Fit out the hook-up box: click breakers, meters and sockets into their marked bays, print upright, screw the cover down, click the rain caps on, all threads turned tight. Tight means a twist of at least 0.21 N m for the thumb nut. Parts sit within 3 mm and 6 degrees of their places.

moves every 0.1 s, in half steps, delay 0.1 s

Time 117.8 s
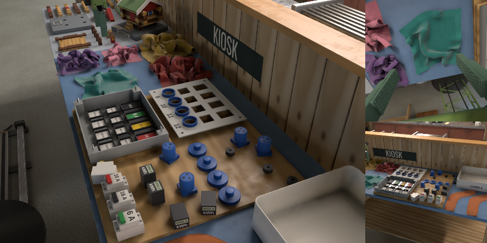C535 R418618573500600500537500407104e396443557

hold
B500501497
B500505487
B500511475
B500517462
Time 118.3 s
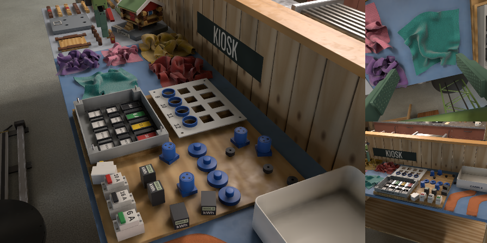C535 R420618571500600500535500406104e397443556

B499521451
B498525441
B497529434
B495532428
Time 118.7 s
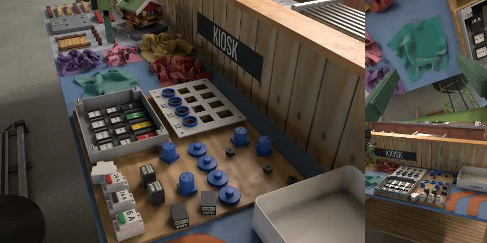C535 R429618557500600500520500402104e403443547

B493533425
B491533423
B489532424
B488530427
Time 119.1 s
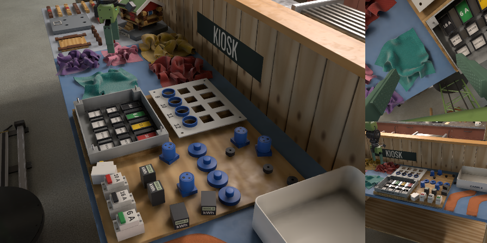C535 R435618534500600500497500400104e408443530

B488527432
B488523439
B488519448
B490515459
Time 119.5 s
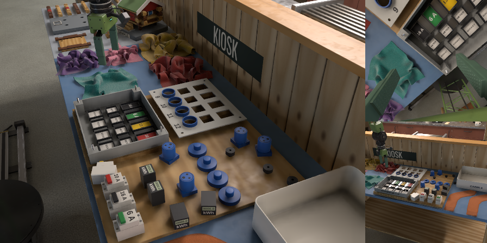C535 R434618511500600500476500403104e406443510

B493510471
B496505483
hold
hold
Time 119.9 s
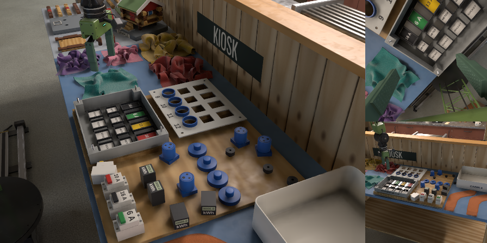C535 R432618504500600500470500405104e404443506

hold
hold
hold
R500504500
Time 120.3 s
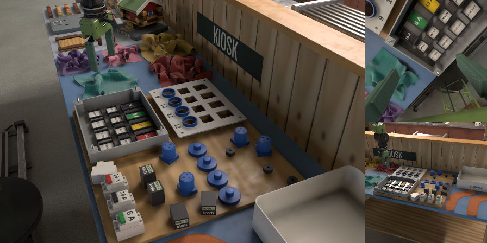C535 R432618504500600500470500405104e404443506

R500510500e500510500
R500520500e498520499
R500528500e498528499
R500534500e498534499
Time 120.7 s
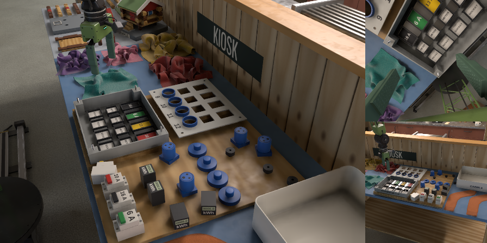C535 R432621504500600500470500405104e404445506

R500542500e502542501
R500550500e506548500
R500550500e506548500
R500544500e502544501
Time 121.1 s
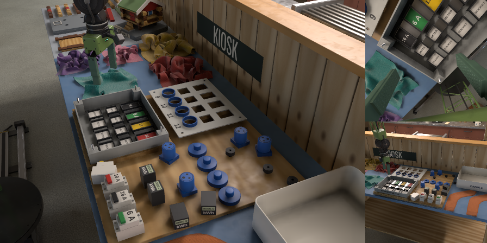C535 R432633504500600500470500405104e405457505

R500540500e500540500
R500540500e500540500
R500542500e500542500
R500542500e500542500
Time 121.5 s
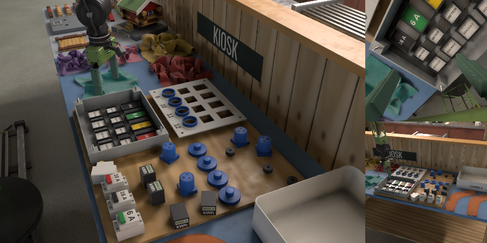C535 R432640504500600500470500405104e406463505

R500540500e500540500
R500538500e500538500
R500538500e500538500
R500538500e498538499
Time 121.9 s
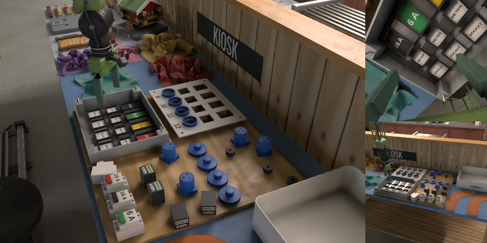C535 R432650504500600500470500405104e406474505

R500542500e500542500
R500540500e500542500
R500538500e498540499
R500540500e500540500
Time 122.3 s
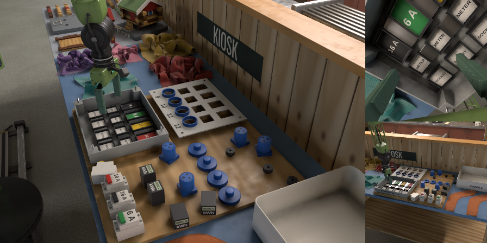C535 R432658504500600500470500405104e406481505

R500540500e500540500
R502542501e500542500
R500542500e500542500
R500548500e504546499
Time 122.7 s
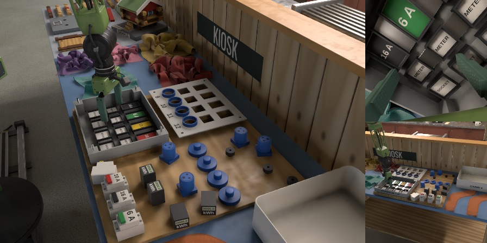C535 R432664504500600500470500404104e404489506

R501506498
hold
R501504503
hold
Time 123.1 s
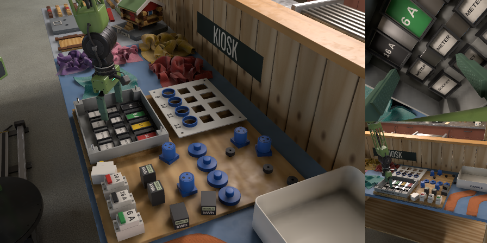C535 R432665504500600500470500405102e405489505

R502502501
R501492498
R502472494500496500500
R505448479500494500500
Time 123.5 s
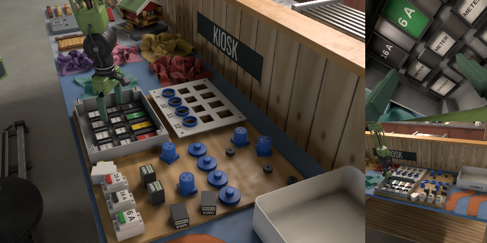C535 R432664504500600500471500404104e404489505

R510438446500490500500
R519444415500486500500
R523464391500482500500
R525482379500478500500
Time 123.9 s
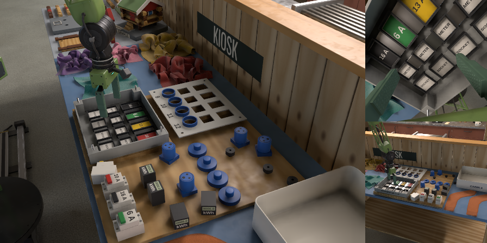C535 R435652490500600500479500402104e396481498

R524496375500476500500
R526500376500476500500
R526500376498476499500
R527500374498474499500
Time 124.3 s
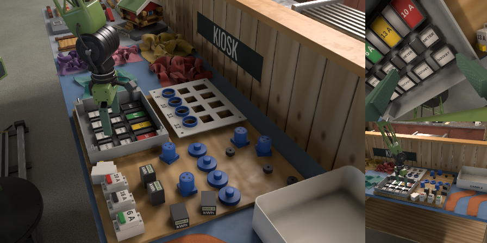C535 R441650460500600501499501400104e393483475

R526500376498474499500
R526502376500474500460
R526502376500476500460
R526502376498476499460
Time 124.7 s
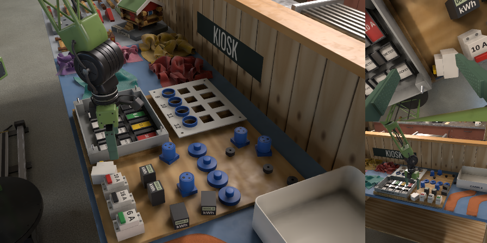C535 R447650433500600501519501402091e392489458

R526502376498478499460
R525500379498480499500
R521502389498484499500
R519506409498488499500
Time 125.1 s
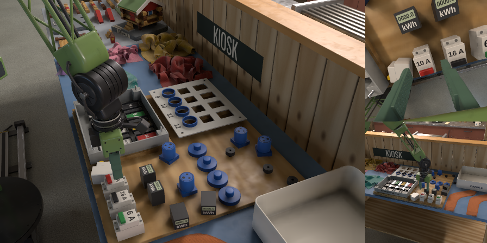C535 R452651407500600500533500406051e392496444

R513516439
R510520465500496500500
R505512487
hold
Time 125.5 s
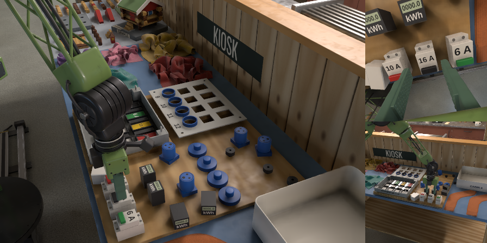C535 R454654398499600501537501407051e393500438

R499500502
hold
hold
R500522500
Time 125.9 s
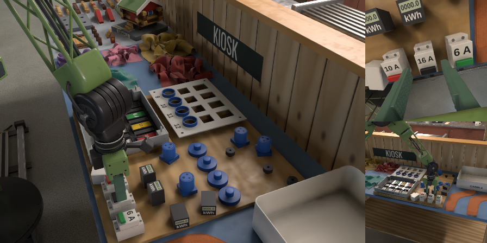C535 R454654398500600500537500407051e393501438

R501544498499500497500
R501550498
R500536500
R500524500
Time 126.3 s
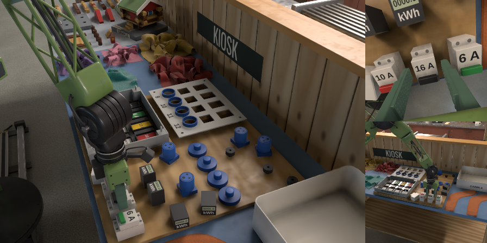C535 R454662398501600500537500407051e396505436

R500514500500500500475
hold
hold
hold
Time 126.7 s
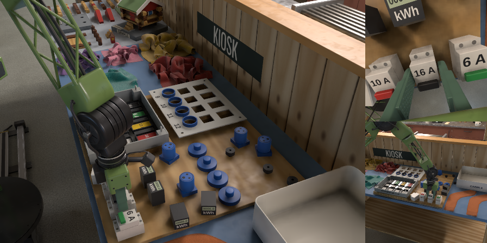C535 R454664398501600500537500407036e397507435

hold
hold
R500496500
R500476500
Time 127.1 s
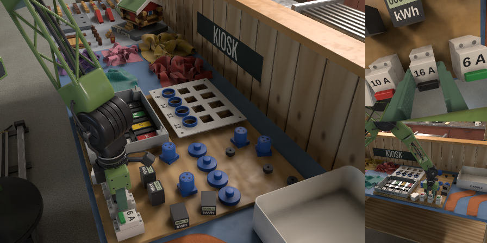C535 R454664398501600500537500407035e397507435

R499448502
R499418516
R498406537
R495426575
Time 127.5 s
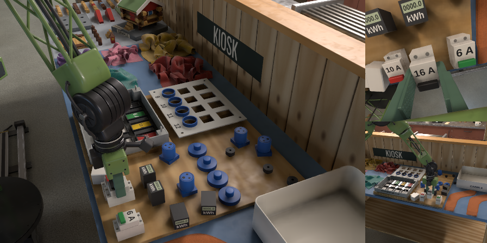C535 R454652400501600500537499407035e393500439

R494458610
R494486629
R492494633
R493498631
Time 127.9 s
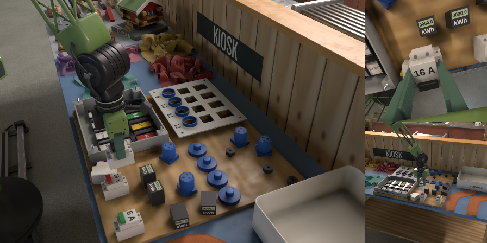C535 R453644424501600499537499407035e390489454

R493500631
R493500631
R492500633
R491500632501500503500
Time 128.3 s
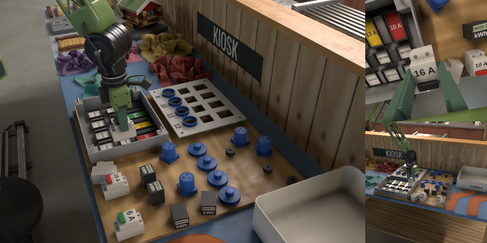C535 R451644452501600499537499407035e392483471

R491500630
R493498631
R493498631
R493500631
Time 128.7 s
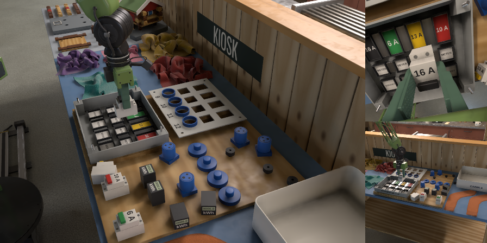C535 R449644484500600499537499407035e394479494

R492500628
R493504620
R494508604
R497520569
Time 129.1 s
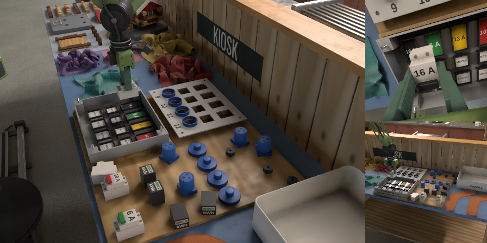C535 R447645510500600499537499407035e394479511

R498528537
R500522513
hold
hold
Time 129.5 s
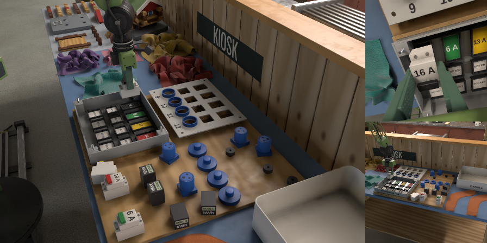C535 R447649515500600500537500407035e397481514

hold
hold
R497522501
R497546501
R500552500
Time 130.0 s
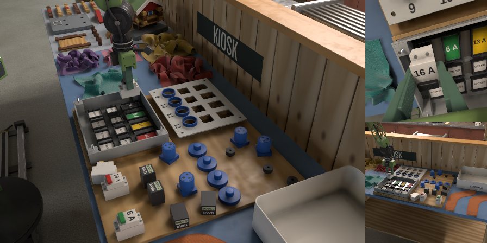C535 R447650515500600500537500407035e398482514

R500538500502500501500
R500524500
R500520500
R498518499
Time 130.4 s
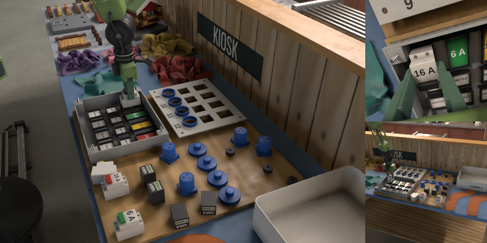C535 R447660515499600500537501407035e405489514

R500522500
R500524500
R502530501
R502532501
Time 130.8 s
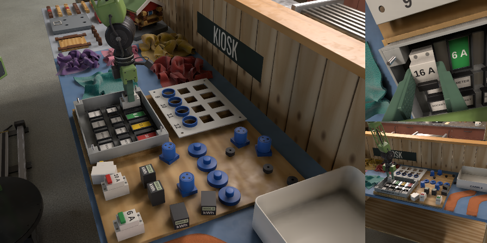C535 R447661515500600500537500407035e406490514

R502530501
R502518501
R502504501
R502498501
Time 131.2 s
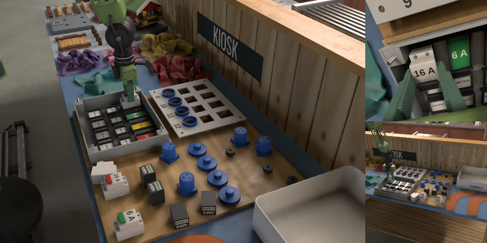C535 R447661515500600500537500407035e406490514

R502494501
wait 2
R502496501
R502500501499500502510
R502500501499500502509
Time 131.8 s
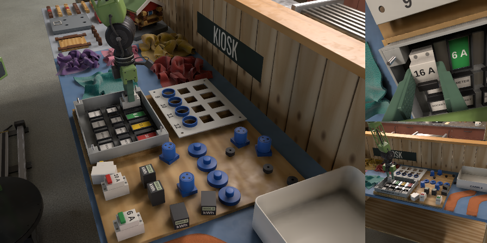C535 R447661515500600500537500407039e406490514

hold
hold
R498498499
R498476499
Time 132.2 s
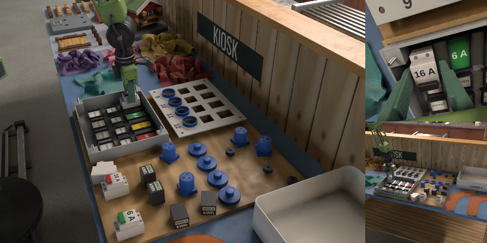C535 R447661515499600500537500407044e406490514

R499452496500502500500
R501428479501508498500
R500424456500518500500
R501448418500532500500
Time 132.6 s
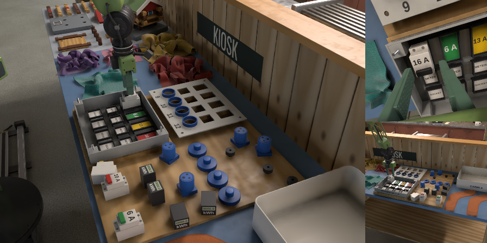C535 R447650512500600500533500406044e399483513

R501480386500542500500
R503500370500550500500
R502498372500556500500
R502500372500562500500
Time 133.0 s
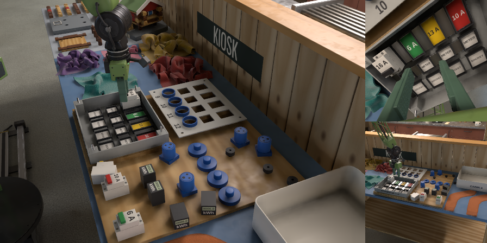C535 R447645484500600501495501400044e394479493

R502502372499564502500
R502502372497566501500
R502500372498566499500
R502500372498564499500
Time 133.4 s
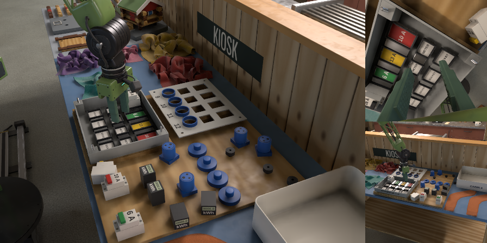C535 R448645457499600501448500415044e392482475

R500500371498562499500
R502502372498558499500
R501502374498554499515
R502508384498544499500
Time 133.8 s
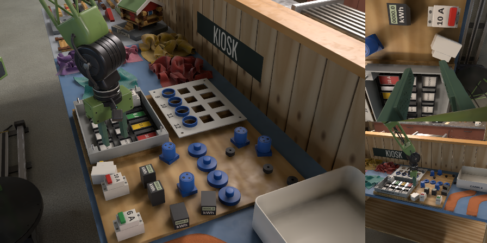C535 R448645429500600500416500445047e390486458

R502518403500534500500
R501530437500524500500
R500534468498514499500
R501522490498506499500
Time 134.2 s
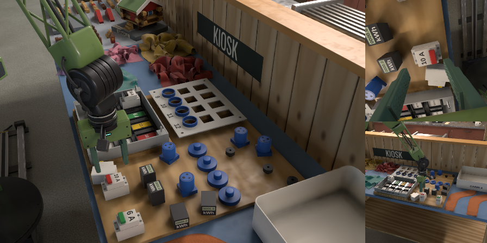C535 R448650414500600501408500462059e390491448

hold
hold
R499500502
R500504500
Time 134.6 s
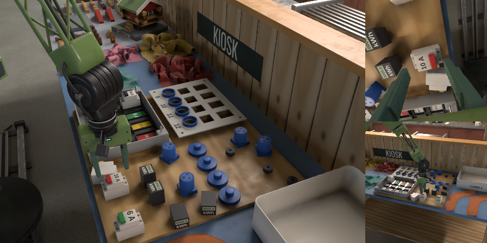C535 R448652414500600500407500463059e391493447

R498524499
R498544499
R498550499
R499538502
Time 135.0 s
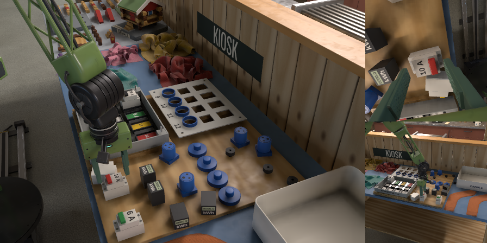C535 R448659413500600500407500463059e395498445

R499522502
R500514500500500500476
hold
hold
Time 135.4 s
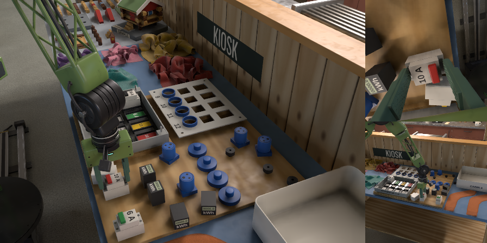C535 R448663414500600500407500463052e396500444

hold
hold
hold
R500496500
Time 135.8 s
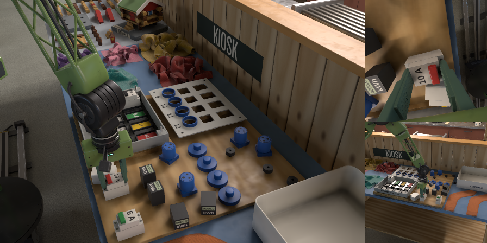C535 R448663414500600500407500463044e396500444

R500478500
R501456504
R507436523
R515430548
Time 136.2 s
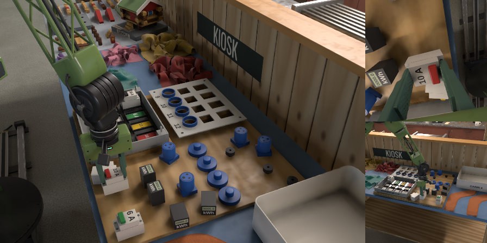C535 R448656414500600500407500463044e394497445

R524448578
R529474599
R534492609
R534496609
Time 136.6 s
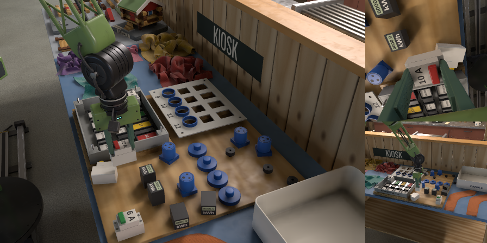C535 R454648432500600500407500463044e393489458

R534496609
R534498609
R531498601
R526498589
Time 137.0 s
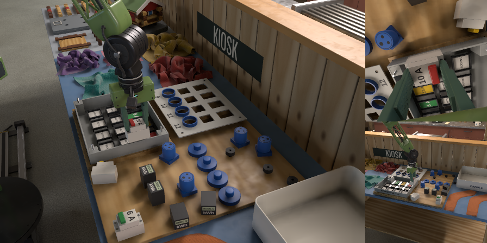C535 R461647456500600500407500463044e398488473

R521498567
R514498545
R507498522
R502500507
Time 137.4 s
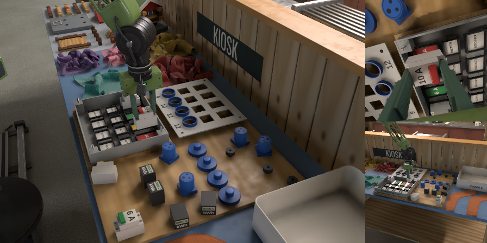C535 R465647469500600500407500463044e401488483

hold
hold
R499526497
R499550497501500503500
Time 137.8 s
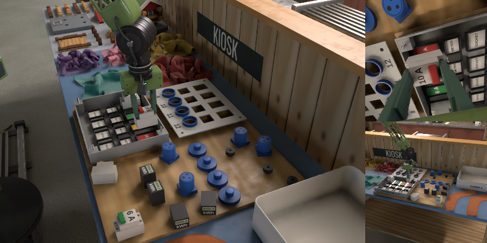C535 R465647469500600500407500463044e401488484

R501554498
R500538500
R500524500
R500520500
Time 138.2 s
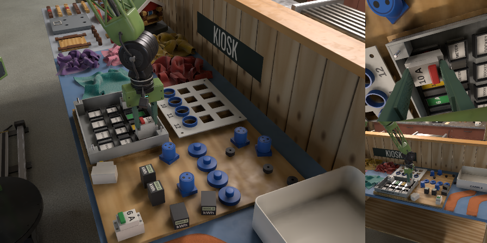C535 R465658469499600500407499463044e407496482

R500518500
R500520500
R500526500
R500534500
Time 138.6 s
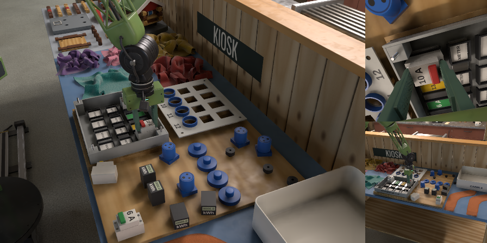C535 R465660469499600500407499463044e409497482

R500534500
R500532500
R500520500
R501506498
R501500498
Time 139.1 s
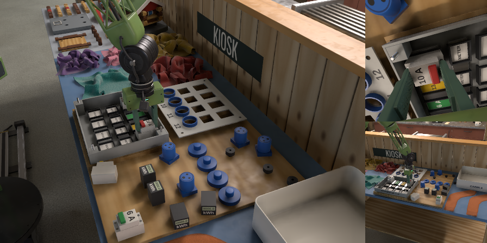C535 R465660469499600500407499463044e408497482

R501496498
R500494500
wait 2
R501498498
R501500498500500500510
R501502498500500500509
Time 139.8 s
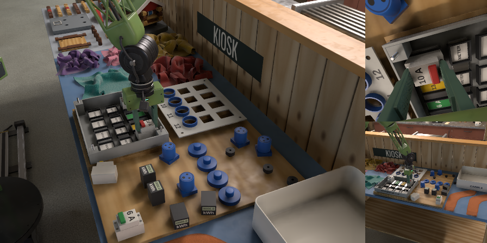C535 R465660469499600500407499463044e408497482

hold
hold
R500496500
R500478494
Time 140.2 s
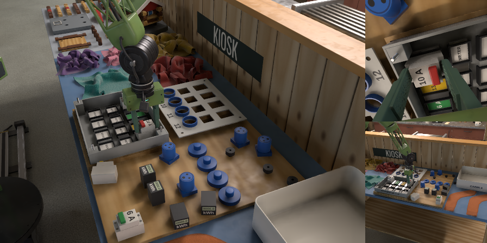C535 R465660469499600500407499463053e408497482

R501460484
R506452453
R512460422
R519474396
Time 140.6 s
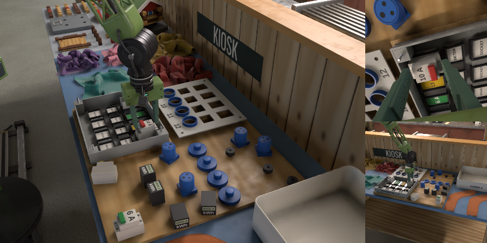C535 R466652462499600500407499463053e403493477

R520490386
R519500382
R518500381
R518500381498498499500
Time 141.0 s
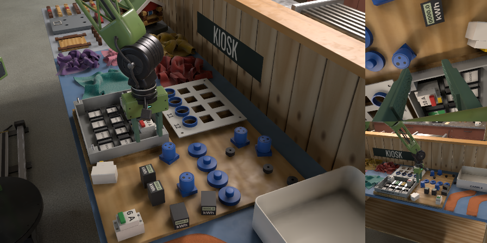C535 R470649440499600501407499463053e402496465

R519502384499498497495
R518504392
R515510406
R511520436
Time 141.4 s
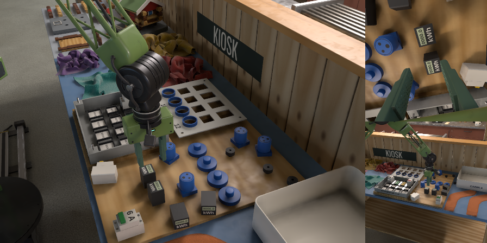C535 R474649416500600501407500462048e402503451

R505526466
R502518488
hold
hold
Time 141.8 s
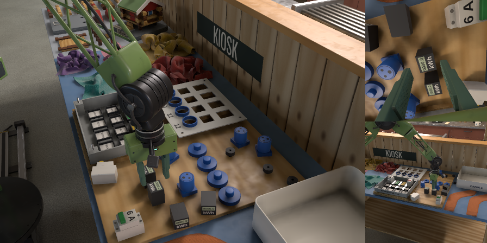C535 R475654406500600501407500462048e403508445

hold
R500526500498502499500
R500548500
R502552501
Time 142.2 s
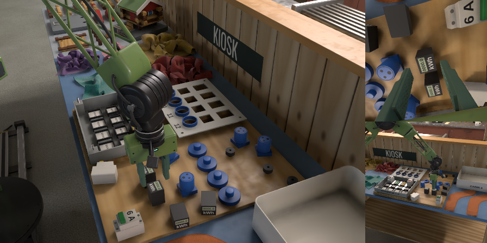C535 R475655406500600500407500463048e404509444

R499536502
R499522502
R500514500500500500475
hold
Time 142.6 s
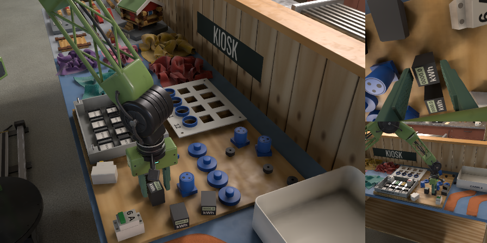C535 R475664406500600500407500463048e407515443

hold
R500500500
hold
hold
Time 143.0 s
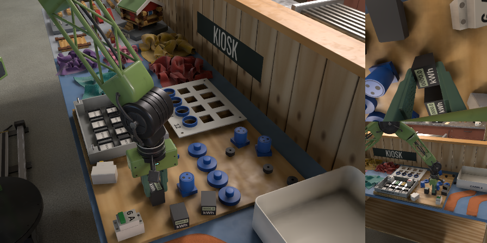C535 R475665406500600500407500463033e407515443

R500496500
R500478500
R499454502
R494428513
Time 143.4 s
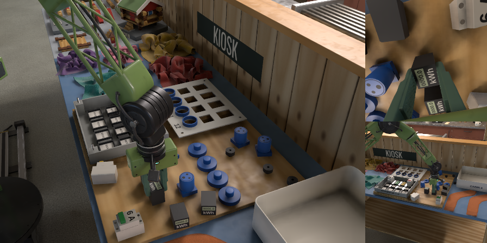C535 R475663406500600500407500463033e407514443

R488418530
R472436562
R460468592
R455490607
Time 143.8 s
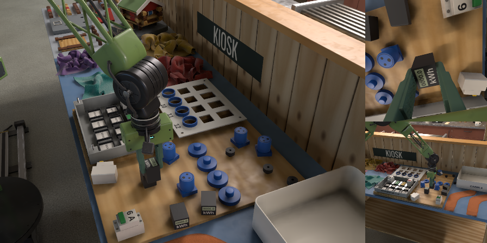C535 R471648416501600499407500463032e399498453

R453496611
R451498610
R451500610
R452500608
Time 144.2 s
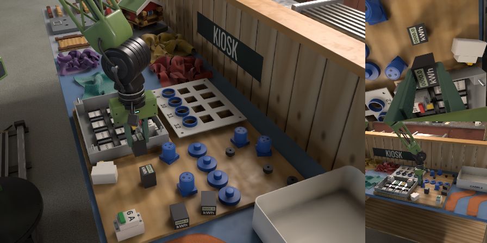C535 R461647440501600499407500463032e397489467

R454500609
R454500609
R451500610
R451500610
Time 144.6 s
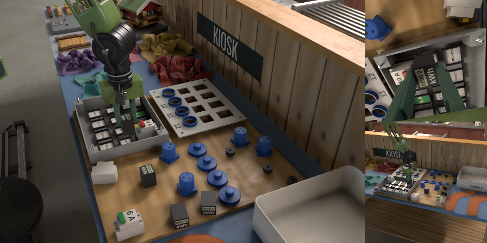C535 R450647463501600499407500463032e394482481

R452500608
R457500600
R464502587
R473508565
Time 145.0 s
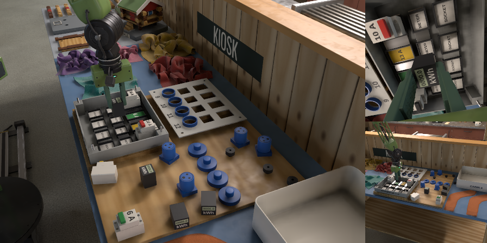C535 R441647483501600499407500463032e393479492

R481512542
R492508518
R498502506502500501500
R500500500
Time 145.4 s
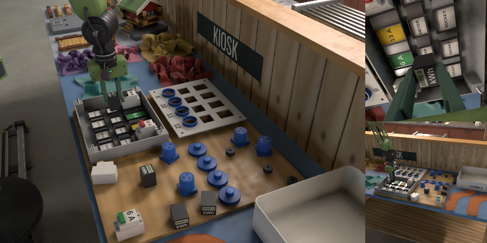C535 R437649494500600499407500463032e393479499

hold
R500504500
R500526500
R501548498
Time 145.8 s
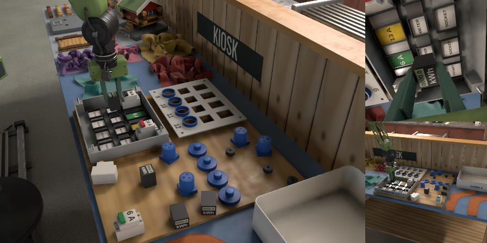C535 R437649493500600500407500463032e394479499

R501552498
R500538500
R499524502
R500518500
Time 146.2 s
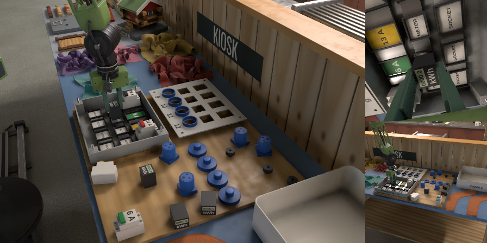C535 R437660493500600500407500463032e402487498

R498518499
R500522500
R502524501
R502532501500500500500
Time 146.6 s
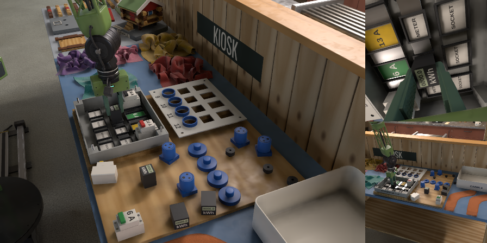C535 R437662493500600500407500463032e403488497

hold
hold
R502518501
R502506501
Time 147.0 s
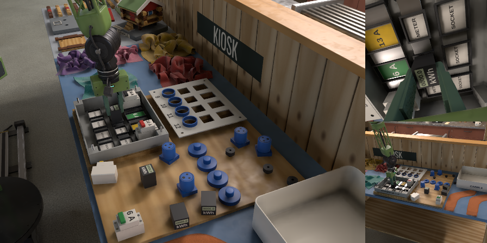C535 R437662493500600500407500463032e403488497

R502498501
R502494501
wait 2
R502496501
R502500501500500500510
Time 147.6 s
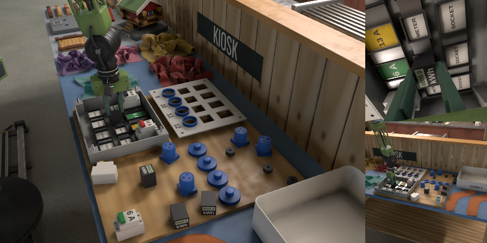C535 R437662493500600500407500463033e403488497

R502500501500500500509
hold
hold
R500496500
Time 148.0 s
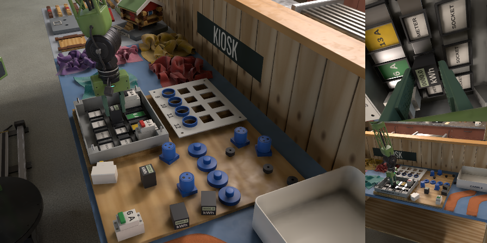C535 R437662493500600500407500463042e403488498

R500476500
R501456492500496500500
R507454456500486500500
R519466414500474500500
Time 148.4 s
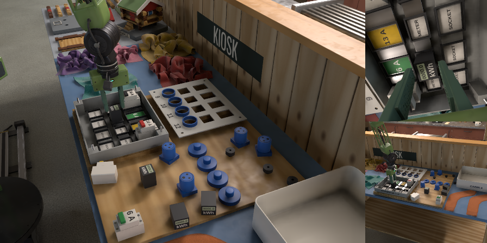C535 R437655492500600500408500461042e399484497

R525484386500464500500
R526496376500456500500
R525500371500448500500
R526502369500444500500
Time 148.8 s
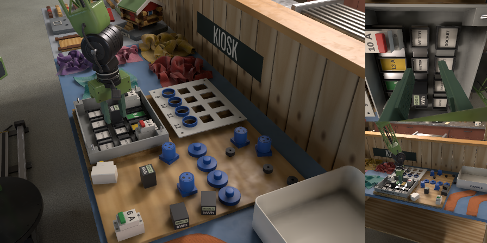C535 R443652467500600500423500436042e396483482

R527500372498440499500
R527500372498438499500
R527500372498436499500
R528500370498436499500
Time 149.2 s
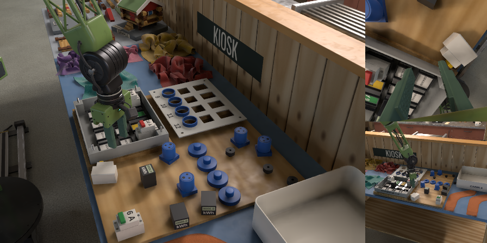C535 R448652439500600501459501409042e395488464

R527500372498438499500
R525500371498440499500
R527500372498444499500
R527502374499448502508
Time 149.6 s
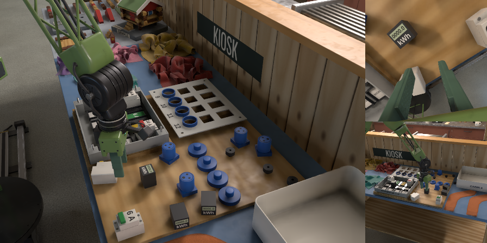C535 R455652408500600500508500400042e394498444

R526502382500456500500
R521502395498466499500
R514502422498478499500
R511506449498486499500
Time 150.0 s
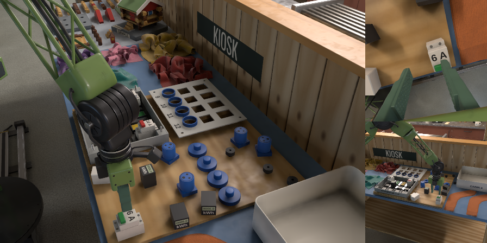C535 R460652386500600500534501406050e394506432

R507504475
R502500494
hold
hold
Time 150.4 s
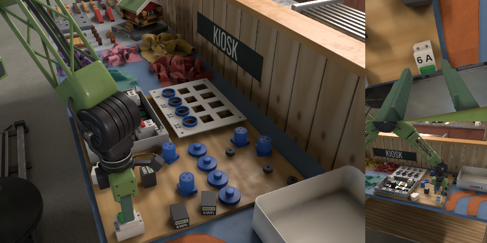C535 R461653383500600500537500407050e394508430

R500526500
R500550500
R502556501
R500538500
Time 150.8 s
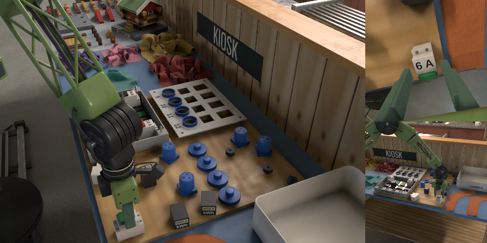C535 R461661382500600500537500407050e397513428

R500522500
R500514500500500500476
hold
R500500500
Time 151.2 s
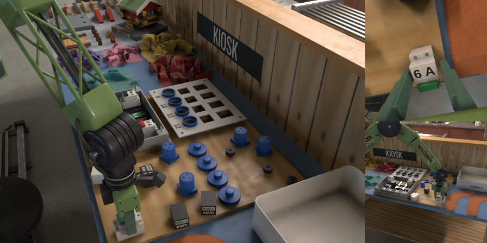C535 R461664383500600500537500407041e398515427

hold
hold
hold
R500496500
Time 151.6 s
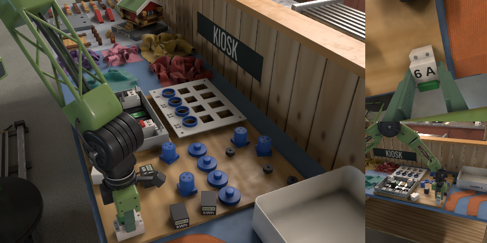C535 R461664383500600500537500407035e398515427

R501476504
R499452510
R497428533
R496420560
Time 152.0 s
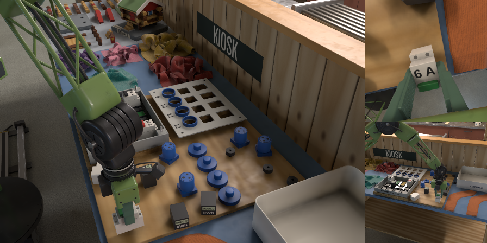C535 R460658384500600500536500407035e396511429

R494428591
R491450611
R492472622
R492486626502500501500
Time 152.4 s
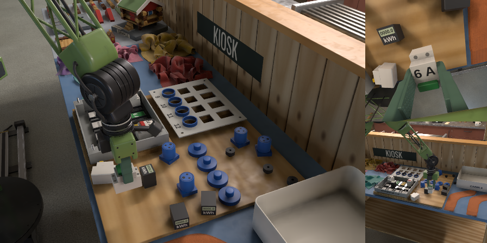C535 R459644405500600499536499407035e392497443

R492494626
R492498626
R492500628
R492498628
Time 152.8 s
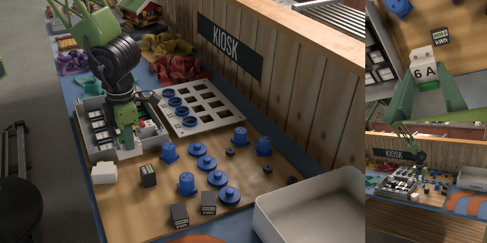C535 R457643432500600500536500407035e393489459

R492498626
R492500626
R492500626
R492498626
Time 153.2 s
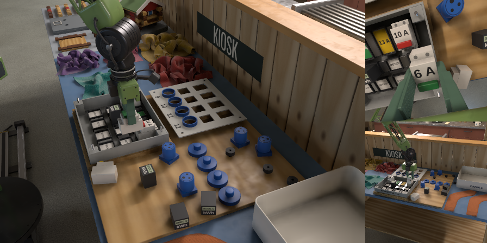C535 R455643463500600500536500407035e395483480

R492498626
R491500626
R492502616
R493508599
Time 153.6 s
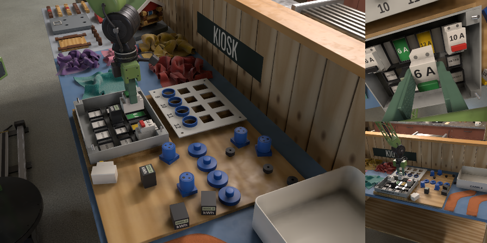C535 R453644490500600500536500407035e395480497

R496520566
R498528535
R500520513
hold
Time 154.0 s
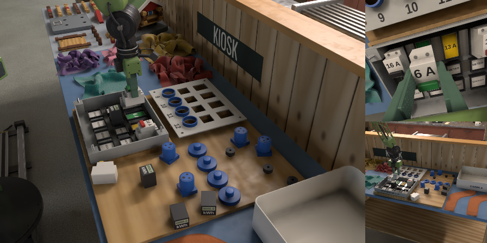C535 R453648500500600500536500407035e398482503

hold
hold
R500526500499500502500
R500552500
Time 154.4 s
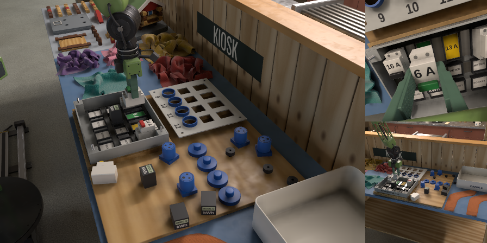C535 R453650500500600500536500407035e400484503

R502556501501498503500
R500536500
R500524500500500500500
R500520500
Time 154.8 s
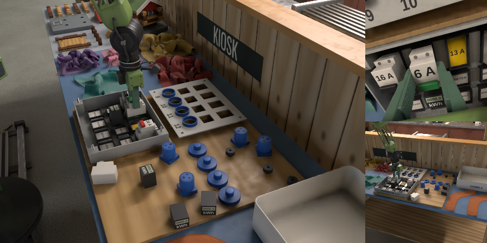C535 R453660500499600500537501407035e406491503

R498518499
R498520499
R500524500
R500530500
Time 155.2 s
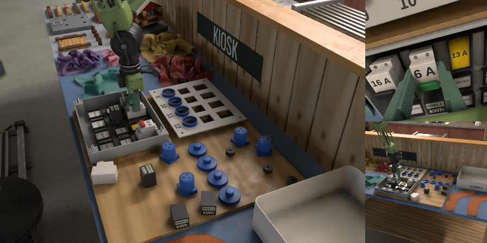C535 R453661500499600500537500407035e408492503

R500532500
R500530500
R500518500
R500504500
R500498500
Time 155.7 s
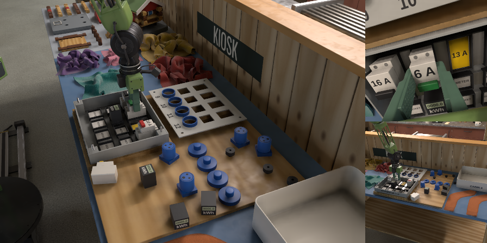C535 R453661500499600500537500407035e407492503

R500494500
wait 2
R500496500
R500500500500500500510
R500500500500500500509
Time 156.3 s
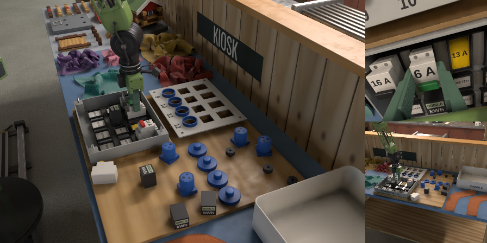C535 R453661500499600500537500407037e407492503

hold
hold
R500496500
R500476500
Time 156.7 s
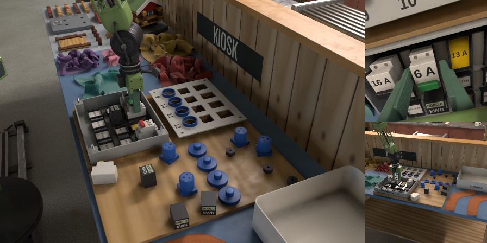C535 R453661500499600500537500407044e407492503

R499450496
R495426479496490501500
R492416455491478501500
R484438416485464501500
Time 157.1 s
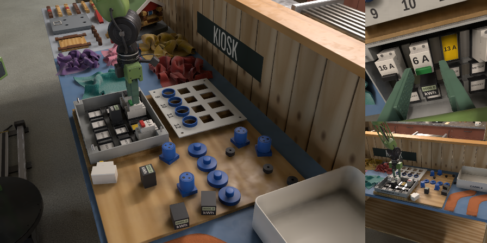C535 R452649497499600498542498409044e401485503

R476472384480450504500
R476494373477444507500
R477498376474442508500
R478498380473442510500
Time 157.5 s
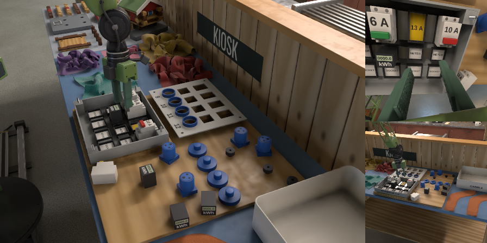C535 R447643469500598480576487436044e393479492

R478500380474442514500
R477502378473442516534
R477508378473444518500
R479518383475448519500
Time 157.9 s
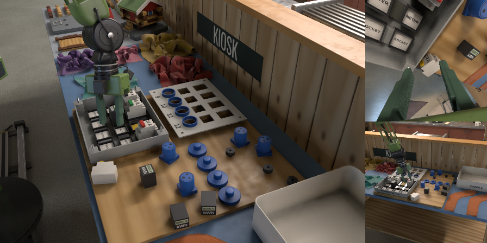C535 R443643447501594465595488471048e392480484

R482540399476456519500
R485556421481464517500
R492558457488476511500
R496544482492488506500
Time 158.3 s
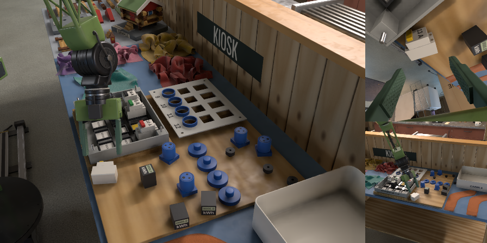C535 R439651427502588452600498502078e396487472

R501522496
R502508501
R500502500500500500500
hold
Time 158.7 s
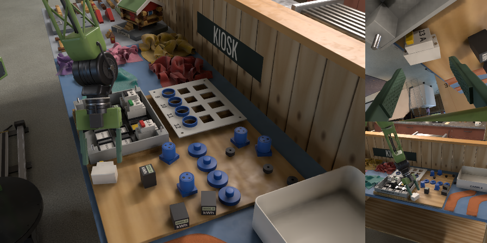C535 R439656426503586450600500505078e401492470

R500508500
R497530503
R497550503
R499550502
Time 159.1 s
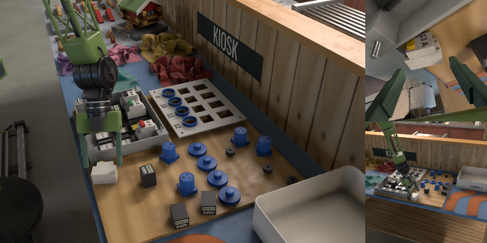C535 R439660426502587450600500505078e402494470

R500536500
R500520500
R500512500502500501475
hold
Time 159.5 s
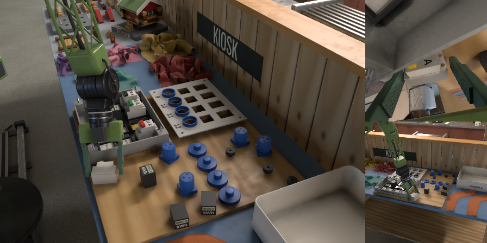C535 R439667426502587450600500505078e408501468

R500500500500500500500
hold
hold
hold
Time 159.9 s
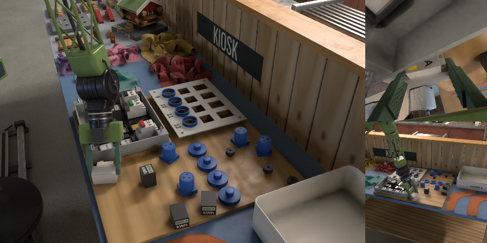C535 R439667426502587450600500505063e408501468

hold
hold
R500494500
R499474497497502503500
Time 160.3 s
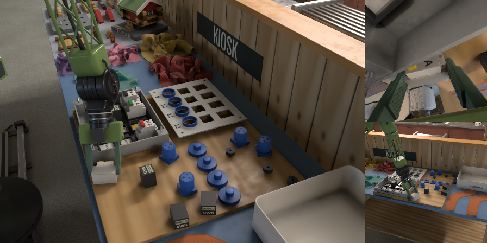C535 R439667426502587450600500505063e407501468

R500456494491504508500
R505450485486508516500
R508454475483514524500
R512462470488518530500
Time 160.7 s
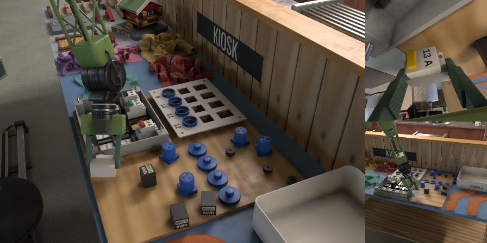C535 R440657423490582443599511498063e406498472

R512474470495520534500
R515484469502520537500
R516490472512522538500
R515492474522524539500
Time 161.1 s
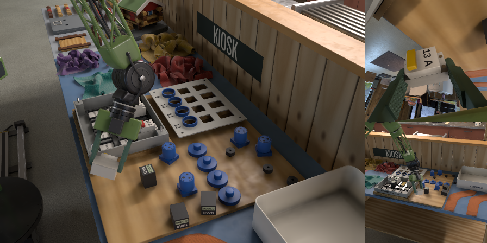C535 R443653417460576449591537484063e411506468

R516498478538524538500
R519500481550524534500
R522500484559522526500
R524502485568520517500
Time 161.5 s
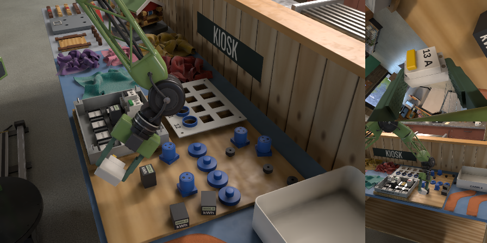C535 R447652413435574484576564488063e416520454

R526502486574518506500
R528504486576514494500
R530506487575512486500
R530508487574510477500
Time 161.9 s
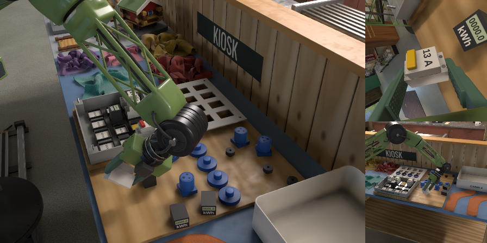C535 R453653410437570532577562516063e415535435

R531514485570508469500
R531518485567506464500
R527524488560506461500
R522530493552504461500
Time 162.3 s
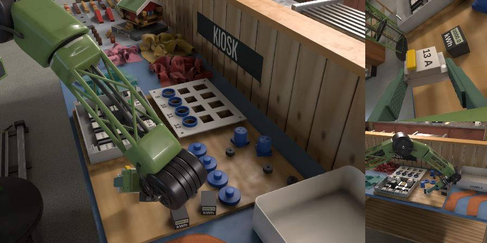C535 R460656408455559567589527536063e412550419

R514530496540504465500
R506528500527504476500
R502522501515502486500
R499522502
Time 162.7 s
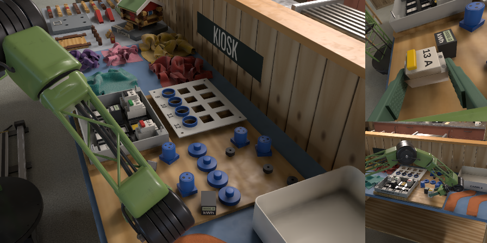C535 R462661407467551580593501537063e411557412

R499520502
R500514500
R500510500
R500506500
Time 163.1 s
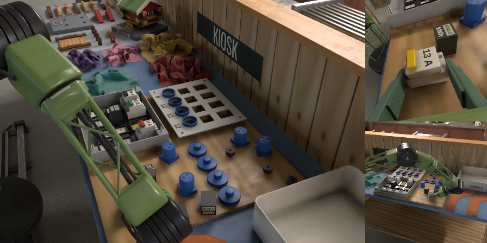C535 R463665407468550580593500537063e411561411

hold
hold
R500502500500500500510
R500502500500500500509
hold
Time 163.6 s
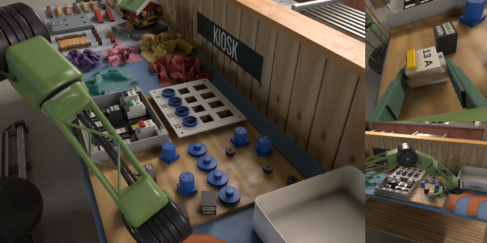C535 R463666407468550580593500537069e411562411

hold
R500492500
R500470500
R500452500494500498500
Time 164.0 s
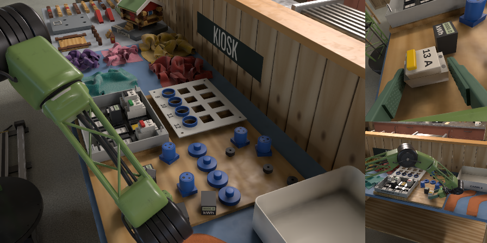C535 R463665407468550580593500537072e411560411

R501448498476500490500
R502456494459500484500
R502472494446500479500
R503490492440500477500
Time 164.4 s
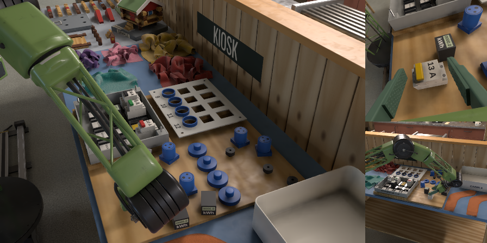C535 R463655407473568568593500537072e406537419

R503492492440500477500
R503492492440498477487
R504494495442498478500
R503490497445500477500
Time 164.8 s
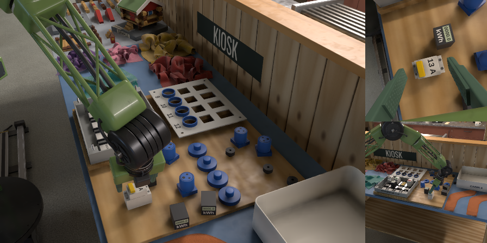C535 R463654405485592537593500537072e402518430

R503490499454500480500
R501490503465500486500
R502494501477500492500
hold
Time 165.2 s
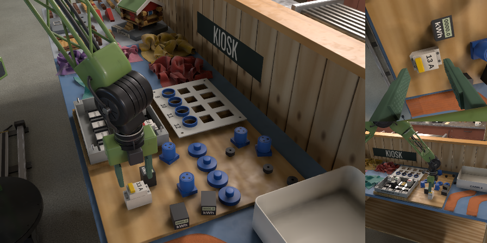C535 R464652406499600502593500537059e397502443

hold
hold
R499504502
R497526501
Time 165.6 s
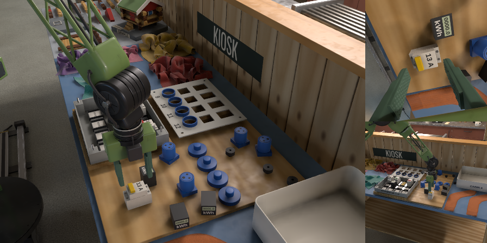C535 R464651405500600500593500537059e397502444

R497548501
R498550499
R499538502
R500524500500502500500
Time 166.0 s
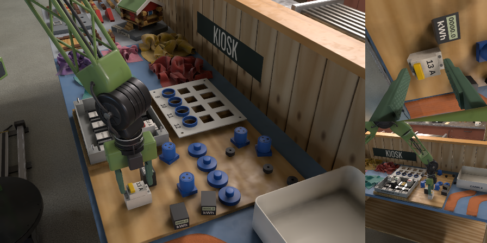C535 R463659406500600500593500537059e400506442

R500514500500502500476
R500506500500500500500
hold
hold
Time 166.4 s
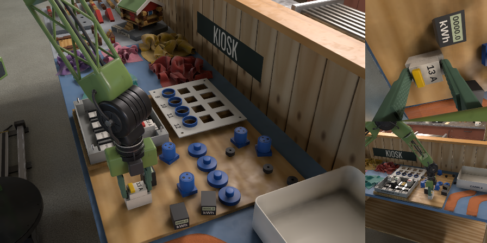C535 R463663406500600500593500537047e401508441

hold
hold
R500496500
R500476500
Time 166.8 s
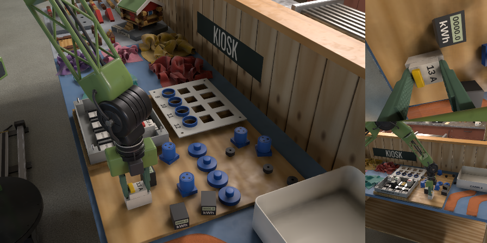C535 R463663406500600500593500537044e402508441

R499452502
R499424515
R499408534
R497416564
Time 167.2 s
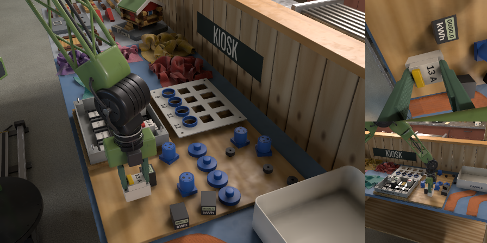C535 R463653407500600500593500537044e398502444

R495438594
R495464613
R493478618
R493492620
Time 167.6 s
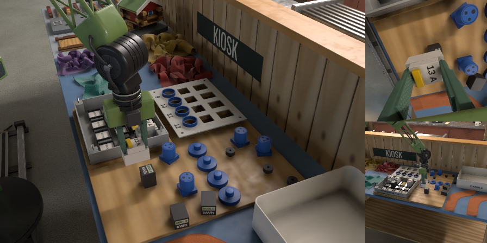C535 R462640425500600500593500537044e393489458

R494496621
R494498621
R494498621
R492500622
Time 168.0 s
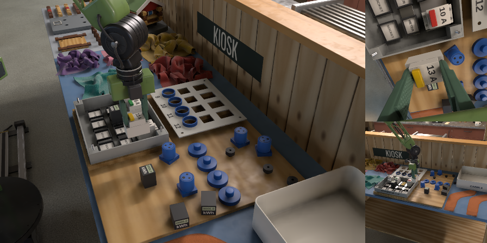C535 R461638451500600500593500537044e394484474

R493502620
R495512608
R495526589
R498536554
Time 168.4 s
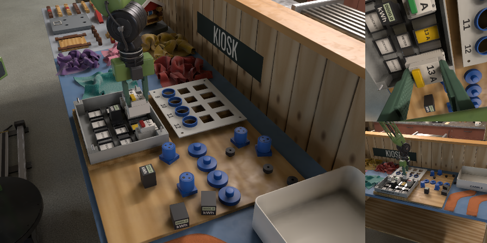C535 R459640479500600500593500537044e396482492

R500534525
R500522506
hold
hold
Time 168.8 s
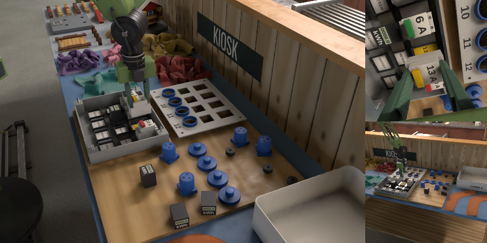C535 R459647484500600500593500537044e399485494

hold
R500526500502500501500
R499552502
R502554501501500503500
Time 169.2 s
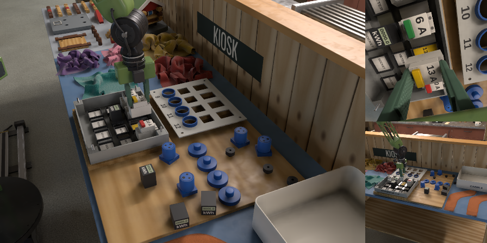C535 R459648485500600501593500537044e400486493

R499538502
R498524499
R500520500
R500518500
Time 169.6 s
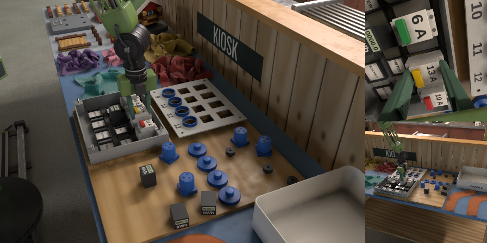C535 R459658485499600501593501537044e406492492

R500520500
R500524500
R500530500
R500530500
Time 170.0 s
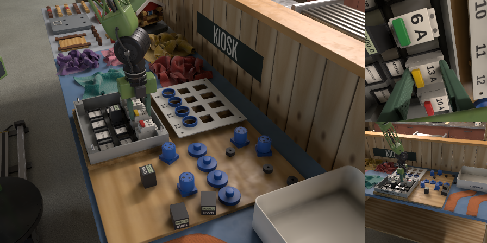C535 R459660485499600501593501537044e408494492

R500528500
R500516500
R500504500
R500496500
R500492500
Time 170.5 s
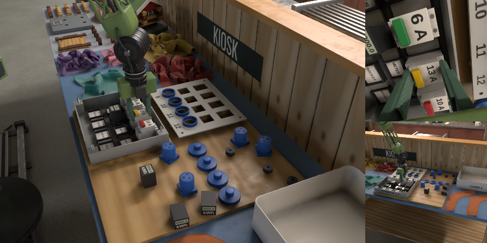C535 R459660485499600501593501537044e407493492

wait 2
R500494500
R500498500500500500510
R500498500500500500509
hold
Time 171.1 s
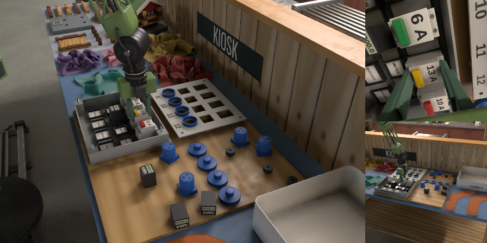C535 R459659485499600501593500537048e407493492

R500502500
R501498498
R504478495504502501500
R509456486506502500500
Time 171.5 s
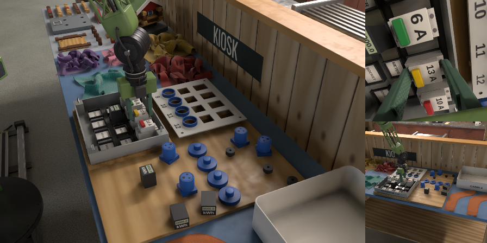C535 R459659484499600501593501537053e406492492

R524448455511506499500
R541454425515508499500
R552472404521510501500
R557488397523512501500
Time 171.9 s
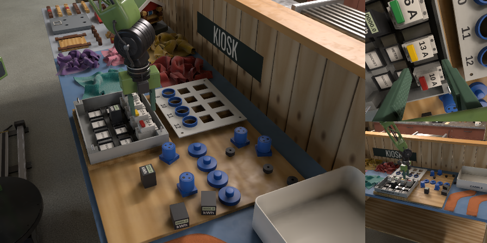C535 R465648473499599510595497532053e402491479

R558498393525514500500
R558500393527516501500
R558498393529516502500
R560500392531516502500
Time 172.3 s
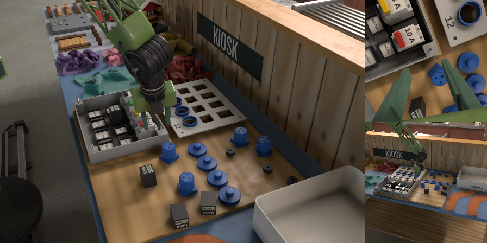C535 R476647453500596527597494522053e405500463

R560498392530516504500
R560498394530516504500
R560498394530514506500
R558498393528514505500
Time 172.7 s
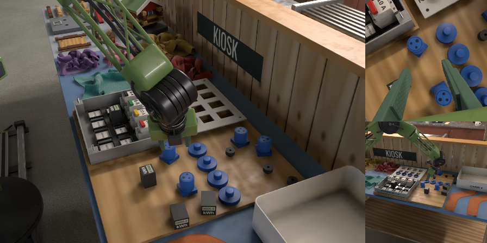C535 R491646427501587550599494508053e410524437

R555502401524512504500
R550504411521510505500
R544516422520508505497
R537534435516506503500
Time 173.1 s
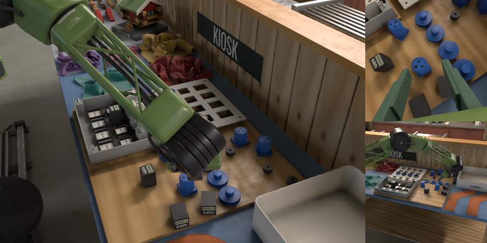C535 R501646408502578563600497500053e413544424

R531544447511506504500
R521546469508504503500
R509544486506504502500
R504526499
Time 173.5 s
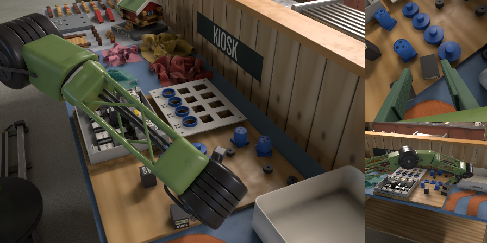C535 R507654396502572570600500497050e417570415

hold
hold
hold
R501524511
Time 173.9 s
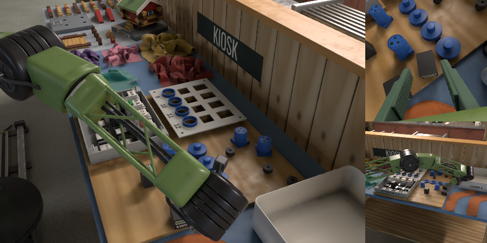C535 R508657396503571571600500495050e417574414

R500546519
R502548520
R500534513
R499522508
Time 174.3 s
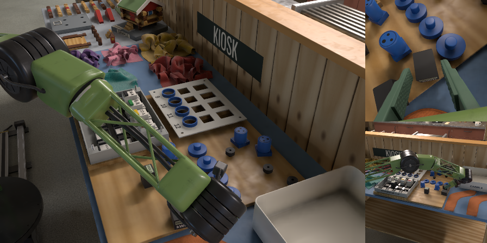C535 R508665399503571571600500495050e418576415

R501512504500500500475
R499504502
hold
hold
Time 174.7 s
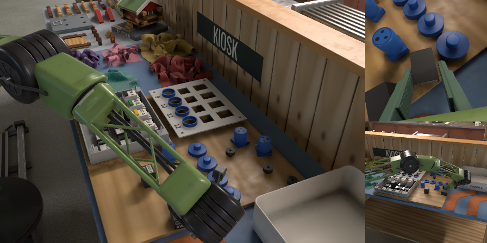C535 R508668400503571571600500495036e419577415

hold
hold
R500496500
R500478500
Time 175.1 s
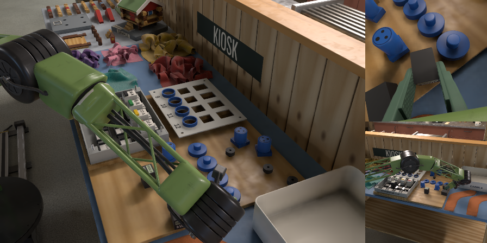C535 R508668400503571571600500495035e419576415

R499452502499502502500
R487428513491506514500
R471418528481510525500
R455434546474512533500
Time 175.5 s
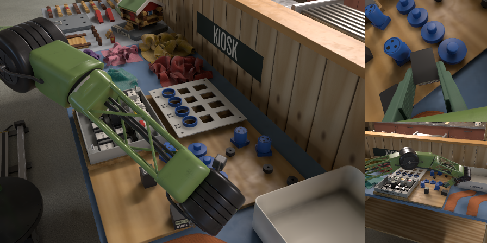C535 R507659401502572569600504493034e418568417

R444460557470516538500
R437482565465520541500
R428490575457522544500
R423496577452526547500
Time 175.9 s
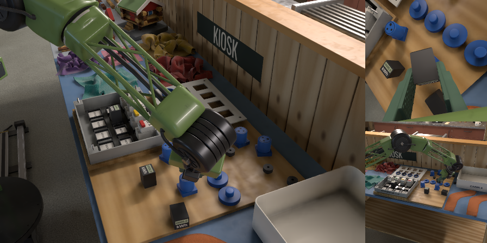C535 R494649414486586549592530474034e415534436

R426500574450528546500
R427500570449528544500
R432500568448526539500
R432498568446526534500
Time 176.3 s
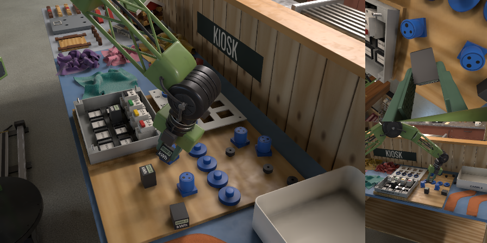C535 R479649428467591525574541447034e416522450

R432496568445526532500
R431496571445524530500
R430496575444524527500
R427494576447522524500
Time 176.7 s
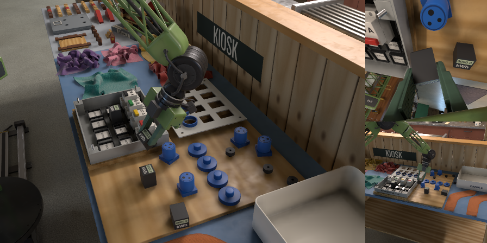C535 R463648444447584494550526418034e418513474

R432494576454518518500
R441498566463512515500
R457502551475508511500
R474506531485504506500
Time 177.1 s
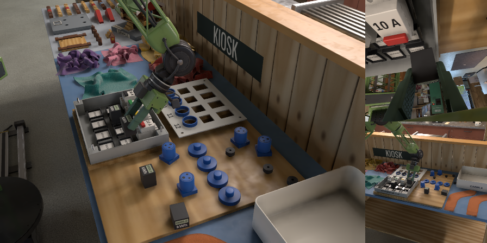C535 R450647458436574477539505408034e419510486

hold
hold
hold
hold
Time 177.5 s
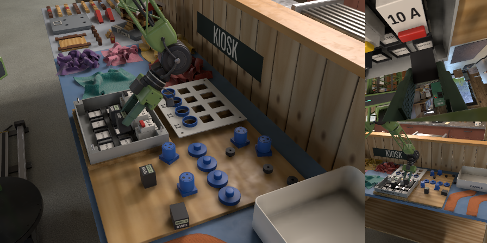C535 R447648462434571474537500407034e420511489

R499528502500502500500
R499554502
R502556501
R500538500
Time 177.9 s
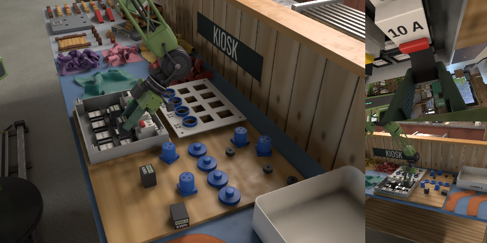C535 R447655462434570474536500407034e424517489

R500526500
R500522500
R498516499
R496518499
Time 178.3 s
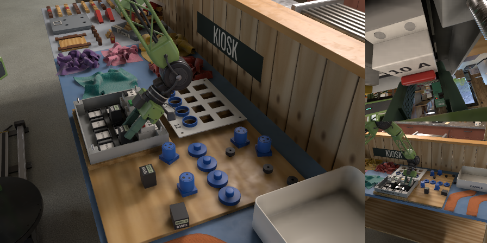C535 R447660462434570474536500407035e426519489

R494518498
R492524497
R492526497
R492522497
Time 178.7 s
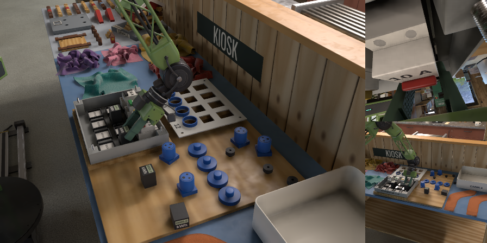C535 R447661462434570474536500407034e426520488

R496512499
R497502501
R500496500
R500492500
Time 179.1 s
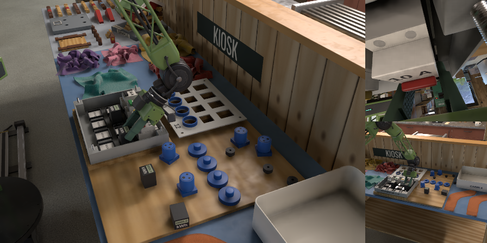C535 R447661462434570474536500407034e426520488

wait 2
R500494500
R500498500502500501510
R500498500502500501509
hold
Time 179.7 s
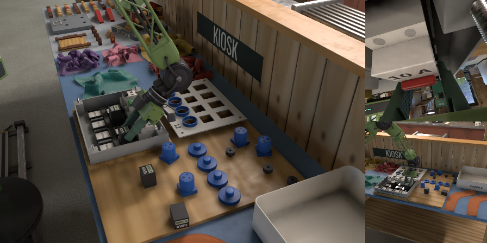C535 R447661462434570474536500407044e426520488

hold
R499498502
R500480500
R501458498501500498500
R504434493503500492500
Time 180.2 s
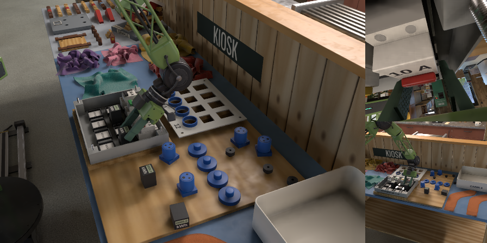C535 R447659462434570475536501407044e425519488

R510422484505500487500
R523434453508500475500
R537462424514500465500
R549488407518500455500
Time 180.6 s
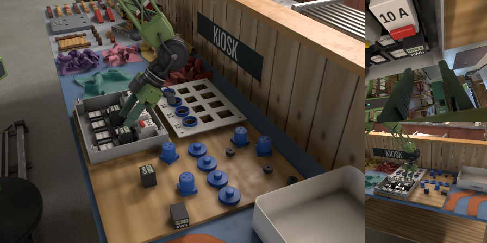C535 R450645457442578477537500407044e416505485

R552500404519500450500
R553508402520500448500
R552514404519500450506
R548526417515500457500
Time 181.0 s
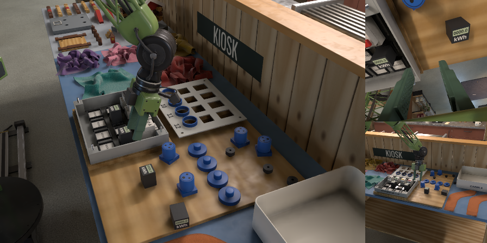C535 R462644434477597492536501407044e403497464

R538538433512500466500
R525544458508500477500
R513538481505500485500
R505524498
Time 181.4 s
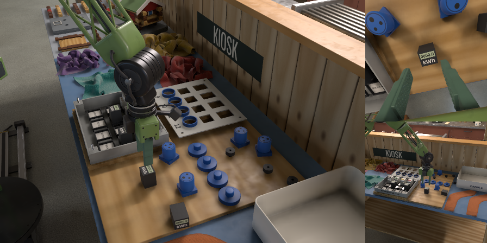C535 R469651422498600500536500407050e402501454

hold
hold
hold
R499524502
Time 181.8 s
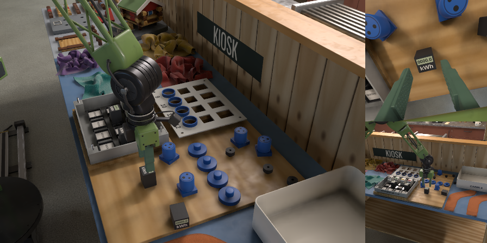C535 R469653422500600500536500407050e402501453

R499548502
R499552502
R499538502
R500522500
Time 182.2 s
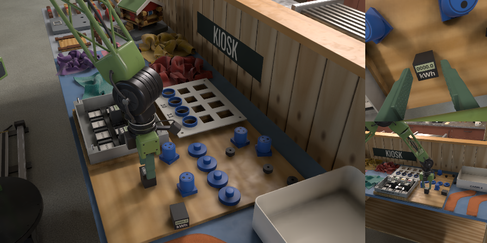C535 R469661422500600500536500407050e405506452

R500514500500500500476
R500506500
R500502500
hold
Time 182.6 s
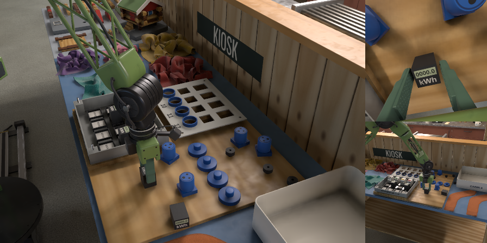C535 R469664422500600500536500407040e407508451

hold
hold
R500496500
R499476504
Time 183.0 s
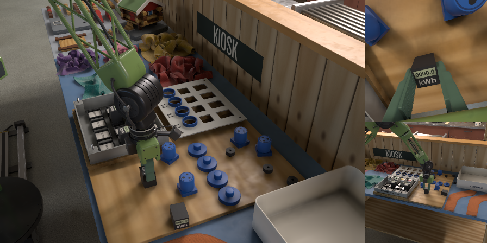C535 R469665422500600500536500407035e407508451

R495452509
R486428529
R475420555
R463430582
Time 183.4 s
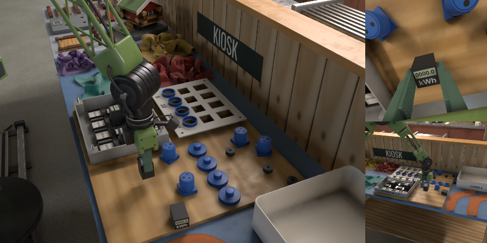C535 R467653426500600500536500407035e400497458

R455450601
R451472610
R448486615
R448496615
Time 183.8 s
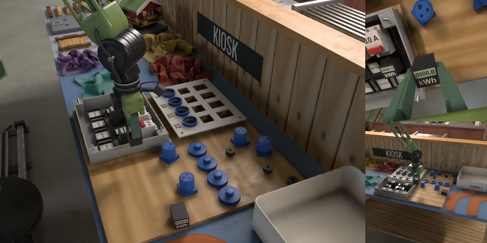C535 R458644445500600500536500407035e395487469

R448498613
R451504606
R458510591
R473520560
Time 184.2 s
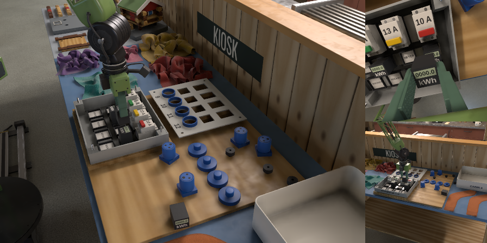C535 R447644469500600500536500407035e392480483

R487528531
R496522511
R499508504
hold
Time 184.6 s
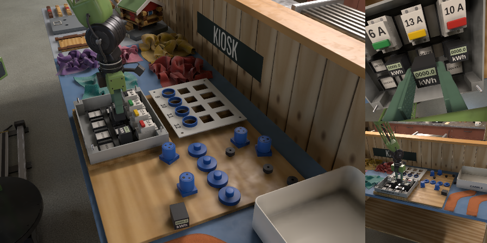C535 R443649478500600500536500407035e394481488

hold
R500526500
R498552499502500501500
R500556500
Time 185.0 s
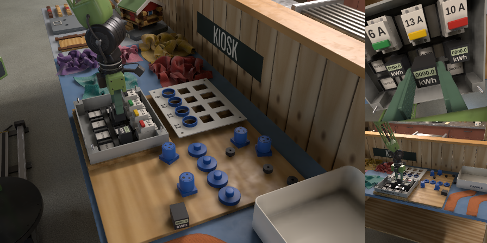C535 R443652478500600500536500407035e398485487

R500538500
R500524500
R500520500
R500518500
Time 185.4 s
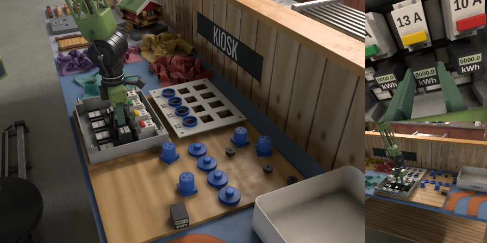C535 R443660478500600501536501407035e402489486

R500520500
R500524500
R500530500
R500532500
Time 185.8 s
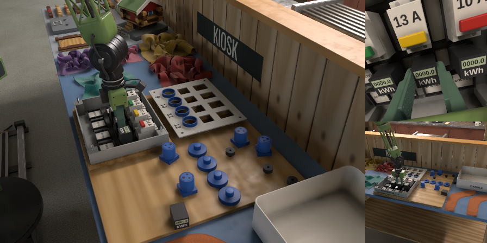C535 R443662478500600501536501407034e404490486

R500530500
R500518500
R500504500
R500498500
R500494500
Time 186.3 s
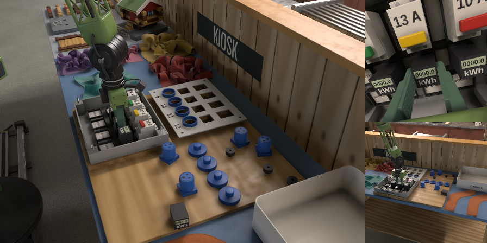C535 R443662478500600501536501407035e403490486

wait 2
R500496500
R500500500500500500510
R500500500500500500509
hold
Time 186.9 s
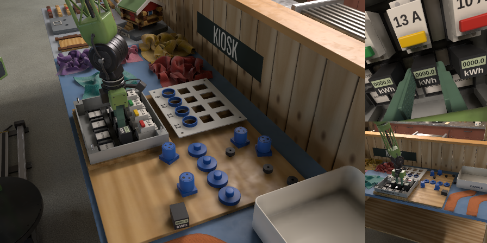C535 R443662478500600501536501407041e403490486

hold
R500496500
R500478500
R501456496501498503500
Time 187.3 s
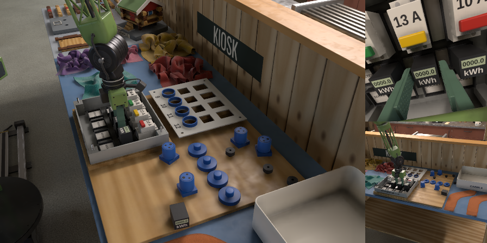C535 R443661478500600501536501407044e402489486

R512442472502492505500
R526446441506486508500
R540466414511480510500
R546488402515476512500
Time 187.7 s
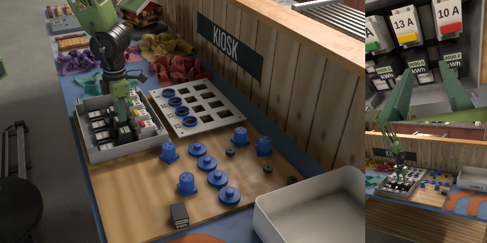C535 R446650472496600503542504409044e397484483

R550500397520472511500
R550500397524468510500
R550500397530464506500
R552500397535462502500
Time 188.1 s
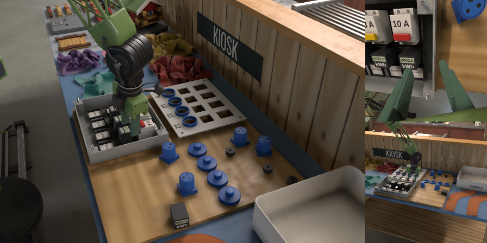C535 R458648448485597518561523424044e402498460

R552498399540460495500
R553498400544458488500
R553498400546456482500
R553500400546456478500
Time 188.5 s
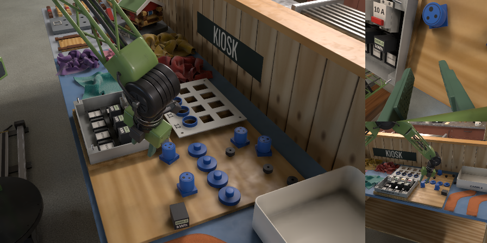C535 R468647429480590538579537451044e406511444

R552498404543458473500
R551498408540462469500
R548500417536466470500
R543506424531472472500
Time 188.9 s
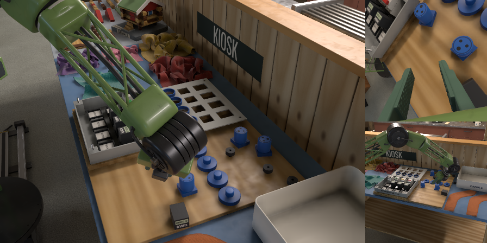C535 R480646405481577561596528495044e410542421

R539510429526476475506
R533522440522478478500
R529534453517482482500
R523542464514486484500
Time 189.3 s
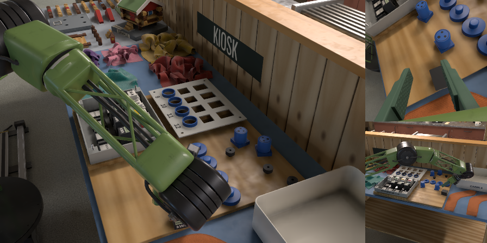C535 R487648392482569570598511515050e412563412

R513542479511490487500
R507540492509494492500
R504522501
R502508501501500498500
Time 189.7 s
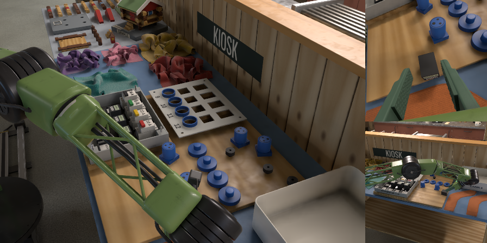C535 R490656386482564574597501523050e414584407

hold
R500500500500500500500
hold
hold
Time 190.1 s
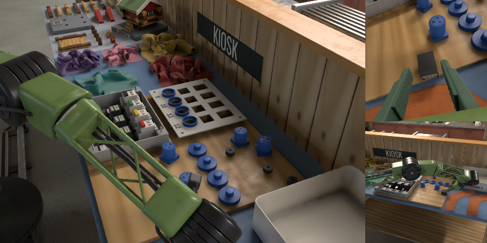C535 R491657386482564575597500524050e414585407

R499522510
R497546520
R497548522
R497534516
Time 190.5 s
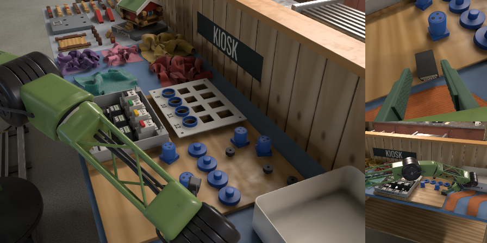C535 R490664389482564575597500524050e415585408

R497520509
R499512504500500500476
R499504502
hold
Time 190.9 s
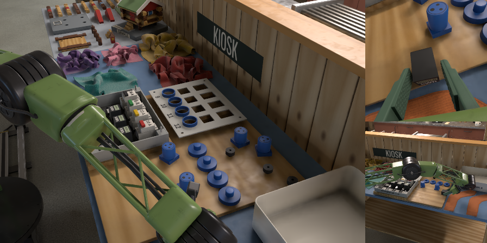C535 R490667391482564575597500524041e415585408

hold
hold
hold
R500496500497500501500
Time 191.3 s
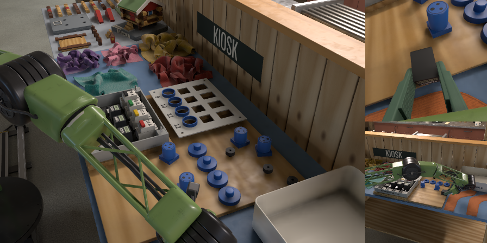C535 R490668391482564575597500524035e415585408

R499478502496502505500
R496454507493504508500
R490432518488506511500
R483418530484508516500
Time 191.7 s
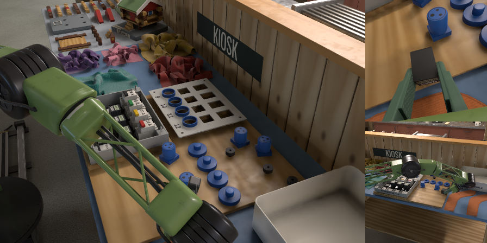C535 R489663391481565573597504522035e415580410

R476424547481508519500
R468442561478510520500
R463454572476512521500
R457462582473514524500
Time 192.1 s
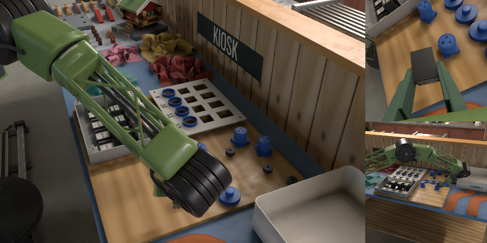C535 R484648401477572565597519514035e413552419

R453474594467518529500
R450484603462520529500
R446492606461522529500
R445498606458524530500
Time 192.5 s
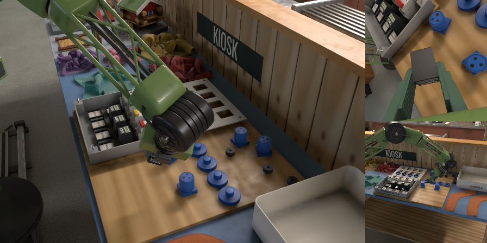C535 R474642421470581551592538494035e411526436

R445500604454524529500
R447500604453526526500
R446500606454528524500
R445500606452528522500
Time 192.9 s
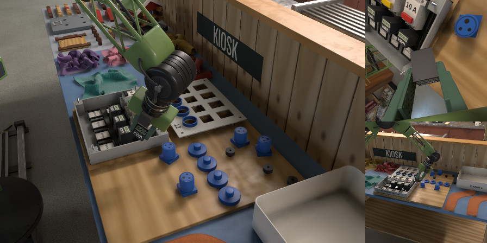C535 R460642446459587527577549459035e409505463

R445500606452526522500
R446498606452526517500
R448498607452526515500
R446496606456524512500
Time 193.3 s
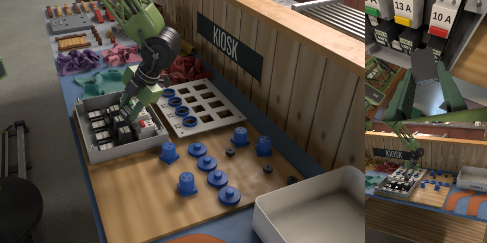C535 R450642466451587507561540432035e409498480

R448498607458522511500
R448498609461520510500
R448498607462518506500
R452506598469516504500
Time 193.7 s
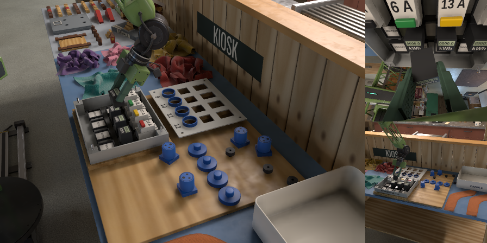C535 R438642490444582488546519413035e409494502

R461516584475512504500
R475528553484508503500
R487532525489506501500
R496522507496504501500
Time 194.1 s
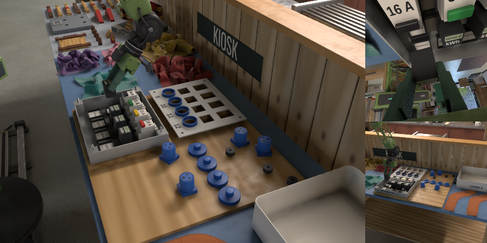C535 R429646508441577477538501407035e411497519

hold
hold
hold
R500528500
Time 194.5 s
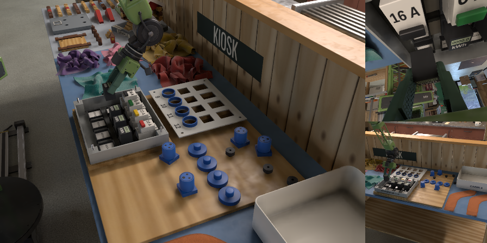C535 R429648508440577477537500407035e412498520

R498552499500498500500
R499554497
R498538499
R500526500
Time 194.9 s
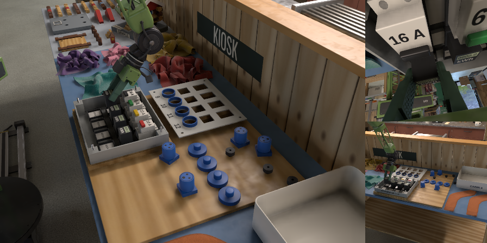C535 R429656508440576476537500407035e417503520

R502522501
R498516499
R496516499
R494520498
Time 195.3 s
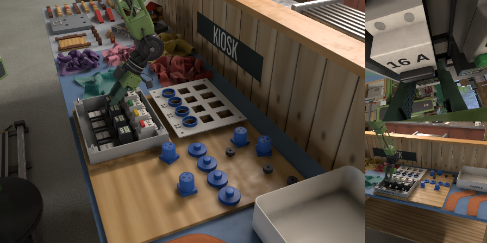C535 R429661508441577476537500407035e419507520

R492526497
hold
hold
R496514499
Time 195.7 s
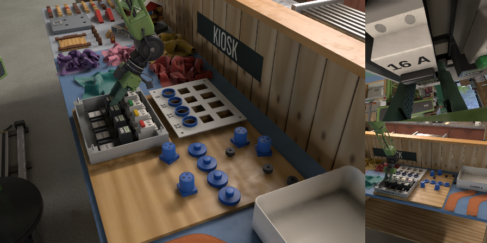C535 R429661508440577476537500407034e420507520

R498502499
R500496500
R500492500
hold
hold
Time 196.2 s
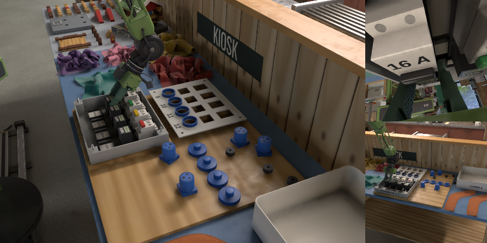C535 R429661508440577476537500407035e419507520

R500494500
R500498500500500500510
R500498500500500500509
hold
hold
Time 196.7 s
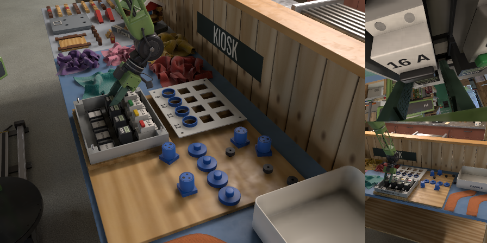C535 R429661508441577476537500407045e419507520

R500498500
R500478500
R501452498
R503422497
R515410493504496499500
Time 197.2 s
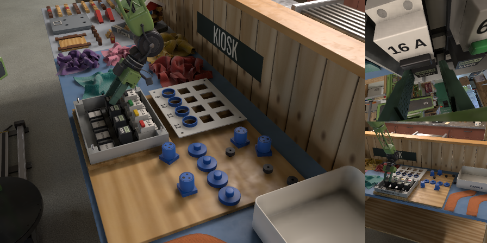C535 R429656508441577476537500407044e416503520

R553434476511490498500
R590470455516482495500
R612496445521476495500
R614502444523472493500
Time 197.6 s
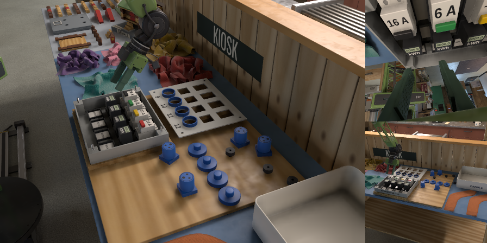C535 R440642503444580478544506410044e411496515

R616506445524470491500
R616508445525466489500
R616506445525462488500
R619506444526460486500
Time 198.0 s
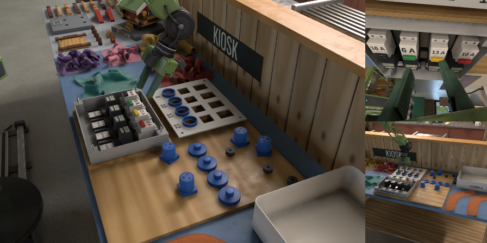C535 R464642491453586481563518425044e416502506

R618508445526458486500
R618506445524458485500
R618506445522456484500
R618506445523456483500
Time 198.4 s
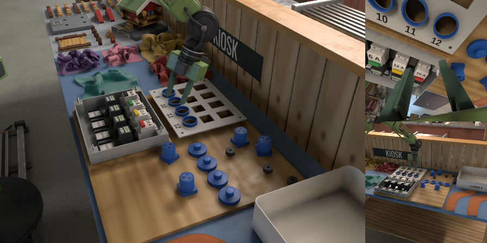C535 R489643479466593487584523451044e421511497

R618506445521456482500
R621506444517456482500
R620508446514458484500
R618506445512460483500
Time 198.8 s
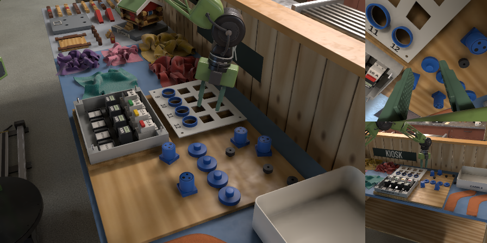C535 R515643468481598493597518484044e428523488

R616506445510462482500
R611510447510466484509
R600526454507472486500
R586540460505476487500
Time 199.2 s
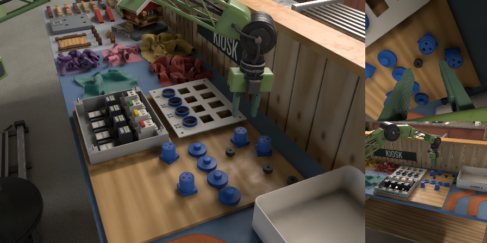C535 R542644455494600498599506515048e438551478

R557546475503484491500
R529546489502490494500
R510528497
hold
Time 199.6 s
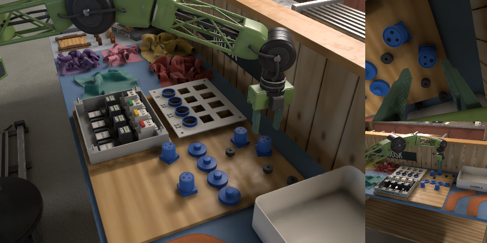C535 R552653450499600500597500526053e442565475

R500502500
hold
hold
hold
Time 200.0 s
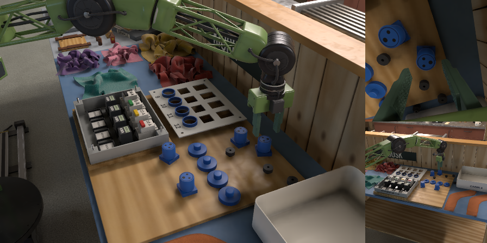C535 R552653450500600500597500526053e442565475

R501526503500498500500
R501548504
R501554503
R499538502
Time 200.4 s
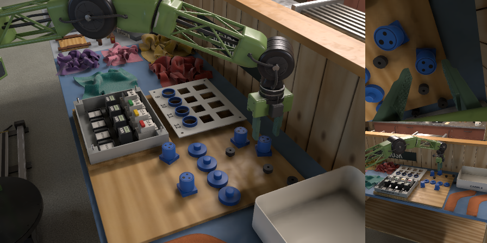C535 R552660451500600500596500527053e443569475

R500524500
R500512500500500500475
hold
R500502500
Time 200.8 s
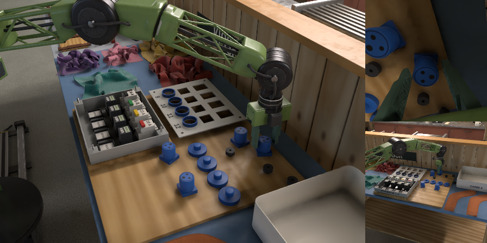C535 R552664451500600500596500527053e444571475

hold
hold
hold
R500496500
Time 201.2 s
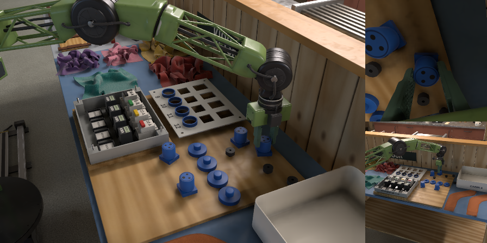C535 R552665451500600500596500527038e444571475

R498476499500504500500
R494450500500512500500
R474428502500524500500
R454422503500536500500
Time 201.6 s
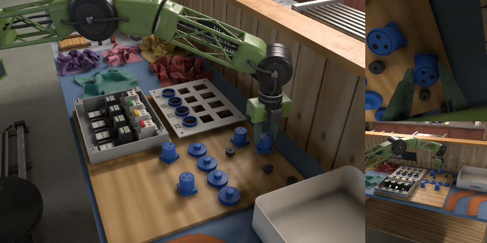C535 R551658451500600500598500520037e441561475

R435430503500546500500
R420454504500552500500
R410472505501556503500
R399480505501564503500
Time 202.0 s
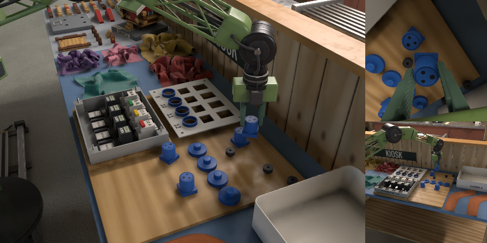C535 R539646451501600500600499490037e434540476

R391490505499572502500
R390496507500576500500
R394498508502578501500
R396500507501578503500
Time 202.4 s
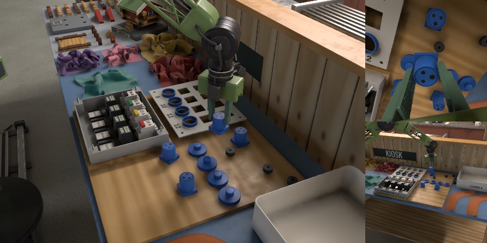C535 R516644453501600500581499442037e422517476

R399500505501578503500
R399498505499578502500
R399498505499578502500
R399498505502576501500
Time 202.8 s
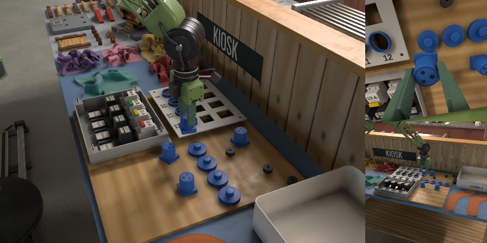C535 R491644454500600500529500404037e409499476

R397498505502576501500
R392498505499578502500
R387500508499578502500
R381500508501576503500
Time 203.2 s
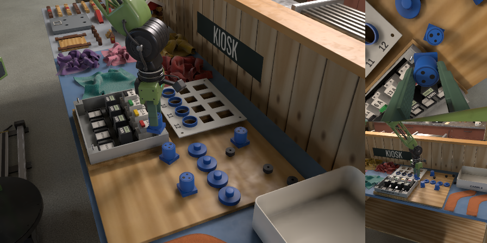C535 R471644455501600500478500402037e401490476

R377500506502572501500
R384502506500562500500
R396508507499550502500
R431520504501534503500
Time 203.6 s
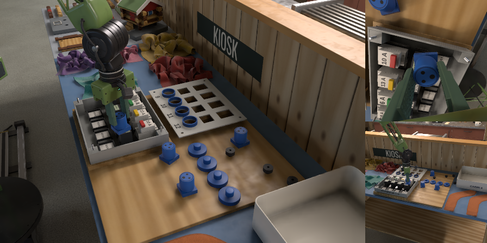C535 R445644457501600500432501427037e390480475

R466530501501522503500
R487522500
hold
hold
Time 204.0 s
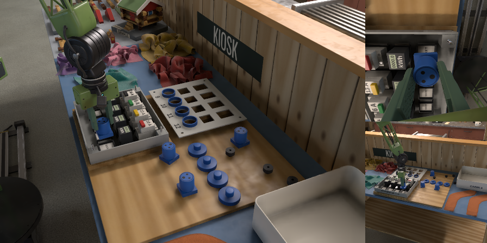C535 R435649457499600500420500440037e389480473

hold
hold
hold
R502526501499504497500
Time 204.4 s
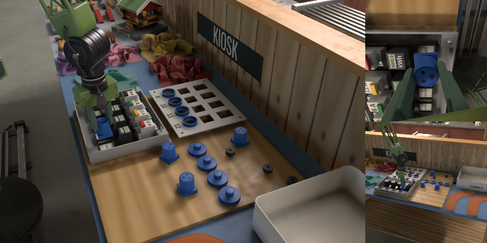C535 R435649457500600500420500440037e389480473

R502550501499508497500
R502554501
R500538500
R500526500
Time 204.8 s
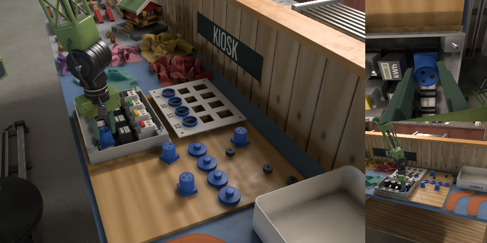C535 R435658457501600500418500443037e396487471

R500520500
R498518499
R502524501
R502524501
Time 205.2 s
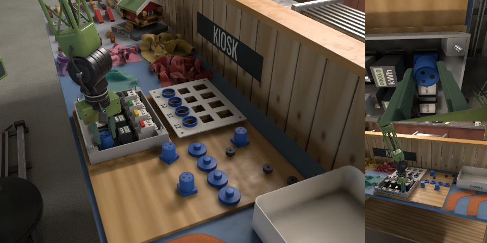C535 R435662457500600500418500443037e398489470

R502530501
R502532501
R502530501
R502518501
R502504501
R502498501
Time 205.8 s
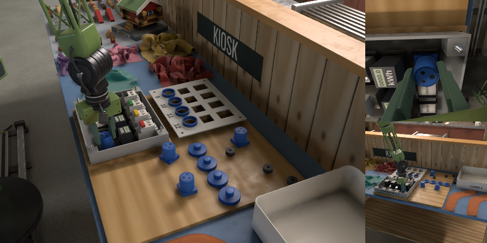C535 R435662457500600500418500443037e398490470

R502494501
R502492501
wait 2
R502496501
R502498501501500498510
R502500501501500498509
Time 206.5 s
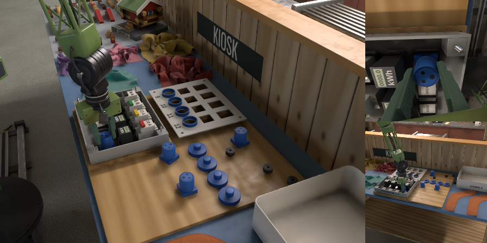C535 R435662457500600500418500443037e398489470

hold
hold
R500496500
R500476500
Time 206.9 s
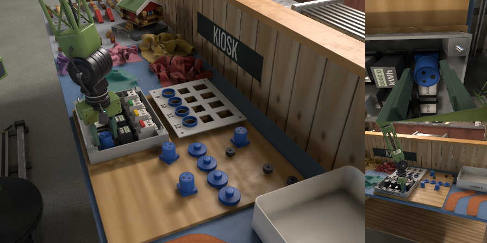C535 R435661457501600500418501443046e398489470

R503456497500502500500
R524444481500512500500
R554448461500522500500
R578468444500534500500
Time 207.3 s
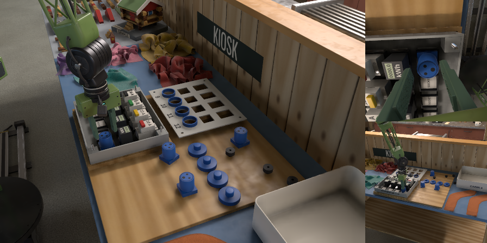C535 R439652454501600500414501448046e392484471

R590490434500542500500
R596502429502548501500
R596500429500552500500
R598500430500554500500
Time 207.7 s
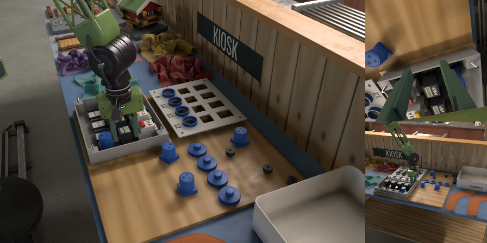C535 R458649440500600501402500478046e398492464

R599502428500554500500
R597502428498552499500
R596502431498548499506
R589504438501540498500
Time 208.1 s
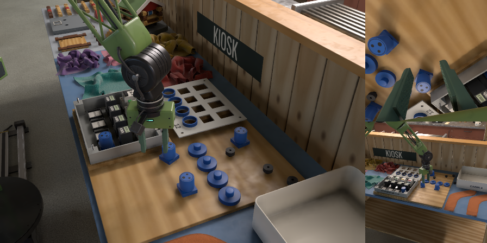C535 R479649425499600500402499518046e407505456

R577508442501532498500
R554518459498522499500
R531526479498512499500
R513518494
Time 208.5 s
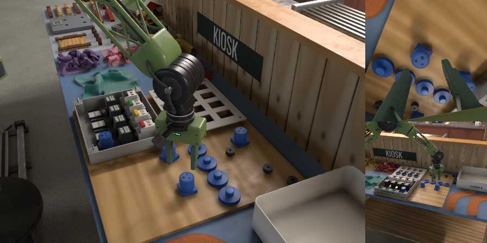C535 R494652415499600500408499538052e413517451

hold
hold
hold
R500526500500502500500
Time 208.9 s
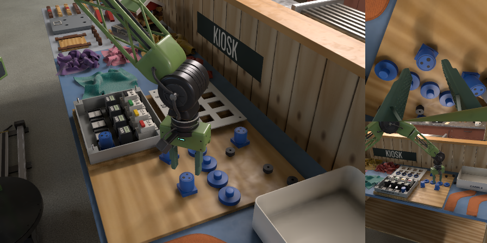C535 R495653414500600500408500539052e413517451

R500550500
R500556500
R500538500
R500522500
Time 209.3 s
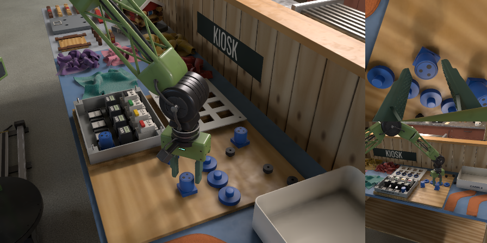C535 R495662414500600500408500540052e416523450

R500514500500500500475
hold
hold
R500500500
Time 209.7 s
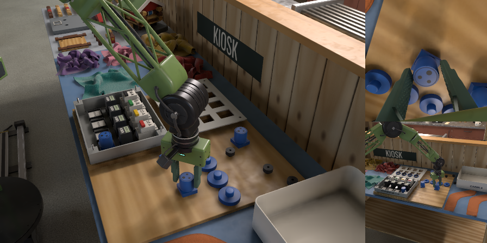C535 R495665414500600500408500540038e417524450

hold
hold
R500496500
R497478501
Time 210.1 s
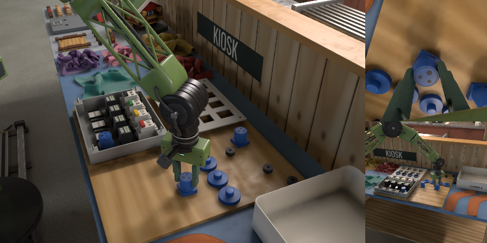C535 R495665414500600500408500540037e417524450

R491452508
R475428523
R457420540
R436430558
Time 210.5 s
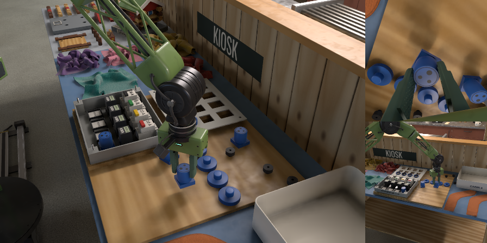C535 R492656416500600500408500540037e413516452

R418450571
R411472579
R408486583
R406496584
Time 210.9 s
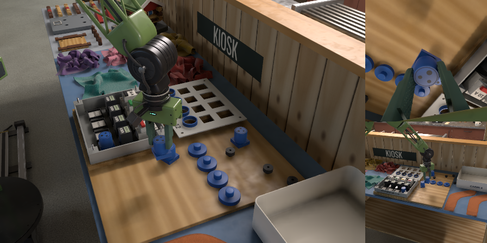C535 R476644431501600500408501540037e402497461

R406498584
R407500584
R407500584
R406500584
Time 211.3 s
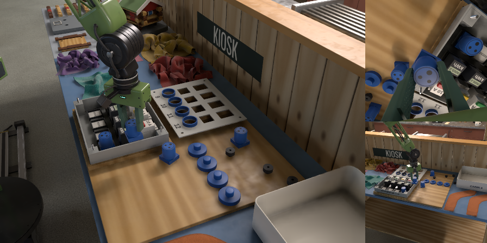C535 R454644451500600500408500540037e392483473

R406500584
R415504576
R427510566
R452522543
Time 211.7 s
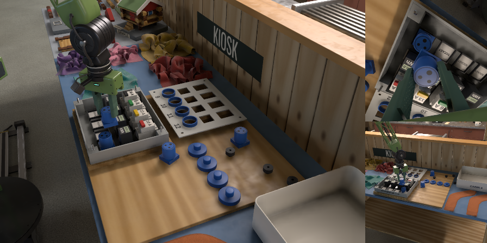C535 R434644468500600500408501540037e387476482

R475530523
R490522509
hold
hold
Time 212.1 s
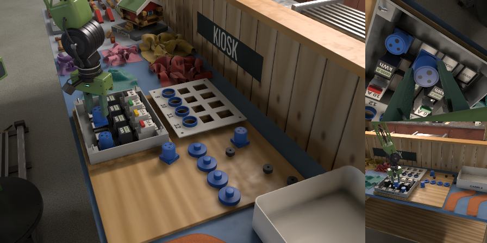C535 R429649473500600500408500540037e389477483

hold
hold
hold
R501526498
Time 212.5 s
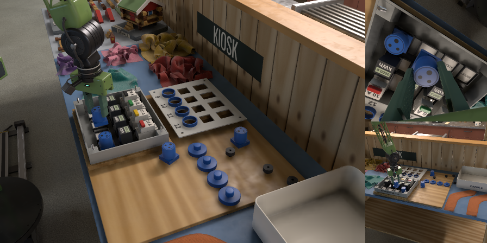C535 R429649473500600500408500540037e389477483

R501550498
R501554498
R498538499
R498526499
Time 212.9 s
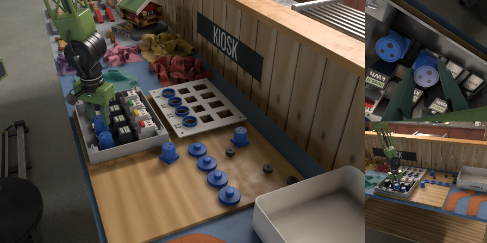C535 R429658472500600500408500540037e395483481

R502520501
R499518502
R500522500
R500524500
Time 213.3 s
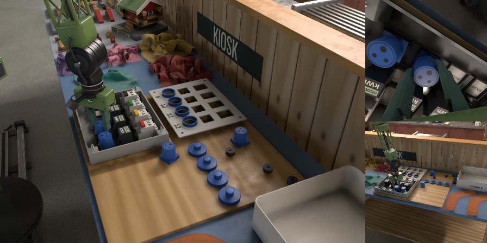C535 R429662472500600500408500540037e399487480

R500530500
R500532500
R500530500
R500518500
R500504500
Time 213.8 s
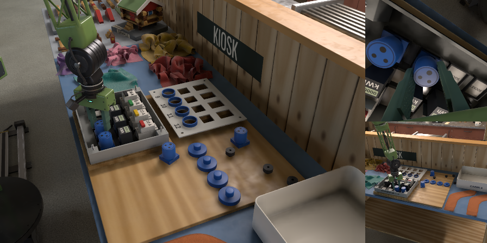C535 R429662472500600500408500540037e399487480

R500498500
R500494500
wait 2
R500496500
R500498500500502500510
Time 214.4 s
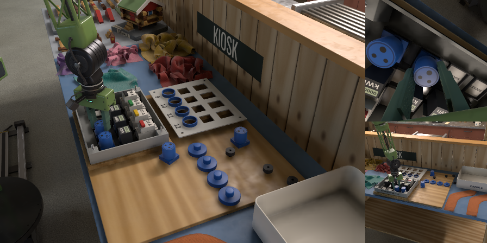C535 R429662472500600500408500540037e399487480

R500500500500502500509
hold
hold
R500498500
R500484500
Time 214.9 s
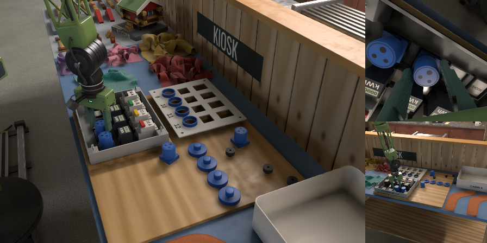C535 R429662472500600500409500541046e399487480

R500466500
R500448500
R500440500
R500448500
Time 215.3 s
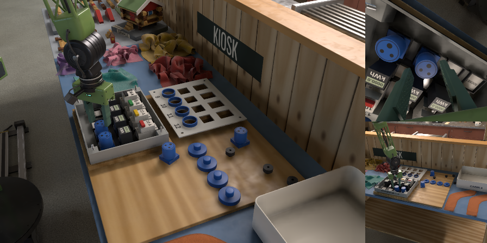C535 R429655472500600500409500541046e394482482

R500464500
R503484499
R500494500
R500500500
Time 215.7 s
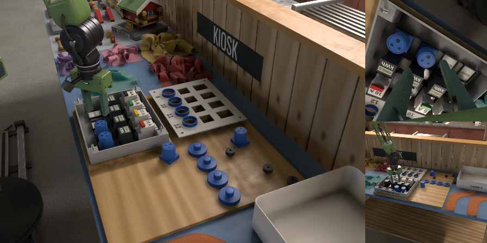C535 R429647472500600500409500541046e387476483

hold
hold
B501499502
B504496505
B506492509
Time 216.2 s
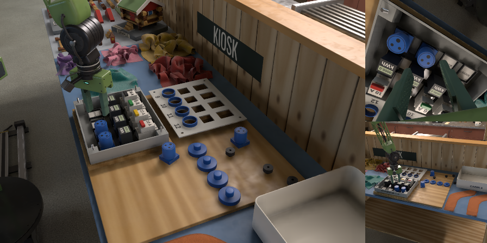C535 R429647473500600500409500540046e388476483

B508489513
B511487516
B513483520
B515479524
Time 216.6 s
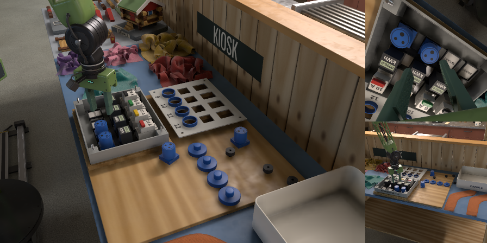C535 R433647474500600500407500537046e391476483

B518476527
B520473530
B521469533
B521465536
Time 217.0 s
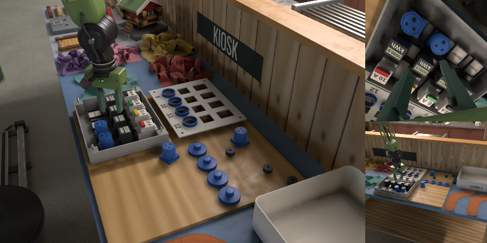C535 R440647475500600500404500530046e397476481

B523461539
B524458542
B524454544
B524450546
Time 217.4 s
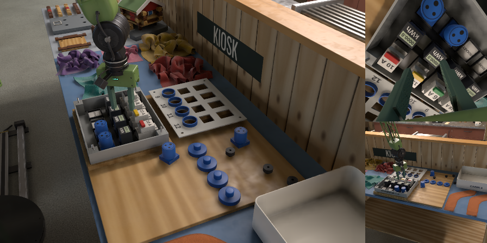C535 R450647477500600500401500517046e408476477

B524446548
B523442550
B521439552
B520437553
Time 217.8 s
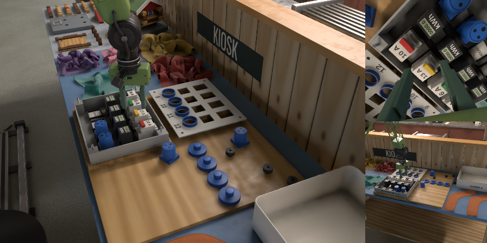C535 R457647478500600500400500504046e414476473

B518434554
B515432555
B513430556
B510430556
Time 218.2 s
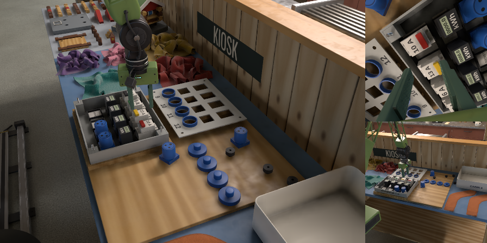C535 R463646478500600500401500486046e422476464

B507429556
B504429556
B501429555
B498431554
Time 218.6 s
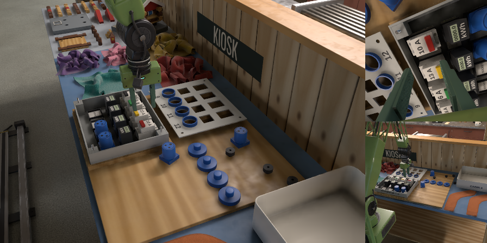C535 R463647476500600500405500469046e425476455

B495433554
B493435553
B491437551
B488441550
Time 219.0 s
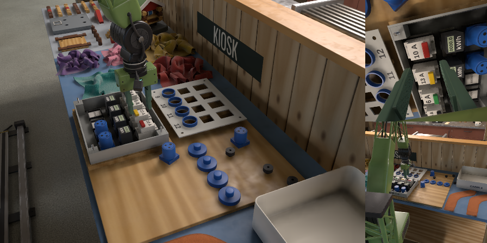C535 R460647473500600500411500454046e425476446

B486444548
B486448546
B485451543
B484456541
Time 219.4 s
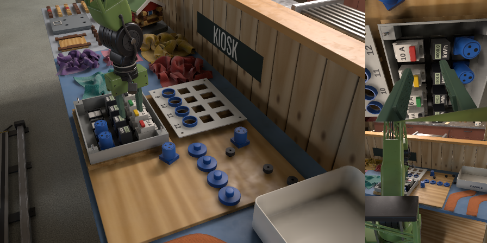C535 R454647469500600500418500443046e423476439

B484460538
B485463535
B485467532
B486472529
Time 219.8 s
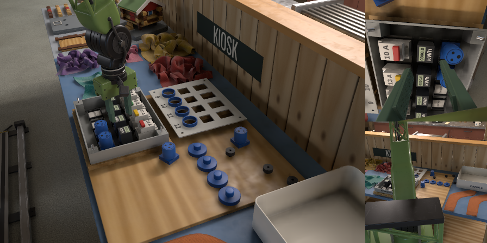C535 R447647465500600500425500434046e419476432

B487475526
B488479523
B490483519
B492486515
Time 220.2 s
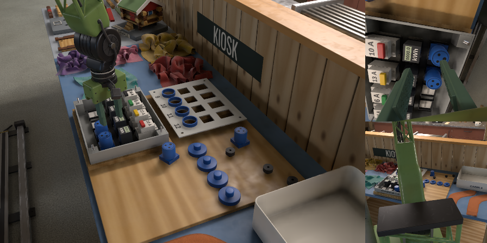C535 R440646461500600500431500428046e415476425

B494490512
B496493508
B498496504
hold
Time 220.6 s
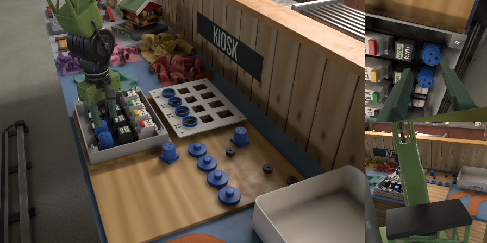C535 R437647460500600500433500426046e414476424

hold
hold
hold
hold
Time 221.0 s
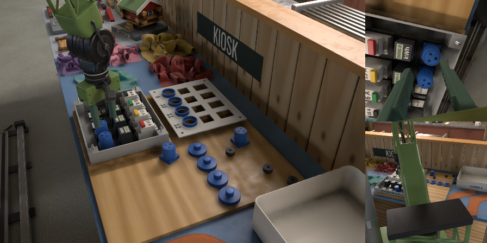C535 R437647460500600500433500426046e414476424

R510502497500488500500
R521502495500472500500
R530504491500456500500
R533504490500444500500
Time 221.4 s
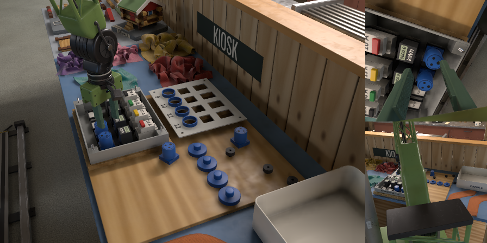C535 R440647459500600500444500417046e415476423

R534504488500436500500
R534502488500432500500
R531502490500428500500
R530504491500428500500
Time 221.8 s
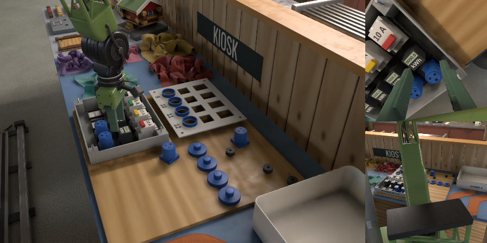C535 R447648457500600500490500401046e420478421

R530504491500428500500
R529502491500428500500
R527502490500428500500
R526504492500428500500
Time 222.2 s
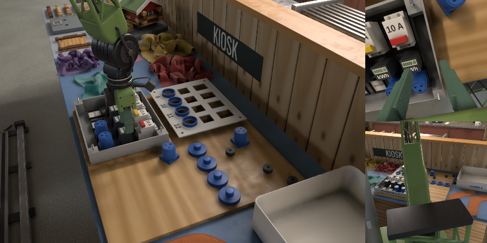C535 R454648454500600500548500413046e426479419

R526504492500428500500
R526502492501428498500
R526502492501428498500
R526504492500428500500
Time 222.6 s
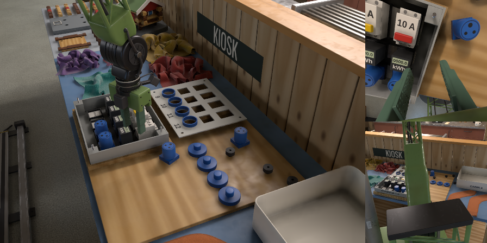C535 R459649453500600500583500444046e428480418

R526504492500428500500
R526502492500428500500
R526502492500428500500
R526504492500428500500
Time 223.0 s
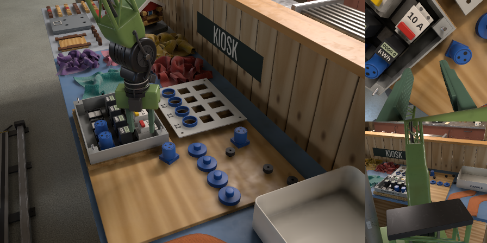C535 R466650451500600500600500502046e433481416

R526504492500428500500
R528502493500428500500
R530502491501428498500
R529504489501428498500
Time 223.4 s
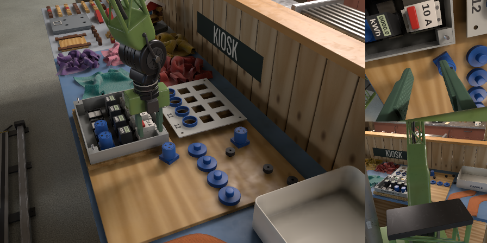C535 R471650450500600500588500547046e436482415

R531504490500428500500
R535504491500428500506
R536506489500434500500
R531508490500442500500
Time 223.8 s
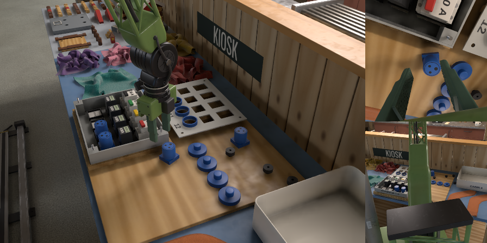C535 R479651447500600500547500588052e442484412

R523512493500456500500
R516512495501472498500
R507508498501486498500
hold
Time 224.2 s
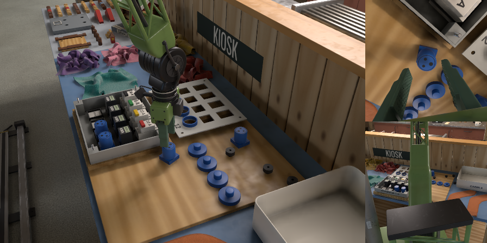C535 R482654446500600500525500597052e444486412

R500500500
R500500500500500500500
hold
R500504500
R499524502
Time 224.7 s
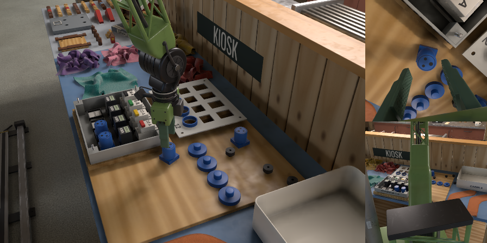C535 R482654446500600500524500597052e445486412

R499544502499498502500
R499548502
R500538500
R498524499
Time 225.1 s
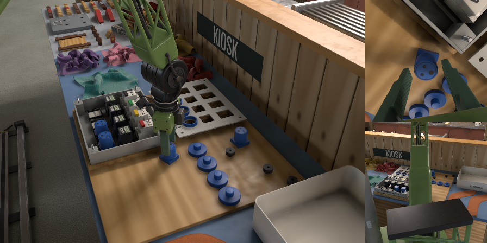C535 R482663446499600500523500597052e449493416

R499514502500500500475
hold
hold
hold
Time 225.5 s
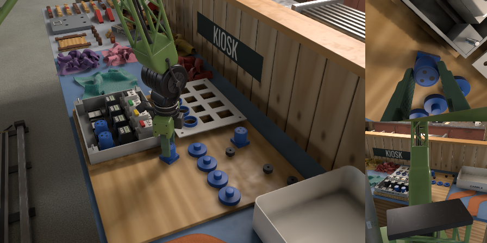C535 R482665446499600500523500597038e450494417

hold
hold
R500496500
R500474500
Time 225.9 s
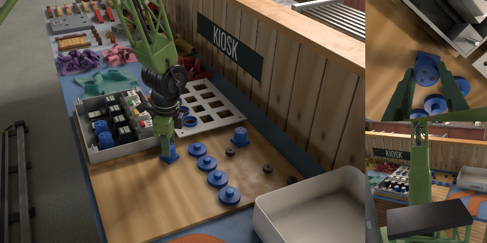C535 R482664446499600500523500597037e450494417

R498450499500506500500
R490432505500530500500
R480430514500556500500
R469440523498568499500
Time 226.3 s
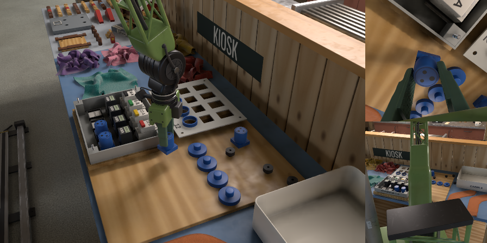C535 R481654447499600500538500593037e445488413

R461456527500572500500
R457474532500572500500
R457482532500572500500
R455488531499572502500
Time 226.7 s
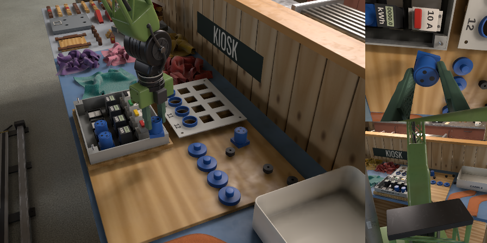C535 R471645454500600500584500555037e433480414

R458494530499574502500
R459496528500574500500
R459498528500574500500
R461498529500572500500
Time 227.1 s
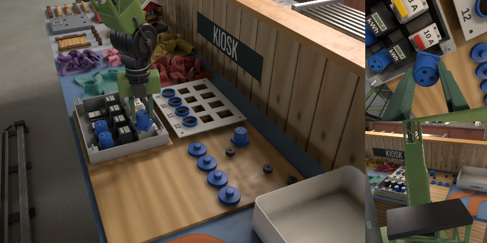C535 R463644459500600500600500510037e428479417

R461500527500572500500
R461500527502574501500
R461498527502574501500
R463500527499574502500
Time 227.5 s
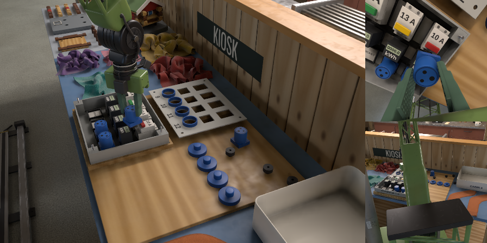C535 R455644465500600500590500456037e423479421

R461500529499574502500
R461500529500572500500
R459498526500572500500
R461498529500572500500
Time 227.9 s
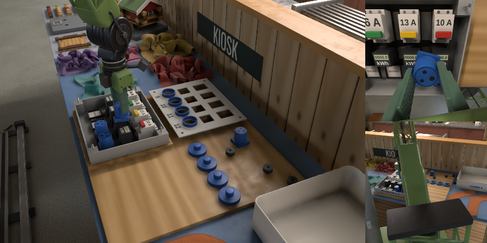C535 R446644471500600500554500416037e417479425

R460500531500574500500
R455500531500574500500
R455500531500572500500
R453498532502570501500
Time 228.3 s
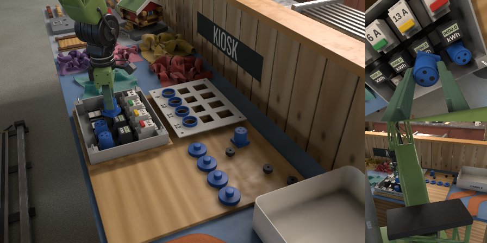C535 R437644478500600500502500400037e411479429

R450500534502570501500
R450506536499566502500
R455512533499558502500
R469522523500544500500
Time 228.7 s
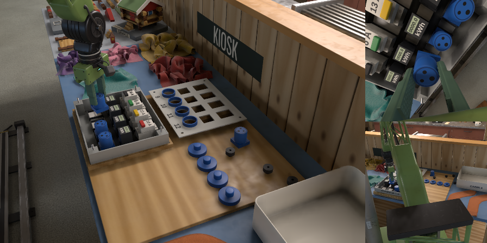C535 R425645486499600500449500414037e402480435

R481526512500530500500
R494518506
R499504502500504500500
R501498498
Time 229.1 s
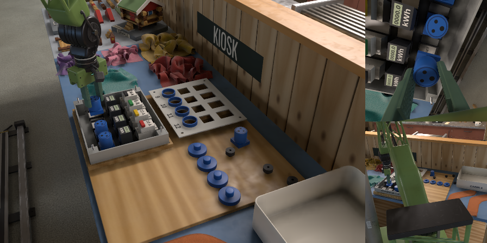C535 R423649488500600500438500421037e401483439

hold
R500506500
R500526500
R500550500501502498500
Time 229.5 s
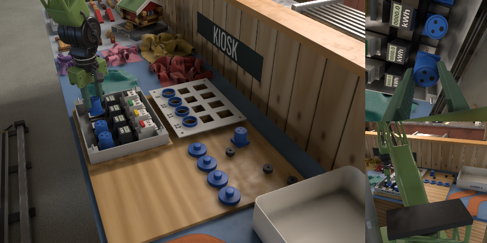C535 R423649488500600500438500422037e402483439

R501554498
R500538500500500500500
R500526500
R500520500
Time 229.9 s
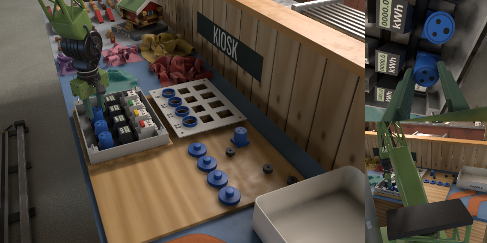C535 R423659488500600500437500422037e404490445

R501518498
R500522500
R500524500
R500532500
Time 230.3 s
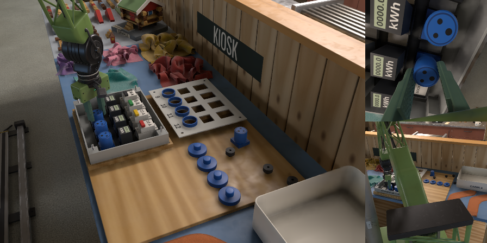C535 R423662488500600500437500422037e405492447

R500534500
R500532500
R500518500
R500506500
R500500500
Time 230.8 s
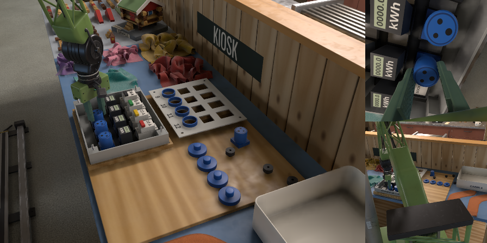C535 R423662488500600500437500422037e405492447

R500496500
R500494500
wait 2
R500498500
R500500500500500500510
R500500500500500500509
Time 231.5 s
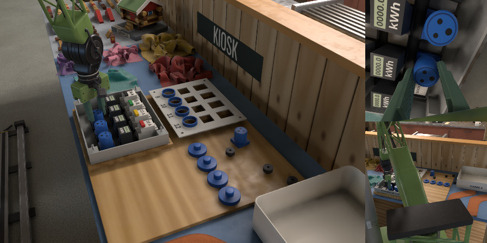C535 R423662488500600500437500422038e405492447

hold
R500502500
R500498500
R500478500
R505454498500498500500
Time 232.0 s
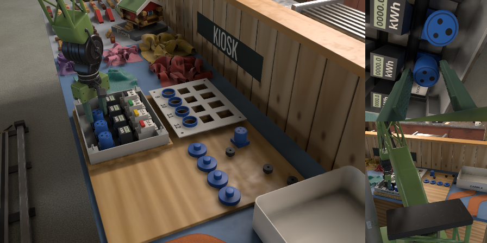C535 R423662488500600500437500422046e405492447

R532444492500490500500
R567446485500480500500
R596468478500470500500
R613488473500464500500
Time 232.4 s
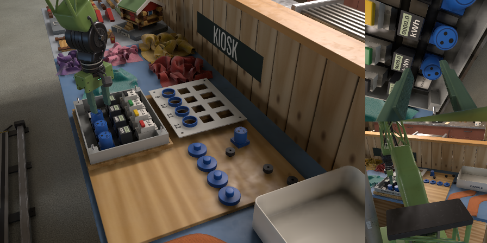C535 R433650485500600500446500416046e410484436

R622502472500460500500
R622502470500456500500
R622498472500452500500
R622500472500450500500
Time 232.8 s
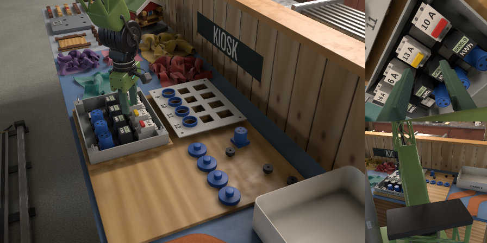C535 R459649479500600500475500403046e426488430

R620502471501448498500
R620502471501448498500
R621500474501448498500
R622500472500448500500
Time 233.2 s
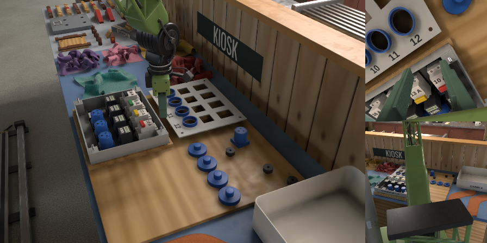C535 R482649474500600500508500400046e438491425

R620500471498450499500
R620502471501454498500
R619502473501456498500
R619500473501460498506
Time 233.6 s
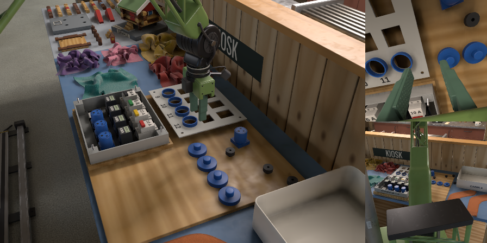C535 R511650467499600500547501412046e456500417

R610504475500466500500
R597508476500474500500
R567516485501482498500
R537522492501490498500
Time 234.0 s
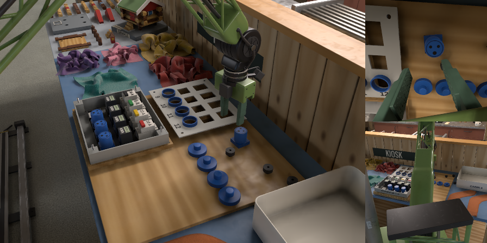C535 R534651462499600500567501425052e467508412

R513518498
R504508499
hold
R500498500
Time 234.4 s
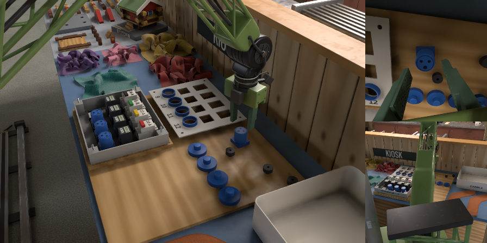C535 R537653461500600500569501427052e469510412

R502504501
R499524502500498500500
R499544504
R501550504
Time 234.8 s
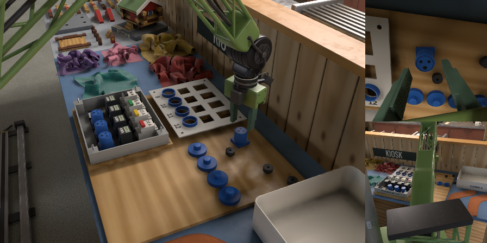C535 R537655462500600500569501428052e470511413

R500538500499500497500
R500524500
R500512500500500500475
R500506500
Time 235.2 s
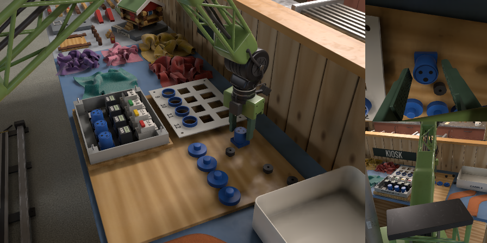C535 R537664462501600500569500428052e472517415

hold
hold
hold
hold
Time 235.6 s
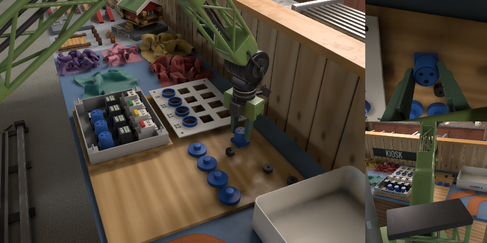C535 R537664462500600500569500428038e472517415

R500496500
R497476501
R490452503
R469430510500502500500
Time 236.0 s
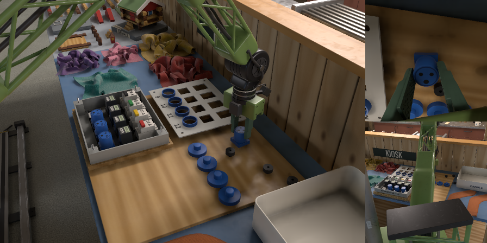C535 R536661462500600500569500428037e470514415

R445422519
R418432529500502500500
R400450533500504500500
R388472537
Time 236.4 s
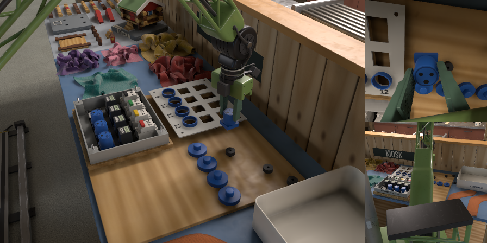C535 R525648466501600500568500427037e461503415

R384484541499502502500
R384494541499504502500
R384498541
R383500540500504500500
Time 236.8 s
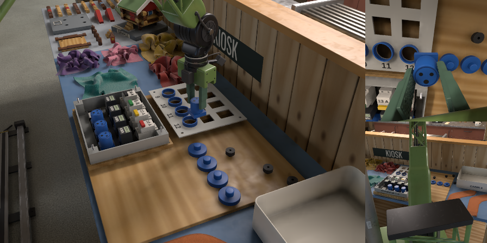C535 R501644474500600500566500425037e446494420

R384500541500504500500
R384500541499504502500
R384498541501504503500
R383498540502504501500
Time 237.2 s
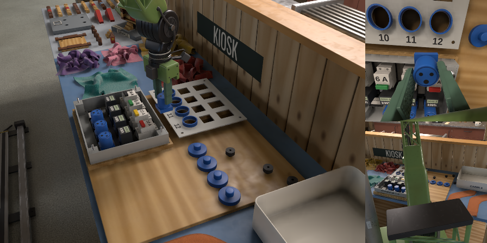C535 R476644483501600500564499423037e431489428

R383498540500504500500
R383500540499504502500
R384500541499504502500
R384498541
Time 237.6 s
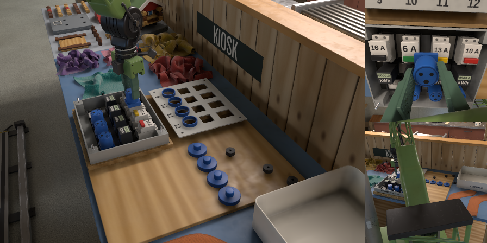C535 R450644492500600500562500421037e416486434

R385500539500502500500
R395504536500502500500
R409510532
R440522522501502503500
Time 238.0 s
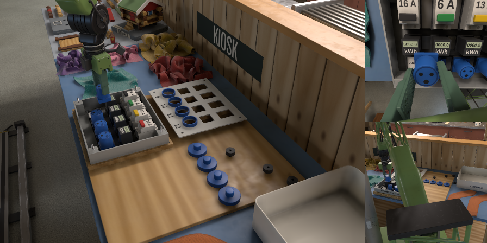C535 R423644501501600500560499420037e397485443

R469528510
R490520503
R497508501500500500500
hold
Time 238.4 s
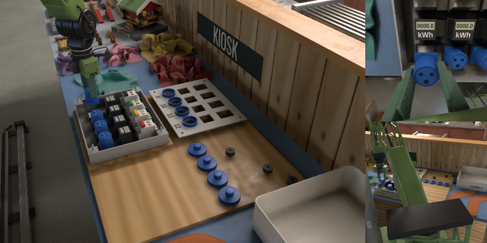C535 R417649503500600500560500420037e396487446

hold
hold
R500524500
R500548500498500499500
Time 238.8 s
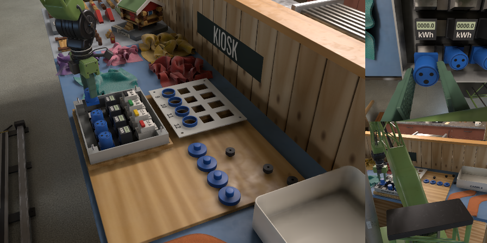C535 R417650503500600500560500420037e396488447

R499552502
R500538500
R501526498
R500520500
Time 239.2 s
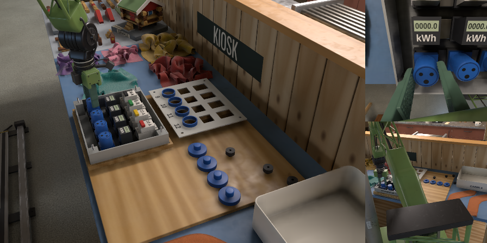C535 R417660503500600499560499420037e398495452

R500518500
R500520500
R500524500
R500530500
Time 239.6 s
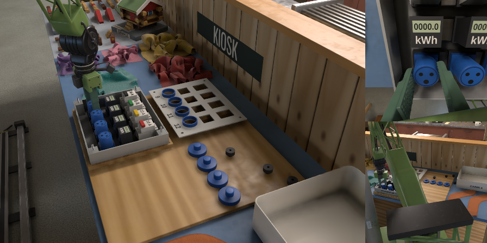C535 R417662503500600499560499420037e398496453

R501532498
R501530498
R501518498
R500504500
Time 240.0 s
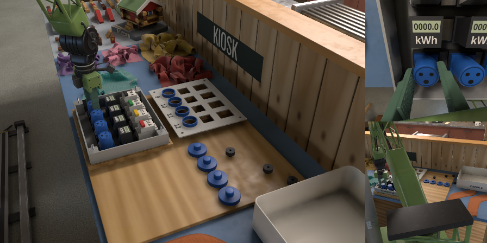C535 R417662503500600500560500420037e398496453

R500498500
R500494500
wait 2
R500496500
R500500500500500500510
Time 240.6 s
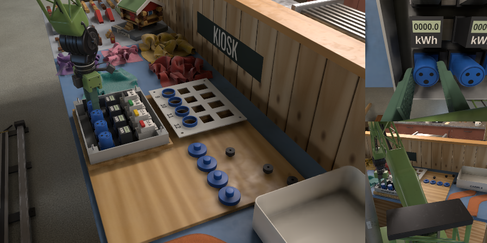C535 R417662503500600500560500420037e398496453

R500500500500500500509
hold
hold
R501496498
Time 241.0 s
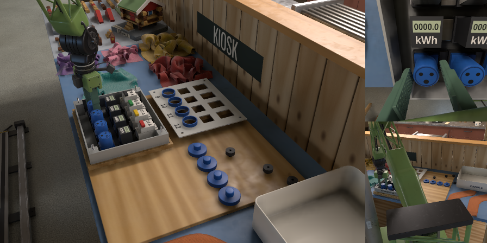C535 R417661503500600500560500420046e398496453

R501478498
R504458499500496500500
R530448498500480500500
R563450496500462500500
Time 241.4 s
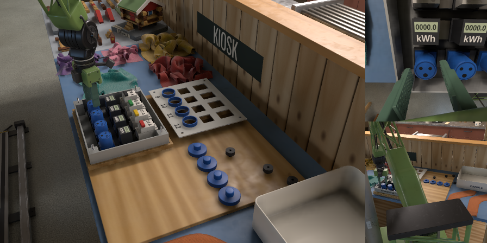C535 R419654503500600500565500424046e398491448

R585470493500450500500
R591490493500444500500
R589500493500440500500
R585500493500438500500
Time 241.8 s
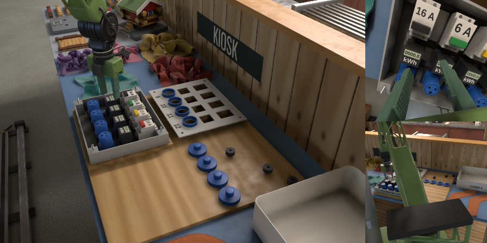C535 R436650502500600500587500450046e407490444

R580500494500438500500
R580502496500438500500
R578502493500438500500
R578500493500436500500
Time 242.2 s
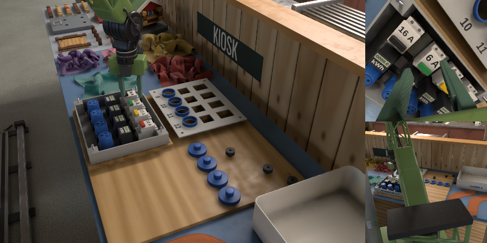C535 R456650500499600500600501501046e420494441

R580500494501436498500
R580500494501438498500
R587500494500438500500
R591502493500438500512
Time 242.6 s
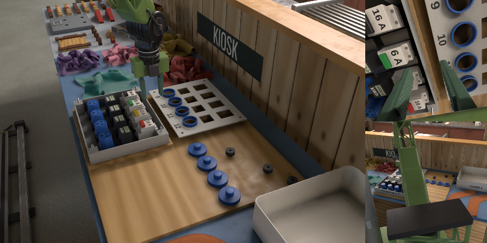C535 R473650499500600500589500546046e431498438

R591504493501444498500
R585506493501452498500
R561518496500466500500
R535524497500480500500
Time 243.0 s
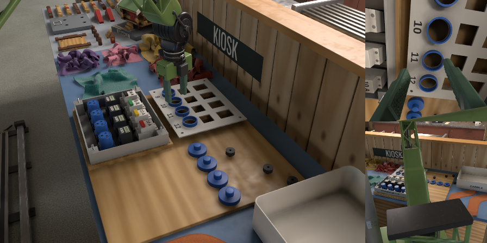C535 R490651498500600500569500573058e439503436

R513518500501490498500
hold
R500500500500500500500
R500500500
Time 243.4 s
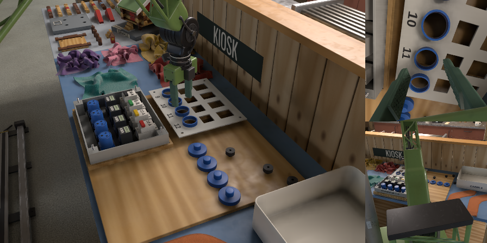C535 R493654497500600500564500577058e442506437

hold
R498502499
R499524502
R499548504
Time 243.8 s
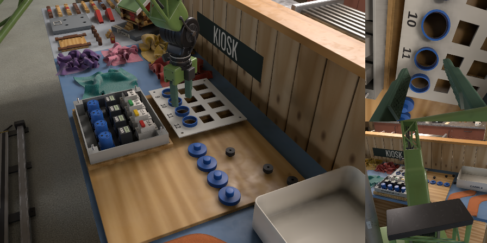C535 R492655497500600500564500577058e442506437

R499552502
R500540500
R500522500
R500512500500500500481
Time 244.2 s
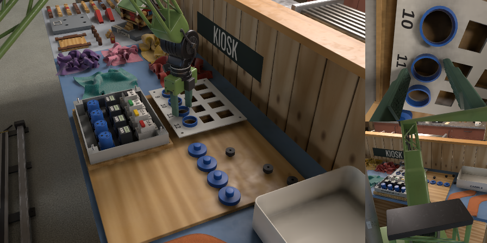C535 R492665498500600500564500577058e445513440

R500504500
R500502500
hold
hold
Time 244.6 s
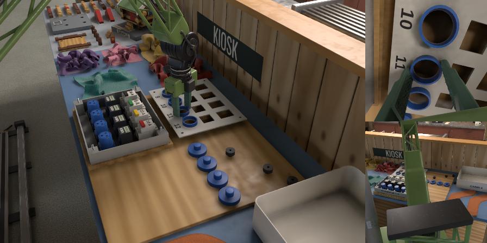C535 R492665498500600500564500577049e445513441

hold
R500498500
R500480500
R496456499
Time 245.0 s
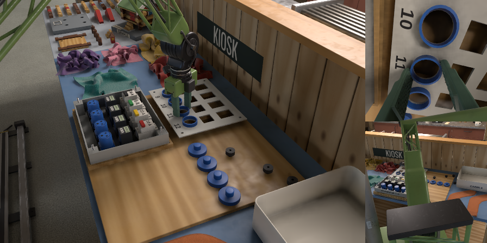C535 R492664498500600499564501577049e445512440

R481430493
R461418484503500499500
R431436474
R407464464
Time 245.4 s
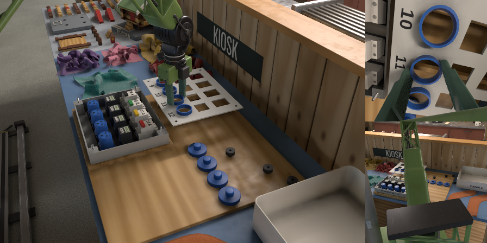C535 R484650494500600500564500577049e437499435

R395486460
R394492457
R394498457
R394500457
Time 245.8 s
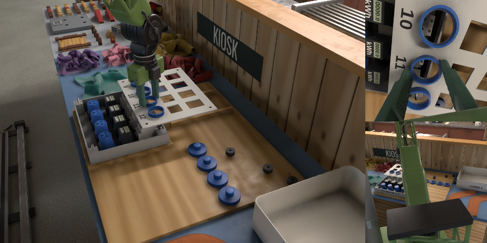C535 R461648485500600500564500577049e424489432

R392498457
R394498459
R401498462
R414502466
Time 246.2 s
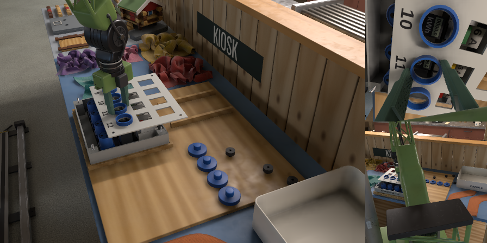C535 R441648477500600500564500577049e415483431

R439508475
R461512484
R483510494
R494502498
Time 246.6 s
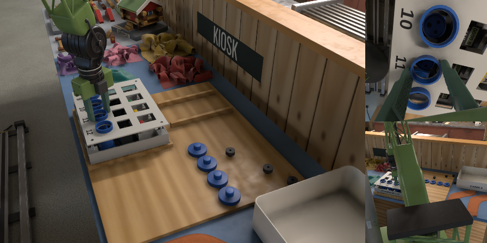C535 R429650472500600500564500577049e408480432

hold
hold
R501504503
R501510503
R501512503
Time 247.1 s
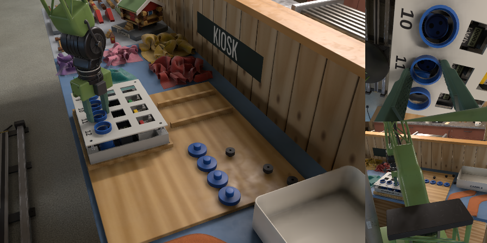C535 R429651472500600500564500577049e408481433

R502510501
R500510500
R500514500
R500516500
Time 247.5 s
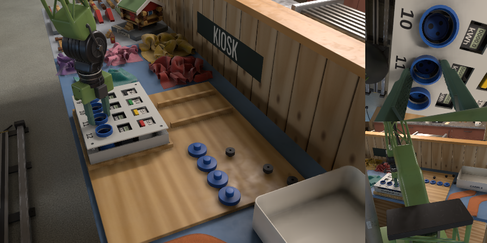C535 R429654473500600500564500577049e409483435

R500518500
R500514500
R500510500
hold
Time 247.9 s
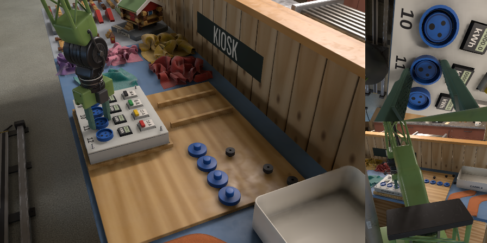C535 R429658473500600500564500577049e411486438

hold
hold
R500502500500500500510
R500502500500500500507
hold
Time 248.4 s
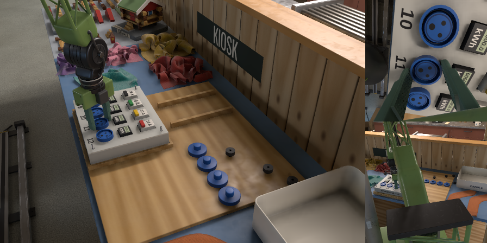C535 R429658473500600500564500577055e411486438

hold
R500496500
R500476500
R500454500
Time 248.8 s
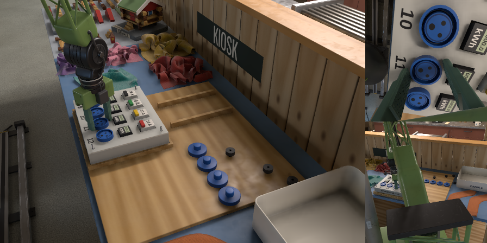C535 R429656473500600500564500577056e410484436

R500446500
R500456500
R502474501
hold
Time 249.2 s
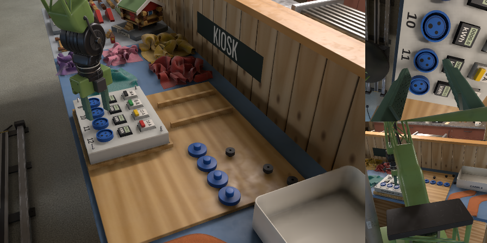C535 R429647472500600500564500577056e407479431

hold
hold
hold
B501502498
B503505495
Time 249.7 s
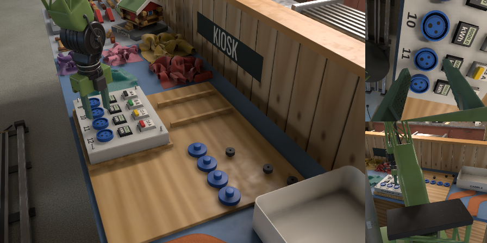C535 R429647472500600500564500577056e407478431

B506509491
B508512487
B510516483
B511519480
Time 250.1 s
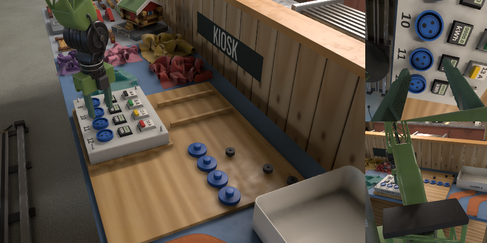C535 R432647474500600500566500575056e409478434

B514523476
B516527473
B517531470
B518535467
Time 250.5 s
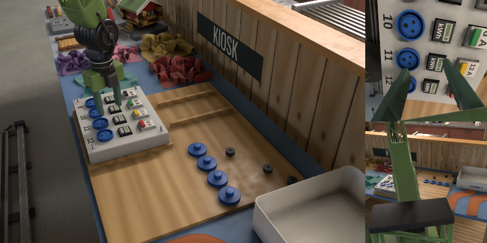C535 R438647478500600500571500571056e412478438

R500500500 B519539463
B520543460
B520547458
B519550456
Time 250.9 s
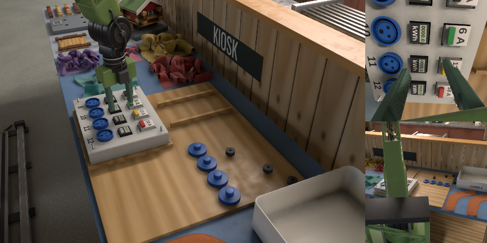C535 R446647483500600500578500563056e416478447

B519554454
B518558452
B517561451
B516564449
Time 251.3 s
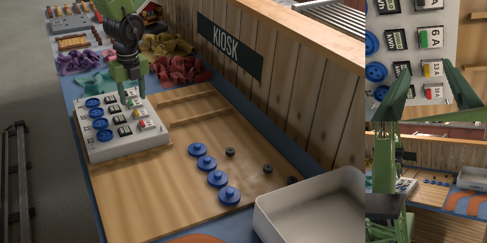C535 R456647490500600500587500550056e420478460

B513566448
B510568447
B508570446
B506571445
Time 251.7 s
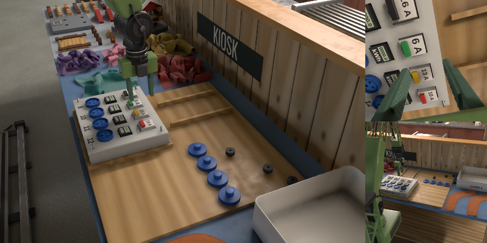C535 R461647494500600500594500535056e421478470

B503571446
B499571446
B496570446
B494569447
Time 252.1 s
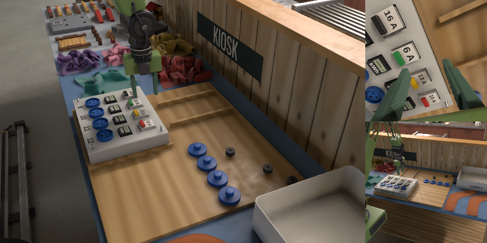C535 R463647497500600500598500519056e419478480

B492566448
B489564450
B487561451
B486558452
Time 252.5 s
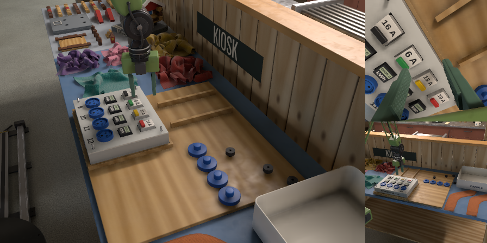C535 R461647498500600500600500504056e414478487

B484555454
B483551457
B483547460
B483542462
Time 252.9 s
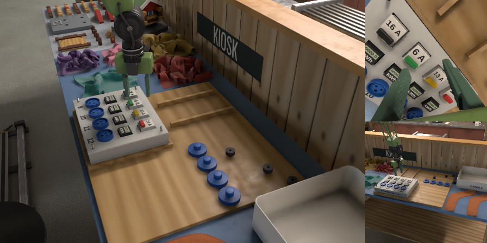C535 R456647497500600500600500492056e409478491

B483538464
B484535467
B485531471
B485526474
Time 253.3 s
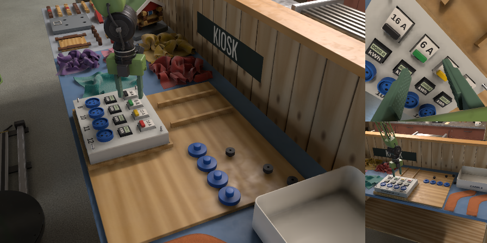C535 R450647494500600500598500480056e402478494

B487522477
B490519481
B491515485
B492511488
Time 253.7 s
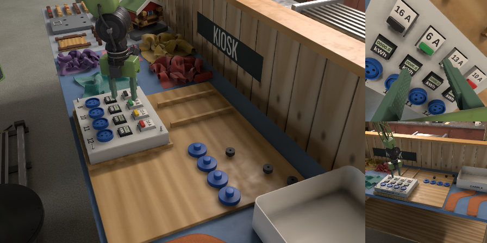C535 R446647493500600500597500474056e399478495

B495507492
B498504496
hold
hold
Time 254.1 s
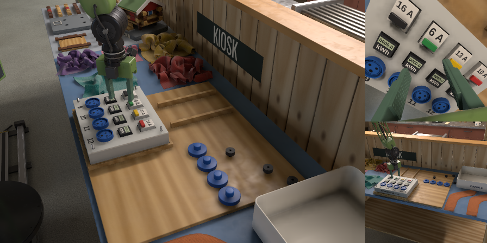C535 R444647492500600500596500472056e397478496

hold
R519500483498506499500
R538502464494516498500
R559504444491528495500
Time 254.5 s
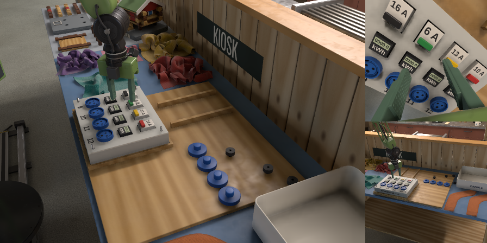C535 R448647488501600498594499467056e398479494

R574504432489536494500
R579504425488542492500
R578504427487546489500
R574502432486548487500
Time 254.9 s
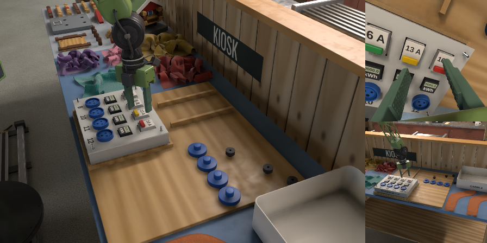C535 R464648474504599489580490441056e403485488

R571502434486548487500
R568502437486548485500
R566502438485548482500
R565502440486550480500
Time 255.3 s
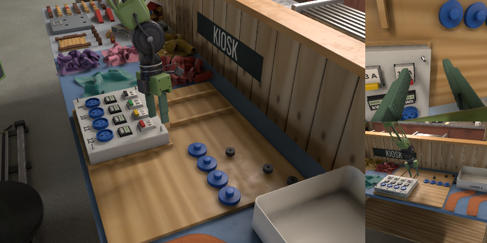C535 R479648460509597477552476418056e409491485

R565500440488550479500
R566500438489550477500
R564500437488548475500
R565502440488548473500
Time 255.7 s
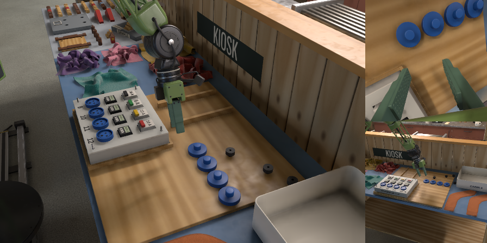C535 R491648448513593466519465408056e413497482

R568500439490550469500
R568500437490552467500
R570500433491550465500
R575500431490550463500
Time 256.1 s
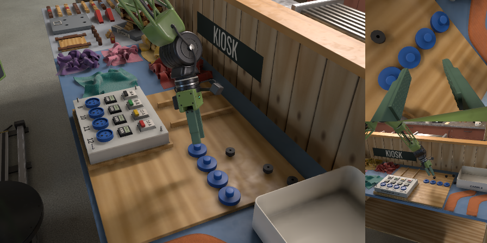C535 R506648434518587454476459412056e419505479

R579500425491552459500
R586500422492552455500
R590502417493552453478
R594510416494548451500
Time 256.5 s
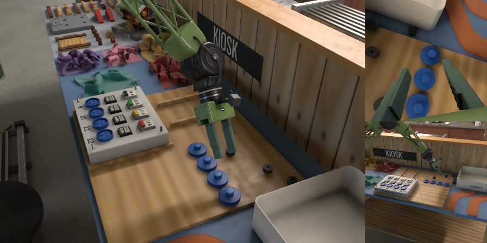C535 R526648416523576440429471436054e429521473

R591522419493542453500
R575542431495534460500
R556558449497526467500
R533556471495516477500
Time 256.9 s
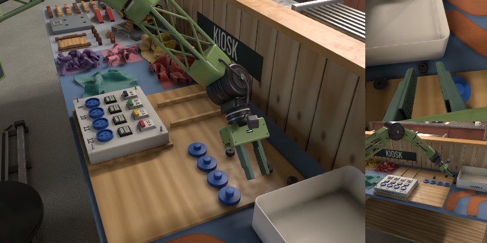C535 R542656401527567431409494459034e437542467

R515544488496508486500
R504524499498504493500
hold
R499502502
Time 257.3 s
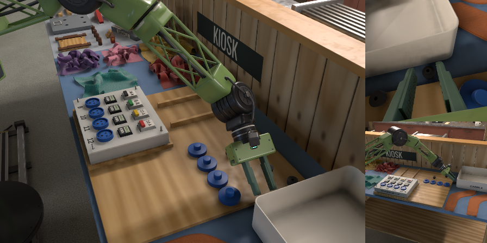C535 R544662399528564429407499463034e440548466

hold
hold
hold
R505522491
R508544482501500498500
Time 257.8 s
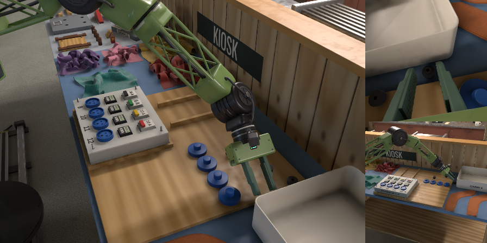C535 R544662399528564429407499463034e440550466

R509550480
R505532485
R503518491
R502512494500500500483
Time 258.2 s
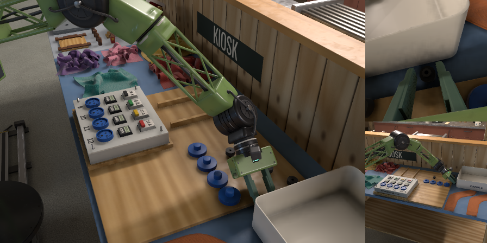C535 R546671396528564429407500463034e442557463

R501506496
hold
hold
hold
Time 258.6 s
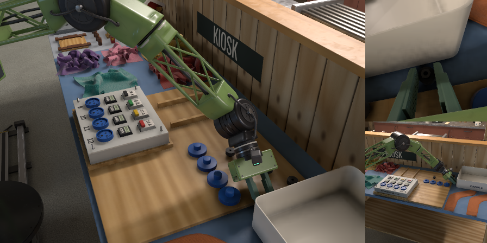C535 R546672395528564429407500463026e442558463

hold
R500498500
R501486504509502499500
R501470509518504496500
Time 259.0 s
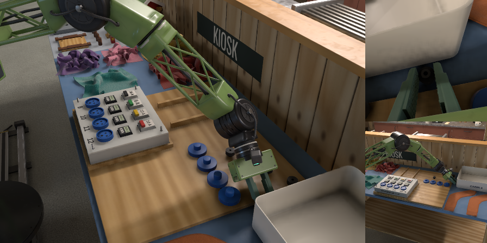C535 R546672395528564429407500463026e442558463

R502460520530508493500
R505464529537510492500
R510470539539512492500
R511478542539512492500
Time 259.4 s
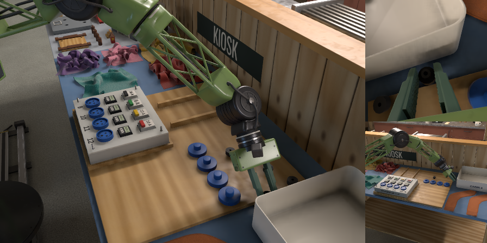C535 R547664400528578443405513471026e438548461

R512486546540512495500
R510490546540514495500
R510494550541516497500
R512496551543516498500
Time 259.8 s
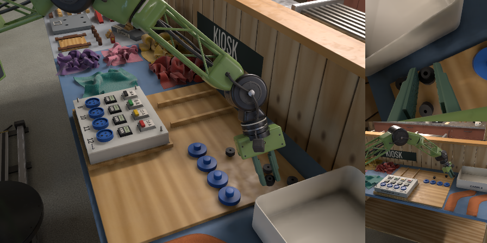C535 R549661410527590465404523486026e437545460

R513500555547518499500
R511502561552520501500
R514502570558524503500
R518502578562526504500
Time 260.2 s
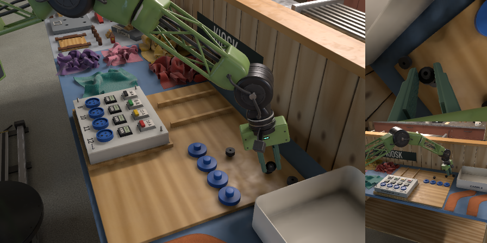C535 R552661422524597495403524509026e438550456

R518506582563526509500
R516514582559522512500
R515524567549518511500
R508532543535514508500
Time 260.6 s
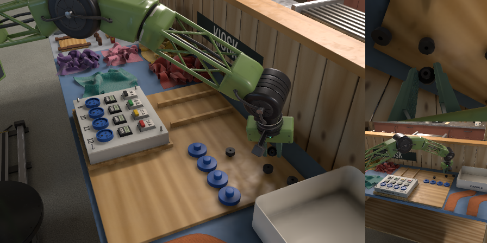C535 R556662439520593532406508534026e441564453

R501534522523508506500
R497532508
R497526501
R498516499
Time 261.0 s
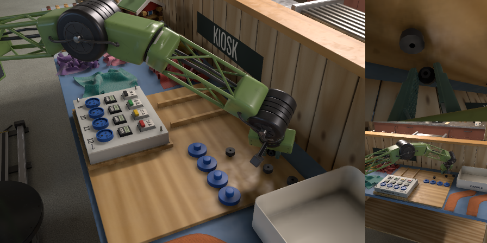C535 R556668444519588544408500539026e442571451

R501512498
R500508500
R500504500
hold
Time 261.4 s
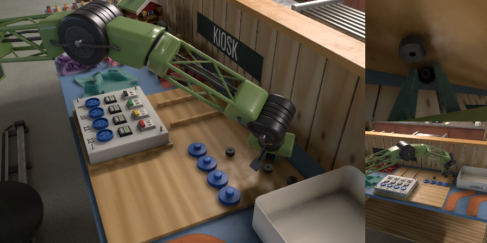C535 R556670444519588544408500539026e443573451

hold
R500504500499502502510
R500504500499502502508
hold
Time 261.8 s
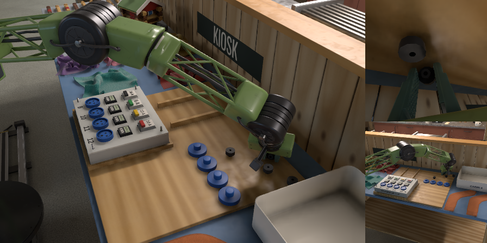C535 R556671444518588544408500540031e443574451

hold
R500490500
R500468500498498499500
R498458499494486494500
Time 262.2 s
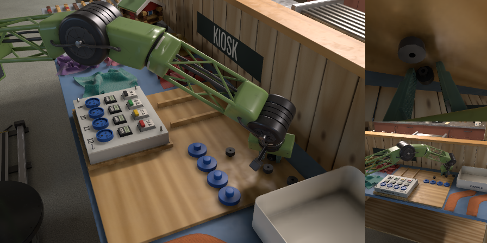C535 R557670444518588543408500540034e443573451

R499470497484464486500
R499488497477444481500
R499494497473434480500
R499494497472430482500
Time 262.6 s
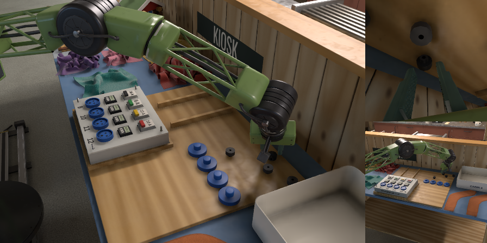C535 R556664443516592537401513509034e442568454

R499496497472430484500
R501498498473430486500
R499496497475428487500
R499498497476426490500
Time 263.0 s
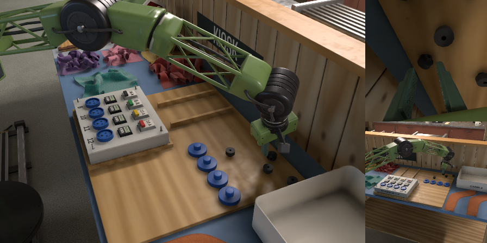C535 R556663443511596525413521455034e444567459

R498496499477426492500
R500498500479426495500
R500498500480426497500
R499496497479426499500
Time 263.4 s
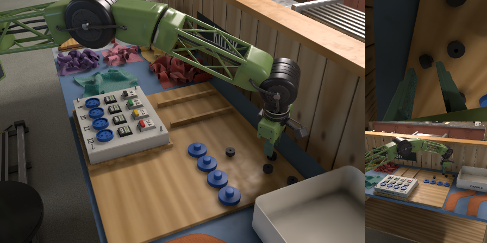C535 R556662442506599515446516417034e445568462

R499498497480426502500
R500498500482426504500
R502498501483426507500
R500494500484424509500
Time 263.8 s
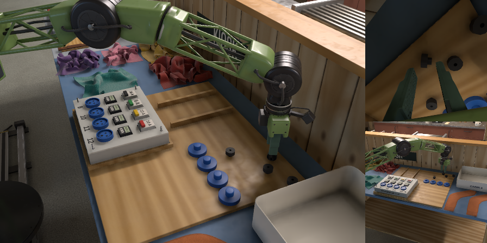C535 R556662442501600502499502400034e446570466

R498496499484424509500
R500498500485426512500
R499496502486426516500
R500498500488428517507
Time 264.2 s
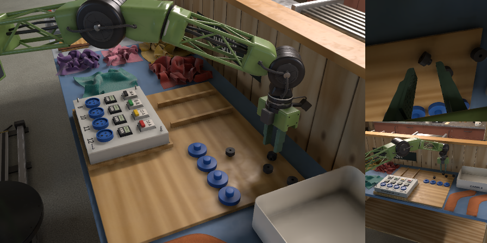C535 R556661442496599490553494416034e448572471

R499496502490434518500
R501492503492446516500
R503500503495462513500
R500498500497476508500
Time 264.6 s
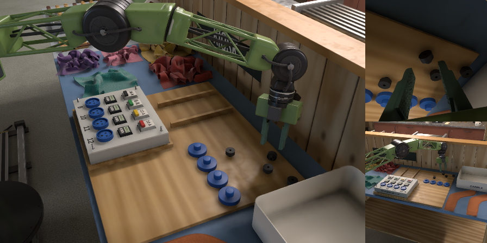C535 R556660442491597479587498451041e450577476

hold
hold
hold
hold
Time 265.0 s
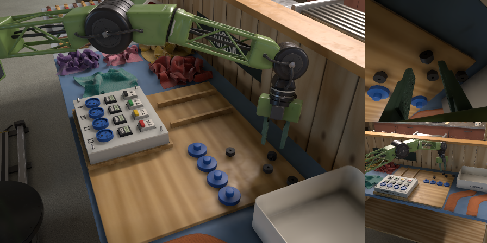C535 R556660442490597477592500460041e450578477

R501524496
R504546495498500499500
R504552495
R501536498
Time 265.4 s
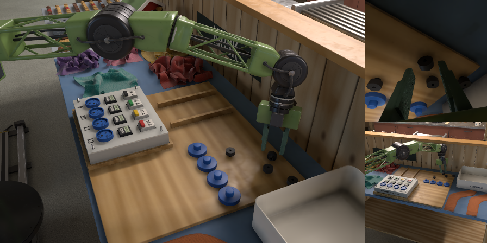C535 R556666442490597476592500460041e451582476

R500522500
R500516500500500500476
R500504500
hold
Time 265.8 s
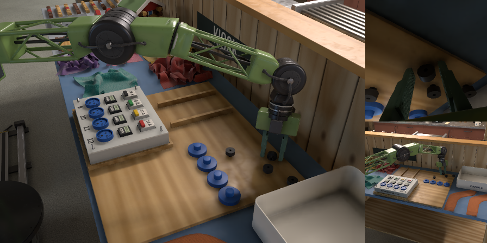C535 R556671442490597476592500460037e451586476

hold
hold
hold
R500496500502500501500
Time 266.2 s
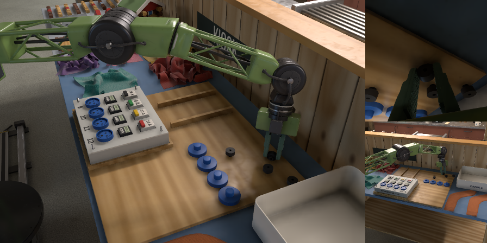C535 R556671442490597476592500460025e451586476

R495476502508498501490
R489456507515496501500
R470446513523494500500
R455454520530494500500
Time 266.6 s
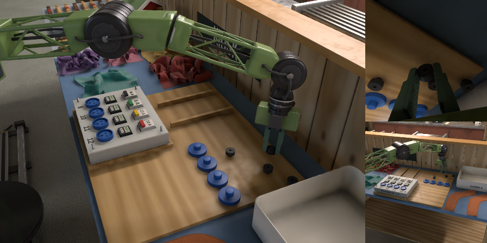C535 R553664443490598486593504463024e449575473

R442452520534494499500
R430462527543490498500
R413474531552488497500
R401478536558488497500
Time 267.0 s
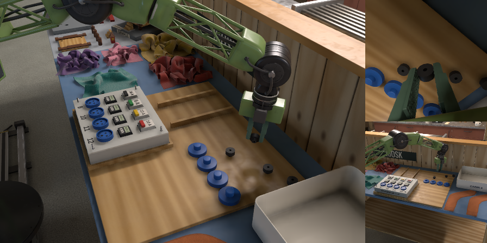C535 R541656448492599510595511471025e443555468

R393482539568486494500
R388484542573484491500
R382478542576486488500
R379476543579486487500
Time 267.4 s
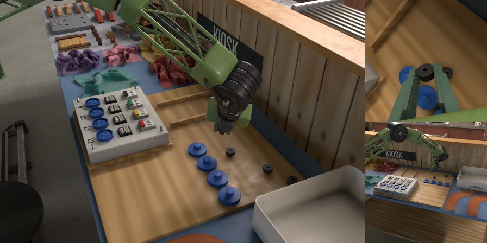C535 R515651457494580560598515489025e429534452

R374474539577488484500
R374474535572492482500
R382474529560494485500
R397480524548494489500
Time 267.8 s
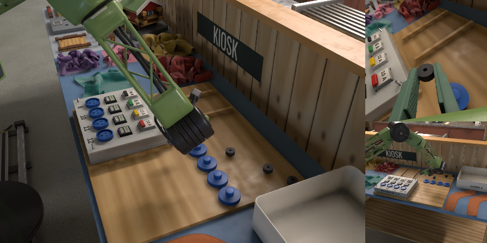C535 R491646464497546589600506500024e424532442

R422488518532496492500
R446492509521498495500
R473496505
hold
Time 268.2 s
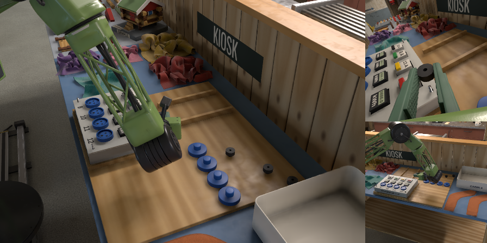C535 R477644467498526597600500502024e421531435

hold
hold
R500512500
R499524497
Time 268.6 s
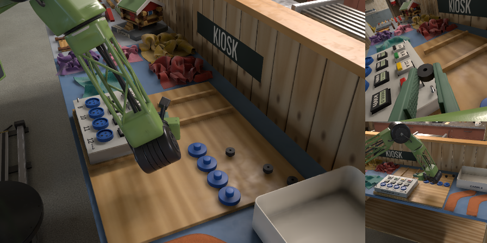C535 R476645468497526597600500503024e421532435

R501528498
R500524500
R500520500500500500500
R500516500
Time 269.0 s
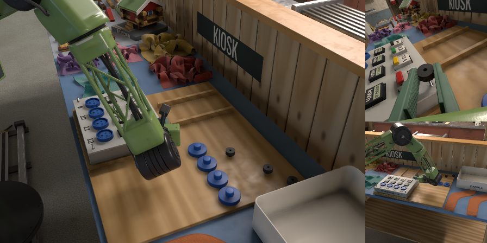C535 R476650467497526597600500503024e423536434

R500510500
hold
hold
hold
R500508500
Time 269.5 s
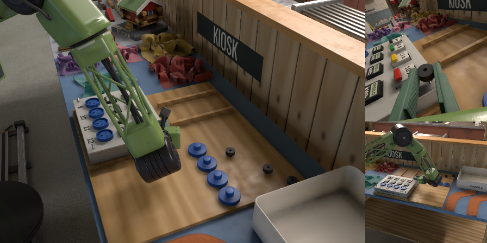C535 R476651467497526597600500503024e423537434

R500514500
R500512500
hold
hold
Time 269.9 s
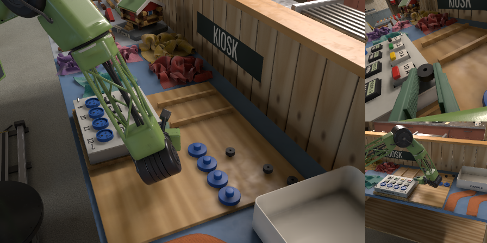C535 R476653467497525597600500503024e424539434

hold
R500502500500500500510
hold
hold
hold
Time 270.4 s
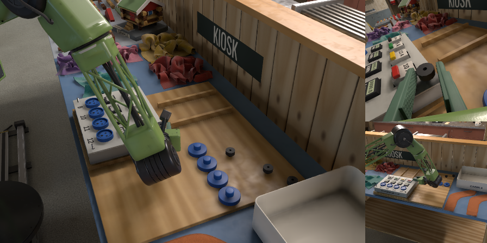C535 R476653467497525597600500503034e424539434

R500494500
R500476500
R498458499496496501500
R494466498476484496500
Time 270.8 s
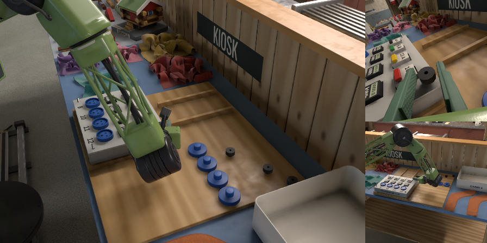C535 R476650467497526597600500503035e423537434

R493484496455472489500
R491494495445462483500
R491498490441458480500
R494500492442456478500
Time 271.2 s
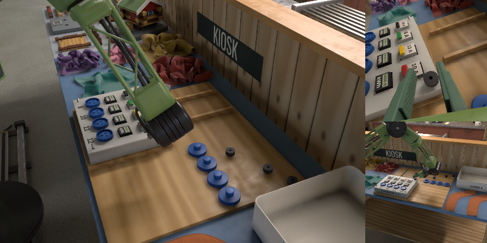C535 R475646466481556581597496526035e420524443

R496500492444454472500
R498502493447452469500
R500504494450452468500
R505508498453450465500
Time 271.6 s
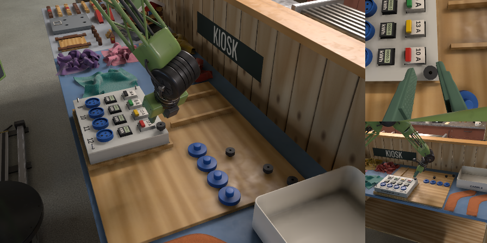C535 R474647464476589539578494562035e415505463

R507512498457450464500
R508516496463452466500
R508518494469456468500
R506516496477466475500
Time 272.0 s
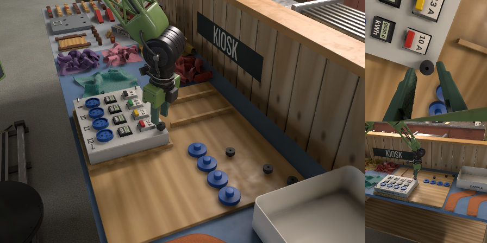C535 R476649464490599510554497584035e412498473

R503514497485478482500
R503520497492488491500
R500524500
R500522500
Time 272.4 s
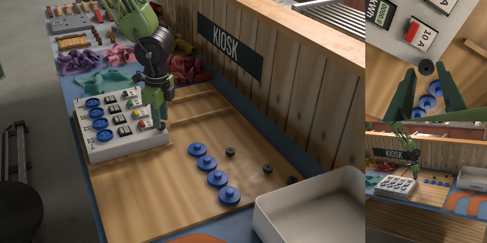C535 R477654463500600500540500592035e411496477

R500514500500500500483
hold
hold
hold
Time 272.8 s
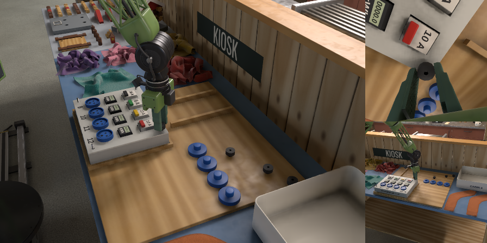C535 R477655463500600500540500592027e412497477

hold
hold
hold
R500502500
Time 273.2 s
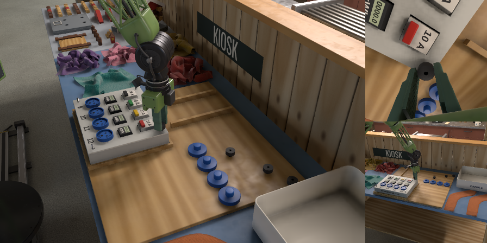C535 R477656463500600500540500592026e412497477

R500504500
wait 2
R500504500500536500500
R500504500500570500500
R500504500500582500500
R500504500500584500500
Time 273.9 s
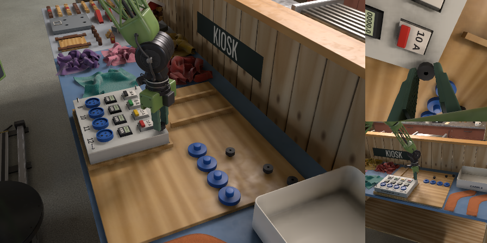C535 R477656463500600500562500579026e412497477

R500504500500584500500
R500504500500584500500
R500504500500584500500
R500504500500584500500
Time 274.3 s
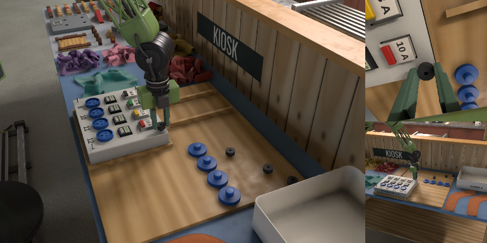C535 R477656463500600500596500529026e412497477

R500504500500586500500
R500504500500586500500
R500504500500584500500
R500504500500584500500
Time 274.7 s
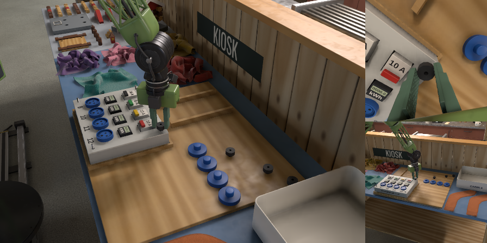C535 R477656463500600500594500467026e412497477

R500504500500584500500
R500504500500584500500
R500504500500584500500
R500504500500584500500
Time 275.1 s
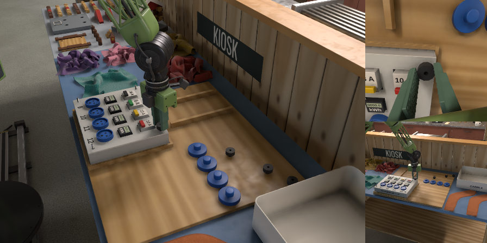C535 R477656463500600500558500418026e412497477

R500504500500584500500
R500504500500586500500
R500504500500586500500
R500504500500584500500
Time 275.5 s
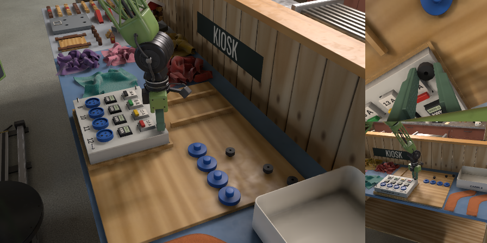C535 R477656463500600500491500400026e412497477

R500504500500584500500
R500504500500584500500
R500504500500584500500
R500504500500584500500
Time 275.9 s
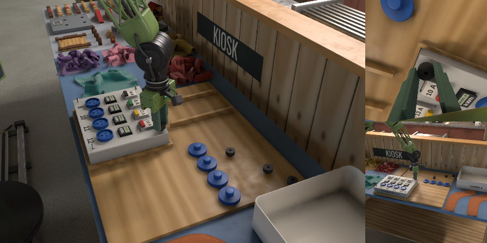C535 R477656463500600500441500419026e412497477

R500504500500584500500
R500504500500586500500
R500504500500586500500
R500504500500584500500
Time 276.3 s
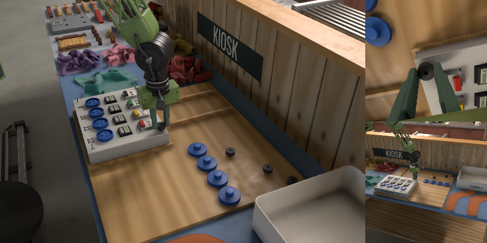C535 R477656463500600500403500476026e412497477

R500504500500584500500
R500502500500584500500
R500502500500584500500
R500502500500584500500
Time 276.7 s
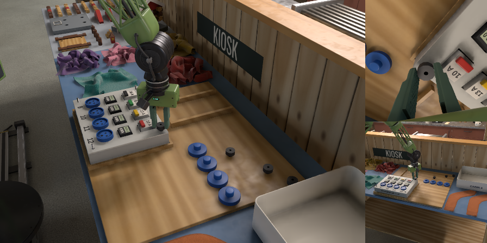C535 R477656463500600500405500530026e412497477

R500502500500584500500
R500502500500584500500
R500502500500584500500
R500502500500582500500
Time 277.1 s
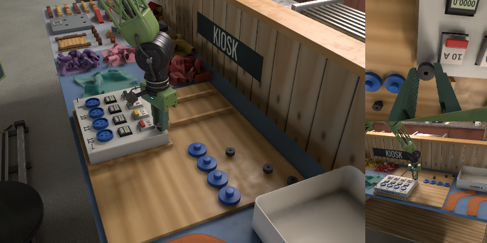C535 R477656463500600500447500585026e413497477

R500502500500582500500
R500502500500578500500
R500502500500548500500
R500502500500518500500
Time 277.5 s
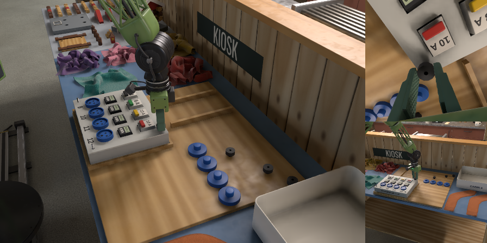C535 R477656463500600500497500600026e413497477

hold
hold
R500500500500498500510
R500500500500498500507
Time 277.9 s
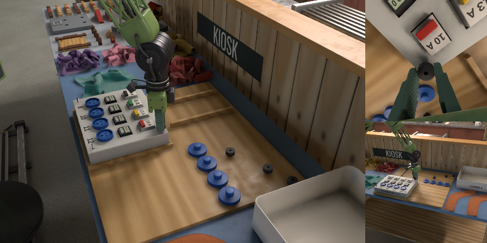C535 R477656463500600500505500600026e413497477

hold
hold
R500500500500494500500
R500500500500466500500
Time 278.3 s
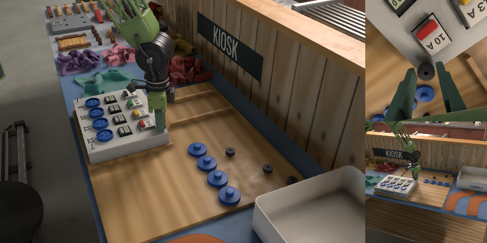C535 R477656463500600500504500600033e413497477

R500500500500434500500
R500500500500420500500
R500500500500418500500
R500500500500418500500
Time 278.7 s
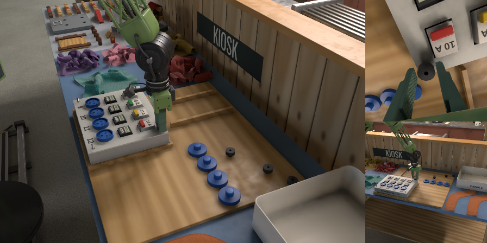C535 R477656463500600500465500594033e413497477

R500500500500418500500
R500500500500418500500
R500500500500416500500
R500500500500416500500
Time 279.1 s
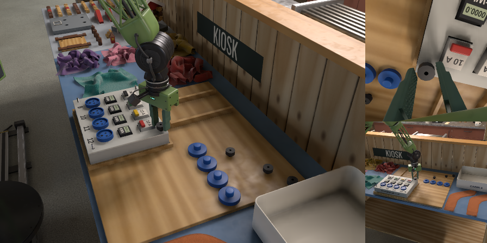C535 R477656463500600500413500549033e413497477

R500500500500418500500
R500500500500418500500
R498500499500418500500
R498500499500418500500
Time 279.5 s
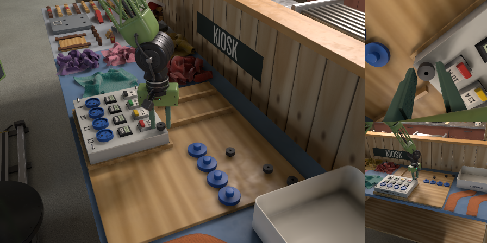C535 R477656463500600500401500489033e412497477

R500500500500418500500
R502502501499418502500
R500502500499418502500
R500500500500416500500
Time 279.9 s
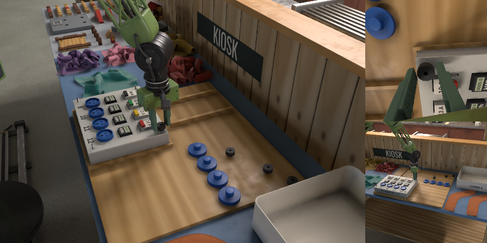C535 R477656463500600500420500440033e413497477

R500498500500416500500
R500500500500418500500
R500502500502418501500
R500500500502418501500
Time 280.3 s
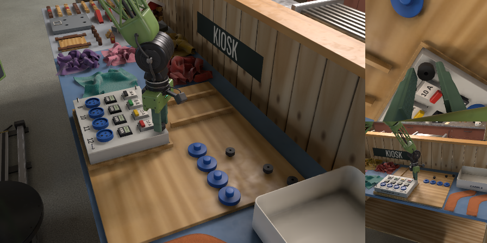C535 R477656463500600500478500403033e413497477

R500500500500418500500
R500500500498418499500
R500500500500418500500
R500500500500416500500
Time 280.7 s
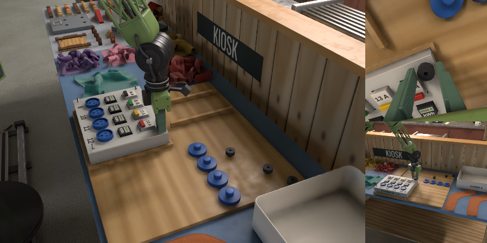C535 R477656463500600500531500405033e413497477

R500500500500416500500
R499498502500418500500
R500500500500418500500
R500500500500418500500
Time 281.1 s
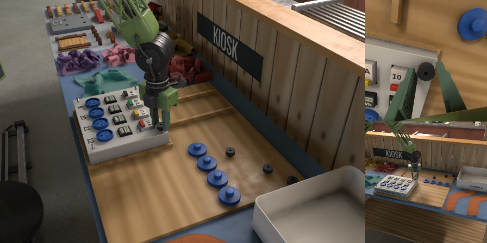C535 R477656463500600500581500441033e413497477

R500500500500418500500
R500500500500418500500
R500500500500418500500
R500500500500418500500
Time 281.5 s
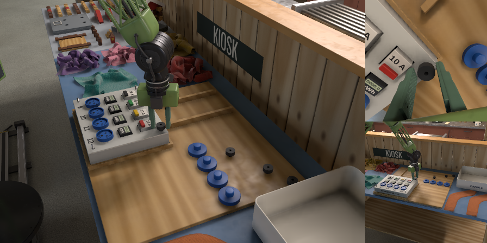C535 R477656463500600500600500498033e413497477

R500500500500416500500
R500500500500416500500
R500500500500418500500
R500500500500418500500
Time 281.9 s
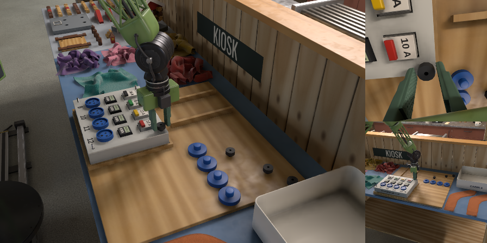C535 R477656463500600500582500557033e413497477

R500500500500424500500
R500500500500452500500
R500500500500482500500
hold
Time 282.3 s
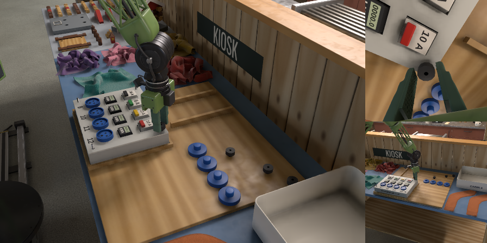C535 R477656463500600500543500590033e413497477

R500500500500500500481
R500500500
hold
hold
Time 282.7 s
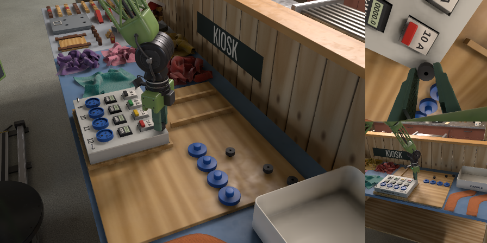C535 R477656463500600500542500591025e413497477

hold
hold
hold
hold
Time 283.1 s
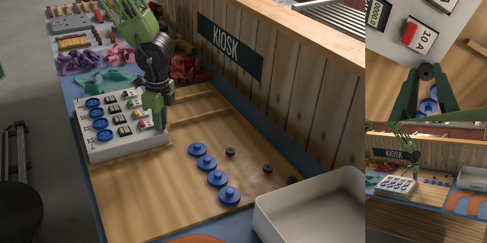C535 R477656463500600500542500591024e413497477

R500500500500536500500
R500500500500570500500
R500500500500582500500
R500500500500582500500
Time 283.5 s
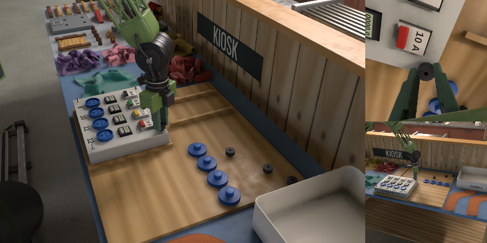C535 R477656463500600500564500577024e413497477

R500500500500582500500
R500500500500582500500
R500500500500582500500
R500500500500584500500
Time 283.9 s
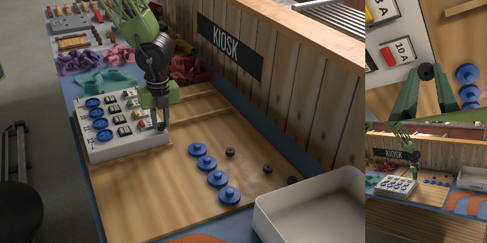C535 R477656463500600500596500526024e413497477

R500500500500584500500
R500500500500582500500
R500500500500582500500
R500500500500582500500
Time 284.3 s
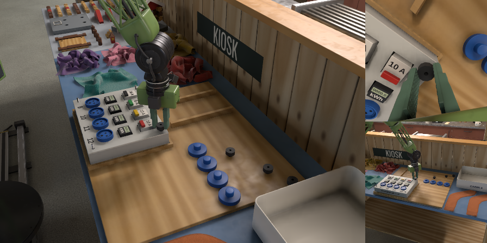C535 R477656463500600500594500465024e413497477

R500500500500582500500
R500500500500584500500
R500500500500584500500
R500500500500582500500
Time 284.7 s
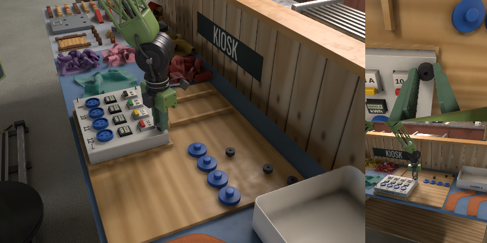C535 R477656463500600500549500413024e413497477

R500500500500582500500
R500500500500582500500
R500500500500582500500
R500500500500584500500
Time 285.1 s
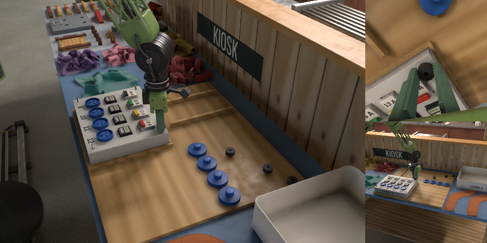C535 R477656463500600500498500400024e413497477

R500500500500584500500
R500500500500582500500
R500500500500582500500
R500500500500582500500
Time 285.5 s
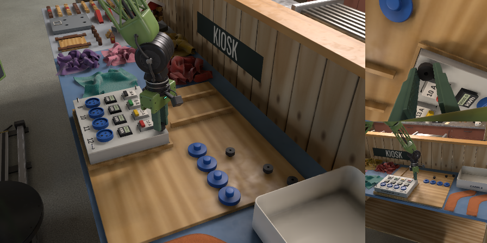C535 R477656463500600500434500425024e413497477

R500500500500582500500
R500500500500584500500
R500500500500584500500
R500500500500582500500
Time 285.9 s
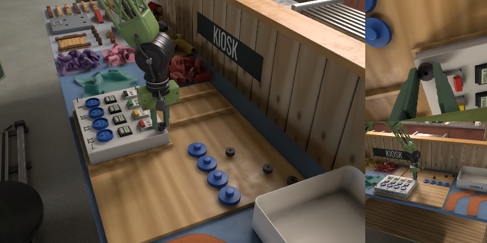C535 R477656463500600500405500470024e413497477

R500500500500582500500
R500500500500582500500
R500500500500582500500
R500500500500584500500
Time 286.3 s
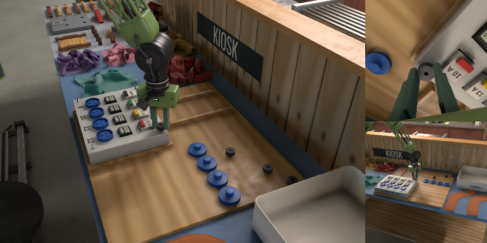C535 R477656463500600500405500531024e413497477

R500500500500584500500
R500500500500582500500
R500500500500582500500
R500498500500582500500
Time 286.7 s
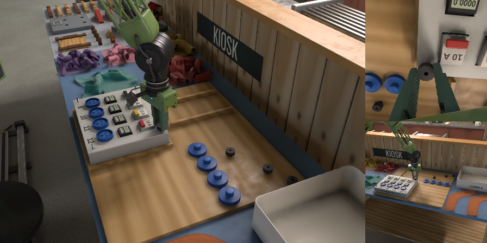C535 R477656463500600500441500580024e413497477

R500498500500582500500
R500498500500578500500
R500498500500550500500
hold
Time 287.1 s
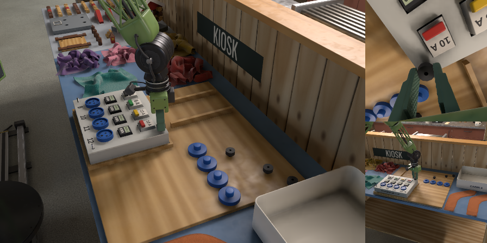C535 R477656463500600500497500600024e413497477

hold
hold
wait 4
R500496500500500500510
R500496500500500500509
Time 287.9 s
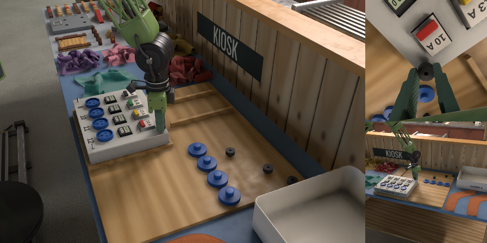C535 R477656463500600500504500600024e413497477

hold
hold
R500502500500482500500
R500500500500450500500
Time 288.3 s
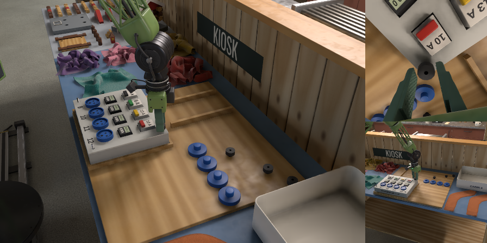C535 R477656463500600500504500600034e412497477

R500500500500426500500
R500500500500418500500
R500500500500418500500
R500500500500420500500
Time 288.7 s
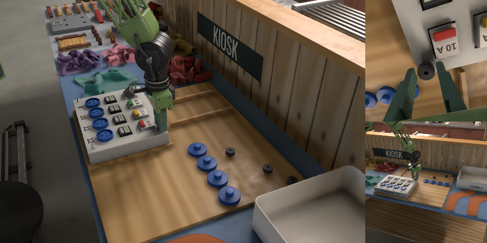C535 R477656463500600500458500591034e412497477

R500500500500420500500
R500500500500418500500
R500500500500418500500
R500500500500418500500
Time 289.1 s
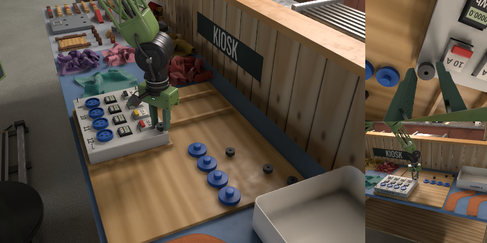C535 R477656463500600500410500544034e412497477

R500500500500420500500
R500500500500420500500
R500500500500418500500
R500500500500418500500
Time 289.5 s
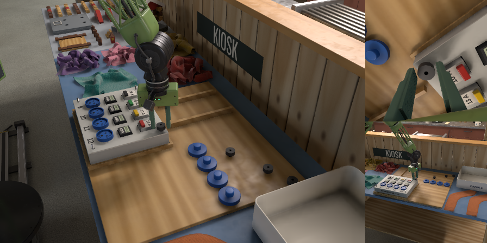C535 R477656463500600500401500484034e412497477

R500500500499418502500
R500500500499418502500
R500500500500420500500
R500500500500420500500
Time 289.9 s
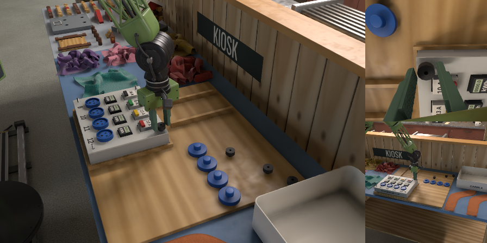C535 R477656463500600500428500430034e413497477

R500500500500418500500
R500500500500418500500
R498500499500420500500
R500500500500420500500
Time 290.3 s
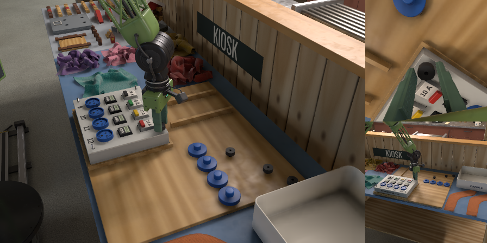C535 R477656463500600500474500404034e412497477

R500500500500418500500
R500500500500418500500
R500500500500418500500
R500500500500418500500
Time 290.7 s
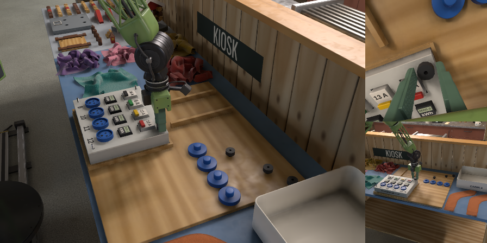C535 R476656463500600500534500406034e412497477

R500500500500420500500
R500500500500420500500
R500500500500418500500
R500500500500418500500
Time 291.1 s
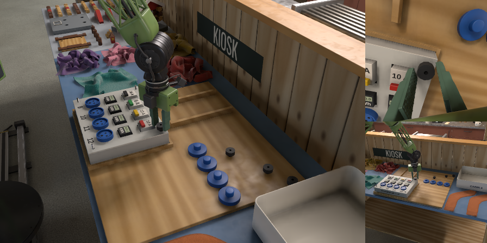C535 R477656463500600500581500442034e412497477

R500500500500418500500
R500500500500420500500
R500500500500420500500
R500500500500418500500
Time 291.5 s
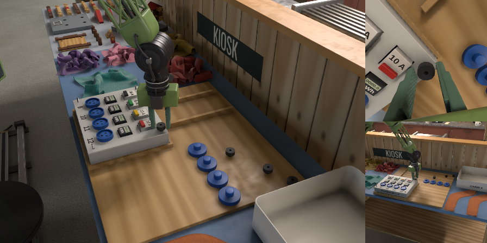C535 R477656463500600500600500499034e412497477

R500500500500418500500
R500498500500418500500
R500500500500438500500
R500502500500470500500
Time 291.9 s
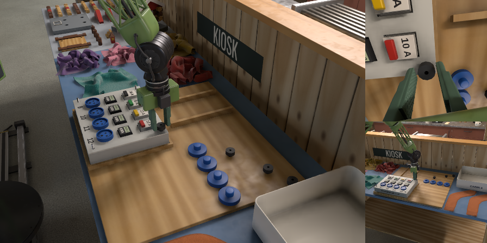C535 R477656463500600500579500562034e412497477

R500500500
hold
R500500500500500500481
R500502500
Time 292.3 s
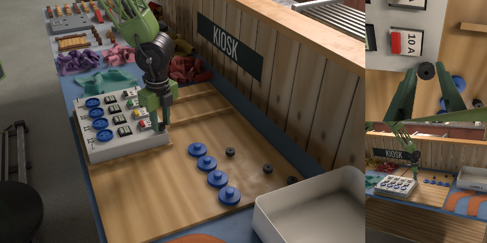C535 R477656463500600500574500567034e412497477

hold
hold
hold
hold
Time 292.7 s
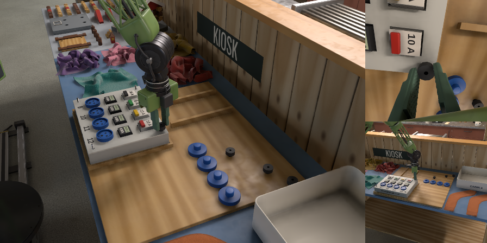C535 R477656463500600500574500568025e413497477

hold
hold
R500500500500534500500
R500500500500568500500
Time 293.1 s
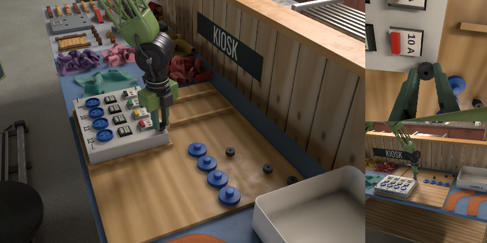C535 R477656463500600500574500568024e413497477

R500500500500582500500
R500500500500582500500
R500500500500582500500
R500500500500582500500
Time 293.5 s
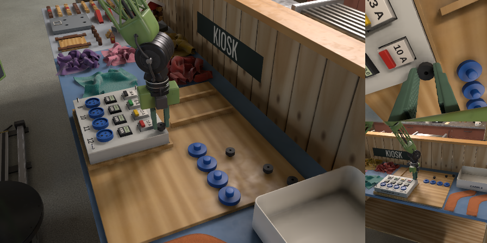C535 R477656463500600500598500519024e413497477

R500500500500580500500
R500500500500580500500
R500500500500582500500
R500500500500582500500
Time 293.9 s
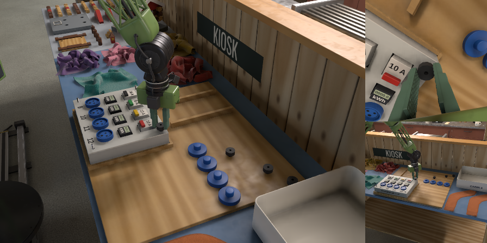C535 R477656463500600500588500452024e412497477

R500500500500582500500
R500500500500582500500
R500500500500582500500
R500500500500582500500
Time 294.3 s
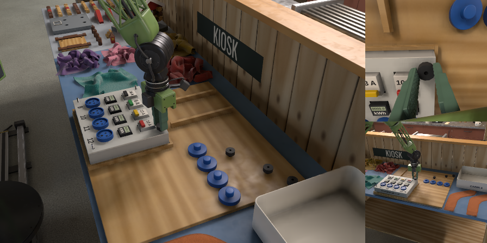C535 R477656463500600500544500410024e413497477

R500500500500582500500
R500500500500580500500
R500500500500580500500
R500500500500582500500
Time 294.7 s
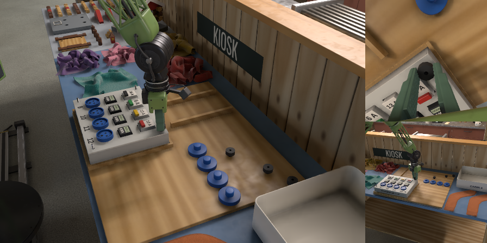C535 R477656463500600500485500401024e413497477

R500500500500582500500
R500500500500582500500
R500500500500582500500
R500500500500582500500
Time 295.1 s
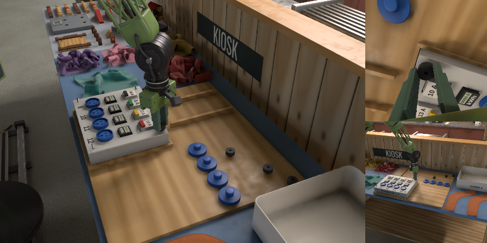C535 R477656463500600500437500423024e413497477

R500500500500582500500
R500500500500582500500
R501500498500580500500
R501500498500580500500
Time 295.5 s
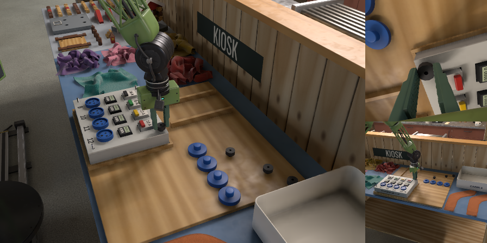C535 R477656463500600500404500473024e413497477

R500500500500582500500
R500500500500582500500
R500500500500582500500
R500500500500582500500
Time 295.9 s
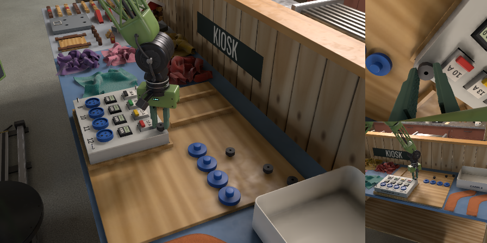C535 R477656463500600500408500540024e413497477

R500500500500582500500
R500500500500582500500
R500500500500582500500
R500500500500580500500
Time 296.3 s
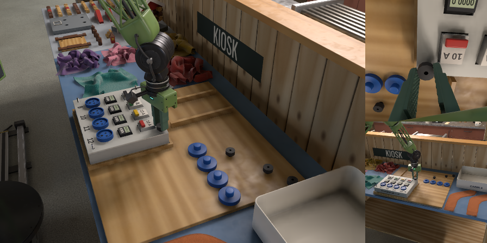C535 R477656463500600500449500586024e413497477

R500500500500580500500
R500498500500576500500
R500498500500548500500
R500498500500518500500
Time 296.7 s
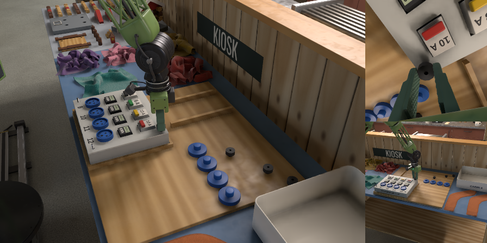C535 R477656463500600500497500600024e413497477

hold
hold
R500498500500500500510
R500498500500500500509
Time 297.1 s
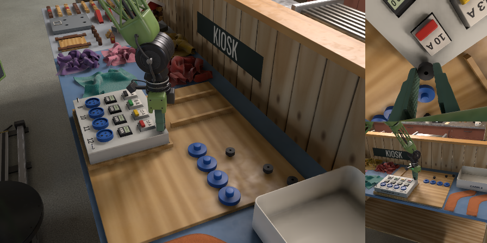C535 R477656463500600500505500600024e413497477

hold
hold
R500502500500494500500
R500502500500466500500
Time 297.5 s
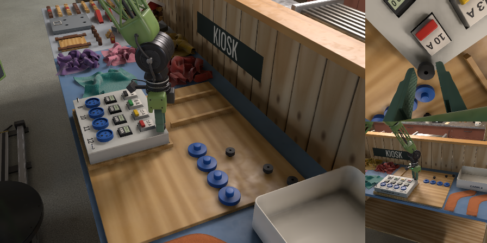C535 R477656463500600500505500600034e413497477

R500500500500436500500
R500500500500420500500
R500500500500418500500
R500500500500418500500
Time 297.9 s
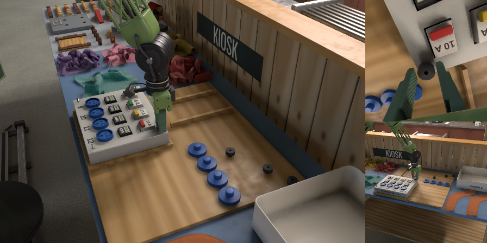C535 R477656463500600500459500591034e413497477

R500500500500418500500
R500500500500420500500
R500500500500420500500
R498500499500418500500
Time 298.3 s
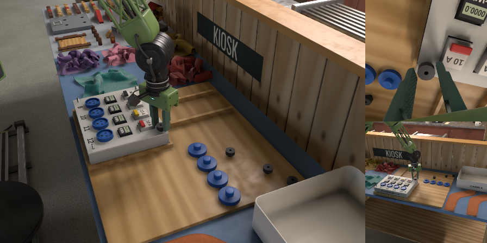C535 R477656463500600500414500551034e413497477

R500500500500418500500
R500500500500418500500
R500500500500420500500
R500500500500420500500
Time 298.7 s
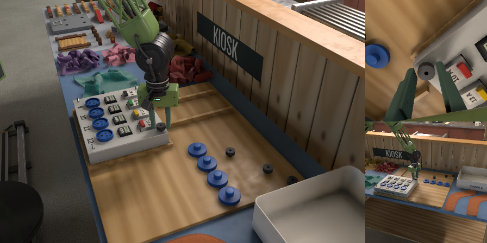C535 R477656463500600500400500500034e413497477

R500500500500418500500
R500500500500418500500
R500500500500418500500
R500500500500418500500
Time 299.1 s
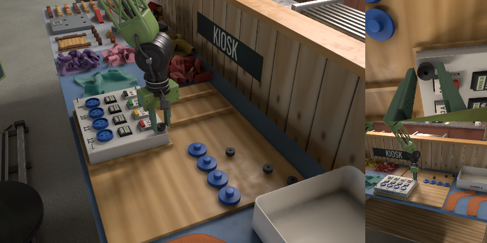C535 R477656463500600500418500443034e413497477

R500500500500420500500
R500500500500420500500
R500500500499418502500
R500500500499418502500
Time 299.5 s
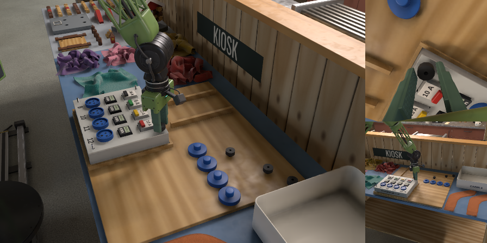C535 R477656463500600500473500404034e413497477

R500500500500420500500
R500500500500420500500
R500498500500418500500
R500500500500418500500
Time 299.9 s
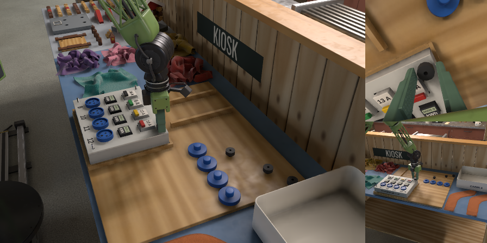C535 R477656463500600500525500403034e413497477

R500500500500418500500
R500500500500418500500
R500500500500420500500
R500500500500420500500
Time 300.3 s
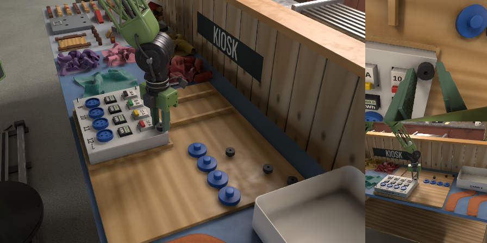C535 R477656463500600500581500442034e413497477

R500500500500418500500
R500500500500418500500
R500500500500418500500
R500500500500420500500
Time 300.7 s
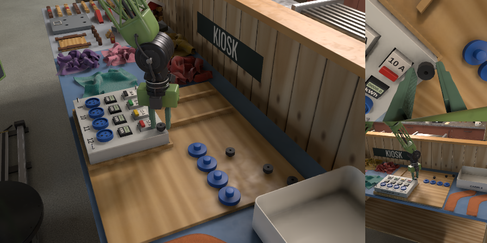C535 R477656463500600500600500491034e413497477

R500500500500420500500
R500500500500418500500
R500500500500424500500
R500500500500452500500
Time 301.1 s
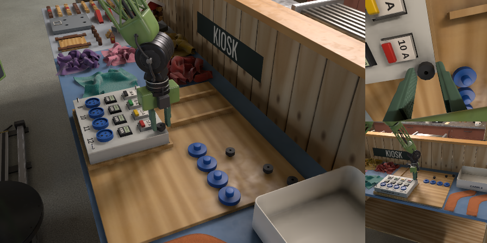C535 R477656463500600500587500550034e413497477

hold
hold
R500500500500500500481
hold
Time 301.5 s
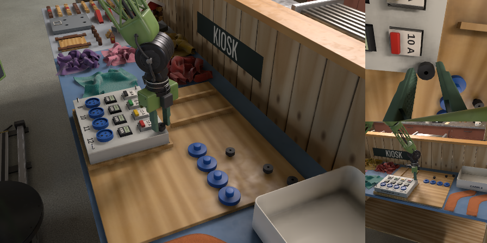C535 R477656463500600500574500567034e413497477

R500502500
hold
hold
hold
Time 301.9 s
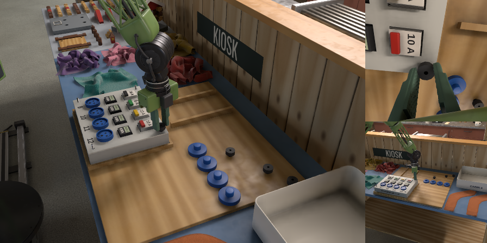C535 R477656463500600500574500567025e413497477

hold
hold
R500502500500534500500
R500502500500568500500
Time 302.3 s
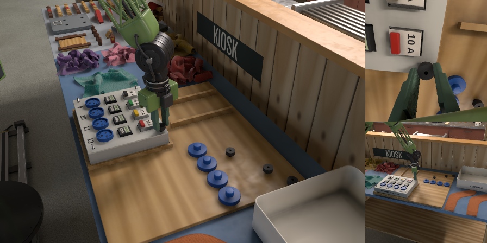C535 R477656463500600500574500567024e413497477

R500502500500582500500
R500502500500582500500
R500502500500582500500
R500502500500582500500
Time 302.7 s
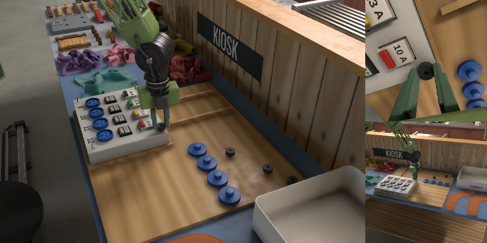C535 R477656463500600500599500512024e413497477

R500502500500584500500
R500502500500584500500
R500502500500582500500
R500502500500582500500
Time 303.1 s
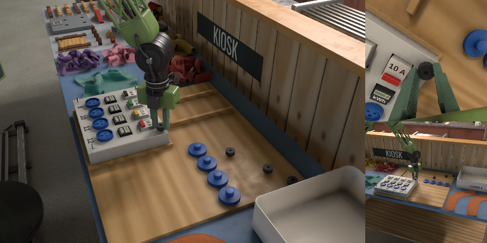C535 R477656463500600500588500452024e413497477

R500500500500582500500
R500500500500582500500
R500500500500582500500
R500500500500582500500
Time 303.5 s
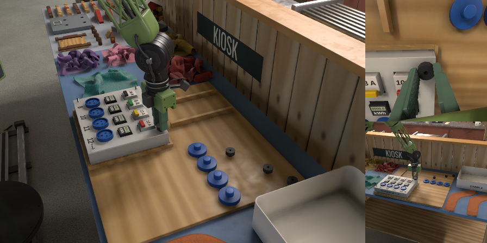C535 R476656463500600500551500414024e413497477

R500500500500582500500
R500500500500582500500
R500500500500582500500
R500500500500580500500
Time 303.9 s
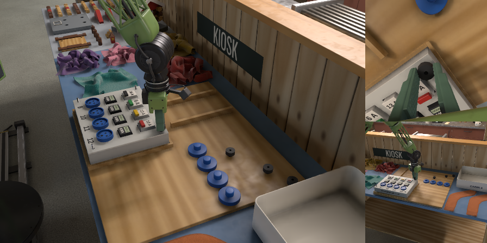C535 R476656463500600500492500400024e413497477

R500500500500580500500
R501500498500582500500
R501500498500582500500
R501500498500582500500
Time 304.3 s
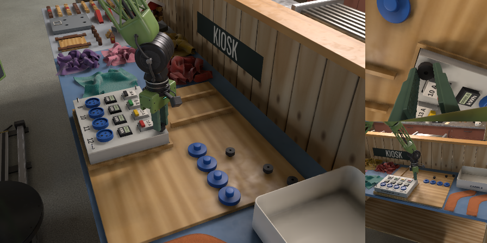C535 R476656463500600500431500428024e413497477

R500500500500582500500
R500500500500582500500
R501500498500580500500
R501500498500580500500
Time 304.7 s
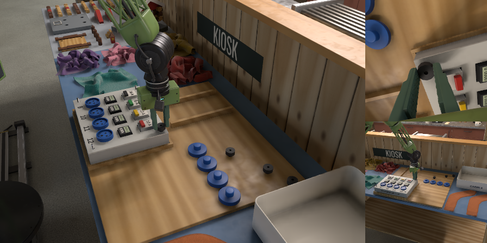C535 R477656463500600500404500473024e413497477

R501500498500582500500
R501500498500582500500
R501500498500582500500
R500500500500582500500
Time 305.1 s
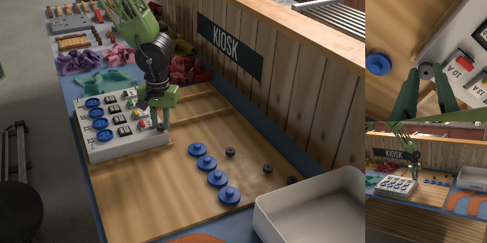C535 R477656463500600500408500540024e413497477

R500500500500582500500
R499500497500580500500
R499500497500580500500
R498500499500582500500
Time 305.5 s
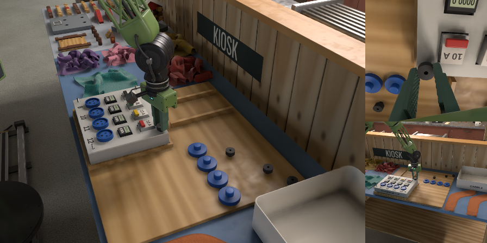C535 R477656463500600500448500585024e413497477

R500500500500582500500
R498500499500576500500
R498500499500548500500
hold
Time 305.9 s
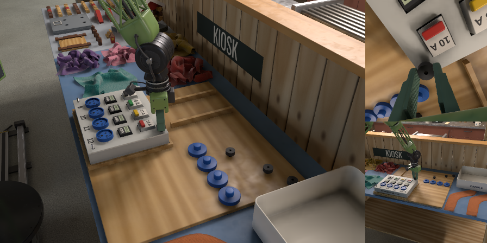C535 R477656463500600500497500600024e413497477

hold
hold
R498500499500500500510
R498500499500500500509
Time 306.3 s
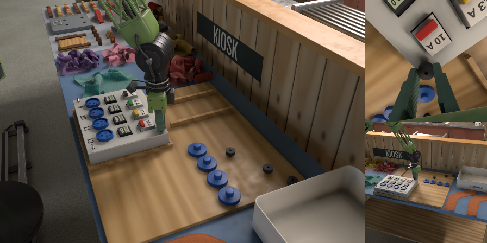C535 R477656463500600500505500600024e413497477

hold
hold
R502500501500480500500
R502500501500450500500
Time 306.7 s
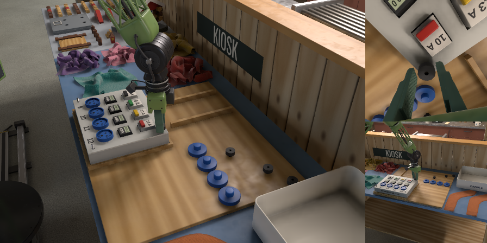C535 R477656463500600500500500600034e413497477

R500500500500428500500
R500500500500420500500
R500500500500418500500
R500500500500420500500
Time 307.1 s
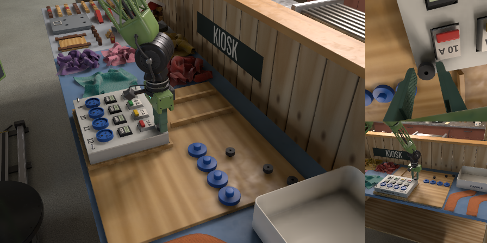C535 R477656463500600500452500588034e413497477

R500500500500420500500
R500500500500420500500
R500500500500420500500
R500500500500420500500
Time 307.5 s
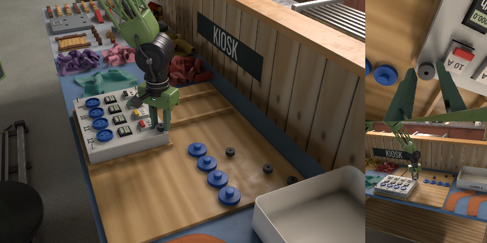C535 R477656463500600500411500545034e413498477

R500500500500418500500
R500500500500418500500
R500500500500420500500
R500500500500420500500
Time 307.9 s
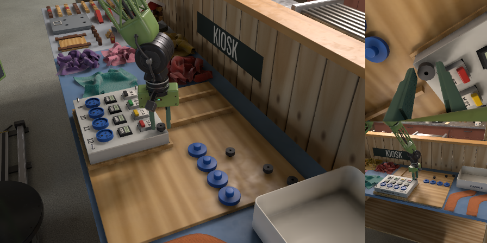C535 R477656463500600500401500486034e413498477

R500500500500420500500
R500500500500420500500
R500500500500420500500
R500500500500420500500
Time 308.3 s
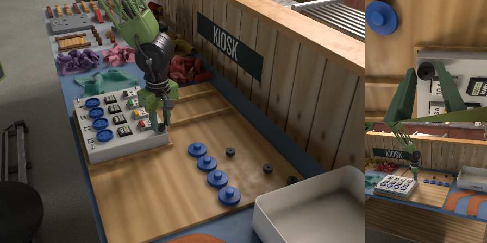C535 R477656463500600500431500427034e413498477

R500500500500420500500
R500500500500420500500
R500500500500420500500
R500500500500420500500
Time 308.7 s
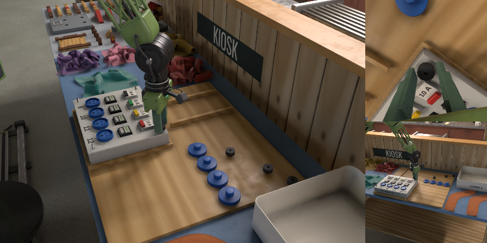C535 R477656463500600500485500401034e413498477

R500500500500418500500
R500500500500418500500
R500500500500420500500
R500500500500420500500
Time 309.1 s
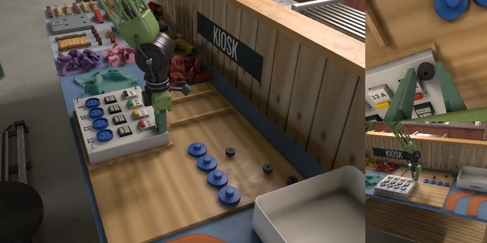C535 R477656463500600500537500407034e413498477

R500500500500438500500
R500500500500470500500
hold
hold
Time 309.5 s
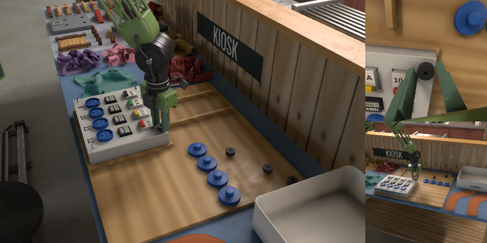C535 R477656463500600500567500426034e413498477

R500500500500500500481
hold
hold
hold
hold
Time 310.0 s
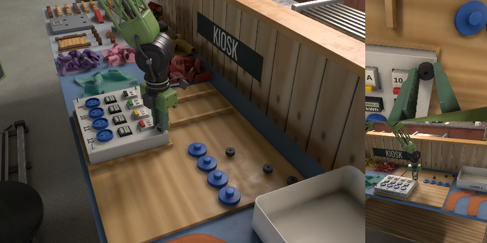C535 R477656463500600500567500426025e413498477

R500500500
hold
hold
hold
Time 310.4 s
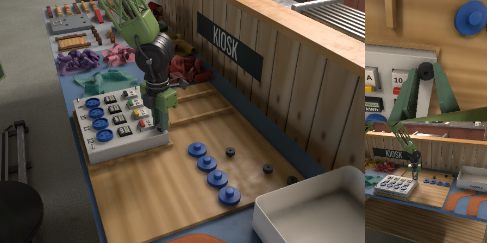C535 R477656463500600500567500426024e413498477

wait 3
R500502500
hold
hold
R500502500500534500500
R500502500500568500500
R500502500500582500500
R500502500500584500500
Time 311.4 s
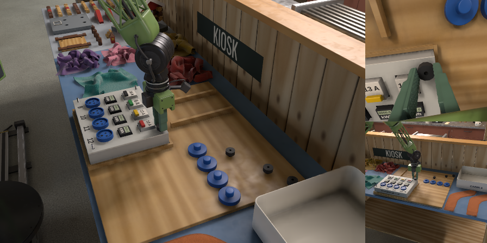C535 R477656463500600500541500409024e413498477

R500502500500584500500
R500502500500582500500
R500502500500582500500
R500502500500582500500
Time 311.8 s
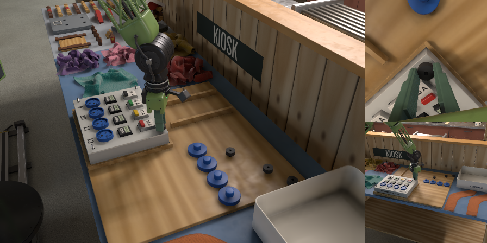C535 R477656463500600500473500404024e413498477

R500502500500582500500
R500502500500582500500
R500502500500582500500
R500502500499582502500
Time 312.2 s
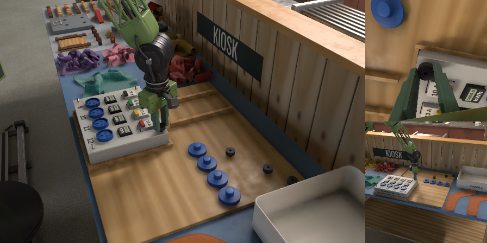C535 R477656463500600500422500437024e413498477

R500502500499582502500
R500502500500582500500
R500502500500582500500
R500502500500582500500
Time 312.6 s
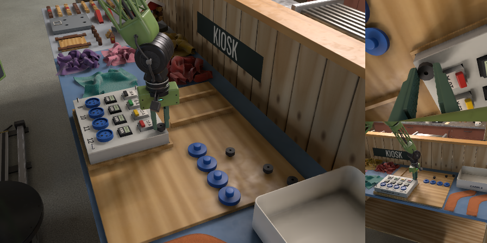C535 R477656463500600500400500493024e413498477

R500502500500582500500
R500502500500582500500
R500502500500584500500
R500502500500584500500
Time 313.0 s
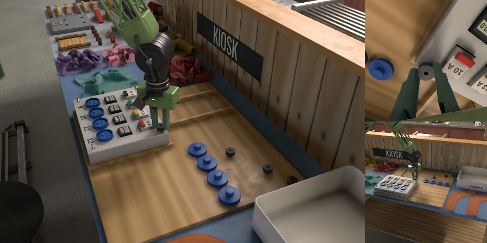C535 R477656463500600500410500544024e413498477

R500502500500586500500
R500502500500582500500
R500502500500554500500
hold
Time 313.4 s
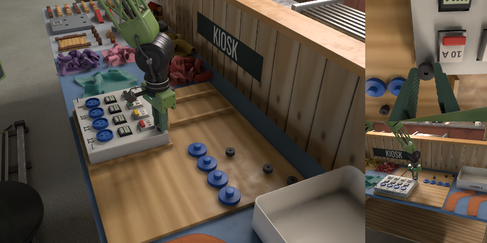C535 R477656463500600500447500585025e413498477

hold
hold
R500502500500506500510
R500502500500506500509
hold
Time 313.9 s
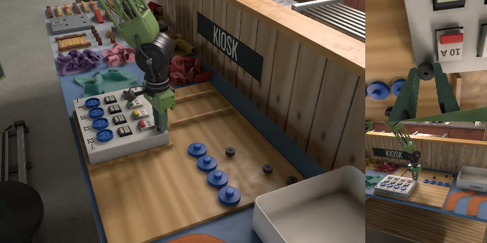C535 R477656463500600500450500587026e413498477

hold
R503486499500496500500
R508464496500490500500
R528456486500474500500
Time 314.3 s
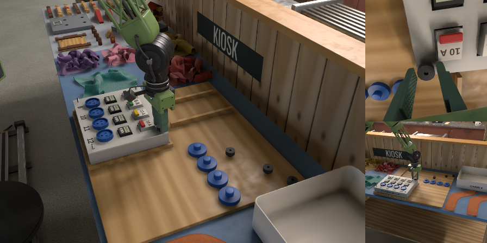C535 R477656463500600500451500587034e413497477

R560470472500450500500
R583490461500432500500
R586498460500424500500
R581498462500422500500
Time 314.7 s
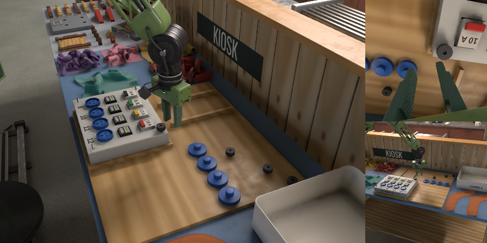C535 R490649457500600500420500560034e415502474

R576502465500422500500
R571502467500422500500
R567500470501420498500
R567500470501420498500
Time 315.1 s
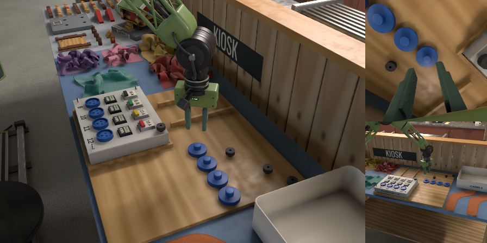C535 R505649450499600500401499514034e421510471

R565500470500422500500
R565502470500422500500
R565502470501420498500
R568500468501420498500
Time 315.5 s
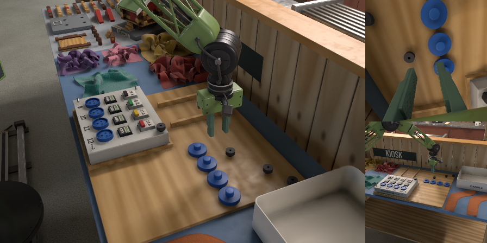C535 R519649444499600500410499456034e427521468

R569502467498420499500
R573504466498422499500
R577502465501422498500
R577512465501424498508
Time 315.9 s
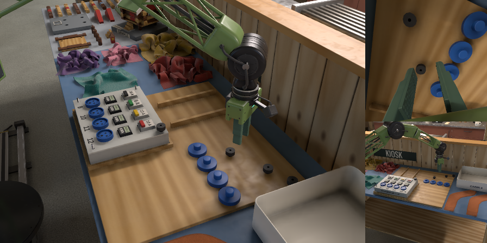C535 R534649437499600500451499413034e434536464

R573528466500432500500
R558540473500446500500
R535546485501462498500
R515534494499476497500
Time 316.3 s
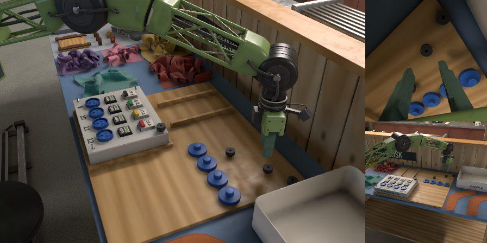C535 R549654430499600500499500400042e442561460

R504518499
R502506501500498500500
hold
hold
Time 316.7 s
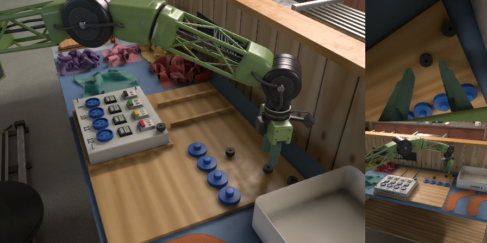C535 R551659429500600500509500400042e444566460

R499526502
R502548501
R502554501
R500538500
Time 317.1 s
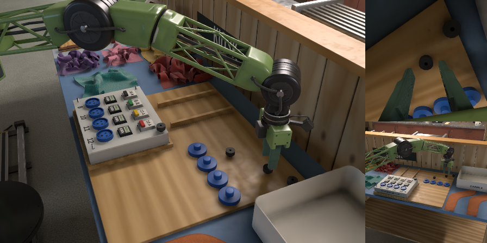C535 R551666429499600500509500400042e445571459

R500520500
R500514500500500500475
hold
hold
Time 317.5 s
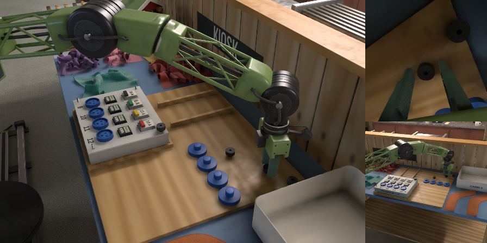C535 R551670429500600500509500400036e445573459

hold
hold
hold
R500498500
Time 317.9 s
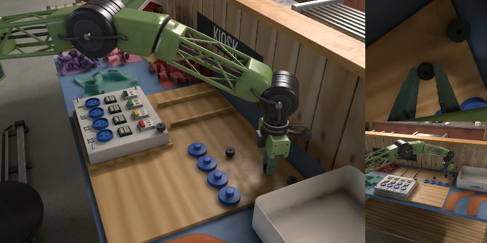C535 R551670429500600500509500400026e445573459

R497478501500494500500
R491454501500486500500
R470434502500474500500
R449426506500466500500
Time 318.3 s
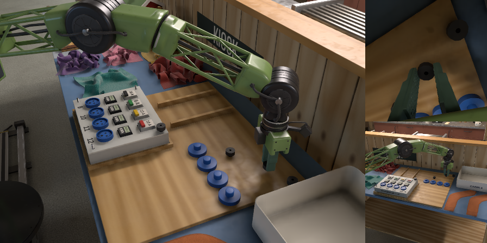C535 R550663429500600500517500401025e443563460

R429434509500458500500
R416450511500452500500
R403468511500446500500
R390476513499440502500
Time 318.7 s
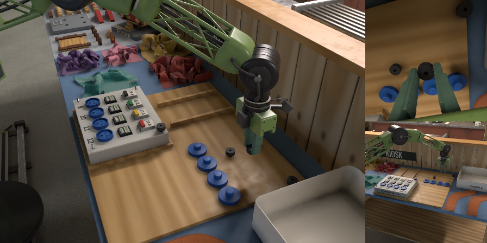C535 R534651431501600500548500412025e432534461

R383484515499432502500
R383490515501428503500
R385492513501428503500
R390494513499428502500
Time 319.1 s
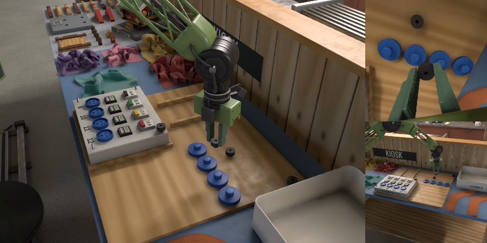C535 R509648434501600500585499447025e420512462

R392494514499428502500
R390494513499428502500
R390494513501428503500
R387494514502428501500
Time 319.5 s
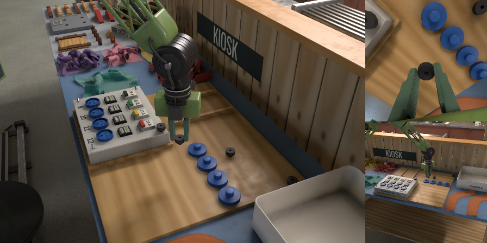C535 R485647437501600500600499498025e409497463

R385494513500430500500
R383494515499430502500
R382492517499432502500
R381494514499438502500
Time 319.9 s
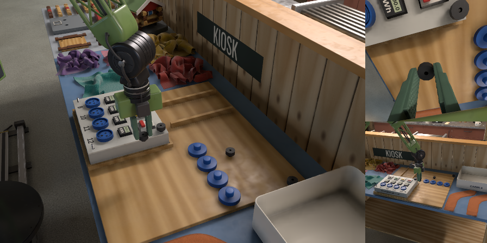C535 R460646440501600500587500549025e397485463

R383492513501446503500
R394494512501456503500
R413496512499466502500
R436498508500478500500
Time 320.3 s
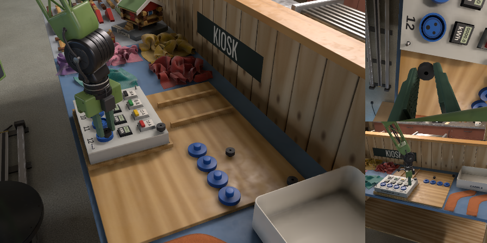C535 R436644443500600500563500578025e387477463

R461498503502488501500
R483498500
hold
R502500501
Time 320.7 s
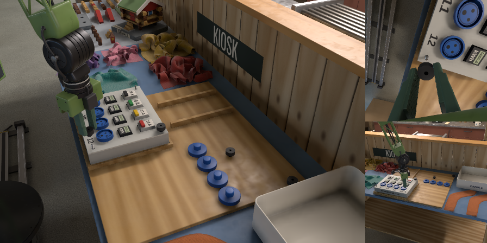C535 R428644444500600501556500583025e385475462

hold
hold
R502522501498500499500
R502540501
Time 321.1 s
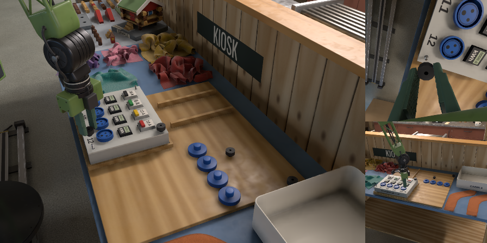C535 R429644444500600500556500583025e385475462

R502542501
R500526500
R498518499
R500518500
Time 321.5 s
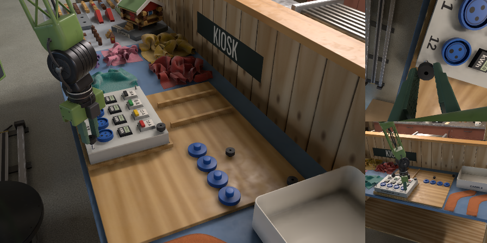C535 R429652444500600500556500583025e390480460

R500520500
R500520500
R500514500
hold
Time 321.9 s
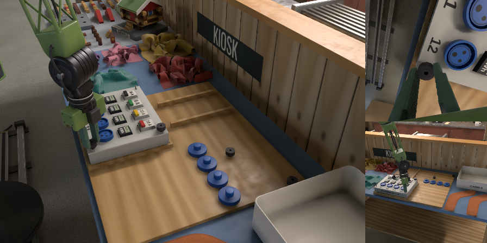C535 R429655444500600500556500583025e393483459

R500508500500500500490
hold
hold
hold
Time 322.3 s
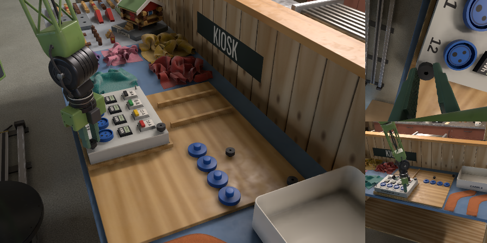C535 R429655444500600500556500583025e393483459

hold
R502508501500534500500
R502508501500568500500
R502508501500582500500
R500508500500584500500
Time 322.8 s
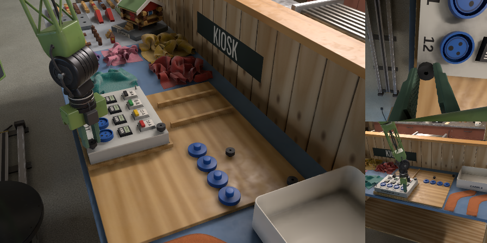C535 R429655444500600499579500561025e393483459

R500508500501584498500
R500508500501584498500
R500508500500584500500
R500506500500584500500
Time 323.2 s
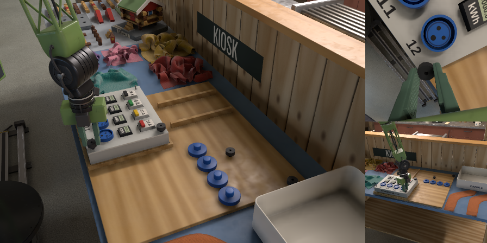C535 R429655444500600500600500503024e393483459

R500506500500584500500
R500506500500584500500
R500506500500584500500
R500506500500584500500
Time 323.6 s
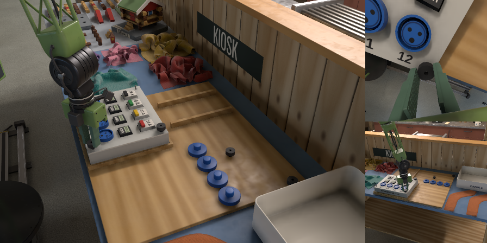C535 R429655444500600500579500438024e393483459

R500506500500584500500
R500506500500584500500
R500506500500584500500
R500506500500584500500
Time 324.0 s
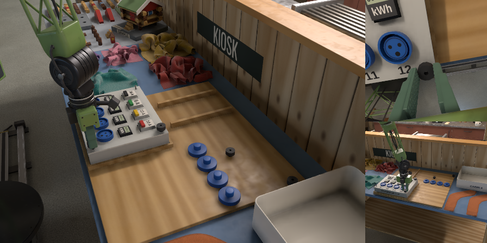C535 R429655444500600500528500404024e393483459

R500506500500584500500
R500506500501584498500
R500506500501584498500
R500506500500584500500
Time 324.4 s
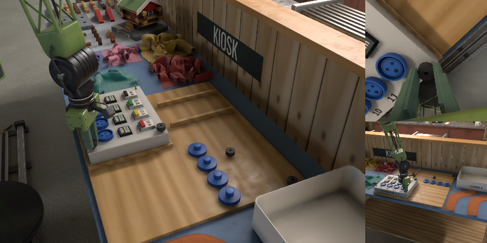C535 R429655444500600500467500406024e393483459

R500506500500584500500
R500506500500584500500
R500506500500584500500
R500506500500584500500
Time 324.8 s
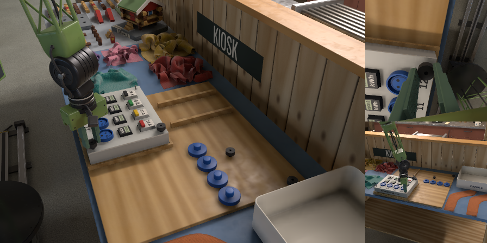C535 R429655444500600500418500442024e393483459

R500506500500584500500
R500506500501584498500
R500506500501584498500
R500506500500584500500
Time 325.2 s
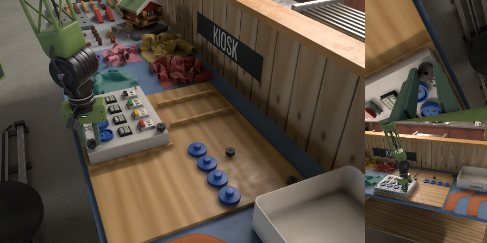C535 R429655444500600500400500493024e393483459

R502506501500584500500
R502506501500584500500
R502506501500584500500
R502506501500584500500
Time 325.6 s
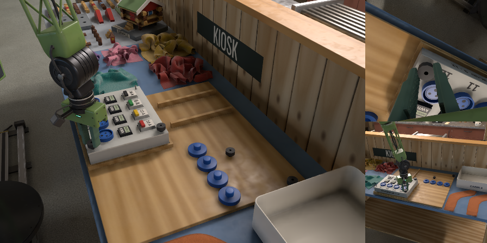C535 R429655444500600500419500559024e393483459

R502506501500584500500
R502506501499584497500
R502506501498584499500
R502506501500584500500
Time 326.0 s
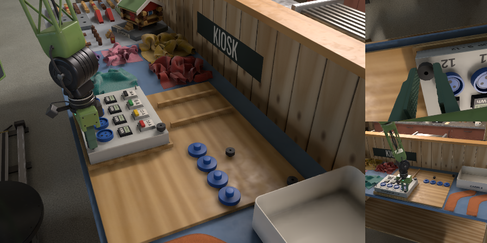C535 R429655444500600500468500595024e393483459

R502506501500584500500
R502504501500580500500
R502504501500550500500
R502502501498518499500
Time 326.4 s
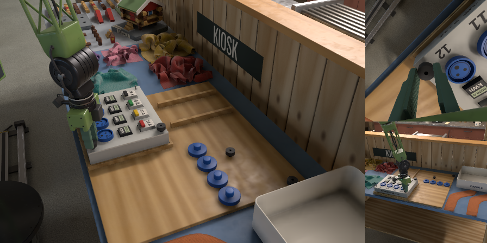C535 R429655444500600500518500598024e393483459

R502500501
hold
hold
R502500501500500500510
R502500501500500500509
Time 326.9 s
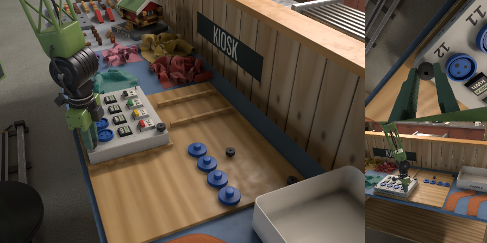C535 R429655444500600500521500598025e393483459

hold
hold
R498500499500482500500
R498500499500450500500
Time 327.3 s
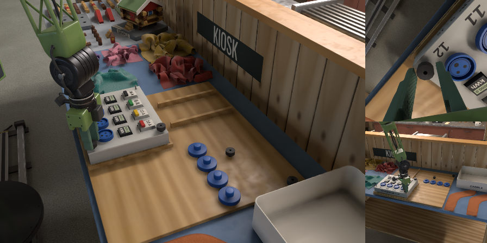C535 R429655444500600500521500598034e393483459

R500500500500428500500
R500502500500420500500
R500502500500418500500
R500500500500418500500
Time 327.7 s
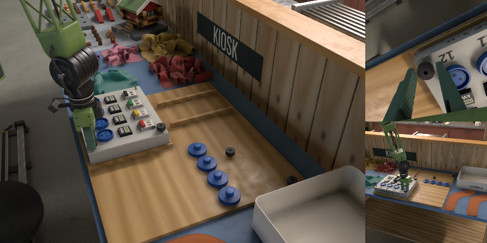C535 R429656444500600500467500594034e393483459

R500500500500418500500
R500500500500418500500
R500500500500420500500
R500500500500420500500
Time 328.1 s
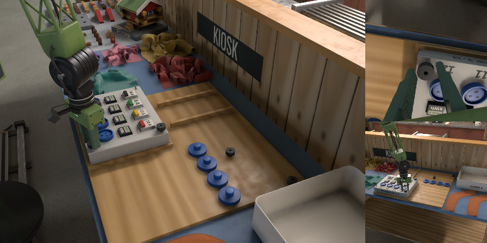C535 R429656444500600500419500558034e393483459

R500500500500418500500
R500500500500418500500
R500500500500420500500
R500500500500420500500
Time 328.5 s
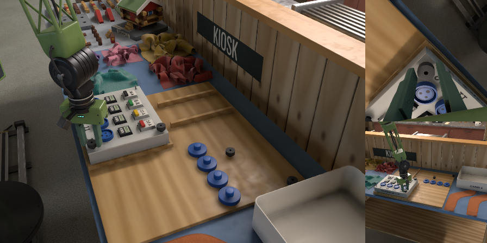C535 R429655444500600500400500509034e393483459

R500500500500418500500
R500500500499418502500
R500500500499418502500
R500500500500418500500
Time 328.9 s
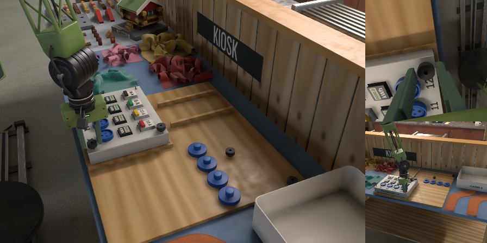C535 R429655444500600500413500450034e393483459

R500500500500420500500
R500500500500420500500
R500502500500418500500
R500500500500418500500
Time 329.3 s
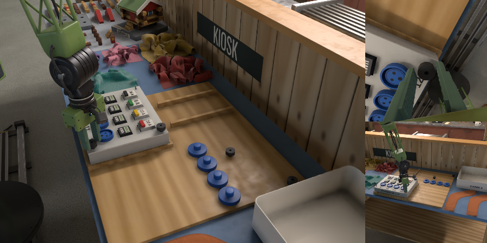C535 R429656444500600500465500406034e393483459

R500500500500418500500
R500500500500418500500
R500500500500420500500
R500500500500420500500
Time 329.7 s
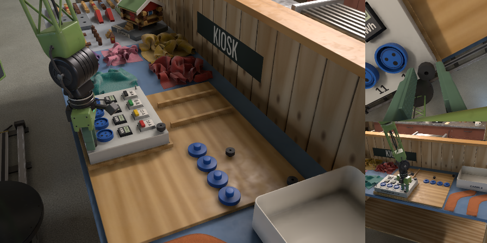C535 R429656444500600500525500403034e393483459

R500500500500418500500
R500500500500418500500
R500500500500418500500
R500500500500420500500
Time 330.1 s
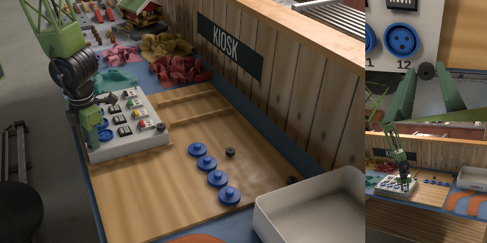C535 R429656444500600500571500429034e393483459

R500500500500420500500
R500500500498418499500
R500500500498418499500
R500500500500418500500
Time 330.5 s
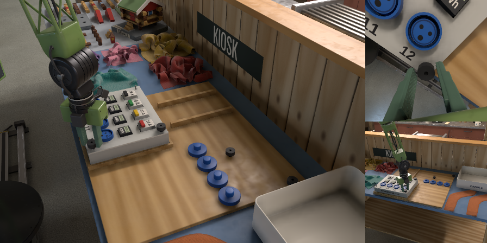C535 R429655444500600500600500490034e393483459

R500500500499418502500
R500500500499420502500
R500500500500438500500
R500500500500470500500
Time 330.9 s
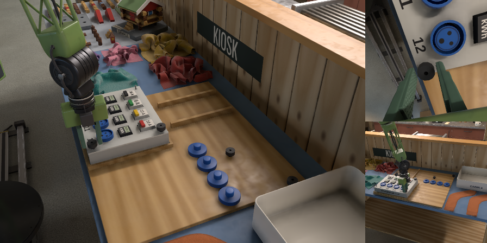C535 R429655444500600499591500542034e393483459

R500500500500492500500
hold
R501500498500500500481
R500500500
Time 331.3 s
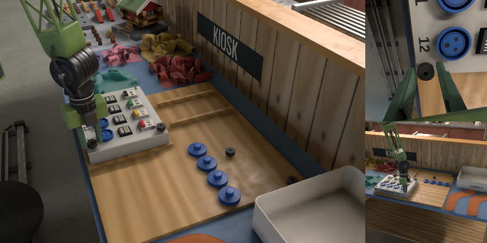C535 R429656444500600500584500554034e393483459

hold
hold
hold
hold
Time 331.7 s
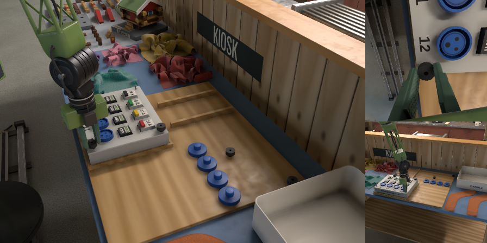C535 R429656444500600500584500555025e393483459

hold
hold
hold
hold
R500500500500534500500
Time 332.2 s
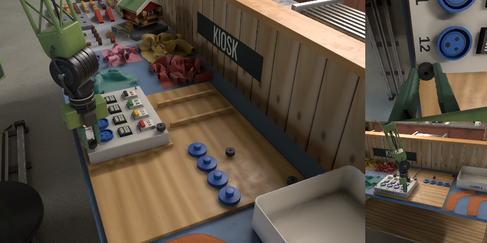C535 R429656444500600499584500555024e393483459

R500500500501568498500
R500500500501582498500
R500500500500582500500
R500500500500582500500
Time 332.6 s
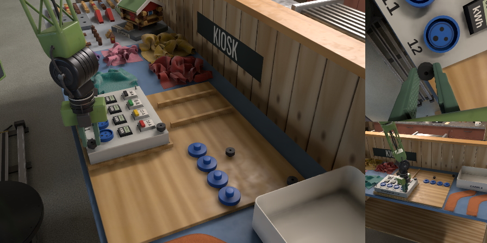C535 R429656444500600500600500510024e393483459

R500500500501580498500
R500500500501580498500
R500500500500582500500
R500500500500582500500
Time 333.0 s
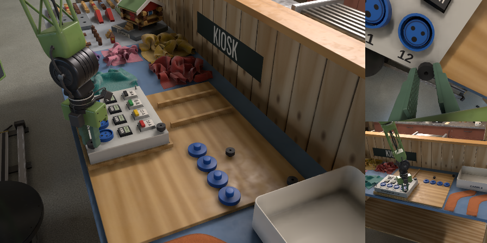C535 R429656444500600500587500451024e393483459

R500500500500582500500
R500500500500582500500
R500500500498580499500
R500500500498580499500
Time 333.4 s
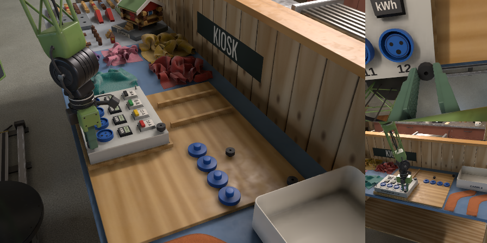C535 R429656444500600500543500410024e393483459

R500500500500582500500
R500500500500582500500
R500500500498580499500
R500500500498580499500
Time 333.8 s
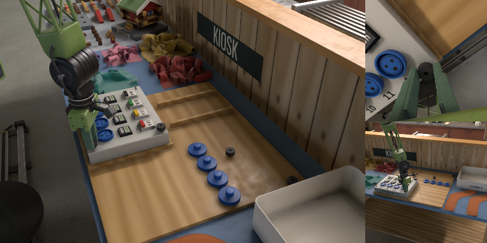C535 R429656444500600500477500403024e393483459

R500500500500582500500
R500500500500582500500
R500500500498582499500
R500500500498582499500
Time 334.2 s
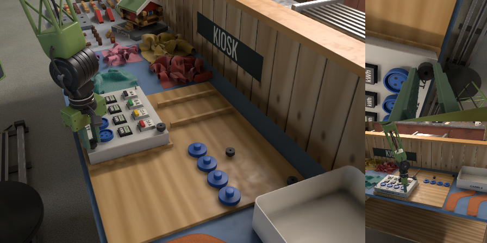C535 R429656444500600500425500434024e393483459

R500500500500582500500
R500500500500582500500
R500500500500580500500
R500500500500580500500
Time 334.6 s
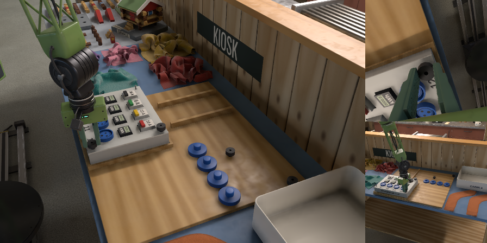C535 R429656444500600500402500481024e393483459

R500500500500582500500
R500500500500582500500
R500498500500582500500
R500498500500582500500
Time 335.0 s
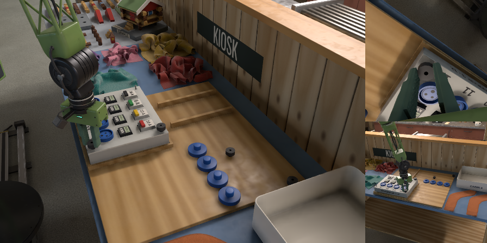C535 R429656444500600500409500541024e393483459

R500498500500582500500
R500498500500582500500
R500498500500582500500
R500498500500580500500
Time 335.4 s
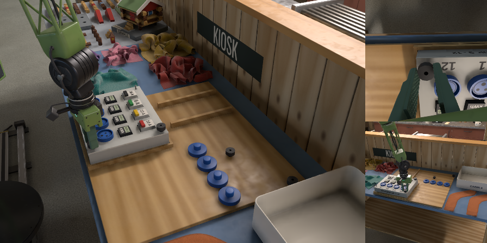C535 R429656444500600500449500586024e393483459

R500498500500580500500
R500498500500582500500
R500498500500576500500
R500498500500548500500
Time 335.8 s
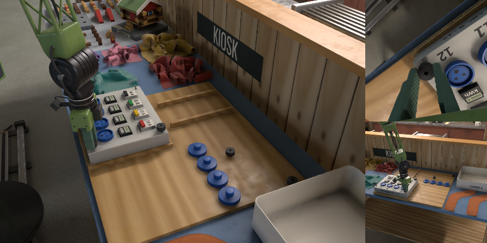C535 R429656444500600500507500600024e393483459

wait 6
R500496500
hold
hold
R500496500500500500510
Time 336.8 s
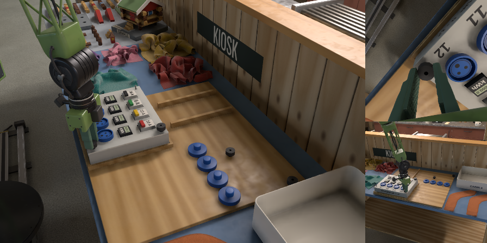C535 R429656444500600500520500598024e393483459

R500496500500500500509
hold
hold
R500502500500482500500
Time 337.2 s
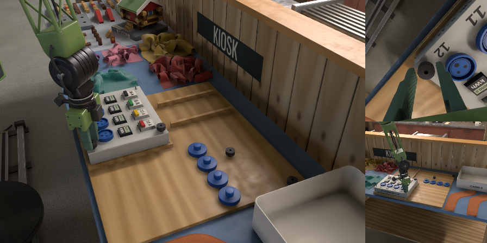C535 R429655444500600500520500598034e393483459

R500500500500450500500
R500500500500428500500
R500500500500420500500
R500500500500418500500
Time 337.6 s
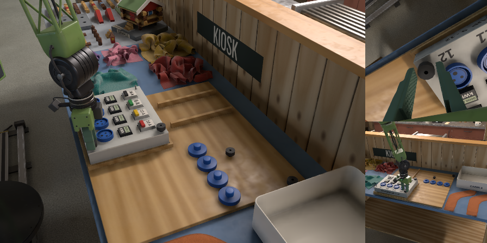C535 R429655444500600500481500598034e393483459

R500500500500418500500
R500500500500418500500
R500500500500418500500
R500500500500420500500
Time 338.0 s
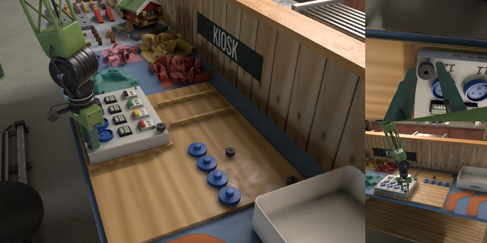C535 R429655444500600500428500569034e393483459

R500500500500420500500
R500500500500418500500
R500500500500418500500
R500500500500418500500
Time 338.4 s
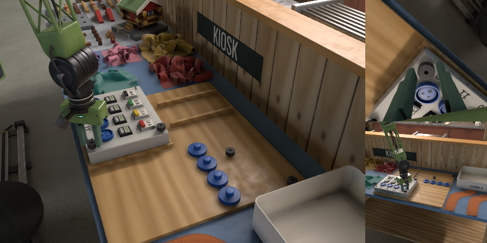C535 R429655444500600500401500516034e393483459

R500500500500418500500
R500500500500420500500
R500500500500420500500
R500500500500418500500
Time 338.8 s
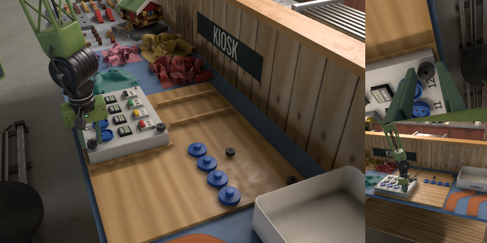C535 R429655444500600500410500456034e393483459

R500500500500418500500
R500500500500418500500
R500500500500418500500
R500500500498420499500
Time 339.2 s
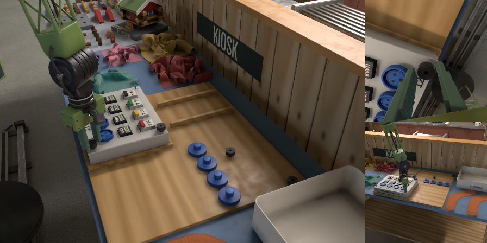C535 R429655444500600500452500412034e393483459

R500500500498420499500
R500500500499418502500
R500500500499418502500
R500500500500420500500
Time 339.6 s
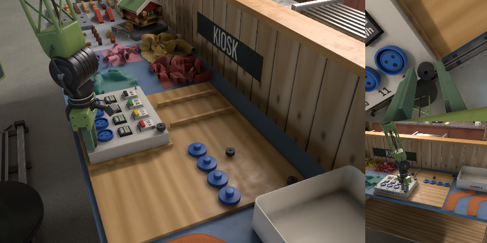C535 R429655444500600500518500402034e393483459

R500500500500420500500
R500500500500418500500
R500500500500418500500
R500500500500418500500
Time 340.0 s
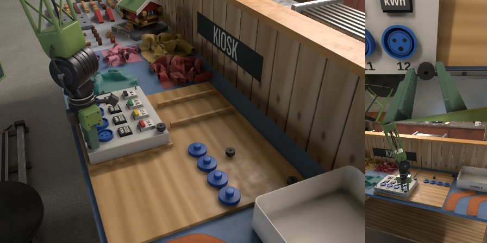C535 R429655444500600500571500430034e393483459

R500500500500418500500
R500500500500420500500
R500500500500420500500
R500500500500418500500
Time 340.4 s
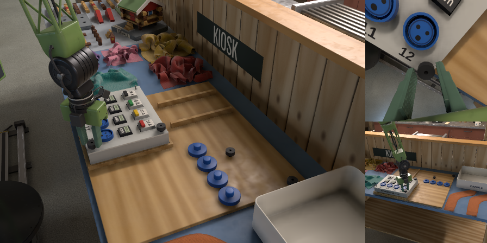C535 R429655444500600500599500483034e393483459

R500500500500418500500
R500500500500420500500
R500500500500420500500
R500500500500436500500
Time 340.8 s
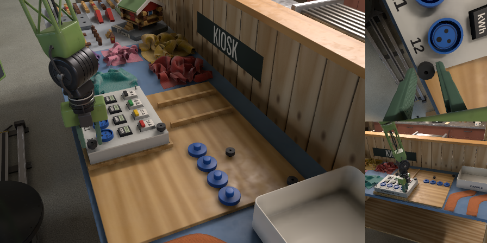C535 R429655444500600500594500535034e393483459

R500500500500468500500
hold
hold
R500500500500502500481
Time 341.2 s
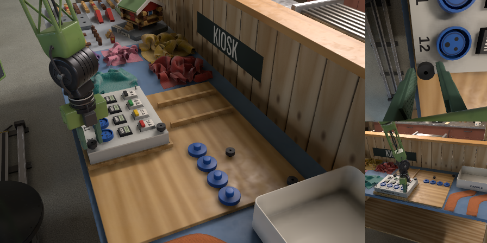C535 R429655444500600500584500555034e393483459

hold
R500502500
hold
hold
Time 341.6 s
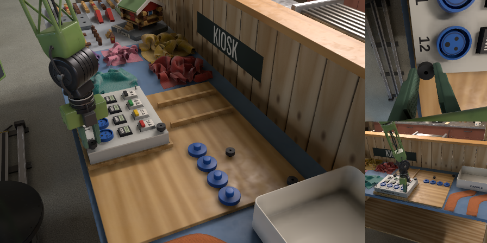C535 R429656444500600500584500554025e393483459

hold
hold
hold
R500500500500534500500
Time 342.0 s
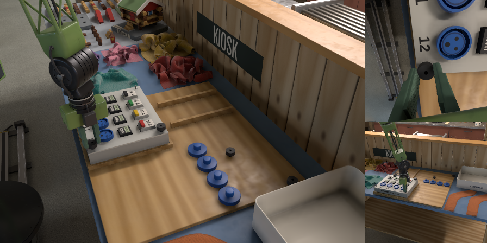C535 R429656444500600500584500554024e393483459

R500500500500568500500
R500500500500580500500
R500500500500580500500
R500500500500582500500
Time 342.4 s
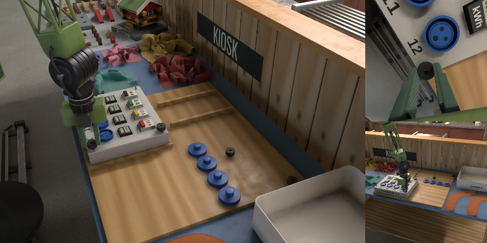C535 R429656444500600500599500510024e393483459

R500500500500582500500
R500500500500582500500
R500500500500582500500
R500500500500582500500
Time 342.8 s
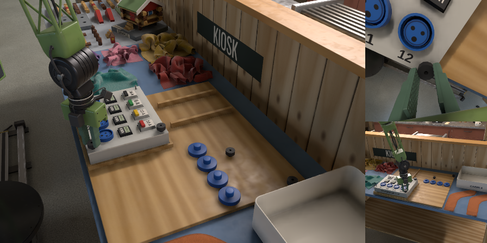C535 R429656444500600500587500451024e393483459

R500500500500582500500
R500500500500582500500
R502500501500582500500
R502500501500582500500
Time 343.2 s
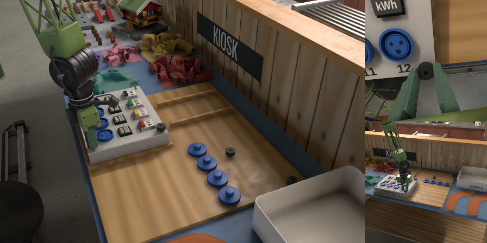C535 R429656444500600500536500407024e393483459

R500500500500582500500
R500500500500582500500
R500500500500582500500
R502500501500582500500
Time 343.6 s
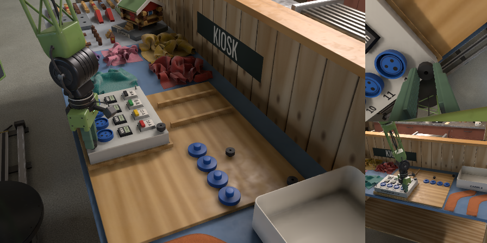C535 R429656444500600500476500403024e393483459

R502500501500582500500
R500500500500582500500
R500500500500582500500
R500500500500582500500
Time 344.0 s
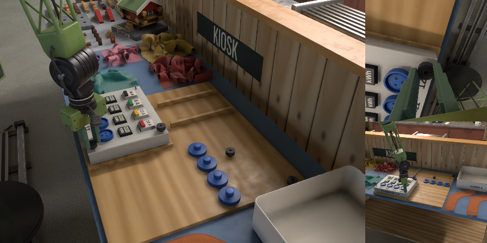C535 R429656444500600500424500435024e393483459

R500500500500580500500
R500500500500580500500
R500500500500582500500
R500500500500582500500
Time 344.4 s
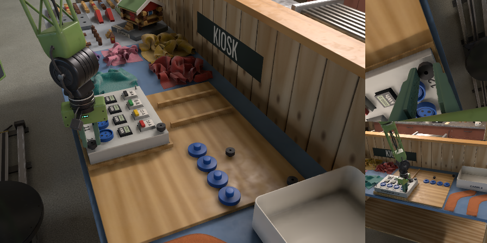C535 R429656444500600500402500482024e393483459

R500500500500582500500
R500500500500582500500
R500500500498582499500
R500500500498582499500
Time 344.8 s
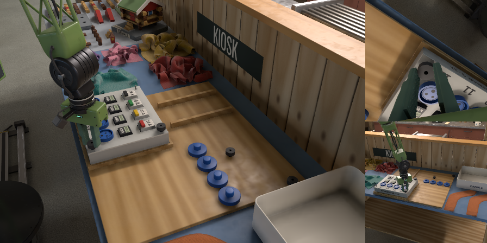C535 R429656444500600500409500542024e393483459

R500500500500582500500
R500500500500582500500
R500500500498582499500
R500500500498582499500
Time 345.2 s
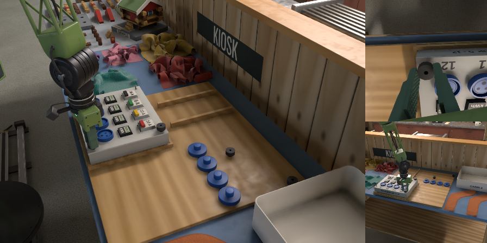C535 R429656444500600500450500587024e393483459

R500500500500582500500
R500500500500582500500
R500500500498576499500
R500500500498548499500
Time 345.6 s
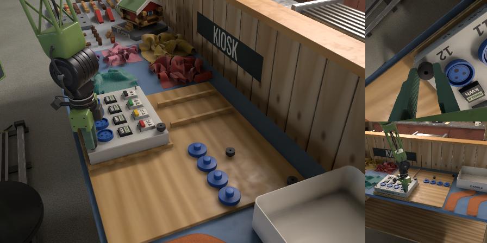C535 R429656444500600500509500600024e393483459

hold
hold
hold
R500500500500500500510
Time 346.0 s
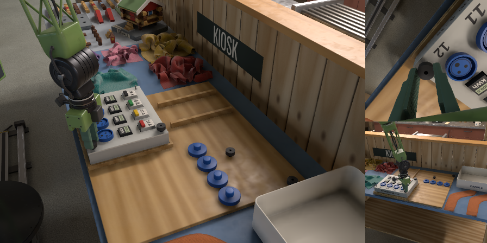C535 R429656444500600500523500597024e393483459

R500500500500500500509
hold
hold
R500500500498482499500
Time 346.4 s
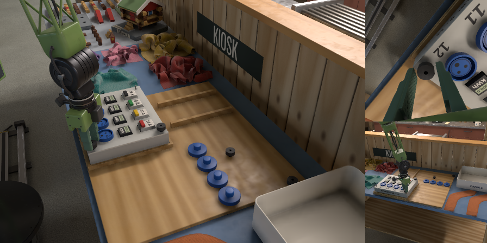C535 R429656444500600500523500597034e393483459

R500500500498450499500
R500498500500426500500
R500500500500420500500
R500500500500420500500
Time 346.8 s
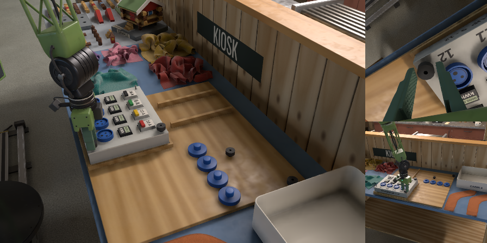C535 R429656444500600500476500597034e393483459

R500500500500418500500
R500500500500418500500
R500500500500418500500
R500500500499418502500
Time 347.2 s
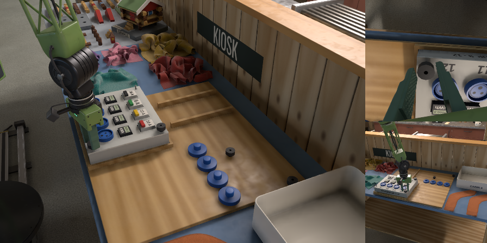C535 R429656444500600500424500566034e393483459

R500500500500420500500
R500500500500420500500
R500500500500418500500
R500500500500418500500
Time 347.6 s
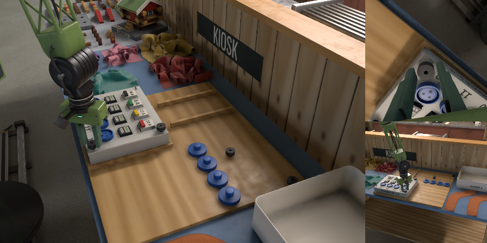C535 R429656444500600500401500511034e393483459

R500500500500418500500
R500500500499420502500
R500500500499420502500
R500500500500418500500
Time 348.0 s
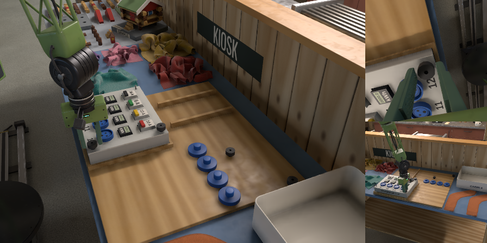C535 R429656444500600499412500452034e393483459

R500500500500418500500
R500500500500418500500
R500500500500418500500
R500500500500420500500
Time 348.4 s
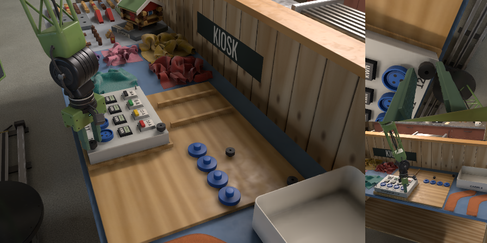C535 R429656444500600500456500410034e393483459

R500500500500420500500
R500500500500418500500
R500500500500418500500
R500500500499420502500
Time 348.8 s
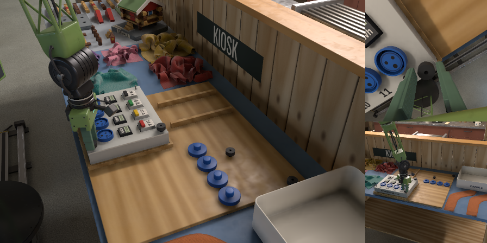C535 R429656444500600500508500400034e393483459

R500500500499420502500
R500500500500418500500
R500500500500418500500
R500500500500418500500
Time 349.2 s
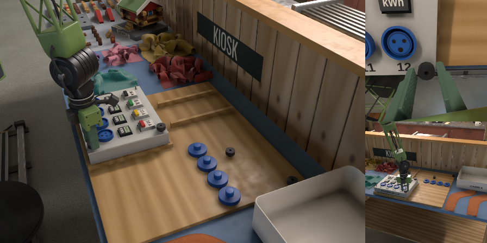C535 R429656444500600500564500423034e393483459

R500500500500418500500
R500500500500420500500
R500500500500420500500
R500500500500418500500
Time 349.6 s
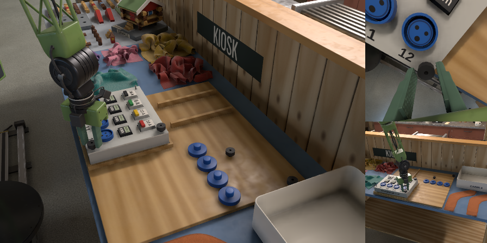C535 R429656444500600500598500481034e393483459

R500500500500418500500
R500500500500418500500
R500500500500420500500
R500500500500438500500
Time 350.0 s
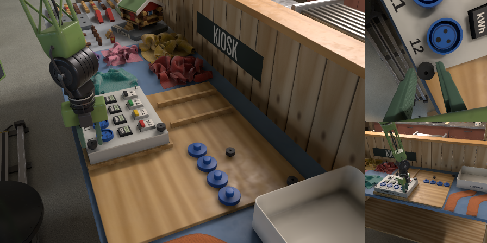C535 R429656444500600500594500534034e393483459

R500500500500470500500
R500500500500492500500
hold
R500500500500500500481
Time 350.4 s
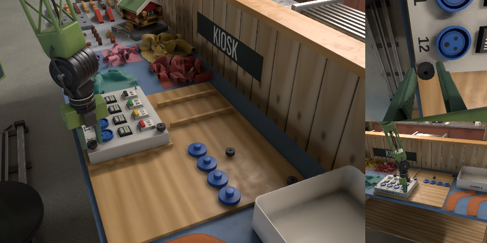C535 R429656444500600500585500553034e393483459

R500502500
hold
hold
hold
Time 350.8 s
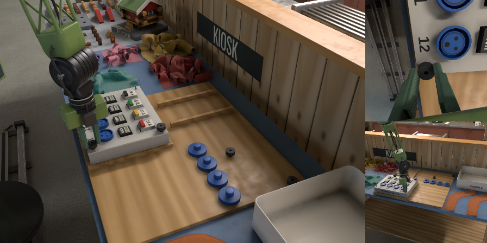C535 R429656444500600500585500553025e393483459

hold
hold
hold
R500502500500534500500
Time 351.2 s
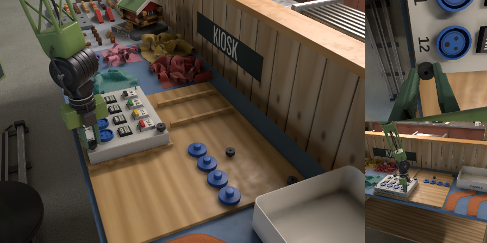C535 R429656444500600500585500553024e393483459

R500502500500568500500
R500502500500582500500
R500502500500582500500
R500502500500582500500
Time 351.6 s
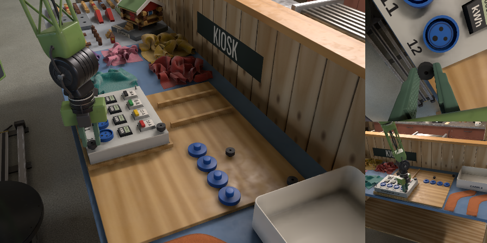C535 R429656444500600500600500508024e393483459

R500502500500582500500
R500502500500582500500
R500502500500582500500
R500502500500582500500
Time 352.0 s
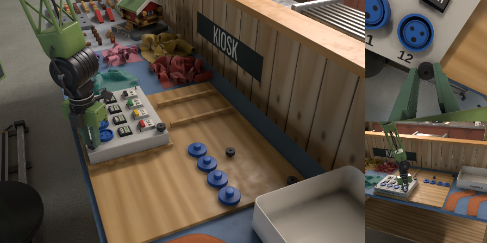C535 R429656444500600500582500443024e393483459

R500502500500582500500
R500502500500582500500
R500502500500582500500
R500502500500584500500
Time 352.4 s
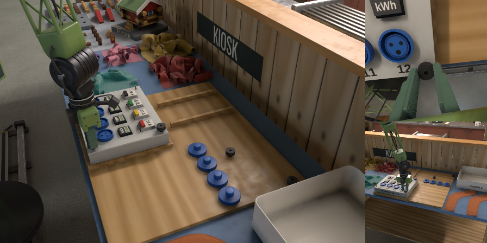C535 R429656444500600500535500406024e393483459

R500500500500584500500
R500500500500582500500
R500500500500582500500
R500500500500582500500
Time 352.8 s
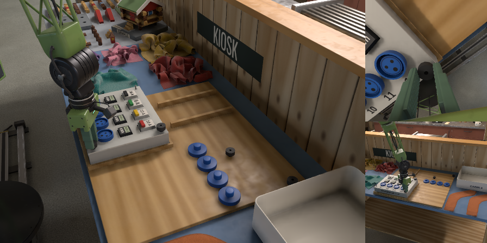C535 R429656444500600500474500403024e393483459

R500500500500580500500
R500500500500580500500
R500500500500582500500
R500500500500582500500
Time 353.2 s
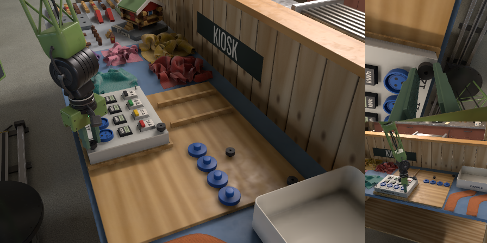C535 R429656444500600500424500435024e393483459

R500500500500582500500
R500500500500582500500
R500500500500580500500
R500500500500580500500
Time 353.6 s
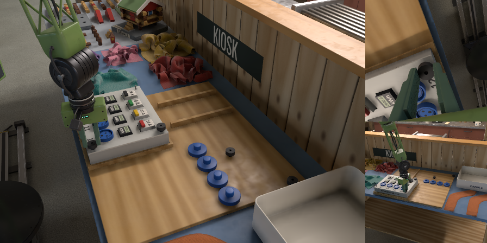C535 R429656444500600500400500491024e393483459

R500500500500582500500
R500500500500582500500
R500500500500582500500
R500500500500582500500
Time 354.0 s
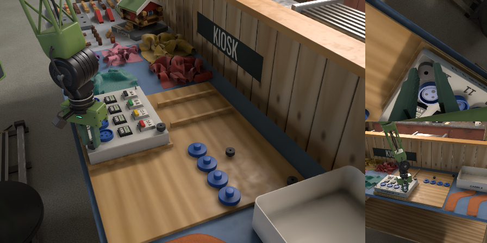C535 R429656444500600500410500543024e393483459

R500500500500580500500
R502500501500580500500
R502500501500582500500
R500500500500582500500
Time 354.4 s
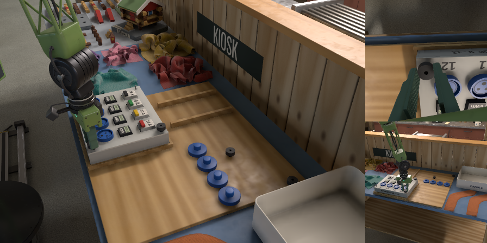C535 R429656444500600500457500590024e393483459

R500500500500582500500
R500500500500582500500
R502500501500576500500
R502500501500546500500
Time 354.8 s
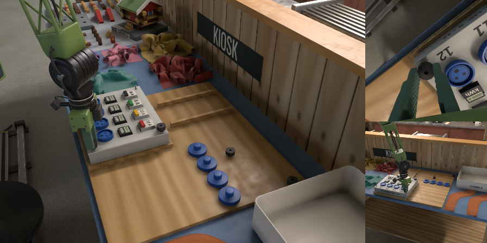C535 R429656444500600500509500600024e393483459

R500500500500516500500
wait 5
R502502501
hold
hold
R500502500500500500510
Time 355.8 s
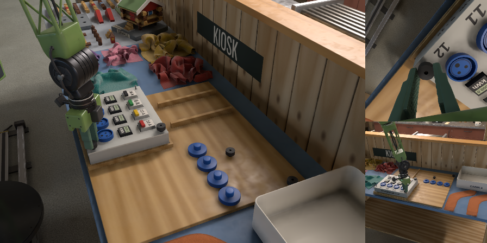C535 R429656444500600500522500597024e393483459

R500502500500500500509
hold
hold
R500500500500482500500
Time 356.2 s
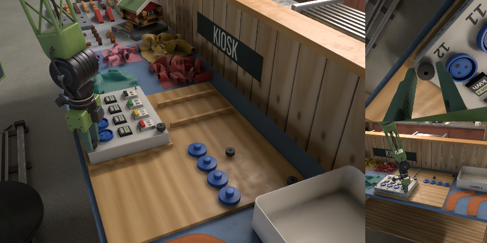C535 R429656444500600500522500597034e394484459

R500500500500448500500
R500500500500424500500
R500500500500416500500
R500500500500416500500
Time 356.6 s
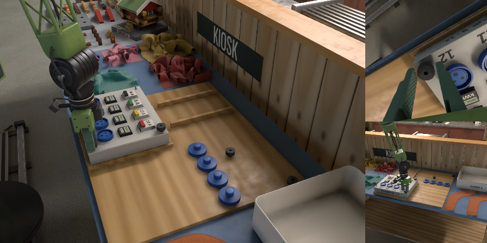C535 R429656444500600500482500598034e394484459

R500500500500416500500
R500500500500416500500
R500500500500418500500
R500500500500418500500
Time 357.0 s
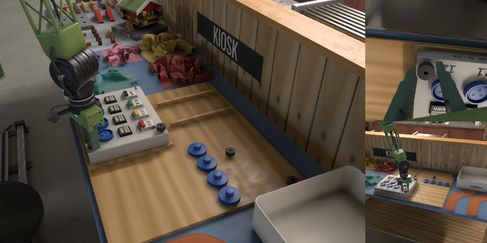C535 R429656444500600500422500563034e394484459

R500500500500416500500
R500500500500416500500
R500500500500416500500
R500500500500416500500
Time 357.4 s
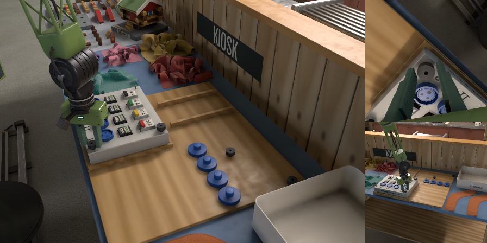C535 R429656444500600500401500513034e394484459

R500500500500416500500
R500500500500416500500
R500500500500416500500
R500500500500418500500
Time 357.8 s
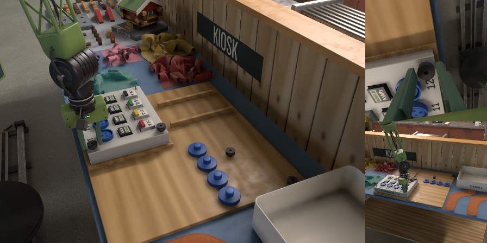C535 R429656444500600500412500452034e394484459

R500500500500418500500
R500500500500416500500
R500500500500416500500
R500500500500416500500
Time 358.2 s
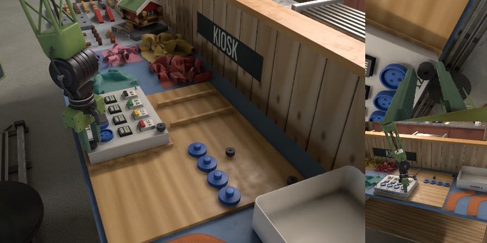C535 R429656444500600500464500407034e394484459

R500500500498416499500
R500500500498416499500
R500500500499416502500
R500500500499416502500
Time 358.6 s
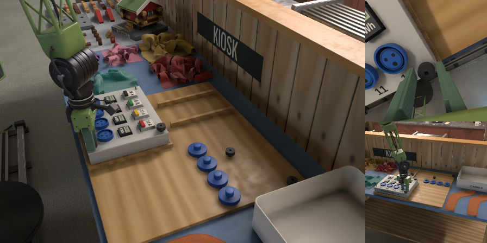C535 R429656444500600500518500402034e394483459

R500500500500416500500
R500500500500416500500
R500500500500418500500
R500500500500418500500
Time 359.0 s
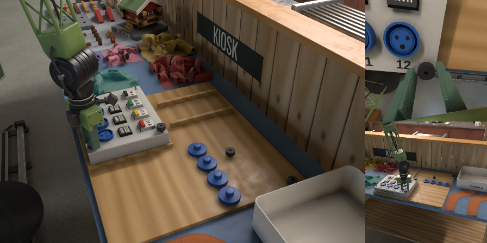C535 R429656444500600500578500437034e394484459

R500500500500416500500
R500500500500434500500
R500500500500468500500
hold
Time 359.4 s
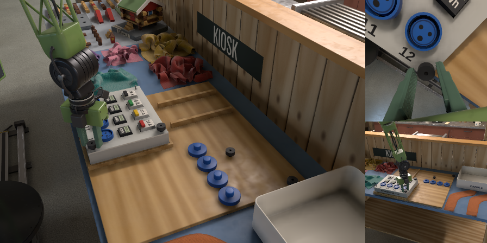C535 R429656444500600500597500478034e394484459

hold
R500500500500500500481
R500502500
hold
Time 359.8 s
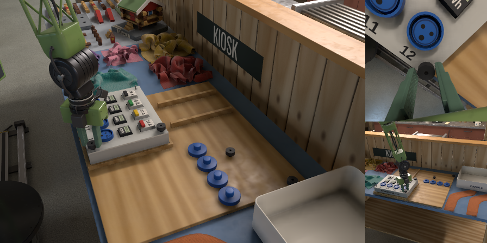C535 R429656444500600500598500478026e394484459

hold
hold
hold
hold
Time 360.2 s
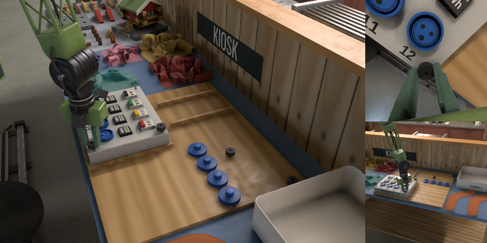C535 R429656444500600500598500478025e394484459

hold
R500502500500536500500
R500502500500572500500
R500502500500584500500
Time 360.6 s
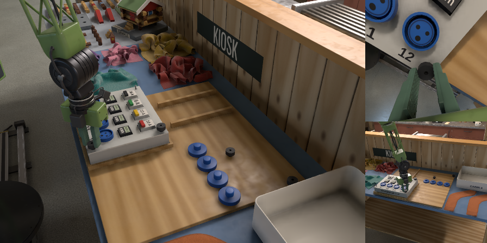C535 R429656444500600500592500461024e394484459

R500502500500584500500
R500502500500584500500
R500502500500586500500
R500502500500586500500
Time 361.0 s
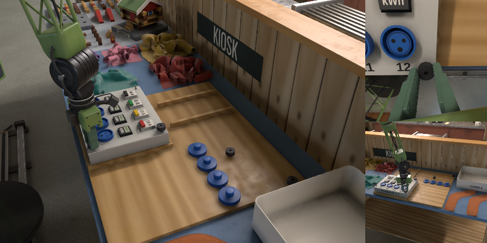C535 R429656444500600500552500415024e394484459

R500502500500584500500
R500502500500584500500
R500502500500584500500
R500502500500586500500
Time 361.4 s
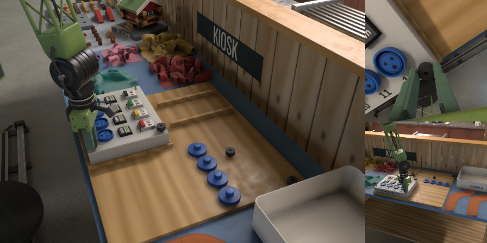C535 R429656444500600500484500401024e394484459

R500502500500586500500
R500502500500584500500
R500502500500584500500
R500502500500584500500
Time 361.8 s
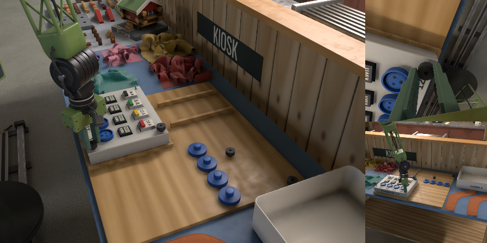C535 R429656444500600500429500430024e394484459

R500502500500586500500
R500502500500586500500
R500502500498584499500
R500502500498584499500
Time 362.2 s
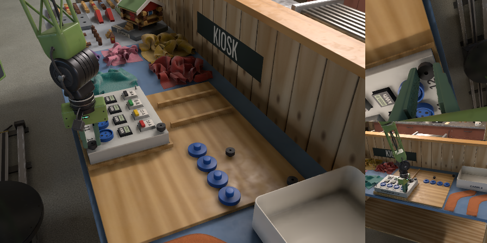C535 R429656444500600500403500477024e394484459

R500502500500586500500
R500500500501586498500
R500500500500586500500
R500500500500588500500
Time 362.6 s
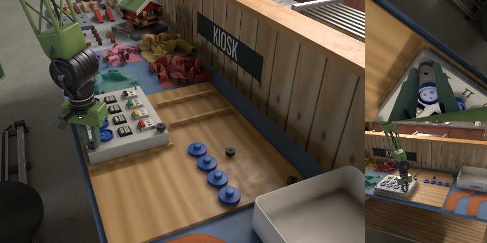C535 R429656444500600500407500538024e394484459

R500500500500582500500
R500500500500554500500
R500500500500524500500
hold
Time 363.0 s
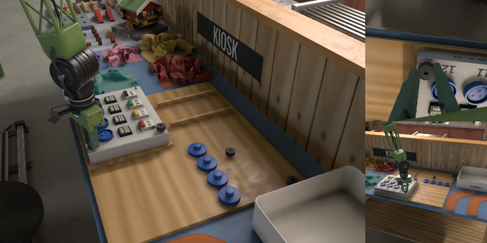C535 R429656444500600500433500574025e394484459

hold
R500502500500506500510
R500502500500506500509
hold
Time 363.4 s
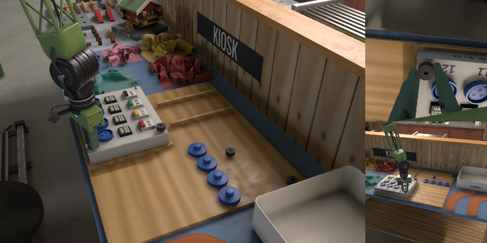C535 R429656444500600500434500575034e394484459

hold
R500490500
R500474500
R500464500
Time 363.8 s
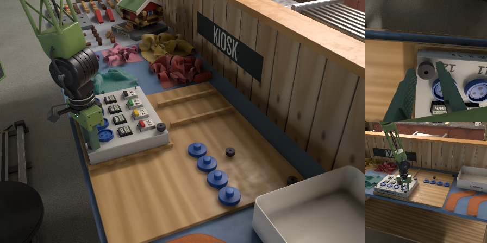C535 R429654444500600500435500576034e392482460

R500466500
R502476501
hold
hold
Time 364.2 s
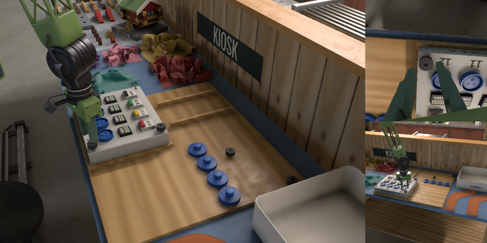C535 R429649444500600500435500576034e389478461

hold
hold
B502497503
B508487513
B517474528
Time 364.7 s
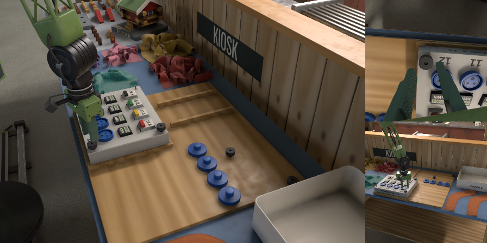C535 R430649444500600500434500575034e389479461

B525462540
B528455547
B527452550
B524454547
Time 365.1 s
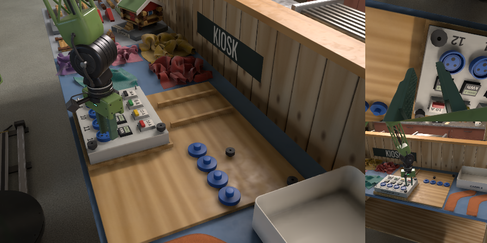C535 R444649446500600500426500567034e400479458

B519461539
B511473526
B504489512
hold
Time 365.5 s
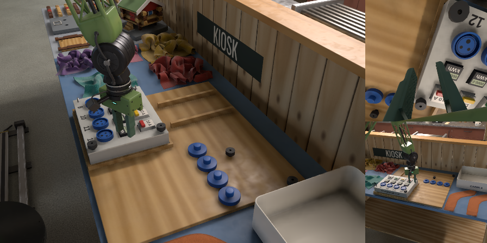C535 R453649448500600500419500559034e410479456

hold
hold
hold
R500500500
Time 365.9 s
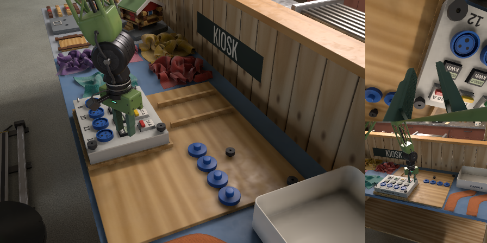C535 R453649449500600500419500559034e410479456

hold
hold
R523502493500492500500
R549504485500482500500
R578506476500468500500
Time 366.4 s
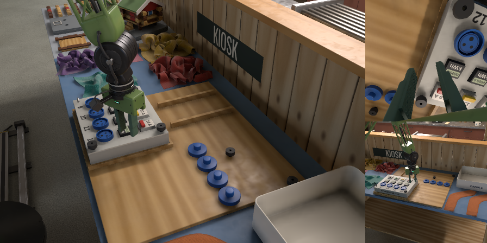C535 R456649448500600500417500555034e411479456

R596506472500452500500
R610508468500440500500
R615510466500432500500
R614508465501428498500
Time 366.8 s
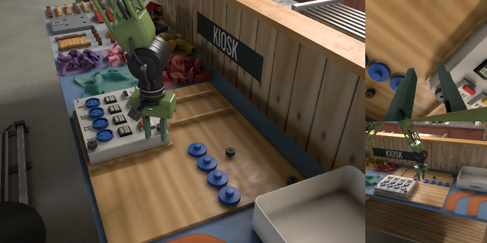C535 R481651441499600500401499514034e421490452

R607506467501426498500
R601506469500424500500
R599508471500424500500
R599508471501426498500
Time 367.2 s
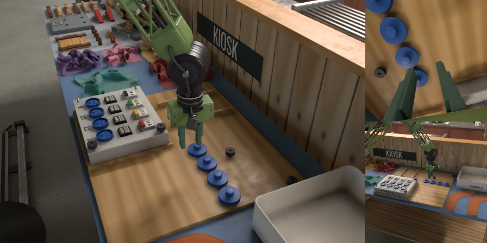C535 R501652435499600500406499465034e428498449

R596508472501426498500
R596506472499424497500
R599508471499424497500
R601508469501426498500
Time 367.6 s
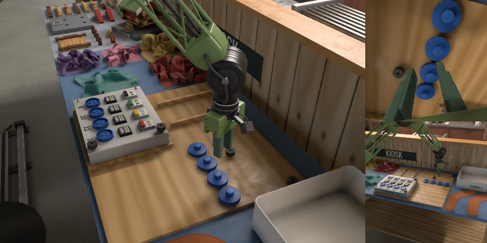C535 R524653428499600500445500417034e439515445

R606510469500426500500
R610508468500428500500
R612508469501432498508
R604510468501442498500
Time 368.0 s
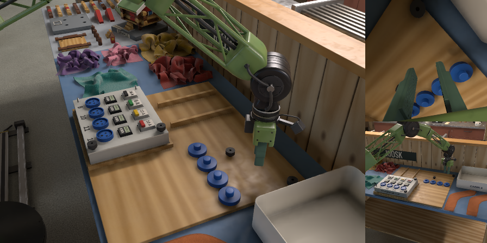C535 R545655422499600500489500401034e447529443

R595510471499454497500
R571516478499468497500
R545524486501478498500
R522518493
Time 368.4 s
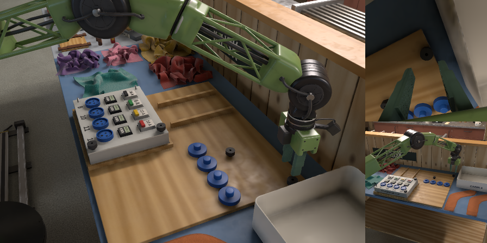C535 R563658417499600500520500402042e456553440

hold
R502500501498500499500
hold
R500502500
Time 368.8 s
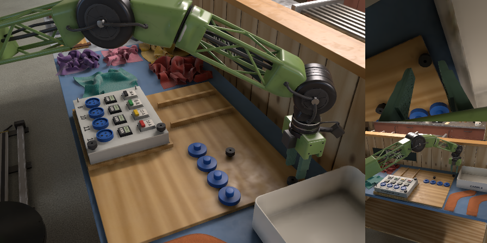C535 R565659416499600500523500403042e458559440

hold
R500518500
R501542503501498498500
R501550503
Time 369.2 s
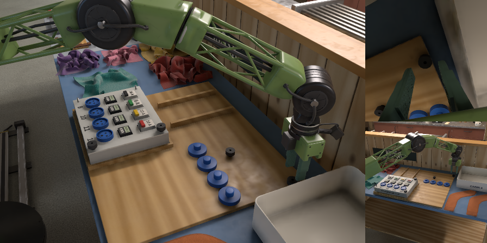C535 R565664416500600500524500403042e459560439

R499538502
R500526500
R500516500500500500475
R500506500
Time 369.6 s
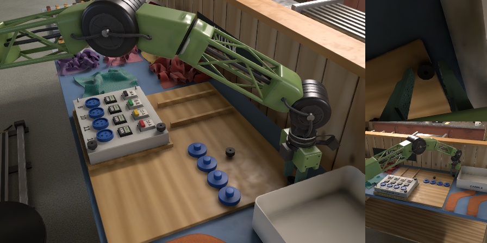C535 R565670416500600500524500403042e459563439

hold
hold
hold
hold
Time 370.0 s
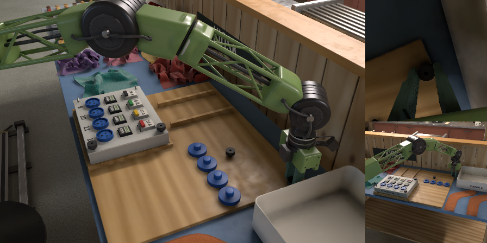C535 R565670416500600500524500403026e459564439

R500498500
R497480501500496500500
R494456506500488500500
R478432522500476500500
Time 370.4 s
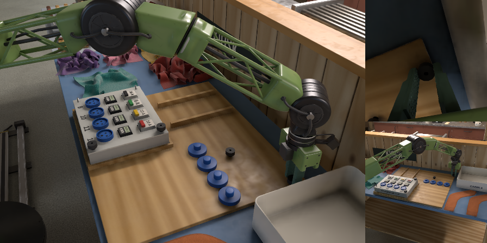C535 R564667417500600500526500404025e459562439

R460422541499464502500
R439428561499454502500
R423448577502446501500
R414470585502440501500
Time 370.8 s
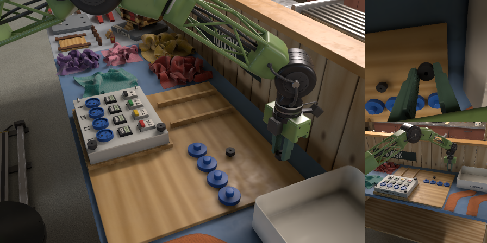C535 R554653427500600500553500415025e453542445

R411482588499436502500
R410490590499430502500
R408492589499426502500
R411494588499426502500
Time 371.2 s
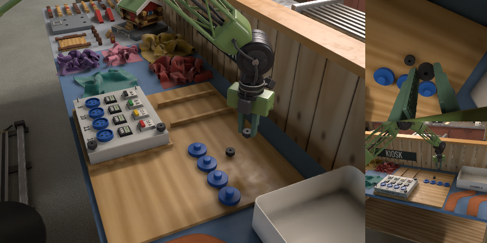C535 R535649446501600500587499451025e443519456

R412496588501426503500
R414496585501424503500
R414494583500424500500
R416494583500424500500
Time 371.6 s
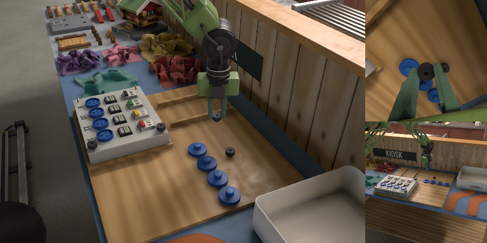C535 R516648464500600500600500506025e435504467

R416494583501424503500
R416496583501424503500
R416496585500424500500
R411494588500426500500
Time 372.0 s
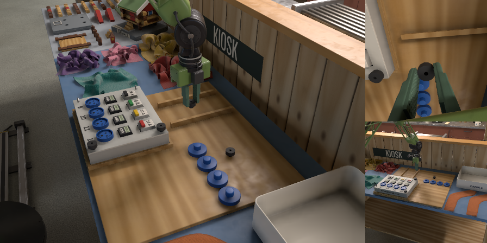C535 R495647485500600500576500565025e424492481

R410492590499426502500
R410494590499430502500
R410494590501434503500
R411494588502438501500
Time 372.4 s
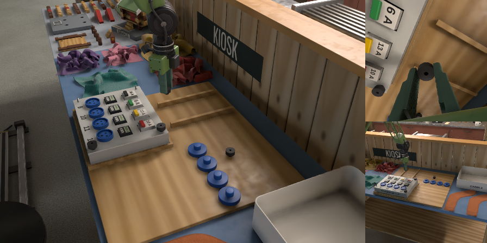C535 R475645504500600500533500594025e415484494

R411494588502442501500
R414496583500450500500
R423496575499460502500
R442496558501472503500
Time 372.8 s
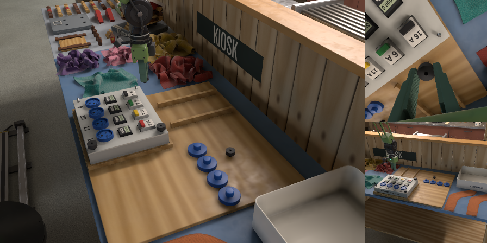C535 R459644520501600500499500600025e408479504

R460496541502484501500
R478498520500492500500
hold
R500502500
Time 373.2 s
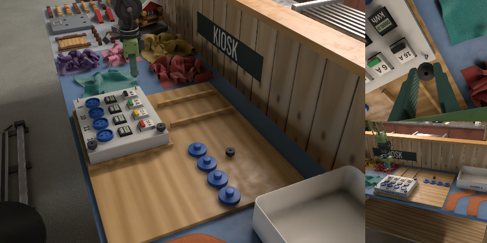C535 R451644527500600500487500599025e403476511

hold
hold
R500516500
R499538502502500501500
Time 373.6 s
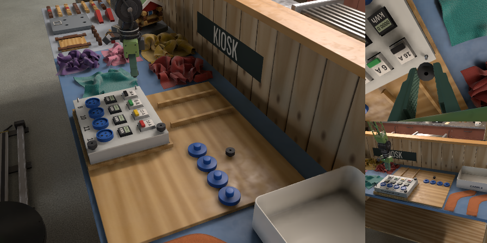C535 R451645527500600500488500599025e404477511

R499542502
R500530500
R498520499
R500518500
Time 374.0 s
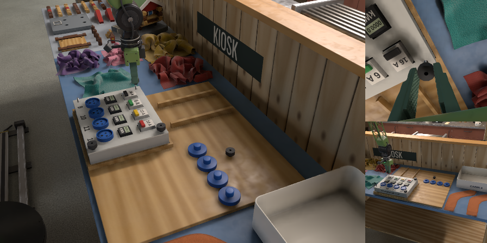C535 R451652527500600501488499599025e409482513

R500518500
R500520500
R500516500
R500506500
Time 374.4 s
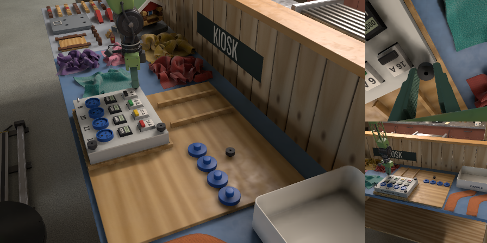C535 R451656527500600501488499599025e411484514

hold
hold
R500506500500534500490
R500506500499570502500
R500506500499584502500
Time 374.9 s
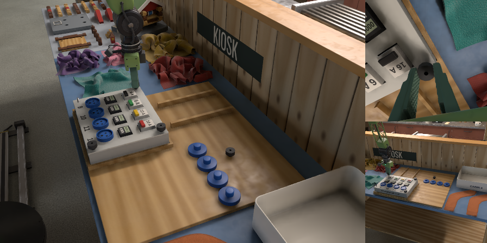C535 R451656527500600501497499600025e412485514

R500506500500584500500
R500504500498584499500
R500504500499584502500
R500504500499584502500
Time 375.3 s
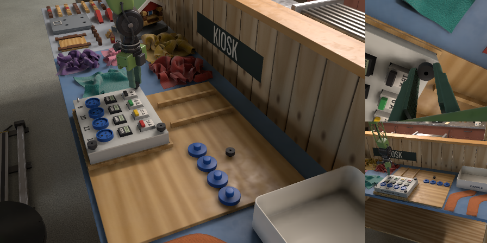C535 R451656527500600500562500579025e412485514

R500504500499584502500
R500504500499586502500
R500504500499586502500
R500504500499584502500
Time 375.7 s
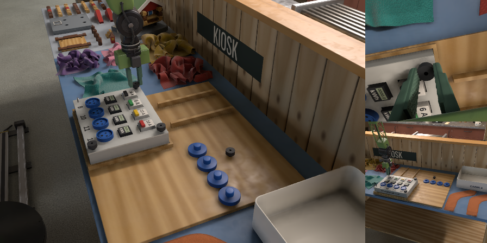C535 R451656527500600501596500527025e412485514

R502504501499584502500
R502504501499584502500
R502504501499584502500
R502504501499584502500
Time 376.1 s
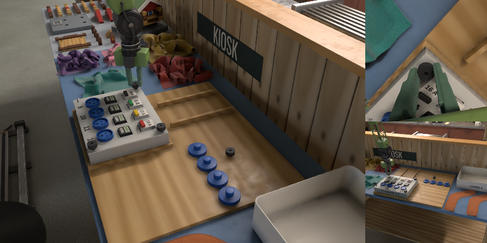C535 R451656527500600500596500474024e412485514

R502504501500586500500
R502504501500586500500
R502504501500584500500
R502504501500584500500
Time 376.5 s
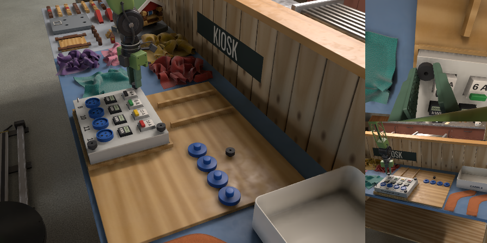C535 R451656527500600500563500422024e412485514

R502504501500584500500
R502504501500584500500
R502504501500586500500
R502504501500586500500
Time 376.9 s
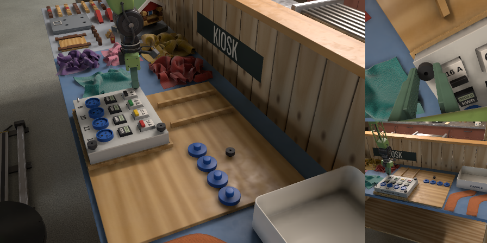C535 R451656527500600500506500400024e412485514

R502504501500584500500
R502504501499584502500
R502504501499584502500
R502504501500584500500
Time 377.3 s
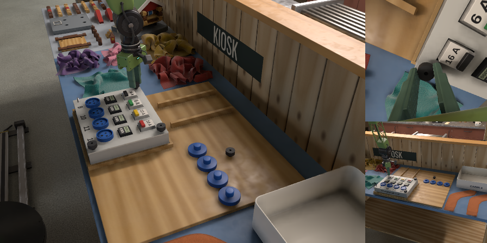C535 R451656527500600501446500416024e412485514

R502504501500586500500
R502504501499586502500
R502504501499584502500
R500504500499584502500
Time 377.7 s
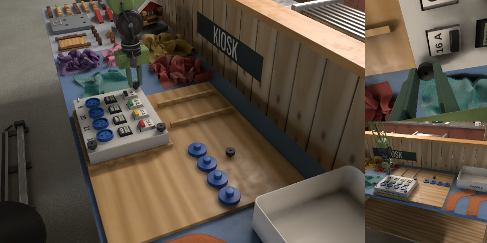C535 R451656527500600501407500464024e412485514

R500504500499584502500
R500504500499584502500
R500504500499584502500
R500504500499586502500
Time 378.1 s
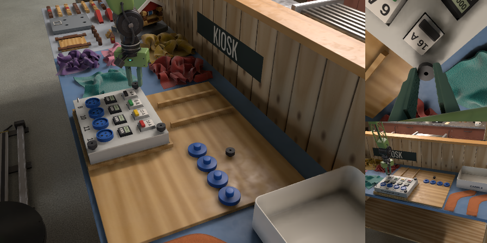C535 R451656527500600501403500525024e412485514

R500504500499586502500
R500504500499584502500
R500502500499578502500
R500502500499550502500
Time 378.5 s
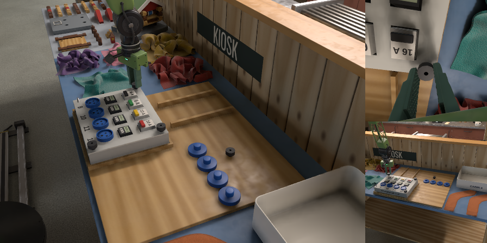C535 R451656527500600500442500581024e412485514

R500500500
R500500500500504500500
hold
hold
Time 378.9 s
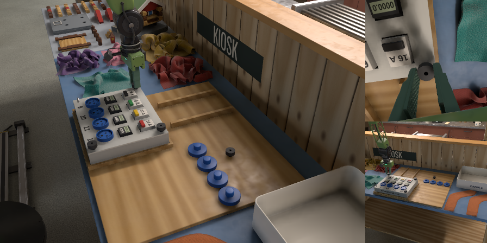C535 R451656527500600500454500589024e412485514

R500500500500500500510
R500500500500500500509
hold
hold
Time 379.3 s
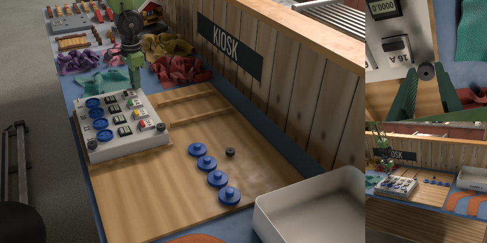C535 R451656527500600500455500589034e412485514

R500500500500494500500
R500500500500466500500
R500500500500436500500
R502500501500422500500
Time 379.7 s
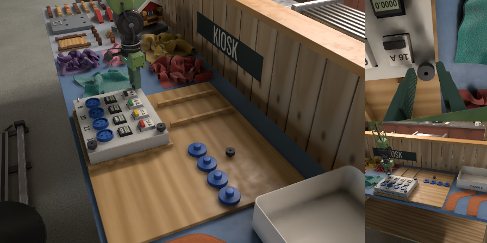C535 R451656527500600500440500580034e412485514

R502500501500418500500
R500500500500418500500
R498500499500418500500
R500500500502420501500
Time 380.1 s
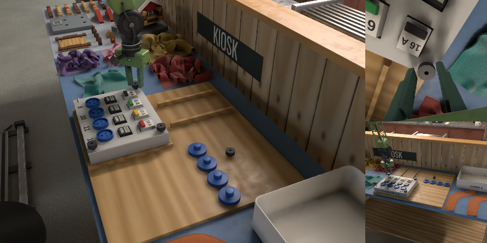C535 R451656527500600500408500538034e412485514

R500500500502420501500
R500500500500418500500
R499500502500418500500
R500500500500418500500
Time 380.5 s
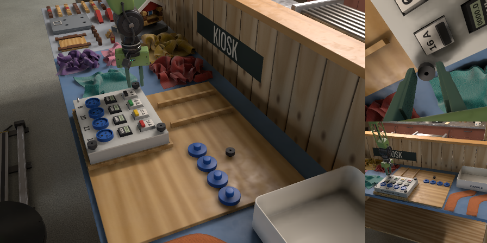C535 R451656527499600500402499479034e412485514

R501500498500418500500
R500500500500420500500
R500500500500420500500
R500500500500418500500
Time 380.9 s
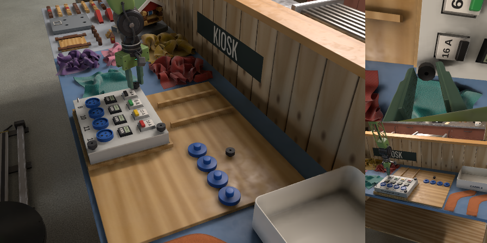C535 R451656527499600500432500426034e412485514

R500500500502418501500
R500500500502420501500
R500500500500420500500
R500500500501418498500
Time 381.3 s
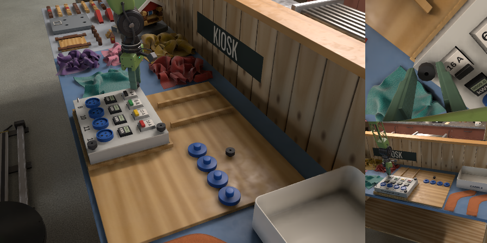C535 R451656527499600500486500401034e412485514

R500500500501418498500
R500500500500418500500
R499500502500418500500
R500502500500418500500
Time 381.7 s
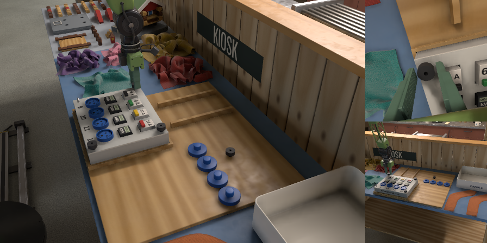C535 R451656527500600500553500415034e412485514

R500500500500420500500
R500500500500420500500
R500500500500418500500
R500500500500418500500
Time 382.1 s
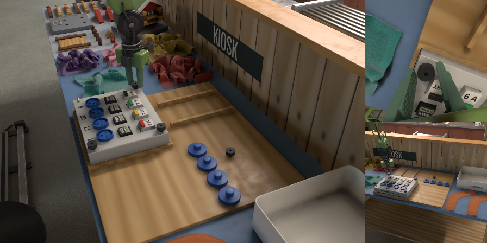C535 R451656527499600500588501453034e412485514

R500500500500418500500
R500500500500420500500
R500500500500420500500
R500500500502418501500
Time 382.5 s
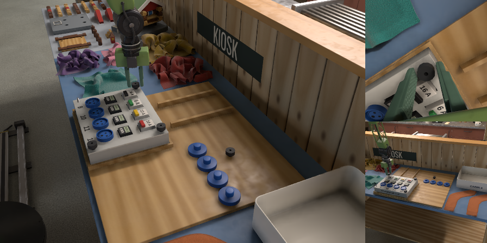C535 R451656527499600500599501513034e412485514

R500500500502418501500
R500500500500418500500
R500500500501420498500
R500500500501420498500
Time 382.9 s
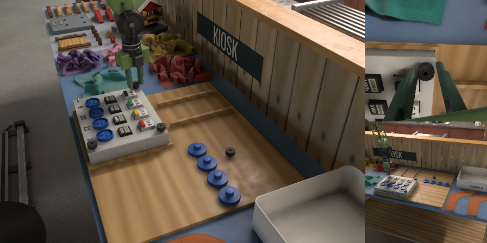C535 R451656527499600500574501568034e412485514

R501500498500424500500
R500500500500452500500
hold
R500500500500498500500
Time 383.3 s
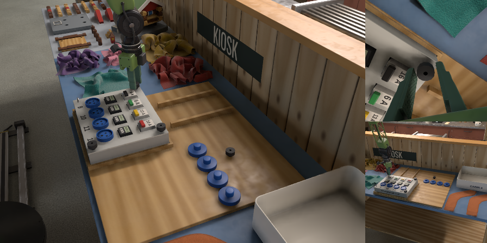C535 R451656527500600500531500595034e412485514

R500500500500500500481
R500500500
hold
hold
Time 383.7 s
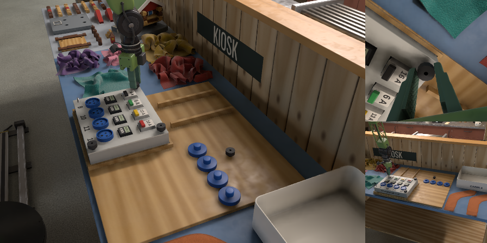C535 R451656527500600500531500595025e412485514

hold
hold
hold
hold
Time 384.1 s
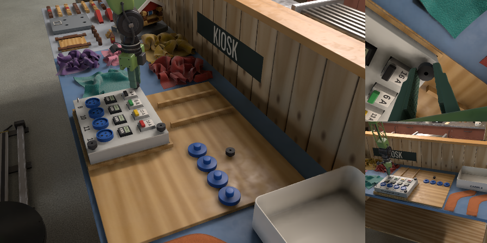C535 R451656527500600500531500595024e412485514

R500500500500534500500
R500500500500568500500
R500500500500580500500
R500500500499580502500
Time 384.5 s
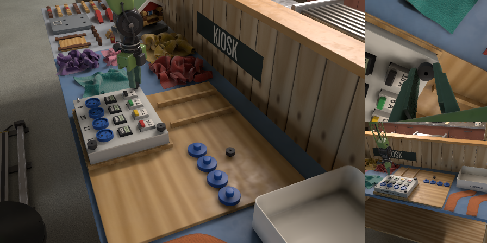C535 R451656527500600500553500585024e412485514

R500500500499582502500
R500500500500582500500
R500500500499582502500
R500500500499580502500
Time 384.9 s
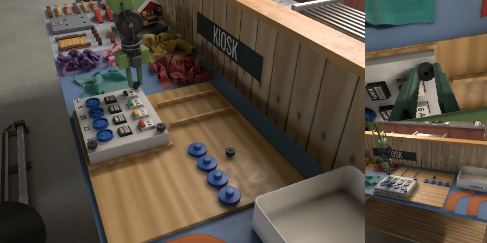C535 R451656527500600500592500539024e412485514

R500500500499580502500
R500500500499582502500
R500500500499582502500
R500500500499582502500
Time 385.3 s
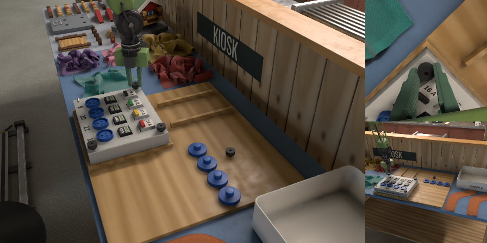C535 R451656527500600500596500472024e412485514

R500500500499582502500
R500500500499580502500
R500500500499580502500
R500500500499582502500
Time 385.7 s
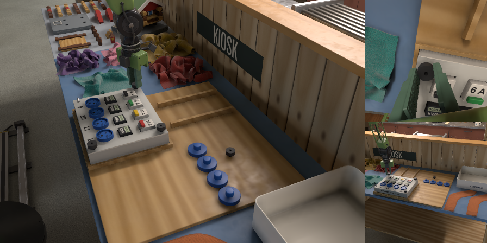C535 R451656527500600500563500422024e412485514

R500500500500582500500
R500500500500582500500
R500500500499582502500
R500500500500580500500
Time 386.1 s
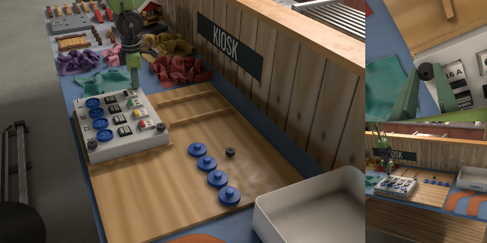C535 R451656527500600500514500401024e412485514

R500500500500580500500
R500500500499582502500
R500500500500582500500
R500500500500582500500
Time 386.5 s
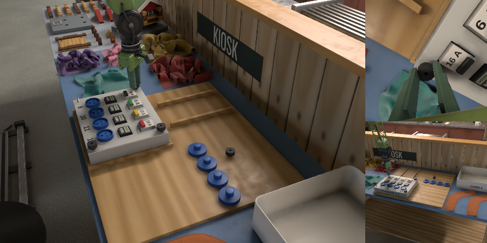C535 R451656527500600500455500411024e412485514

R500500500499582502500
R500500500499580502500
R500500500500580500500
R500500500499582502500
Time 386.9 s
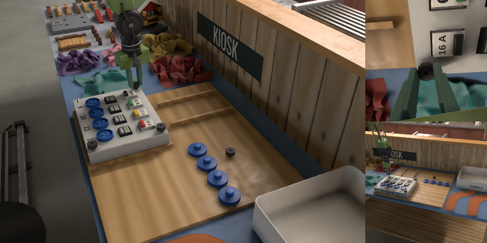C535 R451656527500600500409500459024e412485514

R500500500499582502500
R500500500500582500500
R500500500499580502500
R500500500499580502500
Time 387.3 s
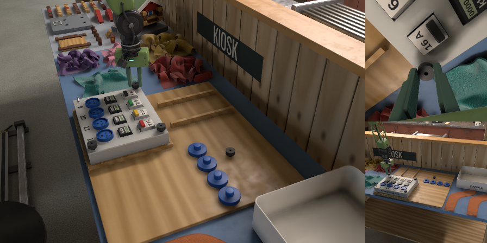C535 R451656527500600500401500512024e412485514

R500500500500582500500
R500500500500582500500
R500500500499582502500
R500500500499576502500
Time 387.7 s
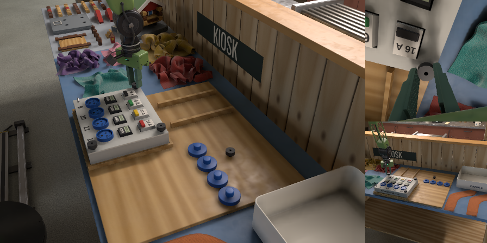C535 R451656527500600500425500566024e412485514

R500498500500546500500
R500498500500516500500
hold
hold
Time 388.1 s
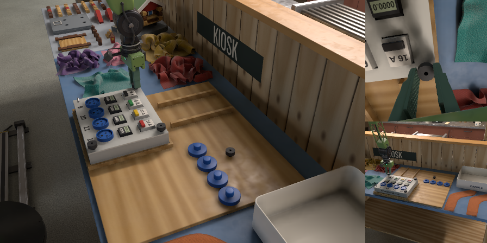C535 R451656527500600500454500589024e412485514

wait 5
R500496500500500500510
R500496500500500500509
R500498500
hold
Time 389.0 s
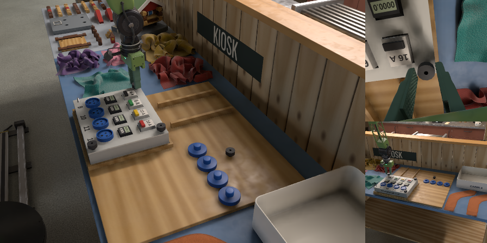C535 R451655527500600500454500589034e412484514

R500502500500482500500
R500500500500450500500
R500500500500426500500
R500500500500420500500
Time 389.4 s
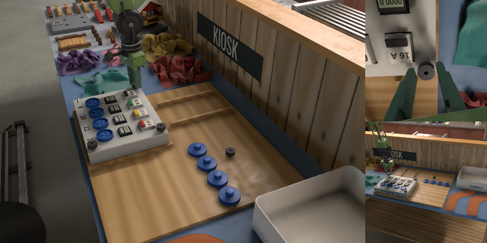C535 R451656527500600500439500579034e412485514

R500500500500420500500
R499500502500418500500
R499500502502418501500
R500500500502418501500
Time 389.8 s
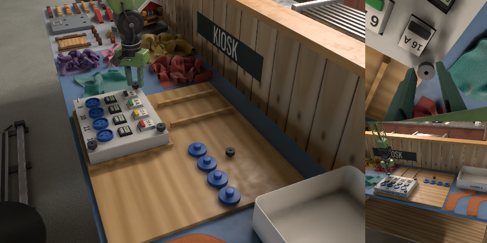C535 R451656528500600500403500523034e412485514

R501500498500418500500
R500500500500420500500
R500500500500420500500
R500500500500418500500
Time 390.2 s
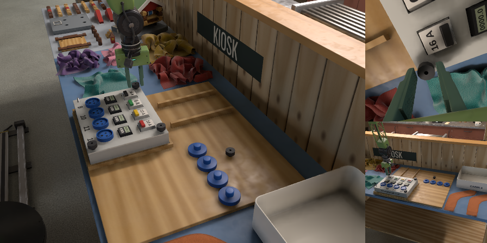C535 R451656527499600500404500470034e412485514

R500500500500418500500
R500500500500418500500
R500500500500418500500
R500500500500420500500
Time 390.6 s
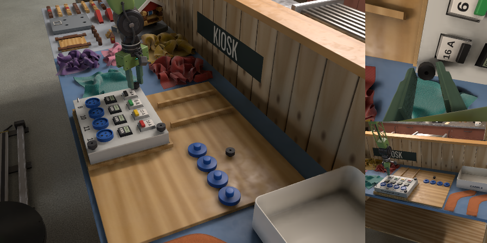C535 R451656527499600500445500416034e412485514

R500500500502420501500
R500500500502418501500
R500500500500418500500
R500500500500420500500
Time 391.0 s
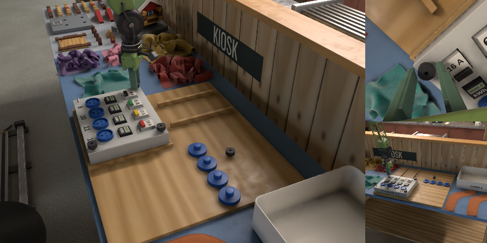C535 R451656527499600500503500400034e412485514

R500500500500420500500
R500500500501418498500
R500500500501418498500
R500500500500418500500
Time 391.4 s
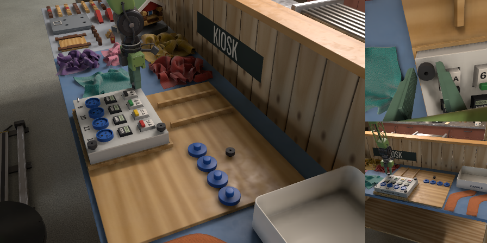C535 R451656527500600500560500420034e412485514

R500500500500418500500
R500500500500420500500
R500500500500420500500
R500500500500418500500
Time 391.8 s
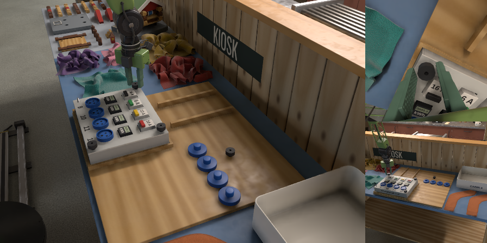C535 R451656527500600500595500468034e412485514

R500500500500418500500
R500500500500418500500
R500500500500420500500
R500500500500420500500
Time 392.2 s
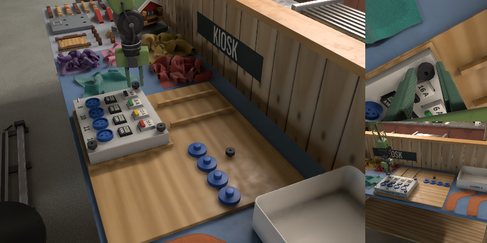C535 R451656527500600500598500522034e412485514

R500500500502418501500
R500500500502418501500
R500500500500418500500
R500500500500418500500
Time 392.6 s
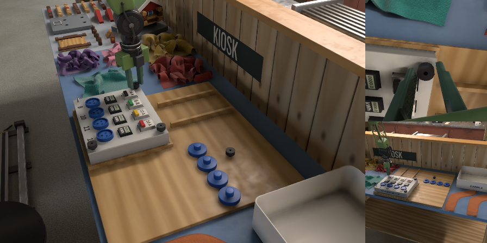C535 R451656527499600500562500578034e412485514

R500500500500438500500
R500500500500470500500
hold
R500500500
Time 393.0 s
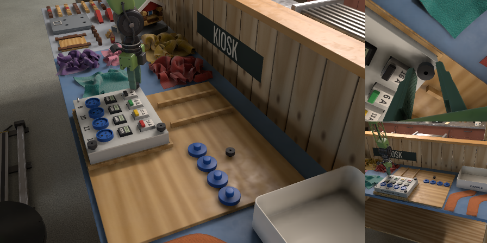C535 R451656527499600500530500595034e412485514

R500500500500500500481
hold
R500502500
hold
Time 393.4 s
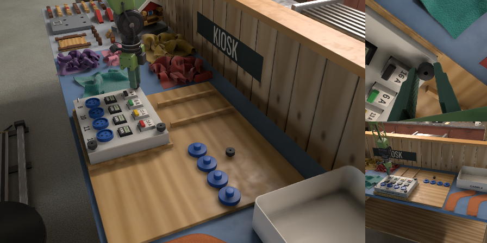C535 R451656527499600500529500596025e412485514

hold
hold
hold
hold
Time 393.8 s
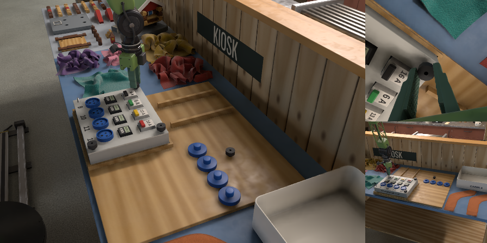C535 R451656527499600500529500596024e412485514

R500500500501534498500
R500500500500568500500
R500500500500582500500
R500500500500582500500
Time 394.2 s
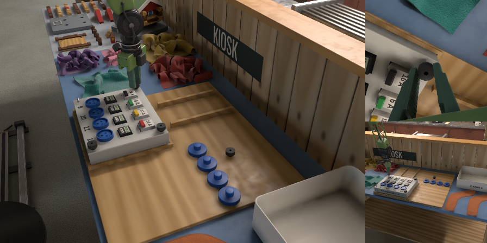C535 R451656527499600500552500586024e412485514

R500500500500582500500
R500500500500582500500
R500500500500582500500
R500500500500580500500
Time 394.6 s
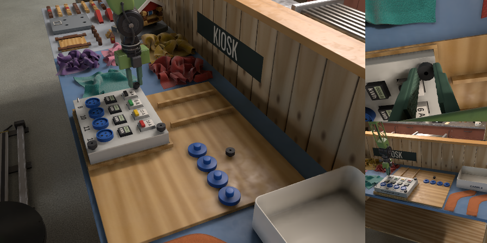C535 R451656527499600500592500540024e412485514

R500500500500580500500
R500500500499582502500
R500500500499582502500
R500500500499582502500
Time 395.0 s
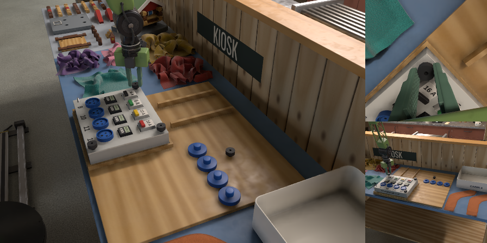C535 R451656527500600501596500473024e412485514

R500500500499582502500
R500500500499582502500
R500500500499580502500
R500500500499580502500
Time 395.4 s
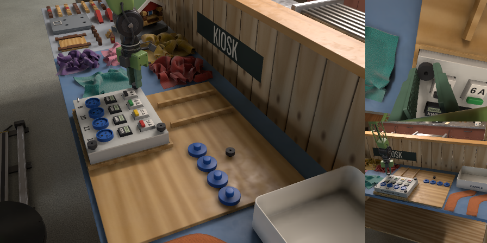C535 R451656527500600501569500427024e412485514

R500500500499582502500
R500500500499582502500
R500500500499582502500
R500500500499582502500
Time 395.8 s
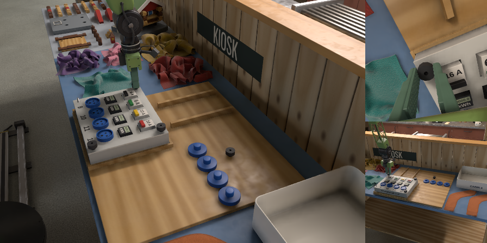C535 R451656527500600500515500401024e412485514

R500500500499582502500
R500500500499580502500
R500500500499580502500
R500500500499582502500
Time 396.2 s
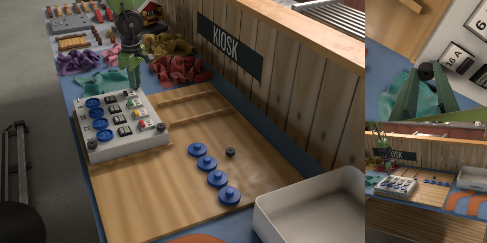C535 R451656527500600500449500414024e412485514

R500500500499582502500
R500500500500582500500
R500500500499582502500
R500500500499582502500
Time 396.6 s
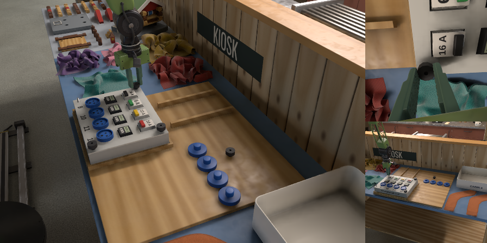C535 R451656527500600500412500452024e412485514

R500500500500580500500
R500500500499580502500
R500498500499582502500
R500498500499582502500
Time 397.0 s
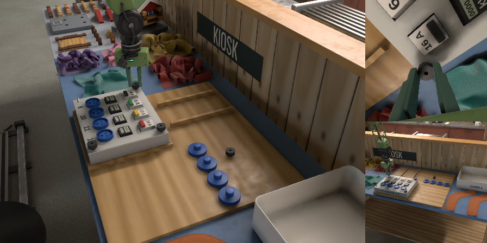C535 R451656527500600500402500518024e412485514

R500498500499582502500
R500498500499582502500
R500498500499582502500
R499498502499576502500
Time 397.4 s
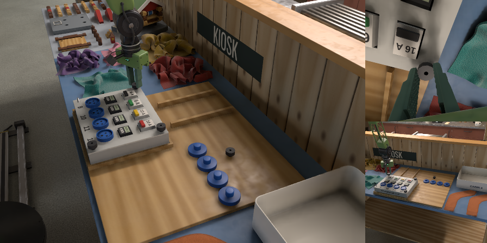C535 R451656527500600500430500572024e412485514

R500498500500546500500
R500498500500516500500
hold
hold
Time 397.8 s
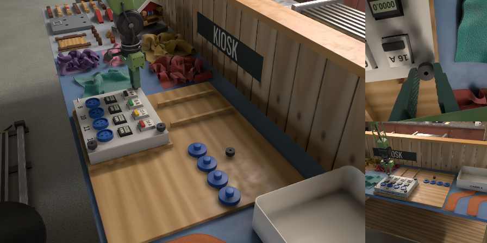C535 R451656527500600500453500588024e412485514

R500498500500500500510
R500498500500500500509
hold
hold
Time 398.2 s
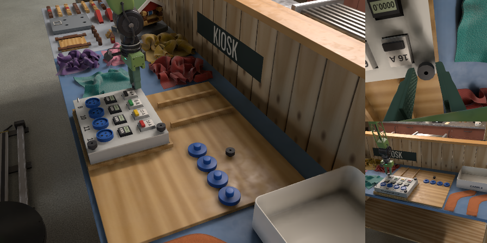C535 R451656527500600500453500589034e412485514

R500502500500494500500
R500500500500466500500
R500500500500436500500
R500500500500422500500
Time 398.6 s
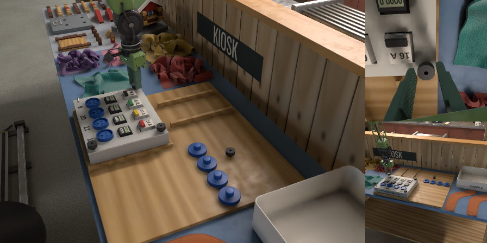C535 R451656527500600500439500579034e412485514

R500500500500418500500
R500500500500418500500
R500500500500420500500
R499500502502420501500
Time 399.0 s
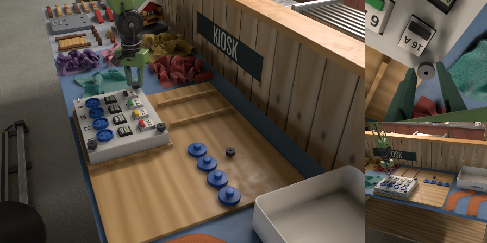C535 R451656527500600500403500523034e412485514

R499500502502418501500
R500500500500418500500
R500500500500418500500
R500500500500418500500
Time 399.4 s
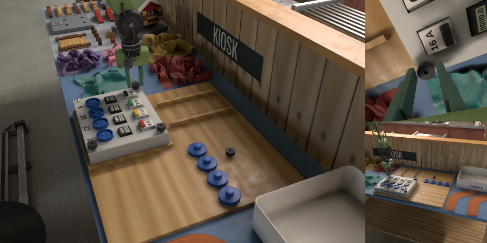C535 R451656527499600500405500470034e412485514

R501500498500418500500
R500500500500420500500
R500500500500420500500
R500500500500418500500
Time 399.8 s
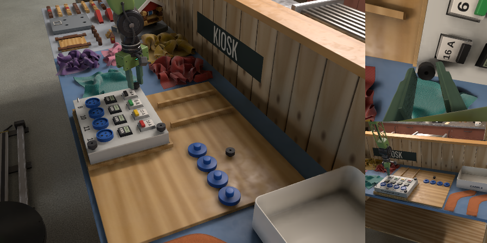C535 R451656527499600500439500421034e412485514

R500500500500418500500
R500500500500420500500
R500500500502420501500
R500500500502418501500
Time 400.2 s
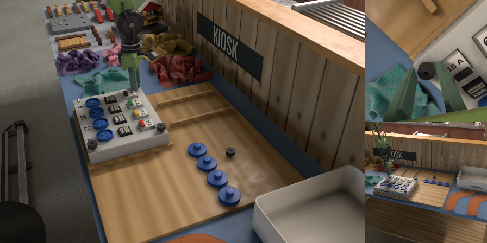C535 R451656527499600500503500400034e412485514

R500500500500418500500
R500500500500418500500
R500500500500418500500
R500500500501420498500
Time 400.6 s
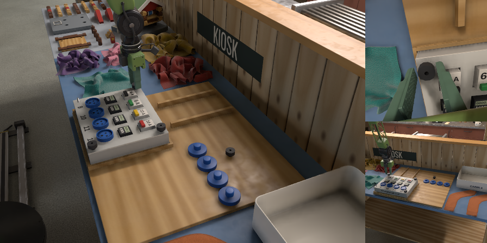C535 R451656527499600500560501420034e412485514

R500500500501420498500
R500500500500418500500
R500500500500418500500
R500500500500418500500
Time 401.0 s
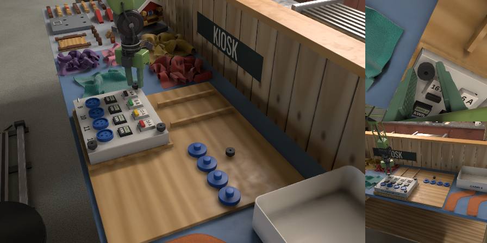C535 R451656527500600500592500462034e412485514

R500500500500418500500
R500500500500420500500
R500500500500420500500
R500500500500418500500
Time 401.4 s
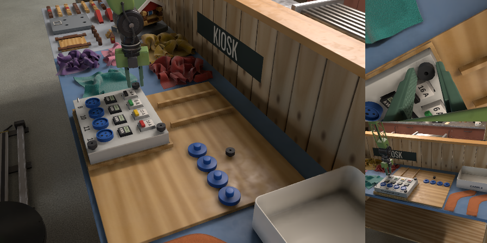C535 R451656527500600500596500529034e412485514

R500500500500418500500
R500500500502420501500
R500500500502420501500
R500500500500418500500
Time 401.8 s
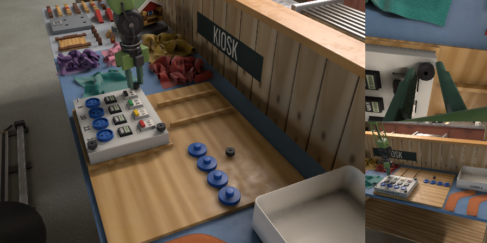C535 R451656527499600501562500578034e412485514

R500500500500424500500
R500500500500452500500
hold
hold
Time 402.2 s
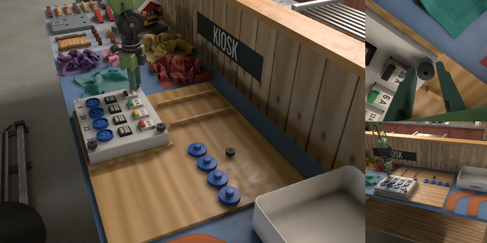C535 R451656527499600500530500596034e412485514

R500500500500500500481
hold
hold
hold
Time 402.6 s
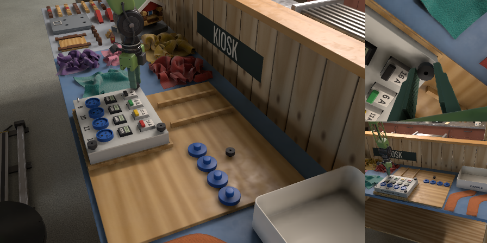C535 R451656527499600500529500596025e412485514

hold
hold
hold
hold
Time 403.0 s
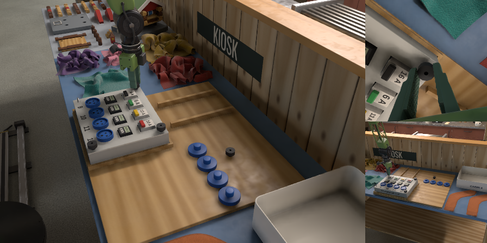C535 R451656527499600500529500596024e412485514

R500500500500534500500
R500500500500568500500
R500500500500582500500
R500500500500582500500
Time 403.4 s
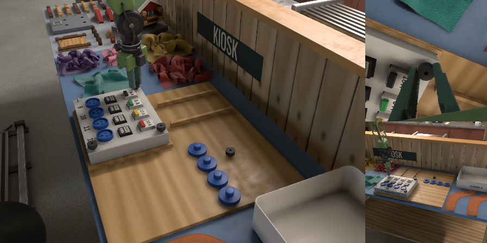C535 R451656527499600500558500581024e412485514

R500500500500580500500
R500500500500580500500
R500500500498582499500
R500500500498582499500
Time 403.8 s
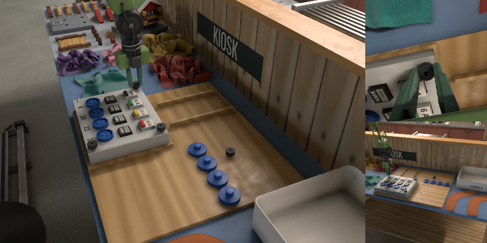C535 R451656527500600501594500533024e412485514

R500500500500582500500
R500500500499582502500
R500500500499582502500
R500500500499580502500
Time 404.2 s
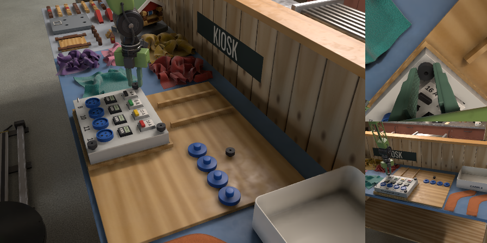C535 R451656527500600501594500465024e412485514

R500500500499580502500
R500500500499582502500
R500500500499582502500
R500500500499582502500
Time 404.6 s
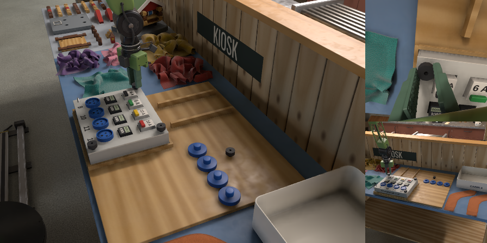C535 R451656527500600500563500423024e412485514

R500500500499582502500
R500500500499582502500
R500500500499582502500
R500500500499582502500
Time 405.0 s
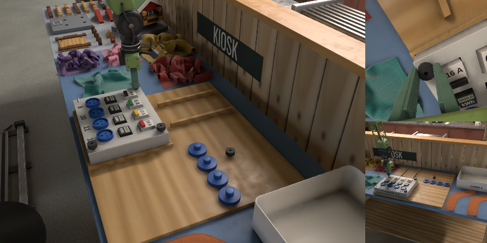C535 R451656527500600500500500400024e412485514

R500500500499580502500
R500500500500580500500
R500500500500582500500
R500500500499582502500
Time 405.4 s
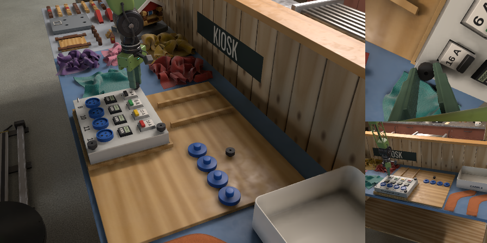C535 R451656527500600500443500418024e412485514

R500500500499582502500
R500500500500582500500
R500500500500580500500
R500500500499580502500
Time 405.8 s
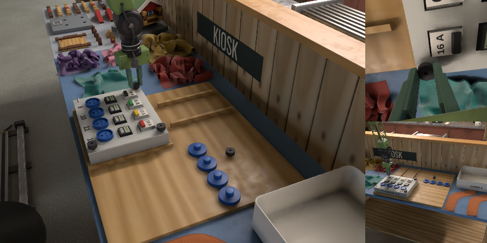C535 R451656527500600500409500459024e412485514

R499500502499582502500
R499500502499582502500
R500500500499582502500
R500500500499582502500
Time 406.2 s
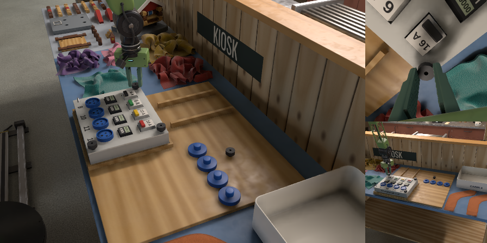C535 R451656527500600500403500526024e412485514

R500500500499582502500
R499500502499580502500
R499498502499580502500
R500498500499576502500
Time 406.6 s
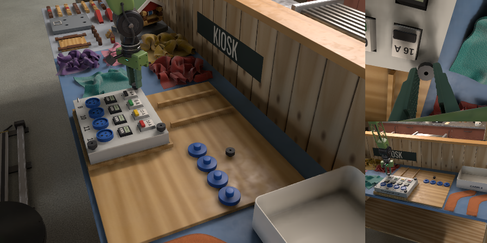C535 R451656527500600500436500576024e412485514

R500498500499548502500
R500498500500518500500
hold
hold
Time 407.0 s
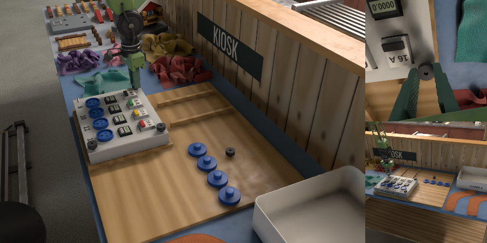C535 R451656527500600500454500589024e412485514

R500498500500500500510
R500498500500500500509
hold
hold
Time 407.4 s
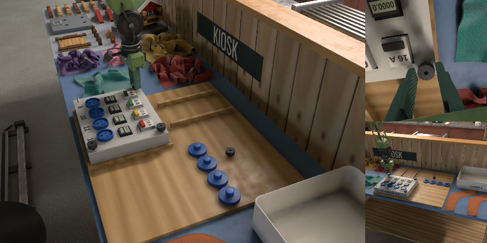C535 R451656527500600500454500589034e412485514

R500502500500494500500
R500502500500464500500
R499500502500434500500
R499500502500420500500
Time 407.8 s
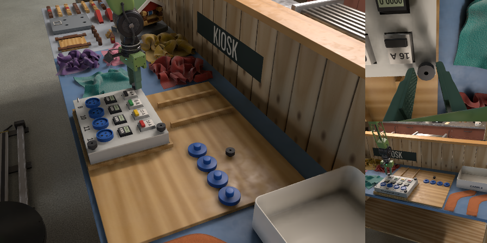C535 R451656527500600500433500574034e412485514

R500500500500416500500
R501500498500416500500
R500500500502416501500
R500500500502416501500
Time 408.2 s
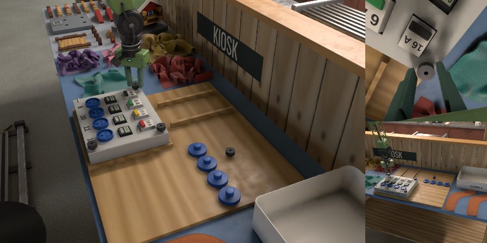C535 R451656527500600500402500520034e412485514

R500500500500416500500
R500500500500416500500
R500500500500416500500
R500500500500416500500
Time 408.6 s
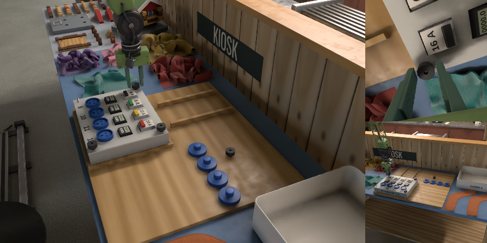C535 R451656527499600500409500459034e412485514

R500498500500416500500
R500500500500416500500
R500500500500418500500
R500500500500418500500
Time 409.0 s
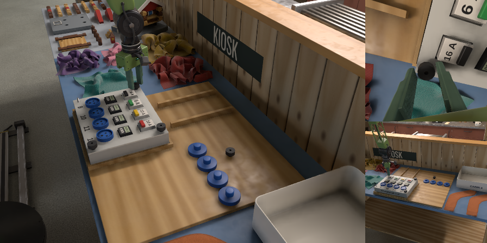C535 R451656527499600500444500417034e412485514

R500500500502416501500
R500500500502416501500
R500500500500416500500
R500500500500416500500
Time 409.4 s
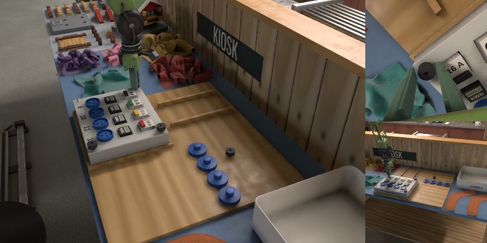C535 R451656527499600500503500400034e412485514

R500500500500416500500
R500500500501416498500
R500500500501416498500
R500500500500416500500
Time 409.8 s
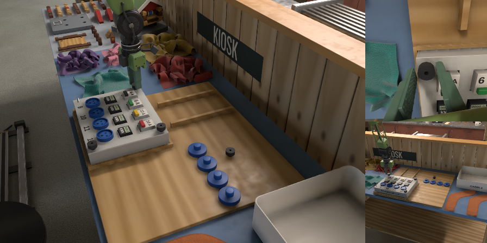C535 R451656527500600500567500426034e412485514

R500500500500418500500
R500500500500418500500
R500500500500416500500
R500500500500416500500
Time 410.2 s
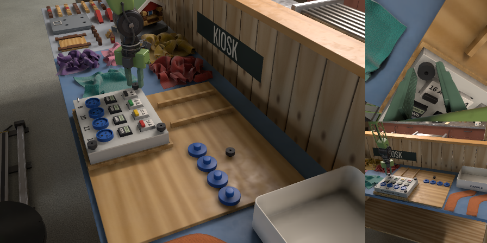C535 R451656527500600500596500472034e412485514

R500500500500416500500
R500500500500416500500
R500500500500422500500
R500500500500452500500
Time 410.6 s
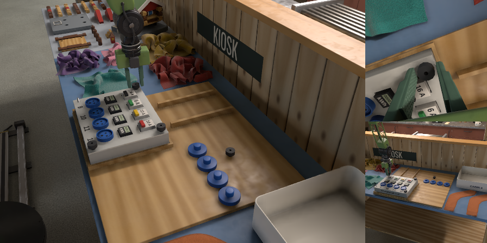C535 R451656527500600500594500533034e412485514

R500500500500482500500
hold
R500500500500502500481
hold
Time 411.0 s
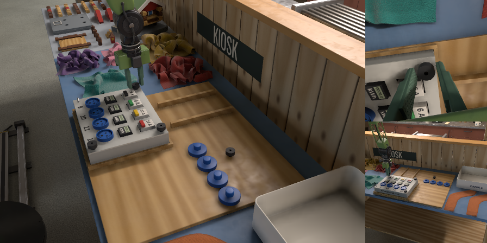C535 R451656527500600500588500547034e412485514

R500502500
hold
hold
hold
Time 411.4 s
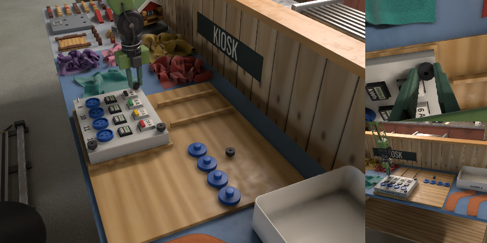C535 R451656527500600500589500546025e412485514

hold
hold
R500502500500534500500
R500500500500568500500
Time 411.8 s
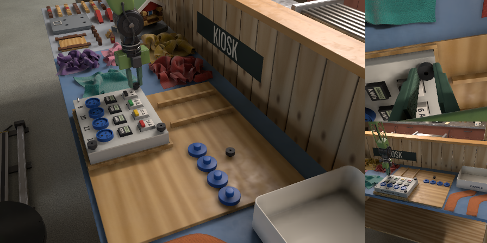C535 R451656527500600500590500544024e412485514

R500500500500582500500
R500500500500584500500
R500500500500584500500
R500500500500584500500
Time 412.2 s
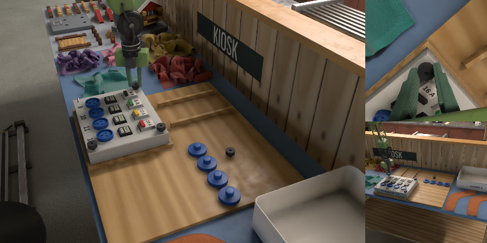C535 R451656527500600500597500477024e412485514

R500500500500584500500
R500500500500584500500
R500500500500584500500
R500500500500584500500
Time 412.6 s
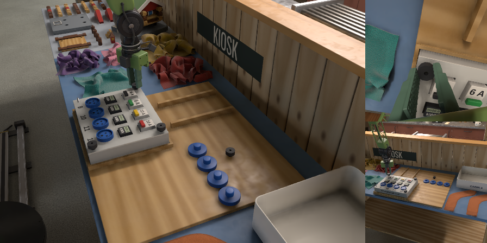C535 R451656527500600500565500424024e412485514

R500500500499584502500
R500500500499584502500
R500500500500584500500
R500500500500584500500
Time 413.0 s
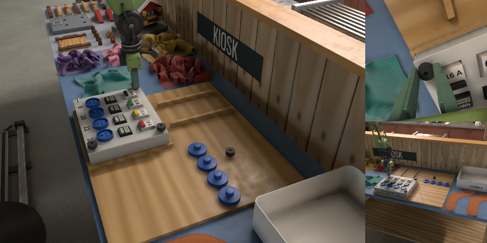C535 R451656527500600500508500400024e412485514

R500500500499584502500
R500500500499584502500
R499500502500584500500
R499500502500582500500
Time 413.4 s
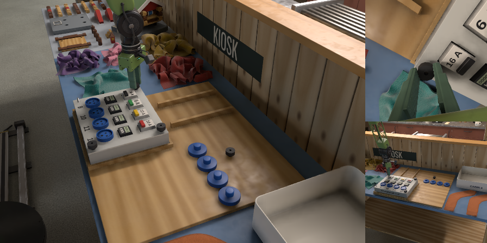C535 R451656527500600500454500411024e412485514

R500500500499582502500
R500500500499584502500
R499500502499586502500
R499500502500588500500
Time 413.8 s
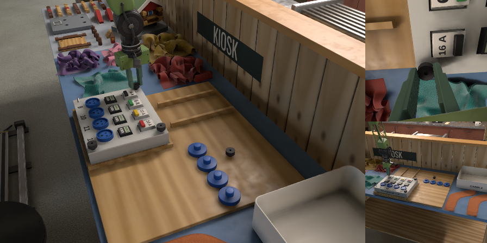C535 R451656527500600500412500453024e412485514

R499500502500588500500
R500500500500582500500
R500500500499554502500
hold
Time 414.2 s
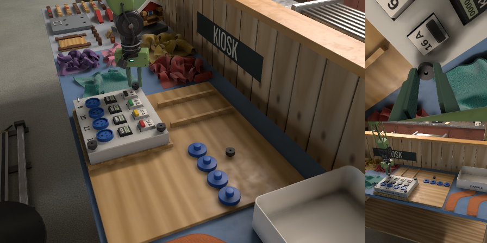C535 R451656527499600500400499510025e412485514

hold
R500500500500506500500
hold
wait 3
R500502500
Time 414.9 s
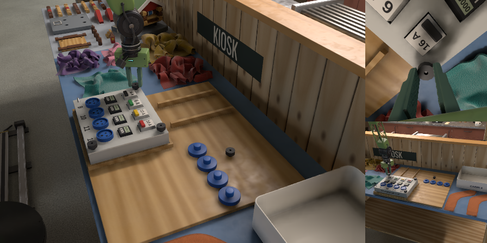C535 R451656527499600500401499512025e412485514

hold
hold
R500502500500504500510
R500502500500504500509
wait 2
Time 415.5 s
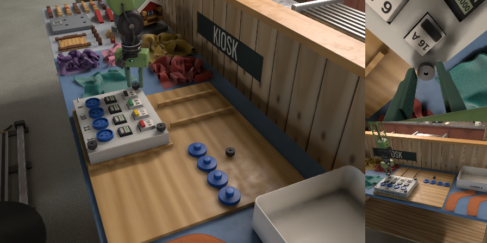C535 R451657527499600500401499513034e412485514

R501488498500500500500
R503464497500496500500
R517450481500486500500
R544452452500472500500
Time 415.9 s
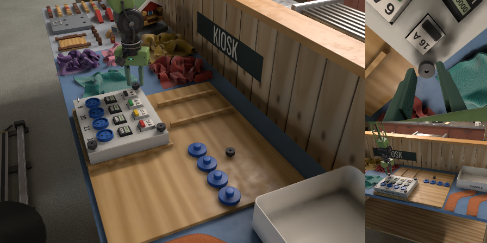C535 R451653527499600500401499513034e410483513

R570468427500460500500
R582486416500450500500
R585500413500442500500
R583502412500438500500
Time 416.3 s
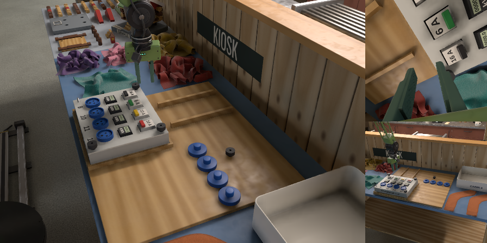C535 R467646511499600500402499479034e413482498

R578498415501436498500
R577500419501436498500
R578502421498436499500
R576502420499434497500
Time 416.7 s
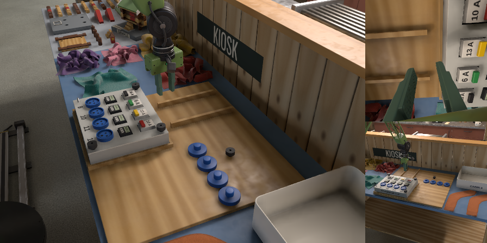C535 R482646495499600501419500441034e419486488

R576502420501434498500
R577500419500434500500
R579500417500434500500
R582502416501432498500
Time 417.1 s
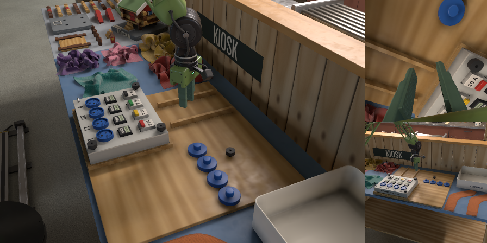C535 R501646475499600500462500407034e428495474

R584504410499434497500
R586508409499438497500
R579524417500446500508
R566544432500456500500
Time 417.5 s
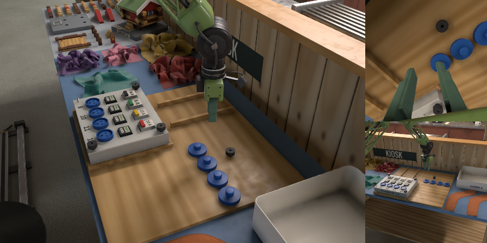C535 R519647456499600501509501400034e436507462

R545554454499468497500
R523550476499480497500
R507534492499488497500
R503518499
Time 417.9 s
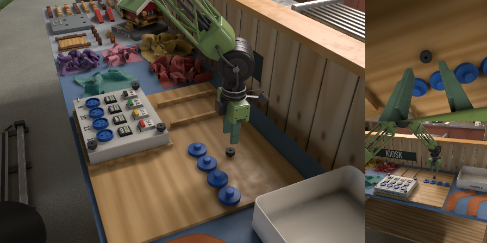C535 R527658448499600500530500405042e443517458

hold
R499500502
hold
hold
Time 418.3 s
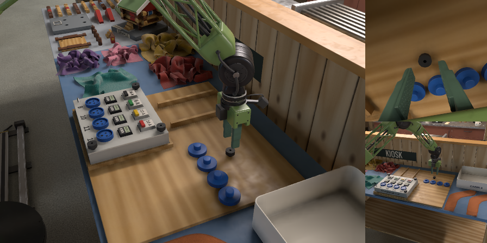C535 R527659448500600500531500405042e443517458

R499524502
R501546503
R501552503501500503500
R502536501
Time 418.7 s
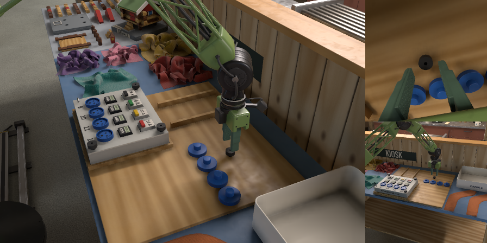C535 R527664448500600500531500405042e444520458

R500522500
R500514500
hold
hold
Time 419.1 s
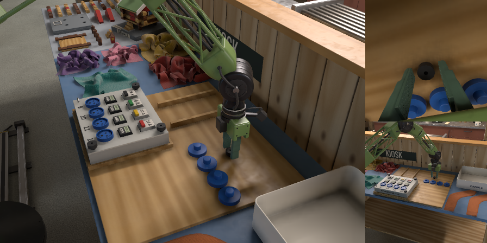C535 R527670448499600501531501405042e447524457

R500500500500500500475
hold
hold
hold
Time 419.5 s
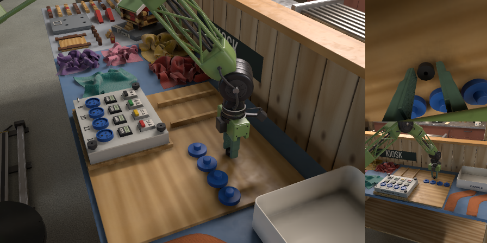C535 R527670448499600501531501405026e447524457

hold
hold
hold
hold
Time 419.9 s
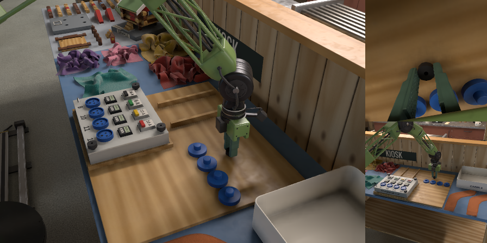C535 R527670448499600501531501405025e447524457

R500496500
R500476500
R500454500
R500446500
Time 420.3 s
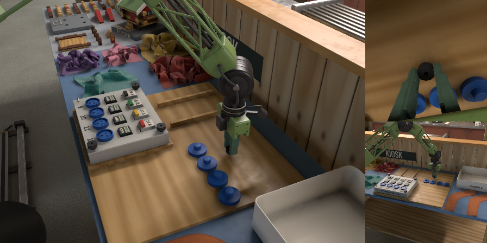C535 R527665448499600500531501405025e445521457

R500456500
R500474500
hold
hold
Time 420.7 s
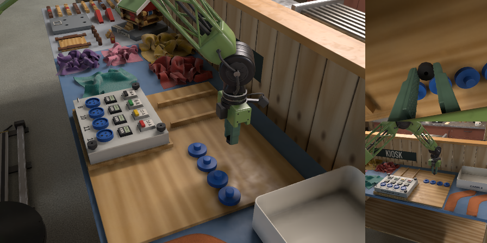C535 R527658448499600500531501405025e443517458

hold
B500501500
R500500500 B498505498
B495513496
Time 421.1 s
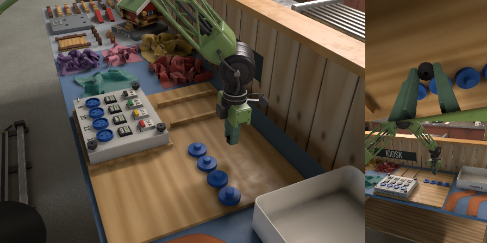C535 R527659448499600501531501405025e442517458

B491523493
B487533491
B485541488
B482548485
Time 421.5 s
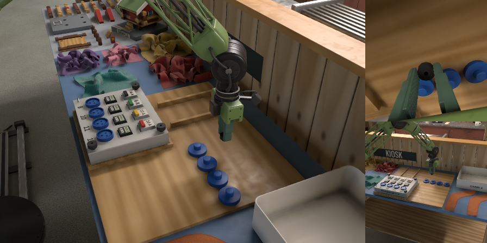C535 R522658453499600501529501404025e439517464

B478553483
B475557482
B474560482
B472562481
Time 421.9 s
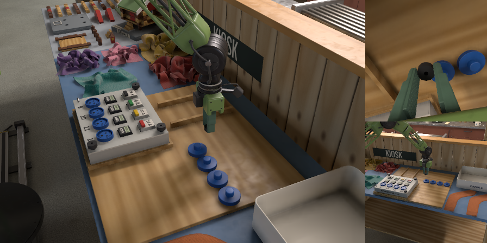C535 R511658465499600501524501403025e429517478

B471562481
B471561481
B471557482
B472553483
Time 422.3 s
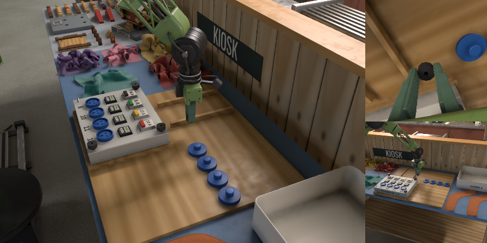C535 R497659478499600501518501402025e416517497

B474547485
B477541487
B481533489
B485525491
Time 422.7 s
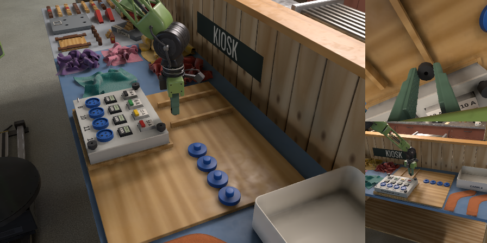C535 R486658489500600501514501401025e405517512

B490517494
B495508497
hold
hold
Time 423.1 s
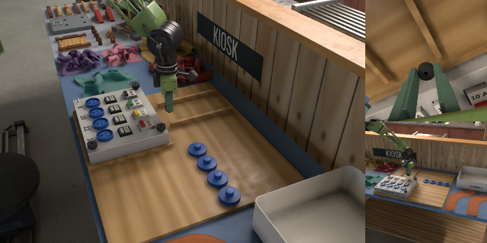C535 R482658491499600501513501401025e401517517

hold
hold
hold
R493476502500488500500
R482454504500472500500
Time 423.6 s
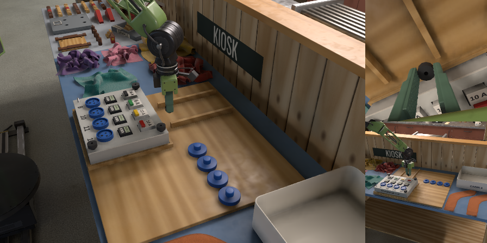C535 R482658491499600501513501401025e401517517

R454444510500454500500
R429454516500438500500
R413468519500428500500
R411482518502424501500
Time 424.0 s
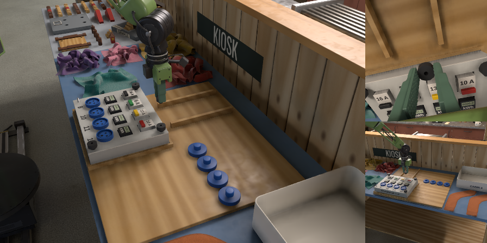C535 R471648494500600500550500413025e391502519

R418494518502422501500
R419496519500422500500
R422494518500422500500
R425496516499422502500
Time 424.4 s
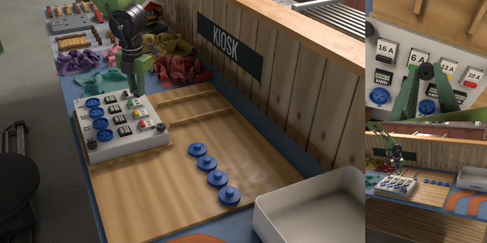C535 R455646498500600501586500449025e384494520

R425496516499422502500
R424496518502422501500
R422494518502422501500
R420496517500422500500
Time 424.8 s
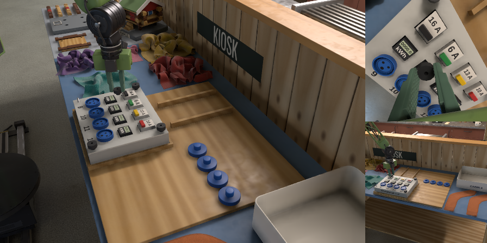C535 R436645502500600501599500512025e375484522

R417496520500420500500
R411496520500422500500
R409494519500428500500
R411494520499438502500
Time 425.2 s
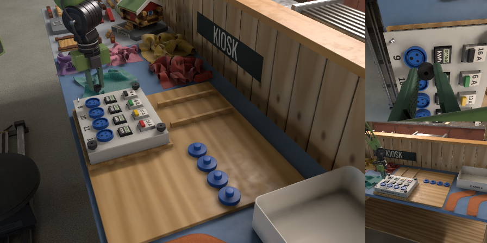C535 R420644505500600500580500559025e369479523

R429496516501456503500
R449498512502472501500
R473498505500486500500
hold
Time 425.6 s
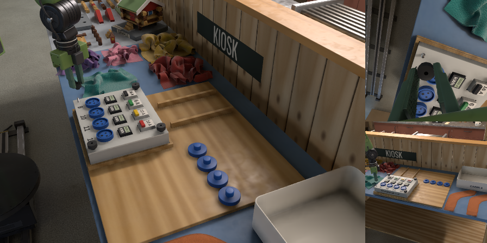C535 R404644509500600501555500584025e363473524

hold
hold
hold
hold
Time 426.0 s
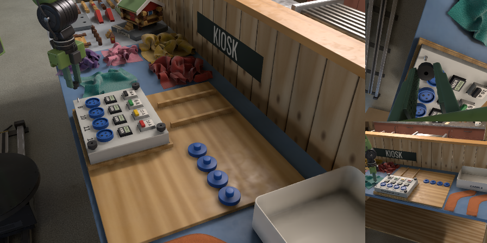C535 R403643509500600500553500585025e362473524

hold
R501500498
hold
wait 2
R500524500
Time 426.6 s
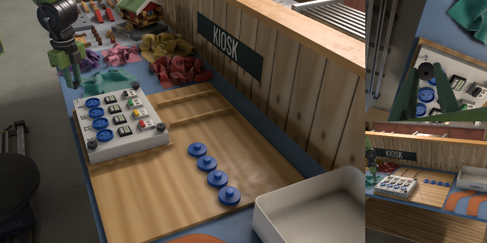C535 R403643509500600500553500585025e362473524

R501544498
R503544499
R500528500
R499518502
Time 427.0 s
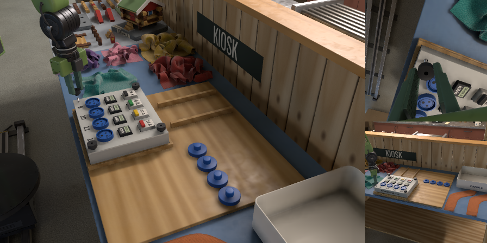C535 R403651508500600500553500584025e369479521

R500516500
R500518500
R500524500500500500490
R500516500
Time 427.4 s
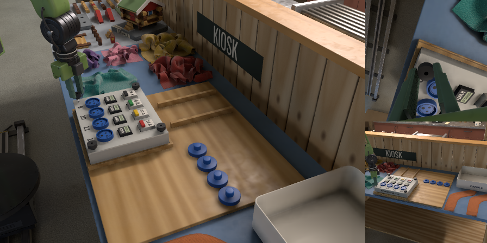C535 R403655508500600500553500585025e372482520

hold
hold
hold
hold
R502506501501534498500
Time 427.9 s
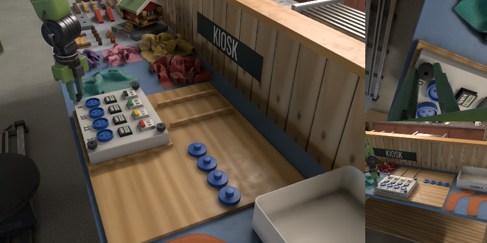C535 R403655508500600500553500585024e372482520

R502506501501570498500
R502506501500582500500
R502506501500584500500
R502504501500584500500
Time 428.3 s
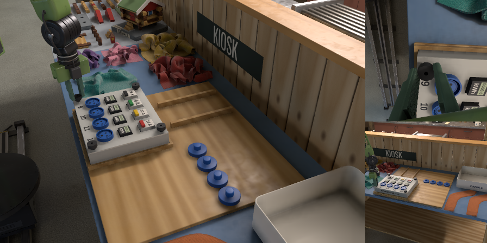C535 R403656508500600500586500551024e372482520

R502504501500584500500
R502504501500584500500
R502504501500584500500
R500504500500584500500
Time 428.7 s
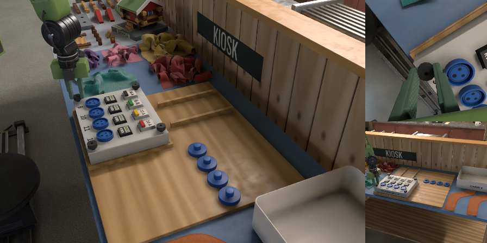C535 R403656508500600500600500499024e372482520

R500504500500584500500
R500504500500584500500
R499504502500584500500
R499504502500584500500
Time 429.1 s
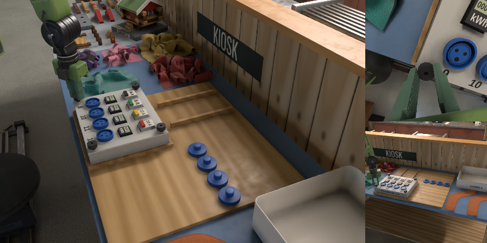C535 R403656508500600500576500435024e372482520

R499504502500584500500
R500504500500584500500
R500504500500584500500
R499504502500584500500
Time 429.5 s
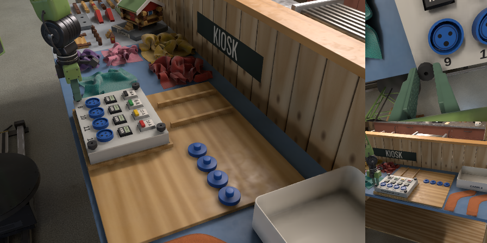C535 R403656508500600500531500405024e372482520

R499504502500584500500
R499504502500584500500
R499504502500584500500
R499504502502584501500
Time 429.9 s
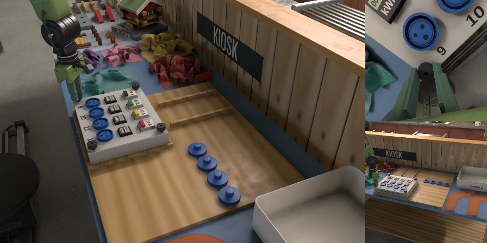C535 R403656508500600500470500405024e372482520

R499504502502584501500
R499504502500584500500
R499504502500584500500
R499504502502584501500
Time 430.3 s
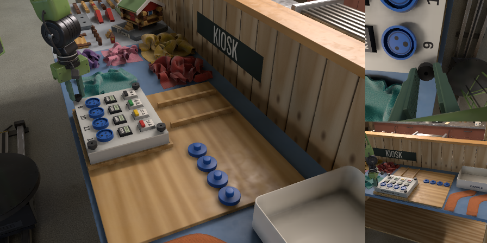C535 R403656508500600500416500446024e372482520

R499504502502584501500
R499504502500584500500
R501504503500584500500
R501504503502584501500
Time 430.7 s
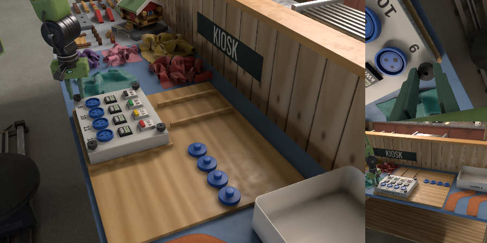C535 R403656508500600500400500505024e372482520

R501504503502584501500
R501504503500584500500
R501504503500584500500
R501504503502584501500
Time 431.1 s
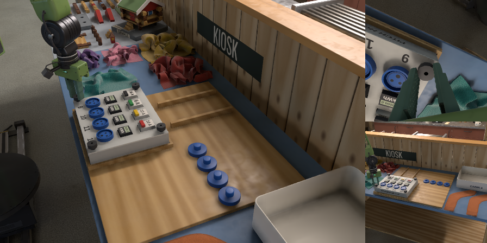C535 R403656508500600500417500556024e372482520

R501504503500584500500
R501504503500584500500
R501504503502584501500
R501504503500584500500
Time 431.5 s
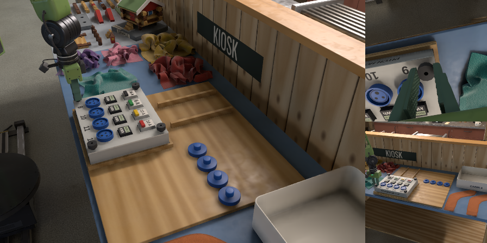C535 R403656508500600500465500594024e372482520

R501504503500578500500
R501502503502550501500
R502500501
R502500501500504500500
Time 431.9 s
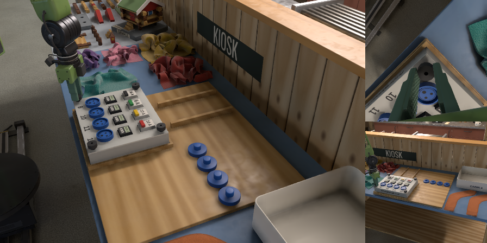C535 R403656508500600500516500599024e372482520

hold
hold
R501500503500500500510
R501500503500500500509
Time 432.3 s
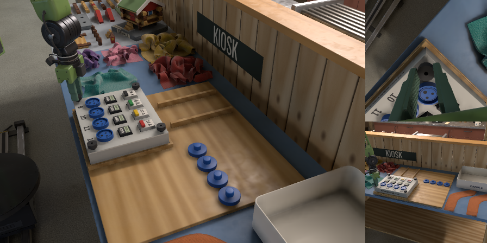C535 R403656508500600500518500598024e372482520

hold
R501498498
R501498498501494498500
R500500500501466498500
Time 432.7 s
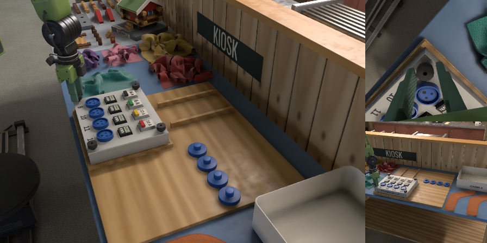C535 R403656509500600500517500599034e372482520

R500500500500436500500
R500500500500422500500
R500500500500418500500
R500500500500418500500
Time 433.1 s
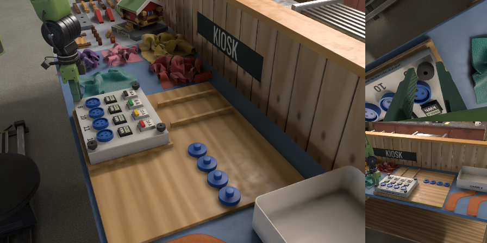C535 R403656509500600500478500598034e372482520

R500500500500418500500
R500500500500420500500
R500500500500420500500
R500500500500418500500
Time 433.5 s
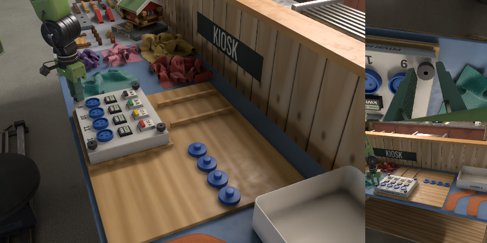C535 R403656508500600500426500567034e372482520

R500500500500418500500
R500500500500418500500
R500500500500418500500
R500500500500420500500
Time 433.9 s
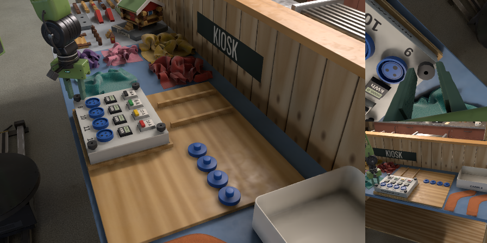C535 R403656509500600500401500512034e372482520

R500500500500420500500
R500500500500418500500
R500500500500418500500
R500500500500420500500
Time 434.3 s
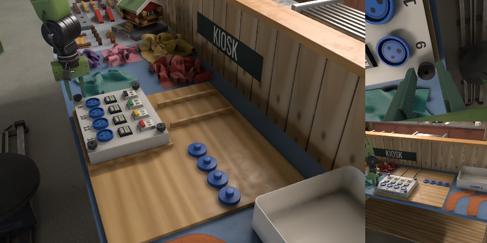C535 R403655509500600500415500447034e372482520

R500500500500420500500
R500500500500418500500
R500500500500418500500
R500500500500418500500
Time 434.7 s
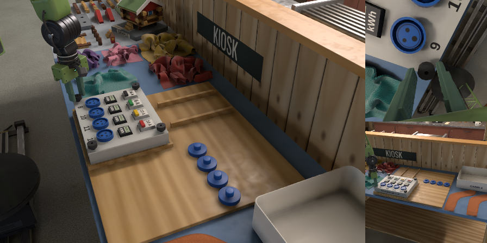C535 R403655509500600500454500411034e372482520

R500500500500418500500
R500500500500420500500
R500500500500420500500
R500500500500418500500
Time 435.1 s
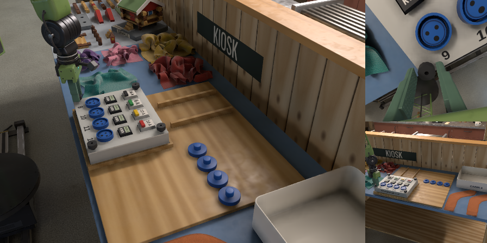C535 R403656509500600500513500401034e372482520

R500500500500418500500
R500500500500420500500
R500500500500420500500
R500500500500418500500
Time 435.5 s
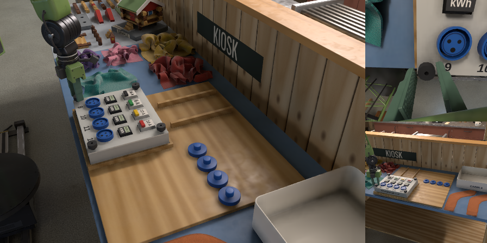C535 R403655509500600500568500426034e372482520

R500500500500418500500
R500500500500418500500
R500500500500418500500
R500500500500420500500
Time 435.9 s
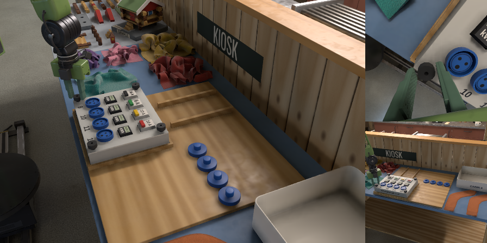C535 R403655509500600500598500479034e372482520

R500500500500420500500
R500500500500418500500
R500500500500424500500
R500500500500452500500
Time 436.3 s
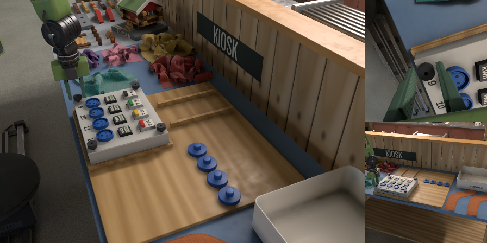C535 R403655509500600500589500545034e372482520

hold
hold
R500500500500500500481
R500502500
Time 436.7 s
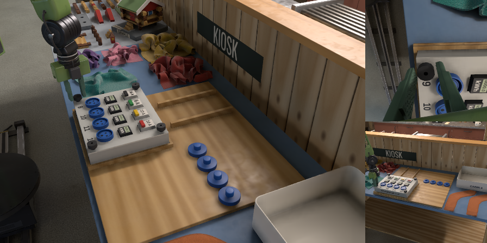C535 R403655509500600500582500557033e372482520

hold
hold
hold
hold
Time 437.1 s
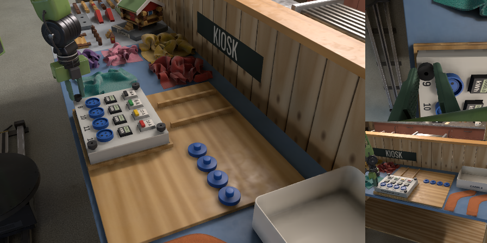C535 R403656509500600500582500558025e372482520

hold
hold
R502500501501534498500
R502500501501568498500
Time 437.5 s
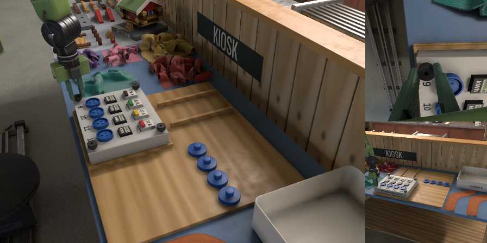C535 R403656509500600500583500555024e372482520

R502500501500582500500
R502500501500582500500
R502500501501582498500
R502500501500582500500
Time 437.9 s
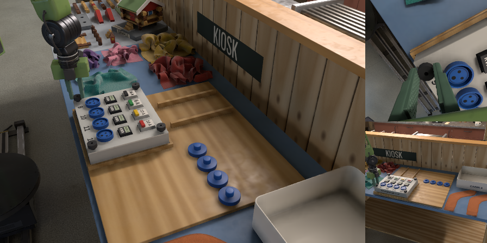C535 R403656509500600500600500506024e372482520

R500500500500582500500
R500500500501582498500
R500500500500582500500
R499500502500582500500
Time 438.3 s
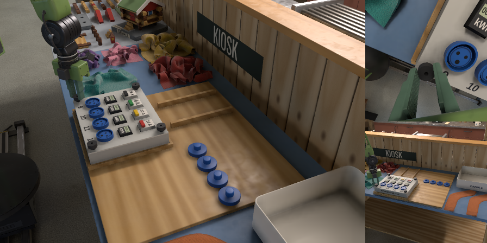C535 R403656509500600500585500448024e372482520

R499500502500582500500
R499500502500580500500
R499500502500580500500
R499500502500582500500
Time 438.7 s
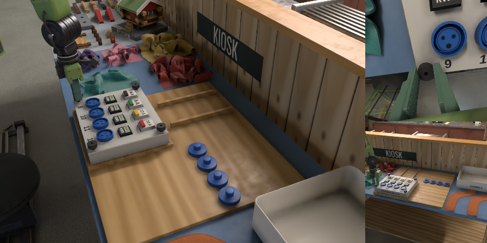C535 R404656508500600500540500408024e372482520

R499500502500582500500
R499500502500582500500
R499500502500582500500
R499500502500582500500
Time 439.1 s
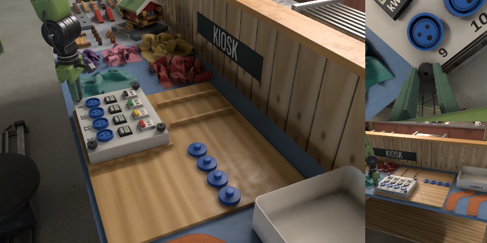C535 R404656508500600500472500404024e372482520

R499500502500580500500
R499500504500580500500
R499500504500582500500
R499500504500582500500
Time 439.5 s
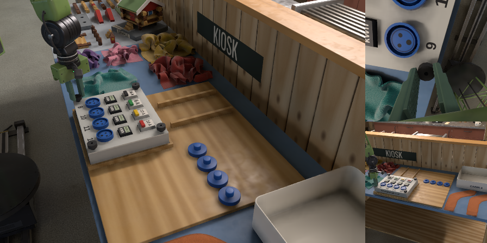C535 R403656508500600500423500437024e372482520

R499500504500582500500
R499500504500582500500
R501500504500582500500
R501500504502580501500
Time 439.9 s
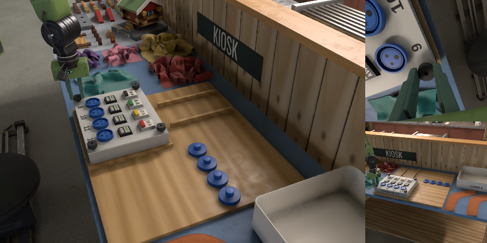C535 R403656508500600500400500493024e372482520

R501500504500580500500
R501500504500582500500
R501500504502582501500
R501500504502582501500
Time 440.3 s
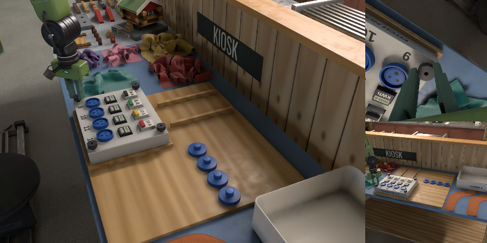C535 R403656508500600500414500551024e372482520

R501500503500582500500
R501500503500580500500
R503500503502580501500
R503500503500582500500
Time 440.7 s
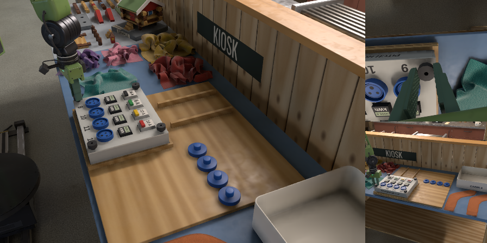C535 R403656508500600500459500591024e372482520

R503500503500582500500
R503500503501576498500
R501500503501548498500
hold
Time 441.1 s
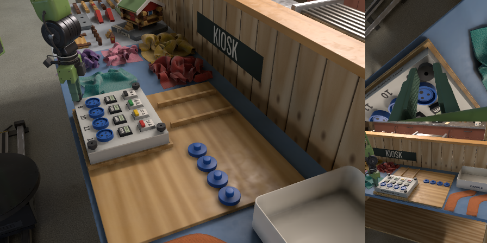C535 R403656508500600500514500599024e372482520

hold
R503500503500500500510
R501500503500500500509
hold
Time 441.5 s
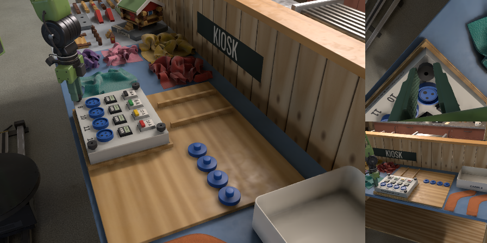C535 R404656509499600500518500598034e372482521

R501498498
R503500499501494498500
R500500500500466500500
R498500499500434500500
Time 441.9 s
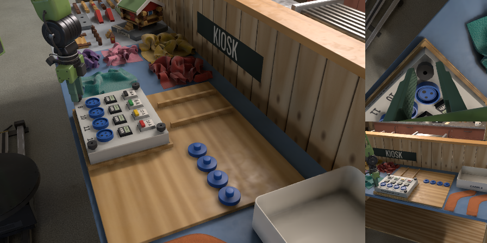C535 R404656509500600500513500599034e372482520

R500500500500420500500
R500500500500418500500
R500500500500420500500
R500500500500420500500
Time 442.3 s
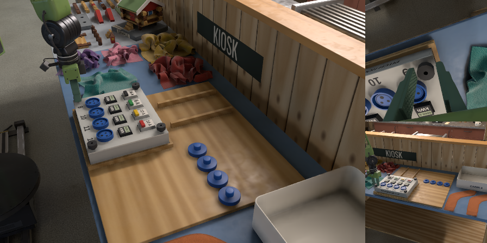C535 R403656509500600500463500593034e372482520

R500500500500418500500
R500500500500418500500
R500500500500418500500
R500500500500418500500
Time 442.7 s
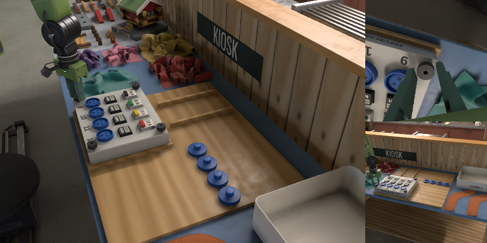C535 R403656509500600500416500555034e372482520

R500500500500420500500
R500500500500420500500
R500500500500418500500
R500500500500418500500
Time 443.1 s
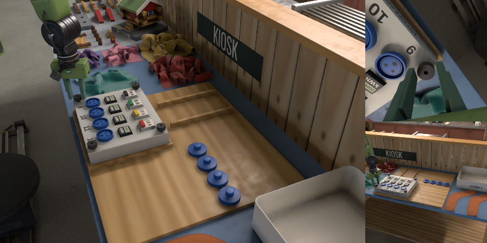C535 R403656509500600500400500497034e372482520

R500500500500420500500
R500500500500420500500
R500500500500418500500
R500500500500418500500
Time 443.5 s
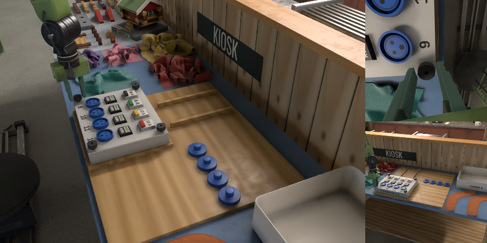C535 R403656509500600500425500434034e372482520

R500500500500418500500
R500500500500418500500
R500500500500418500500
R500500500500420500500
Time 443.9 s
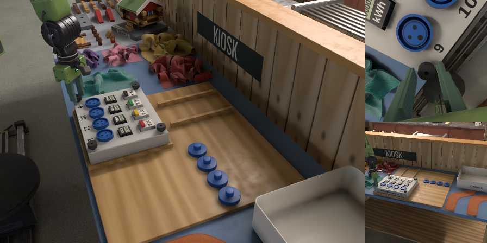C535 R403656509500600500476500403034e372482520

R500500500500420500500
R500500500500418500500
R500500500500418500500
R500500500500418500500
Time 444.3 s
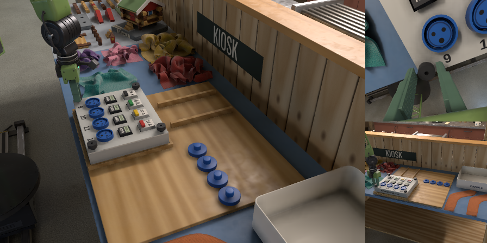C535 R403656509500600500529500404034e372482520

R500500500500418500500
R500500500500420500500
R500500500500420500500
R500500500500418500500
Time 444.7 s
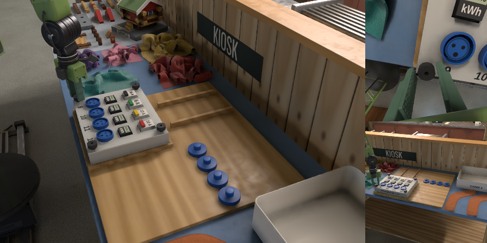C535 R403656509500600501579500438034e372482520

R500500500500418500500
R500500500500418500500
R500500500501420498500
R500500500501420498500
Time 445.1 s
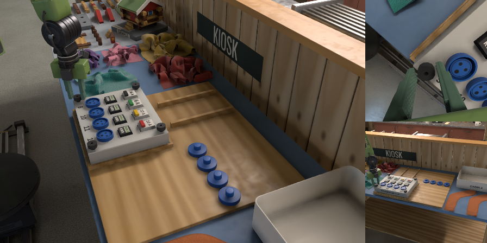C535 R403656509500600500600500502034e372482520

R500500500500418500500
R502500501500424500500
R500500500500452500500
hold
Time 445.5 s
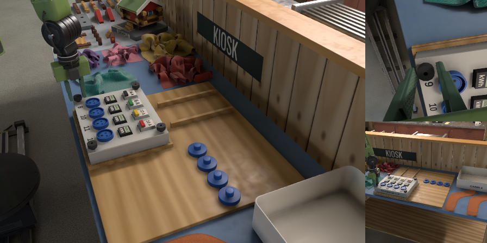C535 R404656509500600501583500555034e372482520

hold
R502500501500500500481
hold
R500502500
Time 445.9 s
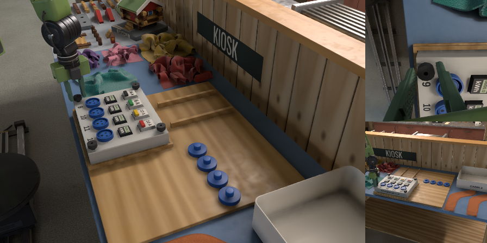C535 R404656509500600501581500558028e372482520

hold
hold
hold
hold
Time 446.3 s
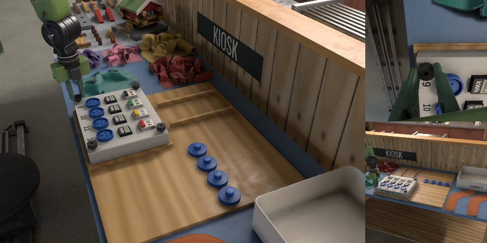C535 R403656509500600500581500558025e372482520

hold
R502500501500534500500
R502500501500570500500
R502500501500582500500
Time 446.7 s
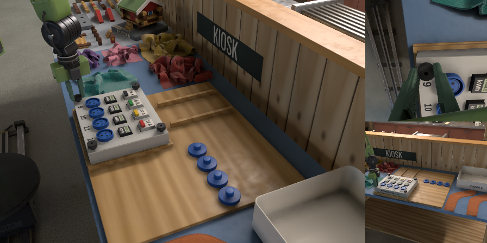C535 R403656509500600501590500543024e372482520

R502500501500582500500
R500500500500584500500
R500500500500584500500
R500500500500584500500
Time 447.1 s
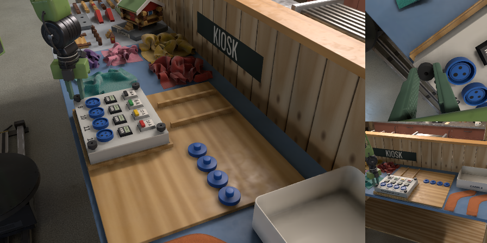C535 R403656509500600501599500483024e372482520

R499500502500582500500
R499500502500582500500
R499500502499582502500
R499500502499582502500
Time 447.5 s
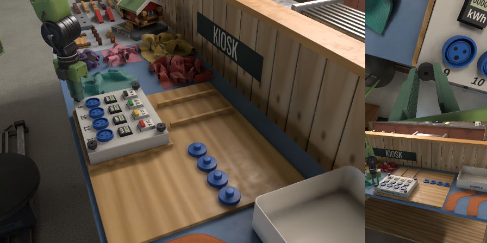C535 R403656509500600500571500429024e372482520

R499500502500582500500
R499500502500582500500
R499500502500582500500
R499500502500582500500
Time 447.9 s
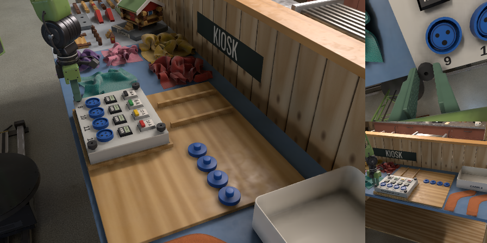C535 R403656508500600500525500403024e372482520

R499500502502582501500
R499500502502582501500
R499500502500582500500
R499500502502582501500
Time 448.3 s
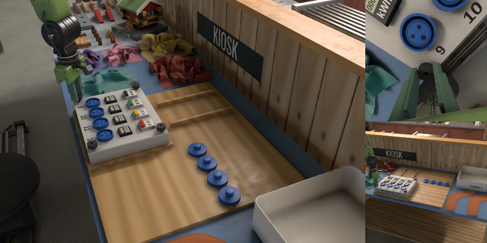C535 R403656508500600500464500407024e372482520

R499500502502582501500
R499500502502582501500
R499500502502582501500
R499500502502582501500
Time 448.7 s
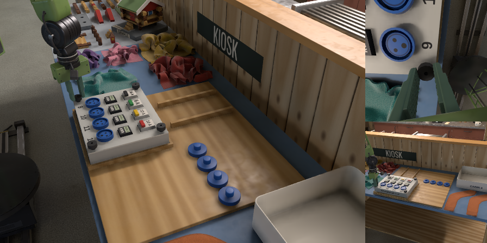C535 R403656508500600500417500444024e372482520

R501500503502582501500
R501500503502582501500
R501500503500582500500
R501500503500582500500
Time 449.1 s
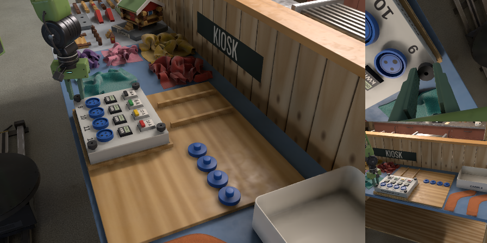C535 R403656508500600500400500502024e372482520

R501500503502584501500
R501500503500582500500
R501500503500582500500
R501500503500582500500
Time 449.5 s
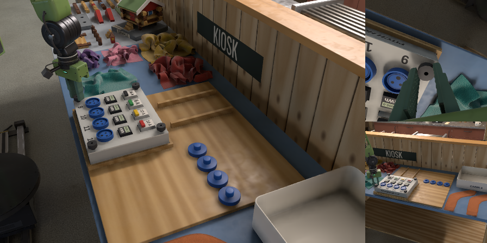C535 R403656508500600500424500565024e372482520

R501498503500582500500
R501498503500582500500
R501498503500582500500
R501498503500582500500
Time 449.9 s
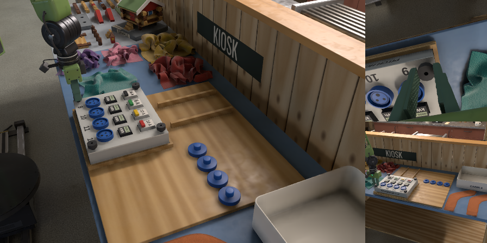C535 R403656508500600500468500595024e372482520

R501498503500578500500
R501498503500548500500
R501498503500518500500
hold
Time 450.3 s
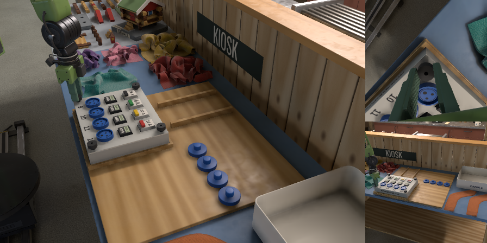C535 R403656508500600500519500598024e372482520

hold
R501498503500498500510
R502498501500498500509
hold
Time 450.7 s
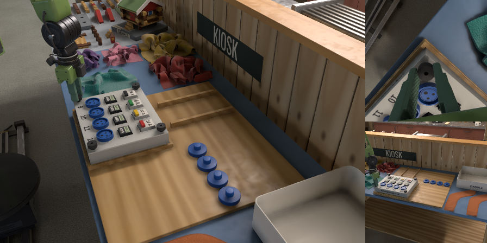C535 R403656509500600500520500598028e372482520

hold
R500500500500496500500
R500500500500466500500
R500500500500436500500
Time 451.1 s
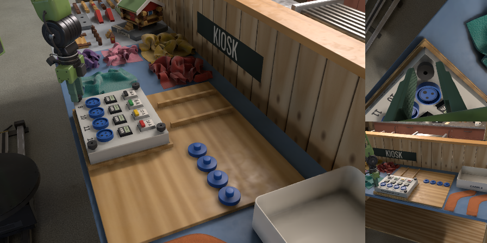C535 R404656509500600500518500598034e372482520

R500500500500422500500
R500500500500418500500
R500500500500418500500
R500500500500418500500
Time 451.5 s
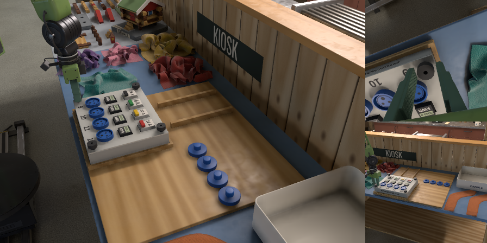C535 R404656509500600500458500591034e372482520

R500500500502418501500
R500500500502420501500
R500500500501420498500
R500500500501418498500
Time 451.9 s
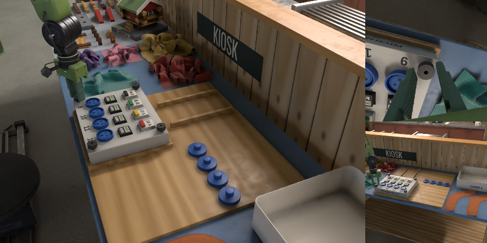C535 R404656509499600500418499557034e372482520

R500500500500418500500
R500500500500418500500
R500500500500418500500
R500500500500420500500
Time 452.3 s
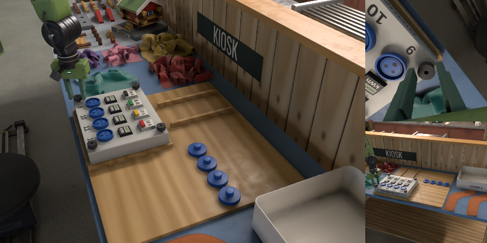C535 R403656509500600500400500492034e372482520

R500500500500420500500
R500500500500418500500
R500500500500418500500
R500500500500418500500
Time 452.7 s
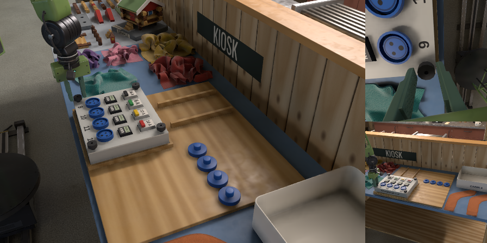C535 R403656509500600500418500442034e372482520

R500500500500420500500
R500500500500420500500
R500500500500418500500
R500500500500418500500
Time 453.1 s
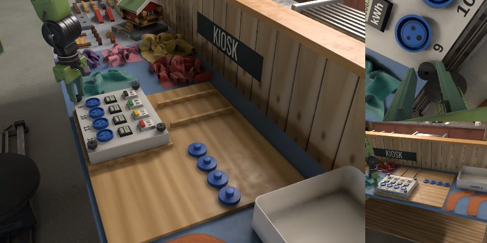C535 R404656509500600500473500404034e372482520

R500500500500420500500
R500500500500420500500
R500500500501418498500
R500500500501418498500
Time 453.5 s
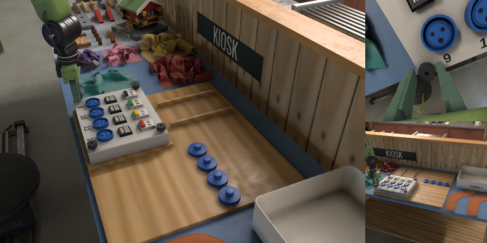C535 R403656509500600500533500406034e372482520

R500500500500418500500
R500500500500418500500
R500500500500418500500
R500500500500420500500
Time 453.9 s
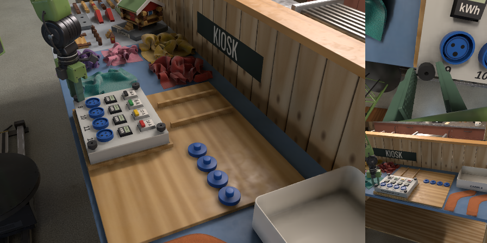C535 R404656509500600500577500436034e372482520

R500500500500420500500
R500500500500418500500
R500500500500418500500
R500500500500418500500
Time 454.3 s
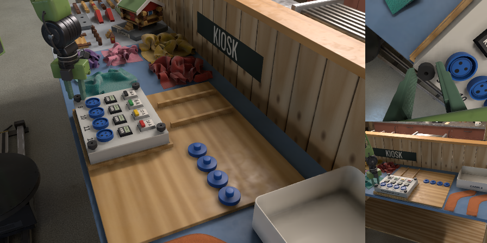C535 R403656509500600501600500492034e372482520

R500500500500420500500
R500500500500426500500
R500500500501452498500
hold
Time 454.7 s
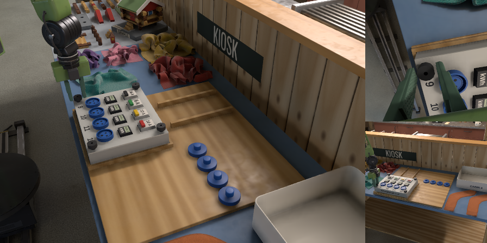C535 R403656509499600500587500549034e372482520

R500500500500498500500
R500500500500500500481
R500502500
hold
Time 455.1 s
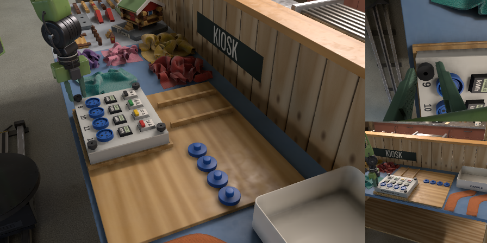C535 R403656509500600501583500556031e372482520

hold
hold
hold
hold
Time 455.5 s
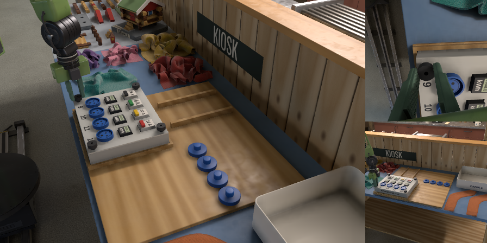C535 R403656509500600501583500556025e372482520

hold
R500500500500534500500
R500500500500568500500
R500500500499582502500
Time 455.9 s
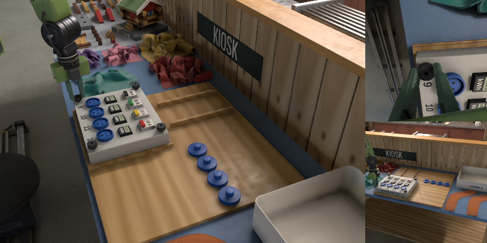C535 R403656509500600501591499541024e372482520

R500500500499582502500
R500500500499582502500
R500500500499582502500
R500500500499582502500
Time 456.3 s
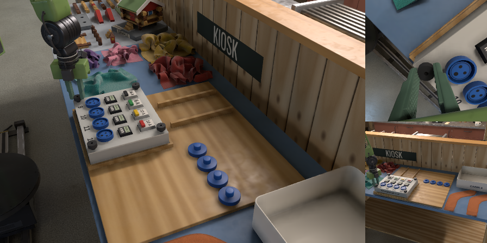C535 R403656509500600500599500488024e372482520

R500500500499582502500
R500500500499582502500
R499500502502582501500
R499500502502582501500
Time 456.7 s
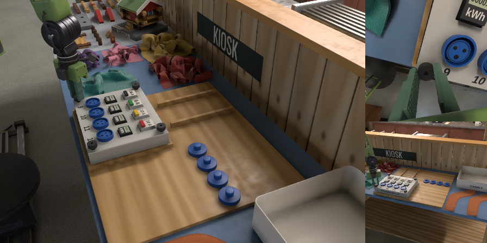C535 R404656509500600500569500427024e372482520

R499500502502582501500
R499500502502582501500
R499500502502582501500
R499500502502582501500
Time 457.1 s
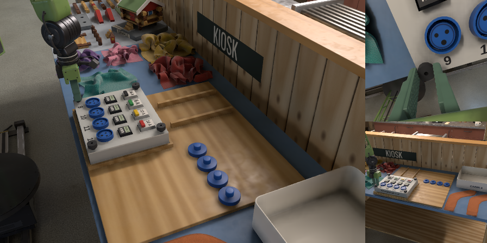C535 R404656508500600500515500401024e372482520

R499500502502582501500
R499500502502582501500
R499500502502582501500
R499500502502582501500
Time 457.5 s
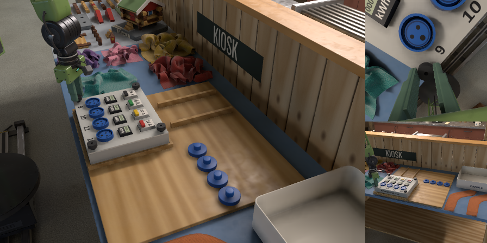C535 R404656508500600500455500411024e372482520

R499500502502582501500
R499500502502582501500
R499500502502582501500
R499500502502584501500
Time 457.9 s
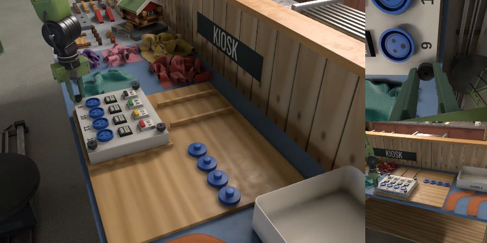C535 R403656508500600500416500446024e372482520

R499500502502584501500
R501500503503582499500
R501500503501582498500
R501500503500582500500
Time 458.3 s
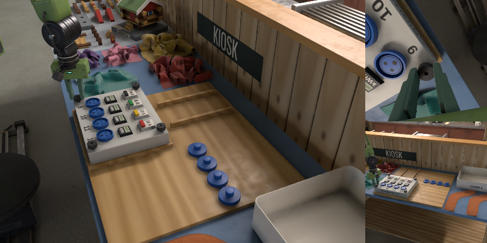C535 R403656508500600500401500512024e372482520

R501500503500582500500
R501500503500582500500
R501500503500582500500
R501500503500582500500
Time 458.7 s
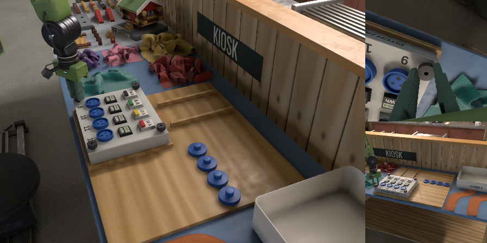C535 R403656508500600500421500561024e372482520

R501500503500582500500
R501500503502582501500
R501500503502582501500
R501500503500582500500
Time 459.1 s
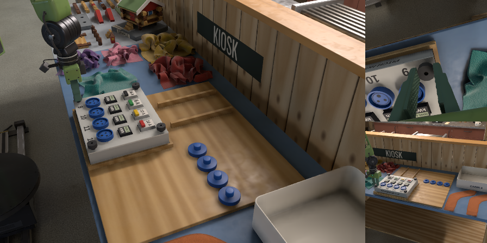C535 R403656508500600500478500598024e372482520

R501500503500578500500
R501500503503550499500
hold
hold
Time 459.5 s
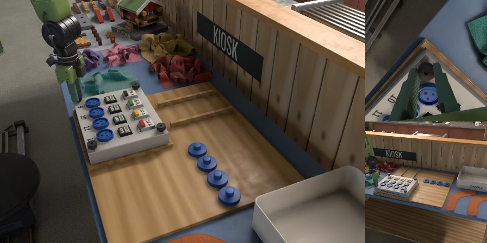C535 R403656508500600500522500598024e372482520

hold
R501500503500500500510
R501500503500500500509
hold
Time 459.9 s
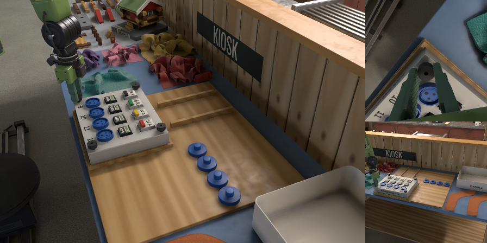C535 R403656509500600499522501597034e372482521

hold
R501500498502480501500
R500500500500448500500
R500500500501426498500
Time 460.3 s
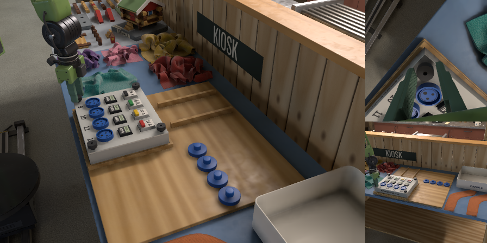C535 R403656509500600500512500599034e372482520

R500498500500416500500
R501500498500414500500
R500500500500416500500
R500500500500418500500
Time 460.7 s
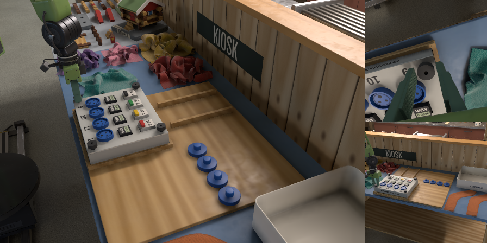C535 R404656509500600500459500591034e372482520

R500500500500416500500
R500500500500416500500
R500500500500416500500
R500500500500416500500
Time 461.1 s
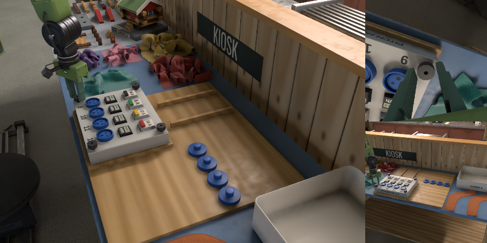C535 R403656509500600500413500550034e372482520

R500500500500416500500
R500500500500416500500
R500500500500416500500
R500500500500418500500
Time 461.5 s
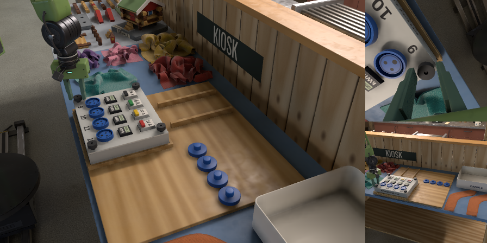C535 R403656509500600500402500481034e372482520

R500500500500418500500
R500500500500416500500
R500500500500416500500
R500500500500416500500
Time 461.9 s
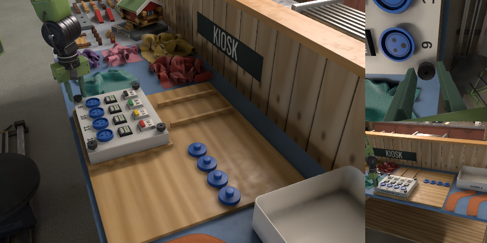C535 R403656509500600500431500427034e372482520

R500500500500416500500
R500500500500416500500
R500500500500416500500
R500500500500416500500
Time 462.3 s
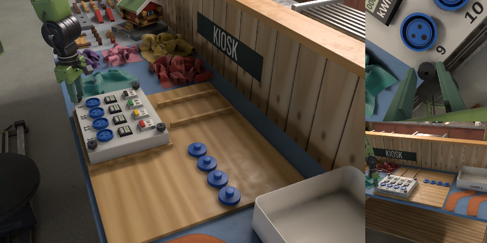C535 R403656509500600500480500402034e372482520

R500500500500416500500
R500500500500416500500
R500500500500418500500
R500500500500418500500
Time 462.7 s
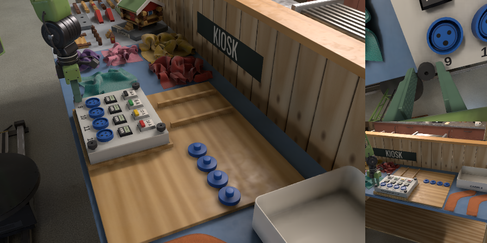C535 R403656509500600500541500409034e372482520

R500500500500416500500
R500500500500416500500
R500500500500416500500
R500500500500434500500
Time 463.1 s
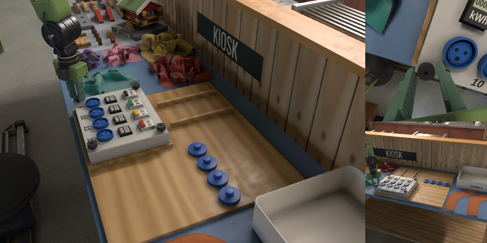C535 R403656509500600500587500450034e372482520

R500500500500468500500
hold
hold
R500500500500500500481
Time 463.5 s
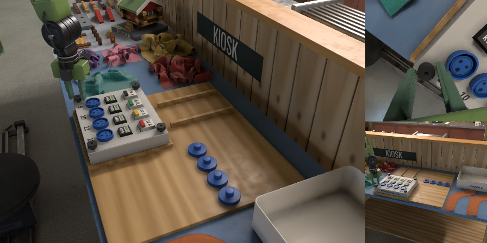C535 R403656509500600500598500478034e372482520

hold
R500502500
hold
hold
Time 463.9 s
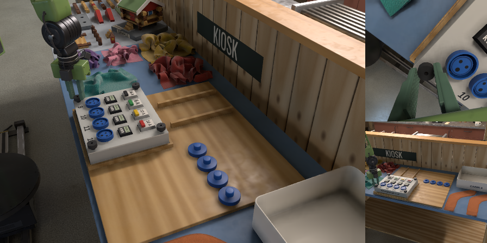C535 R403656509500600500598500478025e372482520

hold
hold
hold
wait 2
R500502500500536500500
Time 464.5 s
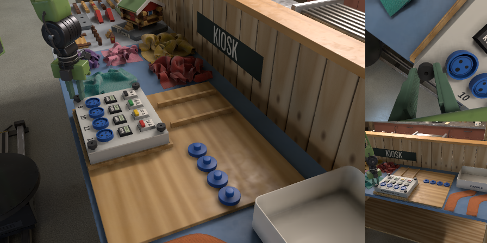C535 R403656509500600500598500478024e372482520

R500502500500570500500
R500502500500582500500
R500502500500584500500
R500502500500586500500
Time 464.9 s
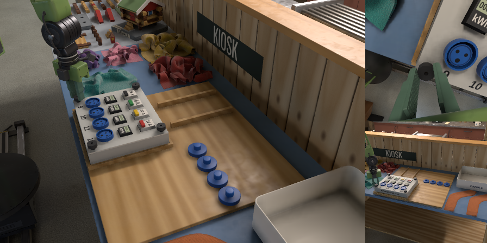C535 R403656509500600500577500436024e372482520

R500502500500586500500
R500500500500584500500
R499500502500584500500
R499500502500584500500
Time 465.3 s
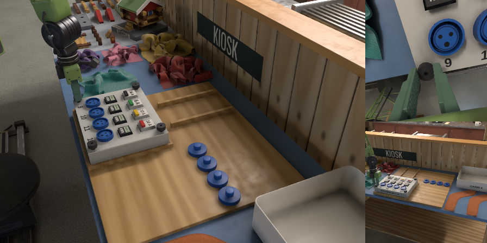C535 R404656509500600500524500403024e372482520

R499500502500584500500
R499500502500584500500
R499500502500584500500
R499500502500584500500
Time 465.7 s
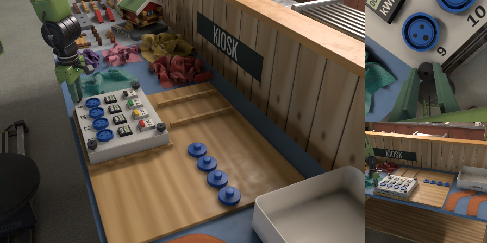C535 R404656508500600500470500405024e372482520

R499500502502584501500
R499500502502584501500
R499500502502584501500
R499500502502584501500
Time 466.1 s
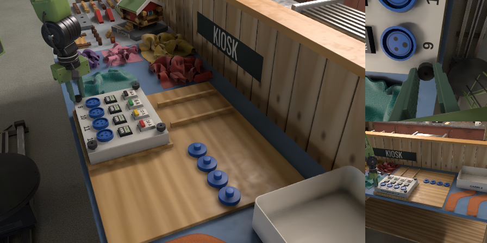C535 R403656508500600500420500440024e372482520

R499500502502584501500
R499500502502582501500
R499500502500584500500
R501500503500584500500
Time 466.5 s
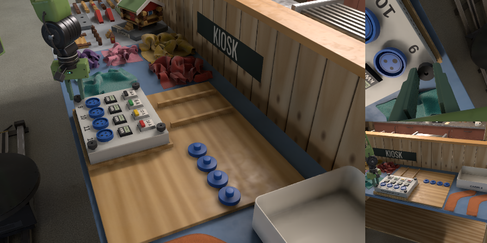C535 R403656508500600500400500498024e372482520

R501500503500586500500
R501500503500588500500
R501500503500582500500
R499500502500554500500
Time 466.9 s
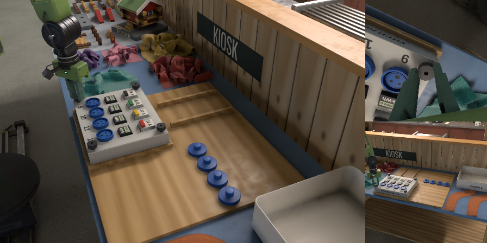C535 R403656508500600500417500556025e372482520

hold
hold
hold
R499500502502506501510
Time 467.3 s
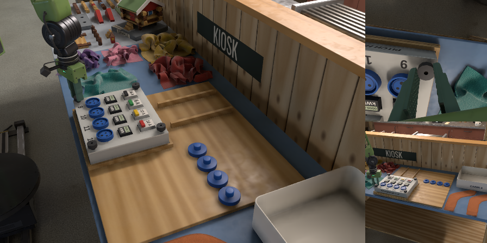C535 R403656509500600500431500572025e372482520

R499500502502504501509
hold
hold
R503488499
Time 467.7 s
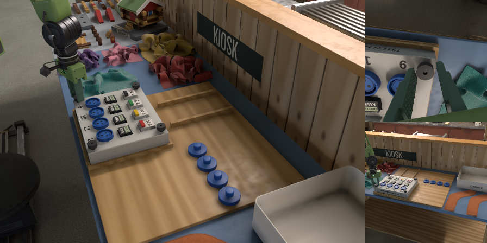C535 R403656509500600500432499573034e372482520

R503466497
R522450486500498500500
R555450470500494500500
R583468455500492500500
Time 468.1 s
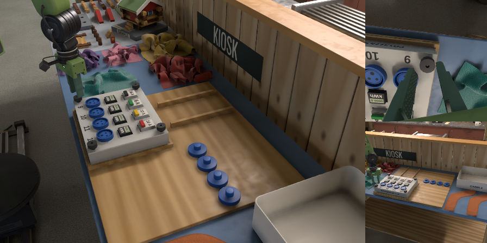C535 R407649507500600500431499573034e367478521

R600486443500490500500
R607498440500490500500
R610502438500488500500
R607502440499486497500
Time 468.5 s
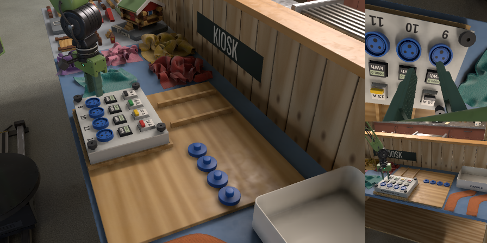C535 R429646495499600501426499567034e374485516

R608502438499486497500
R610502438500486500500
R610502438500486500500
R609504440499486497500
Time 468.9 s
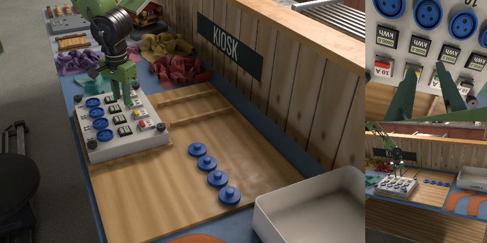C535 R449646483499600501420499560034e381494511

R609502440499486497500
R609502440501486498500
R607504440501486498500
R608506438498486499500
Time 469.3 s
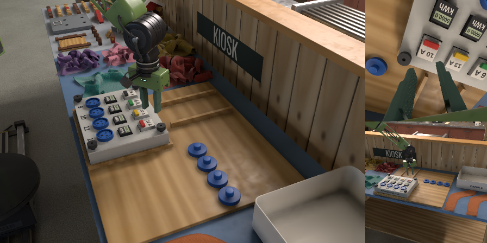C535 R476646469499600501414499550034e394514503

R608510438498488499500
R599526445499490497500
R581546454499492497500
R557556469501494498500
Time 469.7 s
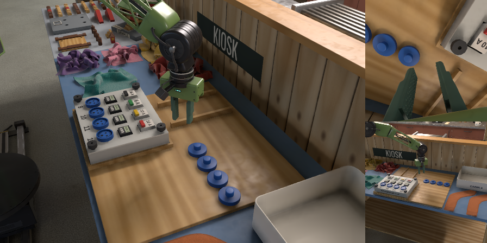C535 R495648457499600501410499543034e402531499

R531554485501496498500
R510536495
R502514501498498499500
R500506500
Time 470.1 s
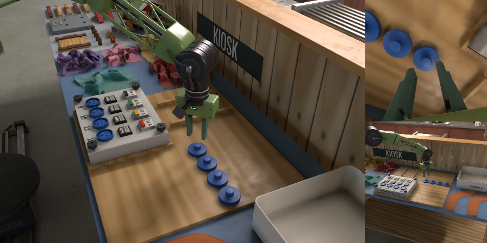C535 R503658453499600501408499540034e408547496

hold
hold
R499524502
R501546504
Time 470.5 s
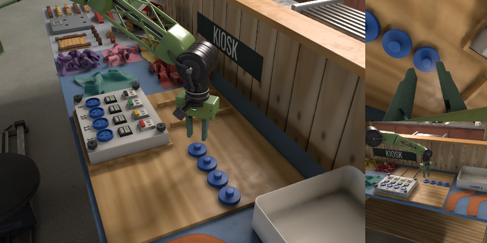C535 R503660453499600500408499540034e408547496

R501552503
R500536500499500497500
R498520499
R500514500500500500478
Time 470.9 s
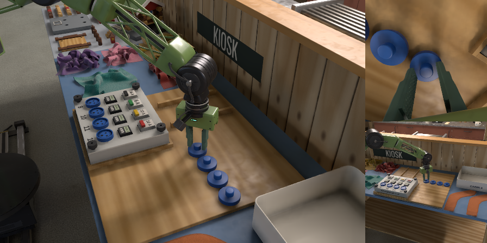C535 R503669454500600500408500540034e410551495

hold
R500502500
hold
hold
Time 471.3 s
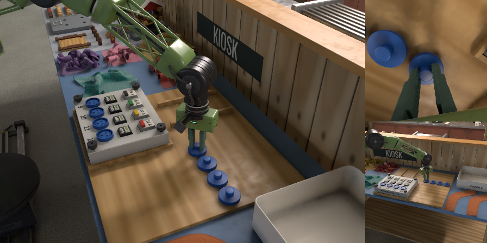C535 R503669454500600500408500540020e410552495

hold
R500496500
R500476500
R495452502
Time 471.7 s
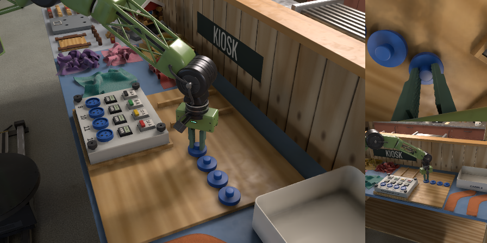C535 R503668454500600500408500540020e409551495

R479426512
R461414522
R436420537
R415442551
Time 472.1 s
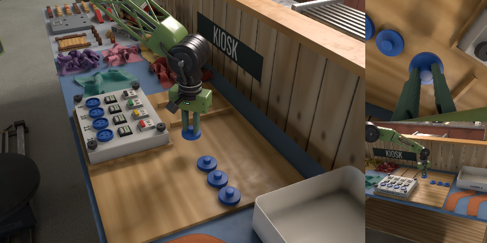C535 R497653457501600500408501540020e405538497

R400464558
R394478561
R394492561501498503500
R394498563
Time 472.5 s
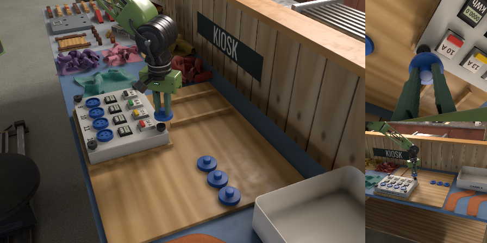C535 R476646469501600500408501540020e394513504

R392500562
R392498562
R392500562
R393500565
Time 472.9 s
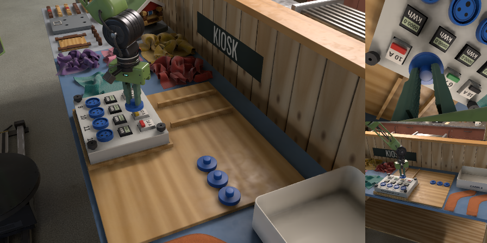C535 R453646483500600500408500539020e383497511

R394500563502498501500
R394500561
R403500555
R415500551
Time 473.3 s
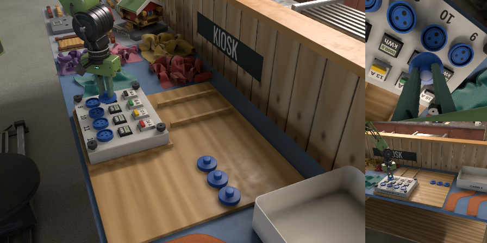C535 R430646496501600500408501538020e374485517

R436502539
R455502527
R476502513
hold
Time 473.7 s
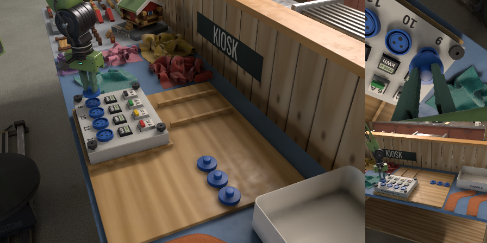C535 R417646504500600500408500538020e369479521

hold
hold
R501510498
R501520498
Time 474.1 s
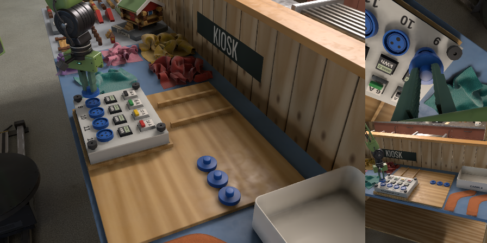C535 R417647504500600501408500538020e369480521

R503528499
R500530500
R500526500
R500522500
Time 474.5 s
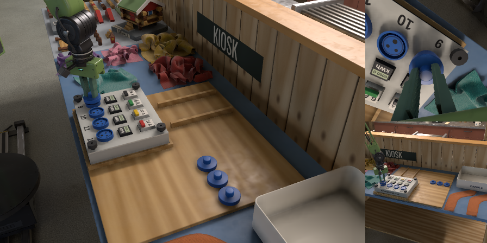C535 R417652503500600501408500538020e373483520

R500522500
R500526500
R500524500
R502528501
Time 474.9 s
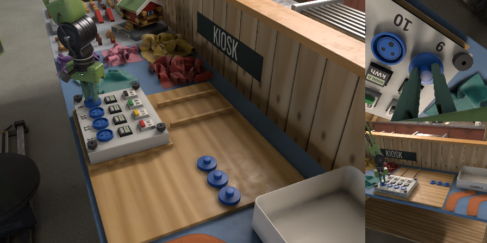C535 R417656503500600500408500538020e375486519

R502530501
R502528501
R502514501
R502502501
R502494501
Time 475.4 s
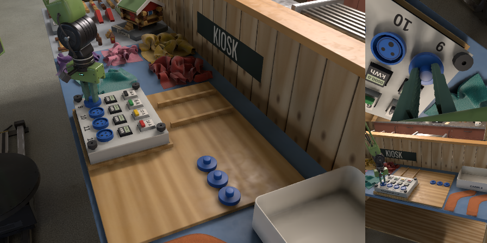C535 R417656503500600501408500538020e375486519

R502490501
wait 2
R502492501
R502496501500500500510
R502496501500500500507
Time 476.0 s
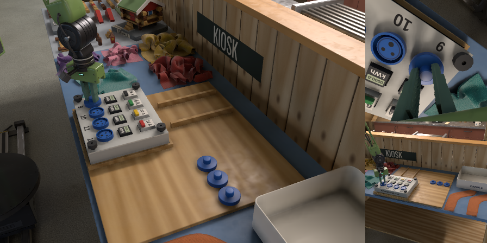C535 R417656503500600501408500538020e375486519

hold
hold
R500496500
R501478498
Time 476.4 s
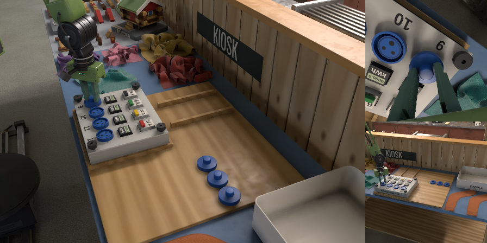C535 R417655503500600500408500538027e375485519

R509458492
R536452474
R567462453
R587480437
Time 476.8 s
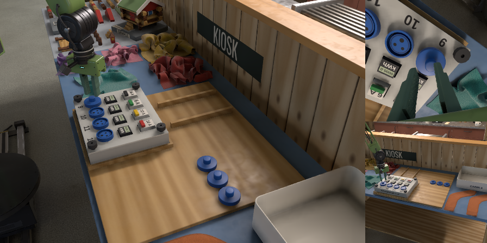C535 R423647500500600500408500538027e372482518

R596494431
R601502427
R601502427
R601502429
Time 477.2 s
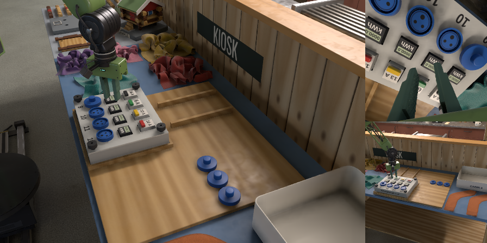C535 R443645485500600501408499538027e379492511

R601504429498502499500
R601502427
R601502427
R601502429
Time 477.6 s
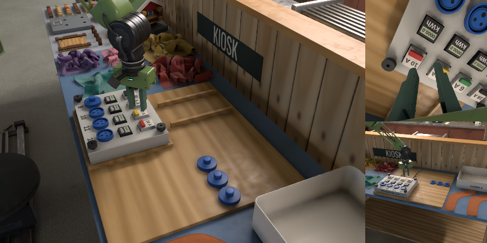C535 R465645469499600500408499539027e388507503

R601502429
R601502429
R601504429
R595508433
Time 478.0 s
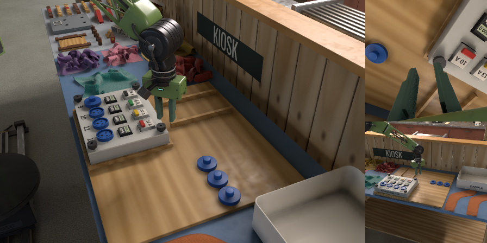C535 R487645454499600500408499539027e398527496

R587512439499502497508
R576528446
R566548455
R549558468500500500500
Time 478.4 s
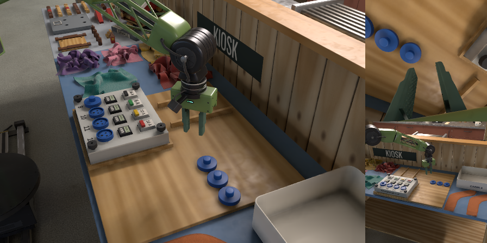C535 R503648442500600500408500540035e405546490

R527552484
R510536495
hold
R500504500
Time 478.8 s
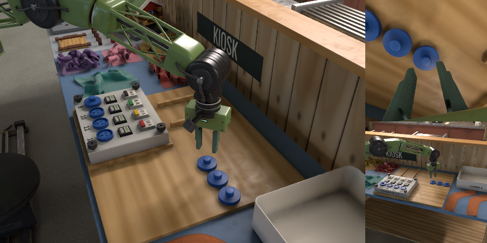C535 R509658438499600500408499540035e410564487

hold
hold
R502526501
R500546500
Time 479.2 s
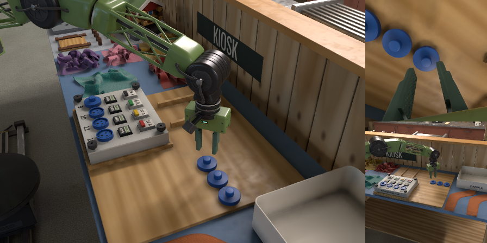C535 R509658438500600500408500540035e410564487

R500552500
R499536502
R500524500
R500514500500500500477
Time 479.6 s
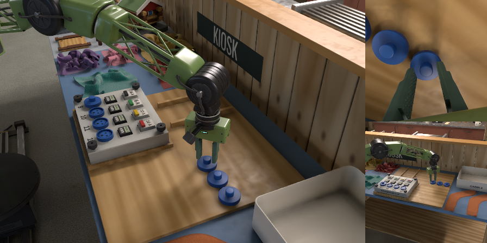C535 R509668438500600500408500540035e411570487

R500504500
hold
hold
R500500500
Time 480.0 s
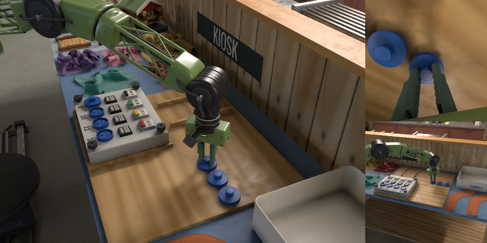C535 R509669438500600500408500540021e411570487

hold
R500496500
R497478501500500500490
R490454503
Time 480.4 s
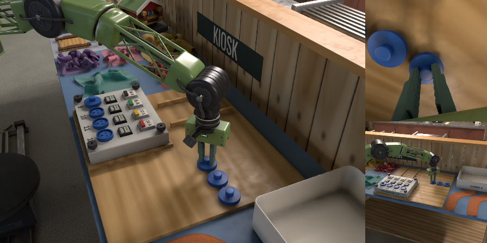C535 R509669438500600500408500540020e411570487

R473432512500502500500
R452424522
R433432530500502500500
R421450534500504500500
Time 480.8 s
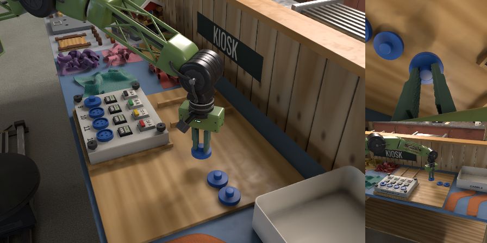C535 R502655441500600500409500541020e404545490

R409468538500504500500
R398478545499504502500
R391486547501504503500
R388494548502506501500
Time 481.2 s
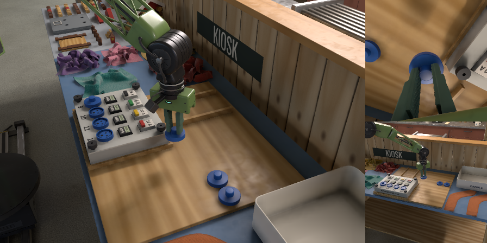C535 R484649449501600499410501543020e396525493

R386496548502506501500
R388494548501504503500
R390496549501504503500
R388496548499504502500
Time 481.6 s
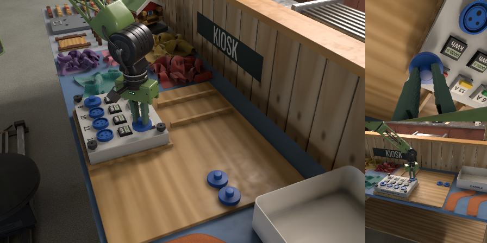C535 R457647461500600500411500546020e382502499

R391496545499504502500
R403496541
R421498532502502501500
R443498525
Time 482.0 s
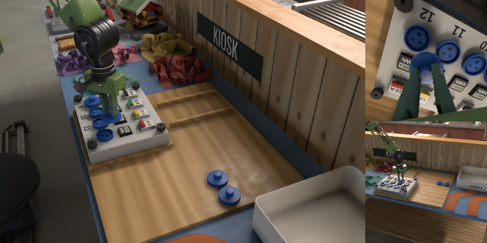C535 R435646470500600499413501549020e372490503

R468500514
R487500506
hold
hold
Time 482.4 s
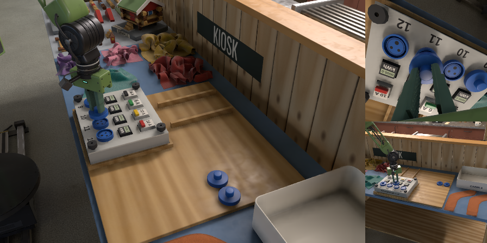C535 R429646473500600500413500549020e371488503

hold
R503508499
R503518499
R503528499499500502500
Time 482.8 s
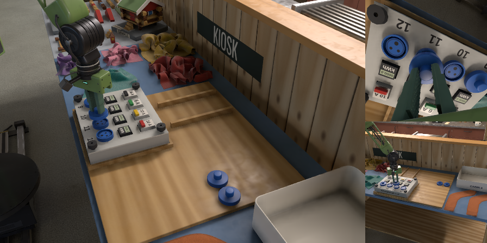C535 R429647473500600500413500549020e371488503

R500530500
R500526500
R500522500
R500522500
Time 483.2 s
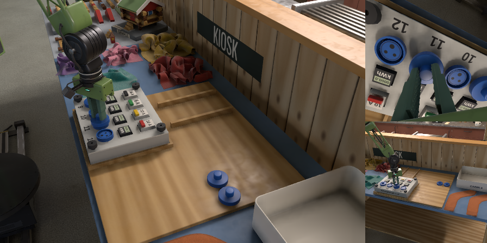C535 R429653473499600500413500549020e374492502

R500524500
R500524500
R500530500
R500532500
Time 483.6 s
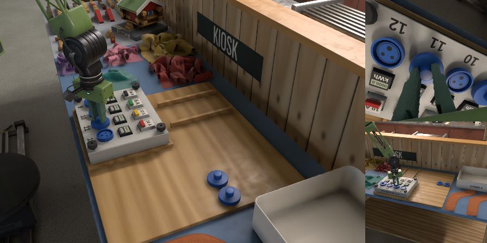C535 R429655473500600500413500549019e376494501

R500530500
R500518500
R500504500
R502498501
R502494501
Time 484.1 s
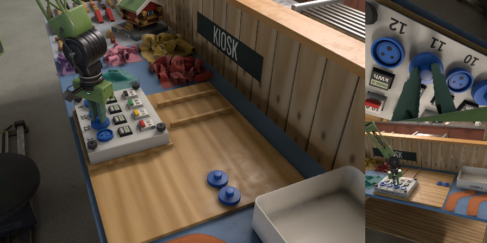C535 R429655473500600500413500549020e375494501

hold
hold
R500496500
R500498500500500500510
R500500500500500500507
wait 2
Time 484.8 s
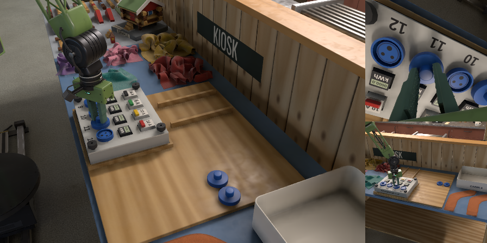C535 R429655473500600500413500549028e375493501

R502496501
R502476501
R500454500
R498446499
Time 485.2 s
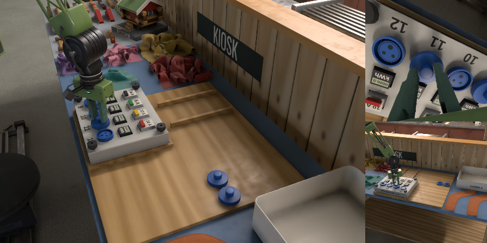C535 R429652473500600500413500549027e373490502

R500456500
R500474500
hold
hold
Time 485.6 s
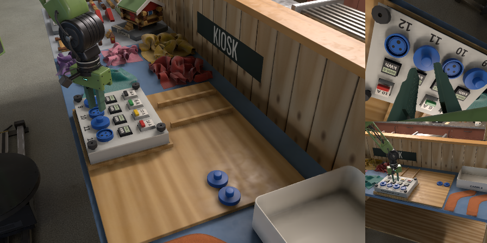C535 R429644473500600500413500549027e370486504

hold
B501499500
B505492500
B512480501
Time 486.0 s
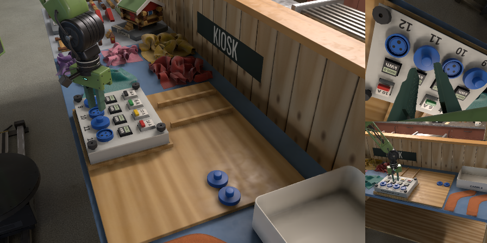C535 R430644472500600500413500549027e370486503

B520467501
B526458502
B529454502
B528454502
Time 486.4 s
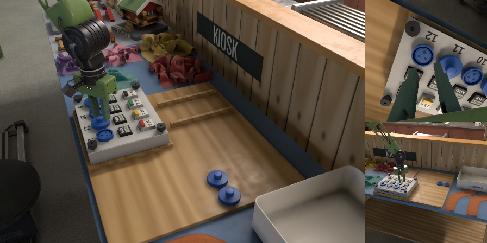C535 R438644454500600500413500549027e378486485

B524460502
B518470501
B509484501
hold
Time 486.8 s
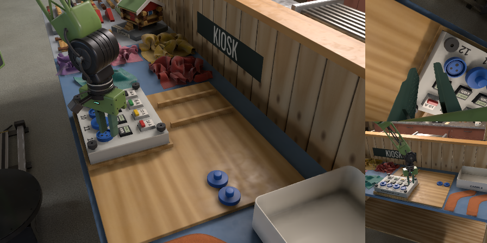C535 R444644440500600500412500548027e384487471

hold
hold
hold
hold
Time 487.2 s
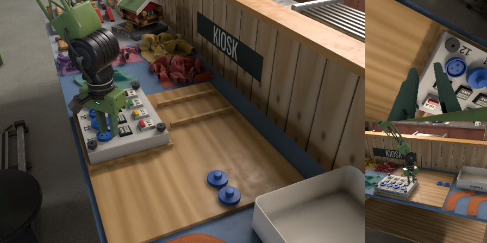C535 R443644441500600500412500548027e384487472

hold
R522502491
R547506480
R575512467500498500500
R595514459500496500500
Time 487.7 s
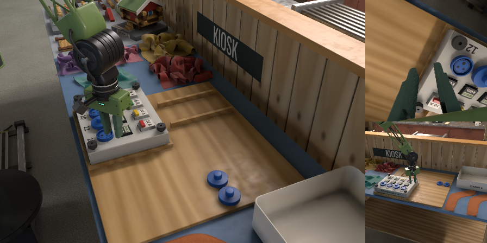C535 R450645438500600500412500548027e388492470

R607514452500496500500
R614516451500496500500
R615514449499496497500
R615516449499496497500
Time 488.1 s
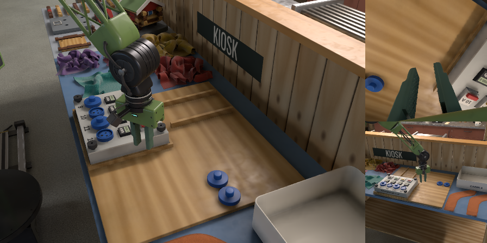C535 R473648428499600500411499545027e400508465

R615516449501496498500
R615516449500494500500
R612516452
R607516454499496497508
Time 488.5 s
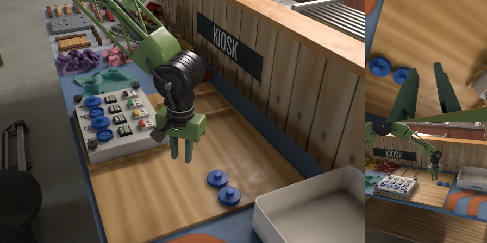C535 R495650418499600501409499542027e409524461

R597516457
R586518460499498497500
R567522470499498497500
R543530481
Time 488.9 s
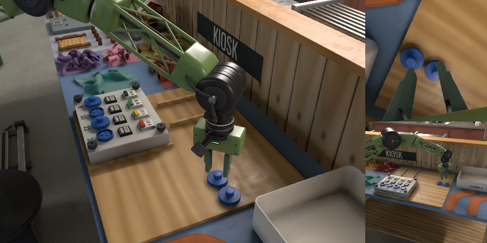C535 R518654408499600500408499540035e421554456

R522526491
R508514496
hold
hold
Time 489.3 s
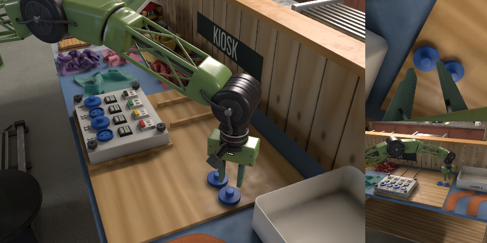C535 R522659407500600500408500540035e423560455

hold
hold
hold
hold
R499498502
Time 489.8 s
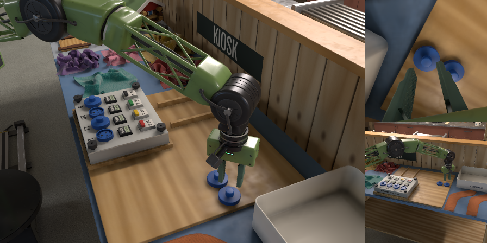C535 R522659407500600500408500540035e423560455

hold
hold
hold
R500526500
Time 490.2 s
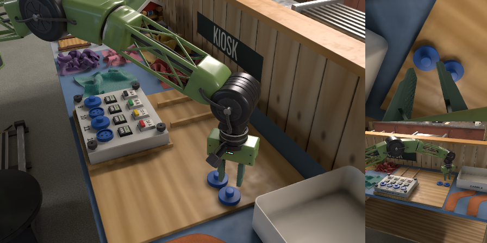C535 R522658407500600500408500540035e423560455

R500548500500498500500
R500554500
R500538500
R500524500
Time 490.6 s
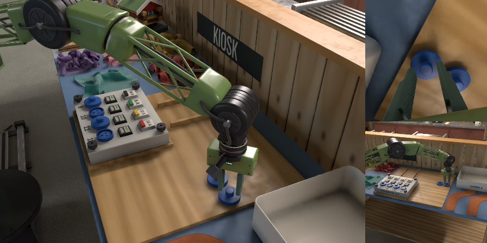C535 R522667407500600500408500539035e424564455

R500514500500500500477
hold
hold
hold
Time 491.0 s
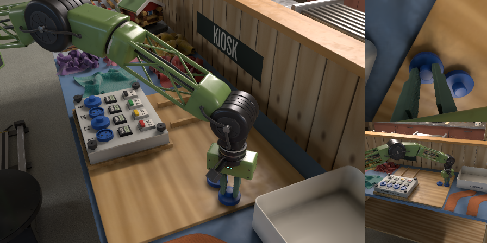C535 R522669407500600500408500539021e424566455

hold
hold
R499496502
R497478503
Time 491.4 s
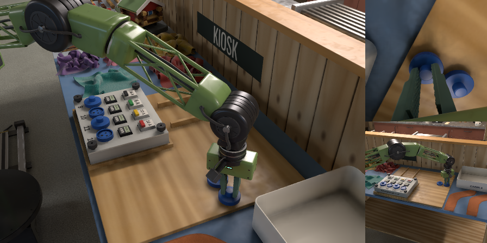C535 R522669407500600500408500539020e424566455

R490456505
R471436516
R452430528
R433436540499502502500
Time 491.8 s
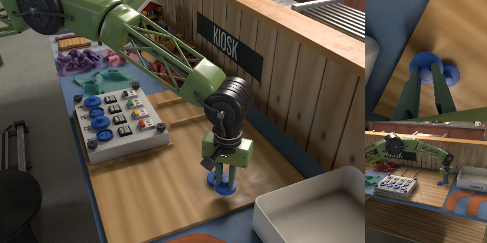C535 R516657410500600500408501539020e420549457

R418456548501502503500
R407472555
R400482558
R396488562500502500500
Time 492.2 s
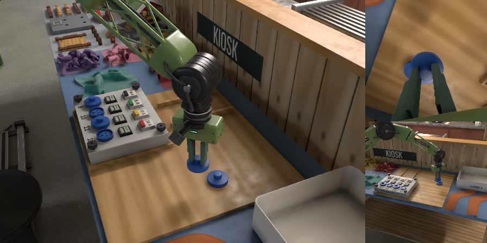C535 R497650421500600500408500540020e410523463

R396492562
R394492561501502503500
R395494559
R397494560
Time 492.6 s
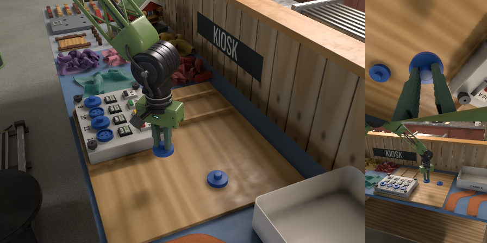C535 R474649435500600500409500541020e399504469

R397492560500502500500
R397492560
R397492560501502503500
R402494557
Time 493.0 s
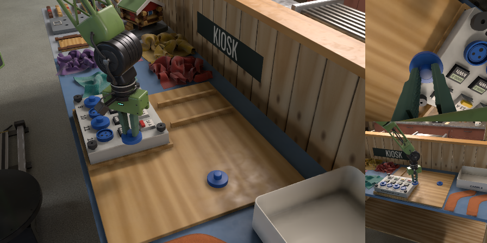C535 R452647448500600499409501542020e389490476

R412494552
R431496540502500501490
R450498527
R471500516
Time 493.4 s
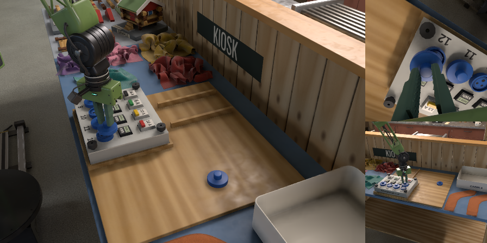C535 R437646456500600500409500542019e384484479

hold
hold
hold
hold
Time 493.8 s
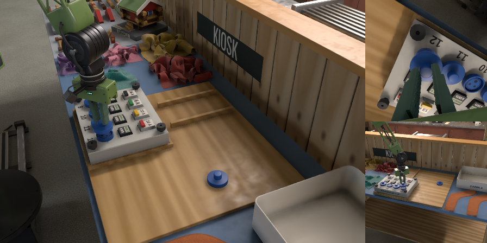C535 R435646457500600500409500542019e383482480

hold
R502516501
R502532501
R503532499
R500522500
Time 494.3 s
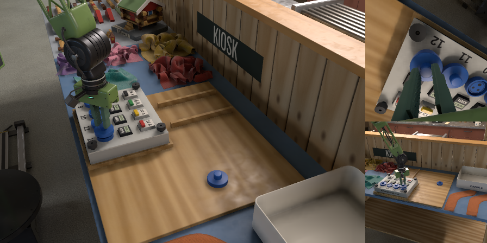C535 R435650457500600500409499542019e385484479

R500520500
R500526500498500499500
R500524500
R500530500
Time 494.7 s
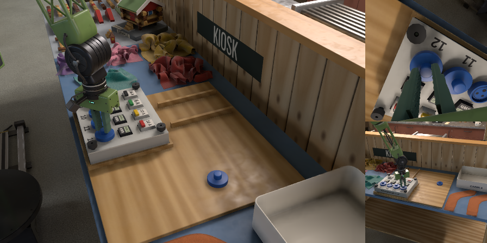C535 R435653457500600500409500542019e387487478

R500532500
R500530500
R500516500
R500504500
R500496500
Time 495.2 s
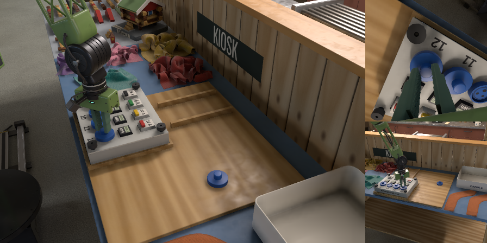C535 R435653457500600500409500542019e387487478

R500492500
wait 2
R500496500
R500498500500500500510
R500498500500500500508
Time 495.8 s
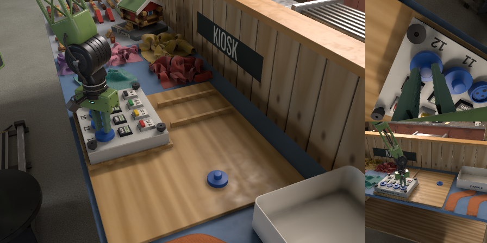C535 R435653457500600500409500542019e387487478

hold
hold
R501498498
R508482496
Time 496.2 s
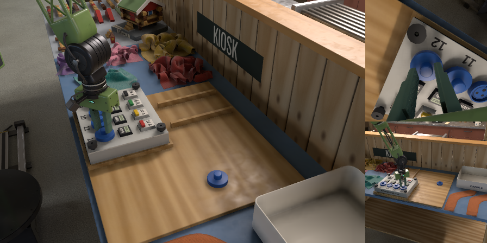C535 R435653457500600500409500542028e387487478

R517468493
R550472479
R582486465
R604500455
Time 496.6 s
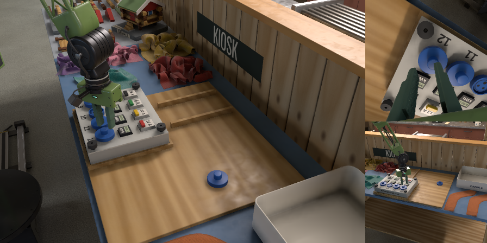C535 R440648455500600500409501542028e386485479

R609500453500498500500
R612500452
R610502451500498500500
R609502453
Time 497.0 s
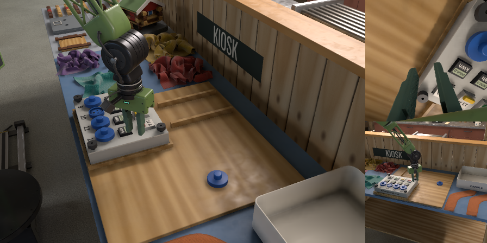C535 R466647444499600500409500541028e397500474

R610502451
R611502454
R612502452499498497500
R612506452
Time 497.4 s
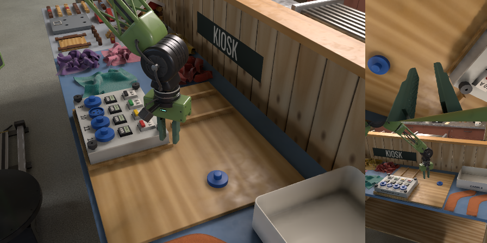C535 R490648434499600500409499541028e408516470

R607510452500498500508
R592528460
R574544468
R545548480499500497500
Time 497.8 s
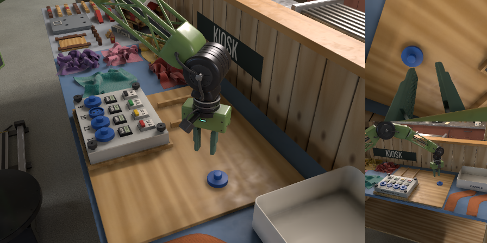C535 R511651424498600500408498540036e419538465

R522542491
R505522498
hold
R500500500
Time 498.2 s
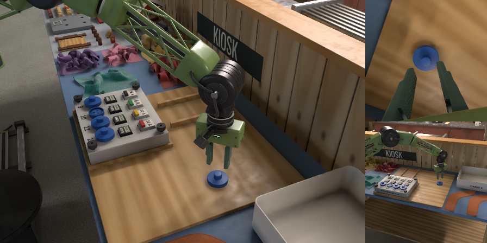C535 R516658422499600500408499540036e421544464

hold
hold
hold
R500524500
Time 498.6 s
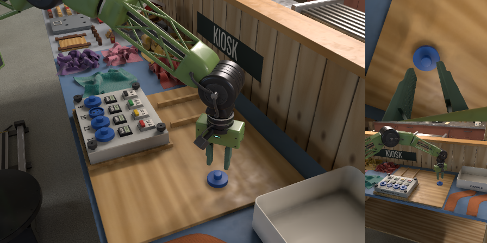C535 R516658422500600500408500540036e421544464

R500548500
R500554500
R498538499
R500522500
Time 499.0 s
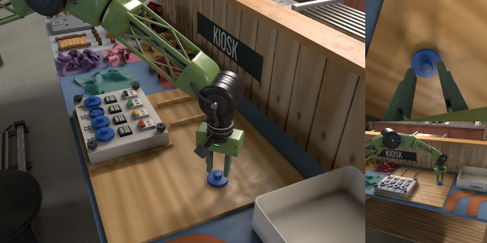C535 R516666422499600500408499540036e423548463

R500512500500498500477
R500504500
R500502500
hold
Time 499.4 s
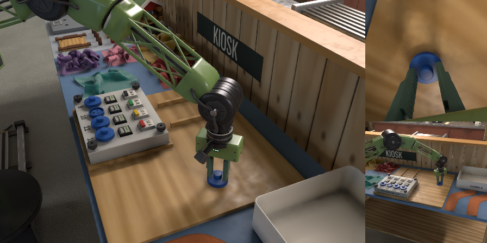C535 R516669422500600500408500539021e423550463

hold
hold
R499496502
R497478501500500500490
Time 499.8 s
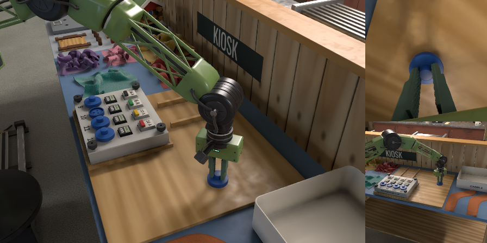C535 R516669422500600500408500539020e423550463

R492452504
R478424514
R461412529500498500500
R438416544
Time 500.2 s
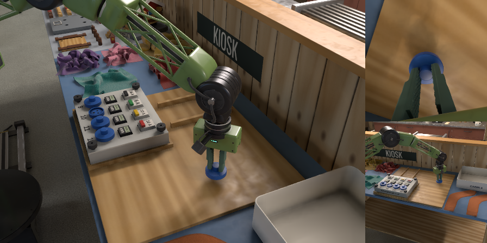C535 R513658425500600500408500539020e418536466

R421432557500498500500
R408452566502496501500
R400468569501496503500
R397484570501496503500
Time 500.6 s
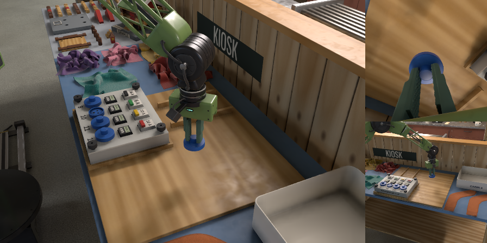C535 R498645435501600500407501537020e409516472

R398492575
R396498574499496502500
R397500572499496502500
R397502572502496501500
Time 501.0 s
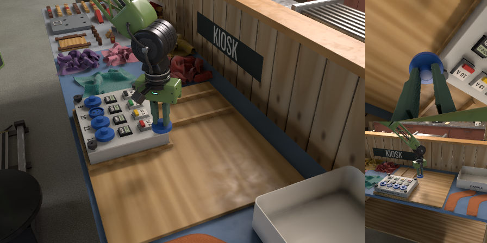C535 R476643451500600499406501534020e399498481

R397500572502496501500
R399500573501496503500
R399500573501496503500
R397502572
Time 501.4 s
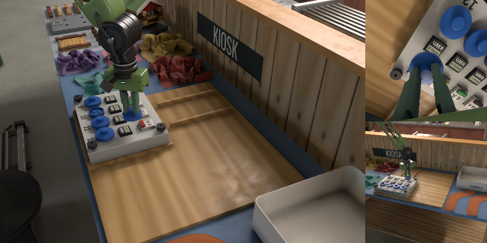C535 R453643466500600500405501532020e390485488

R399500573500496500500
R407502567
R417506558501498503500
R441514541
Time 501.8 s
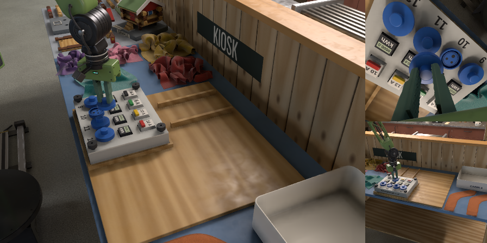C535 R432643482501600499404501529020e382476497

R466520524
R486514510
R497504503
R500500500
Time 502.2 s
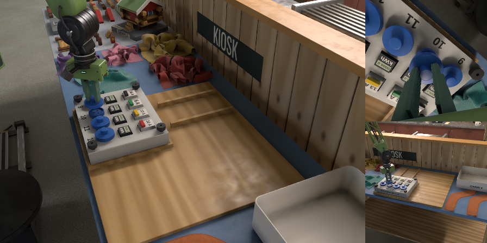C535 R423646488500600500404500529020e382475499

hold
hold
hold
R500508500
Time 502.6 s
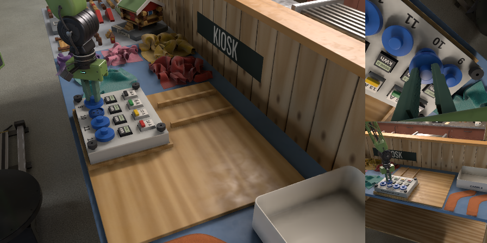C535 R423646488500600500404500529020e382475499

R500518500
R500528500498500499500
R500532500
R502526501
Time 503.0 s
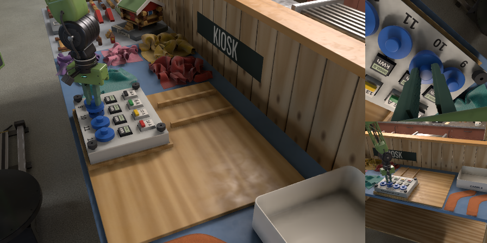C535 R423651488500600499404500529020e386479498

R500520500
R500520500
R500526500
R500526500
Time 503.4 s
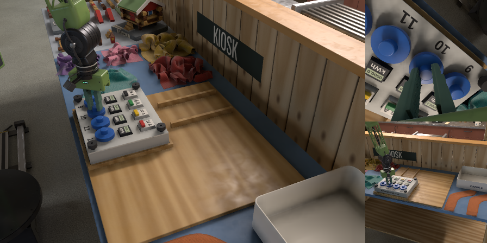C535 R423655488500600499404500529020e388482498

R500530500
R500532500
R500530500
R500518500
R500504500
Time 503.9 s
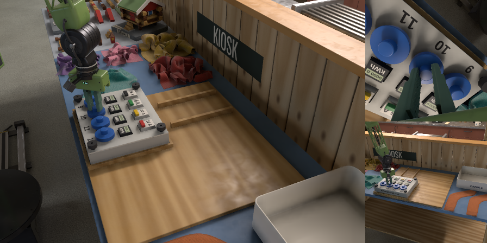C535 R423655488500600499404500529019e389482497

R500498500
R500494500
R500492500
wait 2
R500496500
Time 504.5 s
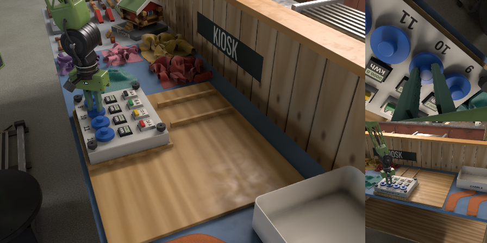C535 R423655488500600499404500529020e388482498

R500498500500500500510
R500498500500500500507
hold
hold
R500498500
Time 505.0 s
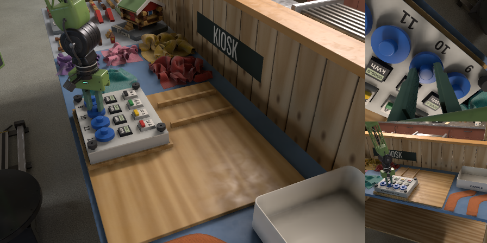C535 R423655488500600499404500529027e388482498

R500480500
R500454500500500500526
R498424499
R500404500500500500540
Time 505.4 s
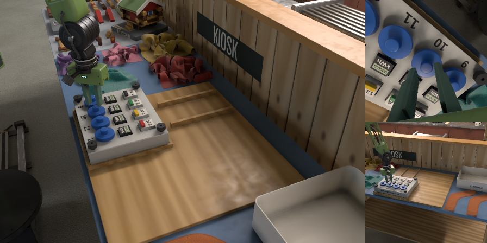C535 R423648488500600499404500529031e385478499

R500398500500500500540
R500406500500500500540
R500428500502500501540
R500450500
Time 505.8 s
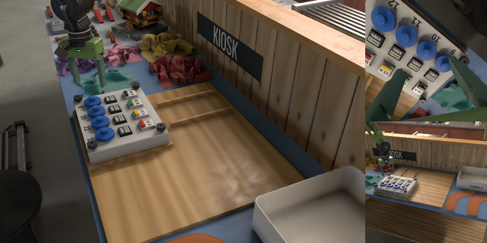C535 R423626488500600500404501529092e366463503

R502476501
hold
hold
hold
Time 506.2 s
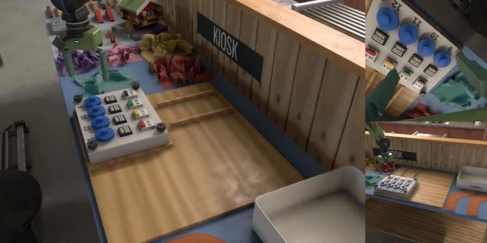C535 R423622488500600500404500529104e363461504

hold
hold
hold
hold
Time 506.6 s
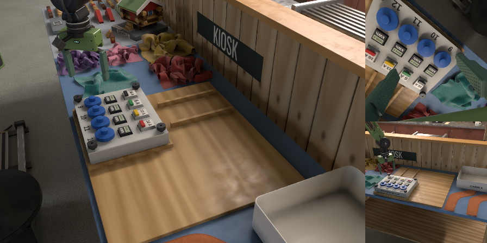C535 R423623488500600500404500529104e363461504

hold
hold
hold
hold
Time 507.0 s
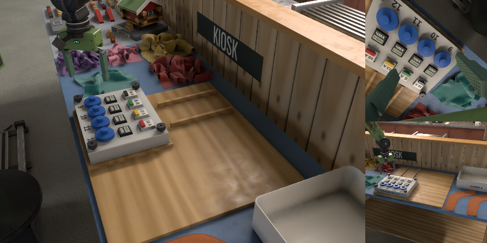C535 R423623488500600500404500529104e363461504

done
